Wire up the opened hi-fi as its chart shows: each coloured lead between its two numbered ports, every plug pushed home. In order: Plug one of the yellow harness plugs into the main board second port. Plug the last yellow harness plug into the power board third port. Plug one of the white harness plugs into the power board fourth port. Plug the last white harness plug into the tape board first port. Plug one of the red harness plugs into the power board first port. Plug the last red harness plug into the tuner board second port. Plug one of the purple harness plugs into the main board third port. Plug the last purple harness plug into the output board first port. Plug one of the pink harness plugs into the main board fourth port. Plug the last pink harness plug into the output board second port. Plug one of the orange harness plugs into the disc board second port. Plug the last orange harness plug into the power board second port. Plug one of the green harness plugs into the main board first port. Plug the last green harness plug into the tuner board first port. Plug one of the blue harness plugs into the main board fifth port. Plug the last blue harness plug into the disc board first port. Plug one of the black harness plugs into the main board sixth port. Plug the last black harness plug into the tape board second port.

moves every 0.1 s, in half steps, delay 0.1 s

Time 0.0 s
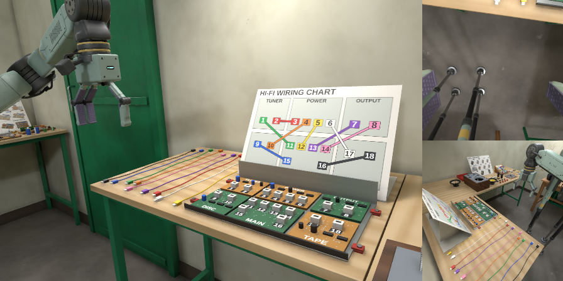C512 R440521407500600500585500447120e373489460

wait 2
R499502496498500501500
R498506488494500500500
R497508480488498502500e495504504
R495510472482498502500e493506504
R492512465478498503500e490508508
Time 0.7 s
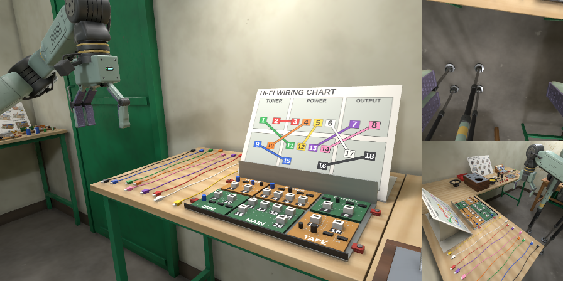C512 R439521405500600496585498447120e373489461

R492514456473496503500e491514509
R492512450468494504500e489518512
R489508442462492506500e487520513
R487502435456490508500e485522513
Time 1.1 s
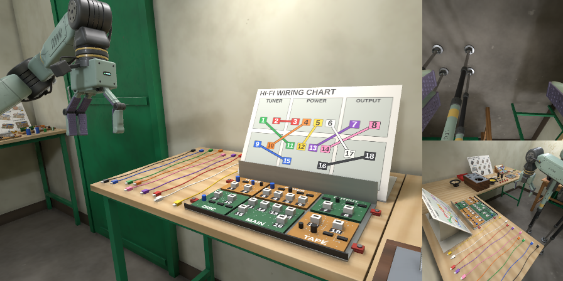C512 R438524396498597478586491451120e371492462

R487496429453488510500e484522514
R488486426449484511500e482528516
R490476425444480515500e480530517
R492464425439476518500e479536518
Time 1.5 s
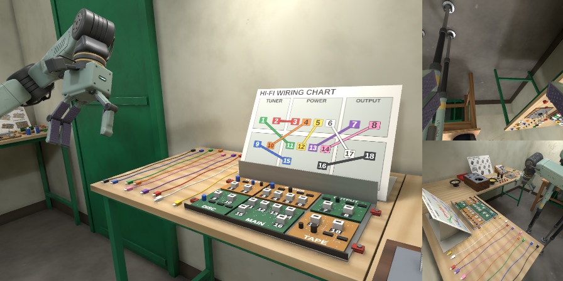C512 R435523382495585448591482463120e368496465

R498450431436472522500e476536516
R505438439432470525500e474538517
R514426449428464530500e473540515
R527418466427460535500e470544516
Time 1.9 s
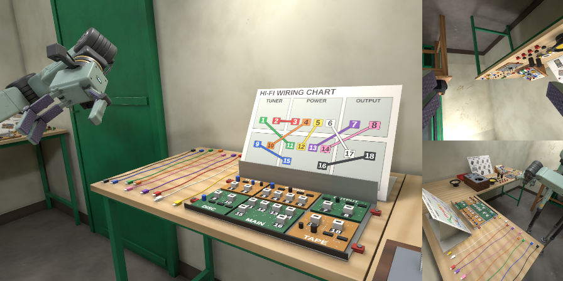C512 R435514368498555416598486488120e363502468

R539414485427456541500e467544515
R551414506427454546500e465542514
R561422526428452549500e462540513
R568432545433450552500e459532510
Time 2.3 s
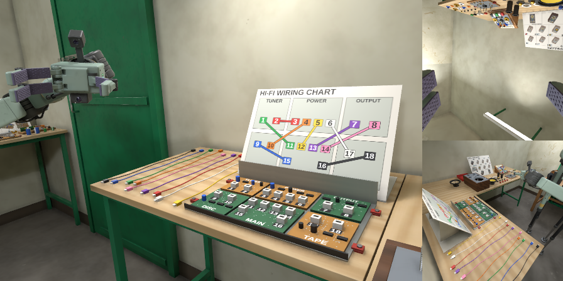C512 R442497363517510402597515519120e357509471

R570444559438448554500e454520507
R563460568448448551500e448502503
R553472571458444550500e439472495
R538482563472442547500
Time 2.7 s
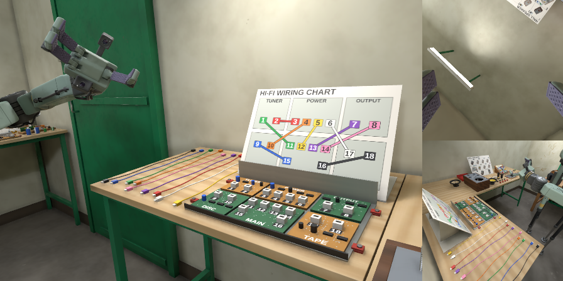C512 R456485374552483417573560534120e348512472

R525492555486438547500
R511508551498438543500e428402463
R501524561506434542500e431398451
R492538578505432540500e439412449
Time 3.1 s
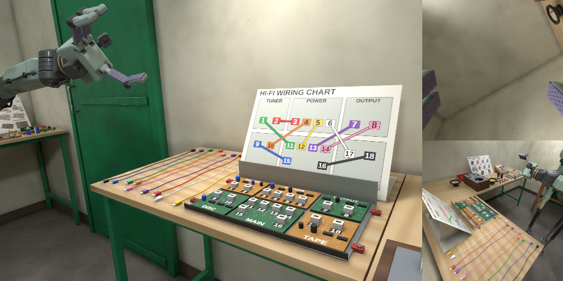C512 R461483386585496448532582547120e334496467

R483546601503428539500e446426451
R471550621496426539500e451446455
R455552637486422540500e458462461
R439552640473420539500e465476472
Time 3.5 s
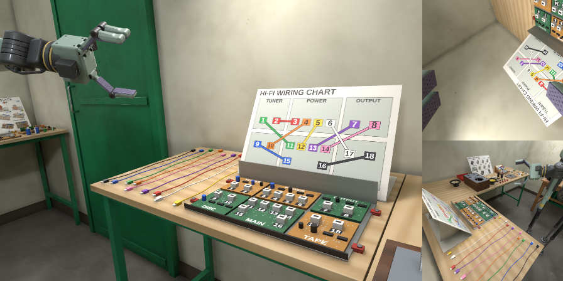C512 R458493406597524494483584551120e322481457

R427550634458416533500e475486483
R420552622439410527500e488498496
R423550597425408517500e503508508
R441544564422416507500e516514516
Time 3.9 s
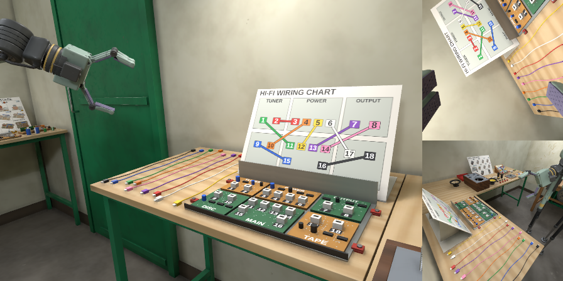C512 R443503433579551535445583503120e316479454

R456540540427422501500e525516519
R470536523432430499500e532518521
R477534514437432500500e535518522
R482532508441434499500e535520522
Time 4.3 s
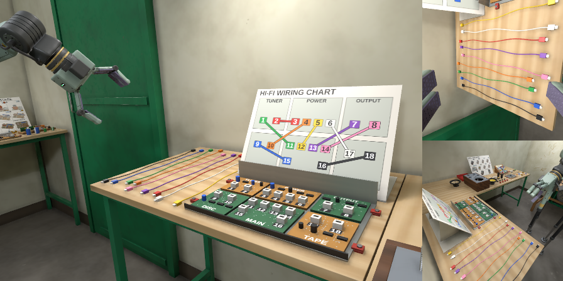C512 R433512443556573540460565435120e319483457

R482532504448436501500e535524522
R485528499454440503500e534522520
R484526497458442506500e535518516
R485526494461444509500e533518516
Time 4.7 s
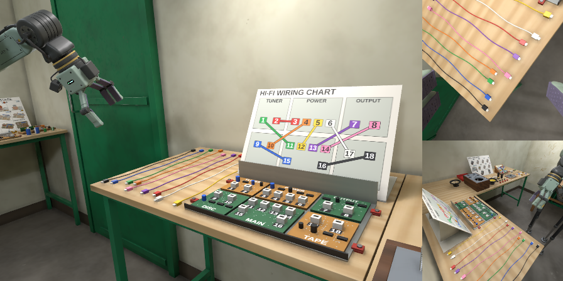C512 R429518443540587530498533406120e326488462

R485524494465446510500e530520515
R485520492470450510500e530518513
R484518491472452511500e527518512
R487516492477458512500e527516510
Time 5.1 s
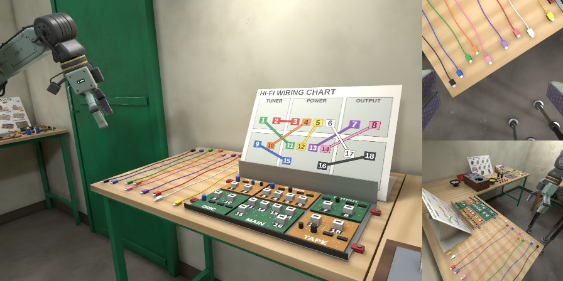C512 R426523442525595519534509407120e332492465

R487516492479462513500e524516509
R489512491483466512500e522514508
R489510493485468511500e521512506
R492508494489472512500e519510506
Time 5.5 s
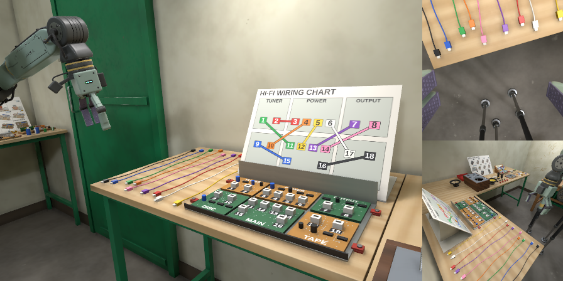C512 R423526440512599509559500419120e336496467

R492506494491476511500e516508505
R492506494492480509500e514508504
R492506496492482509500e511508503
R495504497494486506500
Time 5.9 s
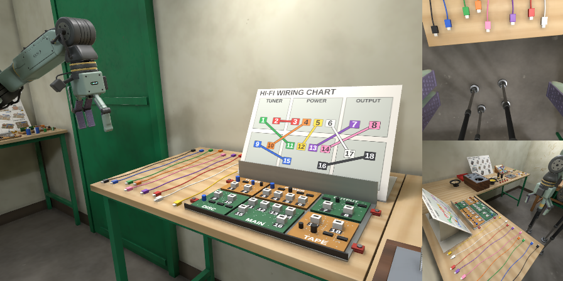C512 R421528439504600503573499431120e340497468

R497502497497490505500
R497500499499494503500e507504502
R499500498
hold
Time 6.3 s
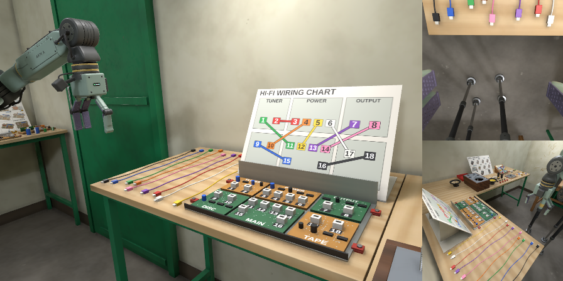C512 R420528439500600501578500437120e341498468

hold
hold
B501498500
B503493500
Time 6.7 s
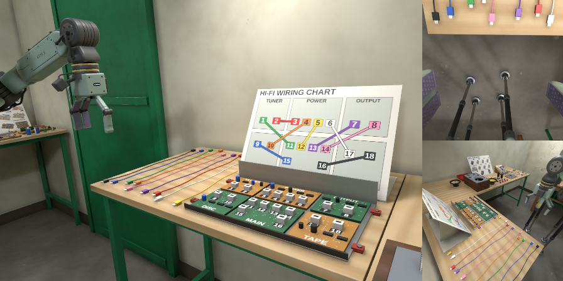C512 R420528438500600500578500438120e341499469

B507486500
B510478500
B514472500
B516467501
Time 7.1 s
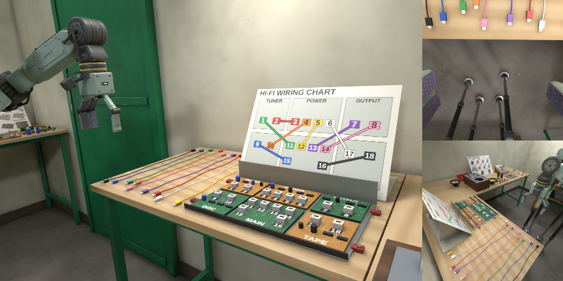C512 R427528438500600500578500437120e347499468

B518463501
B519460501
B520458500
B520458500
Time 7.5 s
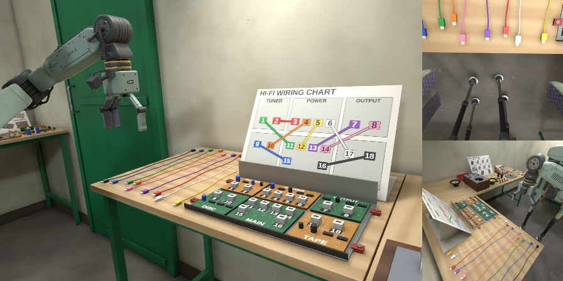C512 R445528436500600500578500438120e363499466

B520458500
B519459501
B518462501
B516466500
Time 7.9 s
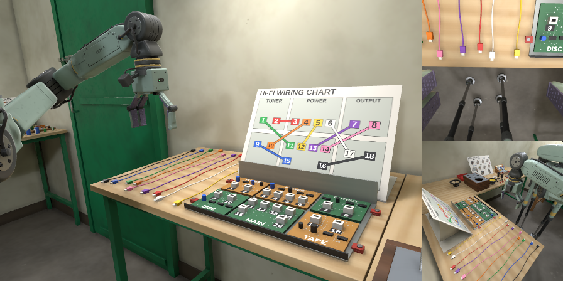C512 R463528434500600500578500438120e382499464

B514471500
B511477500
B508483500
B505490500
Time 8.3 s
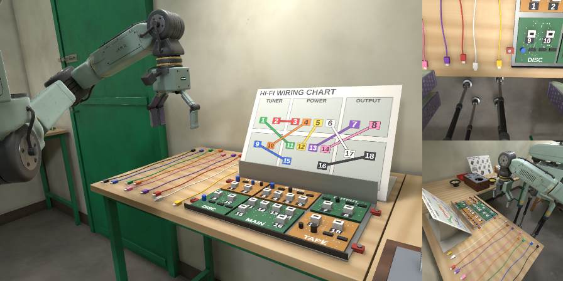C512 R476528433500600500578500438120e395499463

hold
hold
hold
hold
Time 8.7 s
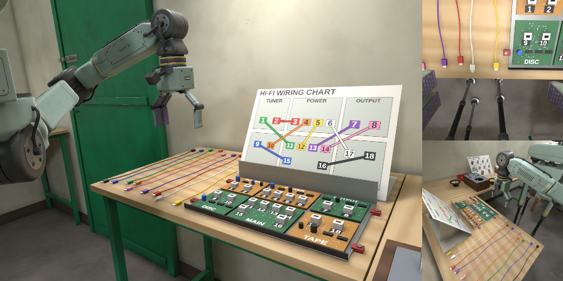C512 R477528433500600500578500438120e398499462

hold
hold
R499510498500500500460e493496498
R499522496500498500460e488490496
R497538492500496500460e481486494
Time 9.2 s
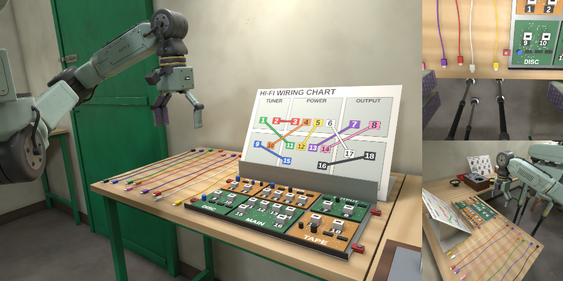C512 R477529432500600500578500438120e398498462

R497552491500494500460e483500499
R497562491500494500460e489514504
R499562490500494500460
R497560491500494500460
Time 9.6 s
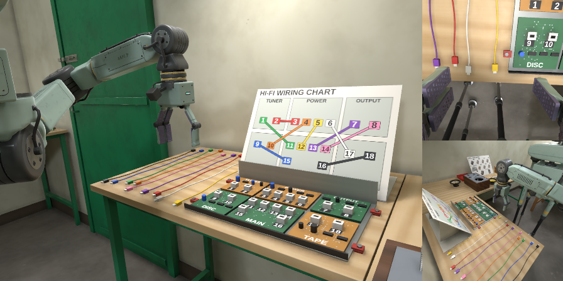C512 R477539431500600500580500441091e395498462

R496562489500494500460
R496560489499494498460
R498562488499496498461
R497562491500494500500e497522505
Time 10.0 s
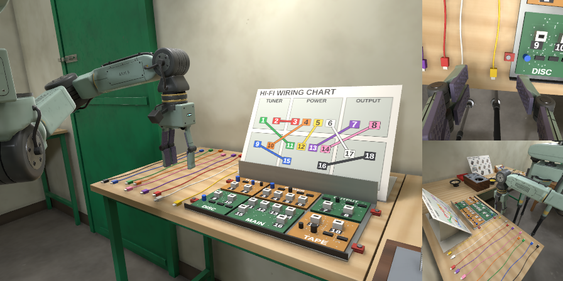C512 R476551428500600500583500444054e394504463

R497558491e499518504
R497548492500496500500e499518504
R499532496e499514503
R499516498
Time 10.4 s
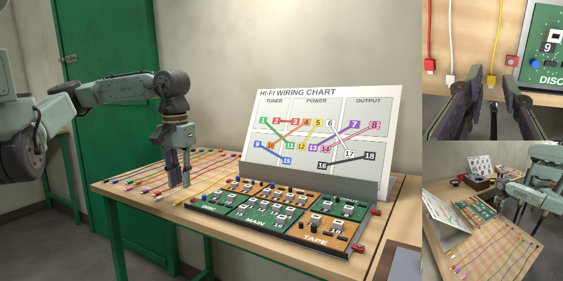C512 R476563427500600500585500447025e394508465

hold
hold
R497504497500506500500
R494510494500514500500
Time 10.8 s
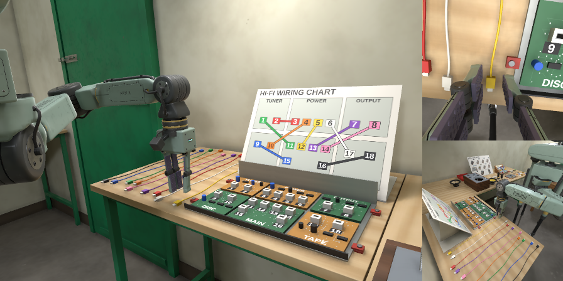C512 R476565426500600500585500447024e394509465

R494520494500514500500
R494526496500508500500
R497528499500504500500
R500528500
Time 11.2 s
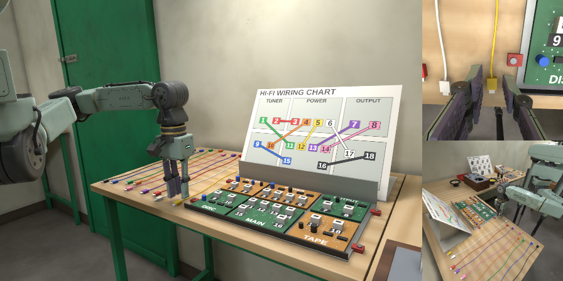C512 R474570425500600500580500440025e393511465

R500520500
R500512500
R500504500
hold
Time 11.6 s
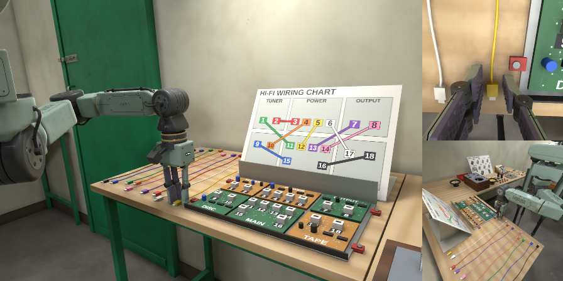C512 R474573425500600500580500440024e394514465

hold
R500500500500500500486
hold
hold
hold
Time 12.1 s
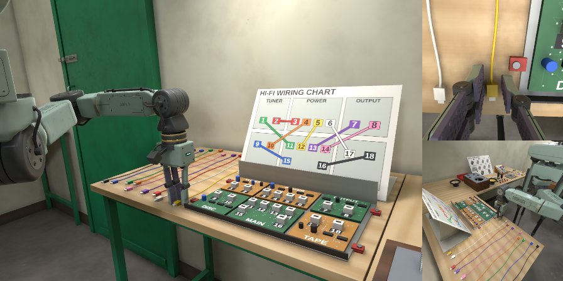C512 R474573425500600500580500440018e394514465

hold
hold
R500500500500500500496
R500500500500500500505
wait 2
R500484500
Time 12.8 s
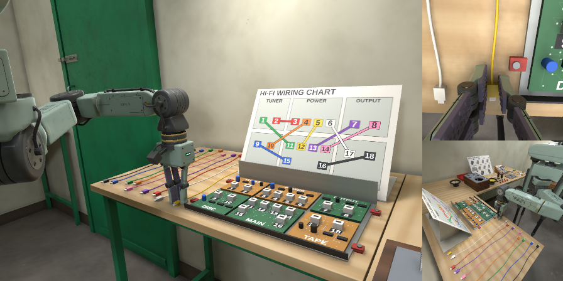C512 R474573425500600500580500440014e394514465

R497466497
R475436483502500499500e480462492
R453414465504500499500e465452489
R437402456503500497500e456448481
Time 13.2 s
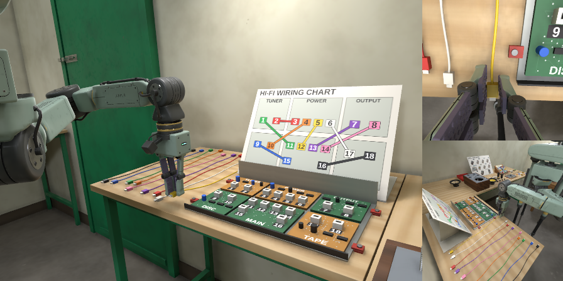C512 R471564423501600501580500440014e392510465

R433404451503500497500e455452479
R436404448505502496500e463450477
R454412444509502495500e484444478
R508444442519502487500e533424478
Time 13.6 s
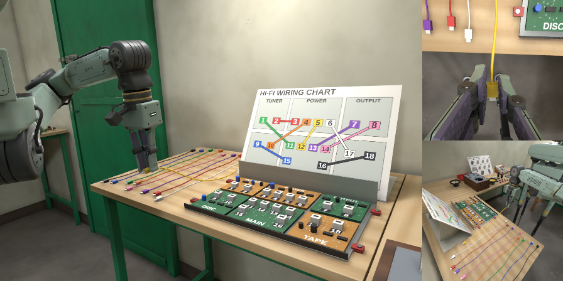C512 R459544413505600506579499439014e383500460

R566484446529502480500e599426486
R605516454532502475500e656466499
R619532464531502473500e675500500
R621538470531502473500e668504486
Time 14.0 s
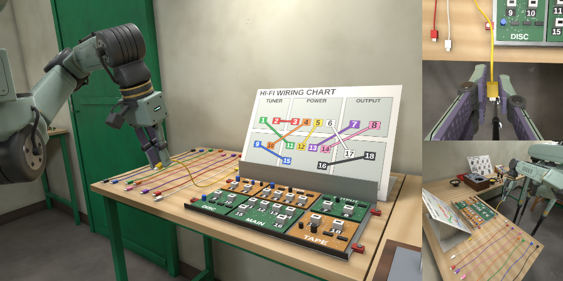C512 R472541402518595525579501438014e400487458

R620540468531502473500e664508468
R621542466530502471500e654500449
R622544468530502471500e640498439
R617544471531502473500e633522439
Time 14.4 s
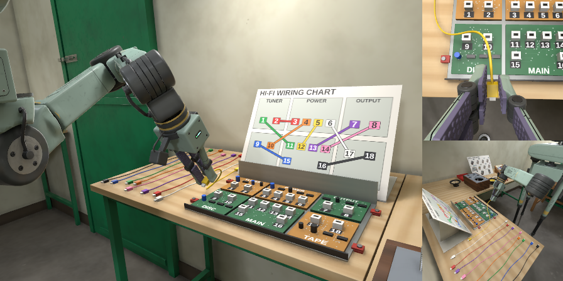C512 R497550397534583544579501438014e434488452

R607552473528502476500e623536438
R568560482518502484500
R527558493
R504538499
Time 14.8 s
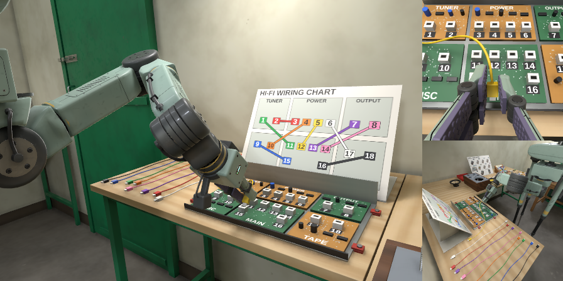C512 R514561392545569557578501438014e458492440

hold
hold
R500500500
R500502500
R500514500
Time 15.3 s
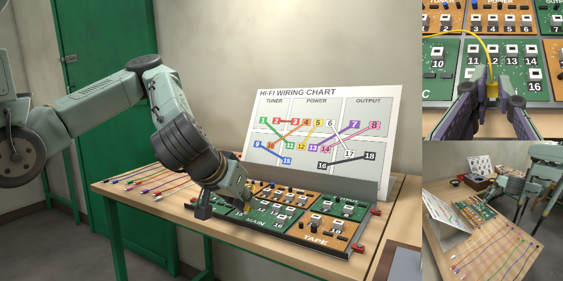C512 R514564392545569556578500437014e459495440

R499524498
R496522495
R493512492497500503500
R494504494489500510500e487502513
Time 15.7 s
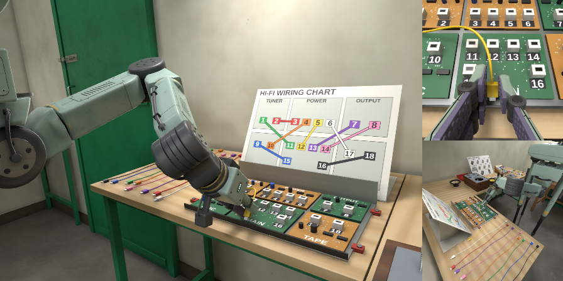C512 R514568392545569556578500437014e461498439

R497502499479500518500e473506526
R500498500473500522500
R499496498473500522500
R496496495473502520500
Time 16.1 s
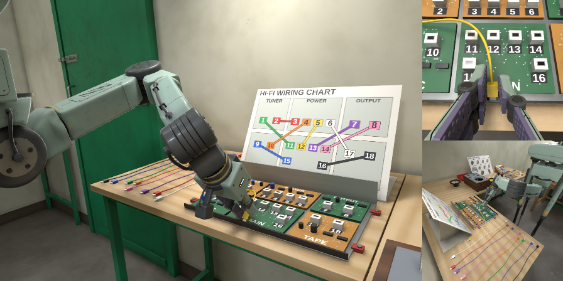C512 R514568392538579548578500438014e457499444

R496496493473502520500
R495496491473500522500
R495496491473500522500e484520516
R493498492472500522500e484522516
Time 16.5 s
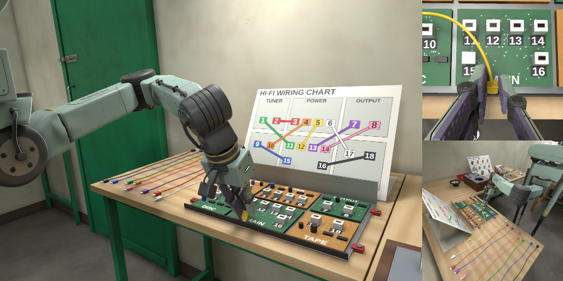C512 R513567391526591532578500437014e452504449

R493496492473500522500
R496488495484500514500
R500472500
R508444510498500501500
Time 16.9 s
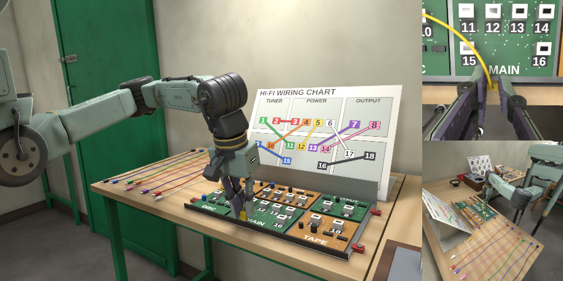C512 R513566390513598517578500437014e450508451

R519424525
R539434546e489474499
R553462564e492486501
R560496573e497506503
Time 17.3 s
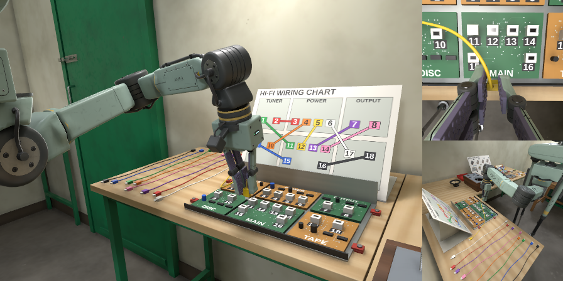C512 R516553394513598516578500437014e448503451

R554524568e498520507
R536538545
R515542520
R503528503
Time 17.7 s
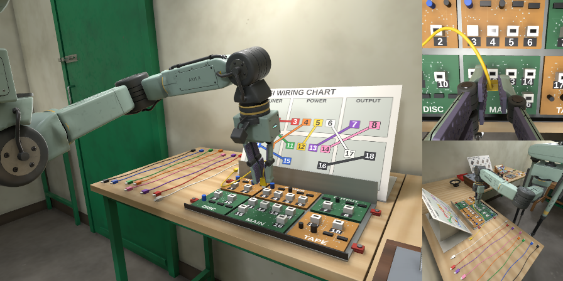C512 R527556408512598516578500437014e448506452

R501512502
hold
hold
R497510497499500503490
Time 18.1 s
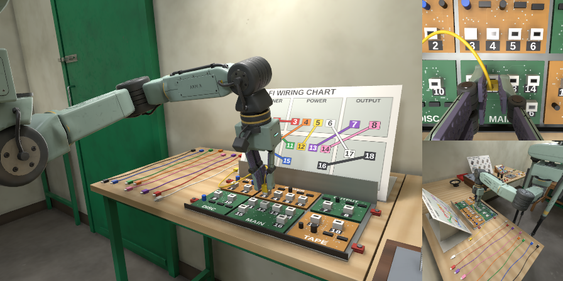C512 R527559408513598516578500437014e448508453

R497518497495500504500
R497522497
R500518500
R500514500
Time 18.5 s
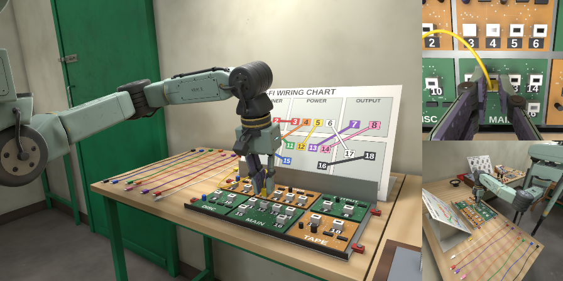C512 R527562408512598514578500437013e448510453

R500514500
R496512501
R496512501
R500514500
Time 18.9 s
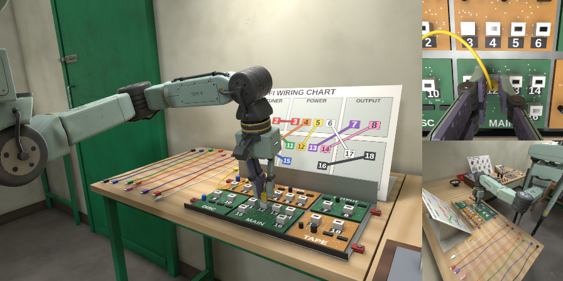C512 R527564408512598514578499437013e448511454

R504516499
R502518499
R497518503
R498518501
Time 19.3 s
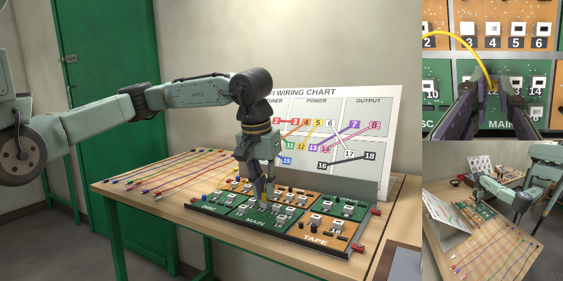C512 R527565408512598514578500437013e448512453

R500516500
hold
R500516500
R500514500
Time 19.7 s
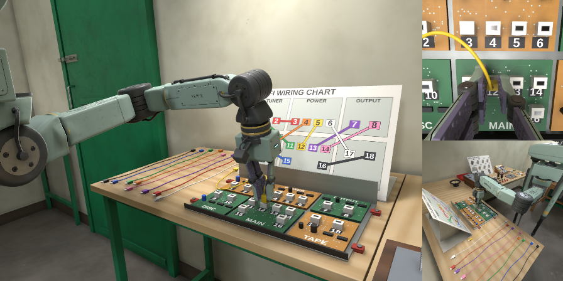C512 R527566408512598514578499437013e448512454

R500510500e498498501
Re498496501
hold
hold
hold
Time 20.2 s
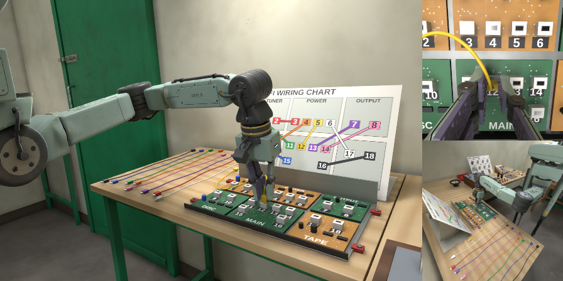C512 R527566408512598514578500437013e448511454

R500506500501500502510
R500502500501500502509
R500498500
hold
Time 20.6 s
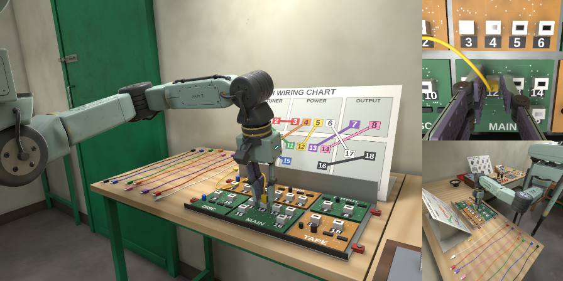C512 R527566408511598515578500437022e448511453

hold
hold
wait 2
R497480497500500500503
R493454492
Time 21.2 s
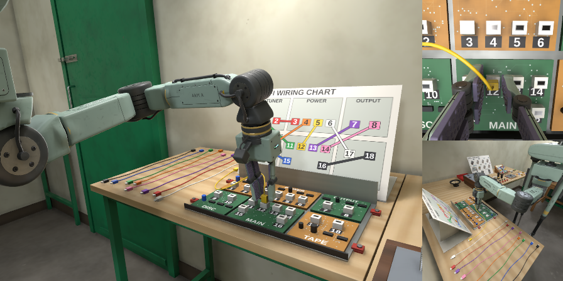C512 R527566408511598515578500437022e448511453

R489416487500502500500
R485392486498508501500e491446491
R485390507498528501500
R487410532499550503500
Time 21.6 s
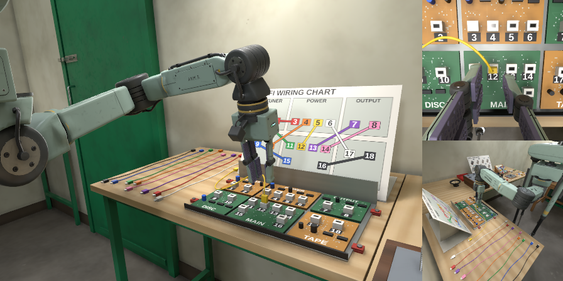C512 R525551405512598514576500436025e447504452

R490444552497564505500
R492472559497572505500
R492492559497574505500e461510522
R492500559499576504500e458498518
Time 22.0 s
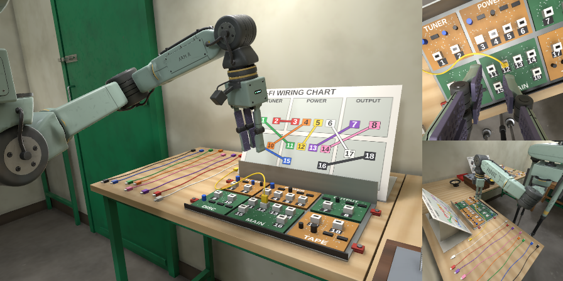C512 R522537414514599507544500410025e440504455

R492500559499576504500e465504516
R491502560501576504500e475516515
R491502560501576504500e473498509
R491500560501576504500e481498506
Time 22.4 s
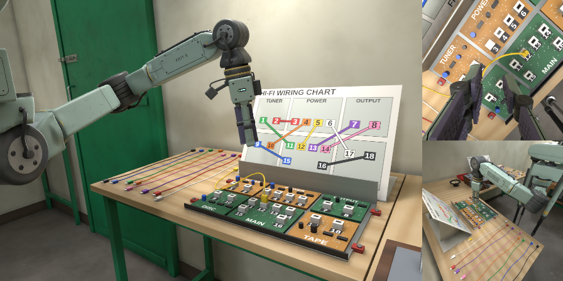C512 R521537426513599499491500400025e433505459

R491498560501576504500e487502504
R490502558503576503500e488492502
R490502558503574503500e487486500
R488498559505576503500e489482499
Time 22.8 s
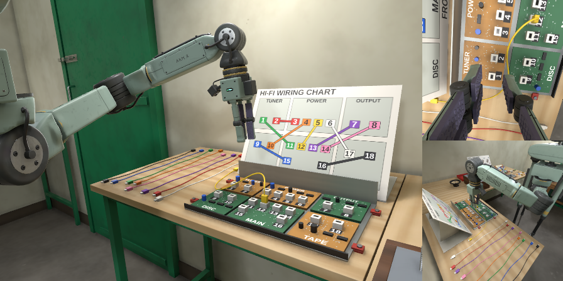C512 R519537438508599494442499419025e430504460

R489500561505576503500e493484498
R489500561505578503500e497494499
R488502559504576501500e498502501
R487502561504578501500e493488498
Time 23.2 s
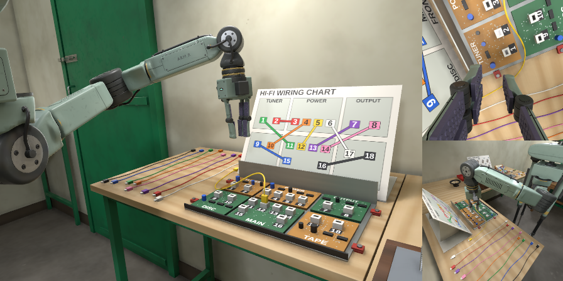C512 R516537451503600494408500460025e428502460

R487504561504576501500e491486499
R487508561506576500500e494500502
R487520563506576498500e492516507
R487534563506576498500e489524510
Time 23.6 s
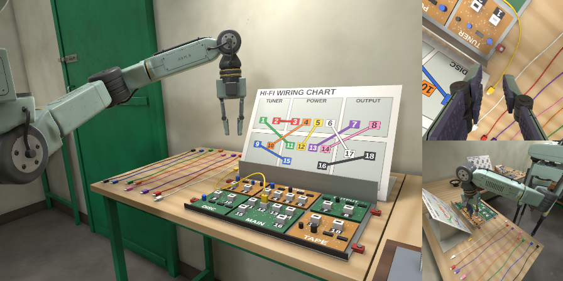C512 R513538463499600496401500513025e427501460

R487556563504576499500e485536513
R488578559504572499500e484546516
R491580543504552499500e484544514
R495562523503528497500
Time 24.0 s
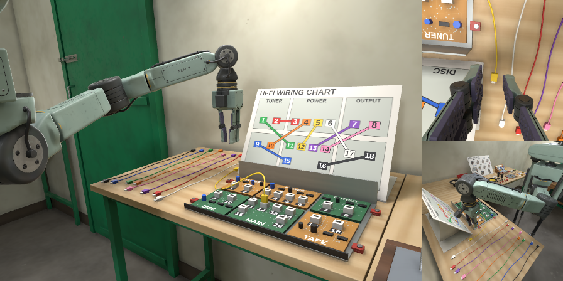C512 R511548476499600499421500561025e425508462

R498532507501512497500
R501512502
hold
R500500500
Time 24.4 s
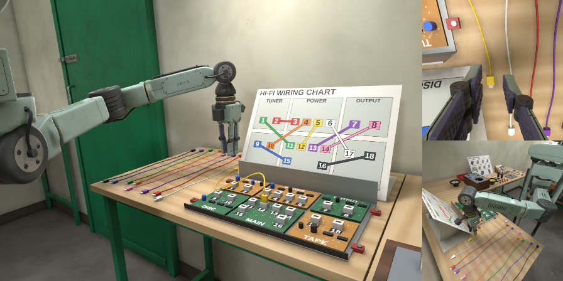C512 R510557479500600500430500571025e423513464

R498502501
R491512497500496500500
R485526492500494500500
R485542492500492500500
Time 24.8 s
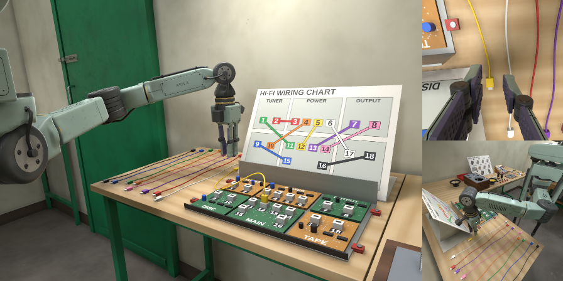C512 R509558479500600500429500570025e422513464

R491550492500492500500
R500546494500494500500e497518503
R505538496500496500500e503514501
R506530498500498500500e504512501
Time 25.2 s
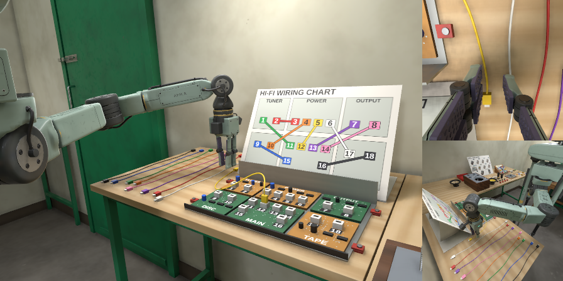C512 R508568477500600500425500567025e419518465

R502528499e503514501
R500522500e498508501
R498512501
R495504504
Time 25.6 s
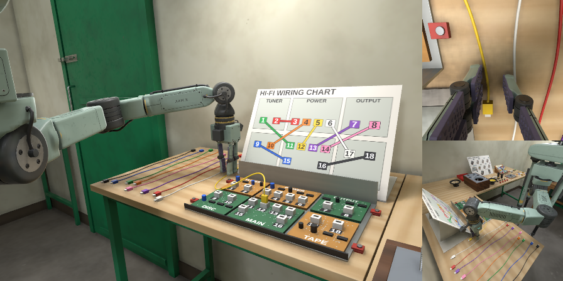C512 R508573477500600500425500566025e419520465

R491502509
R484502514
R482500516
R484500514
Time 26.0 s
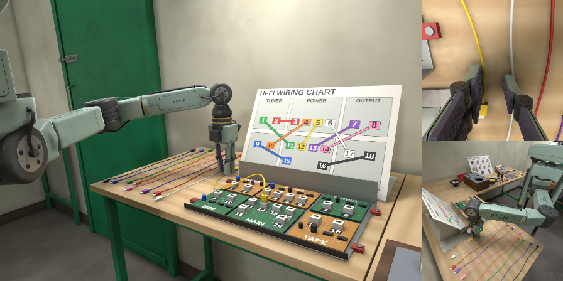C512 R506573479500600500425500566025e417521466

R487500513
hold
hold
hold
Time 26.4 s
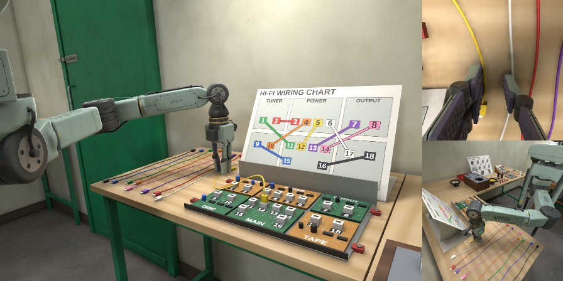C512 R504573481500600500425500566025e415521466

R508500504500506500500
R518498509500512500500
R525498513500520500500
R528500516500522500500
R526502515500520500500
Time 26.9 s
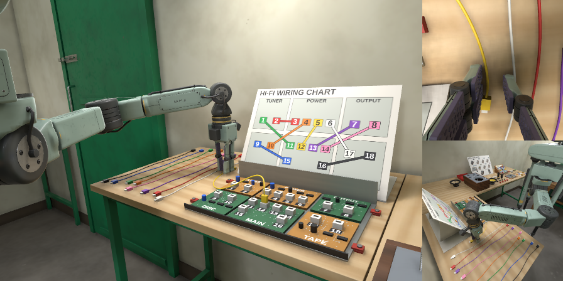C512 R507573483500600500430500572025e419521465

R520502510500516500500
R510502505
R503500503
hold
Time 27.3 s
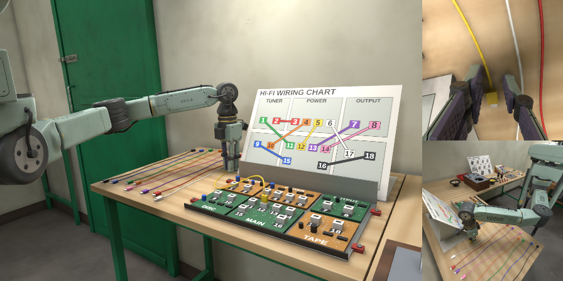C512 R511573485500600499439500579025e424521464

hold
R508500506
R514500510
R511500507
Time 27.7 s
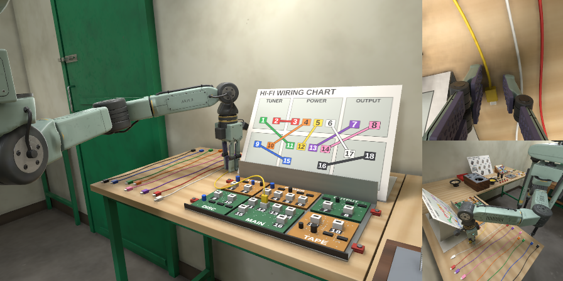C512 R512573486500600500439500579025e424521464

hold
hold
R500500500502500499485
hold
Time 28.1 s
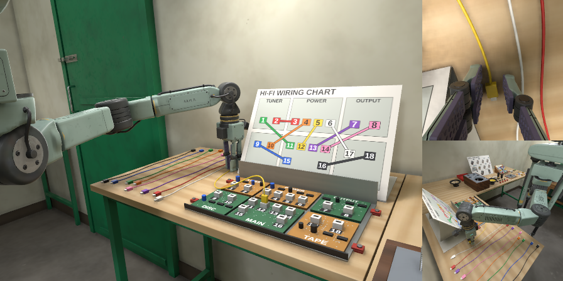C512 R513573486500600500439500579025e426521464

hold
hold
hold
hold
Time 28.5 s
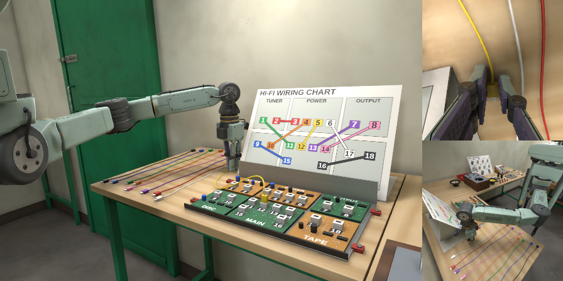C512 R513573486500600500439500579014e426521464

R500500500498500501496
R500500500498500501505
R500500500500500500500
hold
hold
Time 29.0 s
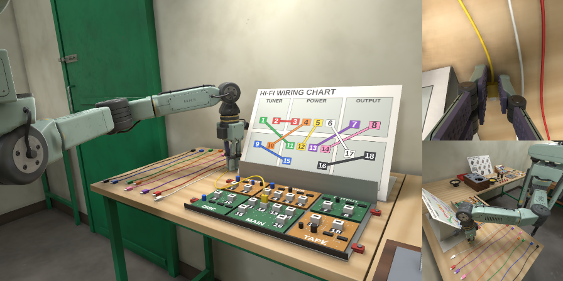C512 R513573486500600500439500579014e426521464

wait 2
R496486499e498486501
R490466495500498500500e490478501
R480428479497484503500e489460499
R479402463494466506500e496448495
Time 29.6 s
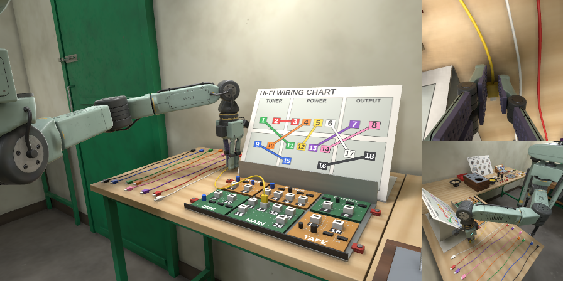C512 R512570486500600500438500579014e425519464

R502388451491452509500e524442484
R530400444489446510500e554430471
R534420438487440511500e547436470
R520440434486434509500e521458480
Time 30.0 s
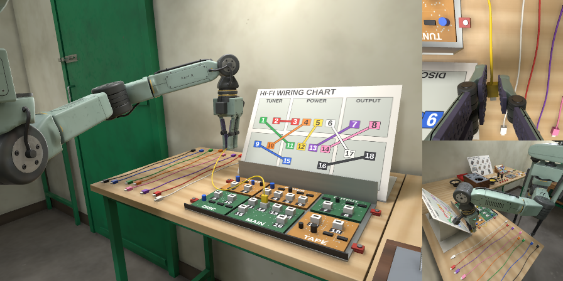C512 R512550477496600494418500558014e428508461

R507464432485432505500e499484496
R505478433484434503500e486494503
R505490433484434501500e477500508
R505496433483434499500e468504511
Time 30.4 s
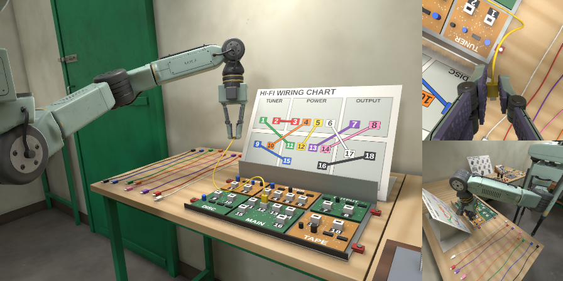C512 R515541464497598482401500515014e430502459

R503500434482432497500e458504514
R504500435482434496500
R503498434483436493500
R503500434485434492500
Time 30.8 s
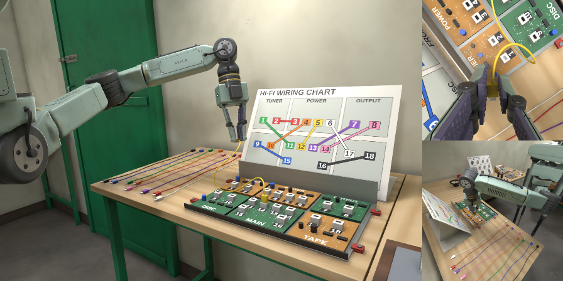C512 R516541450509596473405500468014e422502461

R501500434484434491500
R501500434485434488500
R501500434487436487500
R502500432489434487500e447464492
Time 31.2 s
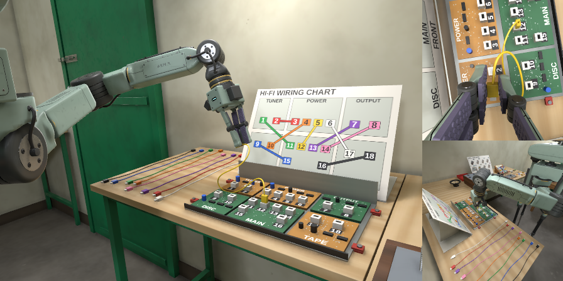C512 R516541437528592472429500429014e411502463

R501500432490434484500e456466489
R501500432492434484500e473484494
R501500432494436483500e495494497
R501500432497436484500e522492497
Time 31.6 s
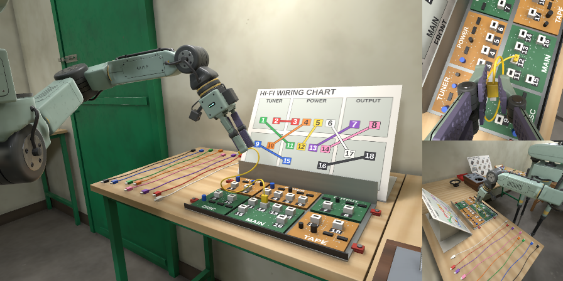C512 R517541422548586485470500405014e403497462

R502500430499434484500e552502499
R501502428501434483500e583496491
R503504427501432485500e618492480
R502510430504432486500e647496466
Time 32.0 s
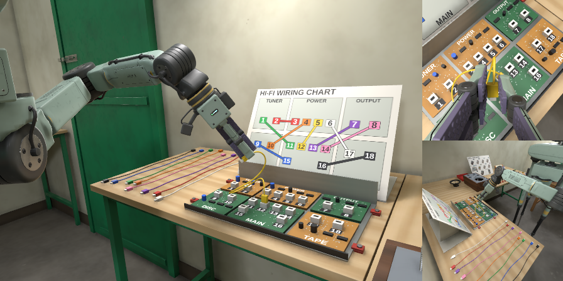C512 R517541408559580509515500401014e412496461

R503522427506432485500e663482439
R504538431508434485500
R504566435510438486500
R506592448509446491500
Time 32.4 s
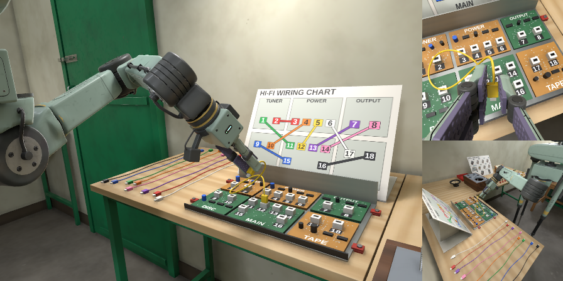C512 R518545394556573539558500418014e443492450

R510592473506466494500e599530431
R511574496501482497500e549530469
R506538506
hold
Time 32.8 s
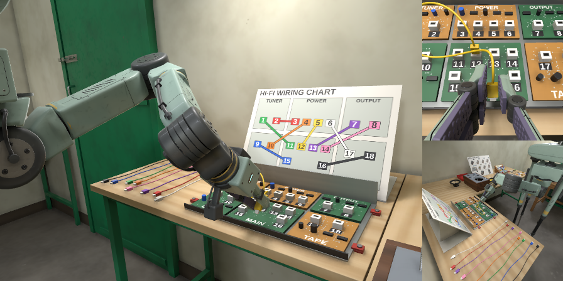C512 R520562387546568557578500437014e465496435

hold
hold
R499512498
R499524498
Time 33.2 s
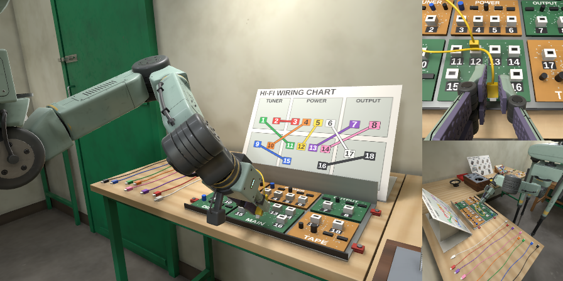C512 R520564388546568557578500437014e465497435

R496524495499500503500
R494512494495500504500
R494504496487500511500
R497500499479500518500
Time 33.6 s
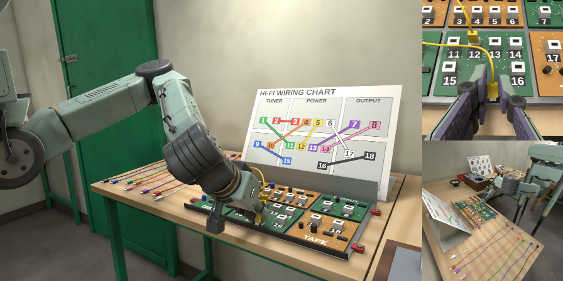C512 R519568387545570556578500437014e466499435

R499500498473500522500e473512532
R499498498473500522500
R496496495475500519500
R496494495473500522500
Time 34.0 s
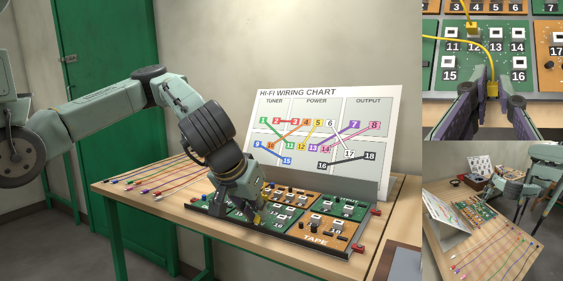C512 R519568387535583544578500437014e461502441

R496496493473502522500
R495496491473502522500
R493498492473500522500
R496498493475500519500e488520515
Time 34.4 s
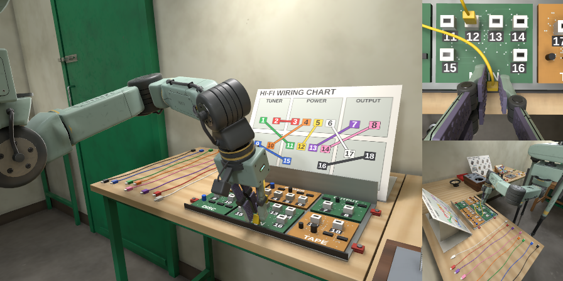C512 R518567386522594527578500437014e457507446

R497490497483500512500
R500474500
R507446508
R518426521
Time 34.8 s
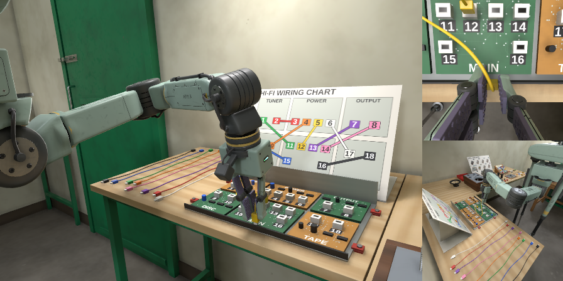C512 R518564385514598515578499437014e455509448

R535436541
R549458558e492482501
R559480569
R562494572502500499500
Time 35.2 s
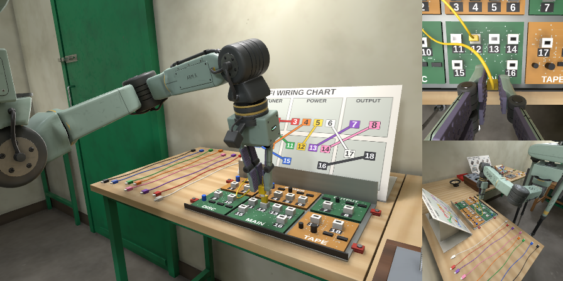C512 R524552393513598515578499437014e454505448

R563500576
R563504574e509504495
R560516571e511506494
R552528561
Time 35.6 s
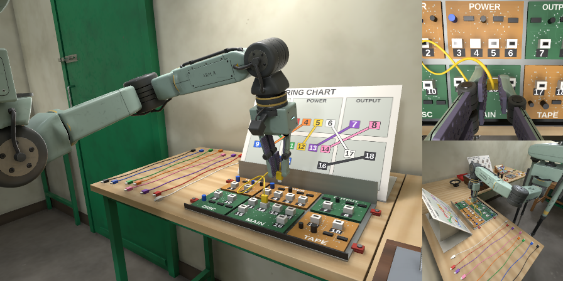C512 R537551408512598515578500437014e455506448

R534538539
R514540516
R503526501
hold
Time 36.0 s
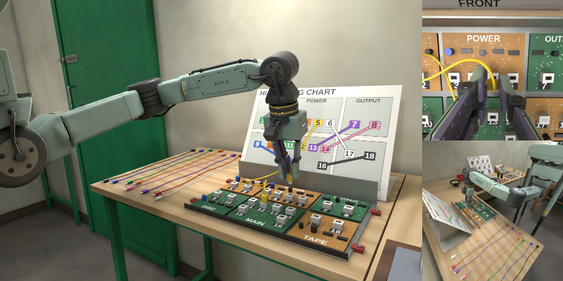C512 R544558417513598516578500437014e456510448

hold
R500500500
R500502500499500503490
R502510499496500506500
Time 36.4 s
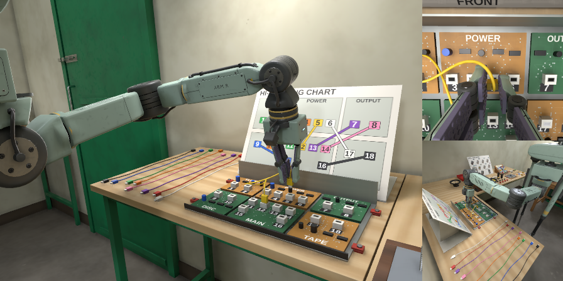C512 R544559417513598516578500437014e456511448

R501518497490500508500
R499520498
R500518500
R500514500
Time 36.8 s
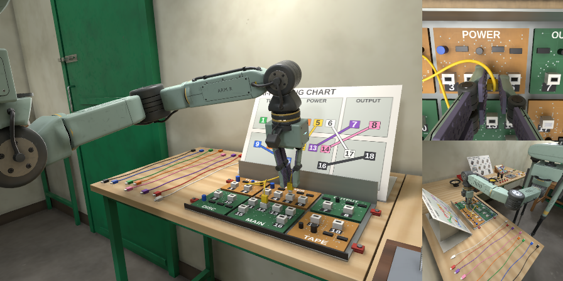C512 R544563416510599511578500437013e457513447

R500514500
R496514501
R496514501
R500516500
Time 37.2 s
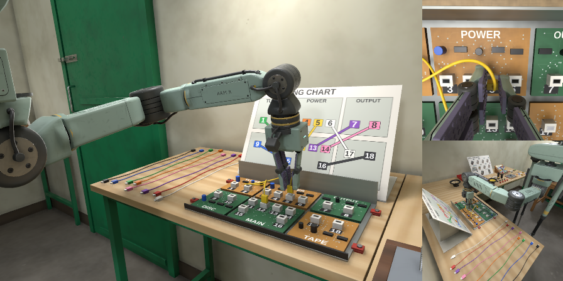C512 R544564416511599512578499437013e457514448

R504516499
R503516501
R499518503
R498518501
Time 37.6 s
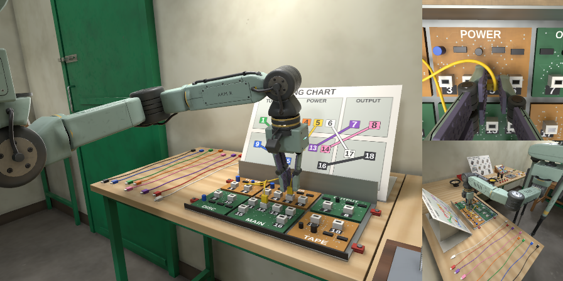C512 R544565416510599511578500437013e457515448

R502516499e500500500
R502516499
R500518500
R500514500
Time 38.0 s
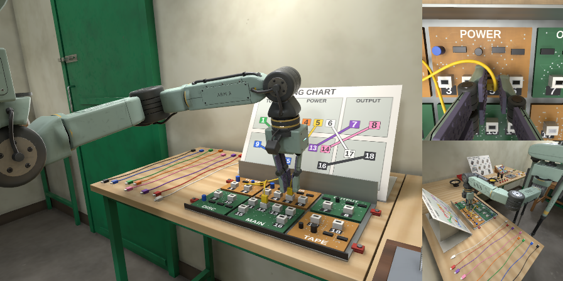C512 R544565416510599512578500437013e457514448

R501512502
hold
hold
R500506500501500502510
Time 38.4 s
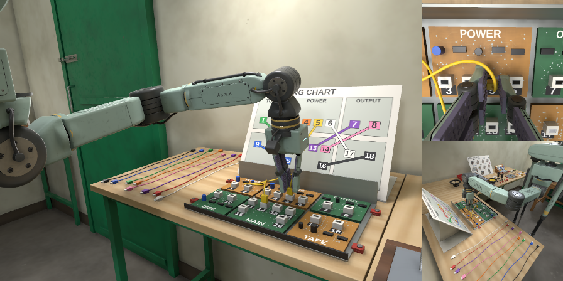C512 R544565416510599511578499437013e457514448

R500502500501500502509
hold
R500494500
R500498500
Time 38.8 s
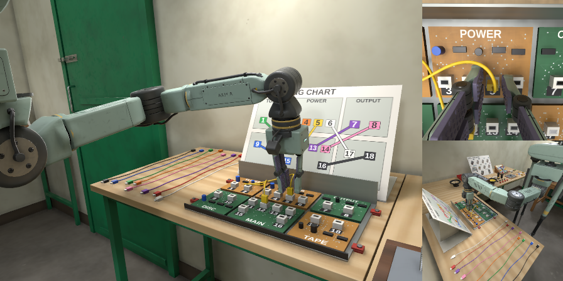C512 R544566416509599512578500437022e457514448

hold
hold
R497480497
R494454494500500500503
R490416489500500500503e497456492
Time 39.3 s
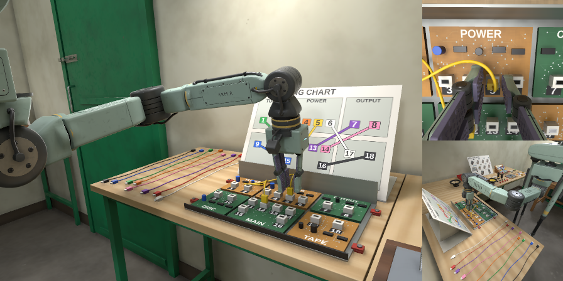C512 R544564416509599512578500437022e457514448

R481392487498500501503e491444492
R459386497e475442502
R434406511497500503500e452458520
R406440527495500504500e429474539
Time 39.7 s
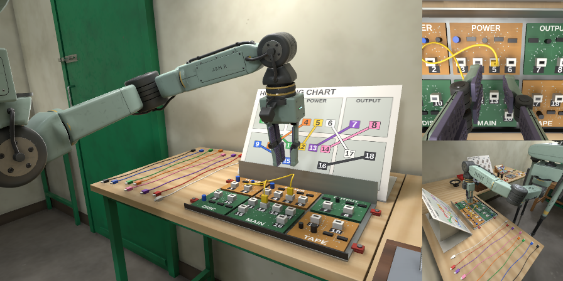C512 R540545414509599511578500437025e455504447

R386474536496500506500e401478550
R376496539496500506500e384478549
R374500540494500506500e380488544
R370502541494500506500e381506540
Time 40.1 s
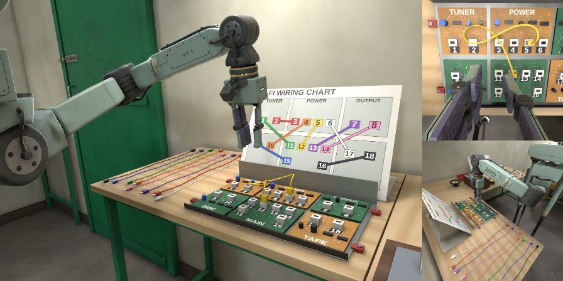C512 R518537420508599509578500437025e436498456

R372504541494500506500e378510532
R372512539494500506500e365496520
R375524537494500506500e367504511
R387548536494500506500e380528508
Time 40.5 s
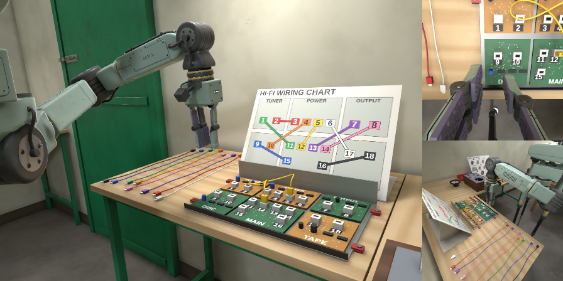C512 R492538428505600505577499437025e410499462

R399572532494500506500e387534502
R410592528496500506500e394530493
R423598523497500505500e408534491
R448586515497500503500
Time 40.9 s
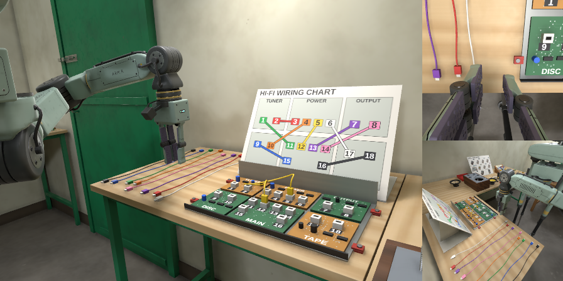C512 R471551435502600502577500437025e386504462

R471564508
R490534501
R496512501
hold
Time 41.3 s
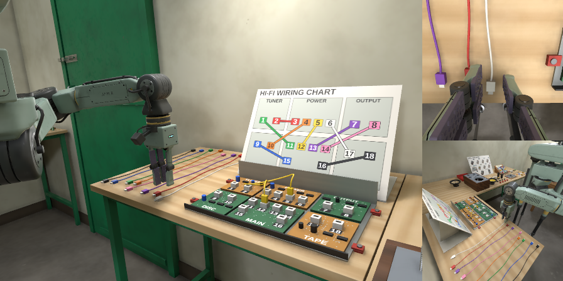C512 R464564437501600500577500437025e377511462

hold
R507502508
R516504518500502500500
R522508527500506500500
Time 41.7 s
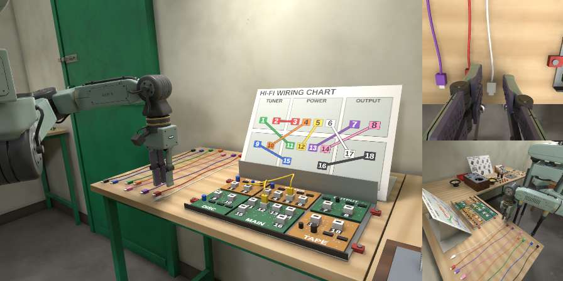C512 R464565437500600500577500437025e377511462

R522512527500506500500
R515518518
R509522509500502500500
R503524503
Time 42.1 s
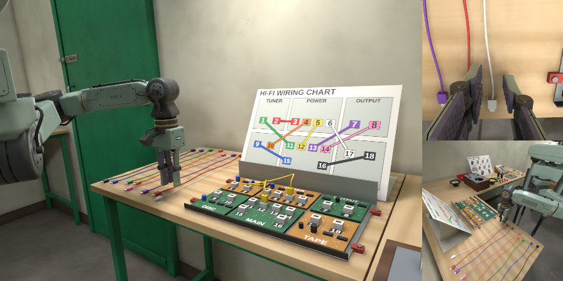C512 R468567442500600500575500434025e380513463

R500526500
R498520501
R497512499
R491504491e491494497
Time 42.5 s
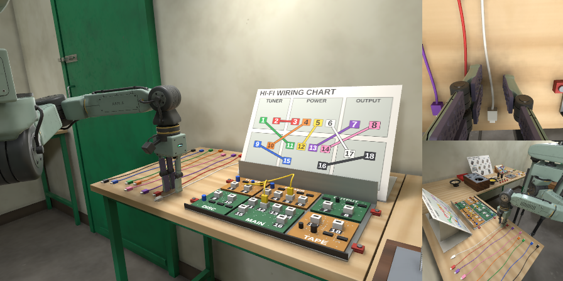C512 R468572443500600500575500434025e380516463

R483502480
R473500471
R472500465
R473502469
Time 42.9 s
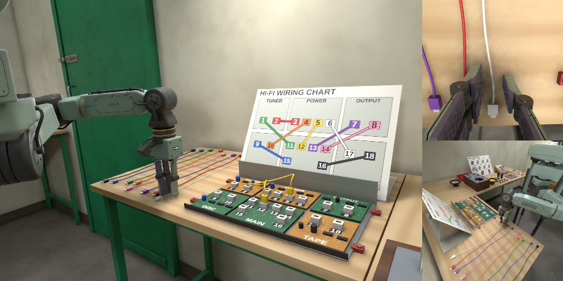C512 R465573439500600500575500434025e378516463

R480504477
R489504487
hold
hold
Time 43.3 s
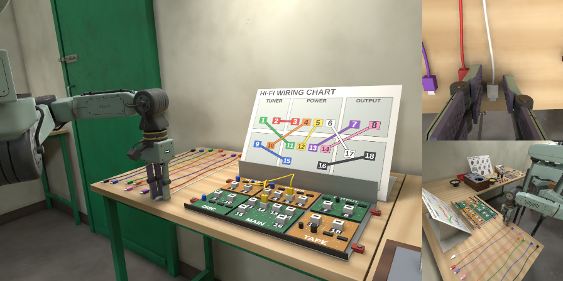C512 R461573434501600500575500434025e375516462

hold
R500500500500500500485
hold
hold
hold
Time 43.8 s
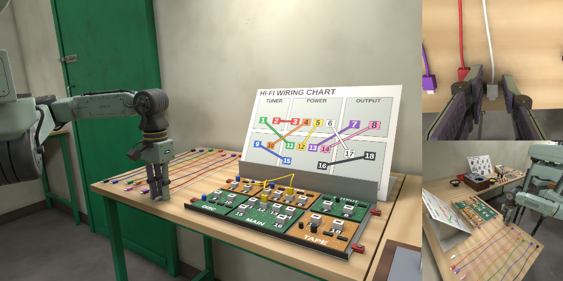C512 R461573434500600500575500434021e375516462

hold
hold
R500500500500500500496
R500500500500500500505
hold
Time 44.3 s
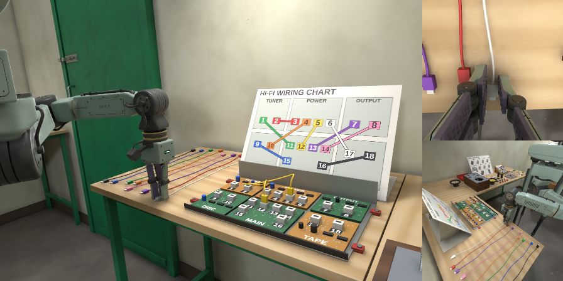C512 R461573434500600500575500434014e375516462

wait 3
R500484500
R497464497
R482434477502500499500e489464491
R464412455504498499500e475446483
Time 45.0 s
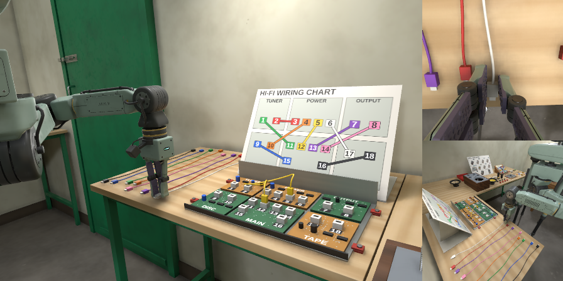C512 R461570434501600500575500434014e375515462

R453400440503498497500e469444477
R451400434503500497500e471448476
R456402430505500496500e482444477
R473410427506498494500e499438479
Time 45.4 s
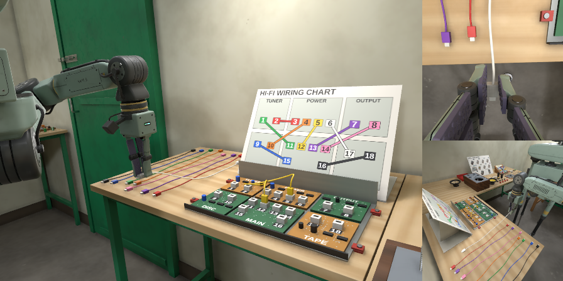C512 R452550423503600504576500434014e369504457

R520438428511498490500e544420485
R573480435515500487500e605428505
R608510445520500483500e658460525
R621528453524498477500e682488526
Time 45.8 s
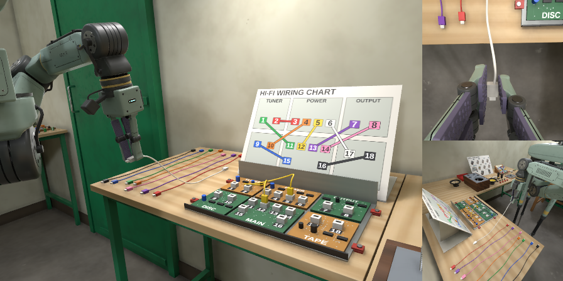C512 R455538409510599512576501435014e377489455

R623536459529498473500e692508514
R621534459530500471500e689512492
R625536456530500471500e680504471
R625536458529500473500e666502453
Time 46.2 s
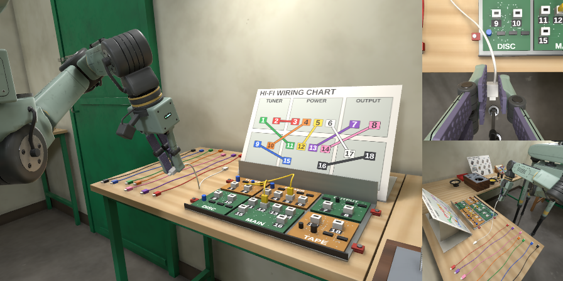C512 R480544400524592531577501436014e416488457

R625536458527500474500e655510440
R623538459525500475500
R616542461526500477500
R610548463524500477500
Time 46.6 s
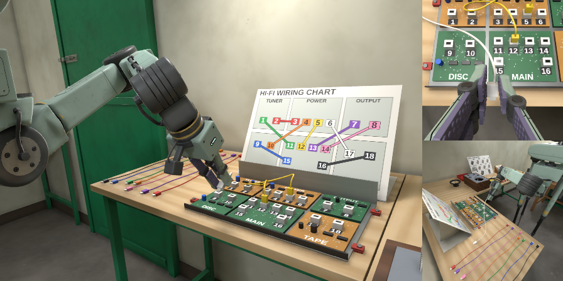C512 R505551393538579548578501437014e447489446

R570554477514502485500
R528556490e537524477
R504538501501502497500
R500516500
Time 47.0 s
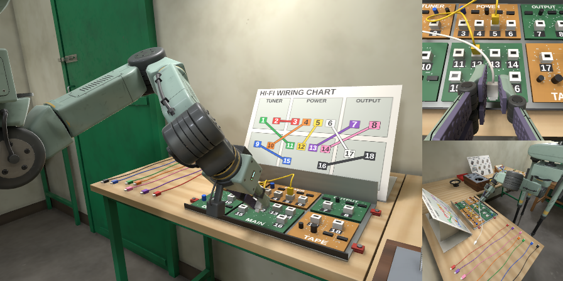C512 R520562388545569557578500437014e463492434

hold
hold
R498514501
R497526499
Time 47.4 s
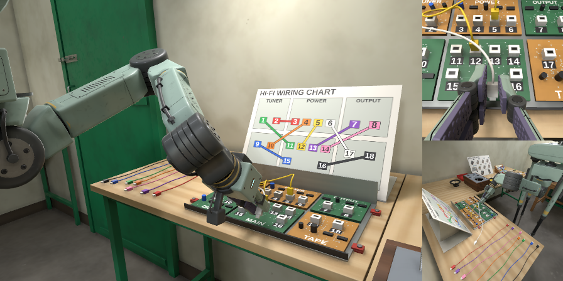C512 R520564388546569557578500437014e464493434

R496524495
R495512491497500503500
R496506493489500510500
R497502499479500518500
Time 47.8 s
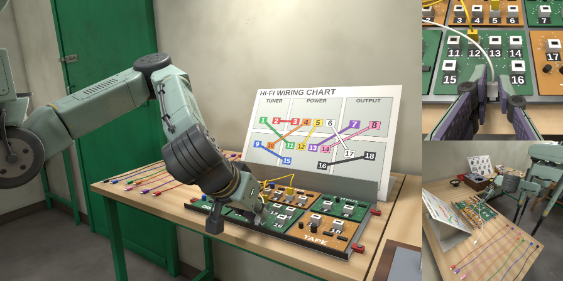C512 R519568386545570556578500437014e466496434

R498498501473500522500e468510536
R497496497473500522500
R498494494473500520500
R498496494473500522500
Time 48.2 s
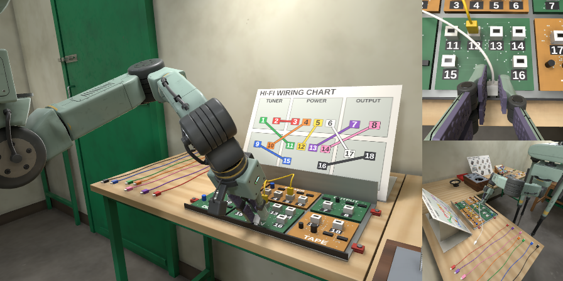C512 R519568387534584543578500438014e461498440

R496496493472500522500
R492496490472502522500e484520520
R492498490472502522500
R496498493475500521500
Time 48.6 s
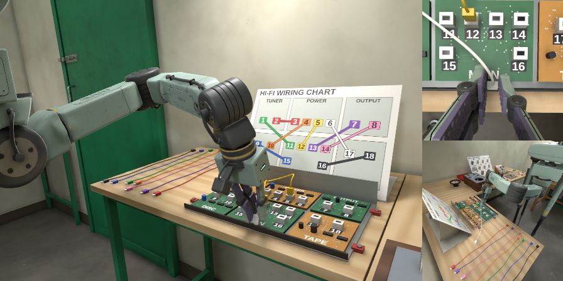C512 R518567386521595525578500437014e457503445

R497490497484500514500
R500474500
R508446506
R523424518
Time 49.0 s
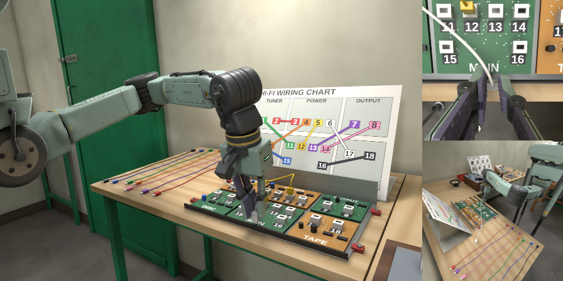C512 R518564385513598516578500437014e455505447

R544432536e496470493
R561458549e500482494
R574482557
R577494561
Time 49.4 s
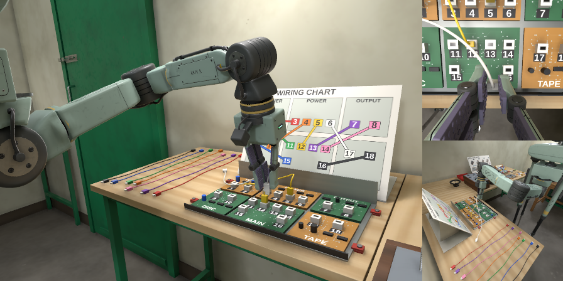C512 R527552393512598516578500437014e455501446

R577500561
R575504561e521510487
R574514557e524510484
R566528552e521516487
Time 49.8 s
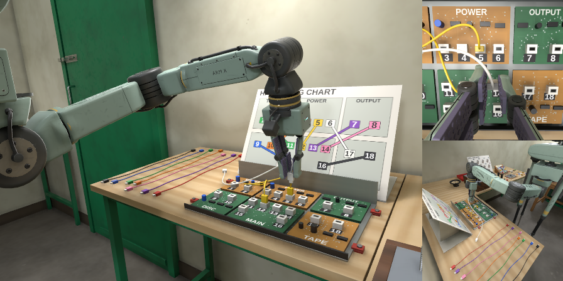C512 R543552406512598516578500437014e459503443

R542540532
R518542515
R505526503
R500510500
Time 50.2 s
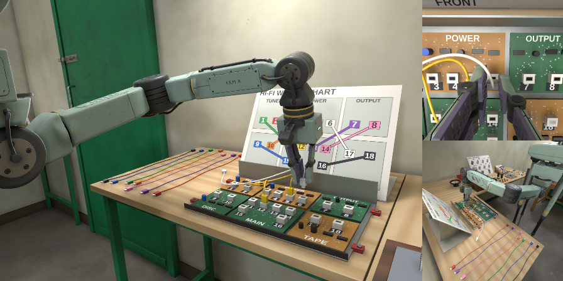C512 R551559411513598516578500437014e462507442

hold
hold
R497510499498500501490
R497518497
R497522499
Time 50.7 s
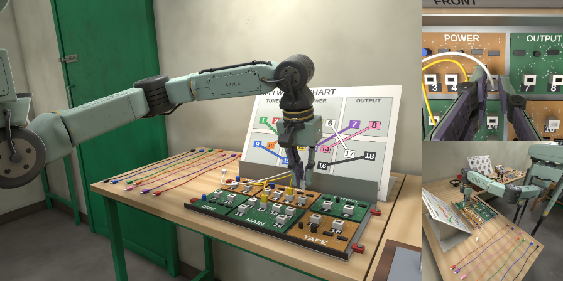C512 R550560411513598516578500437014e462508442

R500518500
R500516500
R500514500
R496512501
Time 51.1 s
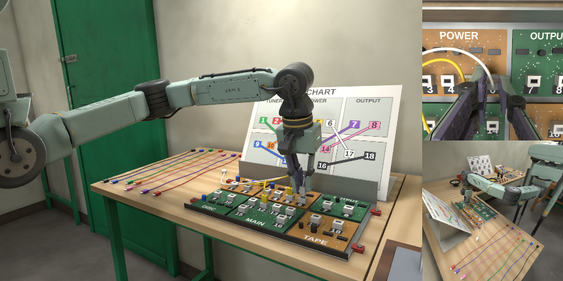C512 R550564411513598515578500437013e462510443

R496514501
R500514500
R504516499
R501520502
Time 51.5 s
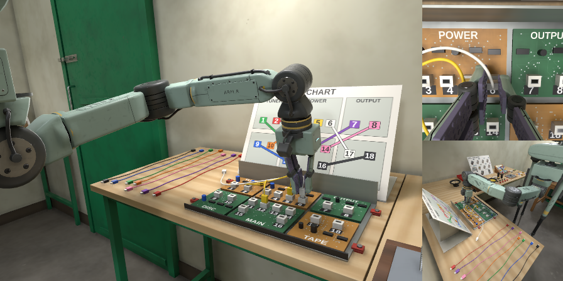C512 R550564411514598516578499437013e462511443

R497520503
R499518503
R500514500
R502516499
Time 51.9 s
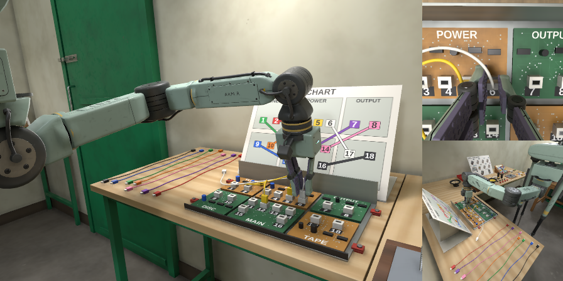C512 R550566411514598515578499437013e462511443

R500516500
R500514500
R500512500
R500510500
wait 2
R500506500501500502510e501494497
R500502500501500502509
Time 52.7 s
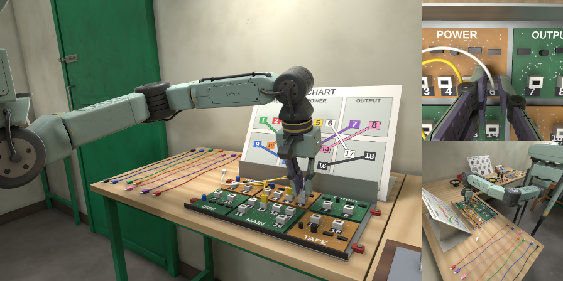C512 R550566411513598516578500437013e462512443

R500500500
hold
hold
hold
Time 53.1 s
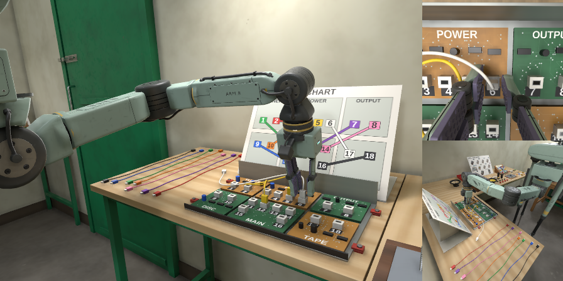C512 R550566411512598516578500437022e462511443

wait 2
R497480497500500500503
R493458492
R486422484e492458494
R480398484498504501500e489448493
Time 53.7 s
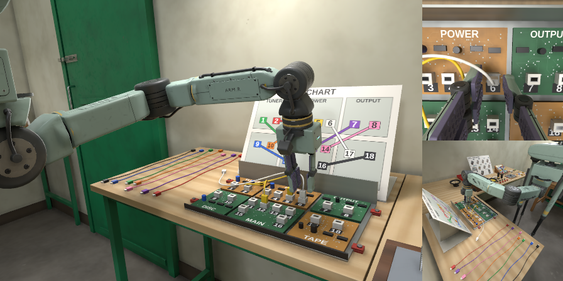C512 R549562410513598516578500437025e462509442

R475386502498520501500e474450504
R472402528497540503500e464468518
R468438551497556505500e454488532
R466468562497568505500e448506541
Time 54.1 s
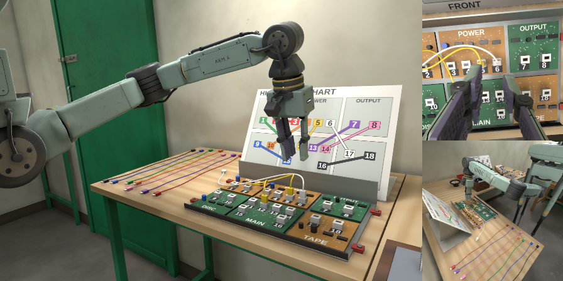C512 R545541410514598513568500427025e457500443

R465490566497572505500e449518542
R463498567497572505500e452524539
R463502567498572507500e456524534
R465502565500572506500e463522527
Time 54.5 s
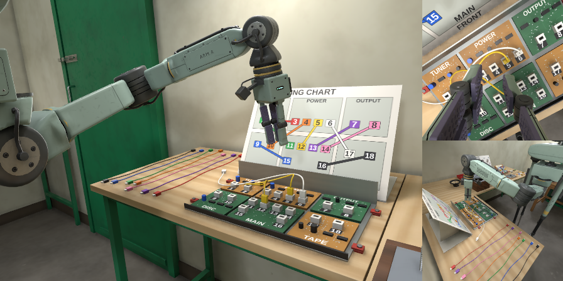C512 R537537423515599504526500403025e447502452

R463502567500574506500e468522523
R463500565502574506500e464502518
R463502565502572506500e460486513
R461498566504574505500e466488511
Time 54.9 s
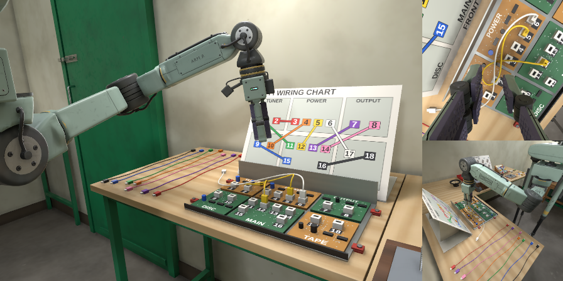C512 R530537437511599497475500403025e439506457

R460500564504574505500e470492510
R462500563504572505500e471486508
R461502566504572505500e473490507
R461502566505572503500e468486506
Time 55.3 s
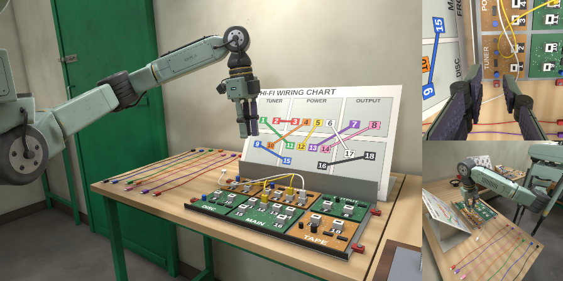C512 R522537450506600494430500428025e432503459

R460510564505572503500e468488506
R460518564505570503500e467498509
R460540564507570502500
R462566563507568502500
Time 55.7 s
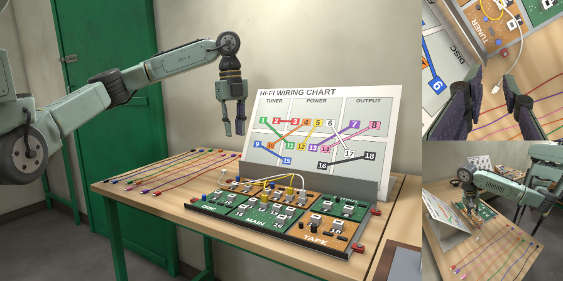C512 R513539463501600496404500471025e426502460

R466592556504562501500
R471604546504552499500e462556519
R482588529504532499500e470542512
R491564516502516499500e485530507
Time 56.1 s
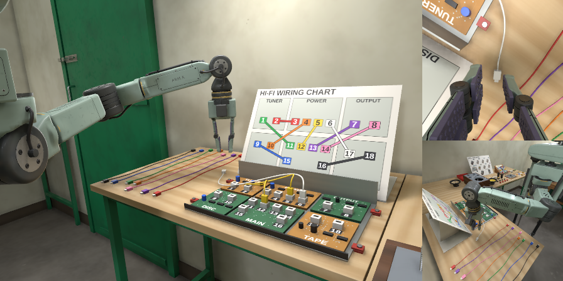C512 R506556475500600499401500515025e418512464

R497536505
hold
hold
hold
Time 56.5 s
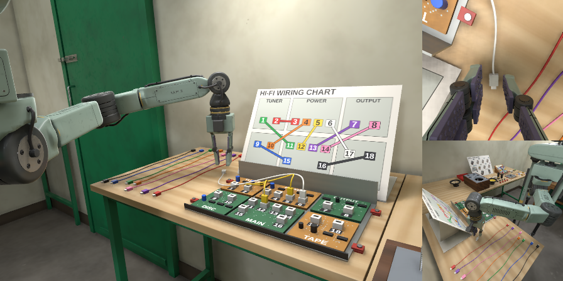C512 R505565477500600500402500522025e416516465

hold
R501520502
R499538504500498500500
R499542504
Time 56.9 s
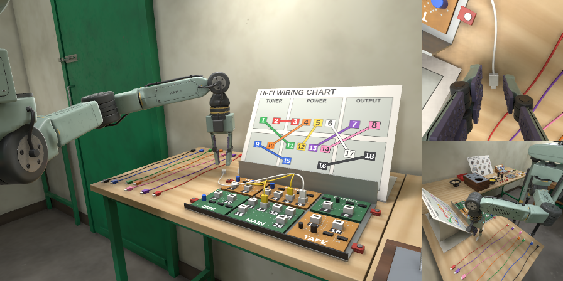C512 R505566477500600500402500522025e416517465

R499532503
R500518500
R500512500
hold
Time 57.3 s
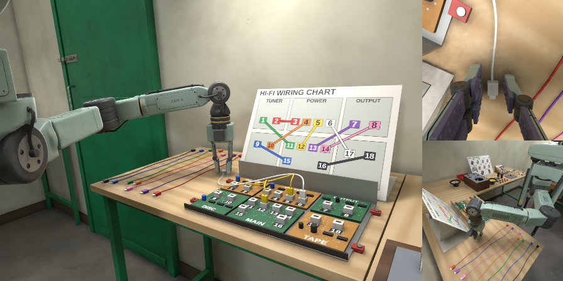C512 R505573478500600500402500521025e416521466

hold
hold
R500500500500500500485
hold
hold
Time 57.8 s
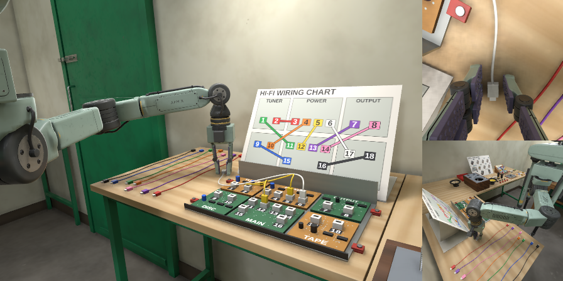C512 R505573478500600500402500521025e416521466

hold
hold
hold
R500500500500500500496
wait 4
R500484500
R501464496500496500500e506474498
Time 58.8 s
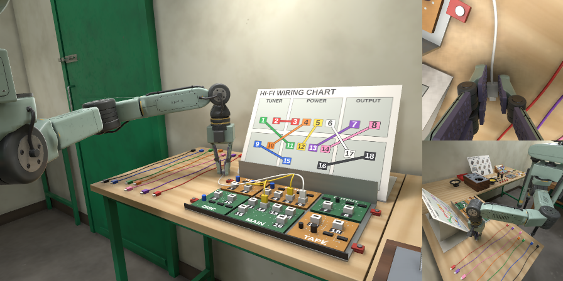C512 R505573478500600500402500521014e416521466

R504428482496484501500e511456494
R507400464491470503500e516450490
R509388451485458501500e518450490
R510396442483450499500e508438487
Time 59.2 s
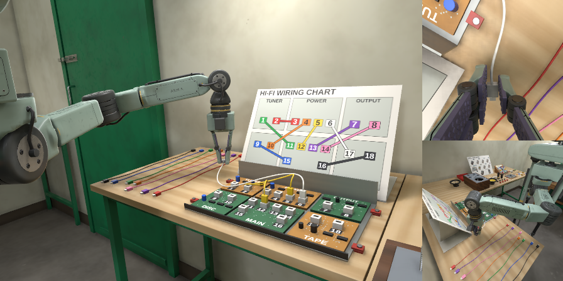C512 R506560474500600497401500510014e417514465

R511418433482444497500e500438487
R513444430480442498500e489460491
R513470430480440496500e480484498
R513484430480438492500e472496503
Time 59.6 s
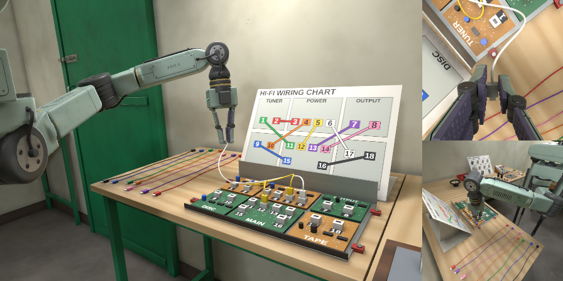C512 R508543461504599486404500472014e418503462

R510494429482438489500e467514509
R508496430483438487500
R508500428483438487500
R509500427485438486500
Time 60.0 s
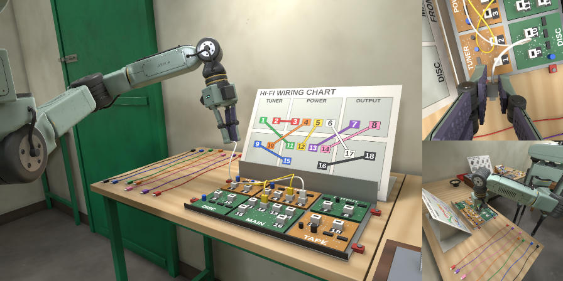C512 R510540447519596479424501434014e411504464

R509500427488438483500e457486498
R509500427490438482500e458472493
R508500428492440482500e465460489
R508502428494440481500e482464489
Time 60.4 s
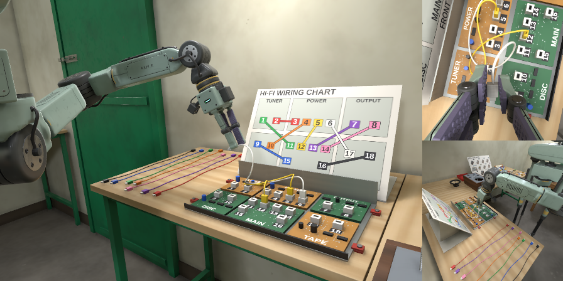C512 R512540432538591484460500408014e403501463

R507502426496440480500e502478493
R507502426497440480500e531496498
R509500425499440479500e559494495
R510502423502438480500e596496491
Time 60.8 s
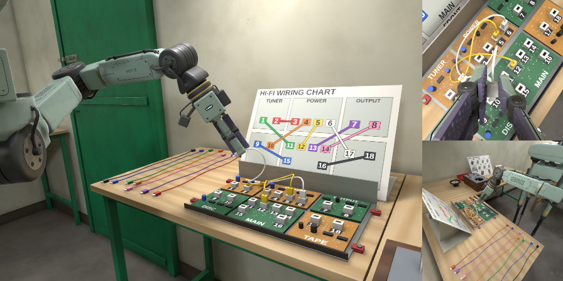C512 R514541417553585501501500400014e403496461

R510504423504438482500e633502481
R511512425506438481500e661508463
R510526423509436482500e676488433
R509542425511440484500
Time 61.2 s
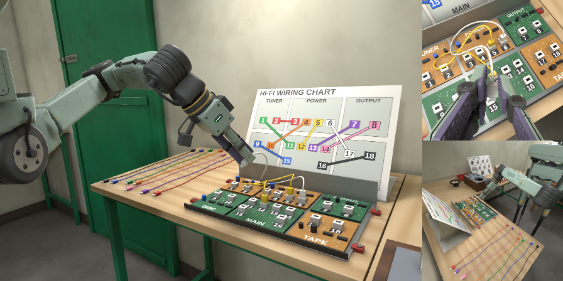C512 R516542401558576528543500410014e428496458

R509570434512444485500
R511592450509456491500e630500397
R513592475504472494500e585516432
R512568498501488497500e537520473
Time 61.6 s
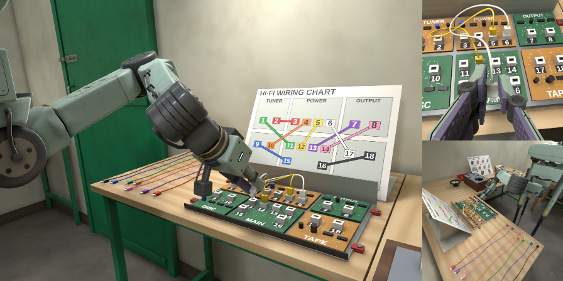C512 R518555388549568555574500433014e460493438

R506538506
hold
R501500502500500500500
hold
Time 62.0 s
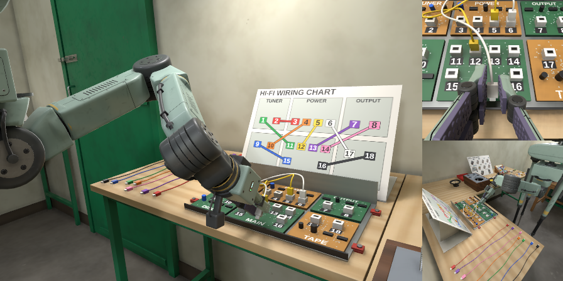C512 R520564388547567558577500437014e465496435

R500502500
R500512500
R499522498
R497520497
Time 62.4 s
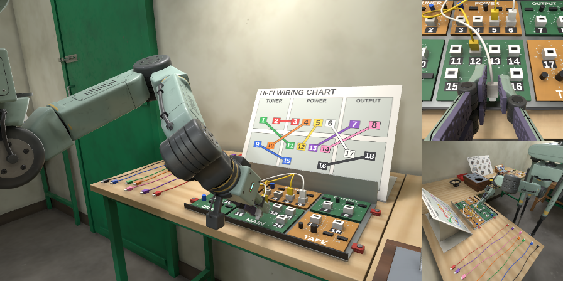C512 R520565388547567558578500437014e466497434

R494514494497500503500
R494504494487500511500
R497500497479500518500
R500498500473500522500e470510535
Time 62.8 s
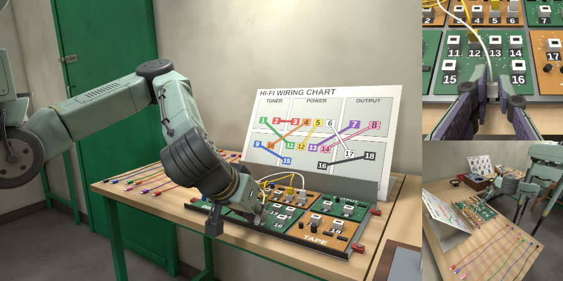C512 R519568387545570556578500437014e466499435

R499498498472500522500
R499496496472500522505
R496494495472500522500
R495494491472500522500
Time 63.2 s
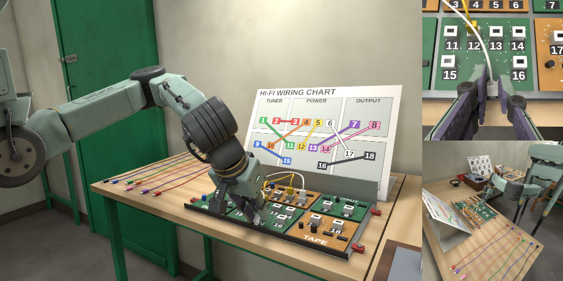C512 R519568387533585541578500437014e460503442

R492496490472502522500e483520518
R495498491472502522500
R496498493473500522500
R496488495482500515500
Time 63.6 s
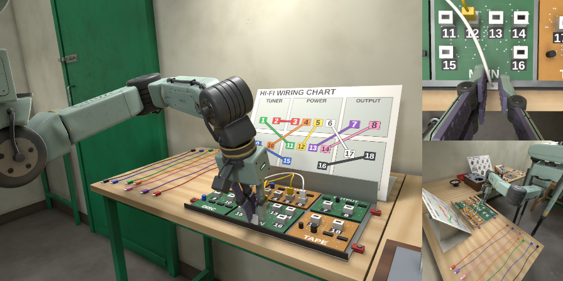C512 R518567386520595524578500437014e456507447

R499474498494500506500
R511446501
R528426503
R556436504e524468471
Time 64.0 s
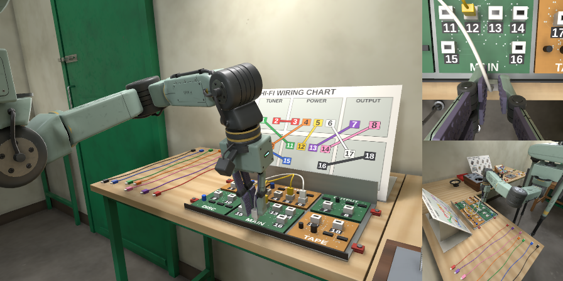C512 R519561385513598516578500437014e456507447

R580458505e536478463
R593482507e543490458
R597496507
R593514507
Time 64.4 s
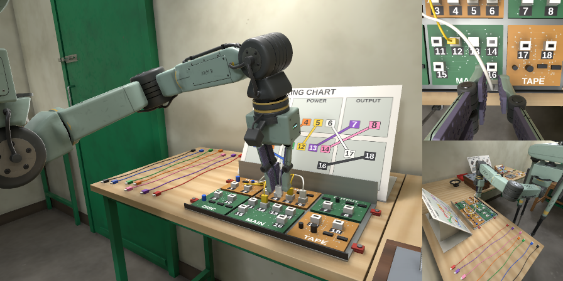C512 R533551386512598516578501437014e463503440

R582530506
R554540503
R524540503
R506528500
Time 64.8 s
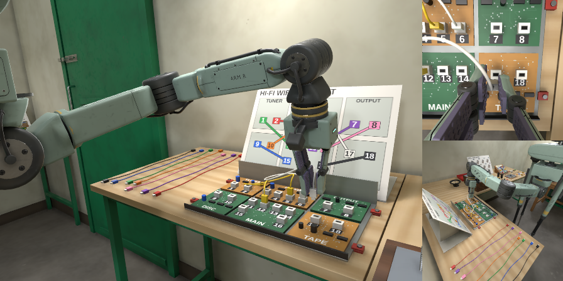C512 R549556387512598516578501437014e471507433

hold
hold
hold
R500510500495500504490
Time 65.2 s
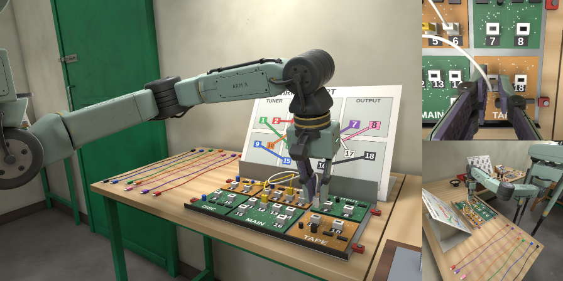C512 R550559387513598516578500437014e471509433

R498520501492500507500e501508502
R498522501492500507500e501508502
R500516500e501508502
R500514500
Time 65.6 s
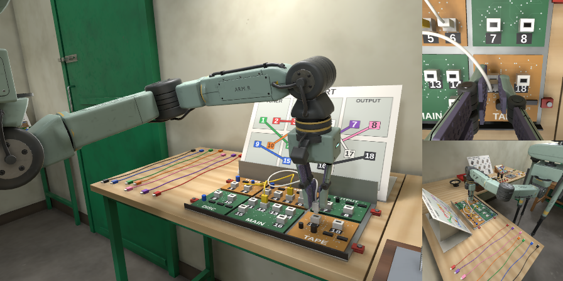C512 R550563388509599512578500437013e471510433

R500514500
R498514501
R496514501
R501516502
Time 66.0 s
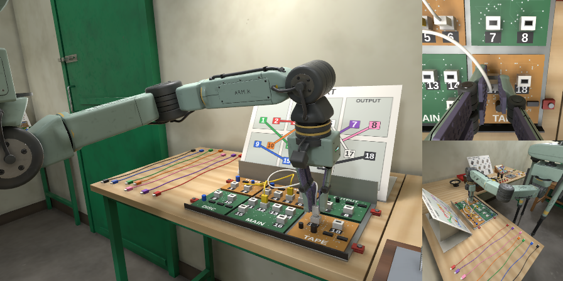C512 R550564387510599512578499437013e471512434

R504518501
R503520501
R497518503
R499520503
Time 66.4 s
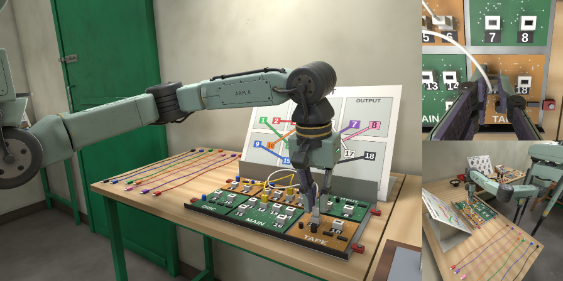C512 R550565387510599512578500437013e472512434

R500516500
hold
R501518502
R501514502
R501512502
hold
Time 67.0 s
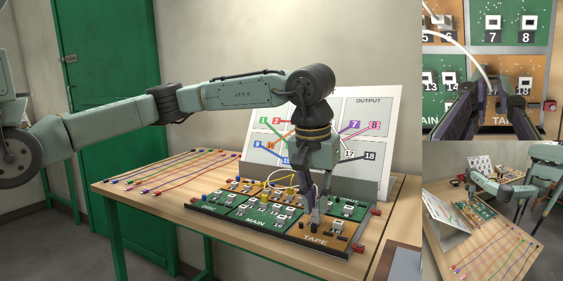C512 R550566387510599512578500437013e471513434

hold
R501506502500500500510
R501502502500500500509
hold
R499496498
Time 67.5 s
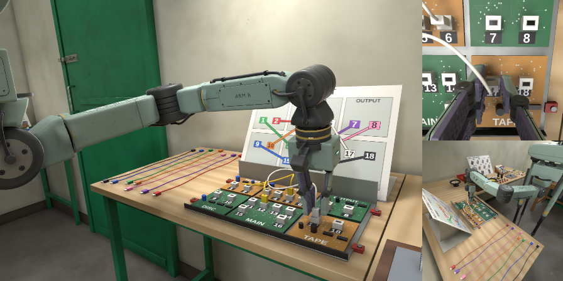C512 R550566388510599511578500437022e471513434

hold
hold
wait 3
R497480499500500500503
R494456494
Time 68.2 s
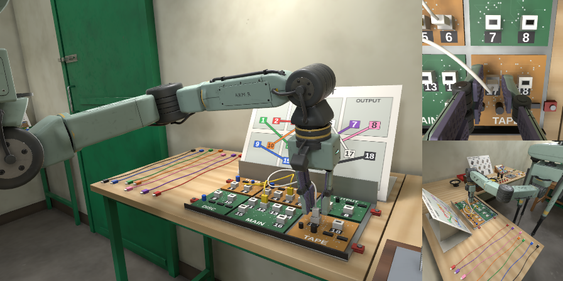C512 R550566387510599512578500437022e471513434

R490418489e497454491
R481394487e494440487
R465386503e478440503
R445404525499498503500e461454523
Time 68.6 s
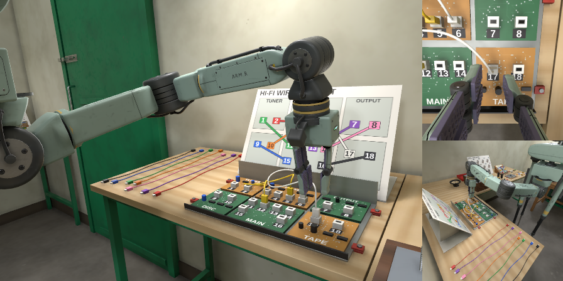C512 R548551386510599512578499437025e470505433

R422440551497496503500e441474551
R403474564495496504500e421494573
R394494573496496506500e408506579
R390500575496496506500e398504574
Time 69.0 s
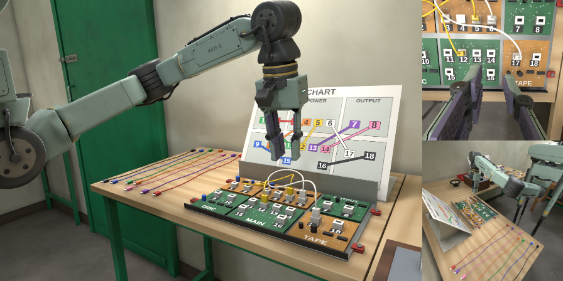C512 R533537394509599510579499438025e459499442

R391502572496496506500e386486563
R389502573496496506500e378488558
R393502572496496506500e384504549
R392504574496496506500e379512542
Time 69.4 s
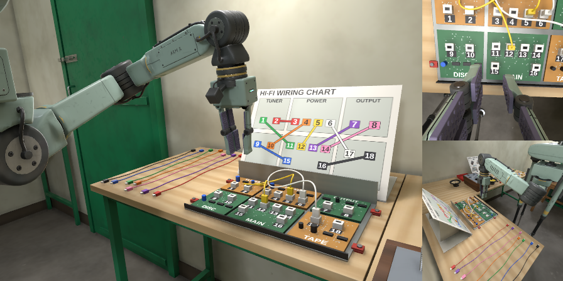C512 R511537408507599508580499440025e436497455

R394502573496496506500e368492527
R393504570496496506500e365498520
R394518569496496506500e369512512
R397536570496496506500e363510501
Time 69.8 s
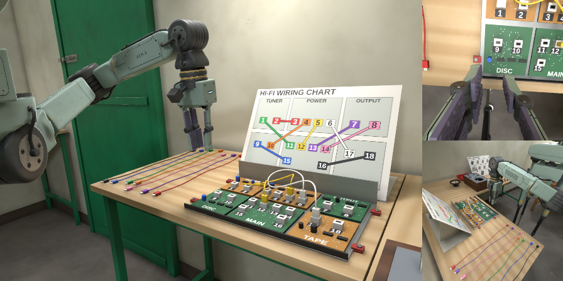C512 R489537423504600505582499443025e409498462

R404558566496498506500e372524496
R412572557495498504500e389548495
R418586553495498504500
R429588547497496503500
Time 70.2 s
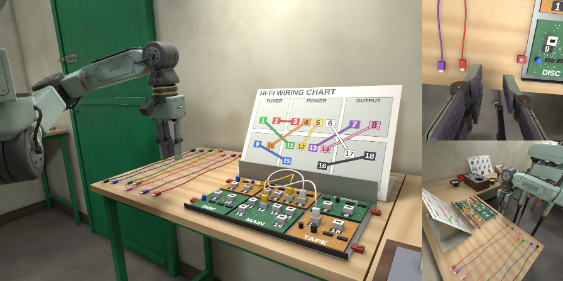C512 R469547436502600502583499444025e383504462

R448578534
R472558518
R490532508
hold
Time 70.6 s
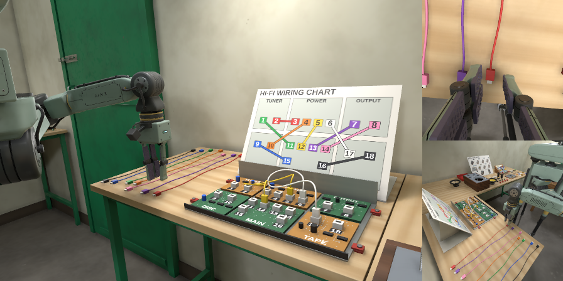C512 R458563443501600500584499446025e370516460

hold
hold
R502520499500512500500
R504538499500524500500
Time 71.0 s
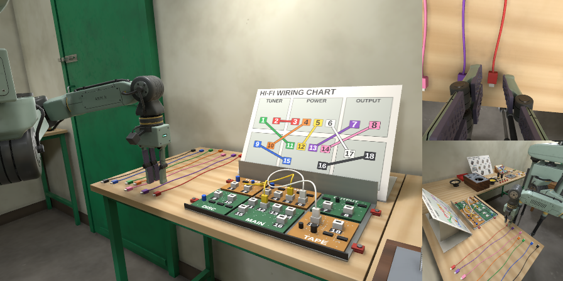C512 R458565443500600500584500446025e370517460

R502542499500520500500e501522502
R500530500e502510499
R500520500
R500512500500500500500
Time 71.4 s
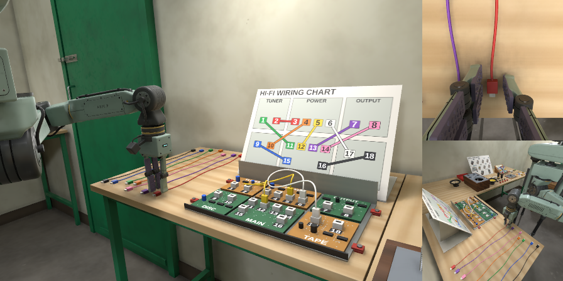C512 R458572443500600500577500436025e370521460

hold
hold
hold
R500500500500500500485
hold
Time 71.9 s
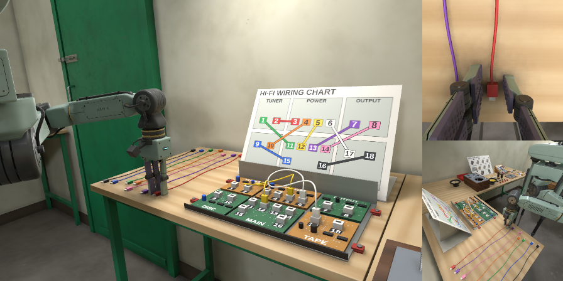C512 R458573443500600500577500436025e370521460

hold
hold
hold
hold
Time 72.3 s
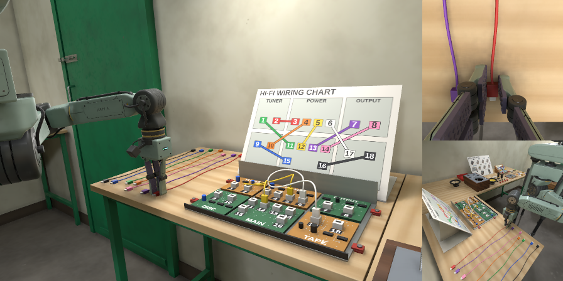C512 R458573443500600500577500436014e370521460

R500500500500500500496
R500500500500500500505
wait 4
R500486500
R503466497
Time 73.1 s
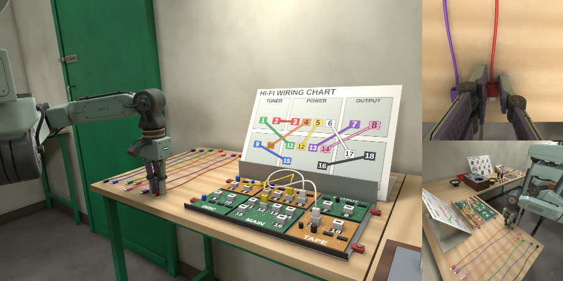C512 R458573443500600500577500436014e370521460

R516434484507500496500
R535414467513500489500e534444506
R558428447521500482500e556438509
R578456430526500477500e580440511
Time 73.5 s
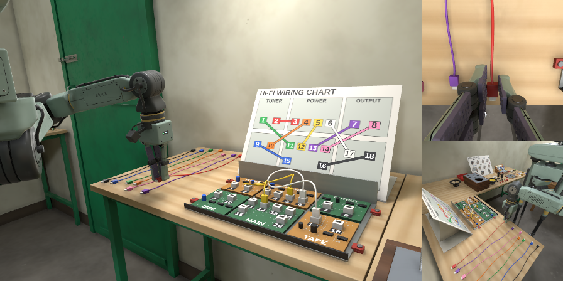C512 R463559439505600507577500437014e373515461

R589484420531500473500
R590494415531500473500
R590500415531500473500
R590500415532500470500
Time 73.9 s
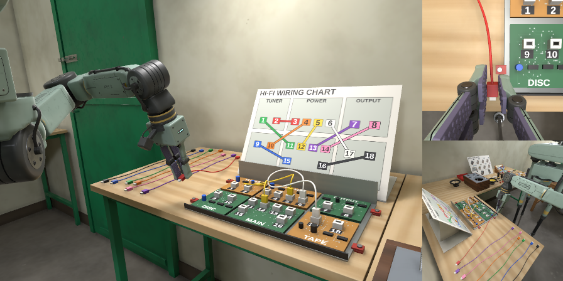C512 R480556422522593528578501437014e394502463

R590500415532500470500e676468466
R592502415532500470500e685476447
R590510417531500473500
R583518421530500475500
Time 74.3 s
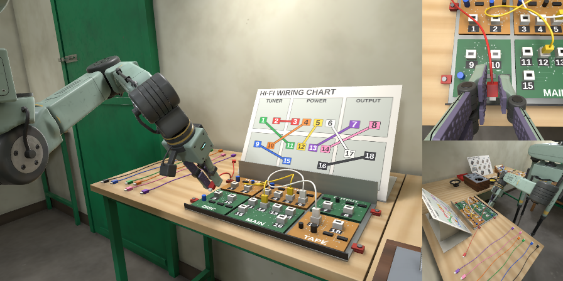C512 R499556406539579548578500437014e429493457

R552534449520502483500
R521548480e554514467
R502538499501500497500
hold
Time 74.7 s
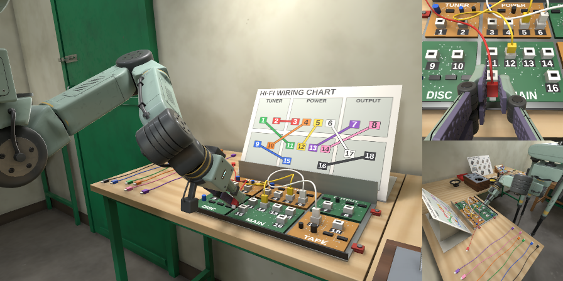C512 R508563397546568557578500437014e453492443

hold
hold
R498514501
R497524499
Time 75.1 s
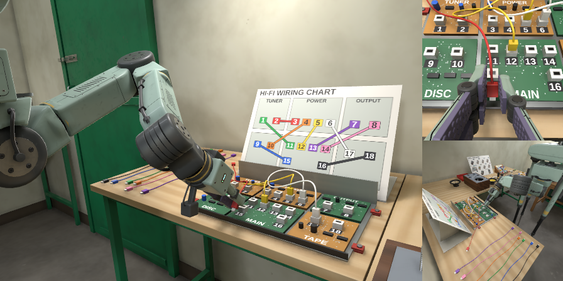C512 R508564397546568557578500437014e454493443

R496522495498500501500
R496512493495500504500
R496506495487500511500
R497500499480500517500
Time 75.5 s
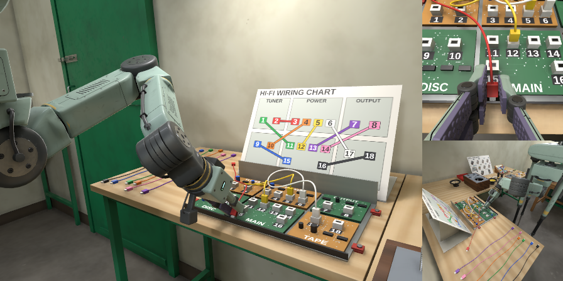C512 R507568396545570556578500437014e455495443

R497498499475500521500
R497498497473502522500e463514529
R497498497473502522500
R496496495472500522500
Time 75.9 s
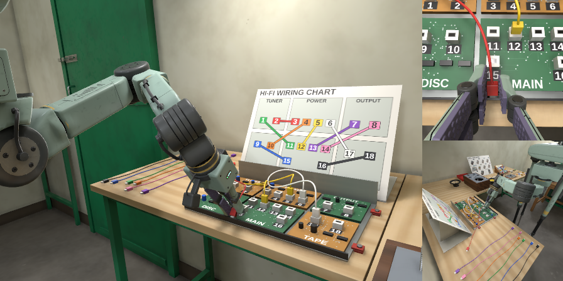C512 R507568396534584543578500437014e449498449

R495496491472500522500
R492496490473502522500
R492498490472502522500
R494498494475500521500
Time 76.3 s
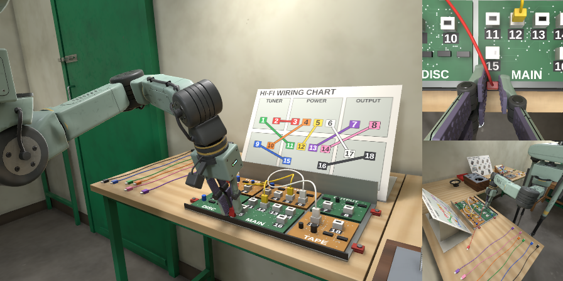C512 R507567395521594526578500437014e444503454

R497488497484500514500e492508507
R500474500e494490500
R507446508498500501500e492474496
R518428521e490468495
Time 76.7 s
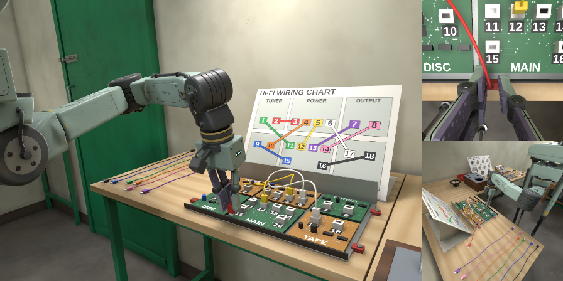C512 R506563395513598516577500437014e442505455

R533434542
R547458558
R558480571
R561494575
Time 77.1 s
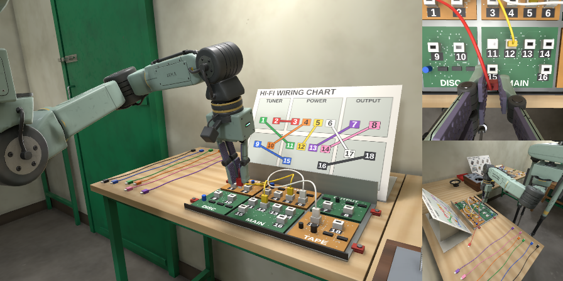C512 R514552404513598515578500437014e440501455

R561500575e506504498
R560504573
R558514571
R551530563
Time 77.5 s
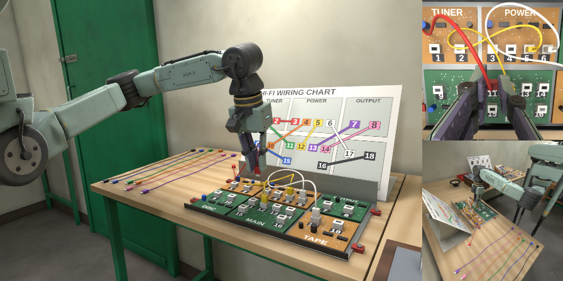C512 R526551419513598515578500437014e441503455

R534540539
R516540516
R503526503
hold
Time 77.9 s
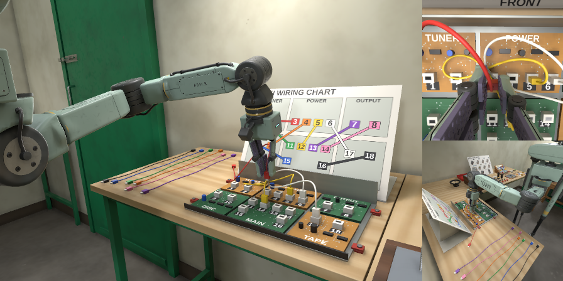C512 R532559426513598516578500437014e443508455

hold
hold
R493508498496500506490e500500500
R488514496491500509500e499508503
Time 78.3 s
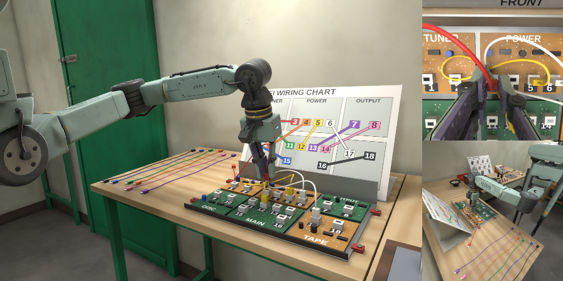C512 R532559426513598516578500437014e443509456

R491518497492500507500e499510503
R496518499
R500514500
R504506501
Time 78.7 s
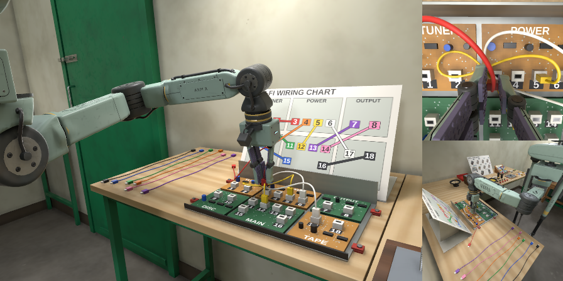C512 R530563426509599511578500437013e443511456

R509502503
R514502504
R514500504
R511500501
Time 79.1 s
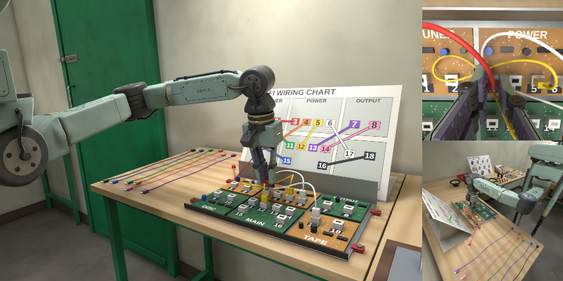C512 R532564426509599511578500437013e444511456

R502500499
R493500498
R491500499
R493500498
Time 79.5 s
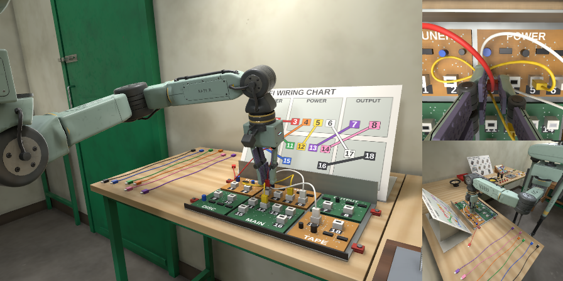C512 R532563426509599512578500437013e444511455

R497506499
R498510501
R498512501
R496514501
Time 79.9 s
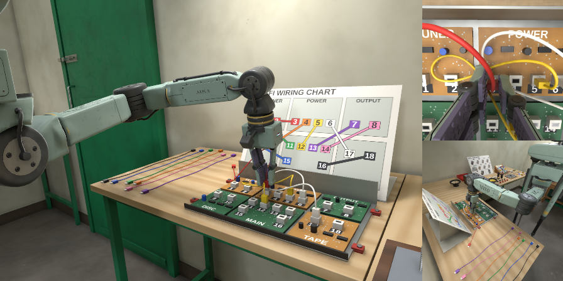C512 R532564426510599512578500437013e444512456

R500514500
R504516499
R503518501
R497518503
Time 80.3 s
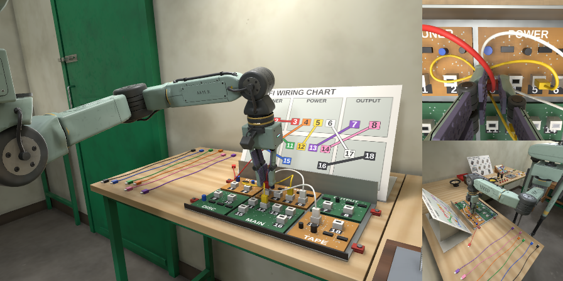C512 R532565426509599512578500437013e444512456

R498520501
R500520500
R502518499
R500518500499500503500
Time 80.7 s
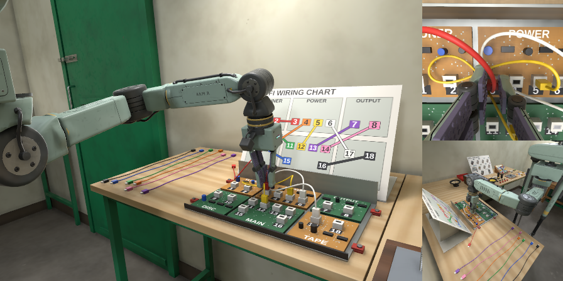C512 R532565426510599512578500437013e444513456

R500516500
R500512500
hold
hold
R501506502500500500510e498496501
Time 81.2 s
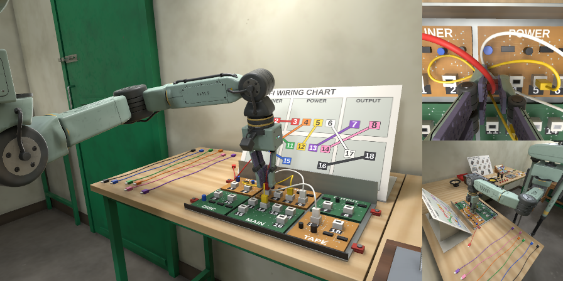C512 R532565426509599511578500437013e444513456

R501502502500500500509e498494501
Re498496501
R499498498
hold
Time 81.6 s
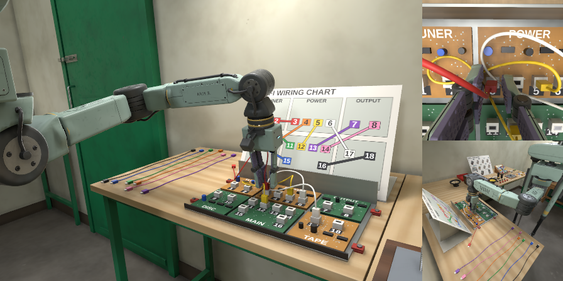C512 R532566426509599512578500437022e444512456

hold
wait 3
R500496500
R500494500
hold
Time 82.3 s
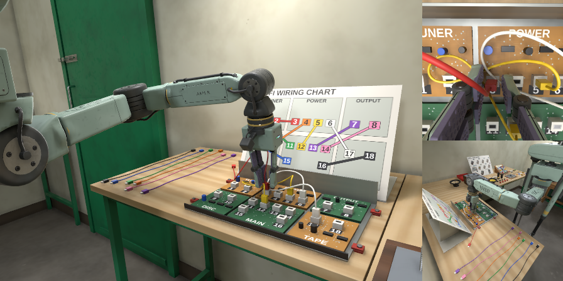C512 R532565426510599511578500437022e444512456

hold
hold
R500500500500500500478
hold
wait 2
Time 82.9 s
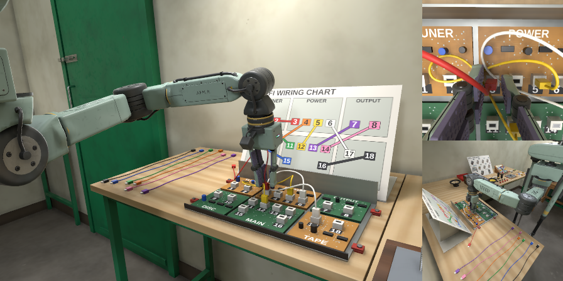C512 R532565426509599511578500437019e444512456

hold
hold
hold
hold
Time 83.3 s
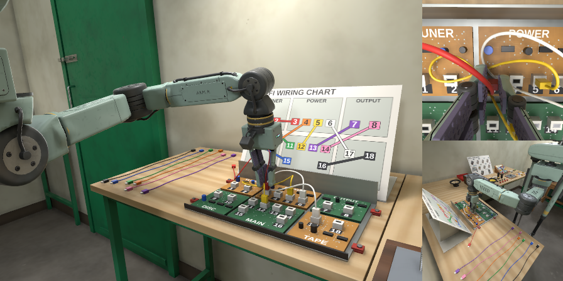C512 R531565426509599512578500437013e444512456

R503496501493500504500
R503492503490500508500
R503490501492500507500
R502488499
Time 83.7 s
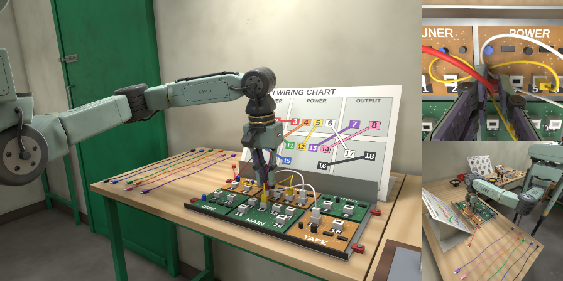C512 R532565427506600507578500437013e444513456

R497488499
R493494498
R494504500
hold
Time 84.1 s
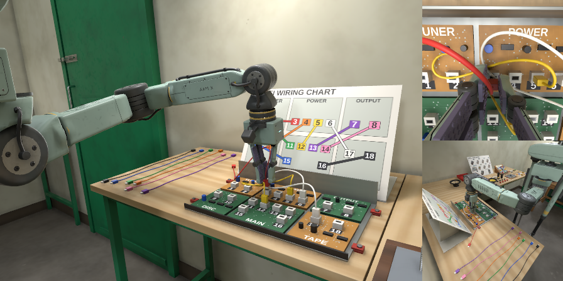C512 R531563426506600507578500437013e444512455

R504502501
R511500501
R514500504
R517502507
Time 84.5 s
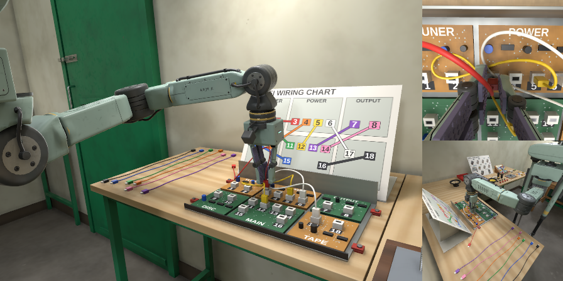C512 R532563426505600506578500437013e445512455

hold
hold
R496496499
R491496499
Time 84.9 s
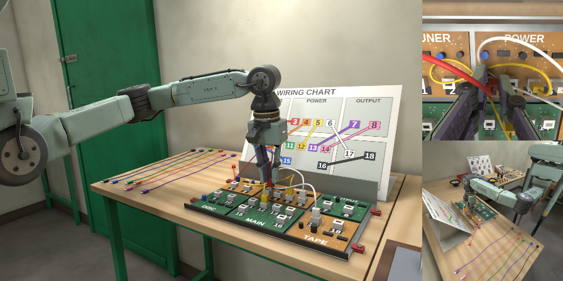C512 R534563427505600506578500437013e447513454

R489496497
R491498497
hold
hold
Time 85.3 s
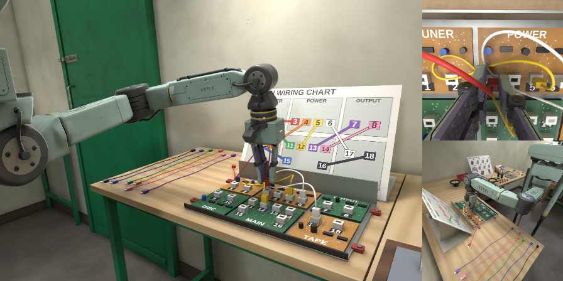C512 R532563427506600507578500437013e445512455

hold
R496500499497500503500
R491500499493500504500
R493504498
R497506499
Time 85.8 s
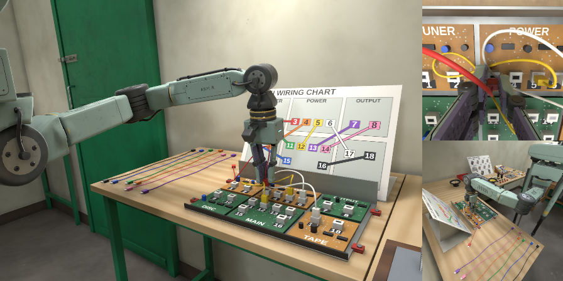C512 R531563426504600504578500437013e445513455

R504506499501500502500e503494497
R506504500
R507504502
R506504504
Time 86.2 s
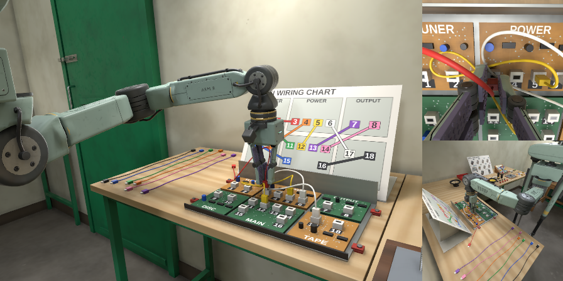C512 R531563426503600504578500437013e446512455

hold
R504504505
R503506503
R501508502
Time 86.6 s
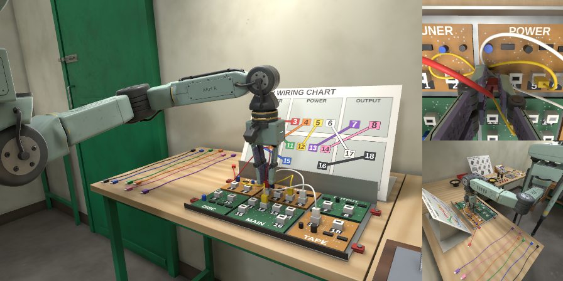C512 R532564427502600503578500437013e446513455

R498510501
R496512501
R501514502
R504514501
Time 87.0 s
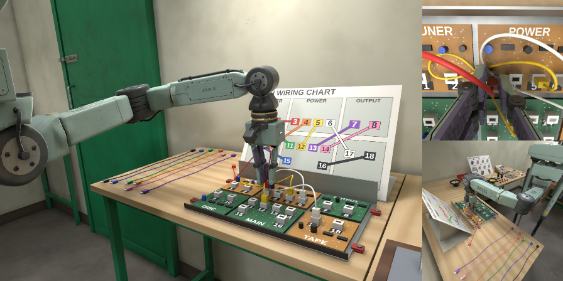C512 R532564427503600504578500437013e446513455

R503514501
R499516503
R499518503
R501520502
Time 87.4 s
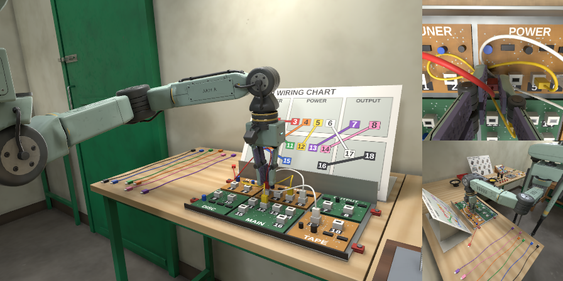C512 R532564427503600504578500437013e446513455

hold
R501516502
R501514502
R501510502
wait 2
R501506502500500500510
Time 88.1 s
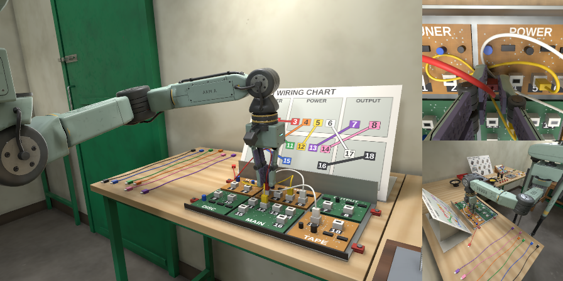C512 R532565427503600503578500437013e446514455

R501502502500500500509
R500498500
hold
hold
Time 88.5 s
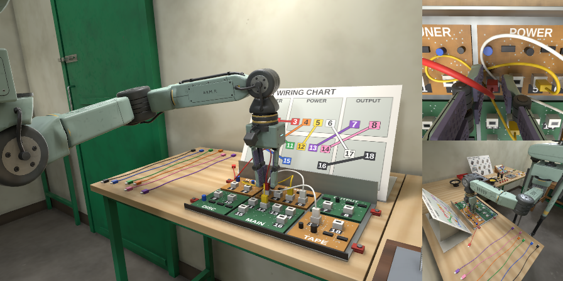C512 R532565427503600503578500437022e446514455

hold
hold
hold
R500500500500500500478
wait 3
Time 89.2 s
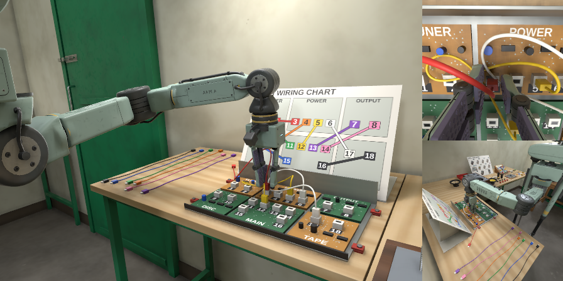C512 R532565427503600503578500437018e446514455

hold
hold
hold
hold
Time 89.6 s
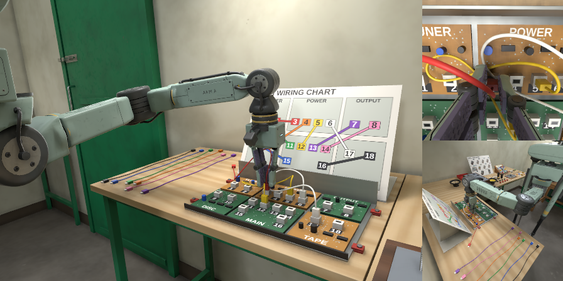C512 R532565427503600503578500437013e446514455

R500494500498500501500
R501490502497500503500
R500486500
R498484501
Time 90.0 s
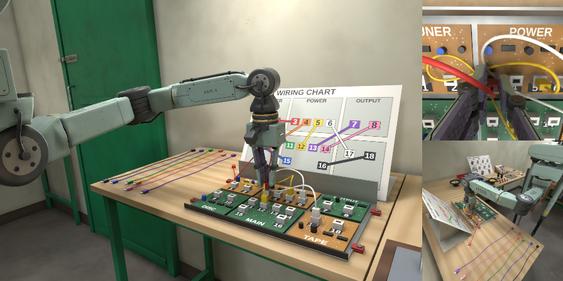C512 R532565427501600502578500437013e446514455

R494486500
R489498499
R487502500
R485502501
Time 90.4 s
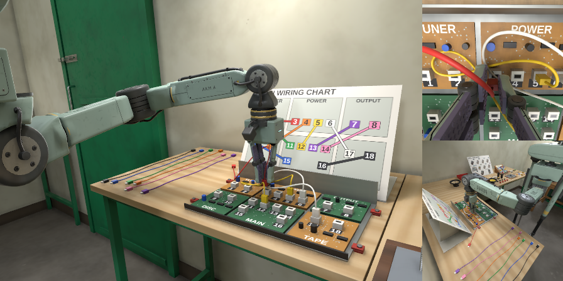C512 R531563427501600502578500437013e446513455

R490504501498500501500
hold
hold
hold
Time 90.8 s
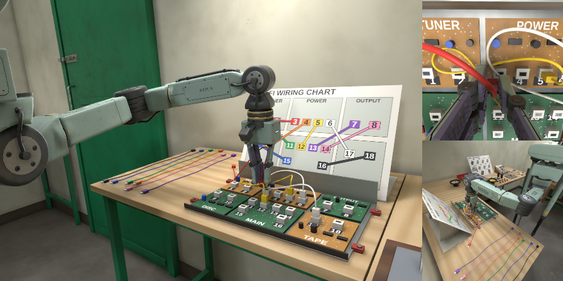C512 R529563427501600501578500437013e444514456

R500500494
R500500487502500499500
R501500485
R504500486e503494497
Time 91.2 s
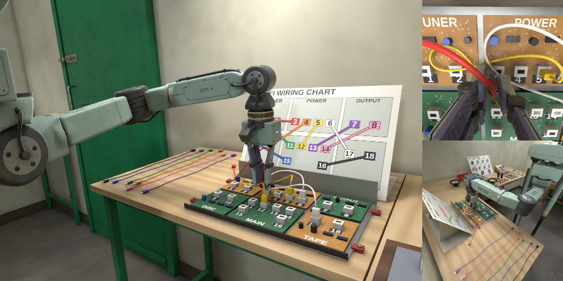C512 R529563425501600502578500437013e444514456

R506500492e503494497
R508500497e505496496
R508500506
R509500509
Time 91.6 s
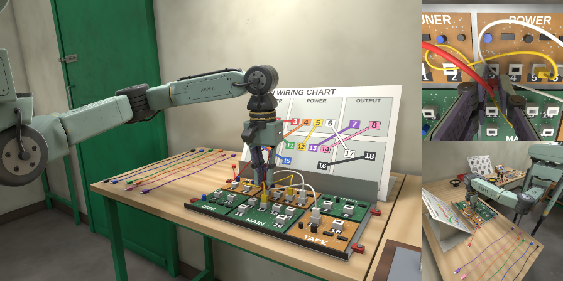C512 R530563424501600502578500437013e445513455

R508502512
R506502511
R503502508
R501500504
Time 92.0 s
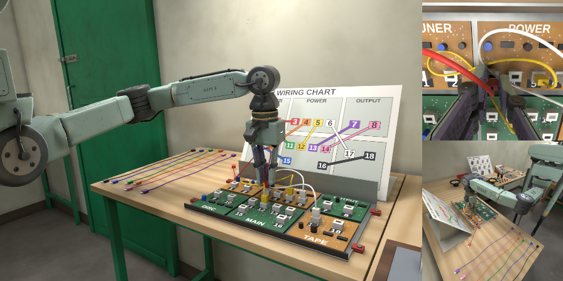C512 R532564426501600502578500437013e446513455

hold
hold
R501502502
R503502503
R503504503
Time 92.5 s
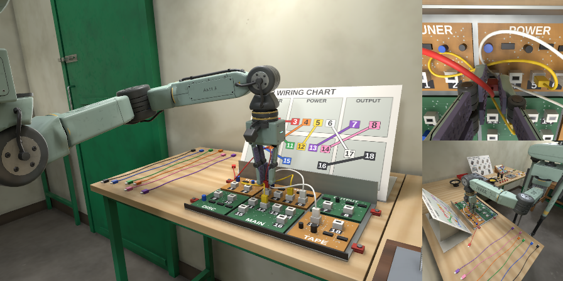C512 R532564427502600502578500437013e446513455

R503506503
hold
R501508502
R499510503
R497512503
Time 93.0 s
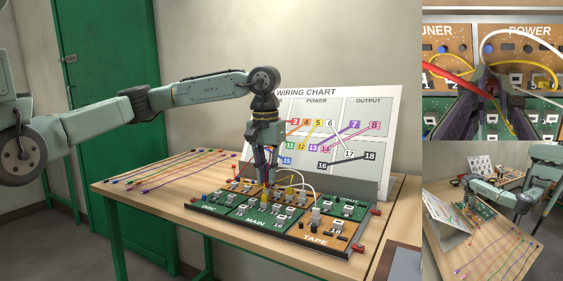C512 R532564427501600502578500437013e446513455

R501514502
R504514501
R503516503
R499516504
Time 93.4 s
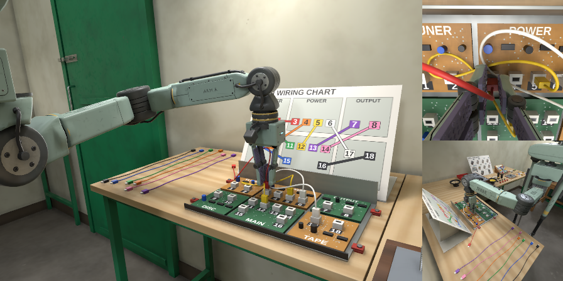C512 R532564427501600502578500437013e446514455

R499518503
R501520502
R503518501
R501516502
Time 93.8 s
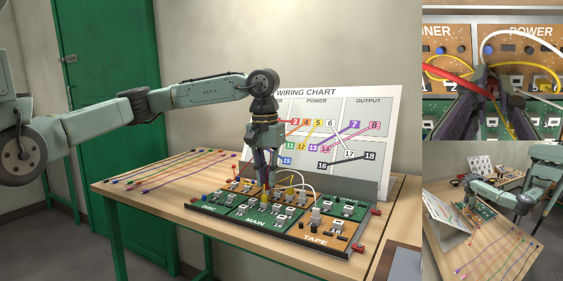C512 R532565427502600502578500437013e446514455

R501512502
R501510502
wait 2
R501504502500500500510
R501502502500500500509
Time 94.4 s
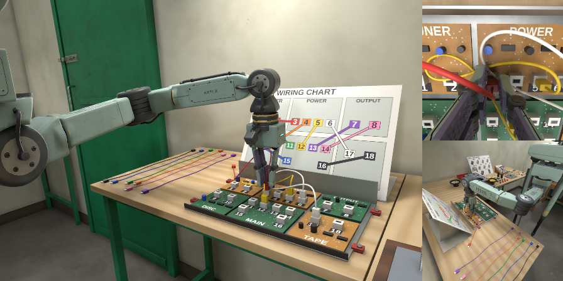C512 R532565427501600502578500437013e446515455

R500500500
hold
hold
hold
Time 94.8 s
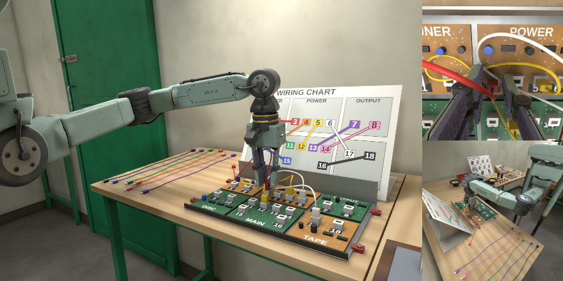C512 R532565427501600502578500437022e446515455

hold
hold
R500480500500500500503
R500456500500500500503e497474497
R498418501e499454492
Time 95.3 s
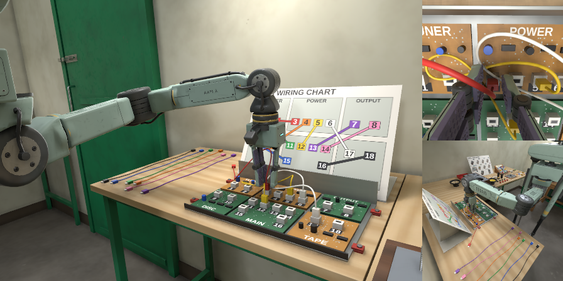C512 R532564427501600502578500437024e446514455

R497394503500506500500e500444487
R494390519500526500500e496450489
R491412537500546500500e492466494
R488442553499560503500e486484503
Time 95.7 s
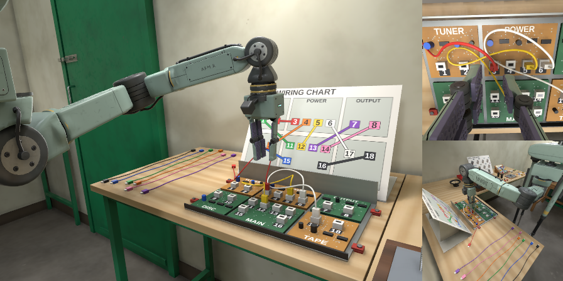C512 R531545428502600502573500432025e446504453

R486474558499568503500e479486507
R485492562501574502500e473484509
R485498562500574500500e474494511
R485498562500574500500e479504511
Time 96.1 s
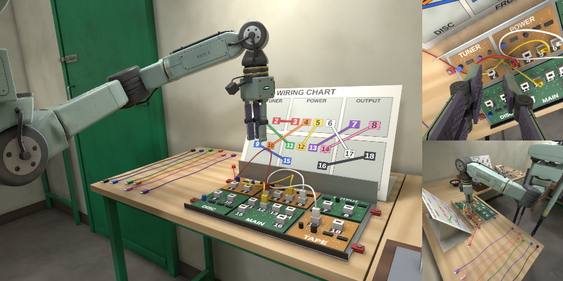C512 R529537439502600500535500406025e442501454

R485502562500572500500
R484500560500572500500
R484500558501572502500e483496506
R484502558503572501500e482484504
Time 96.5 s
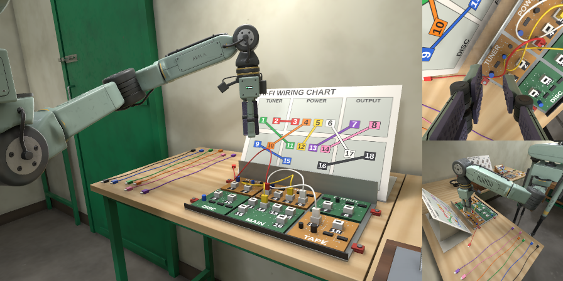C512 R525537452502600499484499401025e438503456

R483502563502574499500e485490505
R483506563500574500500e485506507
R481512563500574500500e488512508
R480520561502574499500
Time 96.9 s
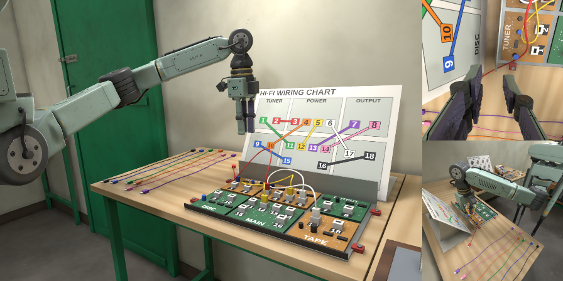C512 R522538464501600499437499422025e435502457

R479528562502574499500
R473538559503572501500
R468550561503574501500e472526516
R468562563502572499500e470528516
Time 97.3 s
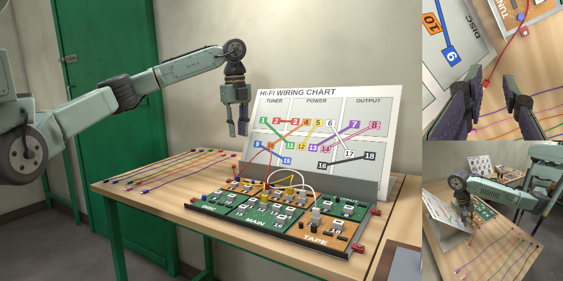C512 R517543477500600499407500464025e432506460

R478566560500570500500
R494562544500550500500
R508552525502530499500
R509528509
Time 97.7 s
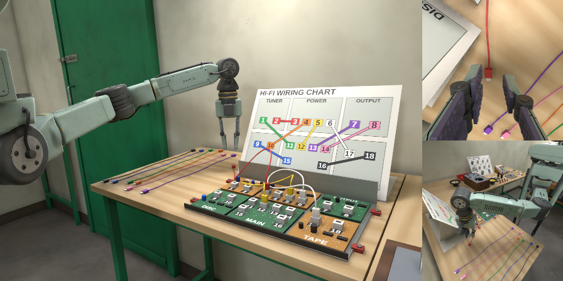C512 R513556489500600499400500509025e428513462

R505510503
R500500500500500500500
hold
hold
R496510499500508500500
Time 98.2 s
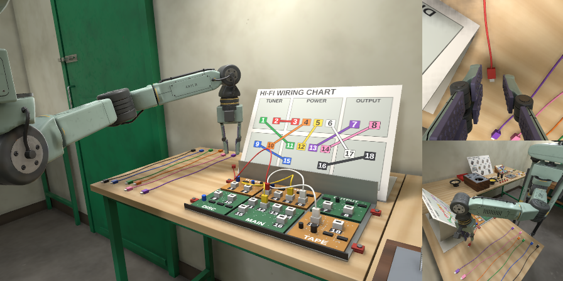C512 R514560490500600500401500514025e429515462

R491522499500516500500
R494534500500522500500
R501538502500524500500
R507538502500518500500
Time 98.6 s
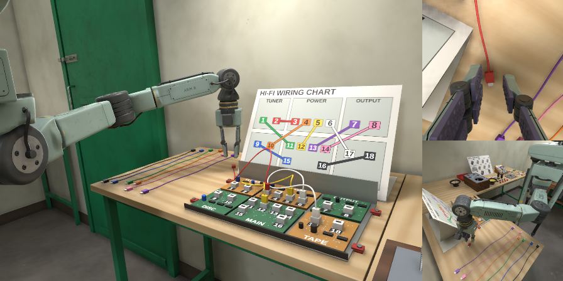C512 R513563490500600500403500523025e428517463

R509530501500508500500e508508499
R506528500
R503526501
R500522500
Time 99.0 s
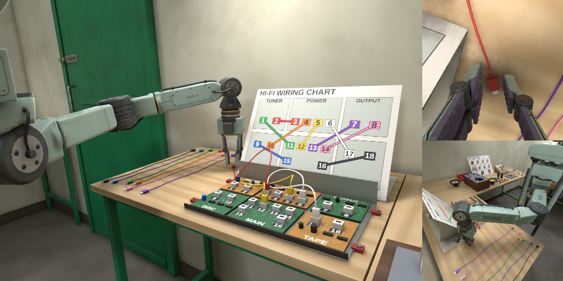C512 R514570490500600500405500531025e429520463

R500512500
R500504500
hold
hold
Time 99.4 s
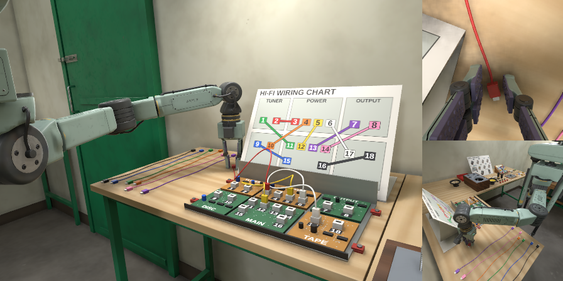C512 R514573490500600500405500531025e429522463

hold
R500498500500500500485
hold
R500500500
hold
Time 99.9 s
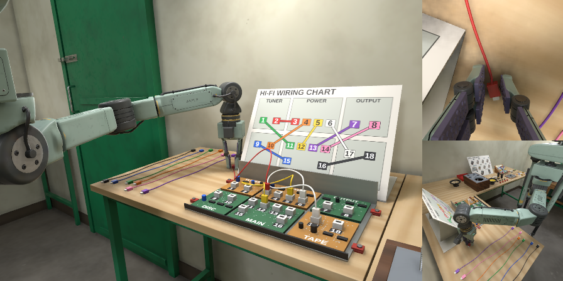C512 R514573490500600500405500531016e429522463

hold
hold
R500500500500500500496
R500500500500500500504
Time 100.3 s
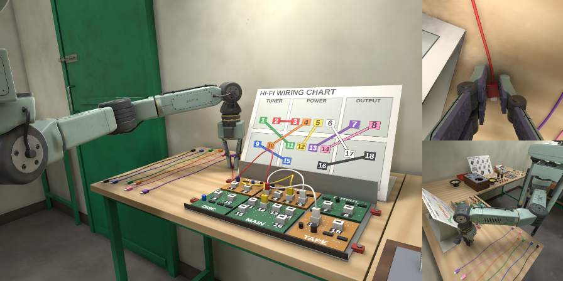C512 R514573490500600500405500531014e428522463

hold
hold
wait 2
R496486499
R492466496500498500500
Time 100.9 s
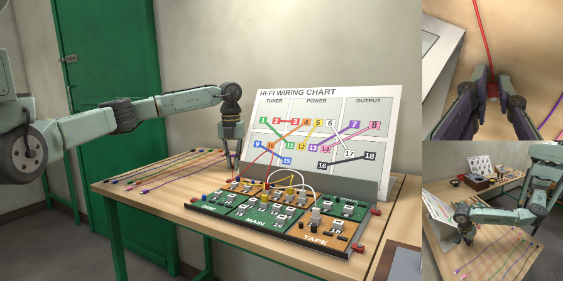C512 R514573490500600500405500531014e428522463

R487428481496484501500
R486400465491468503500e496448495
R496390451486456503500e505438490
R508396442484448501500e512430485
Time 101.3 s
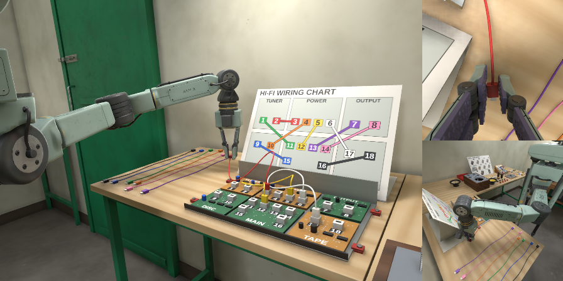C512 R512560486500600497402500520014e427516463

R508420434481442500500e497450491
R498442431480436498500e479470501
R491466429480436496500e459494510
R491482429479436494500e445502512
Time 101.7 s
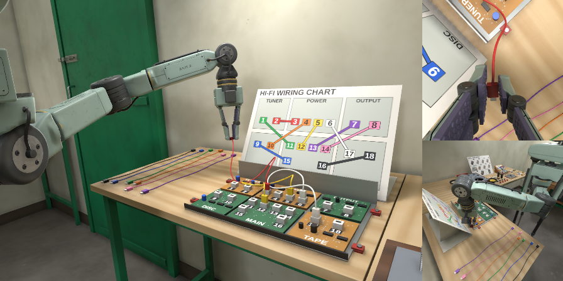C512 R513543474503599486402501481014e426505461

R490494427480436492500
R489498428482436489500
R489500430483436487500
R489500428483434487500
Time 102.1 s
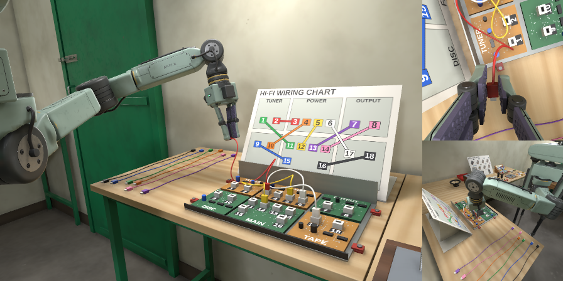C512 R511540459517596479420501440014e414506464

R489500428487436485500
R489500430488438483500
R488500426489436480500
R486500427492436482500
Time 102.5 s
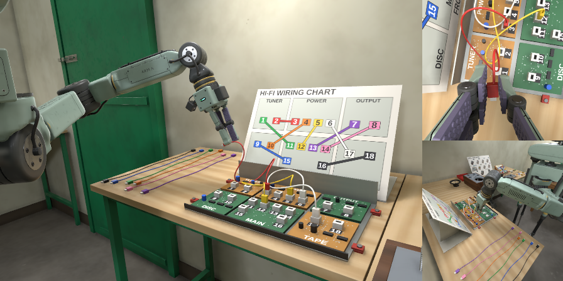C512 R508540445536592483455501411014e400508465

R486500427496436480500
R488500426497436480500e468440479
R488502426498438482500e496444482
R487504424500438481500e535468492
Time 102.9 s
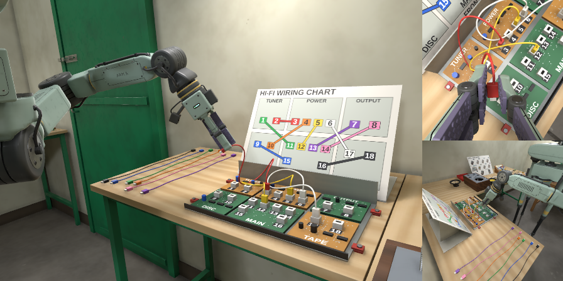C512 R506540430553585501500501400014e390500462

R489508422503436482500e578480499
R490512425505436484500e624488499
R490524425506434485500e669498490
R490542427506436487500e694498467
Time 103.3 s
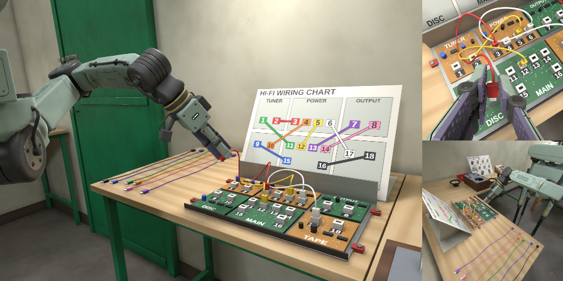C512 R503542414557578527542500409014e404494461

R494570439509444491500e687488442
R498592450509454491500e667496432
R503586478508472493500e608512451
R508568497504486494500e558520477
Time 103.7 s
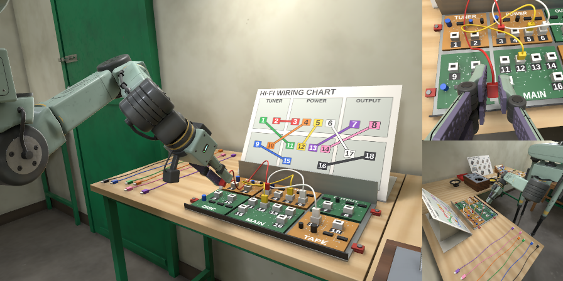C512 R502555401548571552574500433014e441493452

R504536507
hold
R500502500
hold
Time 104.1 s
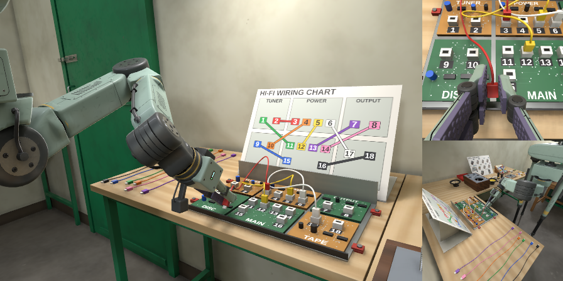C512 R503564401546568557578500437014e448496449

hold
R500510500
R497522499
R496522495499500503500
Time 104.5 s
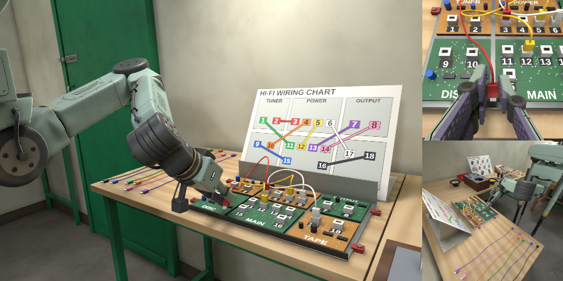C512 R503565401546568557578500437014e448497449

R496514493495500504500
R496504495487500511500
R497500499480500517500
R498498501475500521500
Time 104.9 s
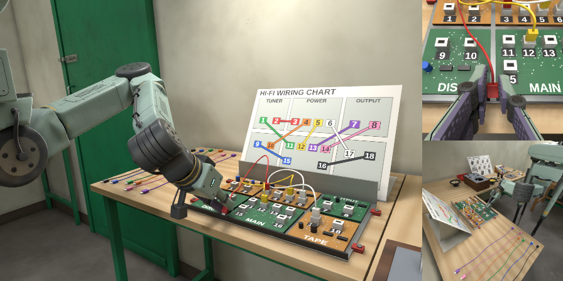C512 R503568400544572554578500437014e448499450

R497498499473500522500e462514525
R497496497473500522500
R496494493473502522500
R495496491473502522500
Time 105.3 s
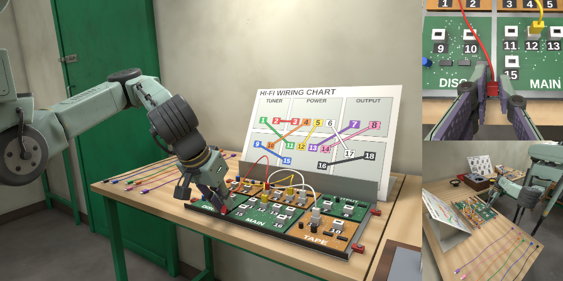C512 R503567400532586540578500438014e441502455

R493496492473500522500
R493498492473500522500
R493498492475500519500
R496490495483500512500
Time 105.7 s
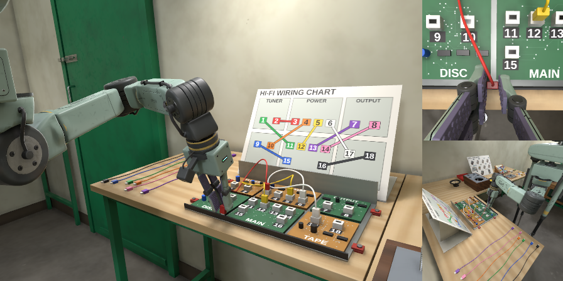C512 R502566399519596523578500437014e437508458

R500474500e494490500
R506446511
R513424525
R525434549
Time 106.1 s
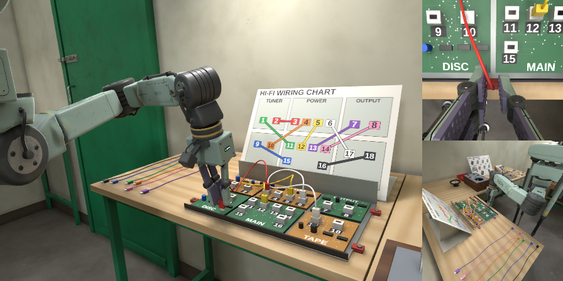C512 R502561399514598516578499437014e435507459

R536458570
R544482582e481500506
R546494588e485502505
R547500590e487508506
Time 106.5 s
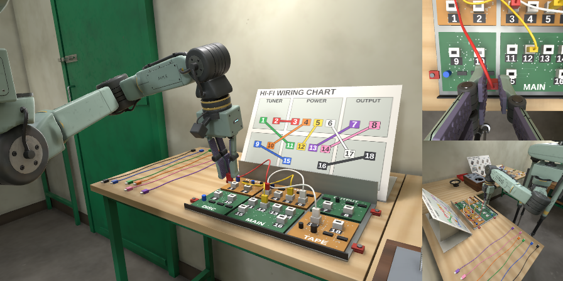C512 R508551412513598515578499437014e432506460

R546504588502500499500e494514506
R542514583e496516506
R537528572e499520504
R524540547e499522504
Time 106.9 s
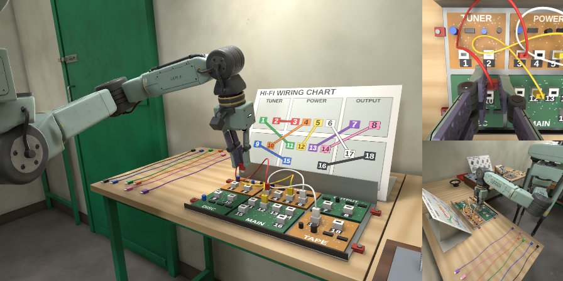C512 R517552429513598515578500437014e430508461

R511540520e497520505
R503526503
R500510500
hold
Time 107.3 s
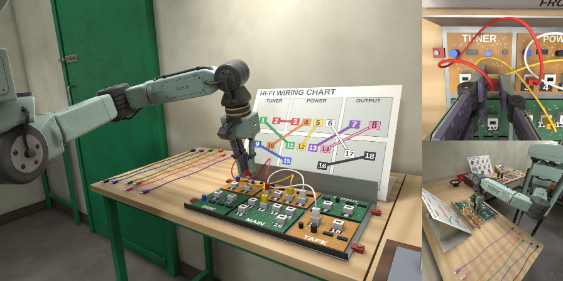C512 R520559436513598516578500437014e430512461

hold
R504508505494500506490
R508518510487500511500
R507522508489500510500
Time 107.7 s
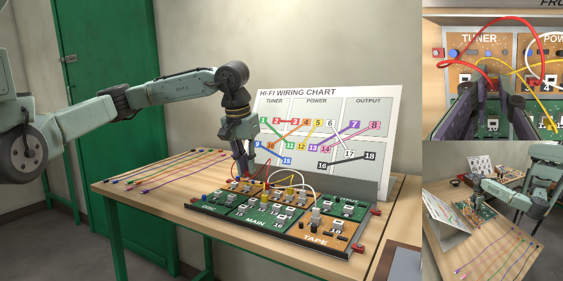C512 R520559436512598515578500437014e431512461

R503518503
R500512500
R498508501
R494504496
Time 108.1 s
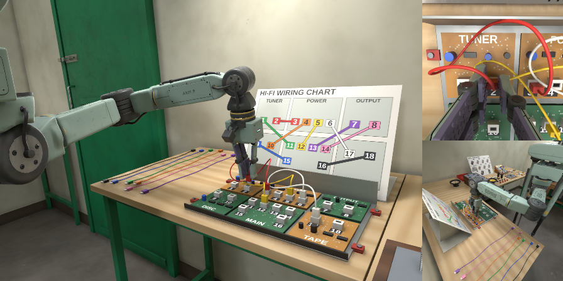C512 R521563437508599510578500437013e432515461

R490500489
R488500483
R488500483
R492500488
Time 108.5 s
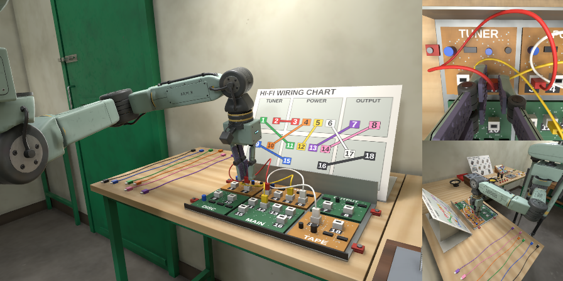C512 R520564435508599510578500437013e431515462

R498500494498500501500
R505498503
R508496506
R507494508
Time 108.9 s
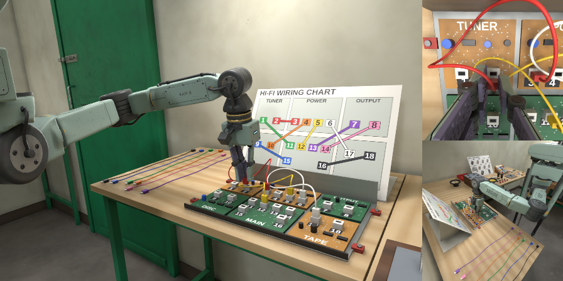C512 R519564434508599509578500437013e431516462

R506494506e501488497
R504496505e499488498
Re500498500
hold
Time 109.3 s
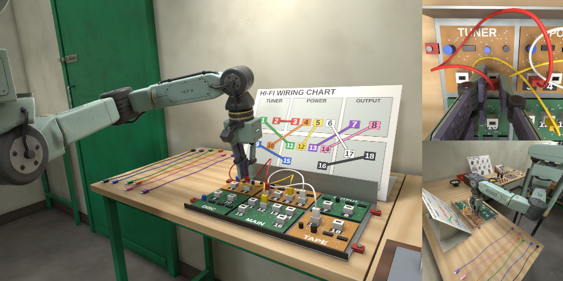C512 R520562435508599509578500437013e432514461

hold
R501502504
R503504508498500501500
R502506506
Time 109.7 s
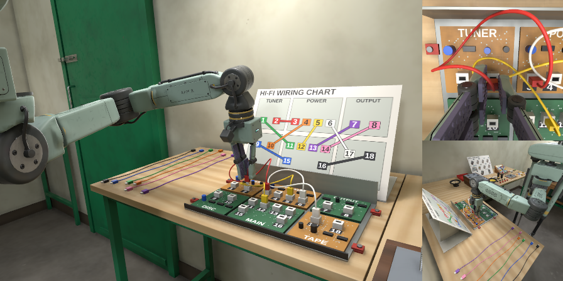C512 R520563436508599509578500437013e432515461

R500506500
R496504493
R489502487
R488500483
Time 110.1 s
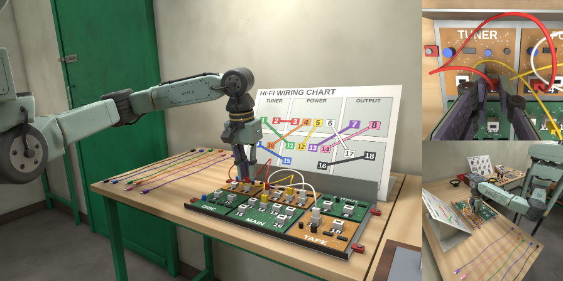C512 R520564436507599509578500437013e432515461

R487502481499500503500
R491510486
R496514495
R491514503
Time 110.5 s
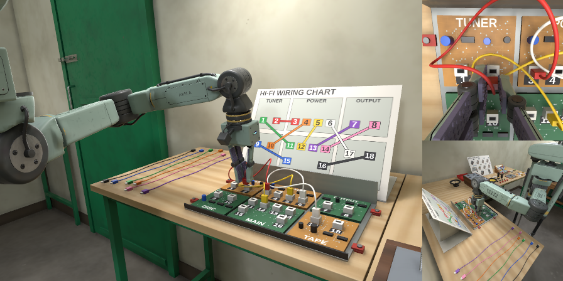C512 R518564433507599509578500437013e431516462

R485514511
R480514517499500503500e475504508
R482514521e480498504
R494510521
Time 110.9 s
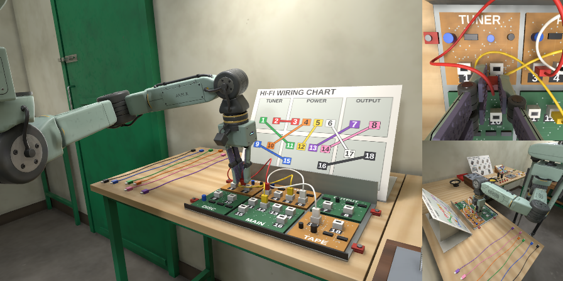C512 R516565434508599508578499437013e429517463

R506500517
R513494513
R512494511
R509490508
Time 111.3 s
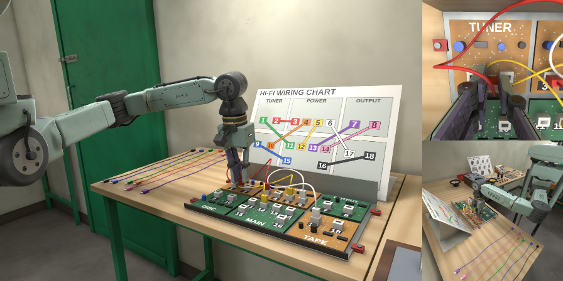C512 R516566437507599508578500437013e428516463

R507484502
R510486492
R514490485
R514496485
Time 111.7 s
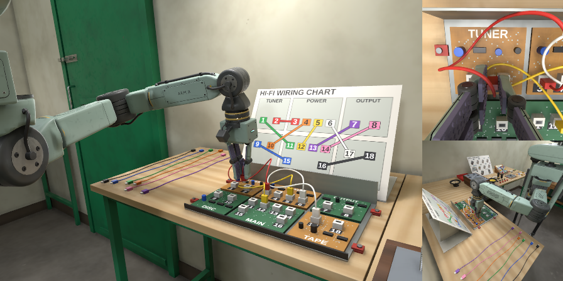C512 R518563438507599508578500437013e429515462

R511498490
R507500496
hold
R500500500
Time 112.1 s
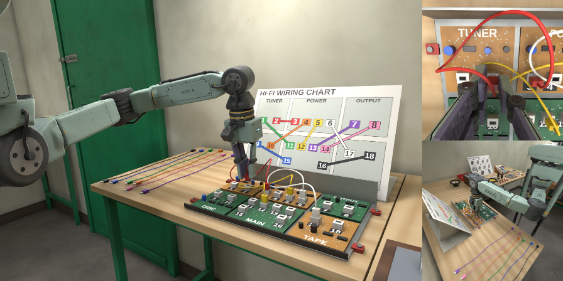C512 R520562436507599508578500437013e432515461

hold
R500500500498500501500
R500502500490500508500
R501502502482500515500
R503504501477500518500
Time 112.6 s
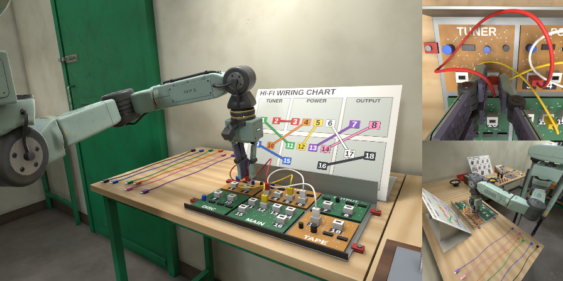C512 R520563436503600504578500437013e433516461

R503504501477500520500e528508490
R501506502477500520500e528494489
R501504502479500518500e521482489
R501506502487500511500
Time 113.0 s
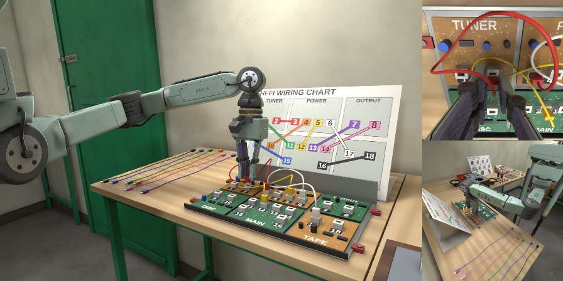C512 R521564436490599487578500437013e439517459

R500506500
R500506500
R501506502
R501506504
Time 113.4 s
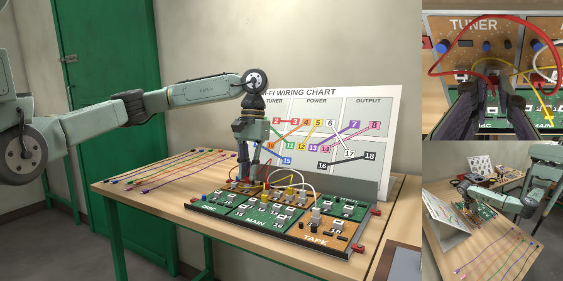C512 R521564436487598483578500437013e440516458

R503506503
R501506502
R501508502
R498510501
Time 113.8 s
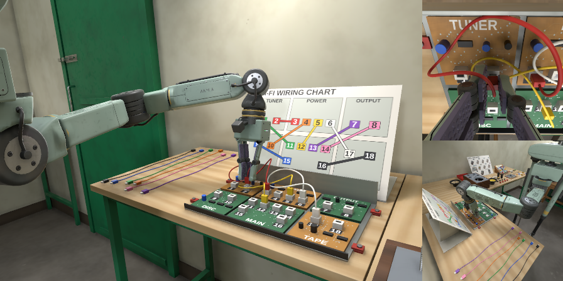C512 R521565436486598483578500437013e441516458

R496512501
R500514500
R504514501
R501516502
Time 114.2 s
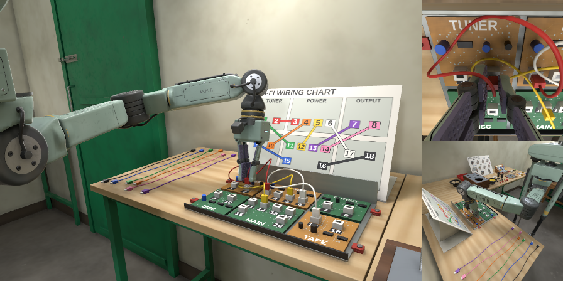C512 R521565436487598483578500437013e440516458

R497518503
R499518503
R502514499
R502516499
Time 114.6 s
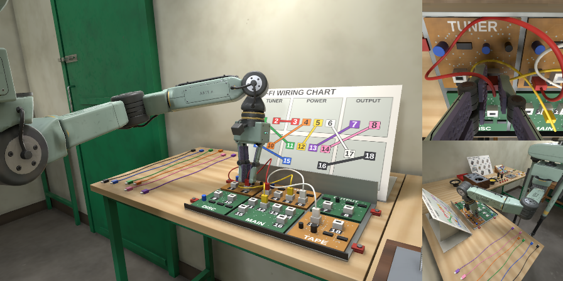C512 R521566436487598483578500437013e440517458

R500516500
R500514500
R500510500
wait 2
R500506500500500500510
R500502500500500500509
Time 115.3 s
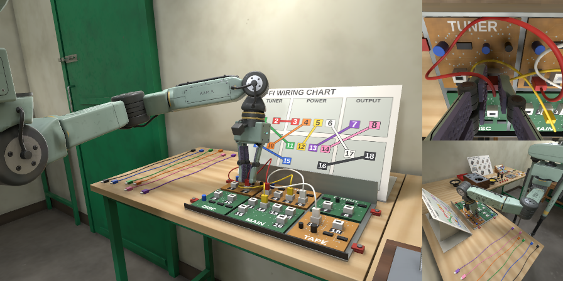C512 R521566436486598483578500437013e441517458

R500498500
hold
hold
hold
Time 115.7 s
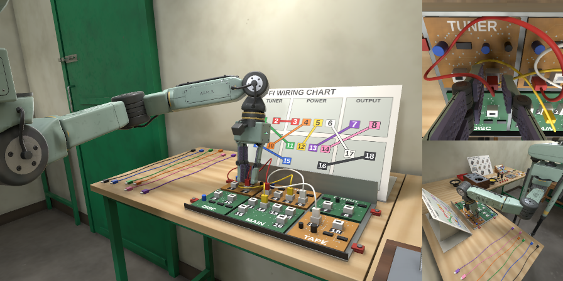C512 R521566436486598483578500437022e440517458

R501480502e501484497
R500452500e498462494
R498412501500500500503e498428488
R490388501e493420485
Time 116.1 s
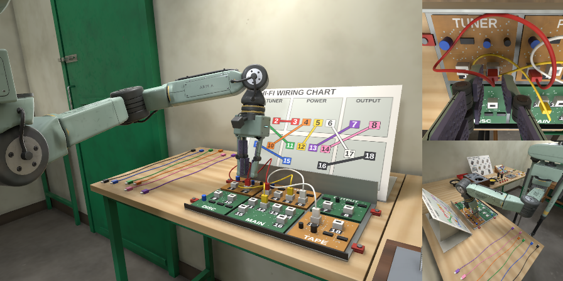C512 R521560436486598483578500437022e440514458

R465386508501500497500e467430496
R432408512505500496500e434450511
R401444518507498496500e399466525
R379478522507498496500e374486532
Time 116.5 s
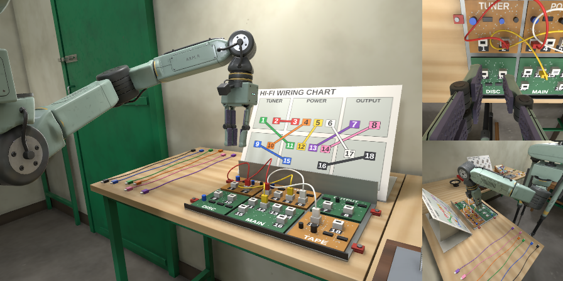C512 R512539438489598486578500437025e434500457

R371506524506498494500e358500529
R373520524506500494500
R374536521507500496500
R379550522507498496500
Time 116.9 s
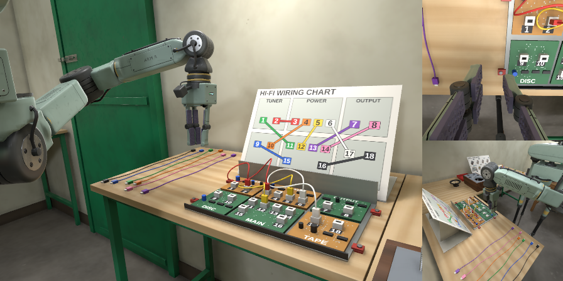C512 R486540442494599491578499438025e406498462

R382562520507498496500e363526489
R384566520507498496500e360508471
R386566519507500496500e363516462
R393566519507500496500e372536458
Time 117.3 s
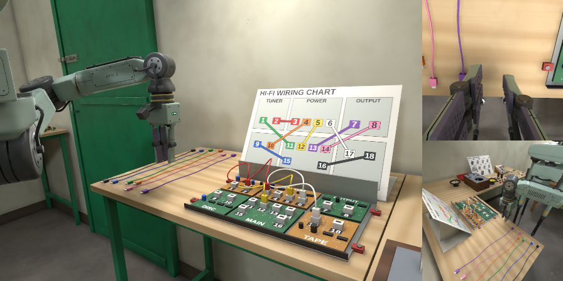C512 R462552446498600497579500439025e378503460

R422562513
R460550507502500499500
R484532503
hold
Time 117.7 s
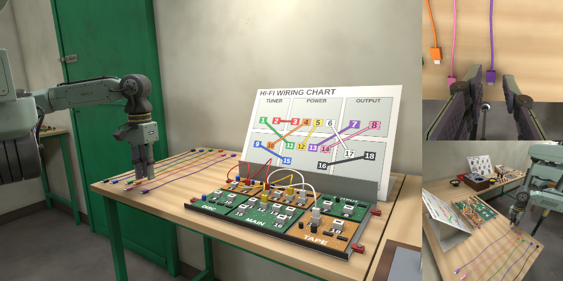C512 R448564449500600500579499439025e358511454

hold
hold
R502520499500506500500
R502540499500510500500
R502542499500510500500
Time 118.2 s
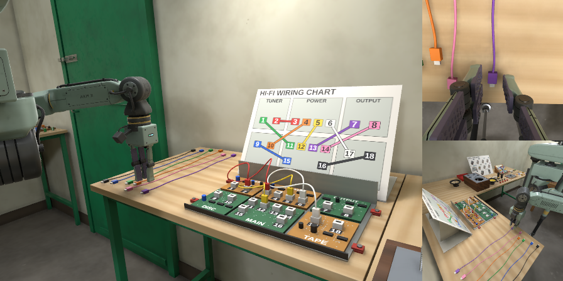C512 R448566449500600500578500438025e358512454

R500530500
R500518500
R500512500
R500506500
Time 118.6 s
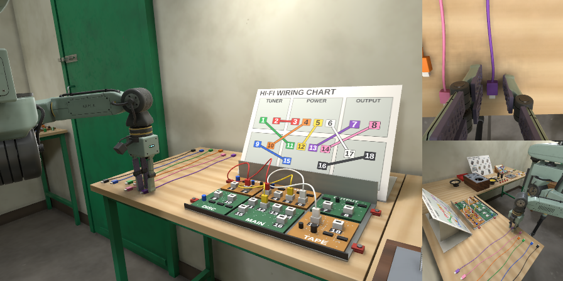C512 R448572449500600500575500434025e358517454

hold
hold
R500500500500500500485
hold
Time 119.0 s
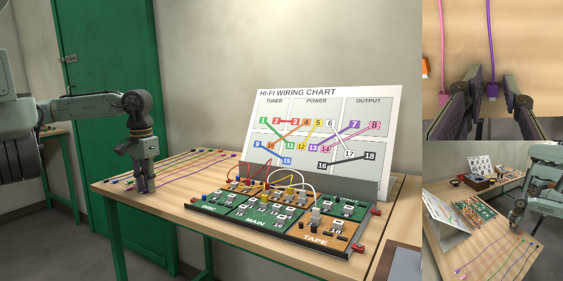C512 R448573449500600500576500434025e358517454

hold
hold
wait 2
R500500500500500500496
R500500500500500500505
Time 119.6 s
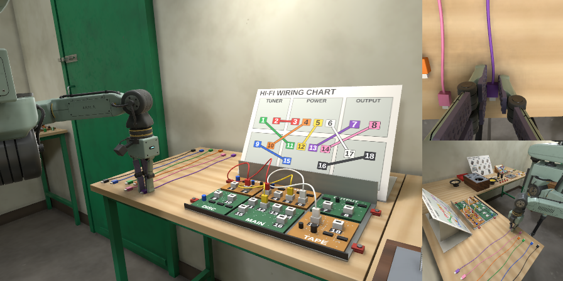C512 R448573449500600500576500434014e358517454

hold
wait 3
R500486500
R503466497e504476499
R516434486505498496500e513458500
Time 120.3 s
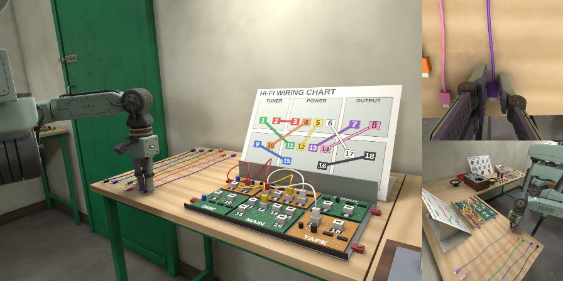C512 R448571449500600500576500434014e358517454

R536414469510498492500e529446505
R562426446515500487500e551446514
R580458431520500483500e573452522
R592482423523500480500e592450524
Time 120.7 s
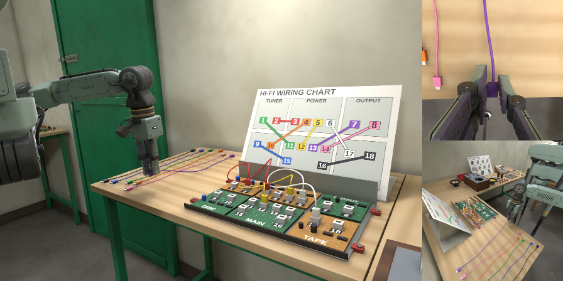C512 R457557441506599508576500435014e363507455

R595494418523498480500e608446521
R595498418522498478500e627460519
R595500418522500478500e645482519
R597500417522500478500e661490509
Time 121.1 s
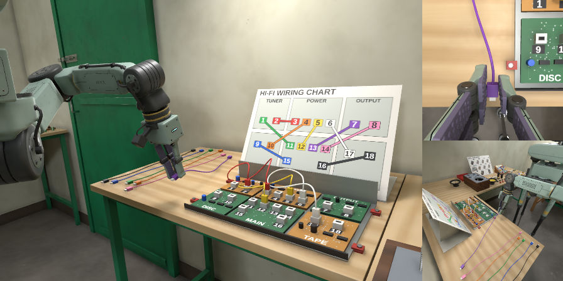C512 R476555425520595525577501436014e386496460

R597500417524500477500e675496494
R595500418525500479500
R595500418523500480500e672488453
R595500418522498478500e669500437
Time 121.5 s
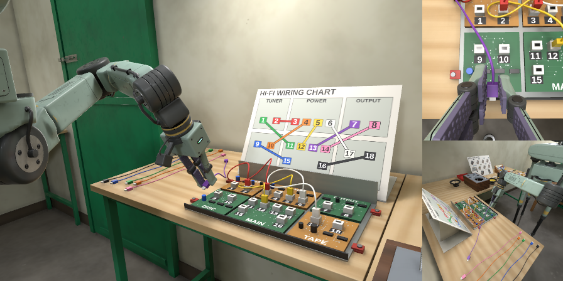C512 R496556408532586540577501436014e421494459

R595504418524498477500
R594508420525500479500
R585516427523500482500
R552534455513500487500e577510434
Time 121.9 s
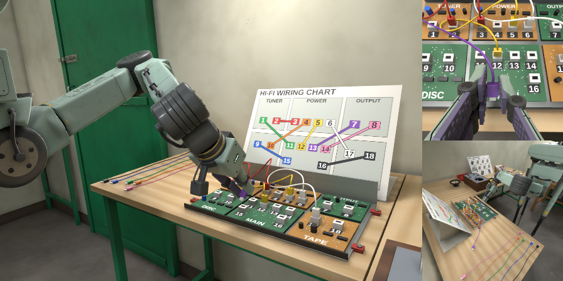C512 R515557392543572554578500437014e453493443

R521550480
R502538499
R498516501500502500500
hold
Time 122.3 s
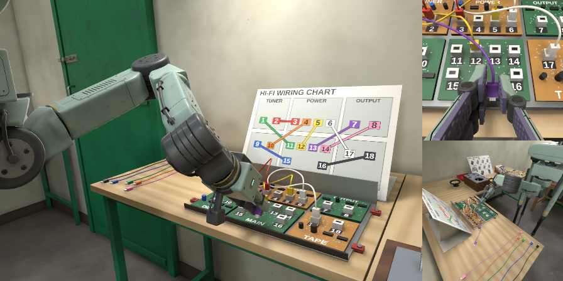C512 R520564388546568557578500437014e465496435

hold
R501514502
R500524500502500499500
R496524495
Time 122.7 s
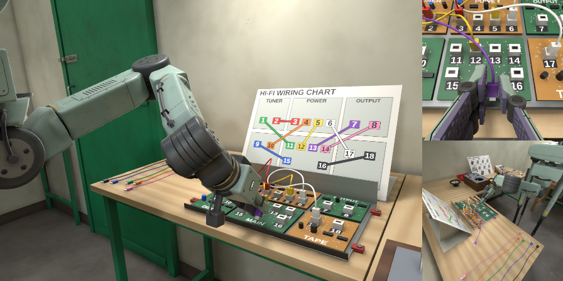C512 R520566388546568557578500437014e465496435

R493514492497500503500
R496506493487500511500
R499500498479500518500e476506529
R500498500473500522500
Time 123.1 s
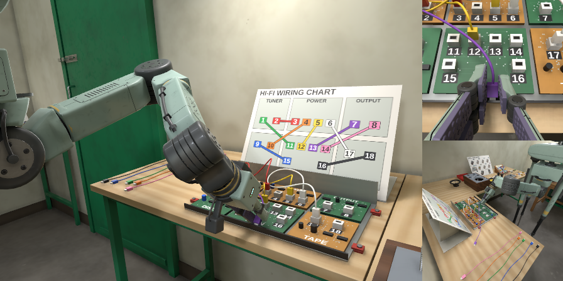C512 R519568387543573553578500437014e466499435

R497496499473500522500
R497496497472500522500
R496494495472500522500
R495496491472500522500e479516524
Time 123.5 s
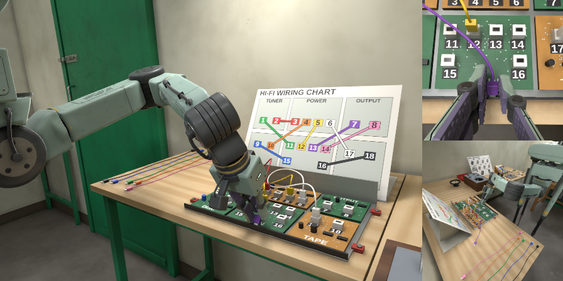C512 R519567387531587538578500437014e460502442

R493496492473500522500e485518518
R493498492473500522500e489528516
R493498492473500522500e491530516
R496490495484502514500
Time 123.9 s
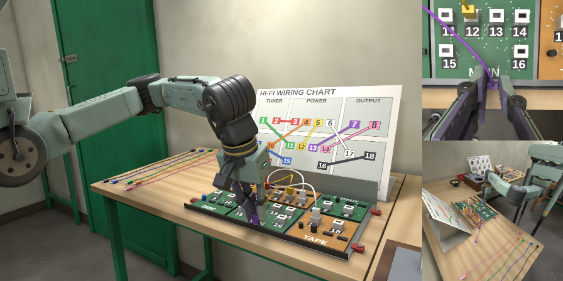C512 R518567386517596522578500438014e456506447

R500472500
R509442509498500501500
R521424525
R540436544e489472499
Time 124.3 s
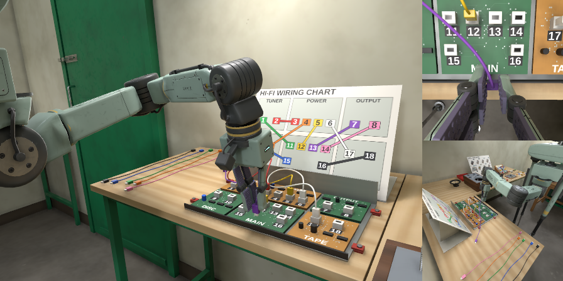C512 R519559387514598516578499437014e455506448

R554462562
R561496570
R558522565
R537538542
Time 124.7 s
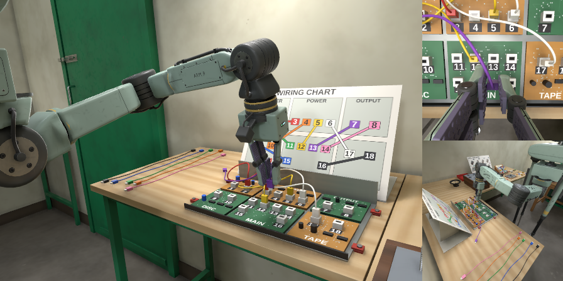C512 R530553399513598515578500437014e454504448

R517542520e501516504
R504530505
hold
hold
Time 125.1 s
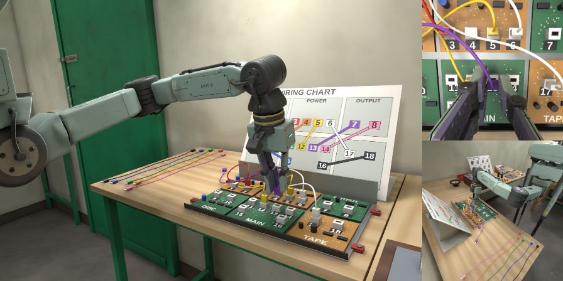C512 R533559403513598516578500437014e454508449

hold
R499508496500500500490
R496516495
R497520497
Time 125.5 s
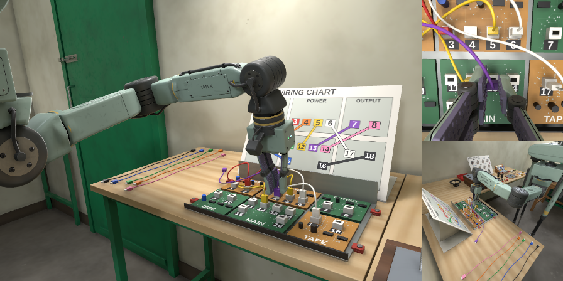C512 R533560403513598516578500437014e454508449

R500518500
R500516500
R500514500
R498512501
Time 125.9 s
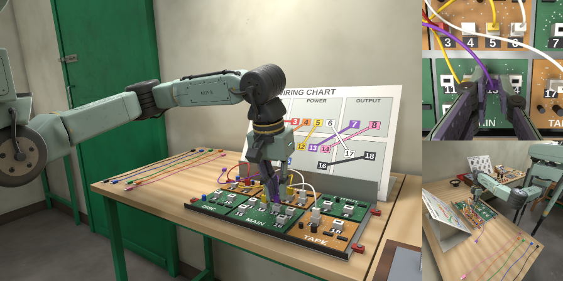C512 R533564402514598516578500437013e454510449

R496512501
R500514500
R504514499
R503516501
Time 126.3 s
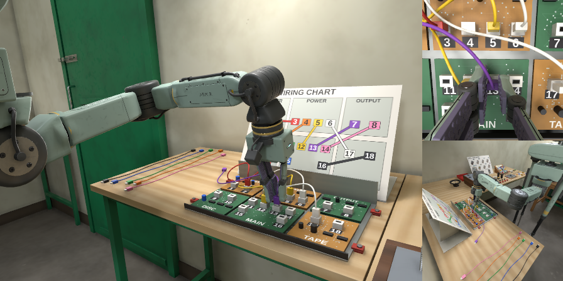C512 R533565402514598516578499437013e454511449

R499518503
R499518503
R500514500
R502516499501500502500
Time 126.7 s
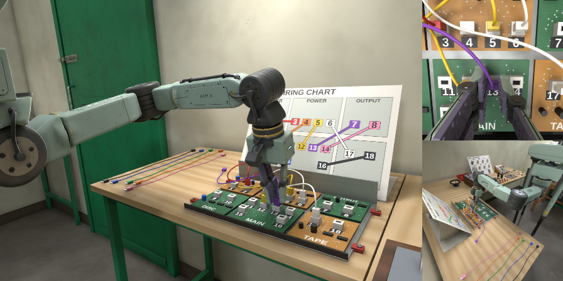C512 R533566402514598516578499437013e454511449

R500516500
R500514500
R500510500
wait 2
R500506500500500500510
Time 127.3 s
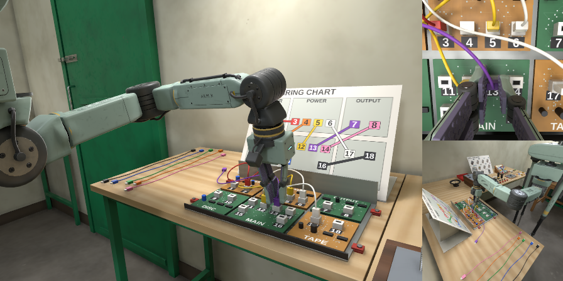C512 R533566402513598516578500437013e455511449

R500502500500500500509
R500500500
hold
hold
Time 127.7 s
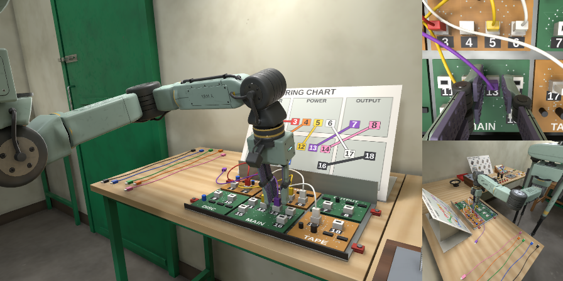C512 R533566402513598516578500437022e455511449

hold
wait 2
R496482495500500500503e501484496
R492458490e498472494
R486420484e497456491
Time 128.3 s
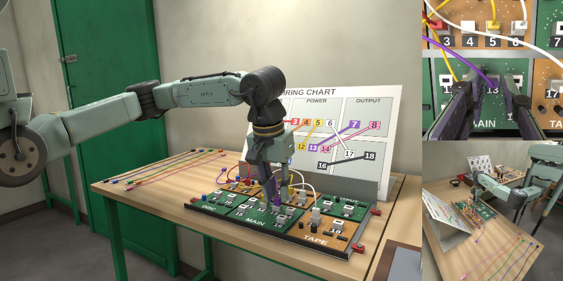C512 R532563402513598516578500437025e455510449

R480396485500504500500e492448490
R480388504499520503500
R482406534497540503500
R482436559497556505500
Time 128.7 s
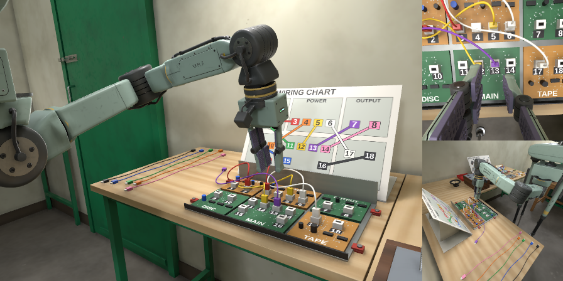C512 R529543401514598515572500430025e452501448

R482470571497566505500
R482492578497572505500e446530539
R481500582498574507500e440516535
R480500578498572507500e445500525
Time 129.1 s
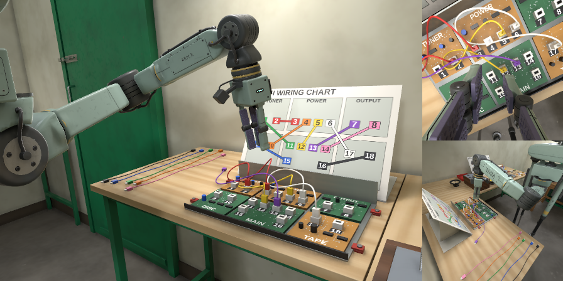C512 R525537415516599505532500405025e442504455

R479500577500572506500e456508521
R479502577502572506500e459500516
R480502578502574506500e466496511
R480500578502574506500e473500509
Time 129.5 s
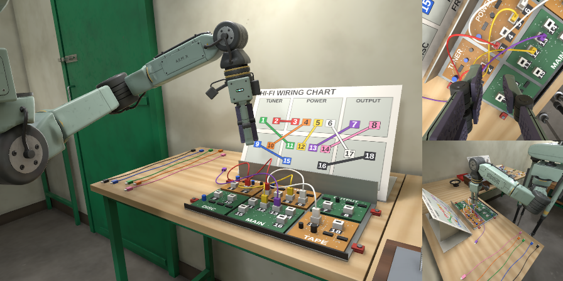C512 R521537431513599498482500402025e432505459

R479500577502574506500e477494506
R477502577504574505500e478488503
R477500577506574504500e482488502
R477500577505572503500e481480500
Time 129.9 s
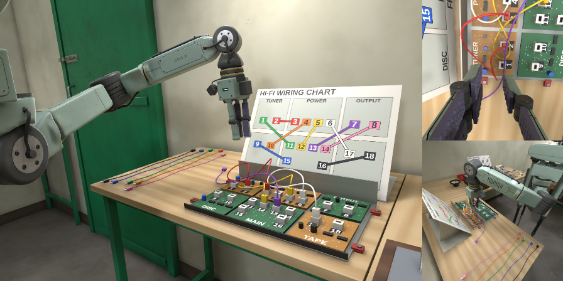C512 R516537447507600494436499424025e427504461

R478502579505572503500e485486501
R477512577505572503500e489504504
R477526575507572502500e490516508
R475548578507572502500e479508507
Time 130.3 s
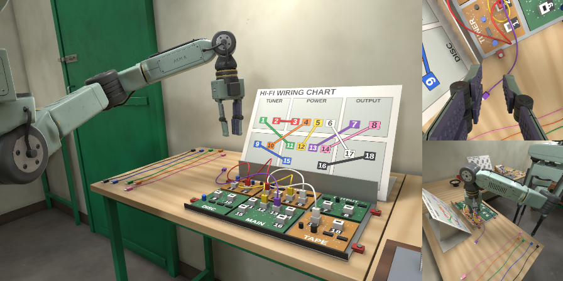C512 R511539463502600495406500465025e424502461

R477566575506570500500e476516510
R478588573506568500500e477536514
R481598563506560500500e480550515
R487586542504542499500e483544512
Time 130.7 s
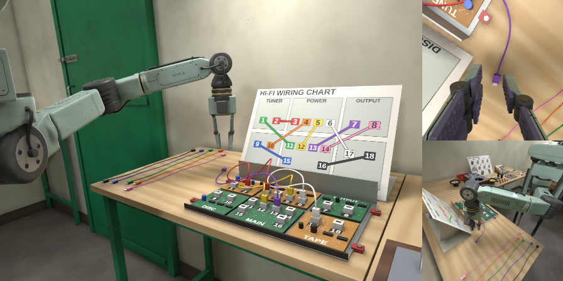C512 R507553478500600498401500513025e420507463

R493562523502522499500
R496532508502508499500
R499512503
hold
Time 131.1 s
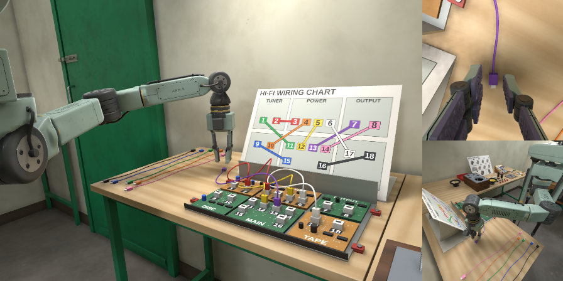C512 R505564483500600500404500527025e418514465

hold
R501520502500504500500
R499538504500508500500
R499542503
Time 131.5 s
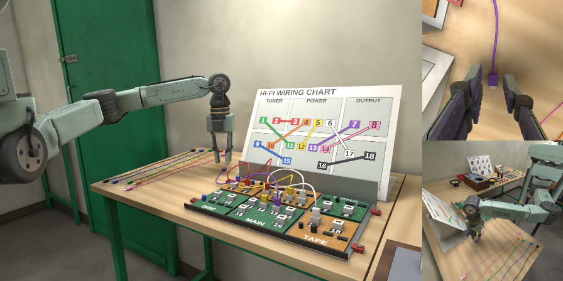C512 R505567483500600500404500529025e417515465

R501530502
R500518500
R500512500
R500506500
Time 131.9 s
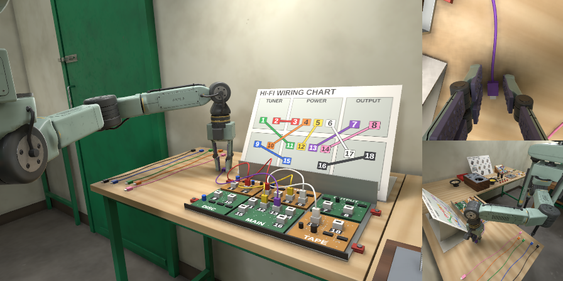C512 R505573483500600500405500531025e417519465

hold
hold
R500500500500500500485
hold
hold
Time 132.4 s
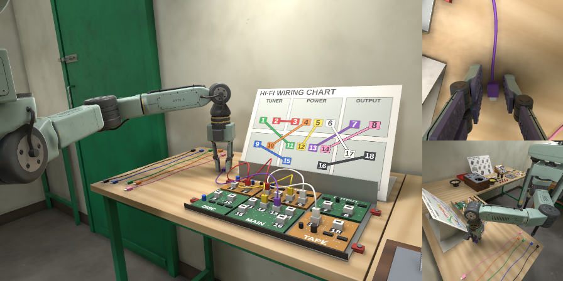C512 R505573483500600500405500531024e417519465

hold
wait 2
R500500500500500500496
R500500500500500500505
hold
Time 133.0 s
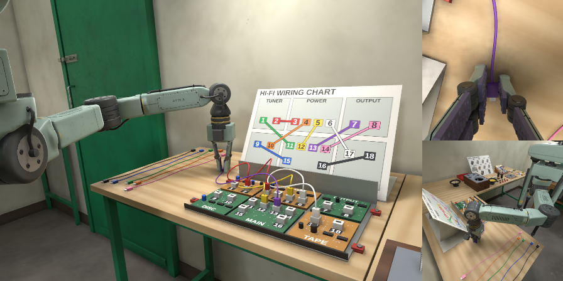C512 R505573483500600500405500531014e417519465

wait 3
R500484500
R499462498500498500500e501476497
R503424482496484501500e506460494
R506398462490470501500e516448490
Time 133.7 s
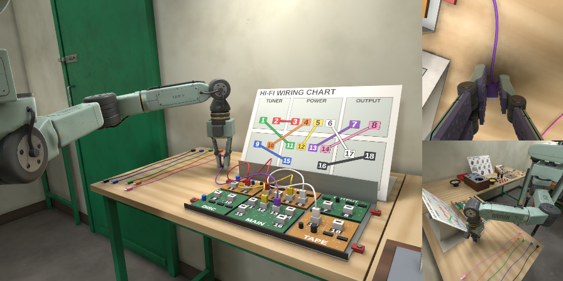C512 R505568483500600500404500529014e417517465

R511384444486456503500e521442487
R512396435484448503500e516452486
R513422430481442500500e508468491
R511446427480438498500e497482497
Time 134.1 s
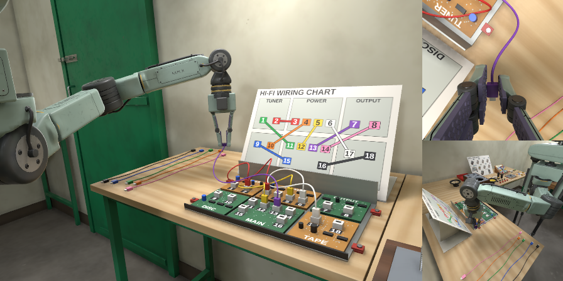C512 R507546471501600491400500497014e420507463

R511472427480438496500e482494502
R511486425481438494500e472500505
R511496425480436492500e460504507
R510498423482436489500e458506508
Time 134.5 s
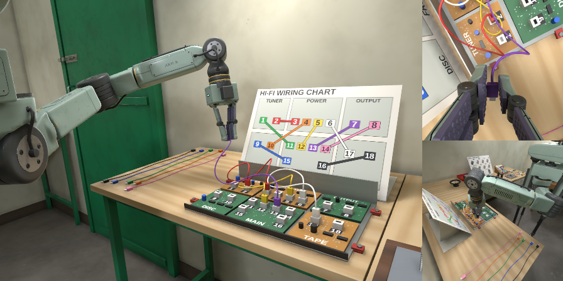C512 R510541456511597480411500455014e417504463

R510500423484436489500e451502506
R509502425485436486500e451498504
R509500425486436484500e451488499
R509500425488438483500e452476495
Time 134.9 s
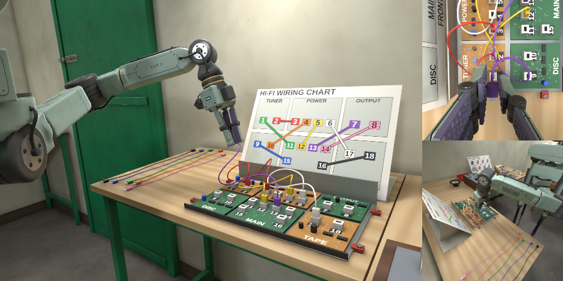C512 R512540441528594479440500420014e408504464

R508500422492436482500e461464490
R508502422494436481500e472458486
R508502422496436480500e495474491
R508502422496438480500e525500500
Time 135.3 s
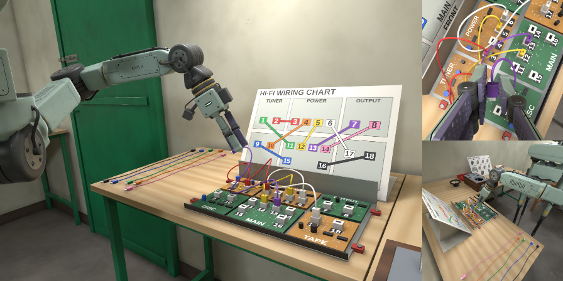C512 R513541425547588492482501402014e400497462

R509500421497438480500e558508502
R509500419502436480500e592492490
R509504419504436482500e625494482
R510508417506434481500e663504464
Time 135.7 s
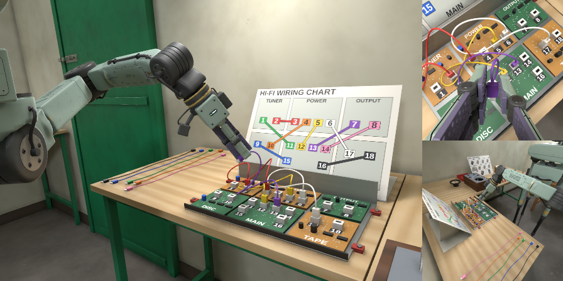C512 R515541408557580516526500403014e411496461

R511522420507436483500e678500440
R511540418509436484500e683482409
R510570429510442486500e663484395
R509594444511452488500e637496393
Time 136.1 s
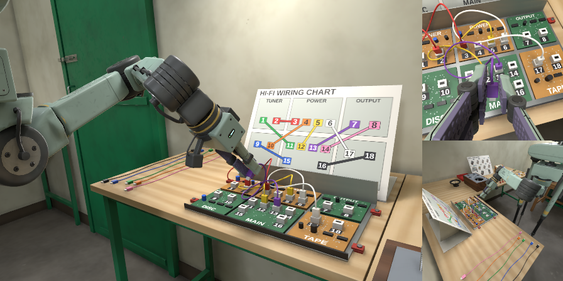C512 R517547392553572545565500424014e445495450

R511590475506472494500e584514430
R512570498501486497500e541524472
R508540506
hold
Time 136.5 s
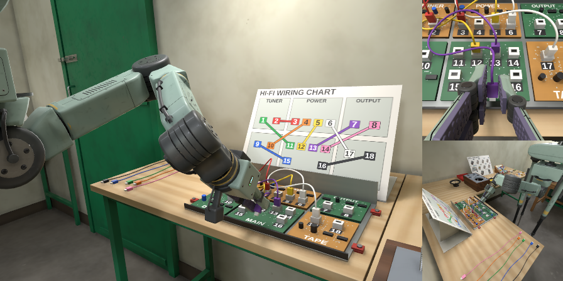C512 R520563388546567558578500437014e465496435

hold
hold
hold
R500512500
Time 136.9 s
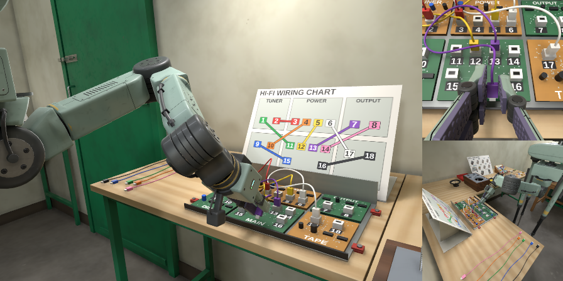C512 R520564388546568557578500437014e465497435

R497522499
R496522495
R494514494497500503500
R496506495487500511500
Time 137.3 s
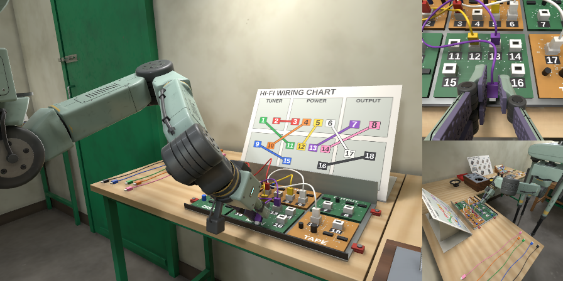C512 R519568387546568557578500437014e466499435

R497500499479500518500
R500498500473500522500e469510534
R499496496473500522500
R496494495473500522500
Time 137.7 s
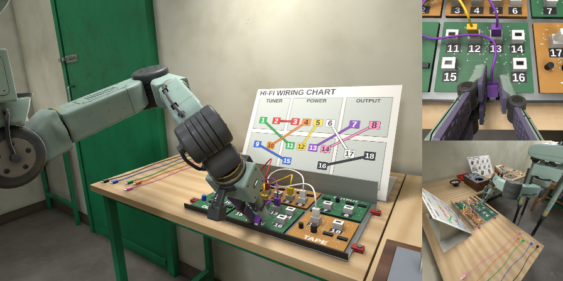C512 R519568387537581546578500437014e463502440

R496494493472502522500
R496496493473502522500
R495498491473500522500
R493500492473500522500e487522517
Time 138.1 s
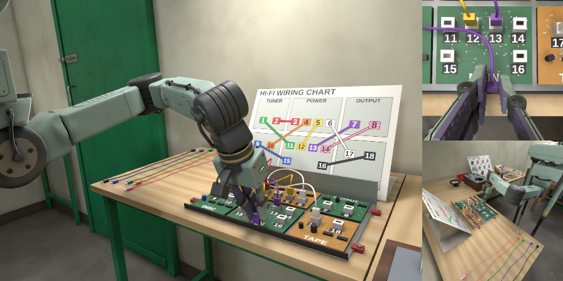C512 R519567386524592530578500437014e458506445

R494498494473500522500
R497488497482500515500
R501472497
R514442504
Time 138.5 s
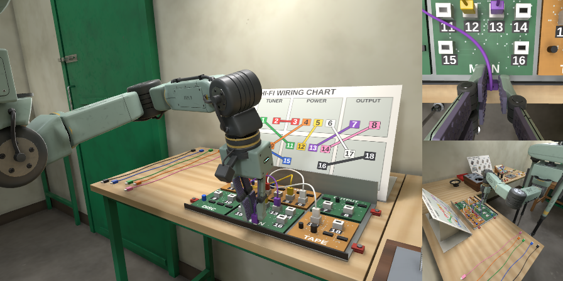C512 R518565385513598516578500437014e456510448

R532420513
R561434524e515470480
R582464532e525484475
R597486537e532494470
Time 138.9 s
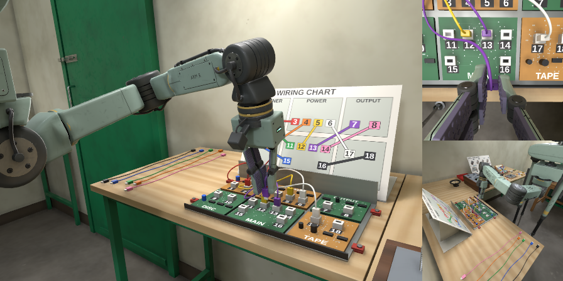C512 R526552389512598515578500437014e457505445

R601496538e534502470
R602500540e537506466
R604504539e542510461
R597516537e543512458
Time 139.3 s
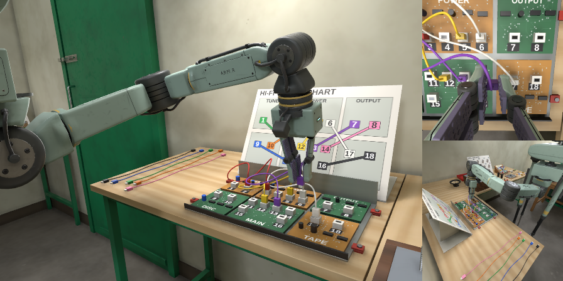C512 R547551396512598515578500437014e465505439

R587526534
R558538523
R527544512
R508530504
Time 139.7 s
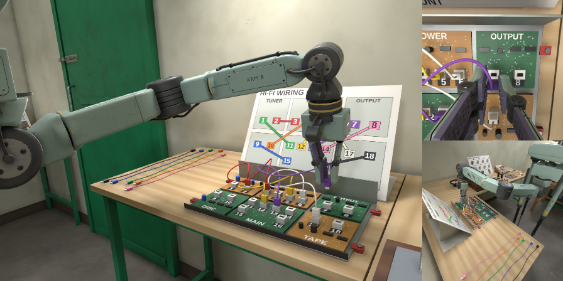C512 R561557402512598515578500437014e473509431

R501512502
hold
hold
R500510500494500506490
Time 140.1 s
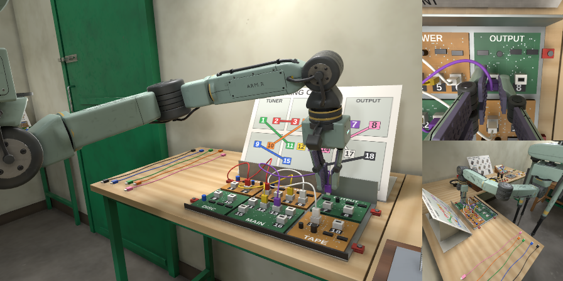C512 R562559402513598516578500437014e473511432

R500520500489500510500
R499522498490500508500
R499518498
R500514500
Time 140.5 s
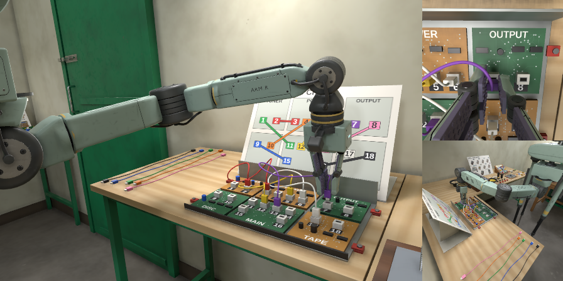C512 R562563402508599510578500437013e474513431

R501514502
R498514501
R496514501
R501516502
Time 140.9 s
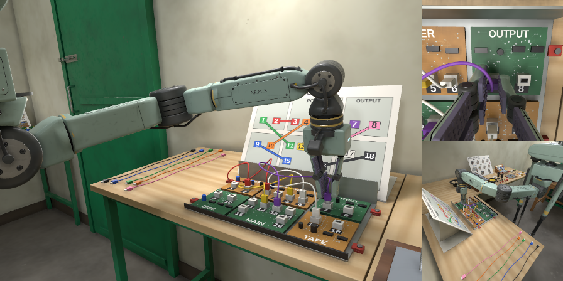C512 R562564402509599510578499437013e474515431

R504516501
R503516501
R499518503
R499520503e496502506
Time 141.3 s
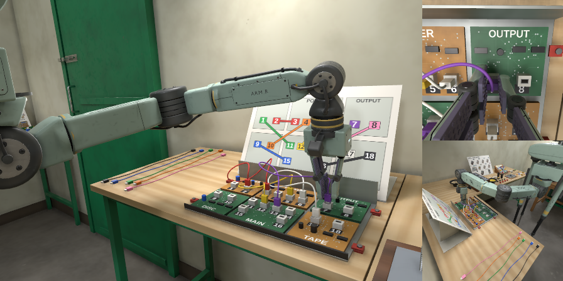C512 R562565402509599510578500437013e474515431

R502520499
R502516499
hold
R501514502
R501512502
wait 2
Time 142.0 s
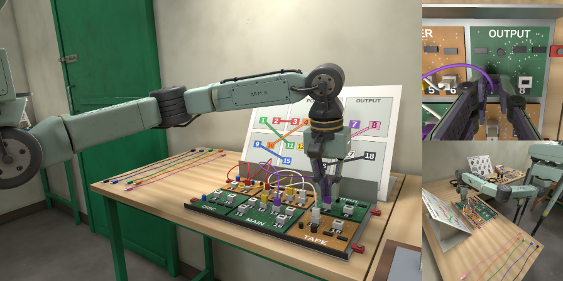C512 R562566402509599510578500437013e474515431

R500506500500500500510
R500502500500500500509
R501500502
hold
R500498500
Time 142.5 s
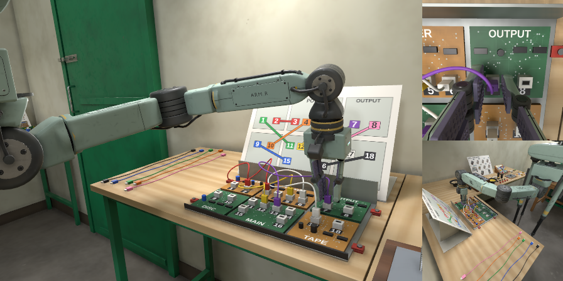C512 R562566402509599510578500437022e474515431

hold
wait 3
R499480496500500500503
R496454493500500500503
R490416489e499456490
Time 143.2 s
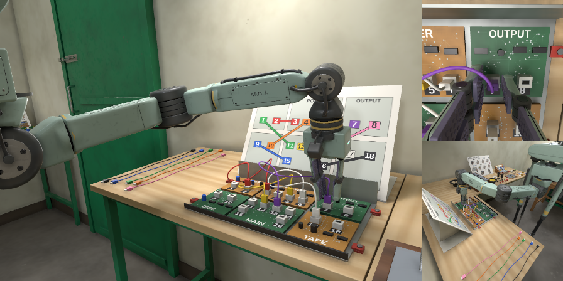C512 R562565402509599510578500437022e474514431

R482392491e496442489
R463386502e482438504
R441402518499500503500e461450528
R415442537497500503500e439472558
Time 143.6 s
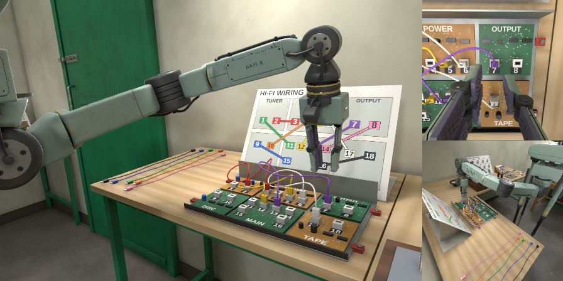C512 R558545401509599510578499437025e472504431

R396474549497502503500e420490577
R384496556497502503500e406506586
R381502555497502505500e393494578
R379502555496502506500e387478565
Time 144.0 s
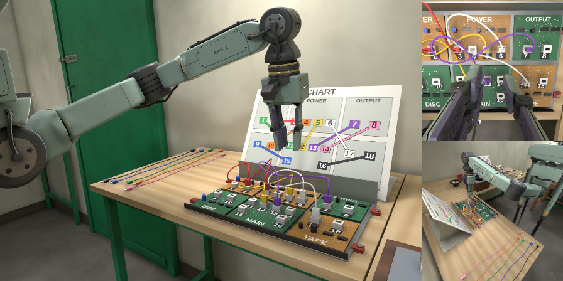C512 R538537409508599509577499436025e456501445

R381502555e384486558
R383502554496502506500e389506552
R381504555e387516546
R381502555496502506500e374494532
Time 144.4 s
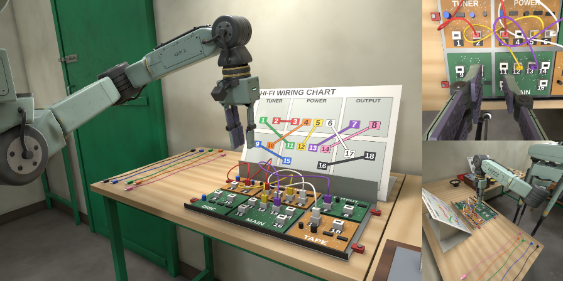C512 R514537420507600507576499435025e433499457

R382504552e370488520
R382510552497502505500e370504516
R385520553497502505500e367506506
R385532553496502506500e361506496
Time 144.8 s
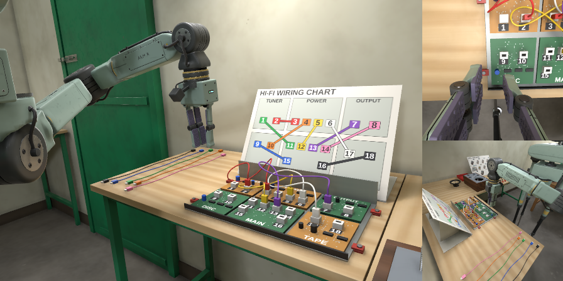C512 R490537431505600505575500434025e407499462

R386542551e368520489
R388548550495502504500e370532482
R391550551e369522468
R392548549497502505500e380526462
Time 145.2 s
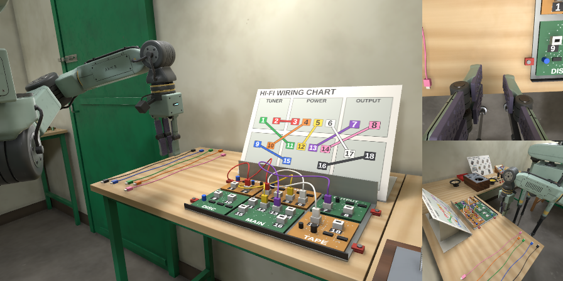C512 R467545441503600503575499433025e379503460

R389550548497502505500e387542458
R394552548e396554455
R401554546499502503500e408550451
R429552532499502503500
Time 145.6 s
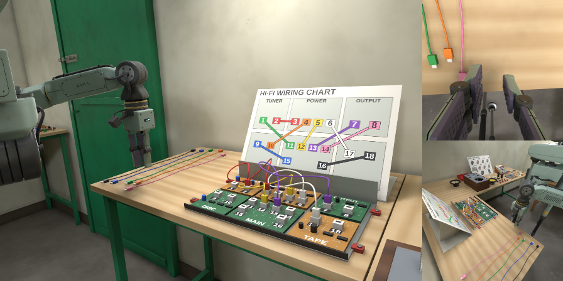C512 R445555451501600501574499432025e355511451

R460548518
R485530507
hold
hold
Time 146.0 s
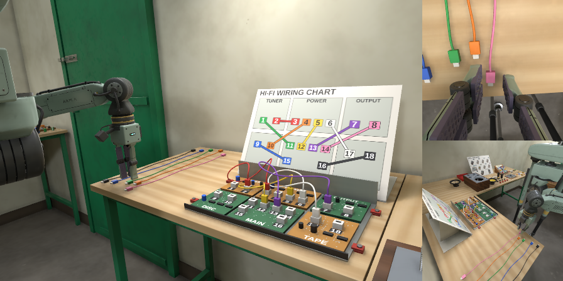C512 R434565456501600500573499432025e345518446

hold
R499520503
R499538504500502500500
R499542504
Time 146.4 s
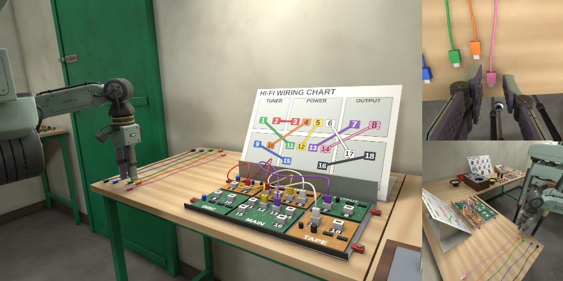C512 R434566456500600500573500432025e345519446

R501530502500502500500
R499520498
R500512500
hold
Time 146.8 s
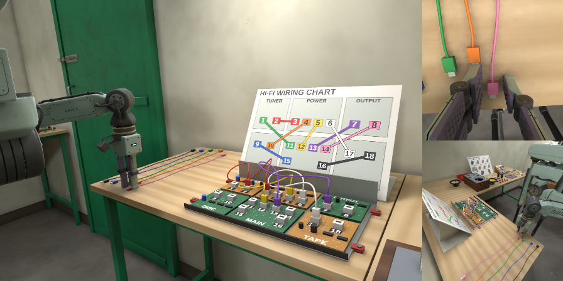C512 R434572456500600500572500431025e345522446

hold
R503504501
R503500503
hold
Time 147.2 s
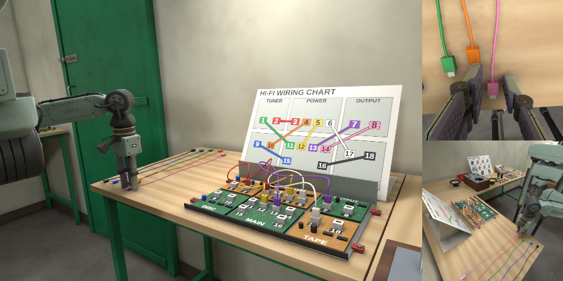C512 R434572456500600501572500431025e345522446

hold
hold
R500500500500500500485
hold
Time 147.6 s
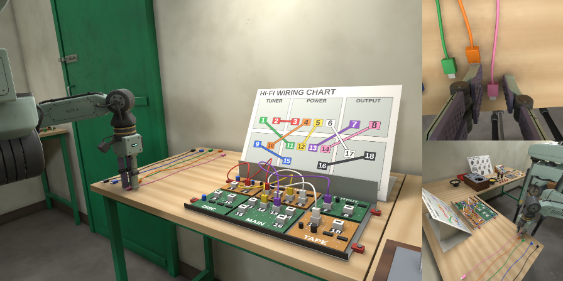C512 R434572456500600500572500431025e345523446

hold
hold
hold
hold
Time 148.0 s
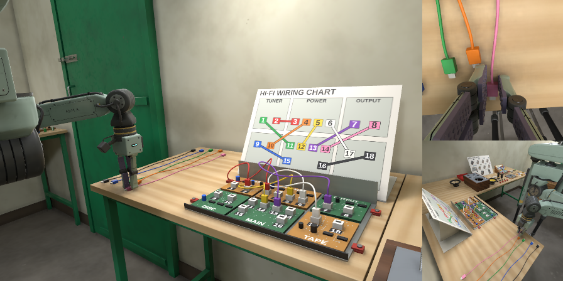C512 R434572456500600500572500431014e345522446

R500500500500500500496
R500500500500500500505
hold
hold
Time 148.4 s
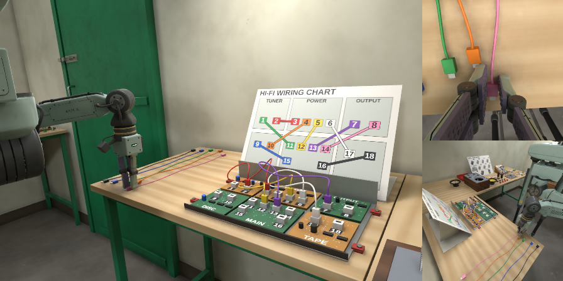C512 R434572456500600500572500431014e345522446

hold
hold
R500486500
R503466497
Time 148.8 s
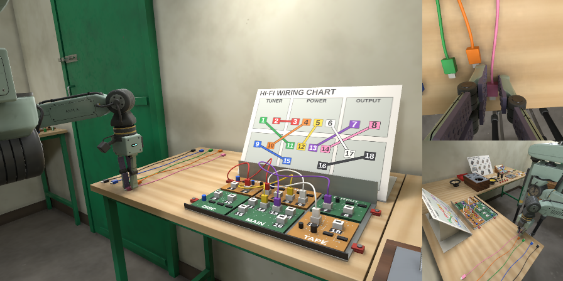C512 R434572456500600500572500431014e345522446

R520436483503500497500e513458506
R540416468508498493500
R566430446513498487500
R587462431516498484500
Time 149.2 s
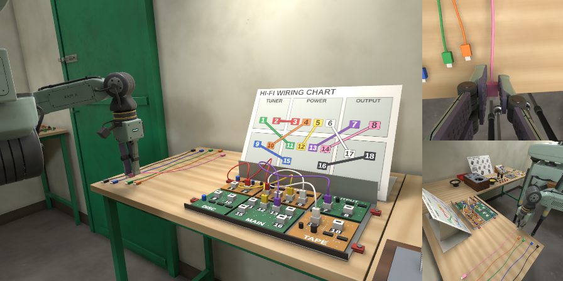C512 R440558452503600505573501432014e348515447

R596488421517498482500e574462539
R599496418519498481500e587456540
R599498418517498482500e606452538
R600500420513498483500e623448533
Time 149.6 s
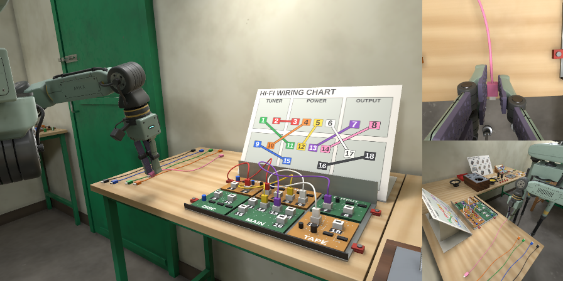C512 R459556436514597518574501433014e363506455

R602500420514498485500
R599500418516498484500e655464522
R597500419519498481500e668484511
R597502419522498478500e680502501
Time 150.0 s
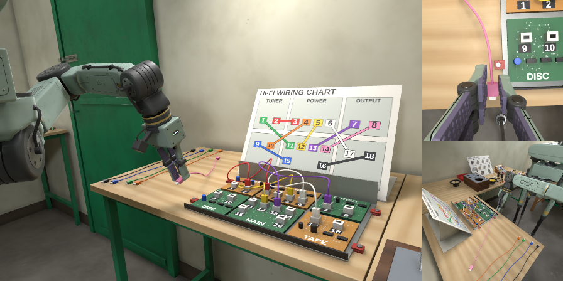C512 R479556420524593529575501434014e392496461

R597500419523498475500e683490473
R597500419523498475500
R597498419524498477500
R597500419523498480500
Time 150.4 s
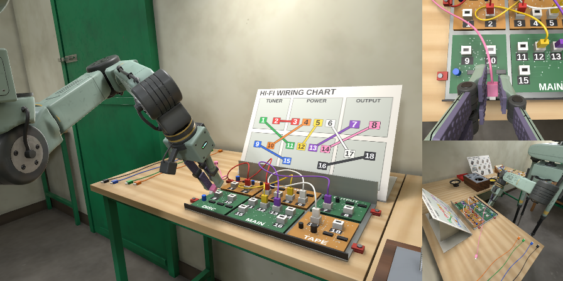C512 R499556404537582544577500436014e429493456

R599504418521498482500e643478399
R591510425518498484500e622492398
R559530451513498487500e583508432
R521546482504500494500e541522472
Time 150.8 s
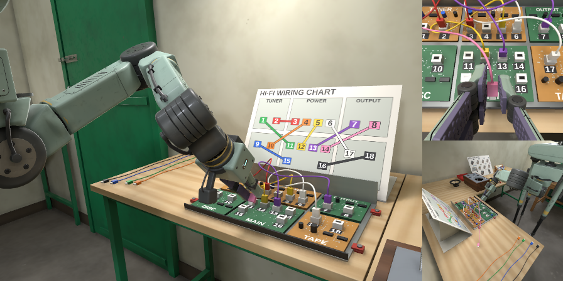C512 R518557388545570556578500437014e458489437

R502538499
hold
hold
hold
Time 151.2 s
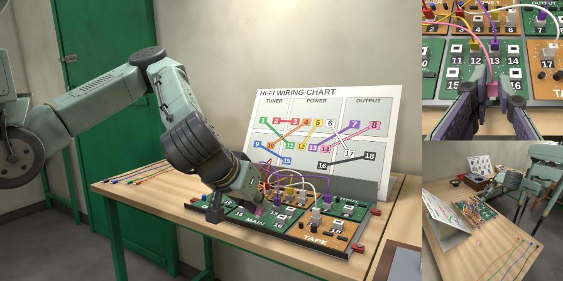C512 R519563387546569556578499437014e464492433

R498512501
R497524499
R496524495
R496514493497500503500
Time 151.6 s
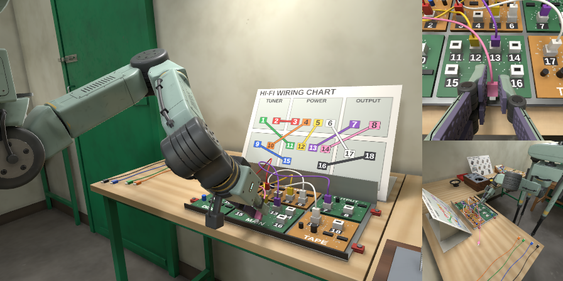C512 R519566387546569556578500437014e465493433

R496504495487500511500
R497500499479500518500
R497498499473500522500e470510535
R497498499473500522500
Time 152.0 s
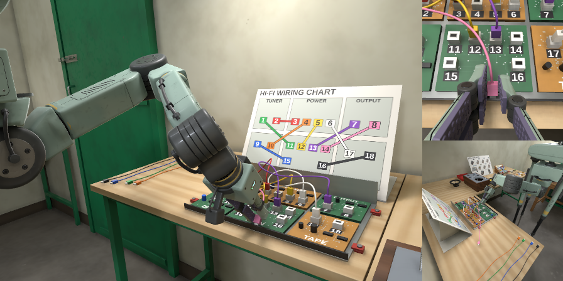C512 R519567386540577549578500437014e463496437

R498496494473500522500
R498496494473502522500
R496496493473502522500
R494498494473500522500
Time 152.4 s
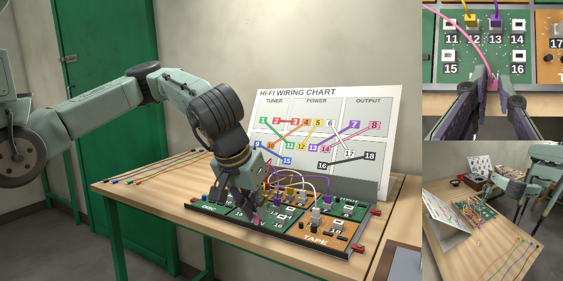C512 R518566386527590534578500437014e458499443

R494500494475500521500
R494500494477500518500e489522516
R497490497483500512500e491508509
R502472499
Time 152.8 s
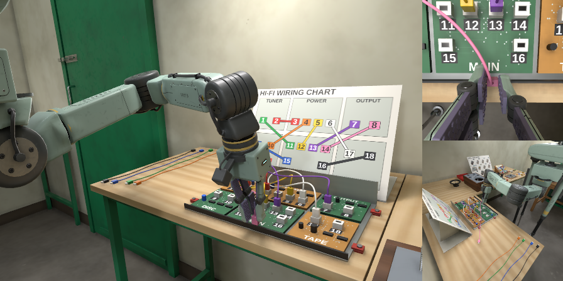C512 R517566385515597518578500437014e455505447

R515442508
R532420519
R555436532
R576466544e517488482
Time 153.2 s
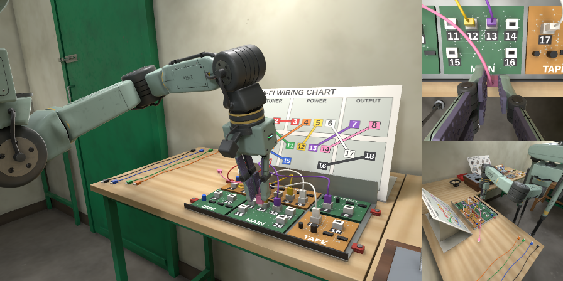C512 R521554387513598515578499437014e454501446

R585500547e523502482
R581520547
R553538531
R525542517
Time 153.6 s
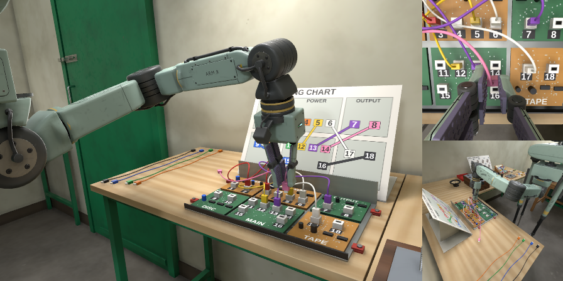C512 R537554396513598515578500437014e459502443

R505530503
R500512500502500499500
hold
R500500500
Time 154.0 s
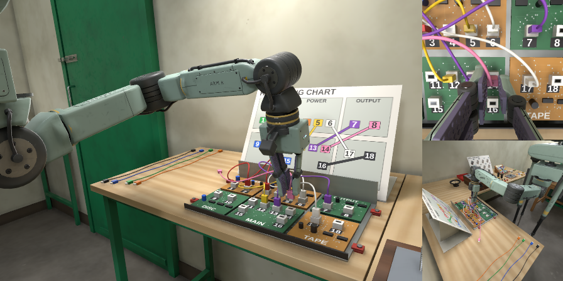C512 R539559397513598516578500437014e460505443

R500502500498500501490
R502510499493500504500
R502518499489500510500
R499520498
R500518500495500504500
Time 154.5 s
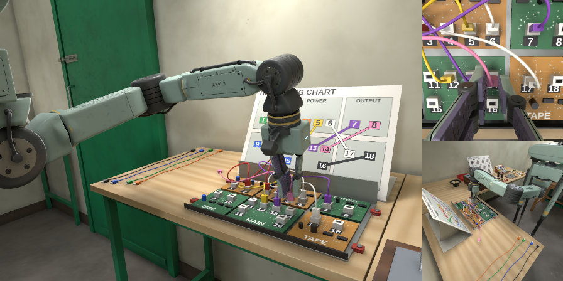C512 R539561397510599512578500437013e461507443

R500514500
R500514500e497502503
R496514501
R496516501
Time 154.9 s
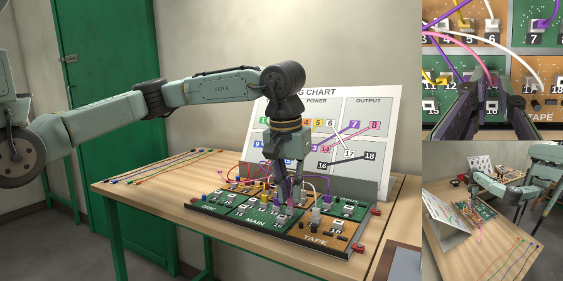C512 R539563397509599510578500437013e461509444

R500518500
R504518499501500502500
R503518501
R499516503
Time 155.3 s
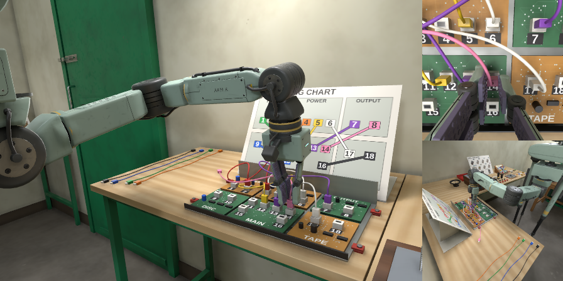C512 R539564397509599510578500437013e461509444

R499514503
R502518499
hold
R501518502
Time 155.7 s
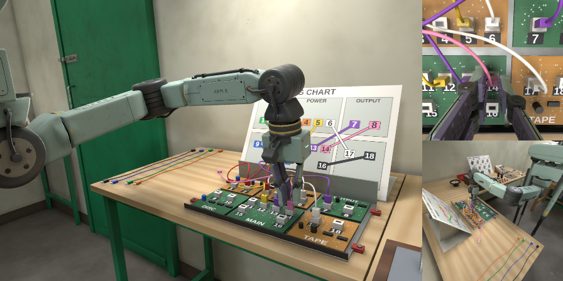C512 R539565397509599510578500437013e461510444

R501516502
R501514502
R501512502
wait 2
R501506502500500500510
R501502502500500500509
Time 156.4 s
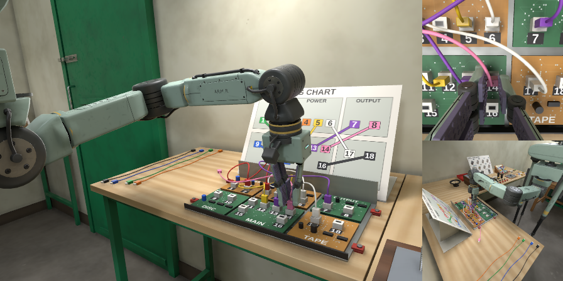C512 R539565397509599510578500437013e461510444

R501500502
hold
hold
hold
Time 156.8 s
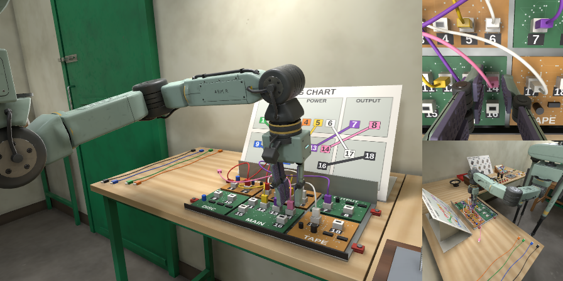C512 R539565397509599510578500437022e461510444

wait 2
R497480497500500500503
R496454493
R491414491e496452489
R485390494501506502500e490440489
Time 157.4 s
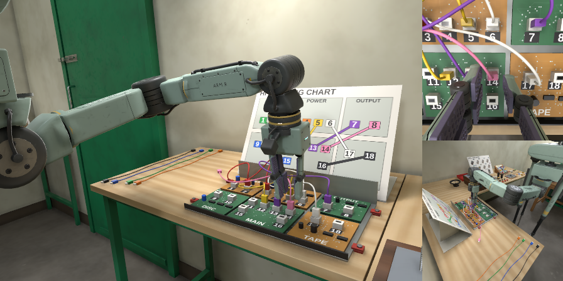C512 R538559396509599510578499437025e460508444

R479386520499524503500e474450504
R473410551499546503500e458476525
R468450582497564503500e443504544
R466480594497574505500e439520550
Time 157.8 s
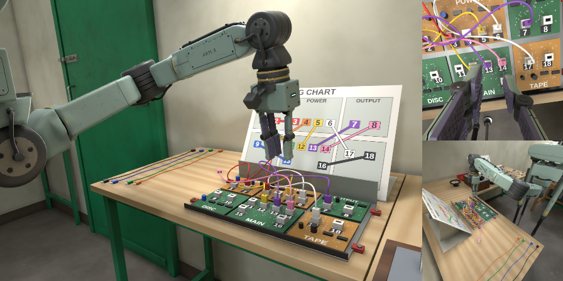C512 R534538402510599508562500422025e456499445

R465496598497576505500e442528547
R463502599499578504500e436518542
R461502597499578504500e436502534
R461502597502578506500e439496527
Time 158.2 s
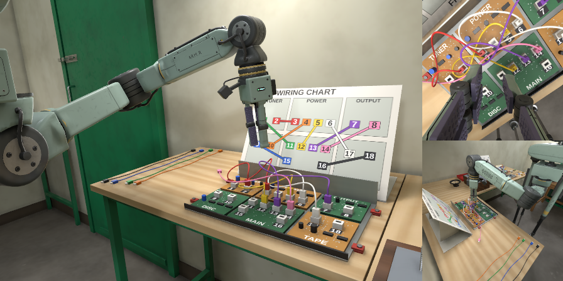C512 R526537422509600501513499401025e443503454

R461500597502578506500e446494520
R461500597502578506500e453500518
R461500597501578504500e457504516
R460502596503578503500e455490511
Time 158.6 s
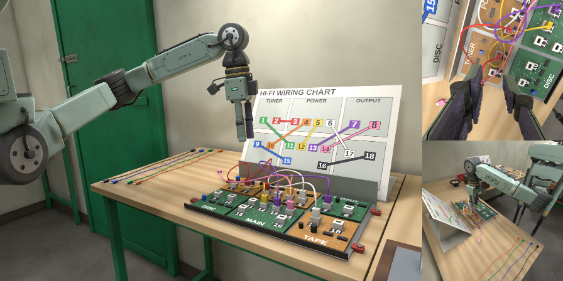C512 R518537442505600497460500408025e431502459

R458508596503578503500e459492510
R458516596505580503500e461502511
R460544596505578503500e460506511
R461570591505574503500e458520514
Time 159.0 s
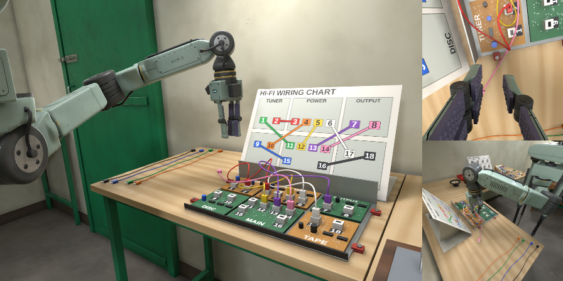C512 R510539461502600497418500443025e423502461

R464592582505566503500e461544517
R471602571504556501500e472558518
R480590549503538501500e477550512
R489566525502520499500e484534508
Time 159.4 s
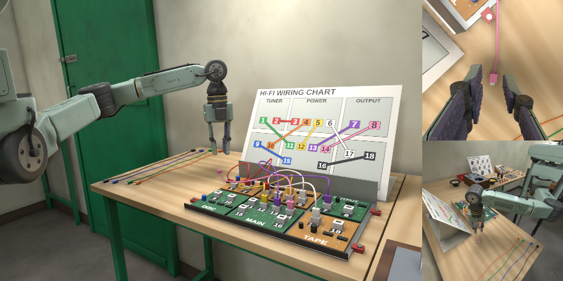C512 R503558477500600499401500483025e415510464

R496534508502508499500
hold
hold
hold
hold
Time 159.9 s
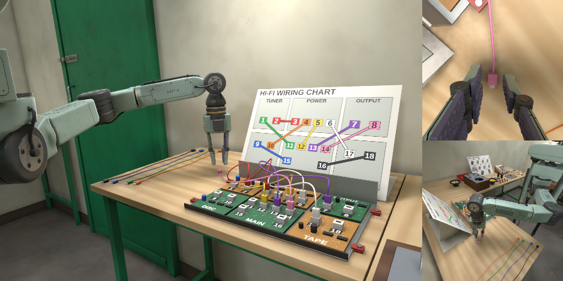C512 R502564479500600500401500489025e413514465

R499520503500504500500
R499538503500506500500
R499542503
R500532500
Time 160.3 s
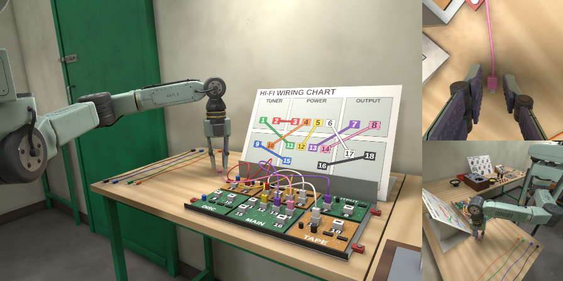C512 R502569479500600500400500492025e413517466

R500520500
R500512500
hold
R500502500
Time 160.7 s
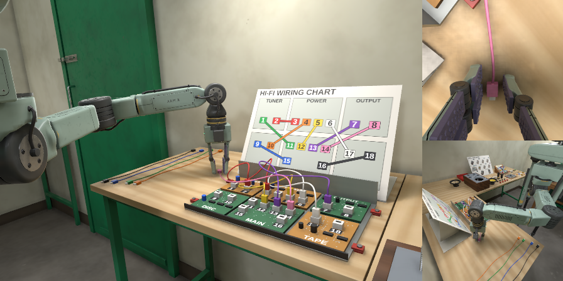C512 R502573479500600500400500492025e413519466

hold
hold
R500500500500500500485
hold
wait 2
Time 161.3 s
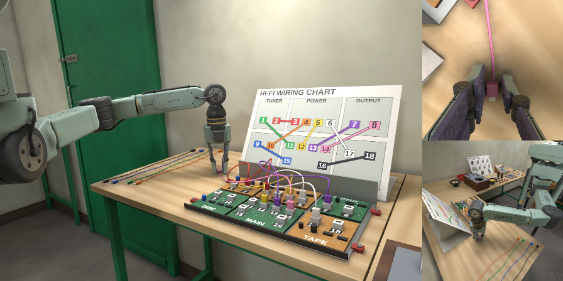C512 R502573479500600500400500492017e413519466

hold
hold
R500500500500500500496
R500500500500500500505
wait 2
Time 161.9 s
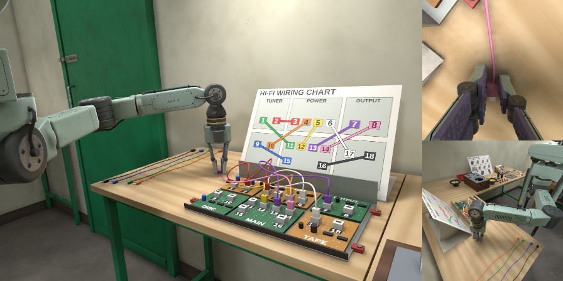C512 R502573479500600500400500492014e413519466

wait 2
R500484500
R501464497500498500500e501476497
R504428482496488499500e509460495
R507400464491474499500e510452492
R511388450487462498500e509454491
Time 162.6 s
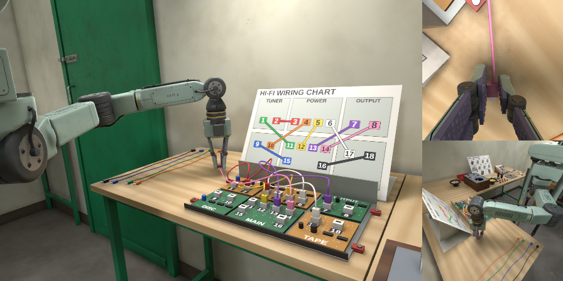C512 R502566478500600499401500488014e413515466

R514394441484454497500e507452489
R514420430483448493500
R514444422482442491500
R513470420482440489500
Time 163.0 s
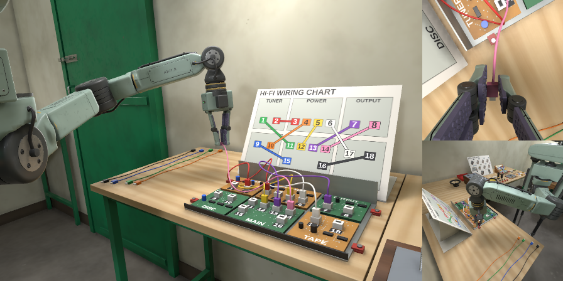C512 R505545466505599490409501458014e414506464

R515484419481438487500e472500503
R516496421482440485500e467498503
R513500420484440484500e463498502
R513502418487440481500e460496501
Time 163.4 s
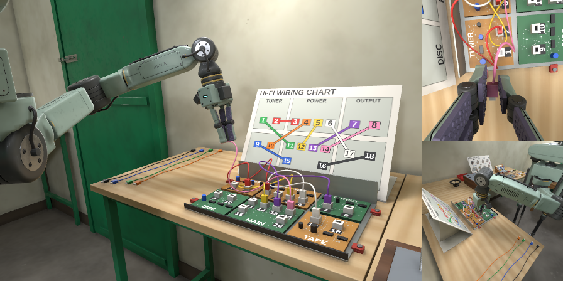C512 R508540450519597484435501424014e409505464

R513500418489440480500e463486498
R513500418491438480500e470472493
R512500416493440479500e481460487
R512502416497440478500e495452485
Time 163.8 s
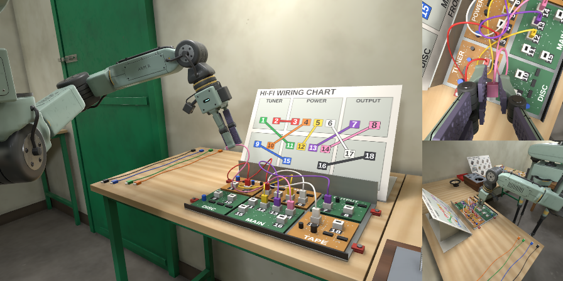C512 R510540433538592490473501404014e402501463

R512502416499440477500e524472490
R512500416499440479500e560496497
R513502413501440478500e597508495
R515504413504440480500e630496478
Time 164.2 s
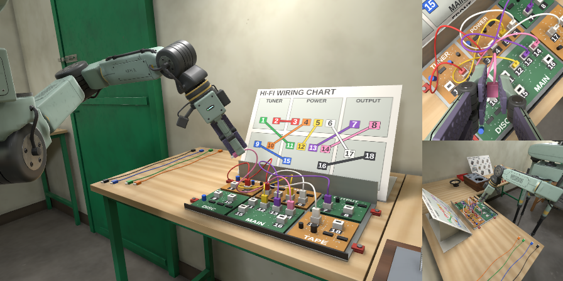C512 R513541416552585508515501401014e407495461

R515510413506438481500e658498462
R515524413511438482500e680494433
R514542417511440484500
R514570428512448485500
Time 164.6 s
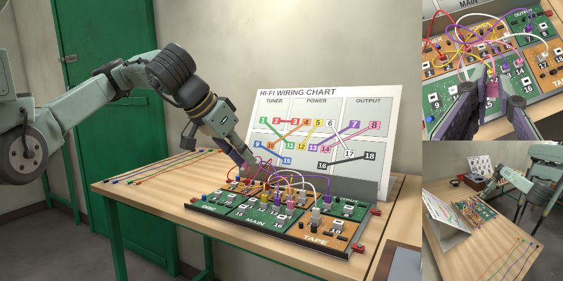C512 R516543398553577535554500416014e437495454

R511592446509458489500e625500401
R513592475506474494500e578514438
R512566498501490497500e534520476
R508538506
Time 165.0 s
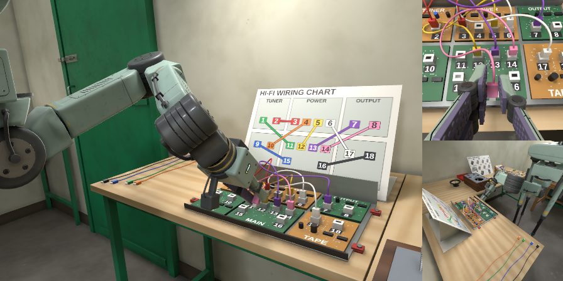C512 R519559387546569556577501436014e463495436

hold
R500502500
hold
R498502501
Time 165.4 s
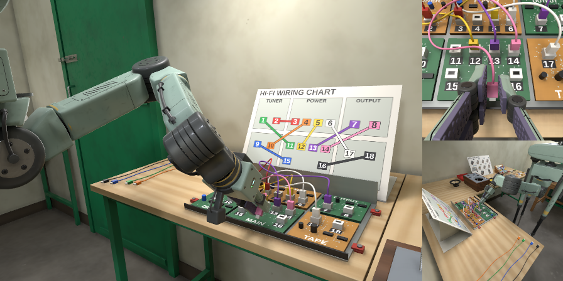C512 R520564388546569556577500437014e464497436

R500512500502498499500
R499522498
R496522495
R494514494496500501500
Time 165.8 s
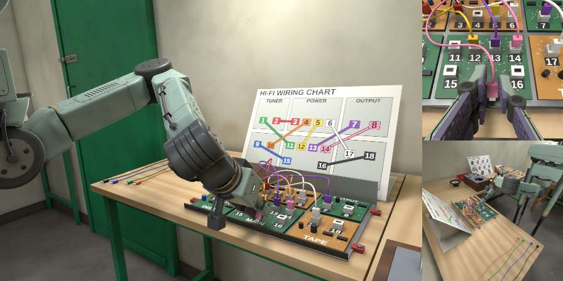C512 R520567387545569557578500437014e466498435

R494506496488500508500
R497500499479500518500e475506527
R500498500473500522500
R499496496473502522500
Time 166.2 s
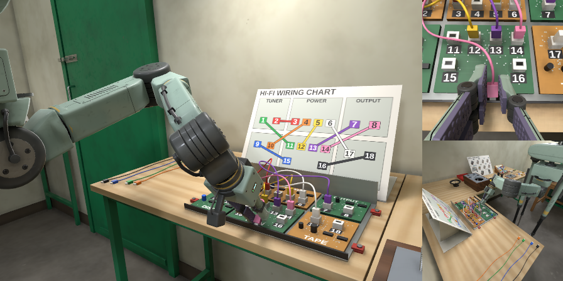C512 R519568387539577550578500438014e464500438

R498496494473502522500
R496496493473500522500
R495496491472500522500
R493496492472502522500e482520521
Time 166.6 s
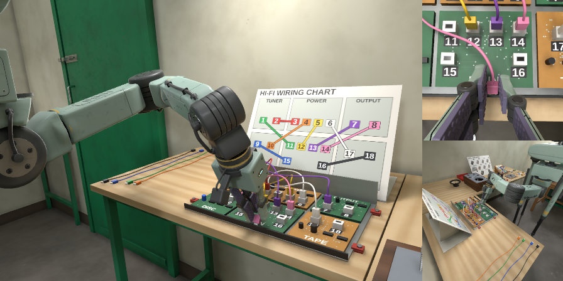C512 R519567387527590534578500437014e459504444

R494498494473500522500
R496498493475500519500
R496488495484500514500
R501472497
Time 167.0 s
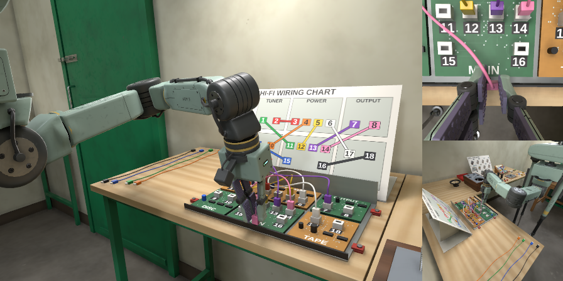C512 R518567385514597517578500437014e456509447

R513444500
R530424507
R555436513e518470477
R579460516e530478469
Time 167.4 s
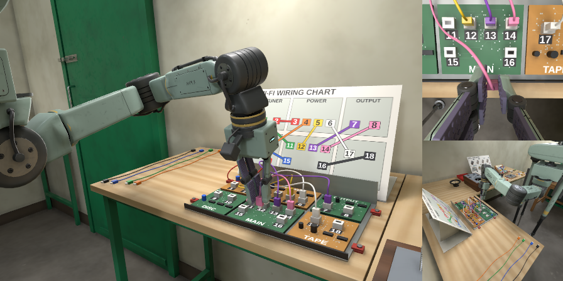C512 R522555386513598516578500437014e457506446

R594482517
R597494518
R599500520
R601502519
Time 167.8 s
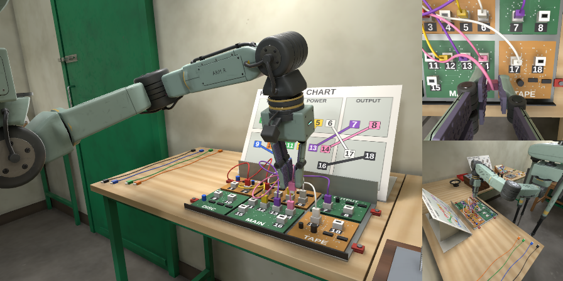C512 R540551390512598516578501437014e464504439

R601502519e547504446
R601504519e544504443
R595514519e544508441
R583528516
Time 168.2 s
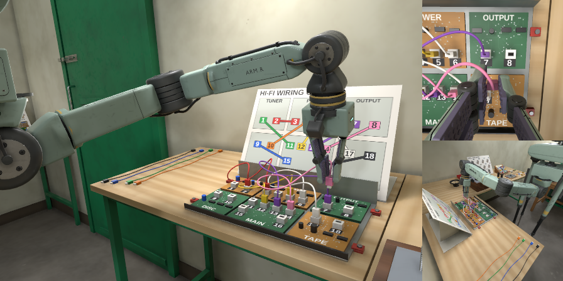C512 R561552393512598515578501437014e474506428

R554538511
R525542504
R507528502
hold
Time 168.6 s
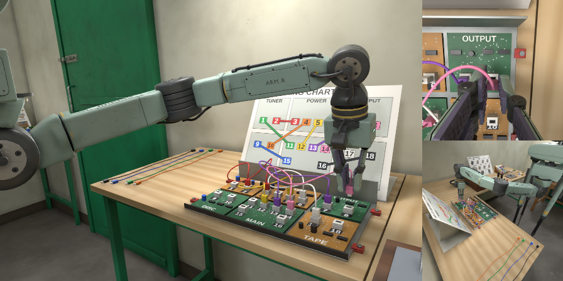C512 R570559395513598516578500437014e480510420

hold
R500500500
R500502500500500500490
R500508500497500503500
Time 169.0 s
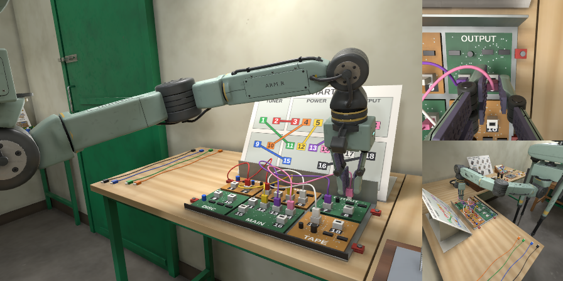C512 R570559395513598516578500437014e480510421

R497518499492500507500
R497520499
R500518500
R500514500
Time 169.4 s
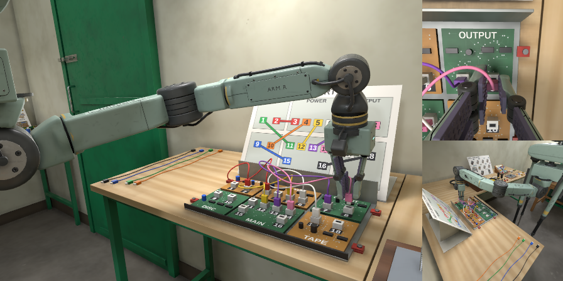C512 R570563395510599512578500437013e481513421

R500516500
R498514501
R496514501
R500514500
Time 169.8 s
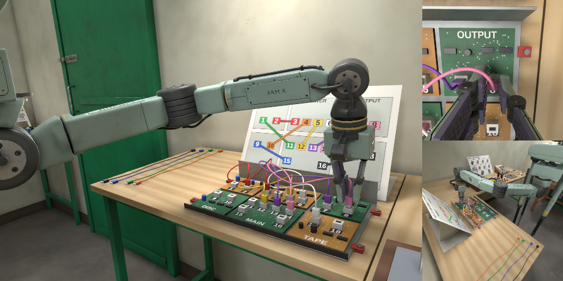C512 R570564395511599513578500437013e481514421

R504516501499500503500
R503520501
R499522503
R499520503
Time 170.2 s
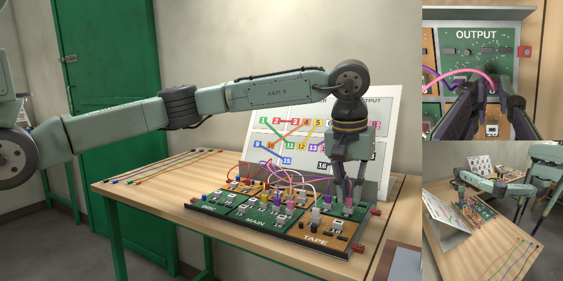C512 R570565395510599512578500437013e481514421

R500518500
R502516499
R500518500
R501516502
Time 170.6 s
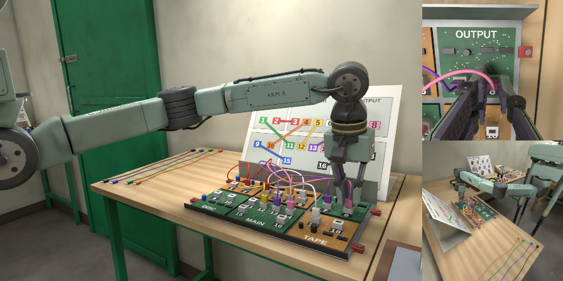C512 R570566395510599512578500437013e481515421

R501512502
hold
hold
R500506500500500500510
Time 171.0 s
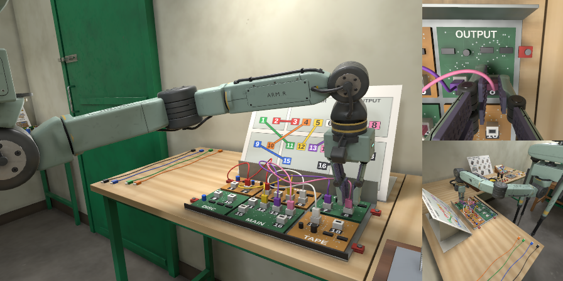C512 R570566395510599512578500437013e481515421

R500502500500500500509
R501498502
hold
R500498500
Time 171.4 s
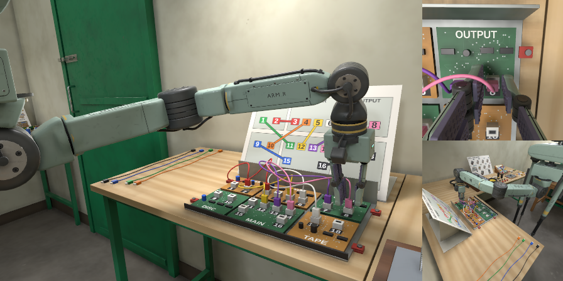C512 R570566395510599512578500437022e481515421

hold
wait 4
R497480497500500500503e497482499
R494456494500500500503
R490418489
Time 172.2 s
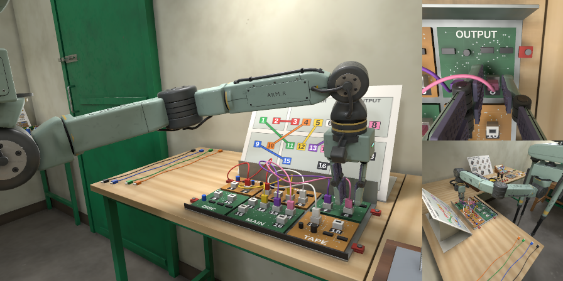C512 R570565395510599512578500437023e480514421

R483392487
R465390501499500503500e481442506
R444406523
R422438549499498503500
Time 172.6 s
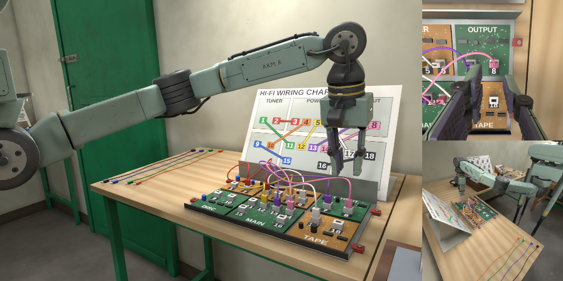C512 R566545393510599512578500437025e479504421

R403472562497498503500e424488593
R391494572e413494599
R389500571496500506500e406502592
R390502568e407508582
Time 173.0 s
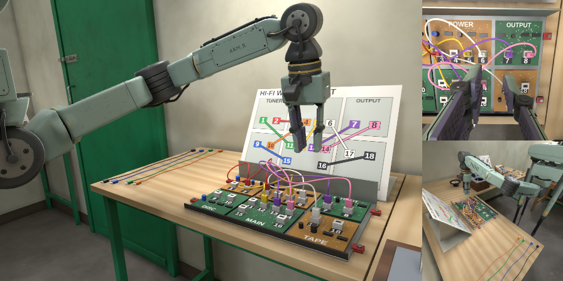C512 R548537405510599511578499438025e464499437

R391504570496498506500e403510575
R389502571e387490565
R391502570496498506500e383482554
R389502571e383492548
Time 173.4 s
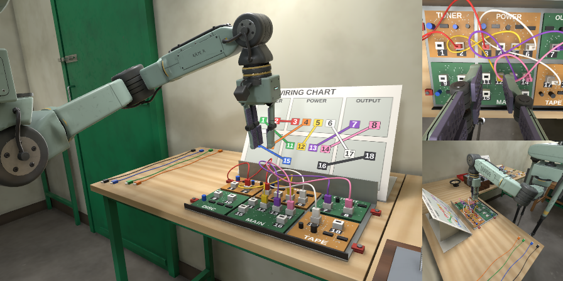C512 R525537418508599508578499438025e443500453

R390502568496500506500e387510542
R389502571e380506532
R392504568495498504500e373488517
R391512570e371496512
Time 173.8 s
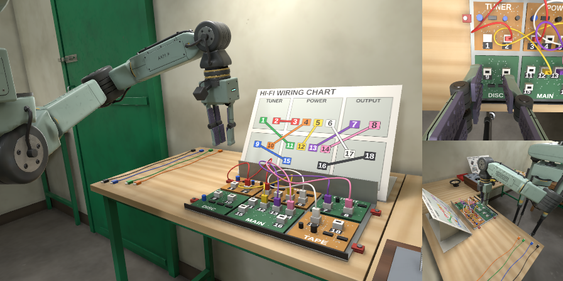C512 R503537432506600506578499438025e419500461

R392520568495498504500e383522510
R394534567496500506500e381514498
R398542566e380506487
R397548564497498505500e385518484
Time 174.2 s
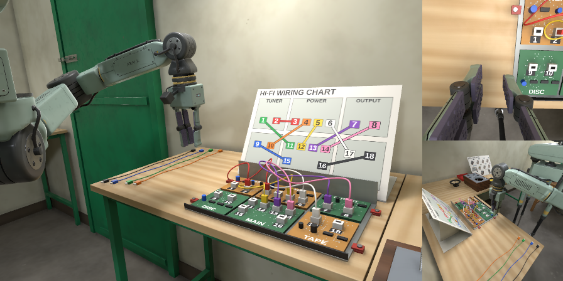C512 R481541446504600504579499439025e393501463

R397548564e393540483
R401550563497500503500e402544478
R401548563497500503500
R399550563497498503500
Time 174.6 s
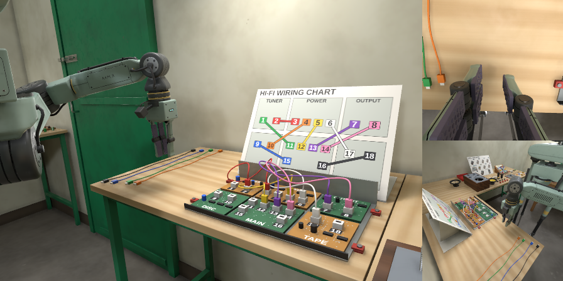C512 R460550459502600502579499439025e370507459

R408550558
R432552544499500503500
R461546523e474522485
R488528508
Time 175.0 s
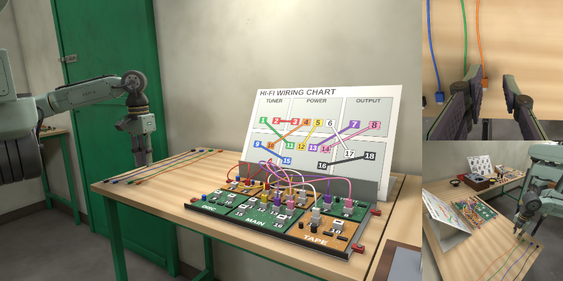C512 R442561470501600500580499440025e354517452

hold
hold
hold
R501518504501496502500
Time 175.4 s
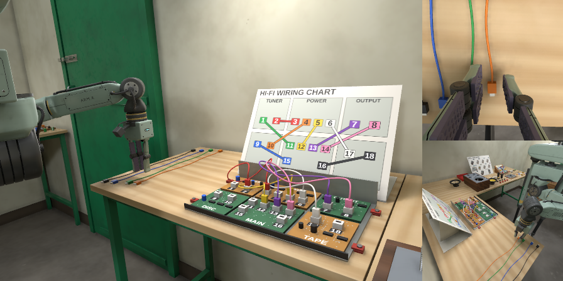C512 R440564471501600500580500440025e353518451

R500534506500492500500
R499538504500492500500
R501528502
R500518500
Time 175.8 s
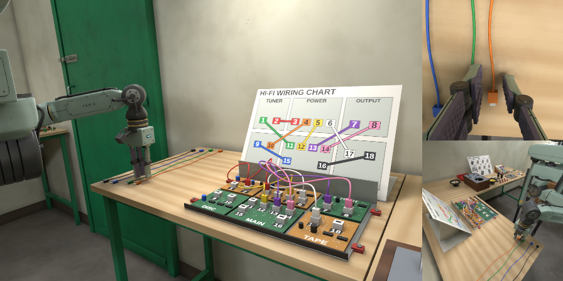C512 R440570472500600500582500443025e353521452

R499512498
R493506492
R488502483
R487502479
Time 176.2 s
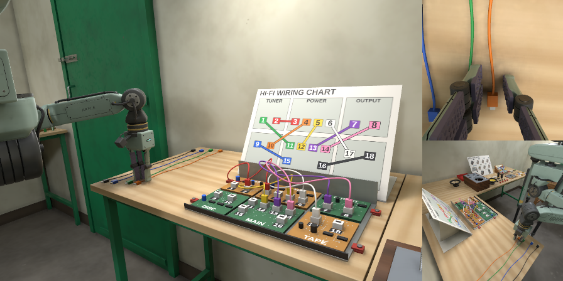C512 R440573471500600500582500443025e352523451

R488504483
R492504490
hold
hold
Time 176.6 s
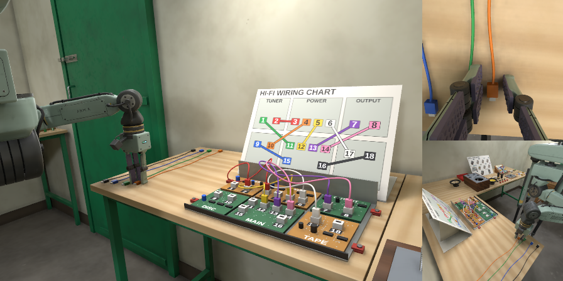C512 R438573468500600500582500443025e350524450

hold
R500500500500500500485
hold
hold
hold
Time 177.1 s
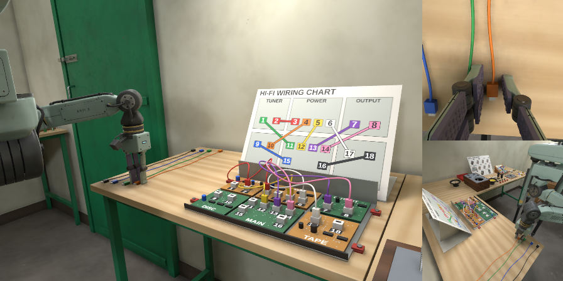C512 R437573468500600500582500443019e350524449

hold
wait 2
R500500500500500500496
R500500500500500500505
hold
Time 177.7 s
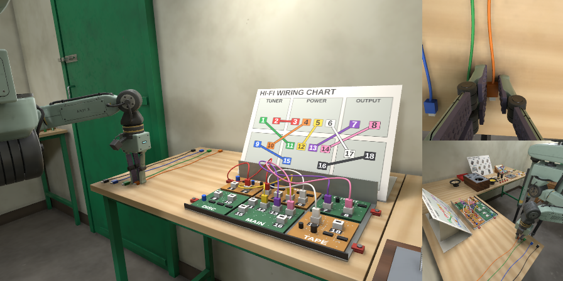C512 R437573468500600500582500443014e350524449

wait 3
R500484500e504484501
R503466497e500474500
R518434484505502496500e509462503
R537414465510502492500e517456507
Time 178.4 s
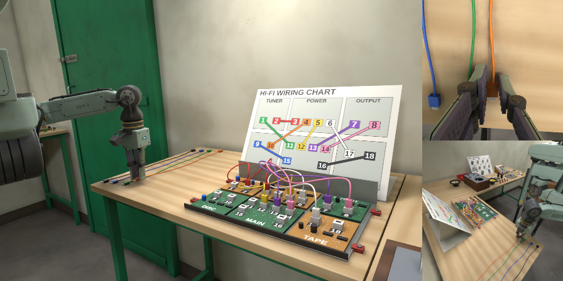C512 R438569468500600501582500443014e350521449

R558428440517502488500e527458512
R577456422520502485500e538462519
R586484410523502482500
R588496409523504482500
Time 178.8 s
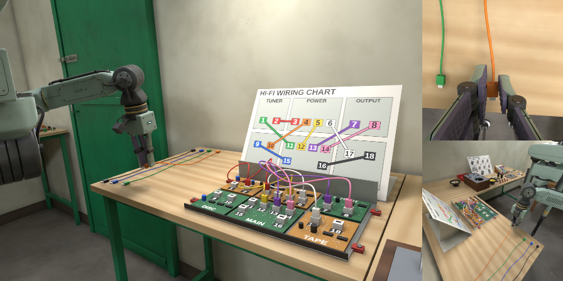C512 R451556455509599514581501442014e355512452

R591500406523504482500
R590500409520504483500e606458534
R593500406516504484500e628450529
R591500406513504487500e644448519
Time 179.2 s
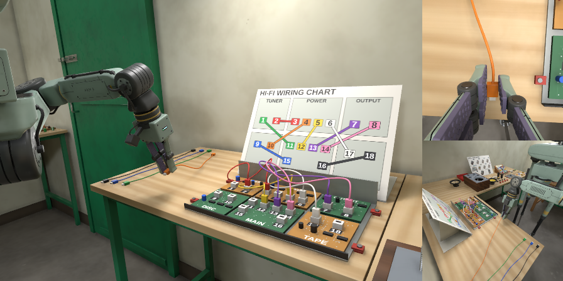C512 R469556436520594529580501440014e373505459

R592500408515504487500
R588500409520504483500e669476500
R586502410525502479500e678482485
R584504411528502476500e680468457
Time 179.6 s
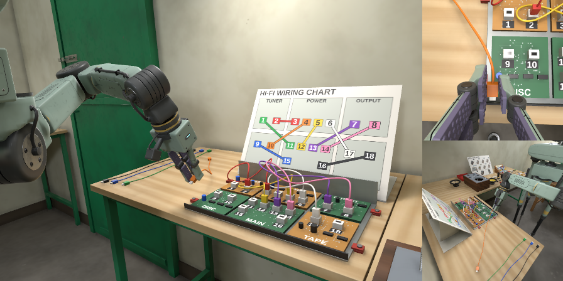C512 R487555417530587540579500438014e405495461

R578508417531504473500e671458430
R565514430531504473500e649466423
R540534457521502482500e607492443
R517548482e562514471
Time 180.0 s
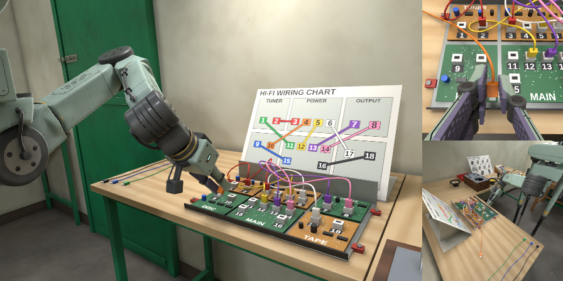C512 R502558402545570556578500437014e440489450

R502538499e520518497
Re505508503
hold
hold
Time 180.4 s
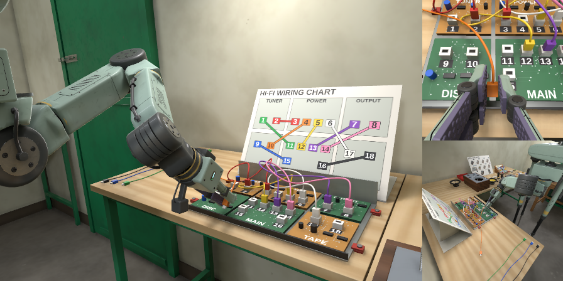C512 R503564401546568557578500437014e448491446

R500514500
R497524499
R496524495498500501500
R494512494495500504500
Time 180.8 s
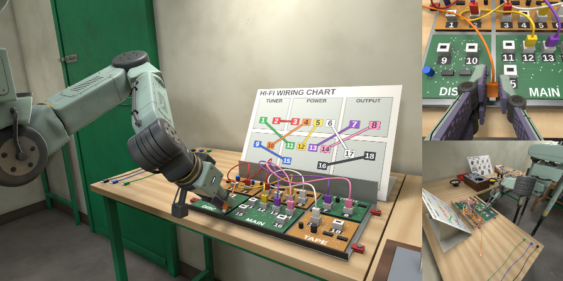C512 R503567401546569557578500437014e449492446

R496504495487500511500
R497500499480500517500e464506525
R499500498475500521500
R497498497473500522500
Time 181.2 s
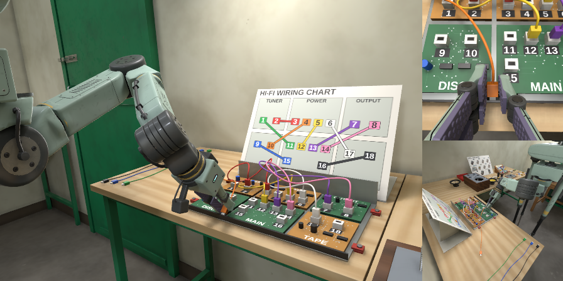C512 R503568400539577550578500438014e446494449

R496496495473500520500
R496496495471502520500e467520522
R495496491473502522500
R492496490473500522500
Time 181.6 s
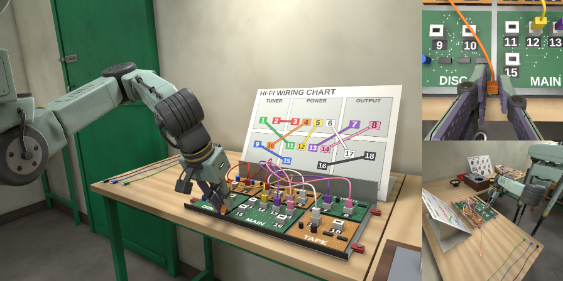C512 R502567400527590534578500437014e439498454

R492498490473500522500
R496498493473500522500
R498488494484500514500
R500472500
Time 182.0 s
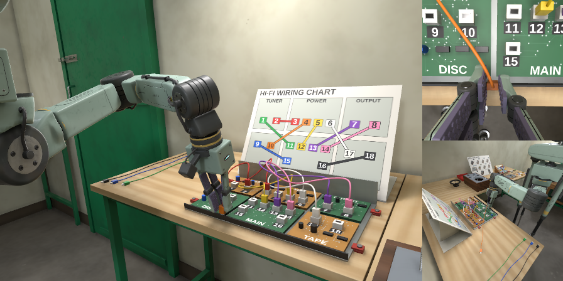C512 R501567399514597518578500437014e436503457

R502444512498500501500
R508424531e475470500
R519434557e466478505
R529462579e465492510
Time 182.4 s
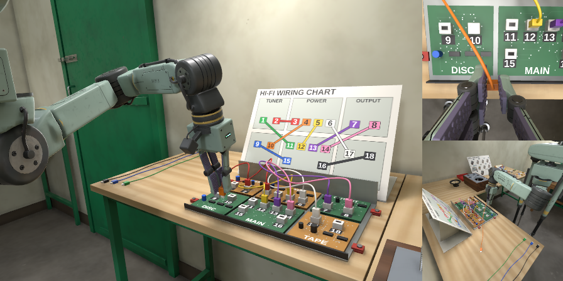C512 R503555403513598516578500437014e433501458

R532498589
R528522583
R516538556
R508540523
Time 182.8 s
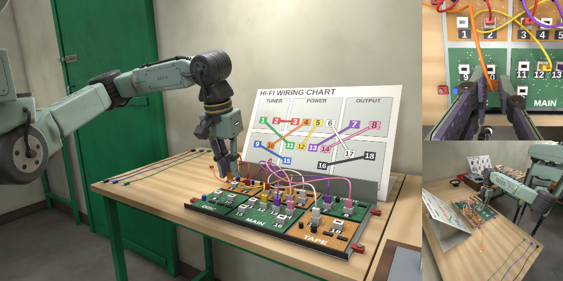C512 R508555419513598515578500437014e427502460

R501528504
hold
hold
hold
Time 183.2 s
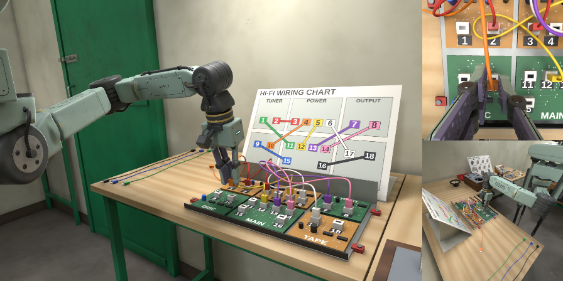C512 R508560421513598516578500437014e426506461

R500510500497500503490
R499520498494500506500
R499522498
R500516500
R500514500
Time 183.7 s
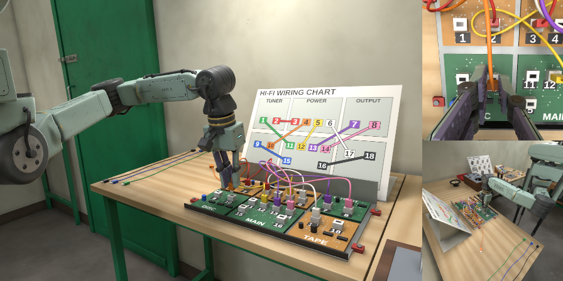C512 R508563421510599513578500437013e427508462

R500514500
R498512501e496500501
R496512501e494500502
R500514500498500501500e498502501
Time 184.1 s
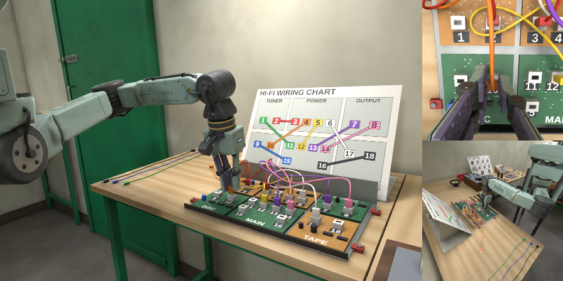C512 R508564421511599513578500437013e426509462

R504516501e503508501
R503518501
R499516503
R498514501
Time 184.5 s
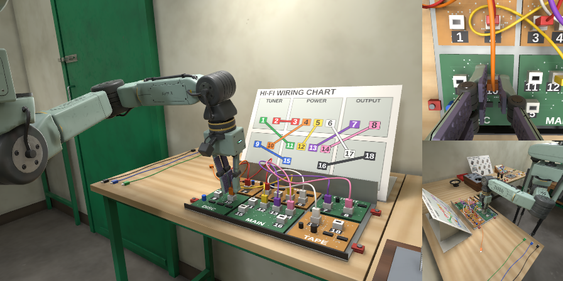C512 R508566421510599513578500437013e427509462

R500514500
R502516499
R500516500
R501514502
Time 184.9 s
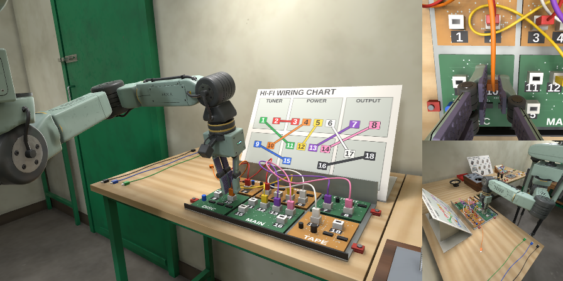C512 R508566420511599513578500437013e426509462

R501510502
hold
hold
R500506500500500500510
R500502500500500500509
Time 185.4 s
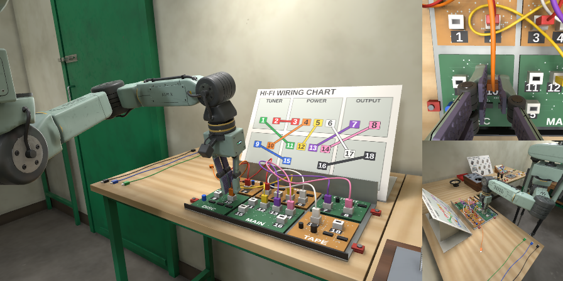C512 R508566420511599513578500437013e426509462

R500500500
hold
hold
hold
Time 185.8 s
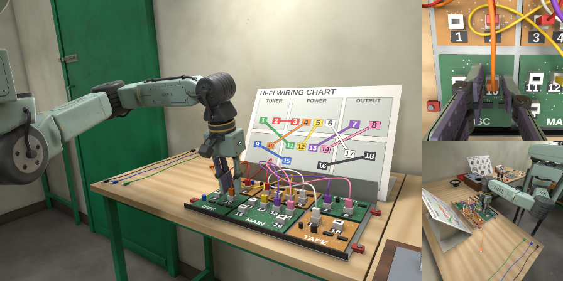C512 R508566420511599513578500437022e426509462

hold
hold
R497482497500500500503
R494458494
R490422489e495458491
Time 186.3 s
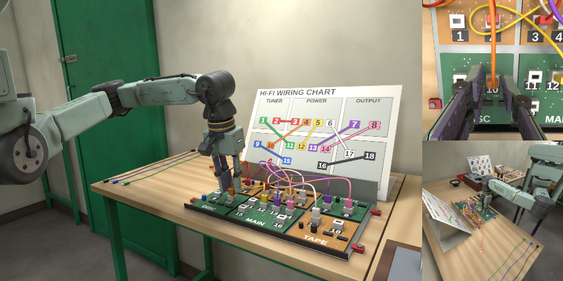C512 R508564420511599513578500437025e426509462

R486396490500504500500e492448488
R486388509499520503500e482454491
R489404535497538503500
R492438564497554503500
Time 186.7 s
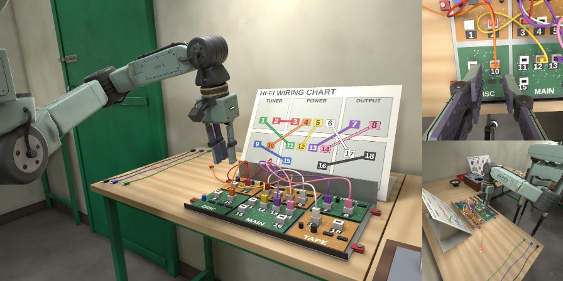C512 R505543420511599511572500431025e424500460

R492468578497566505500e463528516
R492492585497570505500e457510510
R491500585500570506500e463508508
R489502586499570504500e471514508
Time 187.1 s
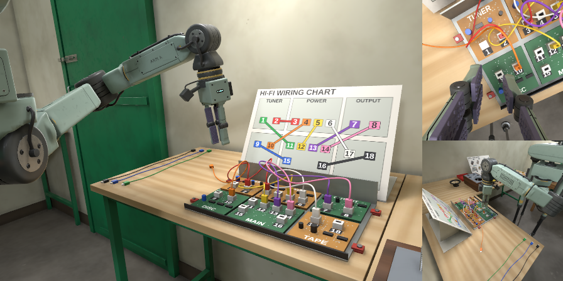C512 R504537436512599504534499406025e416502463

R490504583499572504500e474504504
R491512585502572506500e480502503
R489516582502572506500e485498501
R489528582502572506500e490502501
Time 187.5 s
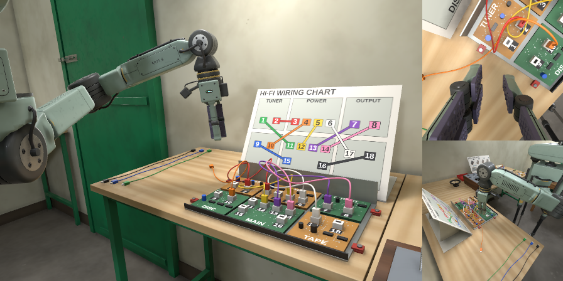C512 R502538453509600498484500401025e411504464

R488536584503572503500e493512504
R488544584505572503500e498528507
R488548584505572503500e503534508
R489550582506570504500e508530506
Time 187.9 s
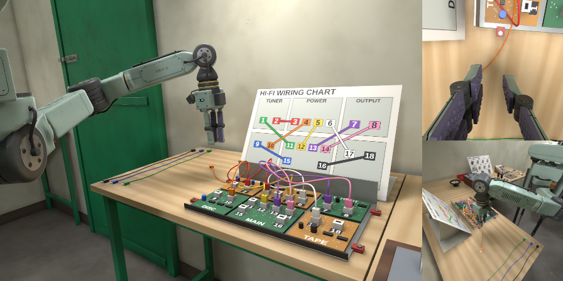C512 R499546471504600496438500422025e409507464

R487552582506572504500e506528504
R486554585505572503500e506528504
R487556580506568500500e499528504
R492552558506550500500
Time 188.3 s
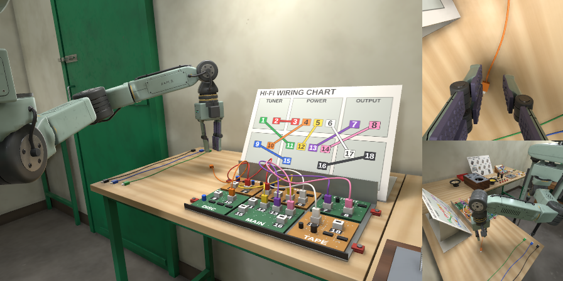C512 R496557488500600497408499461025e411513466

R496546533504530501500
R498528513
R499512503502504499500
hold
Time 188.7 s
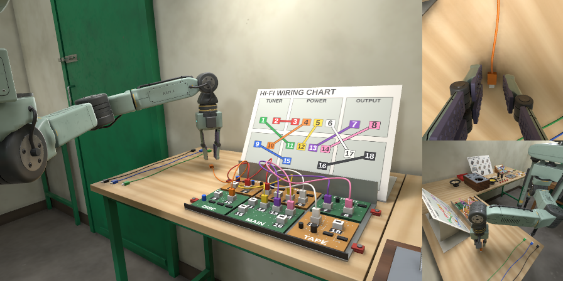C512 R495564494500600499402500479025e411518466

hold
R503520501500504500500
R503538503500506500500
R503542501
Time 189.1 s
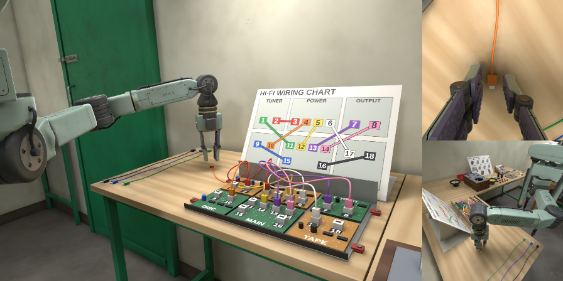C512 R495567494500600500402500482025e410518466

R500530500500502500500
R500518500
R500512500
hold
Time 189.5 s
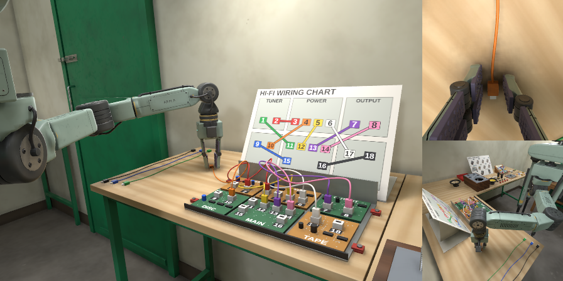C512 R495573494500600500401500483025e410522466

hold
hold
R500500500500500500485
hold
hold
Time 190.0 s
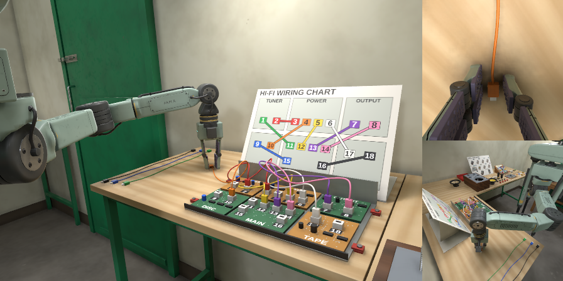C512 R495573494500600500401500483024e410523467

hold
hold
hold
R500500500500500500496
R500500500500500500505
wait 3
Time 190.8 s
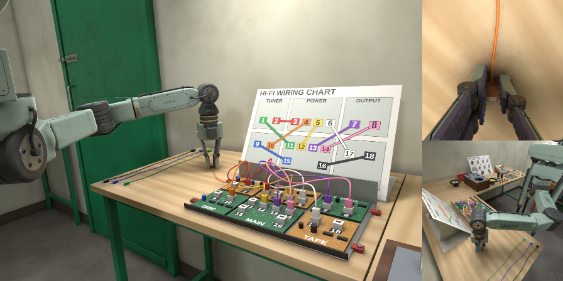C512 R495573494500600500401500483014e410523467

hold
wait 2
R500486500
R501464497500498500500e504478499
R504428482496488499500e505460496
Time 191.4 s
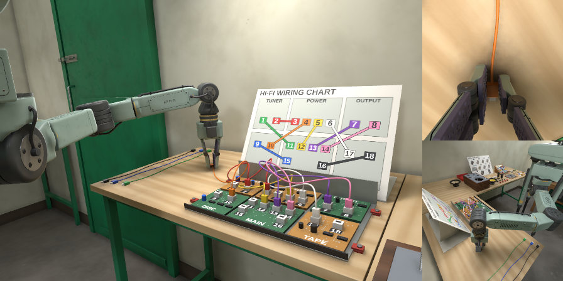C512 R495572494500600500401500483014e410522467

R507398464493478498500e509450495
R508388449489468497500e506440492
R511394439486460496500e498430488
R515414425483450493500e491446491
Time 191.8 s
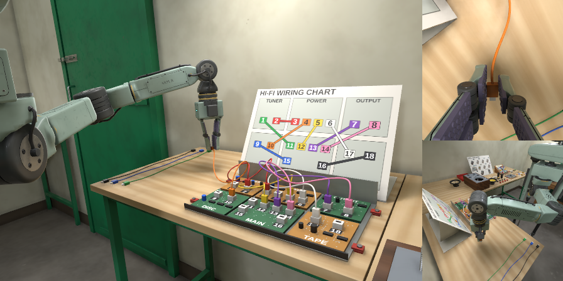C512 R497552486502600495406500466014e411513465

R516440415482444489500e475474496
R516470408481442487500e466494501
R516486408480440485500e461502503
R515496406482440485500e457512504
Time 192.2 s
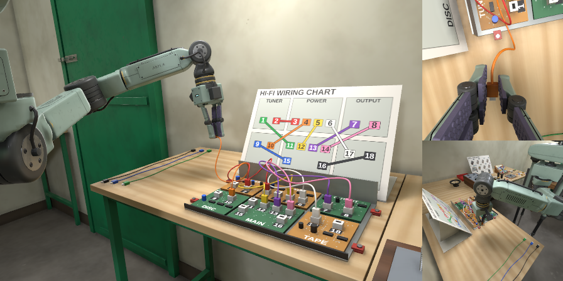C512 R500541469514598486426501433014e407505464

R513500407484440482500e455520504
R513502407487440481500
R514500409489442480500
R514500404490440478500
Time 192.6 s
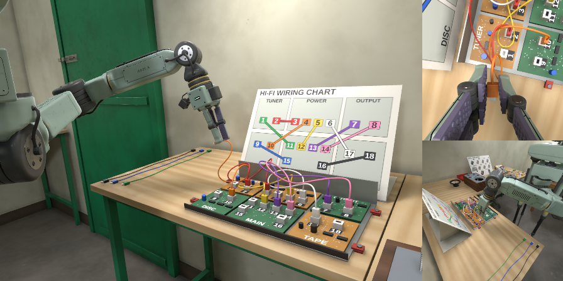C512 R503540450531594487461501408014e398507465

R514500403492440477500e472472491
R514500404497440478500e487450485
R514502403499440477500e509438482
R513502401501440478500e546460491
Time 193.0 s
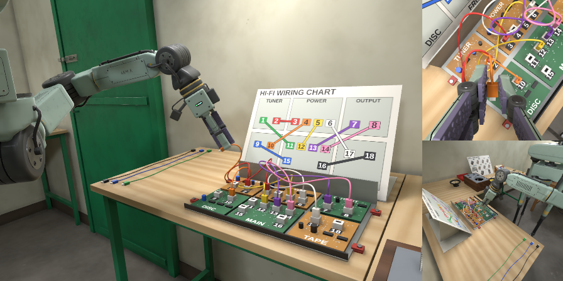C512 R506540431548588502503501400014e393501463

R513502401503440478500e590488499
R515504400506440479500e640504495
R516508402508440480500e669488475
R515524400511438482500e694470444
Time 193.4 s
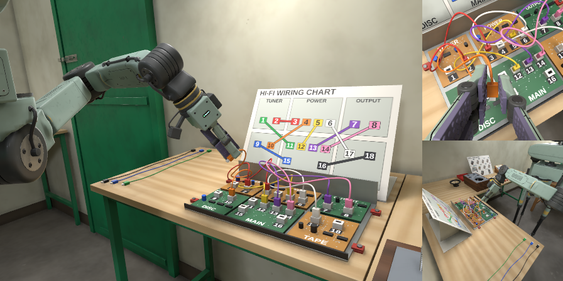C512 R509541411555579526543500410014e410496461

R516542404511442482500
R516570423511452484500
R514592447509464489500
R511588477504478494500e586530448
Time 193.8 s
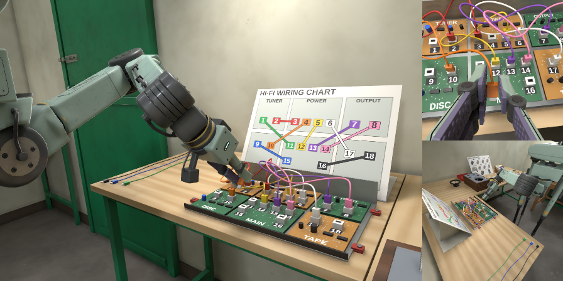C512 R512552393549570553573500432014e448491446

R511570496e543530477
R508536506
R503514503498500501500
hold
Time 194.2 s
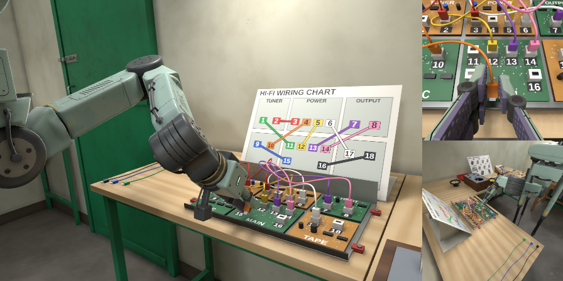C512 R514564392546568557578500437014e460496440

hold
R499512498502500499500
R497524497
R496524495500500500500
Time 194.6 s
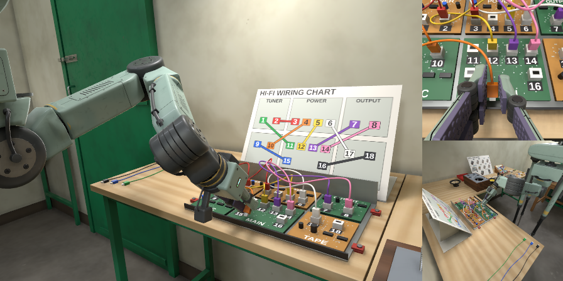C512 R514565392546568557578500437014e460496440

R494514494495500504500
R494504496487500511500
R497500497479500518500e473506526
R499498498475500521500
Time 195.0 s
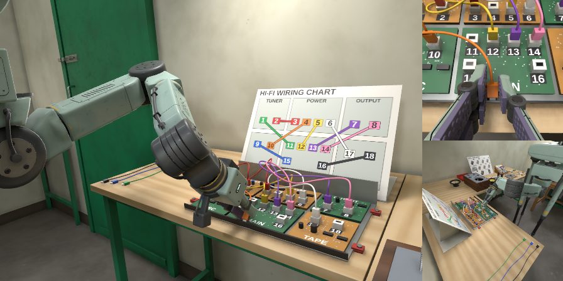C512 R513568391543573553578500437014e461499441

R499496496473500522500
R497496497472500522500
R496496495472500522500
R495496491473502522500
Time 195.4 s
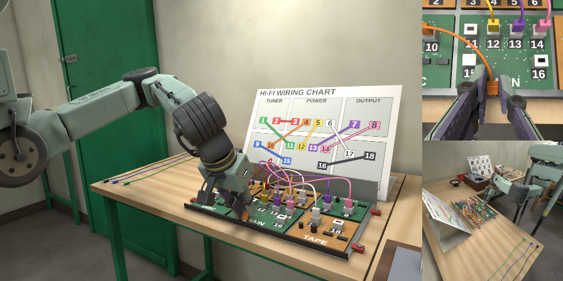C512 R513567391531587538578500438014e454502447

R494496489473502522500e483520518
R495498491472500522500
R496498493473500520500
R496488495483500512500
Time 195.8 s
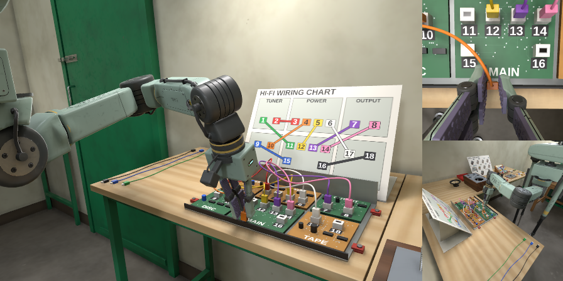C512 R513567390517596521578500437014e451507451

R499474498
R507446508
R518428521
R533434542e491470497
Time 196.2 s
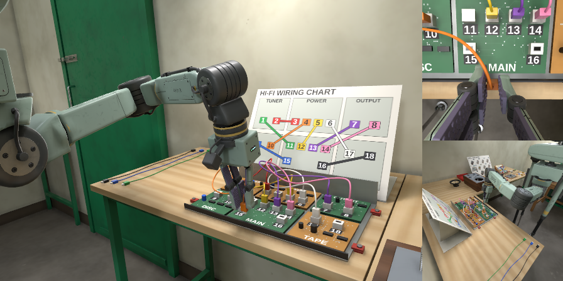C512 R513559390514598516578499437014e449508452

R547456560e488480502
R558480571
R561494575
R561500576
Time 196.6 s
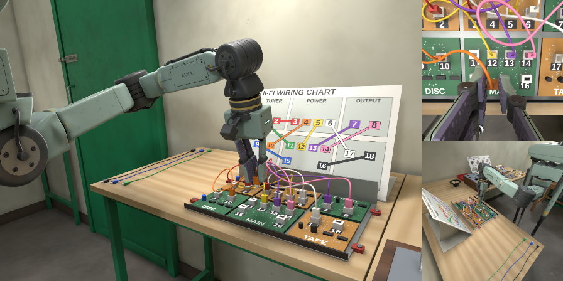C512 R523551403513598515578500437014e448504452

R561502575502500499500e506506498
R558514573e509508497
R553528563e508518499
R534540539e505524503
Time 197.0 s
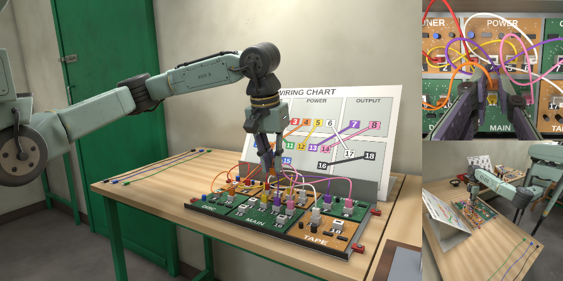C512 R535553418512598516578500437014e449506452

R515540518e503522503
R503526503e501510502
R500510500
R500502500
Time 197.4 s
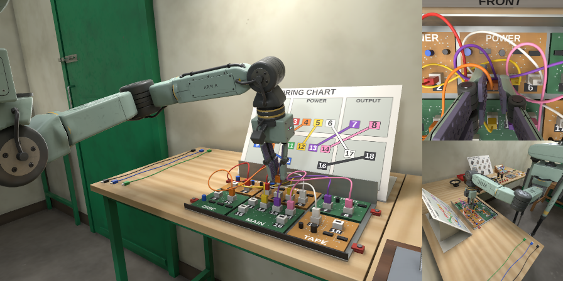C512 R538559421513598516578500437014e450510452

hold
hold
R499490504492500507490
R497478509485500511500
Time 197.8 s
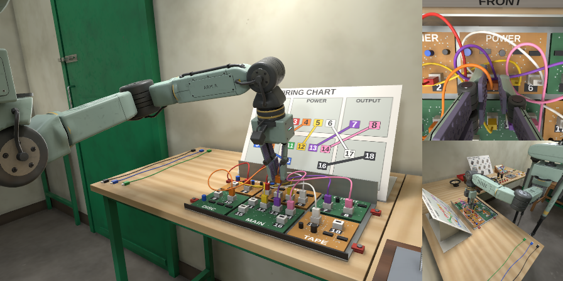C512 R538559421513598516578500437014e450510452

R494478513487500511500
R489486510
R488498508
R492506507
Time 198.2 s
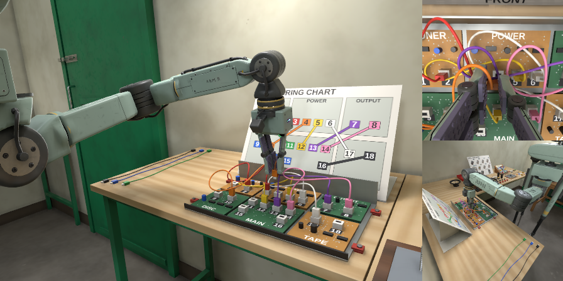C512 R536556424507599509578500437013e450510452

R499514503
R506518498
R513520494
R516518490
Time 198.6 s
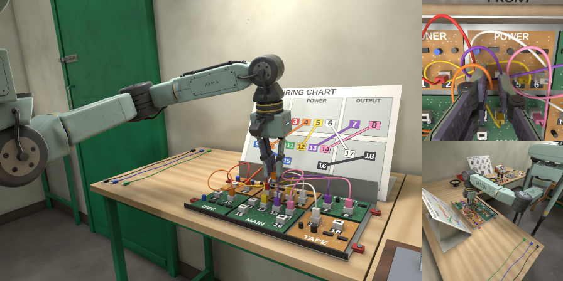C512 R536558424507599509578500437013e449511453

R511518490
R506520494
R503518497
R501514497
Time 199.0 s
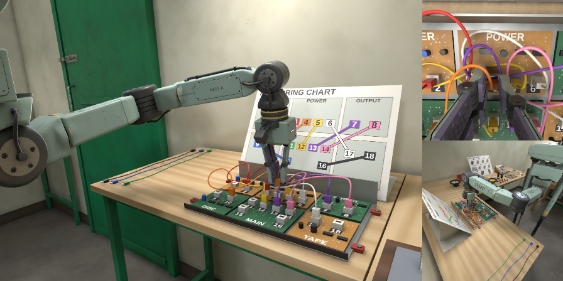C512 R538562422507599509578500437013e452513452

R499508498e498498501
R500504500
hold
hold
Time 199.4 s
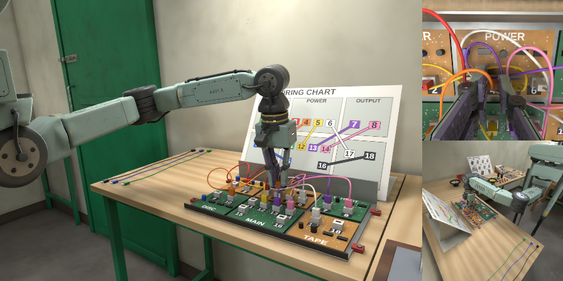C512 R539564422507599509578500437013e451514452

R497500497
R496500495
R496502495
hold
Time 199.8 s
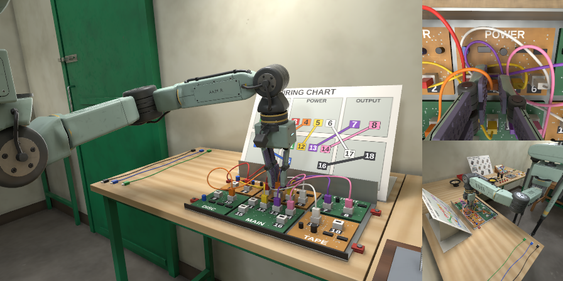C512 R538564422508599509578500437013e451514452

R499506498
R499510498
R496512499
R496514499
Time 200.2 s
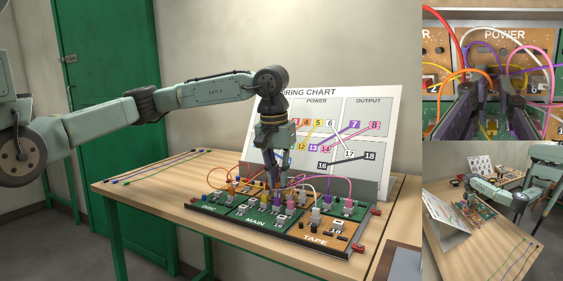C512 R538564422508599509578500437013e451514452

R500516500
R504518499
R500520500
R496518501
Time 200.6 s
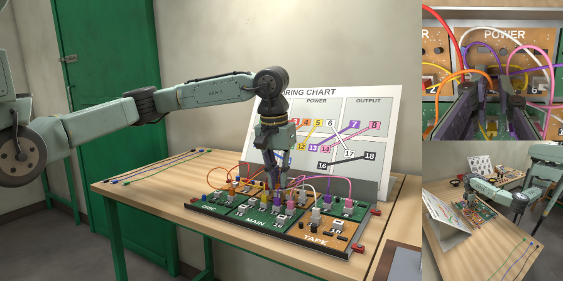C512 R538565422507599509578500437013e451514452

R498520501
R499518498
R502518499
R500518500
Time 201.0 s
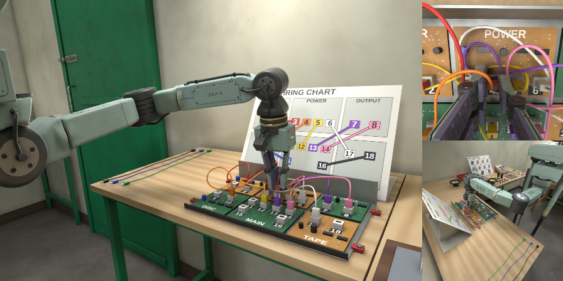C512 R538565421508599509578500437013e451515452

R500516500
R500512500
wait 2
R500506500498500501510
R500502500498500501509
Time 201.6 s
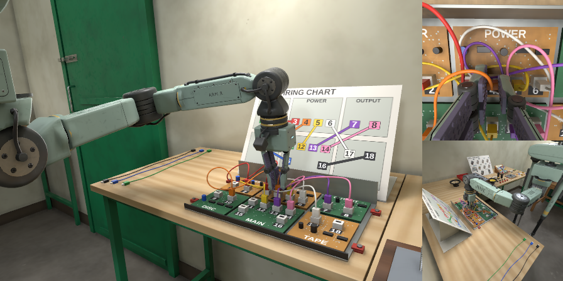C512 R538566421508599509578500437013e451515452

R500500500
R500498500
hold
hold
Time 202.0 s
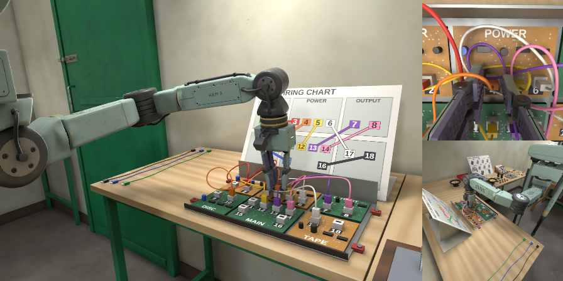C512 R538565421508599509578500437022e451515452

R499480496
R496454495e499472496
R491414491500500500503e499452492
R483388493500500500503e496438489
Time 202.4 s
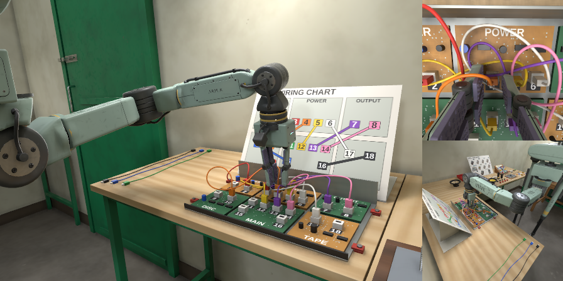C512 R538561421507599508578499437022e451513452

R460388507
R433406527499500503500
R405446544e415466535
R387478553497500503500e384468543
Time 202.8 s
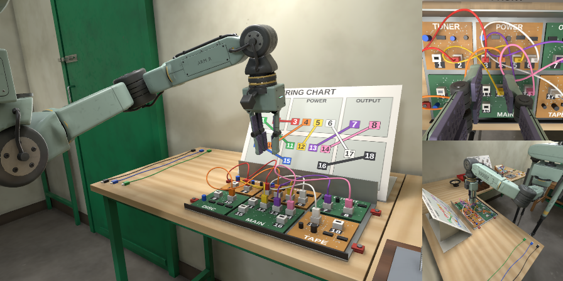C512 R530540422508599508578499437025e445502452

R376498558497500503500e371482543
R376502558496500506500e377504537
R378504558e375514529
R377508556496502506500e365494513
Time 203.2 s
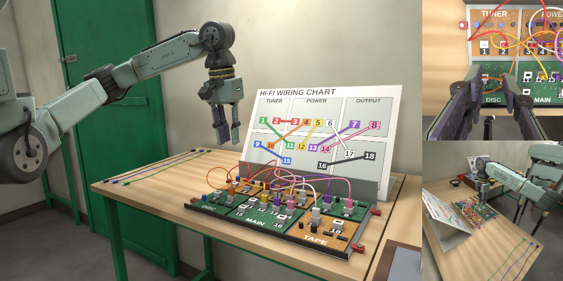C512 R506537433506600507578499437025e421499461

R376518558e360498505
R379528555497500503500e370522501
R383538554495500504500e373526492
R380544557e370512476
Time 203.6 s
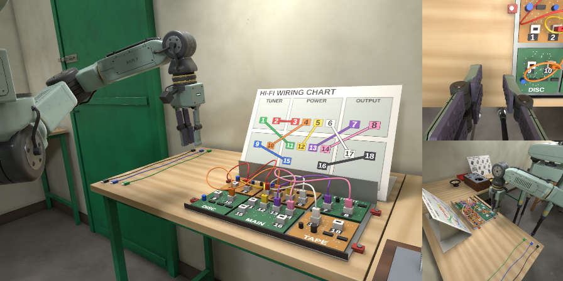C512 R481540444505600505577499436025e393501463

R379546555497500505500e372518469
R383546554497500505500e379536467
R385546553e389532457
R383546554497500503500e388514443
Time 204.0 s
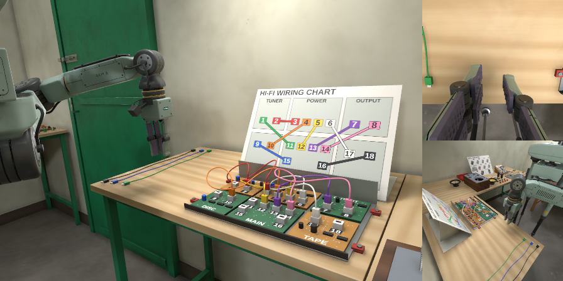C512 R457549455503600503577500436025e367506457

R387546553497500503500e400516441
R394548550497500503500e416528446
R420550537e443538462
R454544520e470530479
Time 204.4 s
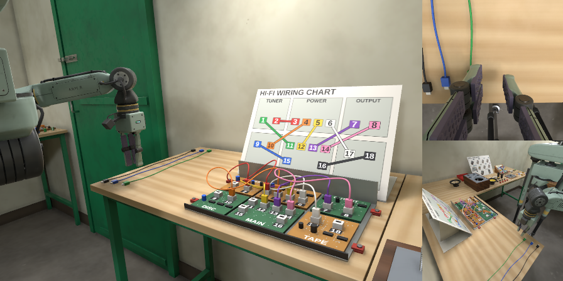C512 R434558466501600500577499436025e346511445

R484528508
R496512501501500502500
hold
hold
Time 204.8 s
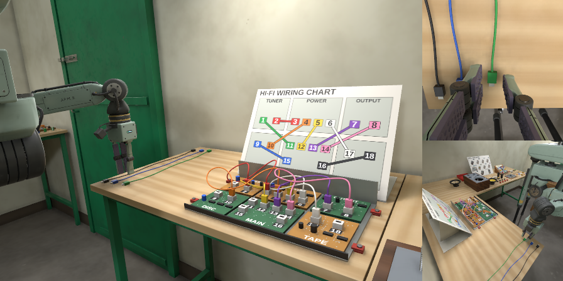C512 R428565469501600500577499436025e342515442

R501520502500506500500
R503538503500510500500
R503542501
R502530499
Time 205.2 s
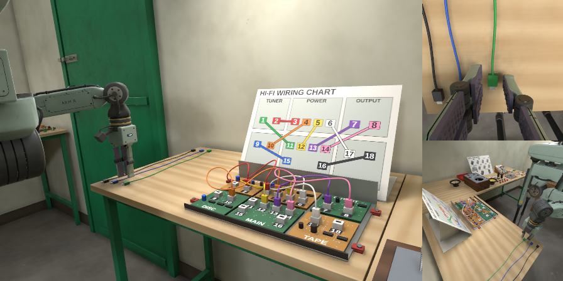C512 R428568469500600500575500434025e342517443

R500518500
R500512500
R500506500
hold
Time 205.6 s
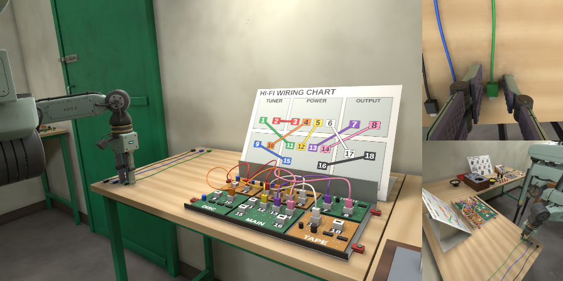C512 R428573469500600500574500433025e342520443

hold
R500500500500500500485
hold
hold
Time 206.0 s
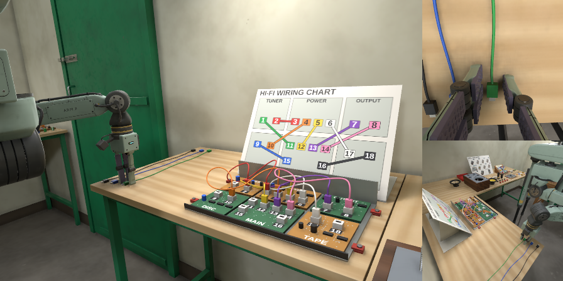C512 R428573469500600500574500433023e342520443

hold
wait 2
R500500500500500500496
R500500500500500500505
hold
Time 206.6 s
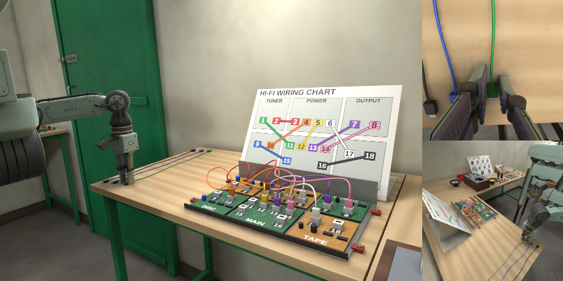C512 R428573469500600500574500433014e342520443

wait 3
R500486500
R503466497
R518434484503500497500e507464502
R536414469508500493500e514450504
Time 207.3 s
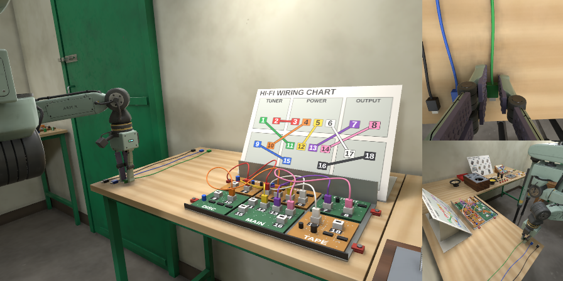C512 R429570469500600500574500433014e342519443

R560426446515500489500e520452508
R580458429518498484500
R590484417519498481500
R594494416519498481500e554476535
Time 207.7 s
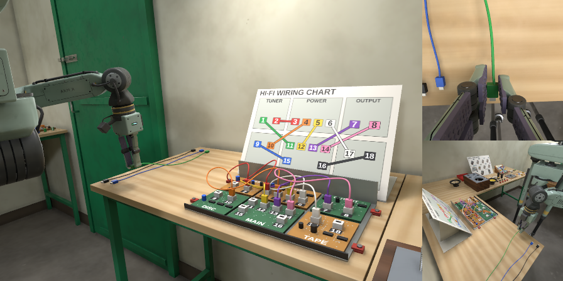C512 R440556459507599510575501433014e346510445

R595500413517498482500e572466539
R594500416516498484500e590458544
R594500416511500488500e611452543
R596500415507500489500e632448536
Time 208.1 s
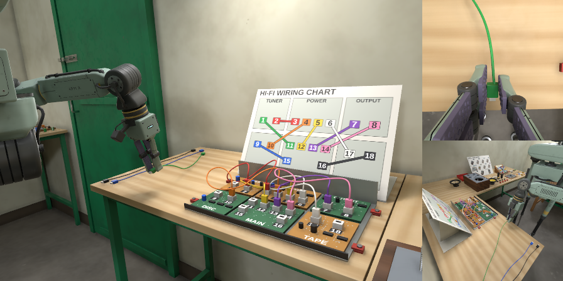C512 R459556442518596523576501435014e361503453

R595500418509498489500e647476537
R596500415514498485500e665494533
R595502413520498483500e680502522
R592500415523498480500e681482492
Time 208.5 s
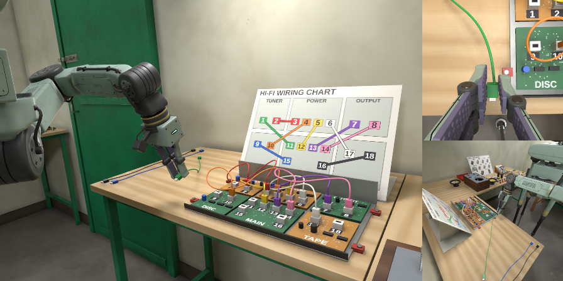C512 R478556425525592530577500436014e391496461

R592500415529498473500e690478468
R587502418534500470500e687482448
R585508419531500473500
R580516425525500479500
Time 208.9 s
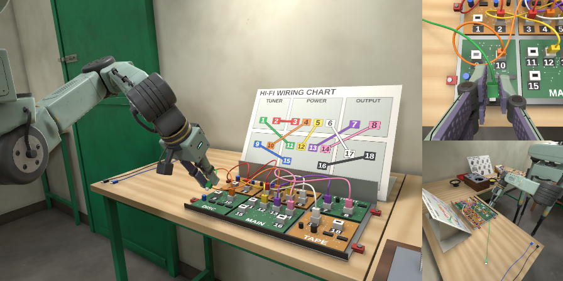C512 R497556407539579548577500437014e430493456

R553534451515500487500
R523548480
R503536501
R499516503
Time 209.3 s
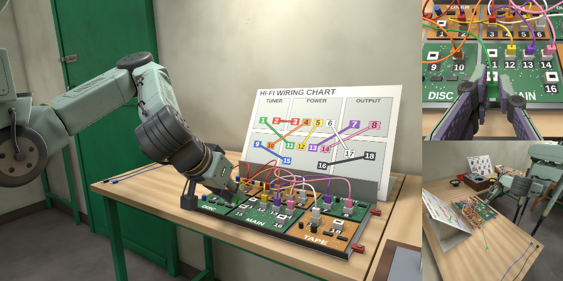C512 R508562397546568557578500437014e453494444

Re497494499
hold
hold
R500512500502498499500
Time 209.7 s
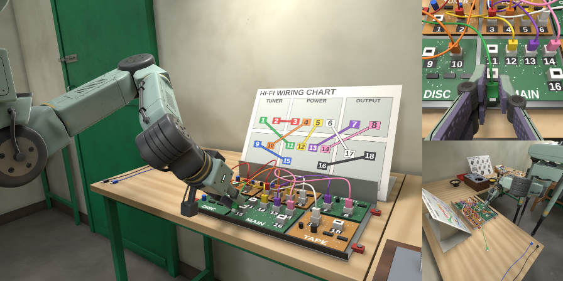C512 R508564397546568557577500437014e453494444

R497522499
R496522495
R494514494497500503500
R496504495487500511500
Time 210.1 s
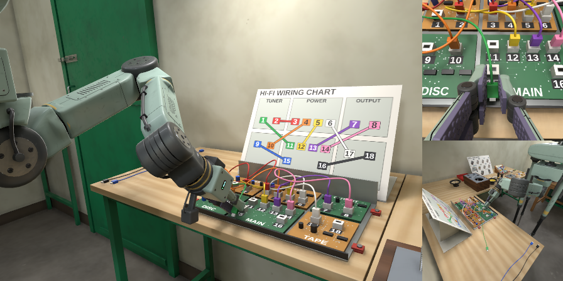C512 R508567397546567558578500438014e456496443

R497500497479500518500
R499498498473500522500e460510532
R497498499473502522500
R497496497473502522500
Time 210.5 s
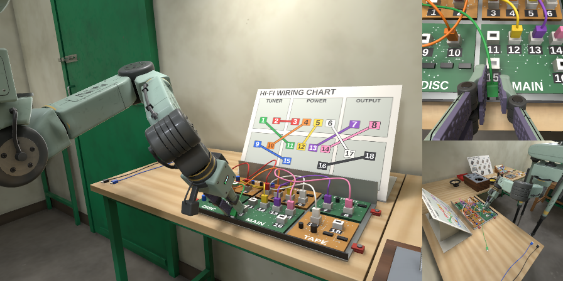C512 R507568396539578549578500438014e451498448

R496496495473500522500
R495496491472500522500
R492496490472500522500
R493498492472500522500
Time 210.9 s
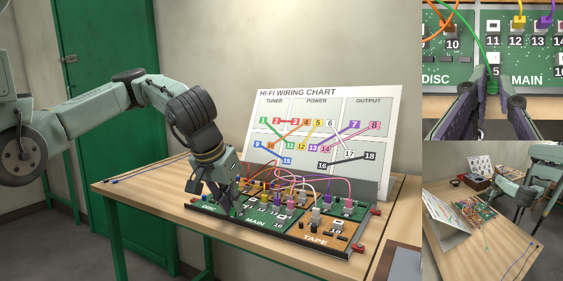C512 R507567396526591533578500437014e445503453

R496498493473500522500e487522513
R496488495484500514500
R500472500
R508444510
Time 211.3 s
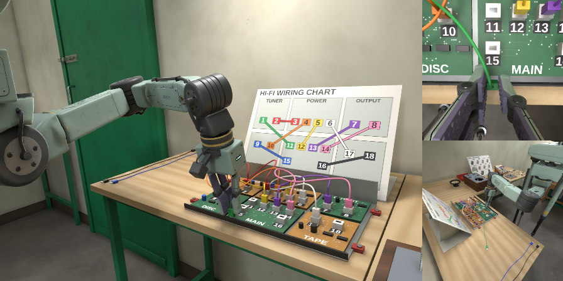C512 R506566395513598517578500438014e442507456

R521426525500500500500
R537436547
R551462565e492490501
R561496575e495504504
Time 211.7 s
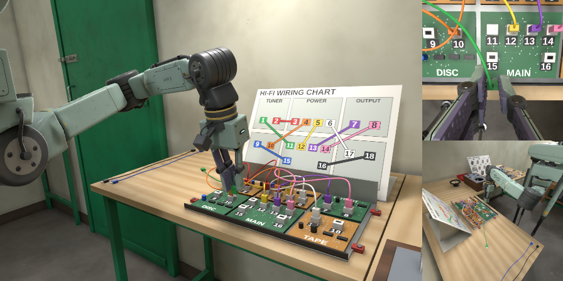C512 R510553399513598516578500437014e441503455

R556522568e501514504
R535538543
R515540520
R504528505
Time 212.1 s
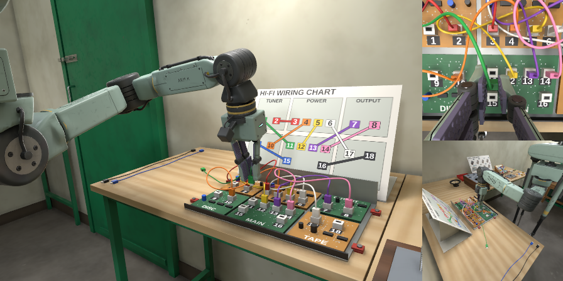C512 R520556412512598516578500437014e441506456

R500512500
hold
hold
R501510502492500507490
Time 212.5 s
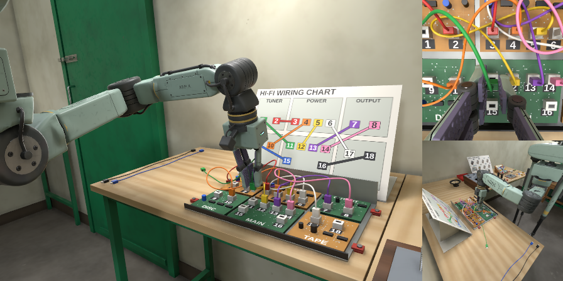C512 R521559413513598516578500437014e440508457

R499520503485500511500
R499522503487500511500
R500518500
R499514498
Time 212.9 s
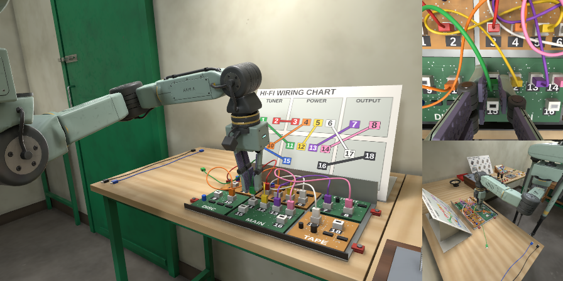C512 R521562413508599509578500437013e441511457

R499514498
R498514501
R496514501
R500516500
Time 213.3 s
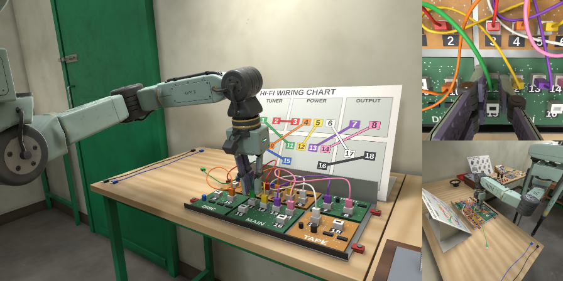C512 R521564413508599509578500437013e441512457

R504518501
R501520502
R497518503
R499514503
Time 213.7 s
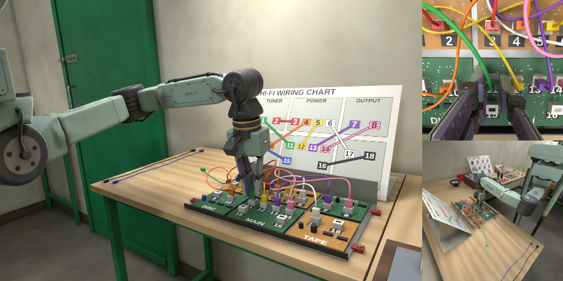C512 R521565413507599509578500437013e441513457

R500516500
hold
R501518502
R499514503
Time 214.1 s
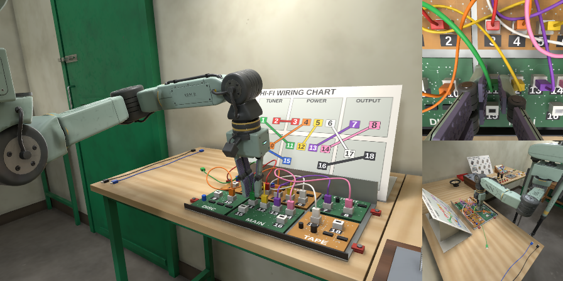C512 R521566413508599509578499437013e441513457

R499512503
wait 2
R501506502501500502510e498494501
R501502502501500502509
hold
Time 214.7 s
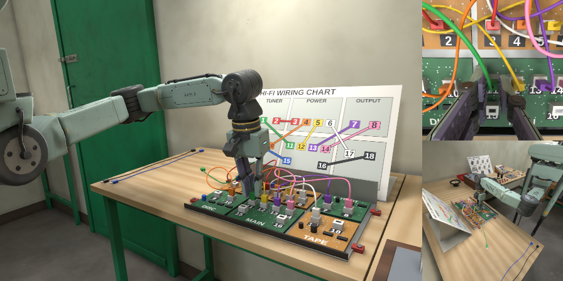C512 R521566413507599509578500437013e441513457

hold
hold
hold
R500500500
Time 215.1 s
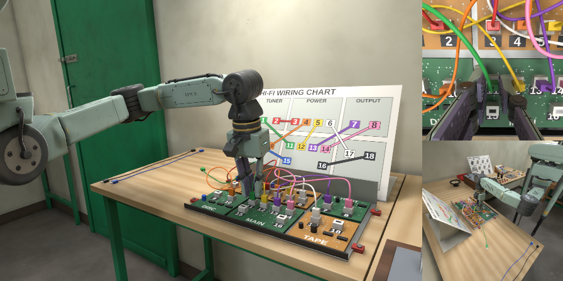C512 R521566413507599509578500437018e441513457

hold
hold
R500500500
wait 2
R497478499500500500503
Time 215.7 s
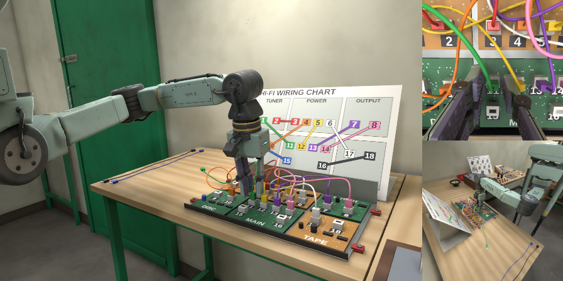C512 R521566413507599509578500437022e441512457

R494452496500500500503
R491412492499502498500
R488390496500506500500e492446490
R482388521501526502500e476450497
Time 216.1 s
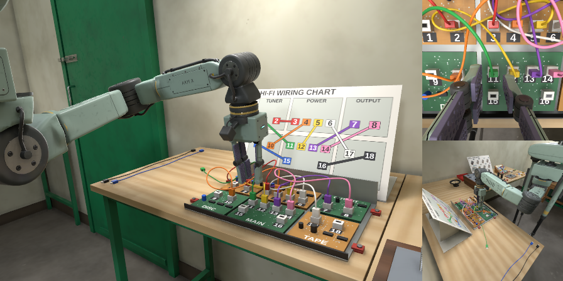C512 R519553412508599509577499436025e441509457

R475410551499546503500e457470510
R470444580497564503500e435480520
R467478589497572505500e432500525
R466496594497578505500e432504523
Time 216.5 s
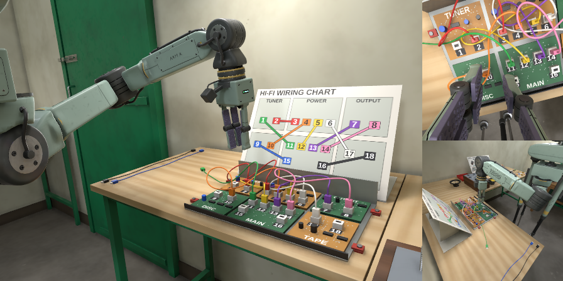C512 R514537423509599505551500414025e433501458

R466500594499578504500e436500517
R463502592499576504500e444506515
R463502592501578504500e451502510
R465508592501578504500e456504508
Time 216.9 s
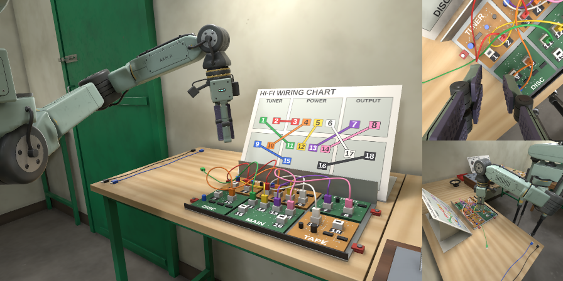C512 R507537442507600499499499400025e419502462

R463516592501580504500e458500506
R462532593502578506500e462506506
R462544593503578503500e467520509
R462558593505578503500e466538511
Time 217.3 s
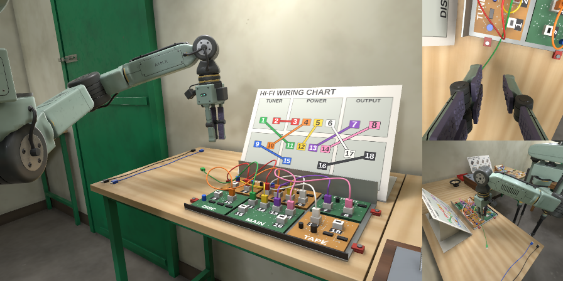C512 R499542461503600497446499416025e411503463

R462566593505578503500e470548512
R461572591505576503500e470550510
R463572586505574503500e473544507
R471568565504556501500e479536505
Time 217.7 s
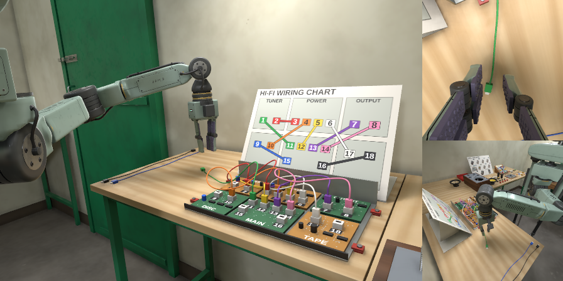C512 R491555480500600498410500456025e404512466

R485554537502532499500
R494530513502512499500
R499512504
hold
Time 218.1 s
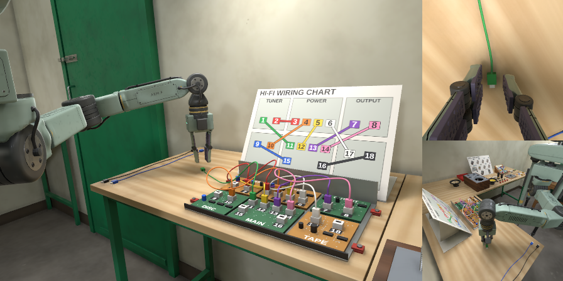C512 R488565487500600499403500476025e401518466

hold
R502520499500494500500
R503538501500490500500
R503542501500490500500
R500532500
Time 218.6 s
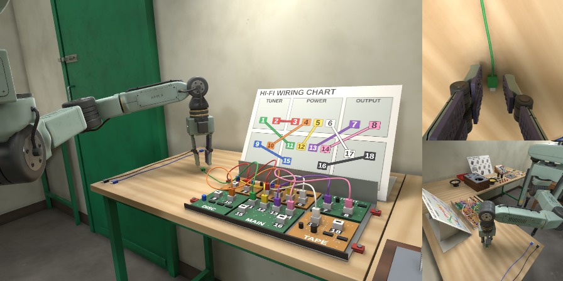C512 R488568487500600500404500472025e401520467

R500520500
R500512500
hold
hold
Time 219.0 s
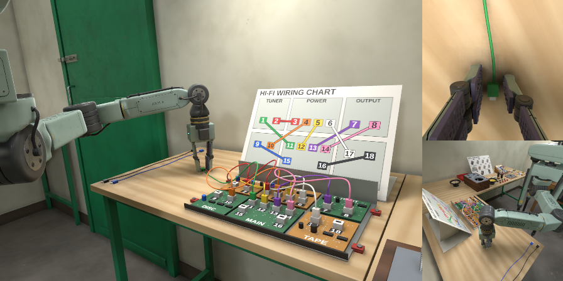C512 R488573487500600500405500470025e401523467

hold
R500500500501500502485
hold
R500500500500500500500
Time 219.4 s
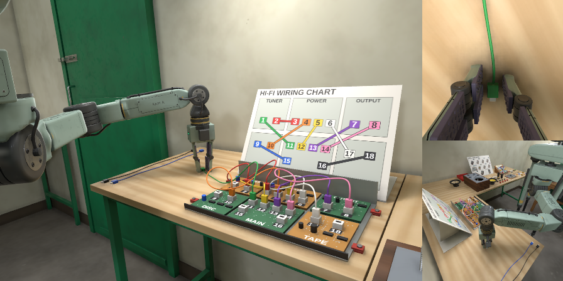C512 R488573487500600500405500470022e401523467

hold
hold
hold
R500500500500500500496
R500500500500500500505
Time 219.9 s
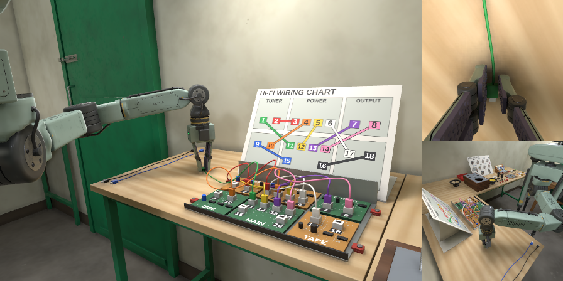C512 R488573487500600500405500470014e401523467

hold
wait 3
R500484500
R501464497500498500500e499476498
R504426482495488497500e503460497
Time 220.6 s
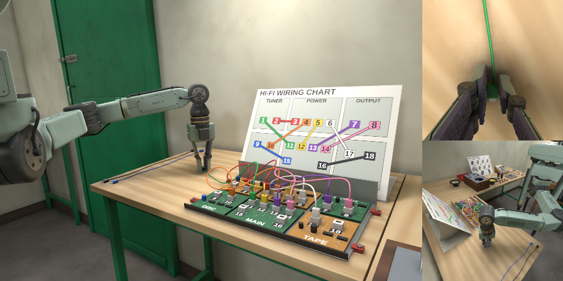C512 R488571487500600500405500470014e401523467

R507398464491474497500e507450496
R509384446485462494500e502442493
R512392435483454493500e492430488
R513416426482446489500e479444488
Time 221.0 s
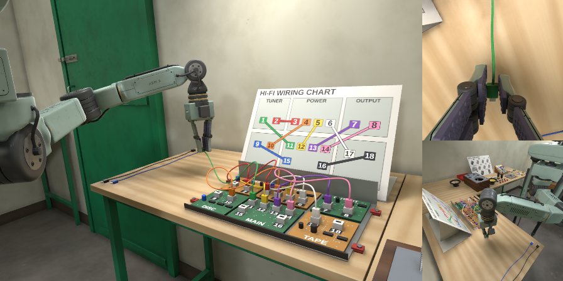C512 R490551479504600494413501451014e401513466

R513444420480442485500e468472492
R513472418482440483500
R512488416484440482500
R511496414485438480500e451520499
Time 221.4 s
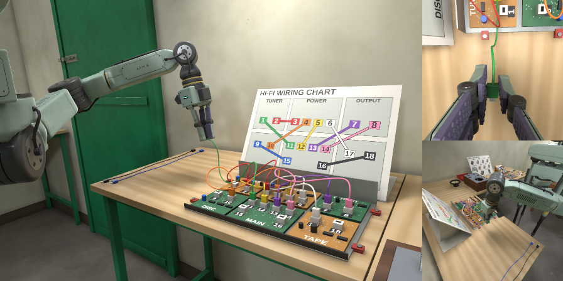C512 R492541463519597487439501421014e396505464

R511498414486438477500
R511500414490438476500
R511502412492438477500
R511500414496440476500e470466485
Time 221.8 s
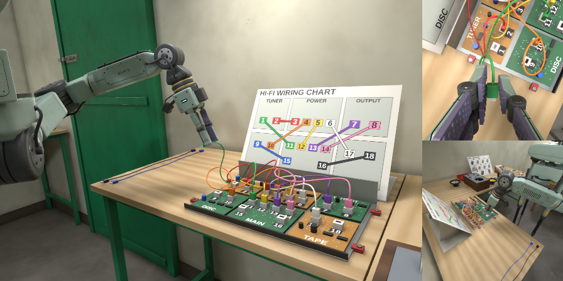C512 R495540445538592493479501402014e386507463

R511500414498440475500e483444480
R510502410500440475500e506434479
R511502408503440476500e549454494
R511506406505438477500e604478507
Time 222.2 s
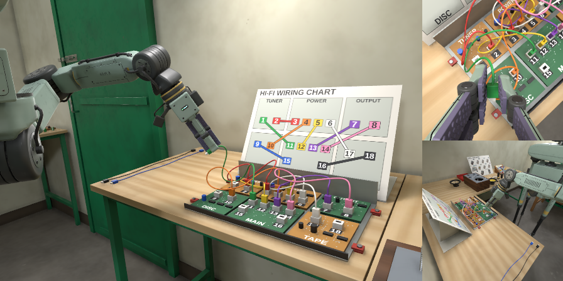C512 R497541428552584512522501402014e383497459

R514510409508438478500e657492509
R514526411508440485500e690472483
R514544415506442487500e703456451
R513570430511450488500e699490444
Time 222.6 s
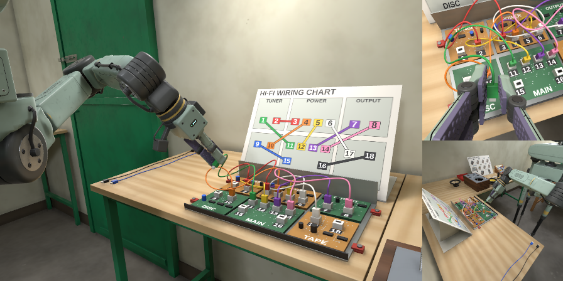C512 R500545409552576539560500420014e411492460

R511592450513462487500e675522442
R511590477509478491500e618532454
R512564498506490494500e556522479
R506536506e518516496
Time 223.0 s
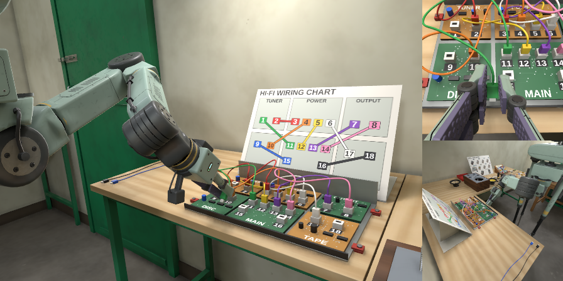C512 R503561401546568557577501436014e446492448

hold
hold
hold
R499512498
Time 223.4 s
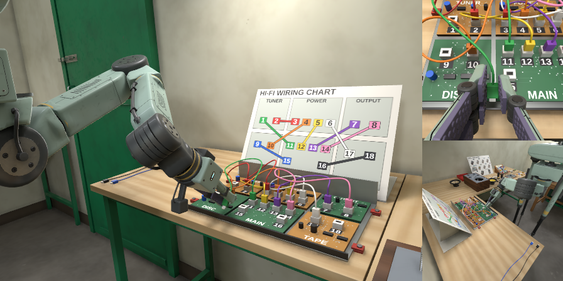C512 R503564401546568557578500437014e448494448

R499522498
R496522495498500501500
R496512493497500503500
R496504495489500510500
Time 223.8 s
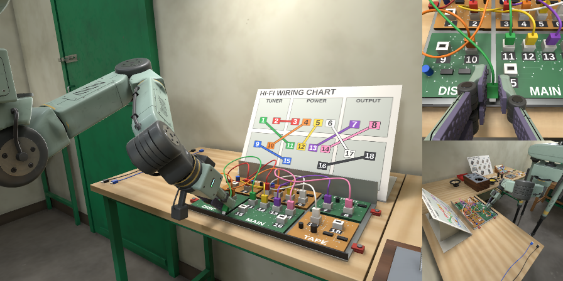C512 R503568401546568557578500437014e450496448

R499500498479500518500
R500498500473500522500e456512532
R497496497472500522500
R496496495473500522500
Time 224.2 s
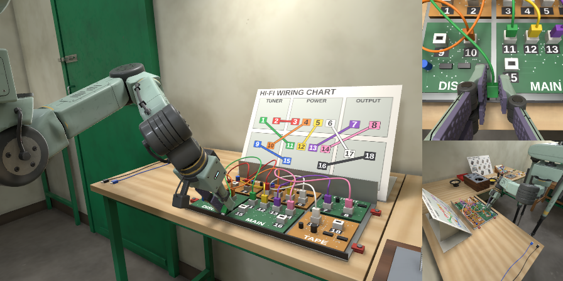C512 R503568401537581546578500437014e444499452

R496496495473500522500
R496496493473500522500
R492496490472500522500e480522515
R492498490472500522500
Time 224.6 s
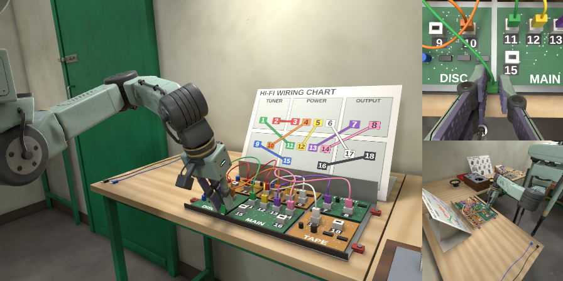C512 R502567400524592530578500437014e439503456

R495498491475500519500
R497488497483500512500
R500472500
R503442514
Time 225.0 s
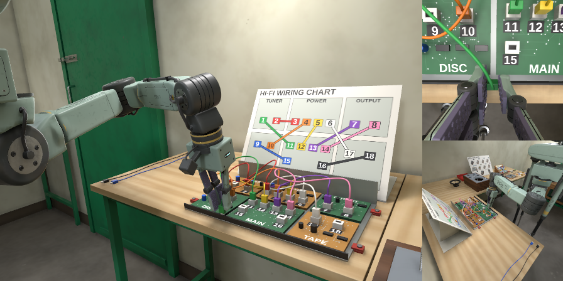C512 R501565399514598516578499437014e436508459

R509424533
R516434560501500502500e466476507
R521462582e461492511
R524484597e458504514
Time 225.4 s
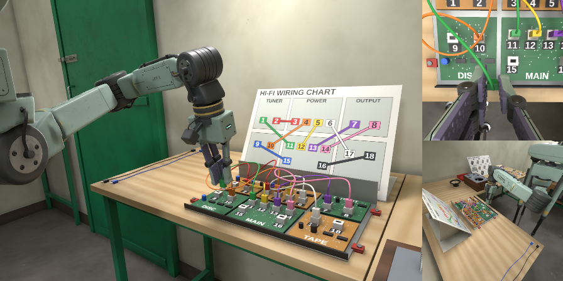C512 R503552407513598516578500437014e432504459

R525496601
R525500601
R525504601
R523514595e476516510
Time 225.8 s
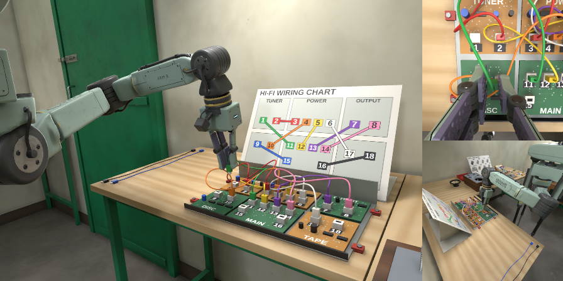C512 R508551428513598515578500437014e424506462

R522526585e482516508
R515538556
R506542525
R501528504
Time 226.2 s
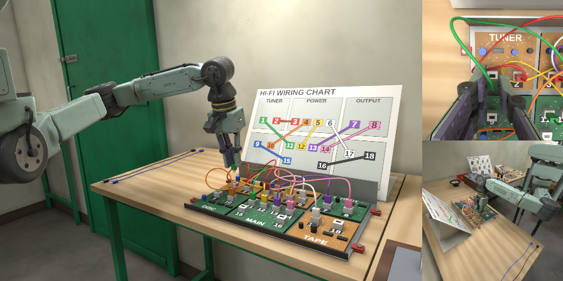C512 R512557442513598516578500437014e420510464

hold
hold
hold
R500510500492500507490
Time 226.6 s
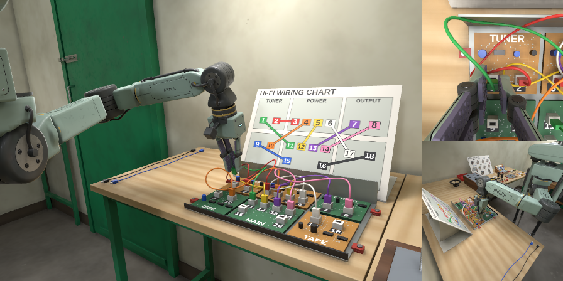C512 R512559443513598516578500437014e420512464

R500520500485500511500
R500522500488500508500
R500518500495500504500
R500514500
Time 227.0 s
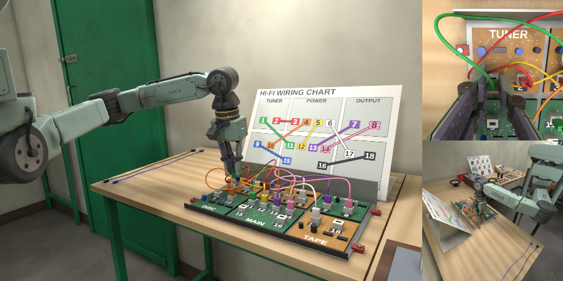C512 R512563443508599509578500437013e422515464

R500514500
R498514501
R496514501
R500516500
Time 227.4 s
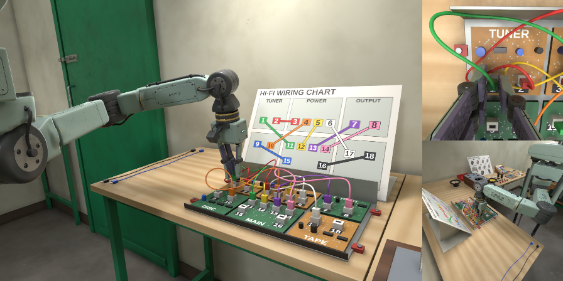C512 R512564443508599509578500437013e422516464

R504518499
R503520501
R497518503
R499516503
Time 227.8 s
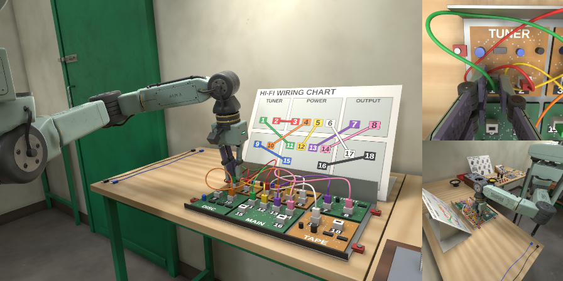C512 R512565442507599509578500437013e422516464

R500516500
hold
R500518500
R500514500e500500500
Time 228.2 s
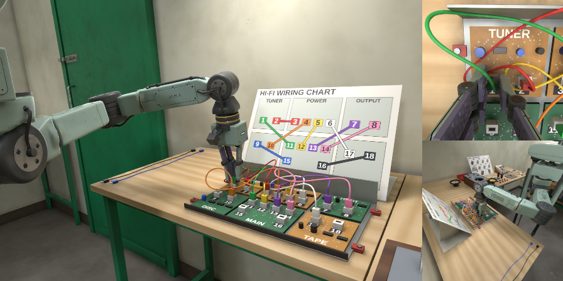C512 R512565442508599509578500437013e422517464

R500512500e500498500
Re500502500
hold
hold
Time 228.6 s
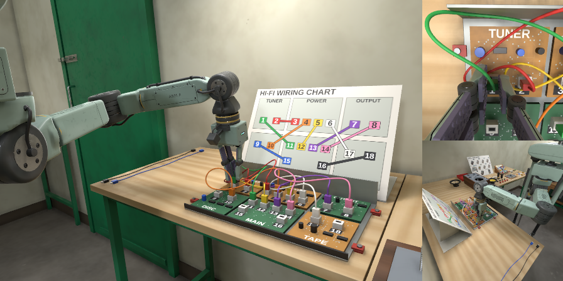C512 R512565442508599509578500437013e422516464

hold
R500506500500500500510
R500502500500500500509
hold
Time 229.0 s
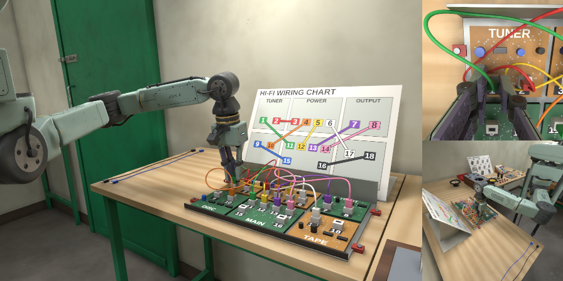C512 R512566442508599509578500437017e422516464

R498496501
hold
hold
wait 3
R499480498500500500503
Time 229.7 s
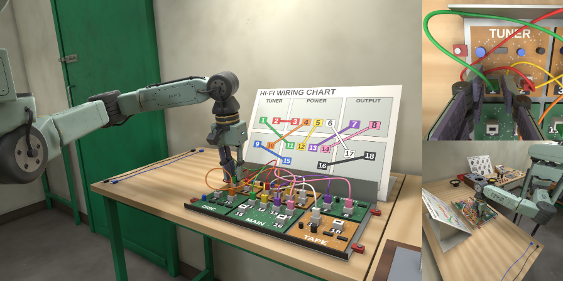C512 R512565442508599509578500437022e422516464

R496456495500500500503
R492418490500500500503e499452492
R484394491
R465386501499500503500e476438491
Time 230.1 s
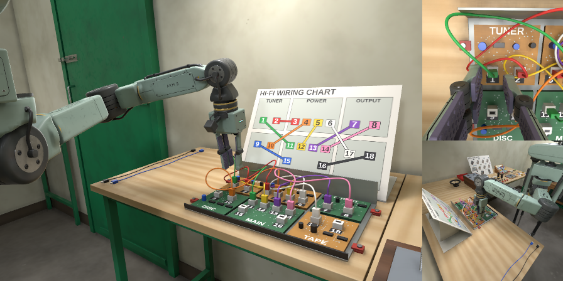C512 R511554441508599509578500437025e422512464

R442404515e445432493
R415446530497500503500e411454500
R391482541497500503500e388488506
R382514544495500504500e380522508
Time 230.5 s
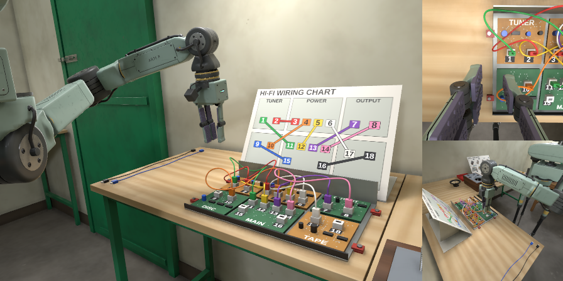C512 R497537445507599508578500437025e411499462

R380526544e371504493
R382534544495498504500e370504484
R382536544e379518479
R386538542495500504500e387538479
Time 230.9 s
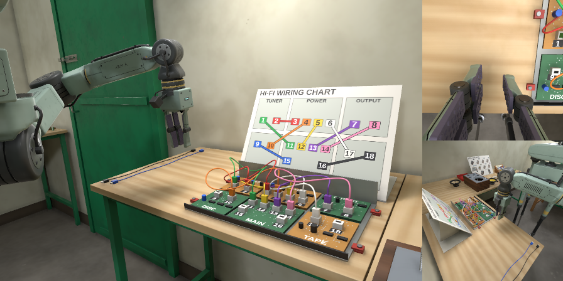C512 R473543454505600506578499438025e385501461

R386538542496500506500e385522465
R384536543e389506451
R386534542497500505500e398510448
R384536543497500503500e404532448
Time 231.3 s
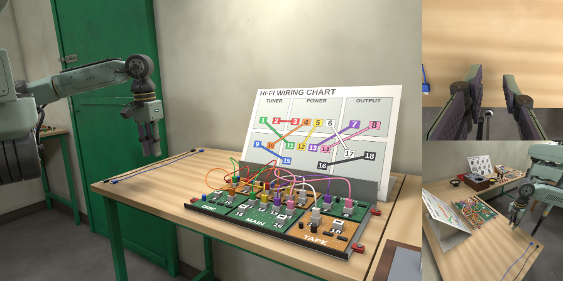C512 R449550462503600503578500438025e362505454

R386538542497498503500e413540447
R387538542497498503500e423540446
R393540540497500505500e434538448
R421542529497500503500e453534461
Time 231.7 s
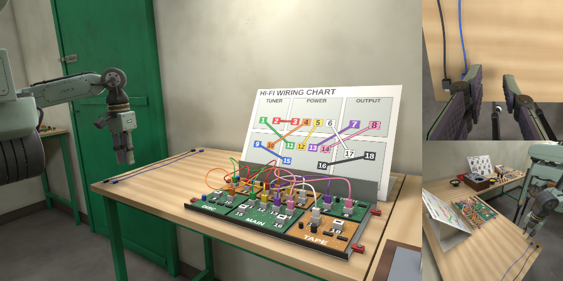C512 R426558471502600501579499438025e343513443

R458542514e476526479
R485528507e491514492
R496510501e499498498
Re503496501
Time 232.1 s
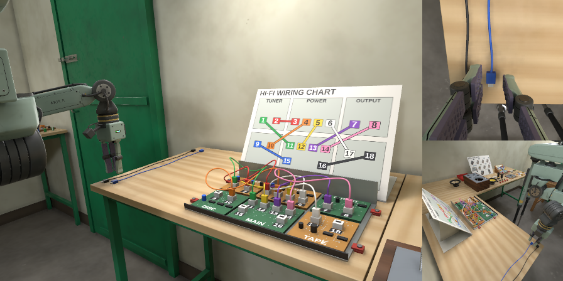C512 R417565474501600500579499438025e336519437

hold
R500504500
R499520503501502502500
R499538503500504500500
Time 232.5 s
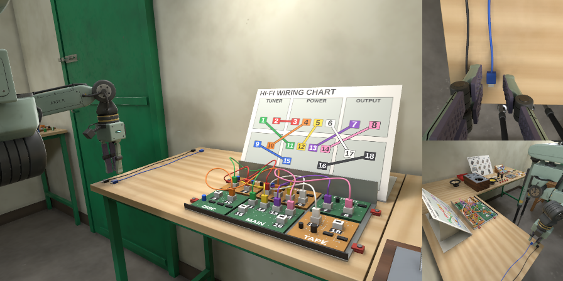C512 R417565474500600500579500438025e336519437

R501540502
R500532500
R500518500
R500512500
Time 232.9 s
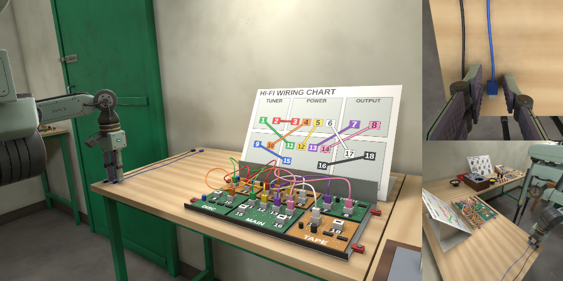C512 R417572474501600500578499437025e336523437

hold
hold
hold
R500500500500500500485
hold
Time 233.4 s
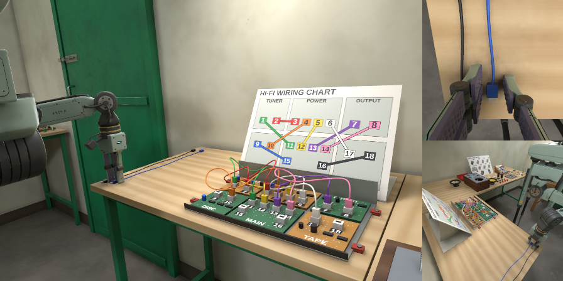C512 R417573474501600500578499437025e336524437

hold
hold
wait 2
R500500500500500500496
R500500500500500500505
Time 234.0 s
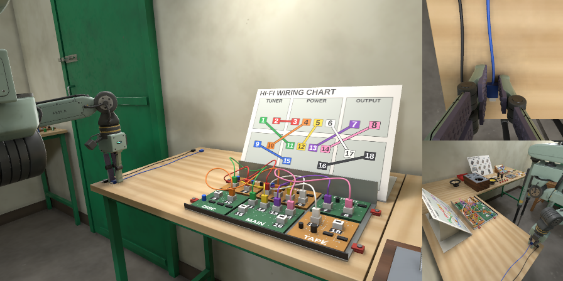C512 R417573474501600500578499437014e336524437

hold
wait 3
R500484500
R501466497
R516434486504500499500e505458503
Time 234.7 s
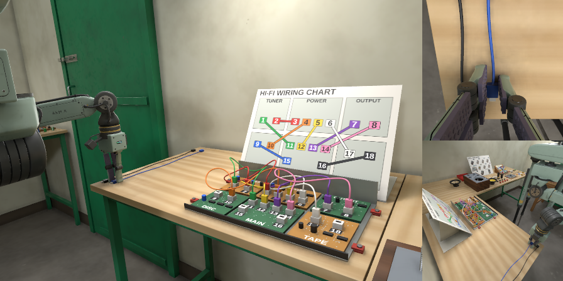C512 R417573474501600500578499437014e336523437

R536416469507500496500
R563426447513500489500
R582456430516500486500
R592484423518500484500e529482524
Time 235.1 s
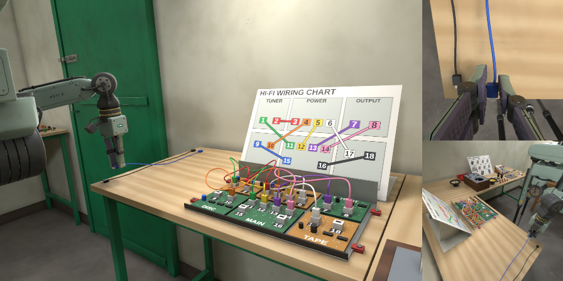C512 R424558468504600505578500437014e338515438

R597494417518500484500e541478533
R597498417516500484500e554474541
R597500417513500487500e574466551
R596502421509500491500e592460556
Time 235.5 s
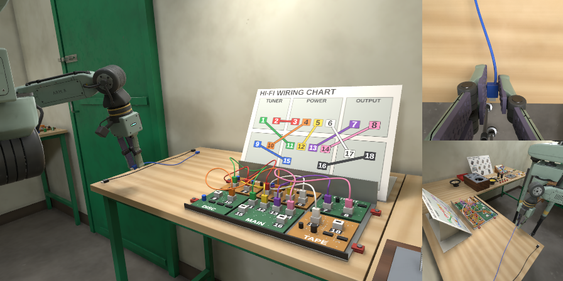C512 R443555452514597519578501437014e346510445

R599500418506502492500e613452555
R598500421506502492500e623450547
R596500421506500492500e635448537
R597502417509500491500e654474539
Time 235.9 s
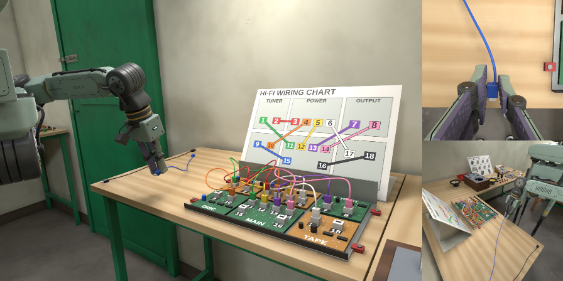C512 R463555436519595524578501437014e368500456

R595500420515500487500e659486529
R597500417521500480500e675498518
R593500418526500477500e678484491
R591500419533502472500e688486469
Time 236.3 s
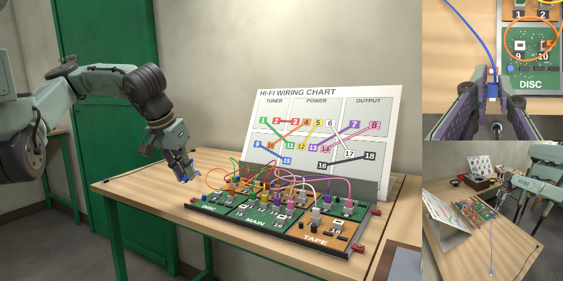C512 R483556419527590534578500438014e401495461

R589502420537502471500e693486446
R586508423531500473500
R582516428525500479500
R554534454513500489500
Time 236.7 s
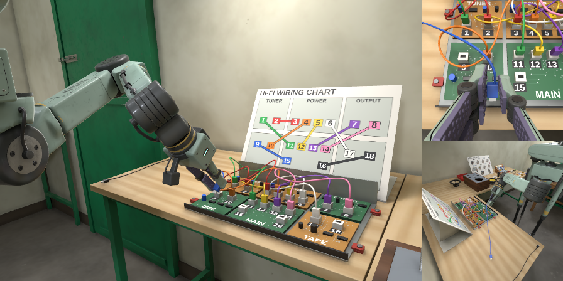C512 R501557403542574553578500437014e440493452

R521548482504502494500e547520476
R503536501e511514496
hold
R500502500
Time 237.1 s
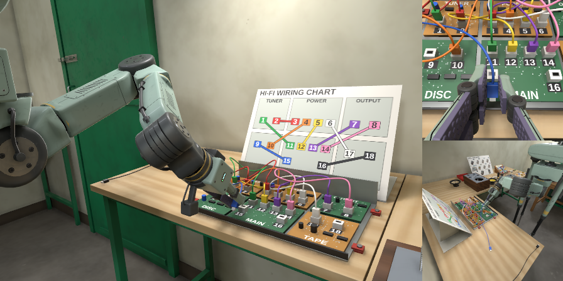C512 R508564397547568557578499437014e454495444

hold
hold
R498510501
R497522499502500499500
R497522497
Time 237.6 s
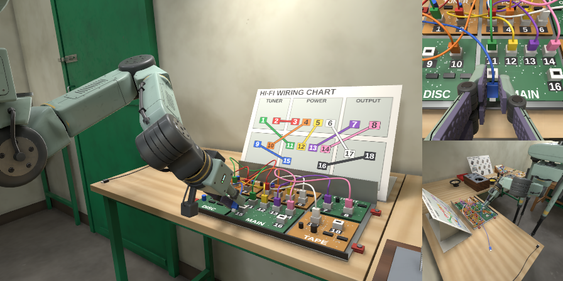C512 R508565397547568556578499437014e454495444

R494514494499500503500
R494506494491498509500
R497502497480500517500
R499500498473500522500e460510532
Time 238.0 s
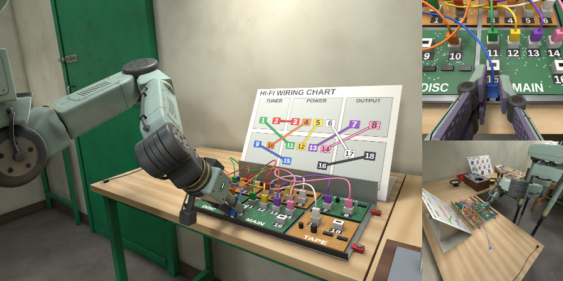C512 R507568396545570556578500437014e455498444

R499498498472500522500
R496496495473500522500
R496494493473502522500
R495494491472502522500
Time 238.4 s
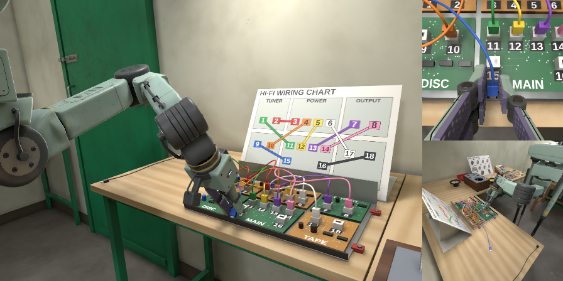C512 R507568397533585542578500438014e447501451

R495496491472500522500
R493498492472500522500
R493498492473500522500e487524513
R496490493480500515500e490510508
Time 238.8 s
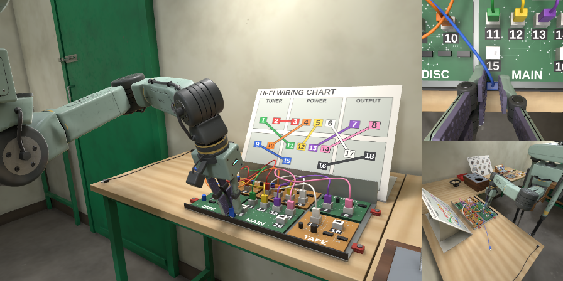C512 R507567395520595525578500437014e443506455

R499476498
R506448506
R515424520
R530438539
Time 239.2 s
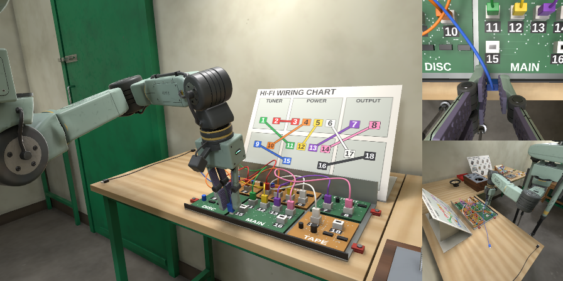C512 R506562395514598516578499437014e442506456

R541482552
R535518543e499510503
R520536523e499514504
R504530507
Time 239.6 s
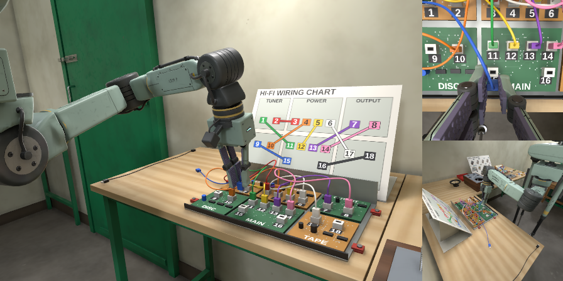C512 R513556404513598516578500437014e440505456

hold
R500502500500500500500
hold
R500500500501500502490
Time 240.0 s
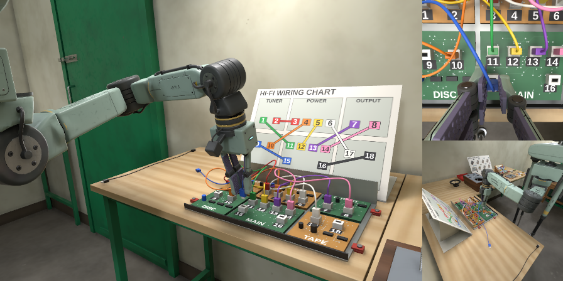C512 R514560404514598516578500437014e440507456

R500508500494500506500
R500518500485500511500
R501520502487500511500
R501518502
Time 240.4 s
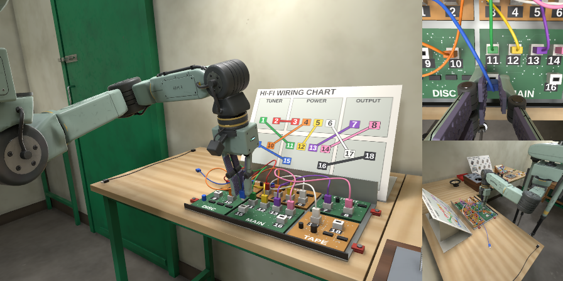C512 R514561404509599512578500437013e441509457

R501514497498500501500
R499514498
R498514501
R494514502
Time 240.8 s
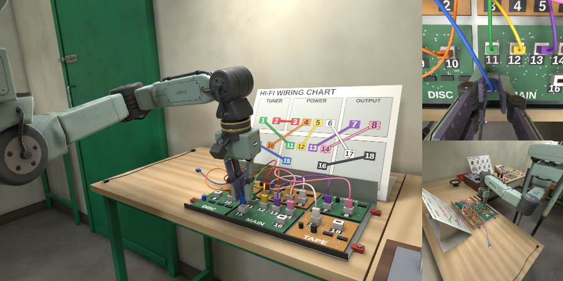C512 R514564404507599508578500437013e441512457

R498516501
R504516501
R503516501
R499516503
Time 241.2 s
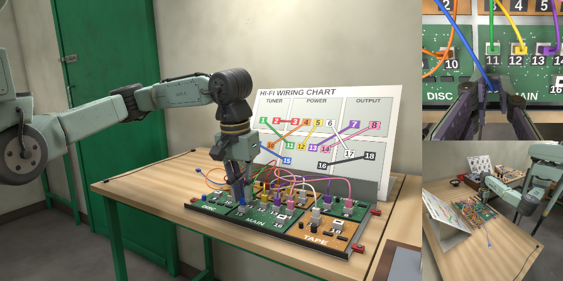C512 R514565404507599508578500437013e441512457

R499514503
R502514499
R502516499
R500518500
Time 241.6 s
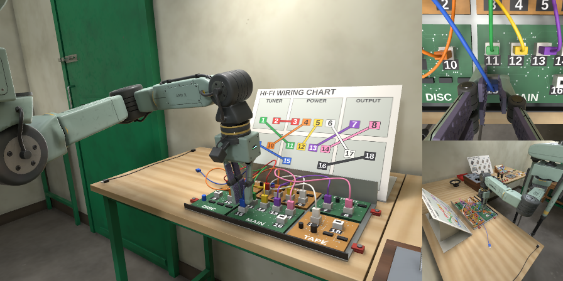C512 R514566404507599508578500437013e441513457

R501516502
R501512502
hold
hold
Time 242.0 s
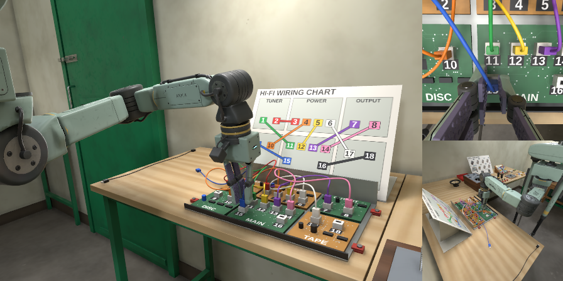C512 R514566404507599508578500437013e441513457

R500506500500500500510e499492498
R500502500500500500509e499492498
hold
R500496500
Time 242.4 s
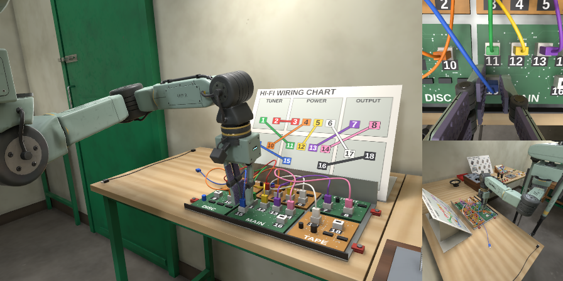C512 R514566404507599508578500437020e441512457

hold
hold
hold
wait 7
R497480499500500500503
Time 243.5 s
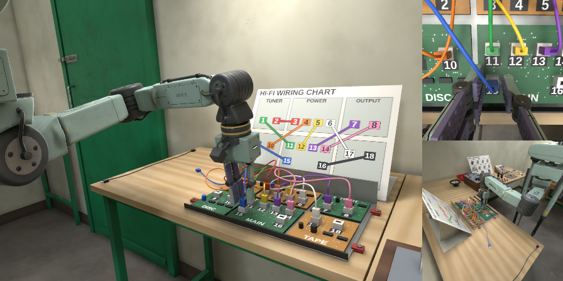C512 R514566404507599508578500437022e441512457

R496454495
R493418492
R490394495501504502500e496446489
R484386520501520502500e480450496
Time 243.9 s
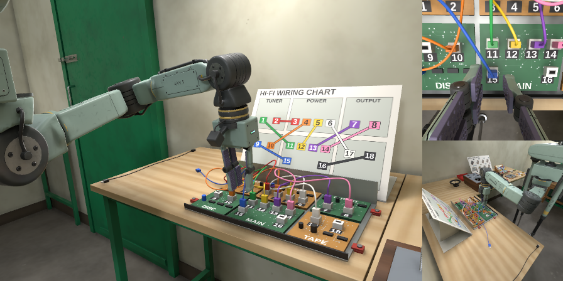C512 R513554403507599508578499437025e441508457

R479404549499538503500e454456507
R474440580499556503500e430474519
R471474596499566503500e425504527
R470494605497572505500e420508527
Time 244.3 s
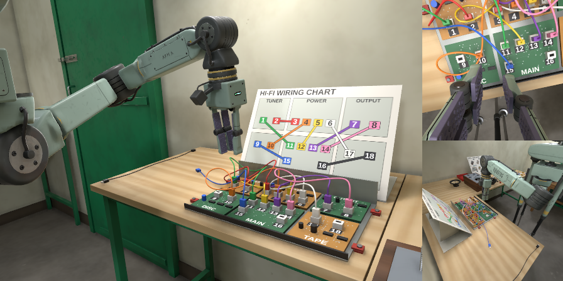C512 R508537414508600506556500417025e432499458

R468500606497572505500e427508520
R466502606499574504500e429498513
R465504604501576504500e436502511
R467510604501574504500e445496506
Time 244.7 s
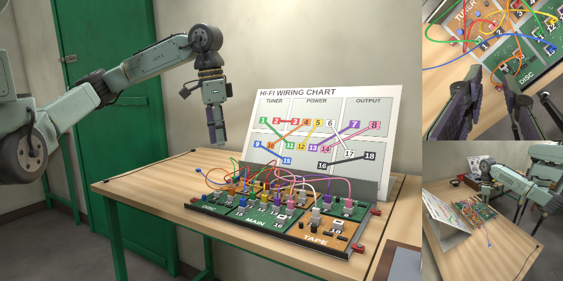C512 R501537436507600500507499400025e416501462

R467520602501574504500e454510507
R465536604503574503500e453508505
R465550604503574503500e460518507
R465558602503572503500e467532509
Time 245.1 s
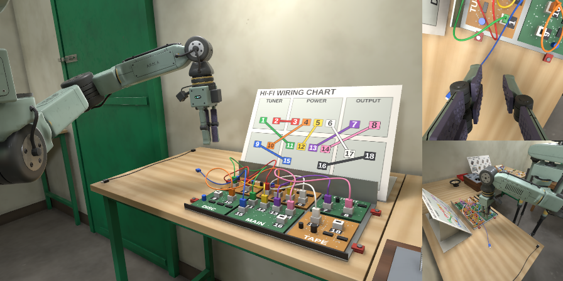C512 R494543457504600498456500410025e406503464

R466564600503572503500e476544510
R464568601505572503500e473550509
R468568593505568503500e479546507
R476562567505548503500e485538505
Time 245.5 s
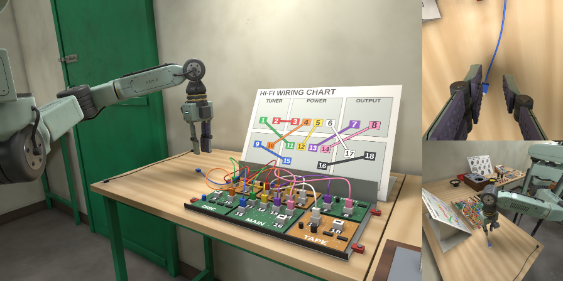C512 R487556478501600498418500443025e400511465

R487552538504528501500e491526503
R496530514
hold
hold
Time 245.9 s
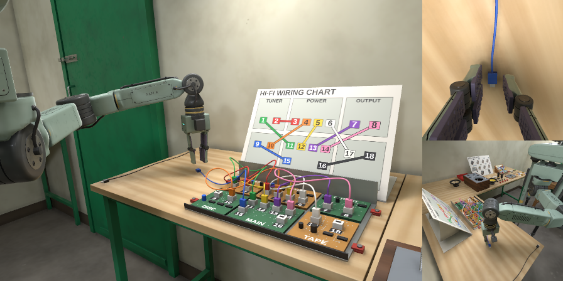C512 R484565486500600500409500459025e397517466

R501500497500500500500
R502504499
R502520499
R500538500
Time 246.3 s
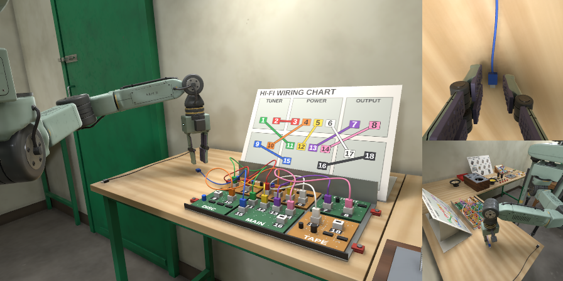C512 R485565485500600500409500459025e397517466

R500540500
R500530500
R500518500
R500512500
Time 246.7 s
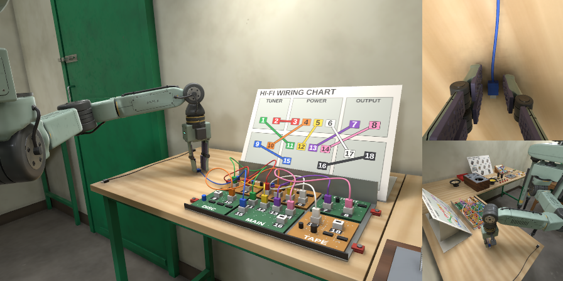C512 R485572485500600500409500459025e397521467

hold
hold
hold
R500500500500500500485
hold
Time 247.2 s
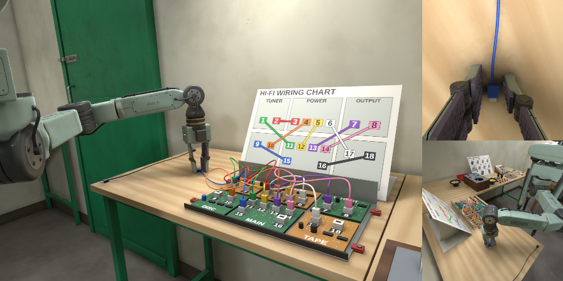C512 R485573485500600500409500459025e397522467

hold
hold
hold
hold
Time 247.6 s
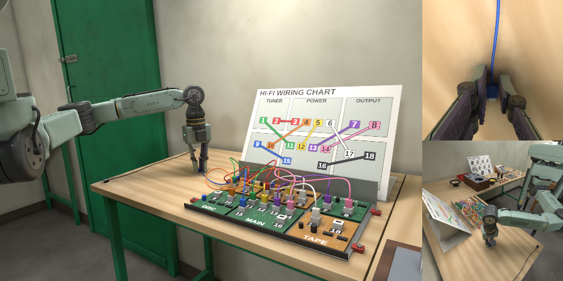C512 R485573485500600500409500459014e397522467

R500500500500500500496
R500500500500500500505
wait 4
R500484500
R501464497500498500500e504476499
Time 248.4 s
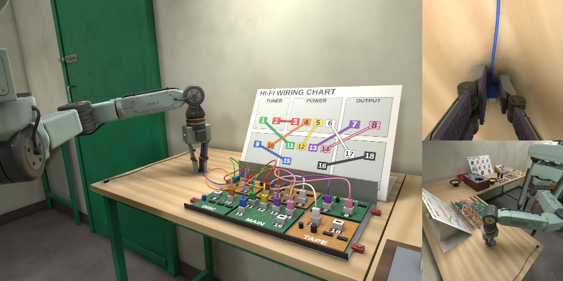C512 R485573485500600500409500459014e397522467

R503428484495488497500e503460497
R508402466492476496500e503454495
R511386450489466493500e500452494
R513392439486458490500e496456493
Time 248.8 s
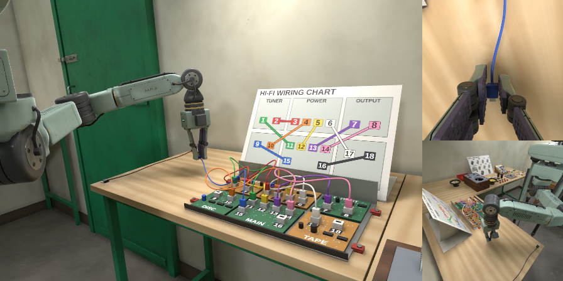C512 R486558481503600497414501449014e397516466

R514416430483450487500e487468494
R516444423482446485500
R518468416482442483500
R516484417485442480500
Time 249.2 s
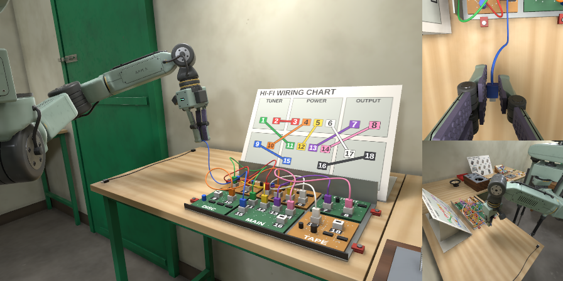C512 R489542466515598490438501422014e395509465

R514496417487442479500e458504495
R516500415489442479500e458498493
R517500412492442475500e459490491
R515500413494442475500e466482488
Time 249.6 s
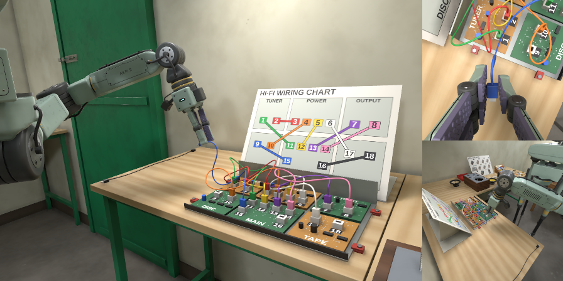C512 R492541449533594492475501403014e387509464

R515500413496442476500
R515500413498442475500
R516500410502442474500
R514502411504442475500e553436489
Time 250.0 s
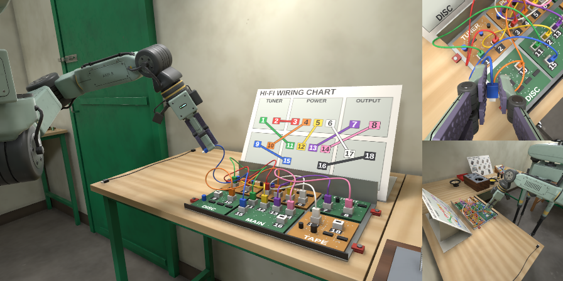C512 R495540431549587509516501401014e383502461

R516506408508442478500e608456500
R518512410508442480500e661482503
R519530411508442485500e694476481
R518548416508444487500e704460449
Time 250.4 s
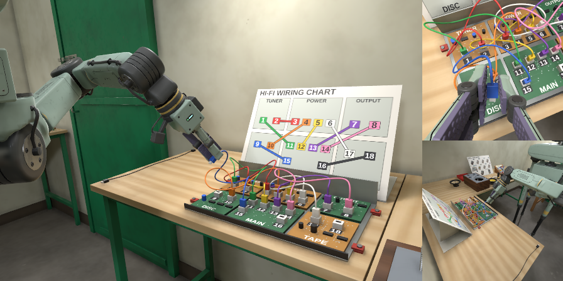C512 R499542413552578534554501416014e402493460

R516570434512454485500e692492442
R514588453512464485500e667524444
R512586479508480491500e607534462
R512566498504492494500
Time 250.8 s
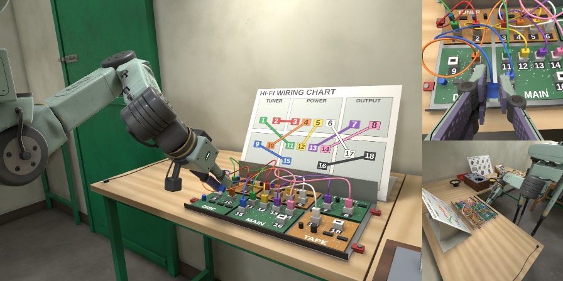C512 R502558401546570555577500436014e441491450

R506534506
hold
hold
hold
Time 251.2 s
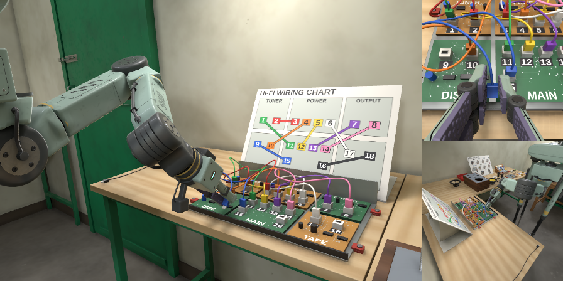C512 R503564401546568556577500437014e448495448

hold
R499512498500498500500
R499522498
R496522495
R496512493497500503500
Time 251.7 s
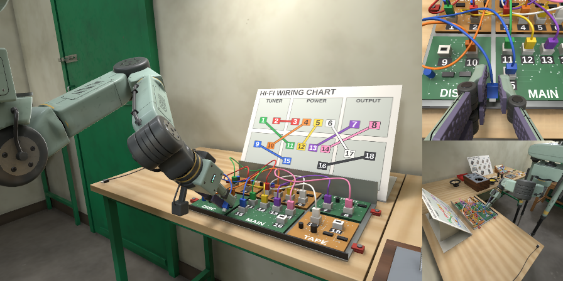C512 R503566401546568557578500437014e449496448

R496506493487500511500
R497502499479500518500e465508522
R498498501475500521500
R497496497473502522500
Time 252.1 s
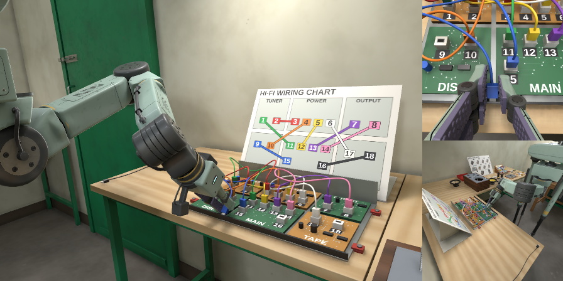C512 R503568400541575552578500438014e447498450

R496496495473502522500
R496496495473500522500
R496496493473500522500
R495496491472500522500e480522515
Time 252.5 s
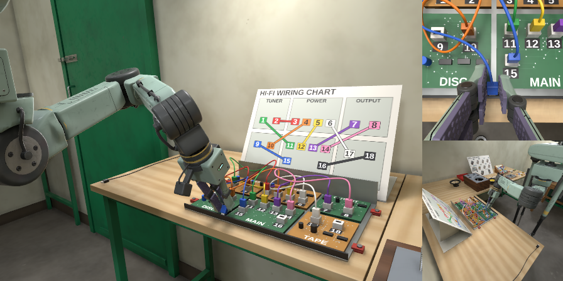C512 R502567400529588537578500437014e440502455

R492498490472500522500
R493496492475500521500
R496488495484500514500
R498476501
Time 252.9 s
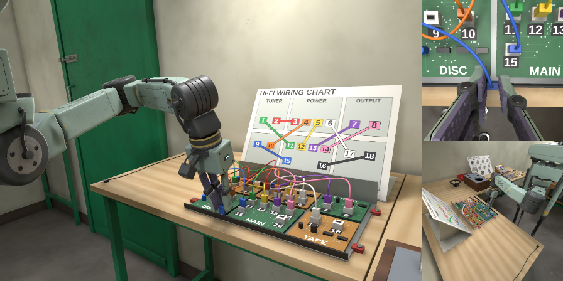C512 R501566399515597519578500437014e436507458

R499448509
R500428525
R500434551500500500500e459476510
R499456572e446490516
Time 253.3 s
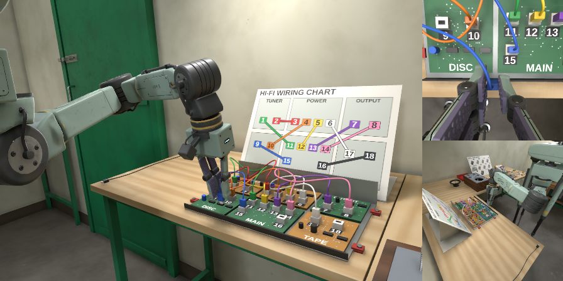C512 R501557401513598516578500437014e434505458

R498478587e439506520
R497494592e439516520
R496514588e445524518
R496530577e454526515
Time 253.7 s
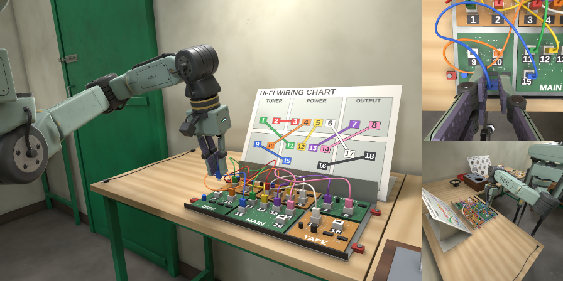C512 R501551417513598516578500437014e422505462

R499538547
R500538519
R499524503
R500510500
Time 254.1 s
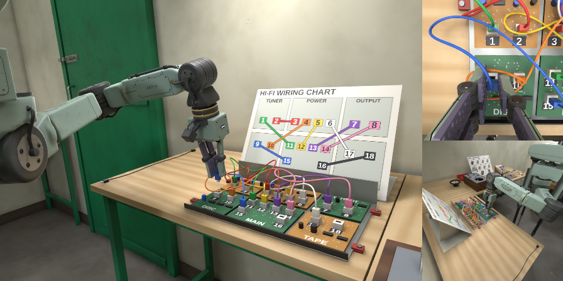C512 R500558428513598516578500437014e416510464

hold
hold
R500510500493500504490
R500518500489500510500
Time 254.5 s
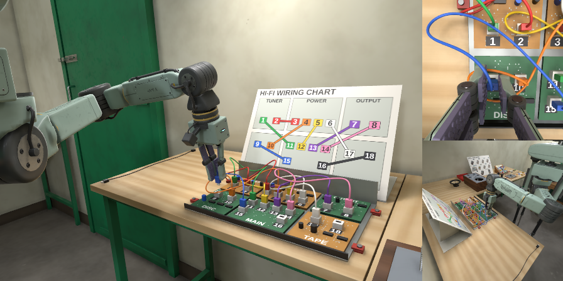C512 R500559428513598516578500437014e416511465

R500522500490500508500
R500518500
R498516501500500500500
R498514501
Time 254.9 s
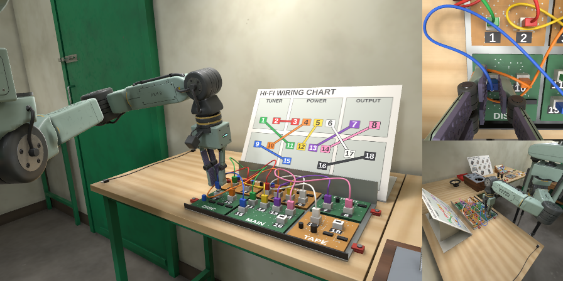C512 R500563428509599511578500437013e417514465

R498512501
R496512501
R500514500
R504516499
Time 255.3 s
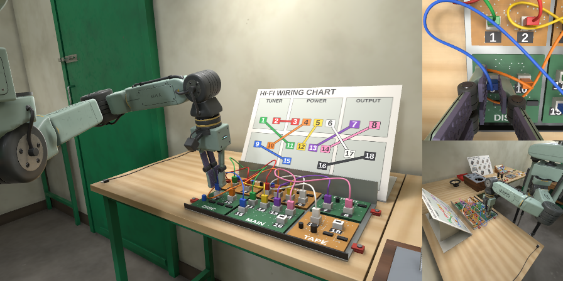C512 R500564428509599511578500437013e416515465

R503518501
R499518503
R499514503
R500514500
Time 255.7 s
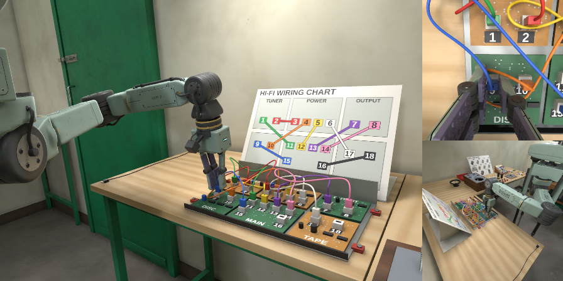C512 R500565428509599511578500437013e417516465

R500516500
hold
R500514500
R500510500
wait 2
R500506500500500500510
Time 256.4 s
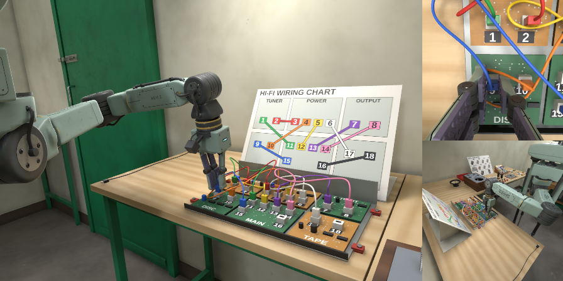C512 R500565428509599511578500437013e417516465

R500502500500500500509
R500500500e499490498
Re499490498
hold
hold
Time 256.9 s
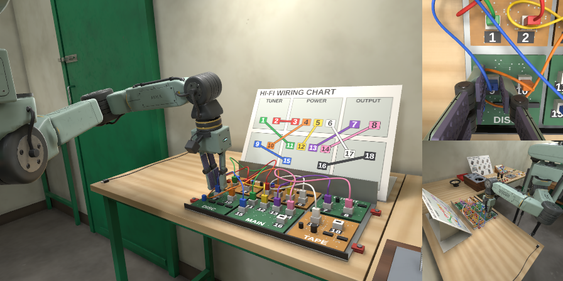C512 R500565428509599511578500437021e417514465

hold
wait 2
R497480499
R494454494498500501503
R491416491
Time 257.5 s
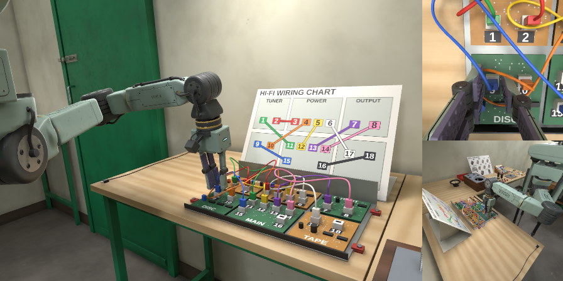C512 R500564427509599511578500437022e416514465

R482392491e487424485
R462386506e458410482
R439404527499498503500e431436489
R413448548497498503500e405486500
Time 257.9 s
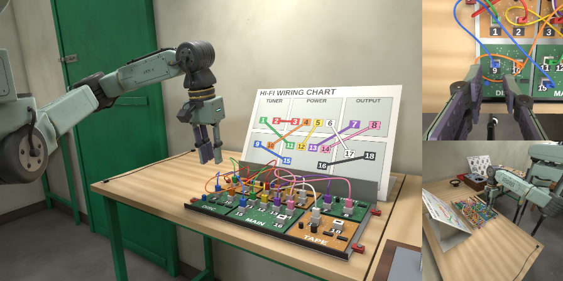C512 R496544427509599511578500437025e413501463

R396490562495498504500e377504499
R387518567495498504500e360510490
R386528568496498506500e364522484
R387534567496498506500e366516471
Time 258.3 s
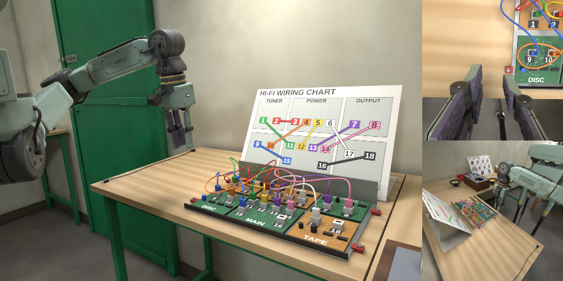C512 R476539438507599508579499438025e389500462

R389536567496496506500e371516461
R387536567e379524454
R389534567497498503500e386514443
R387536567495498504500e395514438
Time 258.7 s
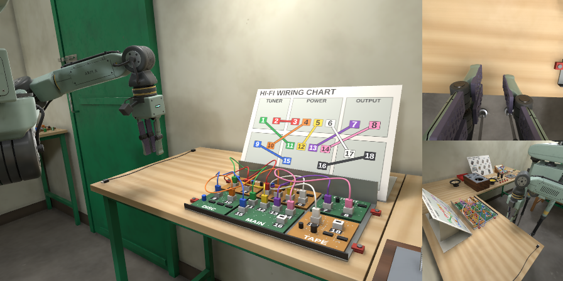C512 R453546451505600506580500440025e363504454

R389534567497496505500e409526442
R389536567497496505500e421540446
R389536567497498503500e428516437
R389536565495498504500e439502438
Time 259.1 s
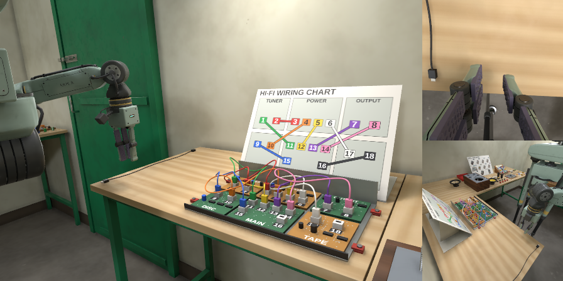C512 R431553465502600503581500441025e343510442

R396538562497498505500e451506447
R427542546e471520470
R458542527e482522483
R484526510501498502500
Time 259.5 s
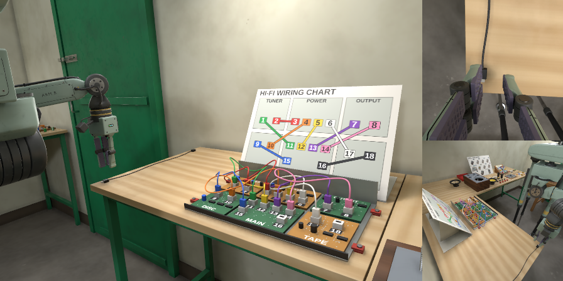C512 R410561476501600500582500442025e332512431

hold
hold
hold
R504520501500508500500
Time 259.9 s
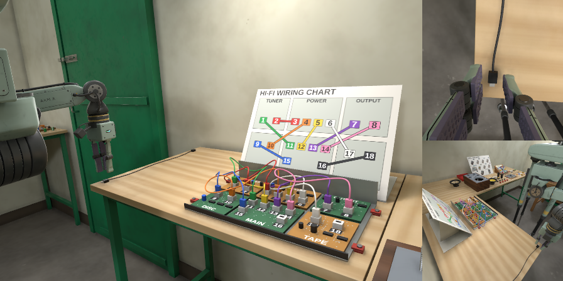C512 R408565478500600500582500443025e332514431

R504538501500514500500
R503542501500512500500
R500532500
R500520500
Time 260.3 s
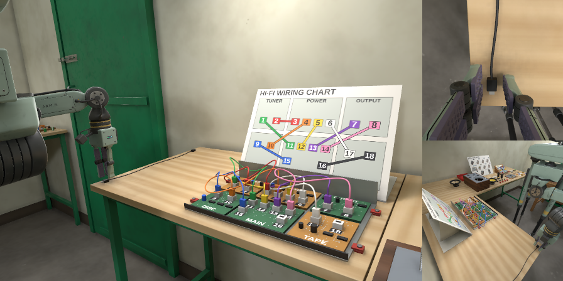C512 R409570478500600500578500438025e332518431

R500512500
hold
hold
hold
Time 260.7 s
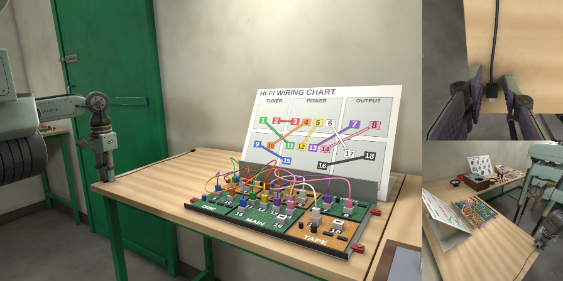C512 R409573478500600500578500437025e331519431

R500500500500500500485
hold
hold
hold
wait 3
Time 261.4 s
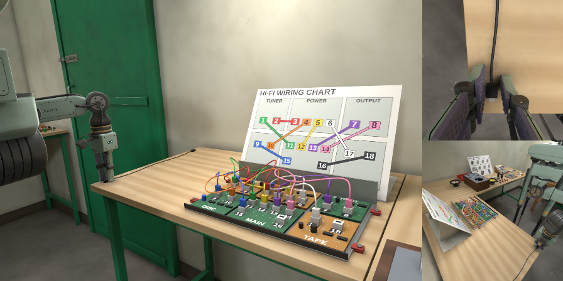C512 R409573478500600500578500437014e331519431

hold
R500500500500500500496
R500500500500500500505
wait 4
R500484500
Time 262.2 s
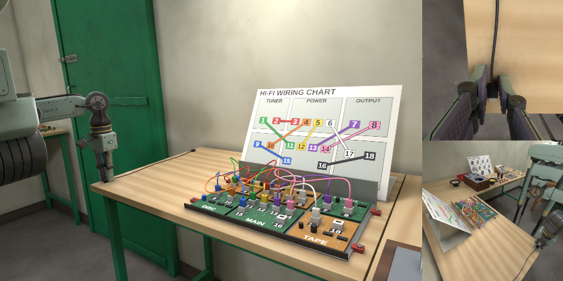C512 R409573478500600500578500437014e331519431

R503464497
R520430483503500497500e504464499
R543412465506500494500e509452501
R570428443511500490500e513462506
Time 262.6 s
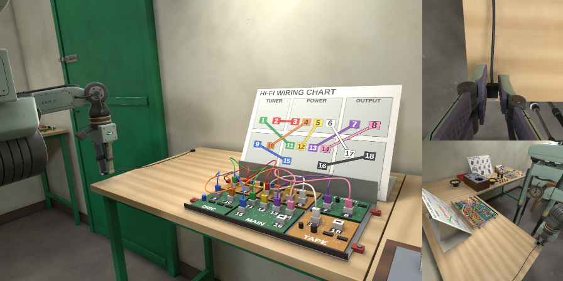C512 R411563476501600502578500437014e332516431

R592460427515500489500e518476517
R601488418516500486500e527482525
R604496415514500485500e537480534
R606500414512502485500e549476545
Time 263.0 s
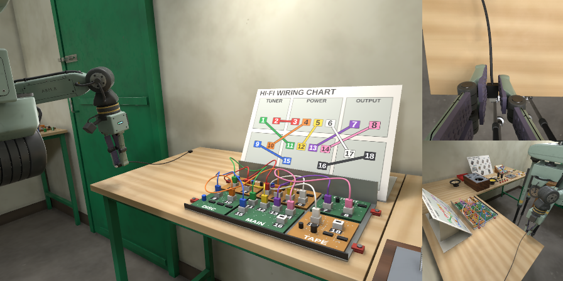C512 R430556461509599513578501438014e336509434

R603500417511502488500e569470555
R605502416509500491500e590456561
R605500416506500492500e609448561
R607500416504500494500e628446561
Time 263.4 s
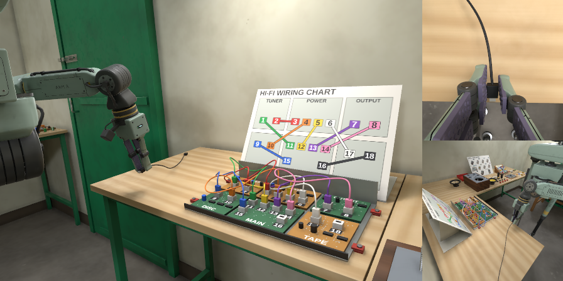C512 R451556444515596521578501438014e349501445

R605500416504500494500e646478565
R606502414509502491500e662498562
R605502416514502485500e670514549
R602500415521500480500e683510530
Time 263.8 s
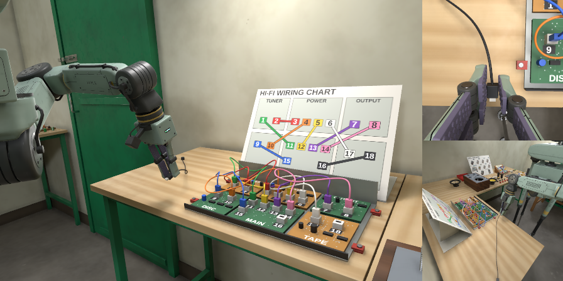C512 R473556427520594527578501437014e379495458

R600500414526500477500e688494502
R602500413530500475500e699492478
R600500416530502475500e690482451
R602500415526502477500e678474426
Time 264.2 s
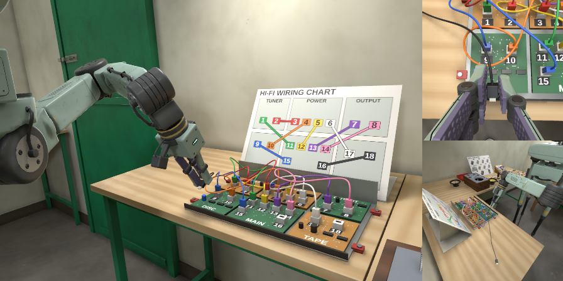C512 R493556409534584543578501438014e419494459

R602500415523500480500e661470408
R600504416520500483500e642486402
R594514422516502486500e620500405
R563534449509502491500
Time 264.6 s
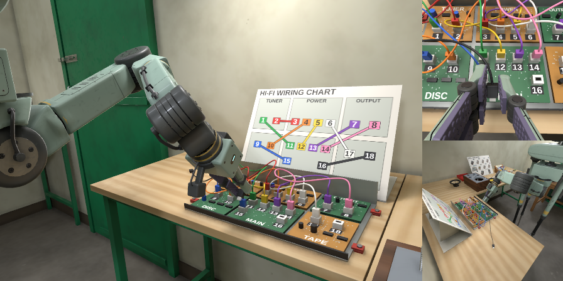C512 R514556392544571556578500438014e453490442

R527548480
R503540501
hold
R499502503500500500500
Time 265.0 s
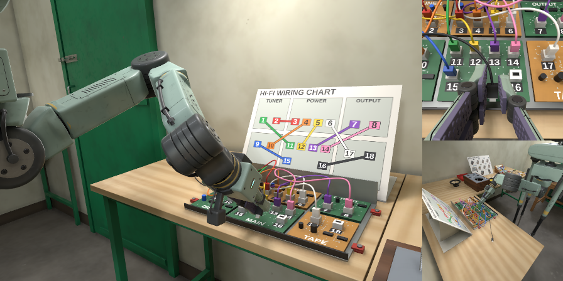C512 R520564388546568557578500437014e465494434

hold
R501504502
R500514500
R497522499502500499500
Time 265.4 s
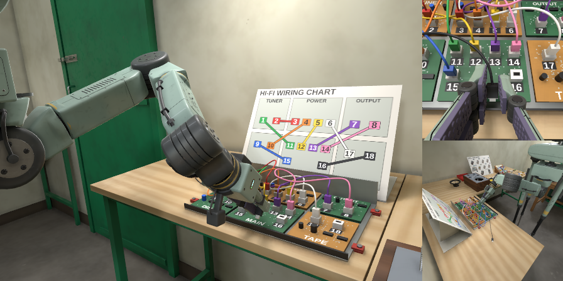C512 R520564388546568557578500437014e465495434

R494520496501500502500
R494512494497500503500e502502499
R496504495487500511500e487500513
R499500498479500518500
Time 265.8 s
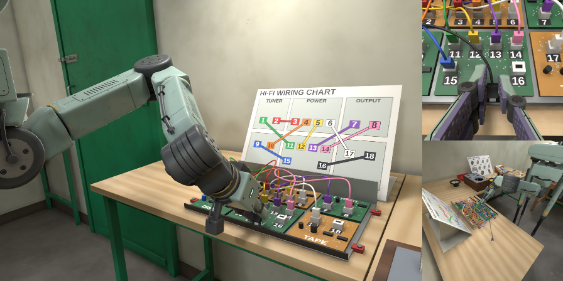C512 R519568387545569556578500437014e466496434

R499498498473500522500
R499498496472500522500
R496496495473500522500
R496496493472502522500e476520529
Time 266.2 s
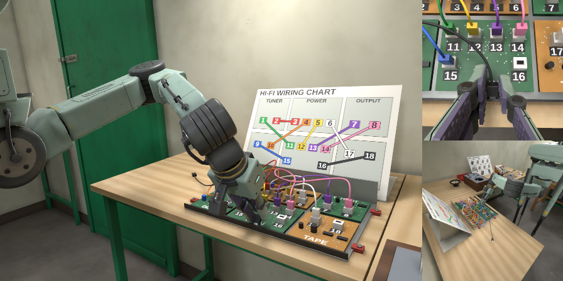C512 R519567387534584543578500438014e461499440

R495496491472502522500e479516524
R492496490472500522500e484526522
R492498490472500522500e487528519
R493498492473500522500
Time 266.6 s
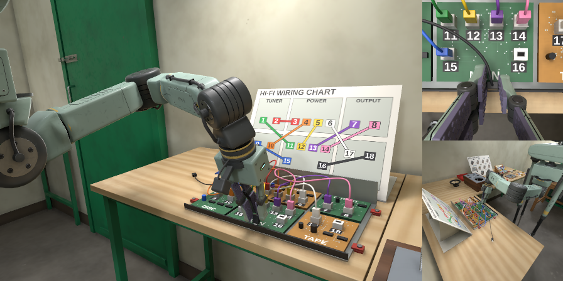C512 R518566386521594526578500437014e457503445

R496488495482500515500
R502470499
R516438503
R535420509
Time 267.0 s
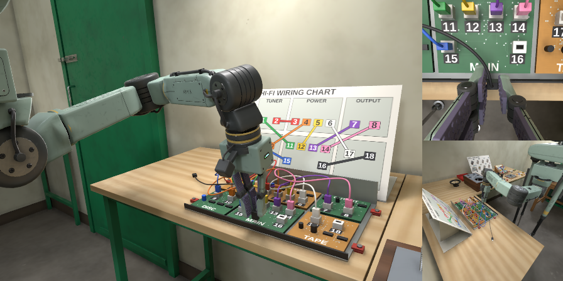C512 R518562385513598516578500437014e455506447

R563444517
R578490520e531496473
R560528516502500499500
R530540507
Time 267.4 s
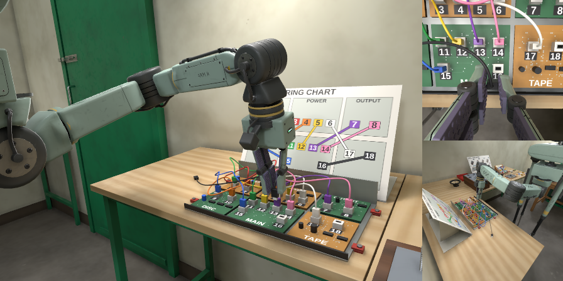C512 R531554389512598516578501437014e459503443

R507530502
hold
hold
hold
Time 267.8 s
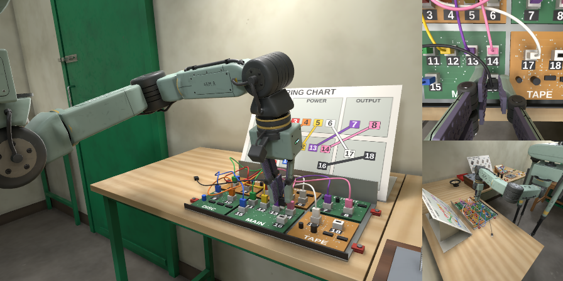C512 R532559389513598516578500437014e461505443

R500510500495500504490
R497520499492500507500
R498522501492500507500
R500518500
R500514500
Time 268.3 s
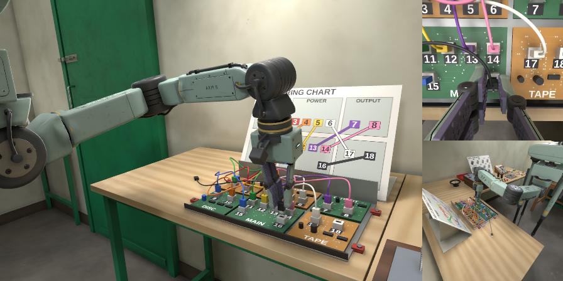C512 R532562389510599512578500437013e461508443

R500514500
R498514501
R496514501
R500516500
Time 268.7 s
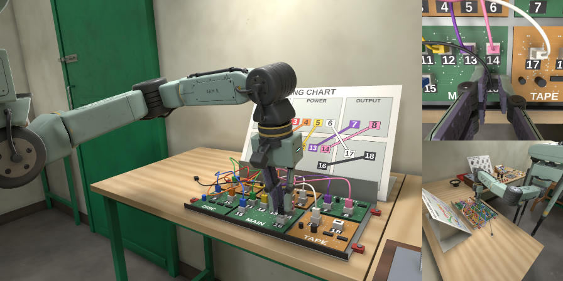C512 R532564389510599512578500437013e461509444

R504518499
R503520501
R497520503
R499518503
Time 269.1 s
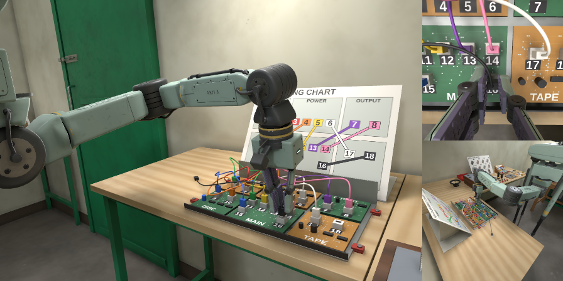C512 R532565389509599512578500437013e461510444

R500516500
hold
hold
R501514502
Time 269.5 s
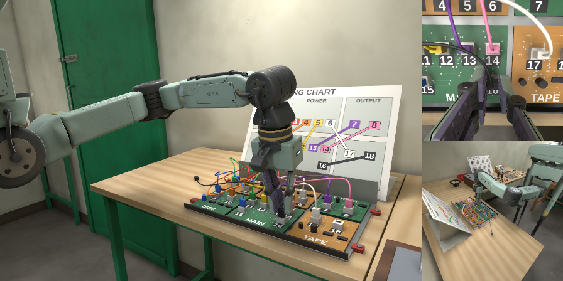C512 R532565389510599512578500437013e461510444

R501512502e498496501
R501510502
hold
hold
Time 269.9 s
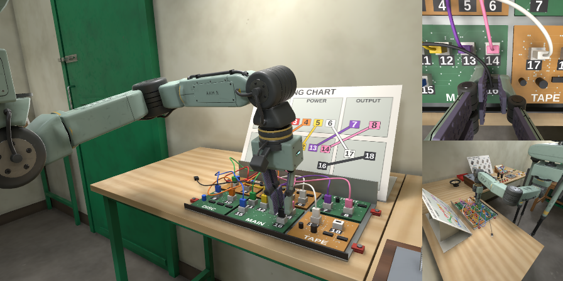C512 R532565389510599512578500437013e461509444

R501506502500500500510
R501502502500500500509
R500498500
hold
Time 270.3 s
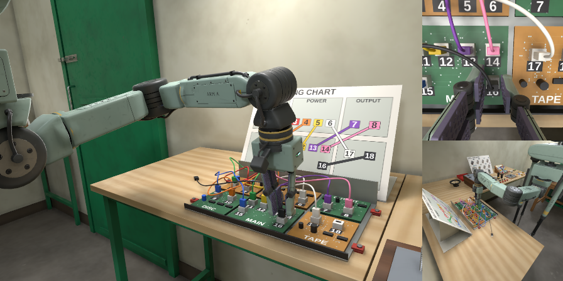C512 R532566389510599512578500437022e461510444

hold
hold
R497482497
R494456494
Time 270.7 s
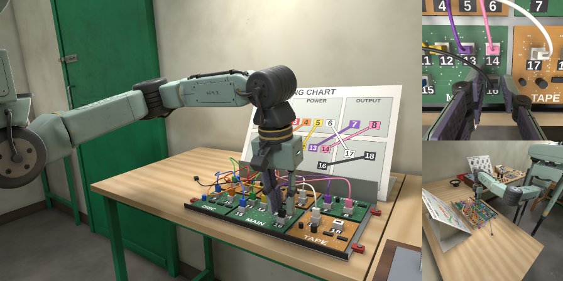C512 R532565389510599512578500437022e461509444

R490418489500502500503
R484392491500504500500e494446487
R475390513501520502500e474450504
R468404542499540503500e453464524
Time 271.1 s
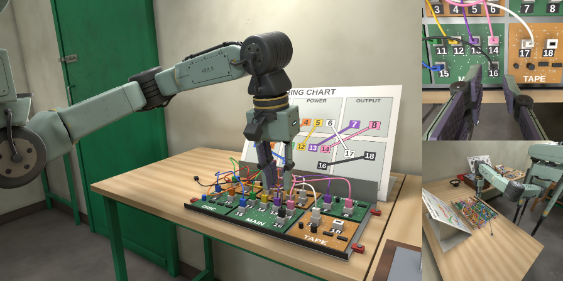C512 R530547387510599511576500435025e460503442

R460444570497558505500e436502549
R453474587497568505500e425520559
R449494593497574505500e412512557
R449500593497574505500e410514551
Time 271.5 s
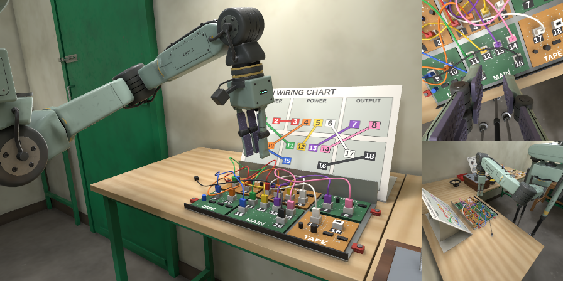C512 R521537402511599505543500410025e448500450

R449502593500576506500e413510542
R449502589500574506500e422510532
R448502591502576506500e418496525
R446500592502576506500e422496520
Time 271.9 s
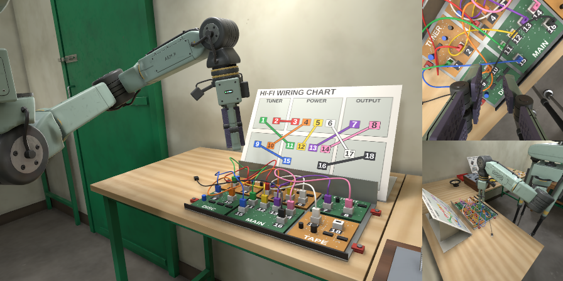C512 R510537420509600499491500400025e430502459

R448500589502576506500e429492513
R447504587502574506500e436500511
R446514590504574505500e433496508
R448528589506574504500e437504506
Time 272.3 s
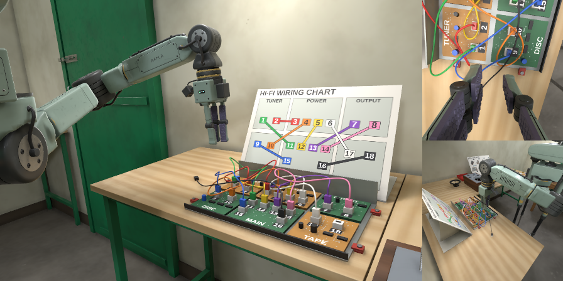C512 R499537439505600496442500419025e414502463

R449550587506572504500e439516508
R450572584505570503500e439520506
R453588579505566503500e441534507
R458590569505558503500e452548508
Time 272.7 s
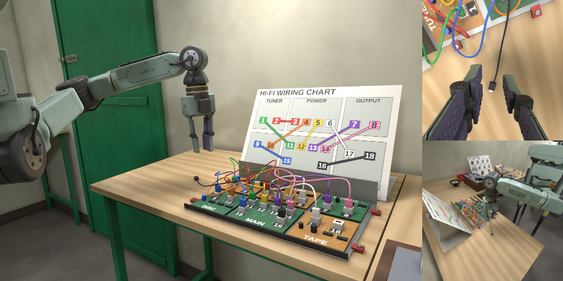C512 R488549457501600498410500457025e401505464

R471578546503540501500e466548507
R484562527503522501500e480536504
R494534508e492518503
hold
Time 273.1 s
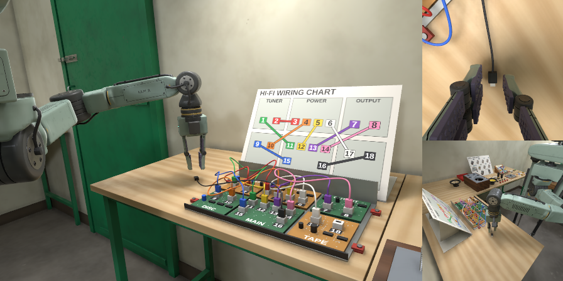C512 R483564465500600500402500481025e394514465

R500500500500500500500
hold
hold
R500520500500496500500
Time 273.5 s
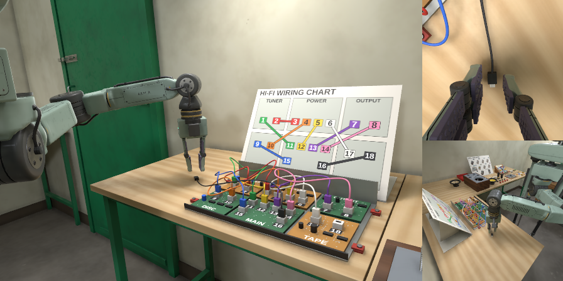C512 R483565465500600500402500481025e393514466

R501538502500492500500
R501542502
R502530499
R499518498
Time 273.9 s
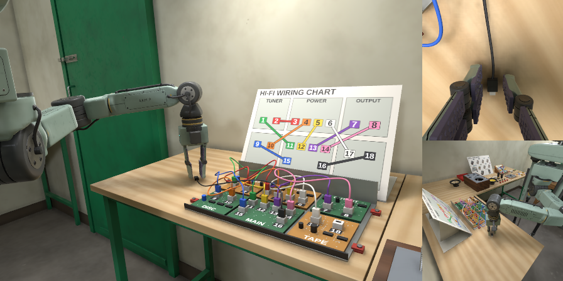C512 R483571466500600500403500478025e393518466

R500510500
R501506502
hold
hold
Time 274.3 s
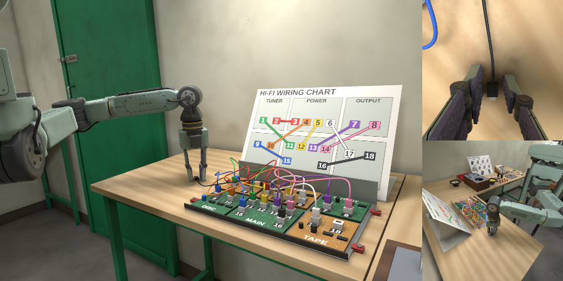C512 R483573465500600500403500478025e393519466

hold
R500500500500498500485
hold
R500500500500500500500
hold
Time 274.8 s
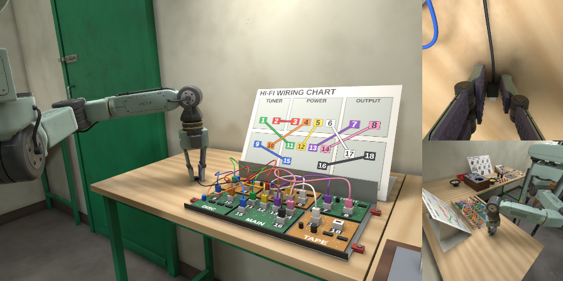C512 R483573465500600500403500477015e393519466

hold
hold
R500500500500500500496
R500500500500500500505
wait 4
R500484500e499482498
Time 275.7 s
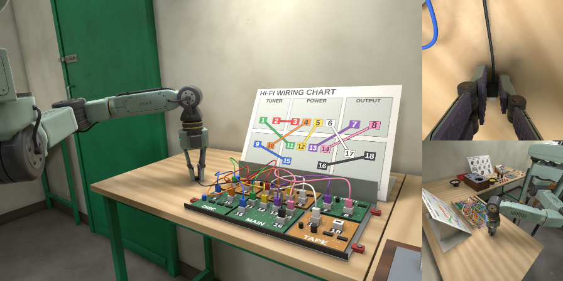C512 R483573465500600500403500477014e393519466

R501462497500498500500
R509426482495486497500
R516398465491472497500e515456495
R524386452485460494500e521448493
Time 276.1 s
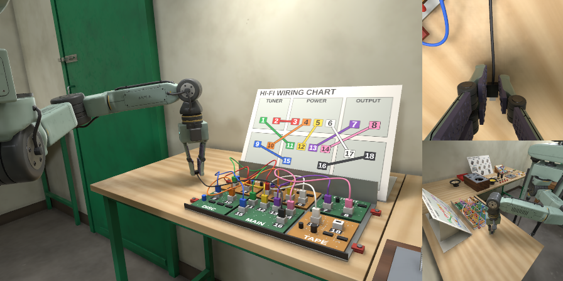C512 R484566464501600499404500474014e394515466

R529392442483452493500e518450492
R532420432480444490500e508464493
R532446426481440487500
R532470426482438485500
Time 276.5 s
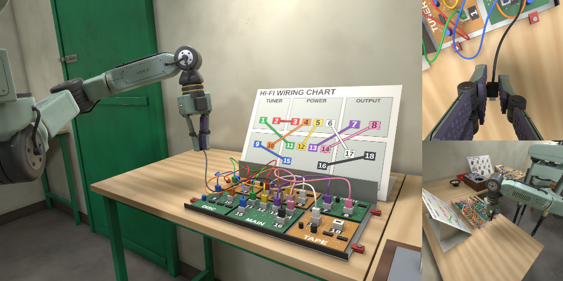C512 R490545453508599490417501444014e397505464

R534486425484438482500
R532496426485438480500e482492496
R532500424487438479500e478480492
R532500424488438477500e482470489
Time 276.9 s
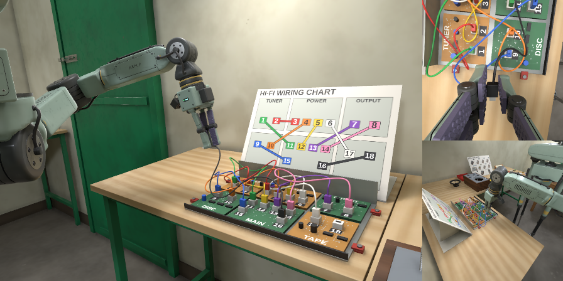C512 R496540438525596486449501414014e395503463

R531502422492438475500
R531502422496438476500e511466490
R531502422498440475500e544490498
R533502422500440475500e578508506
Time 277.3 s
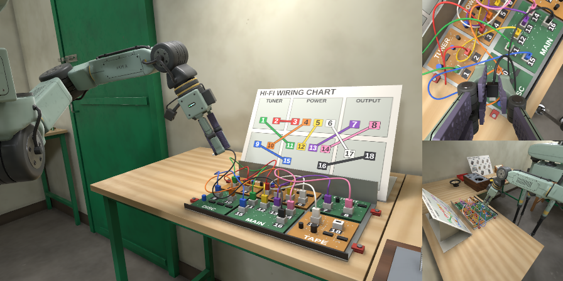C512 R503540422544590497491501400014e394495461

R532502420503438476500e609494497
R532504418505436477500e645484481
R532508420508436478500e673484461
R534522419509436478500e688472431
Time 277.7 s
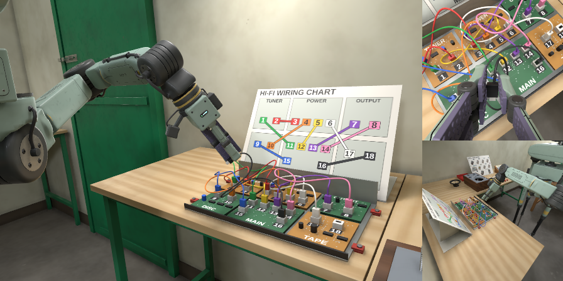C512 R509541406555581520534501406014e415494460

R534542419512438479500
R531570429513446483500
R527592447511458488500
R521592476506474494500e592534435
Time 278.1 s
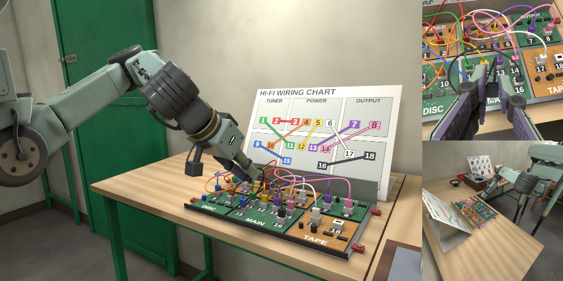C512 R516549390551571549569501428014e452489442

R516574499503488497500e546532472
R509538508499496498500
R501516504
hold
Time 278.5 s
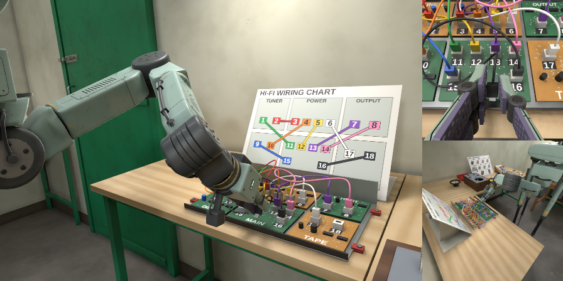C512 R520564388546567558578500437014e465495434

hold
R500512500
R499522498
R496522495499500503500
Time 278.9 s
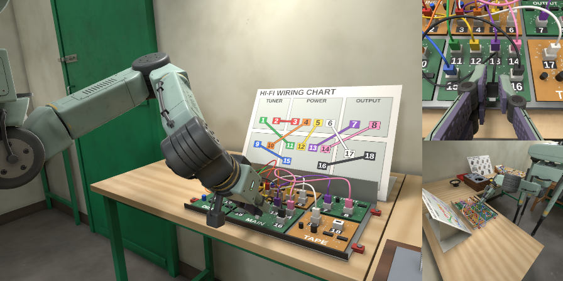C512 R520565388546567558578500437014e465496434

R494512494495500504500
R494504496487500511500
R497500499479500518500e474504530
R499498498475500521500
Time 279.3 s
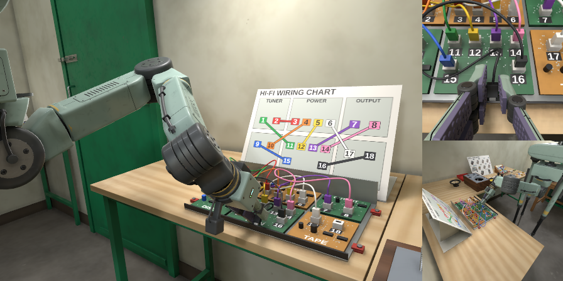C512 R519568387544571555578500437014e465498435

R499498496473500522500
R498496494472502522500
R496496493472502522500
R493494492472500522500
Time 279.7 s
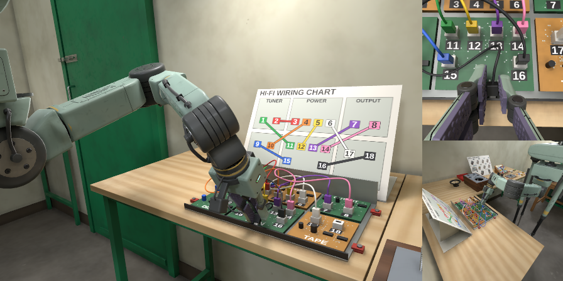C512 R519568387532585541578501437014e460501442

R493496492472500522500
R495498491472500522500e487522517
R496498493475500521500
R496488495483500512500
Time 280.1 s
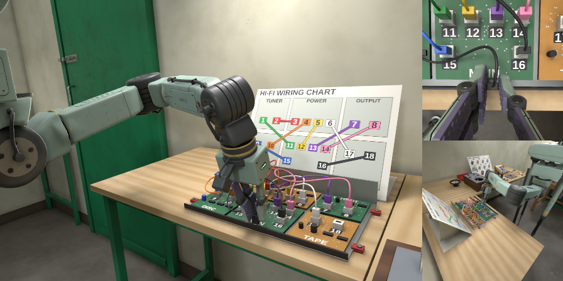C512 R518567386518596523578500437014e456506446

R499474498
R510446499
R527426499
R553436495
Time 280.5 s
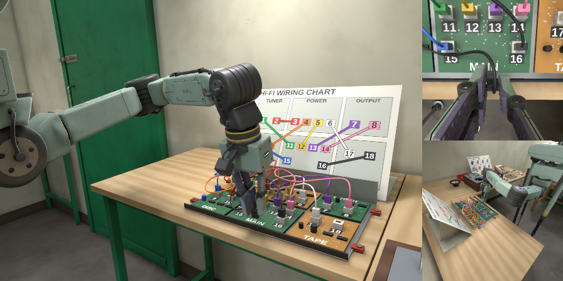C512 R518561385513598516578499437014e455506447

R575458490e542478456
R591482489e551486449
R595494489502500499500
R597500489
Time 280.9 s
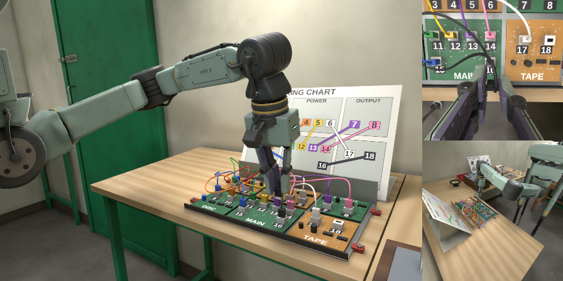C512 R532551384512598516578500437014e463502439

R597504489
R591516489
R582530492e540516449
R553540495
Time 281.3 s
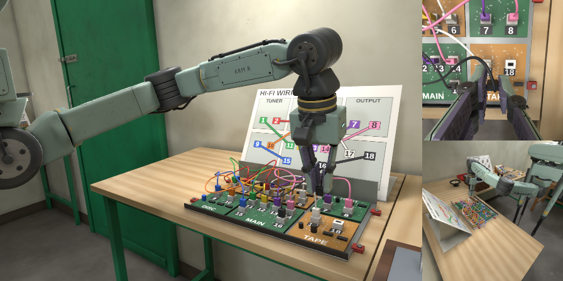C512 R551552381511598516578501437014e474504427

R525538498
R504526501
hold
hold
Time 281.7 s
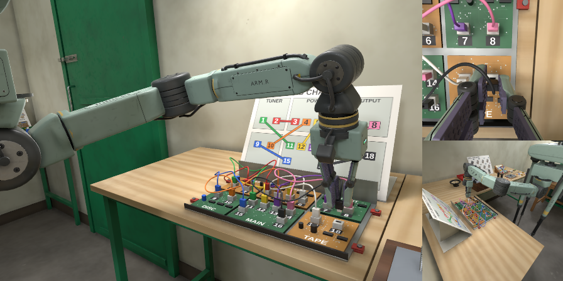C512 R558559381513598516578500437014e478508423

hold
R501512502488500508490
R501520502480500515500
R503524501484500514500
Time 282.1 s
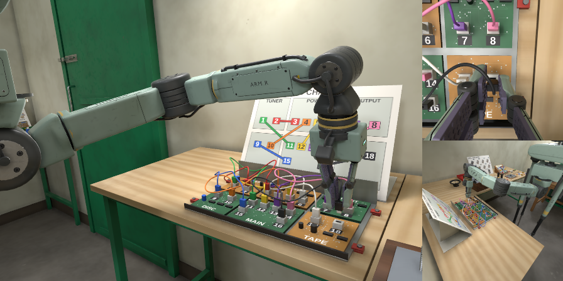C512 R558560381511598514578500437014e478509424

R502518499
R499514498
R498514501
R498514501
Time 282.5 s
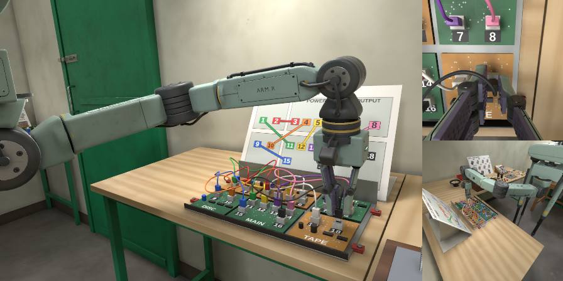C512 R559564381505600507578500437013e479513424

R496514501
R500516500
R504518501
R503520501
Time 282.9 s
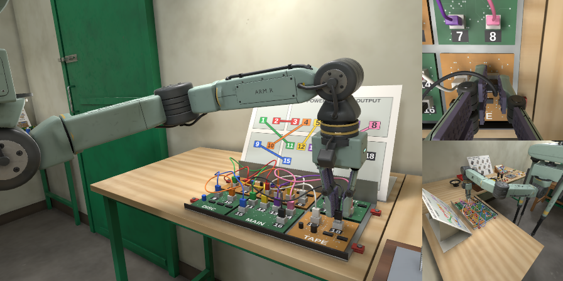C512 R558564381506600507578499437013e479513424

R497520503
R499520503
R502516499
hold
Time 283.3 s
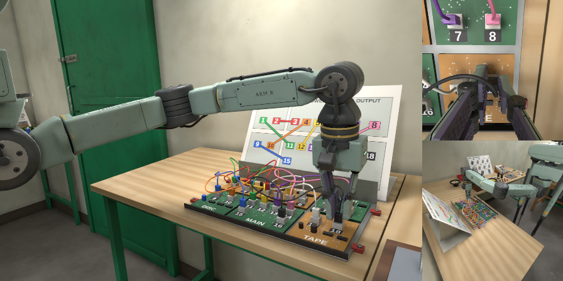C512 R558566381506600506578499437013e479514424

R501518502
R501514502
R501512502
hold
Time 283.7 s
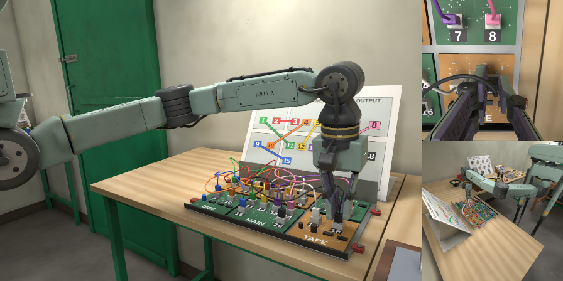C512 R558566381506600507578500437013e479514424

Re500496500
hold
hold
R501506502500500500510
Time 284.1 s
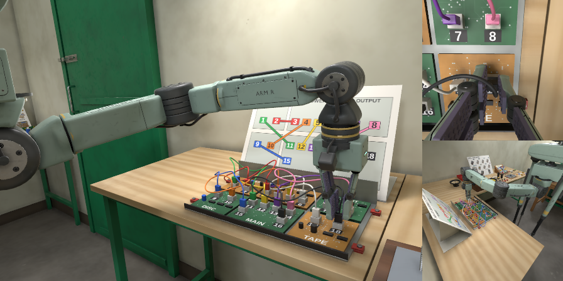C512 R558566381505600507578500437013e479513424

R501502502500500500509
R500500500
hold
hold
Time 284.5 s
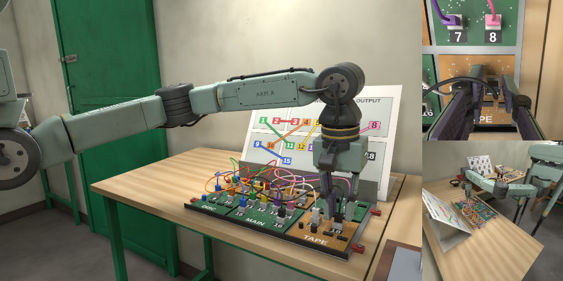C512 R558566381505600507578500437022e479513424

hold
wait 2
R500488500
R499472498
R496444495
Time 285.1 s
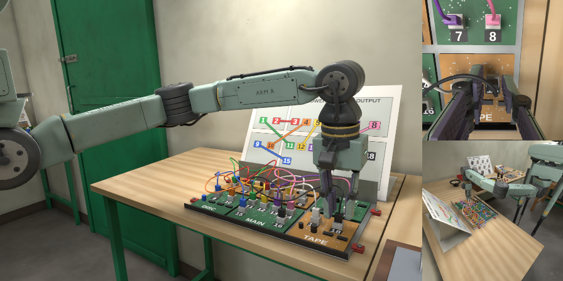C512 R559564381505600507578500437022e479513424

R494426494499500503500
R494412494497500503500e501458483
R496418493494500506500e501458478
R498448494
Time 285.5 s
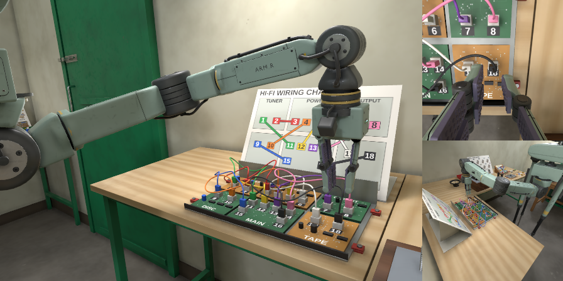C512 R557549379504600505578500437022e479507422

R499480498
hold
hold
R478478516500500500540
R455454530498500501540
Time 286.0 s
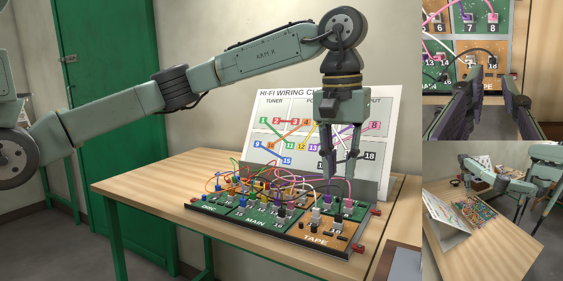C512 R557544379502600503578500437022e479503420

R442436541498500501540
R443438538499500503540
R444440535499500503540e460468537
R444440535497500503540e457468535
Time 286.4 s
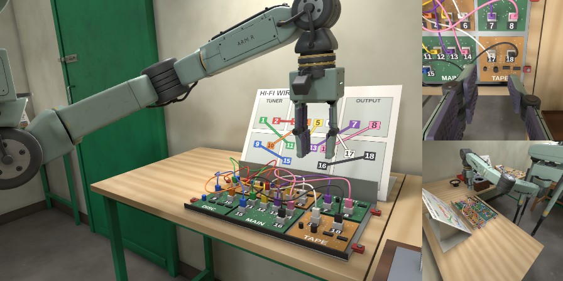C512 R547534386502600503578500437042e471499428

R443438538499500503540
R443440538499500503540
R444442535499500503540
R446442535497500503540
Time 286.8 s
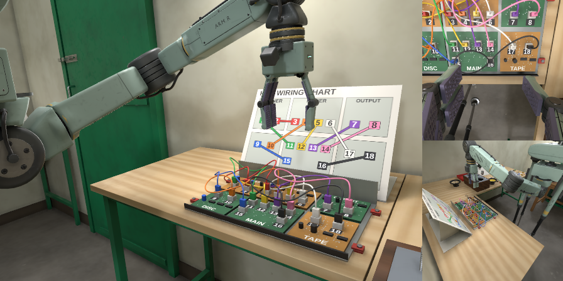C512 R536521393502600502578500437077e462493436

R455450530499500503534
R467464522e474480511
R483482512
R495494504
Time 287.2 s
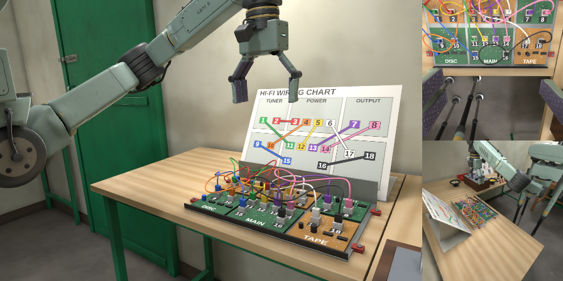C512 R526511399501600500578500437112e455489440

hold
hold
hold
hold
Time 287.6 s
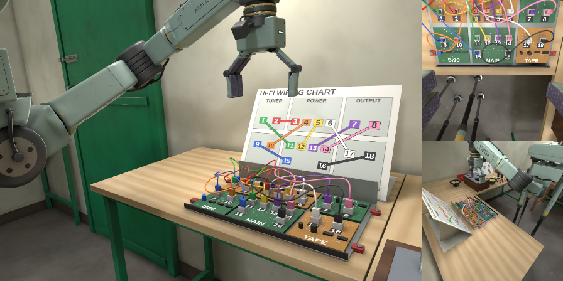C512 R525510400500600500578500437120e455488440

hold
hold
hold
hold
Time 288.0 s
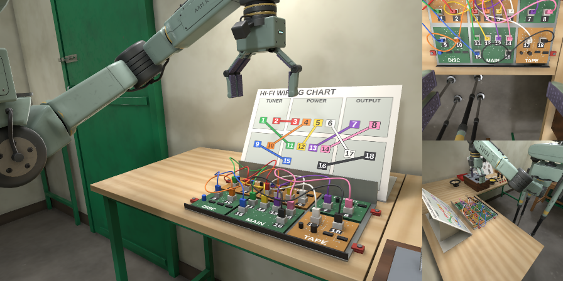C512 R525510400500600501578500437120e455488440

hold
hold
hold
hold
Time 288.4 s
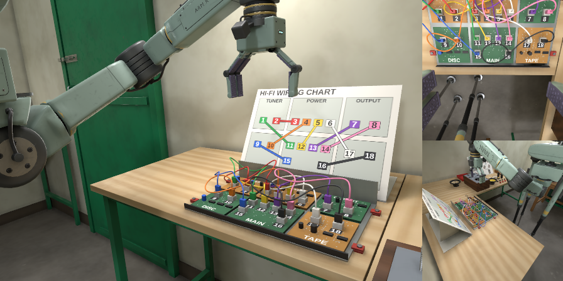C512 R525510400500600501578500437120e455488440

done
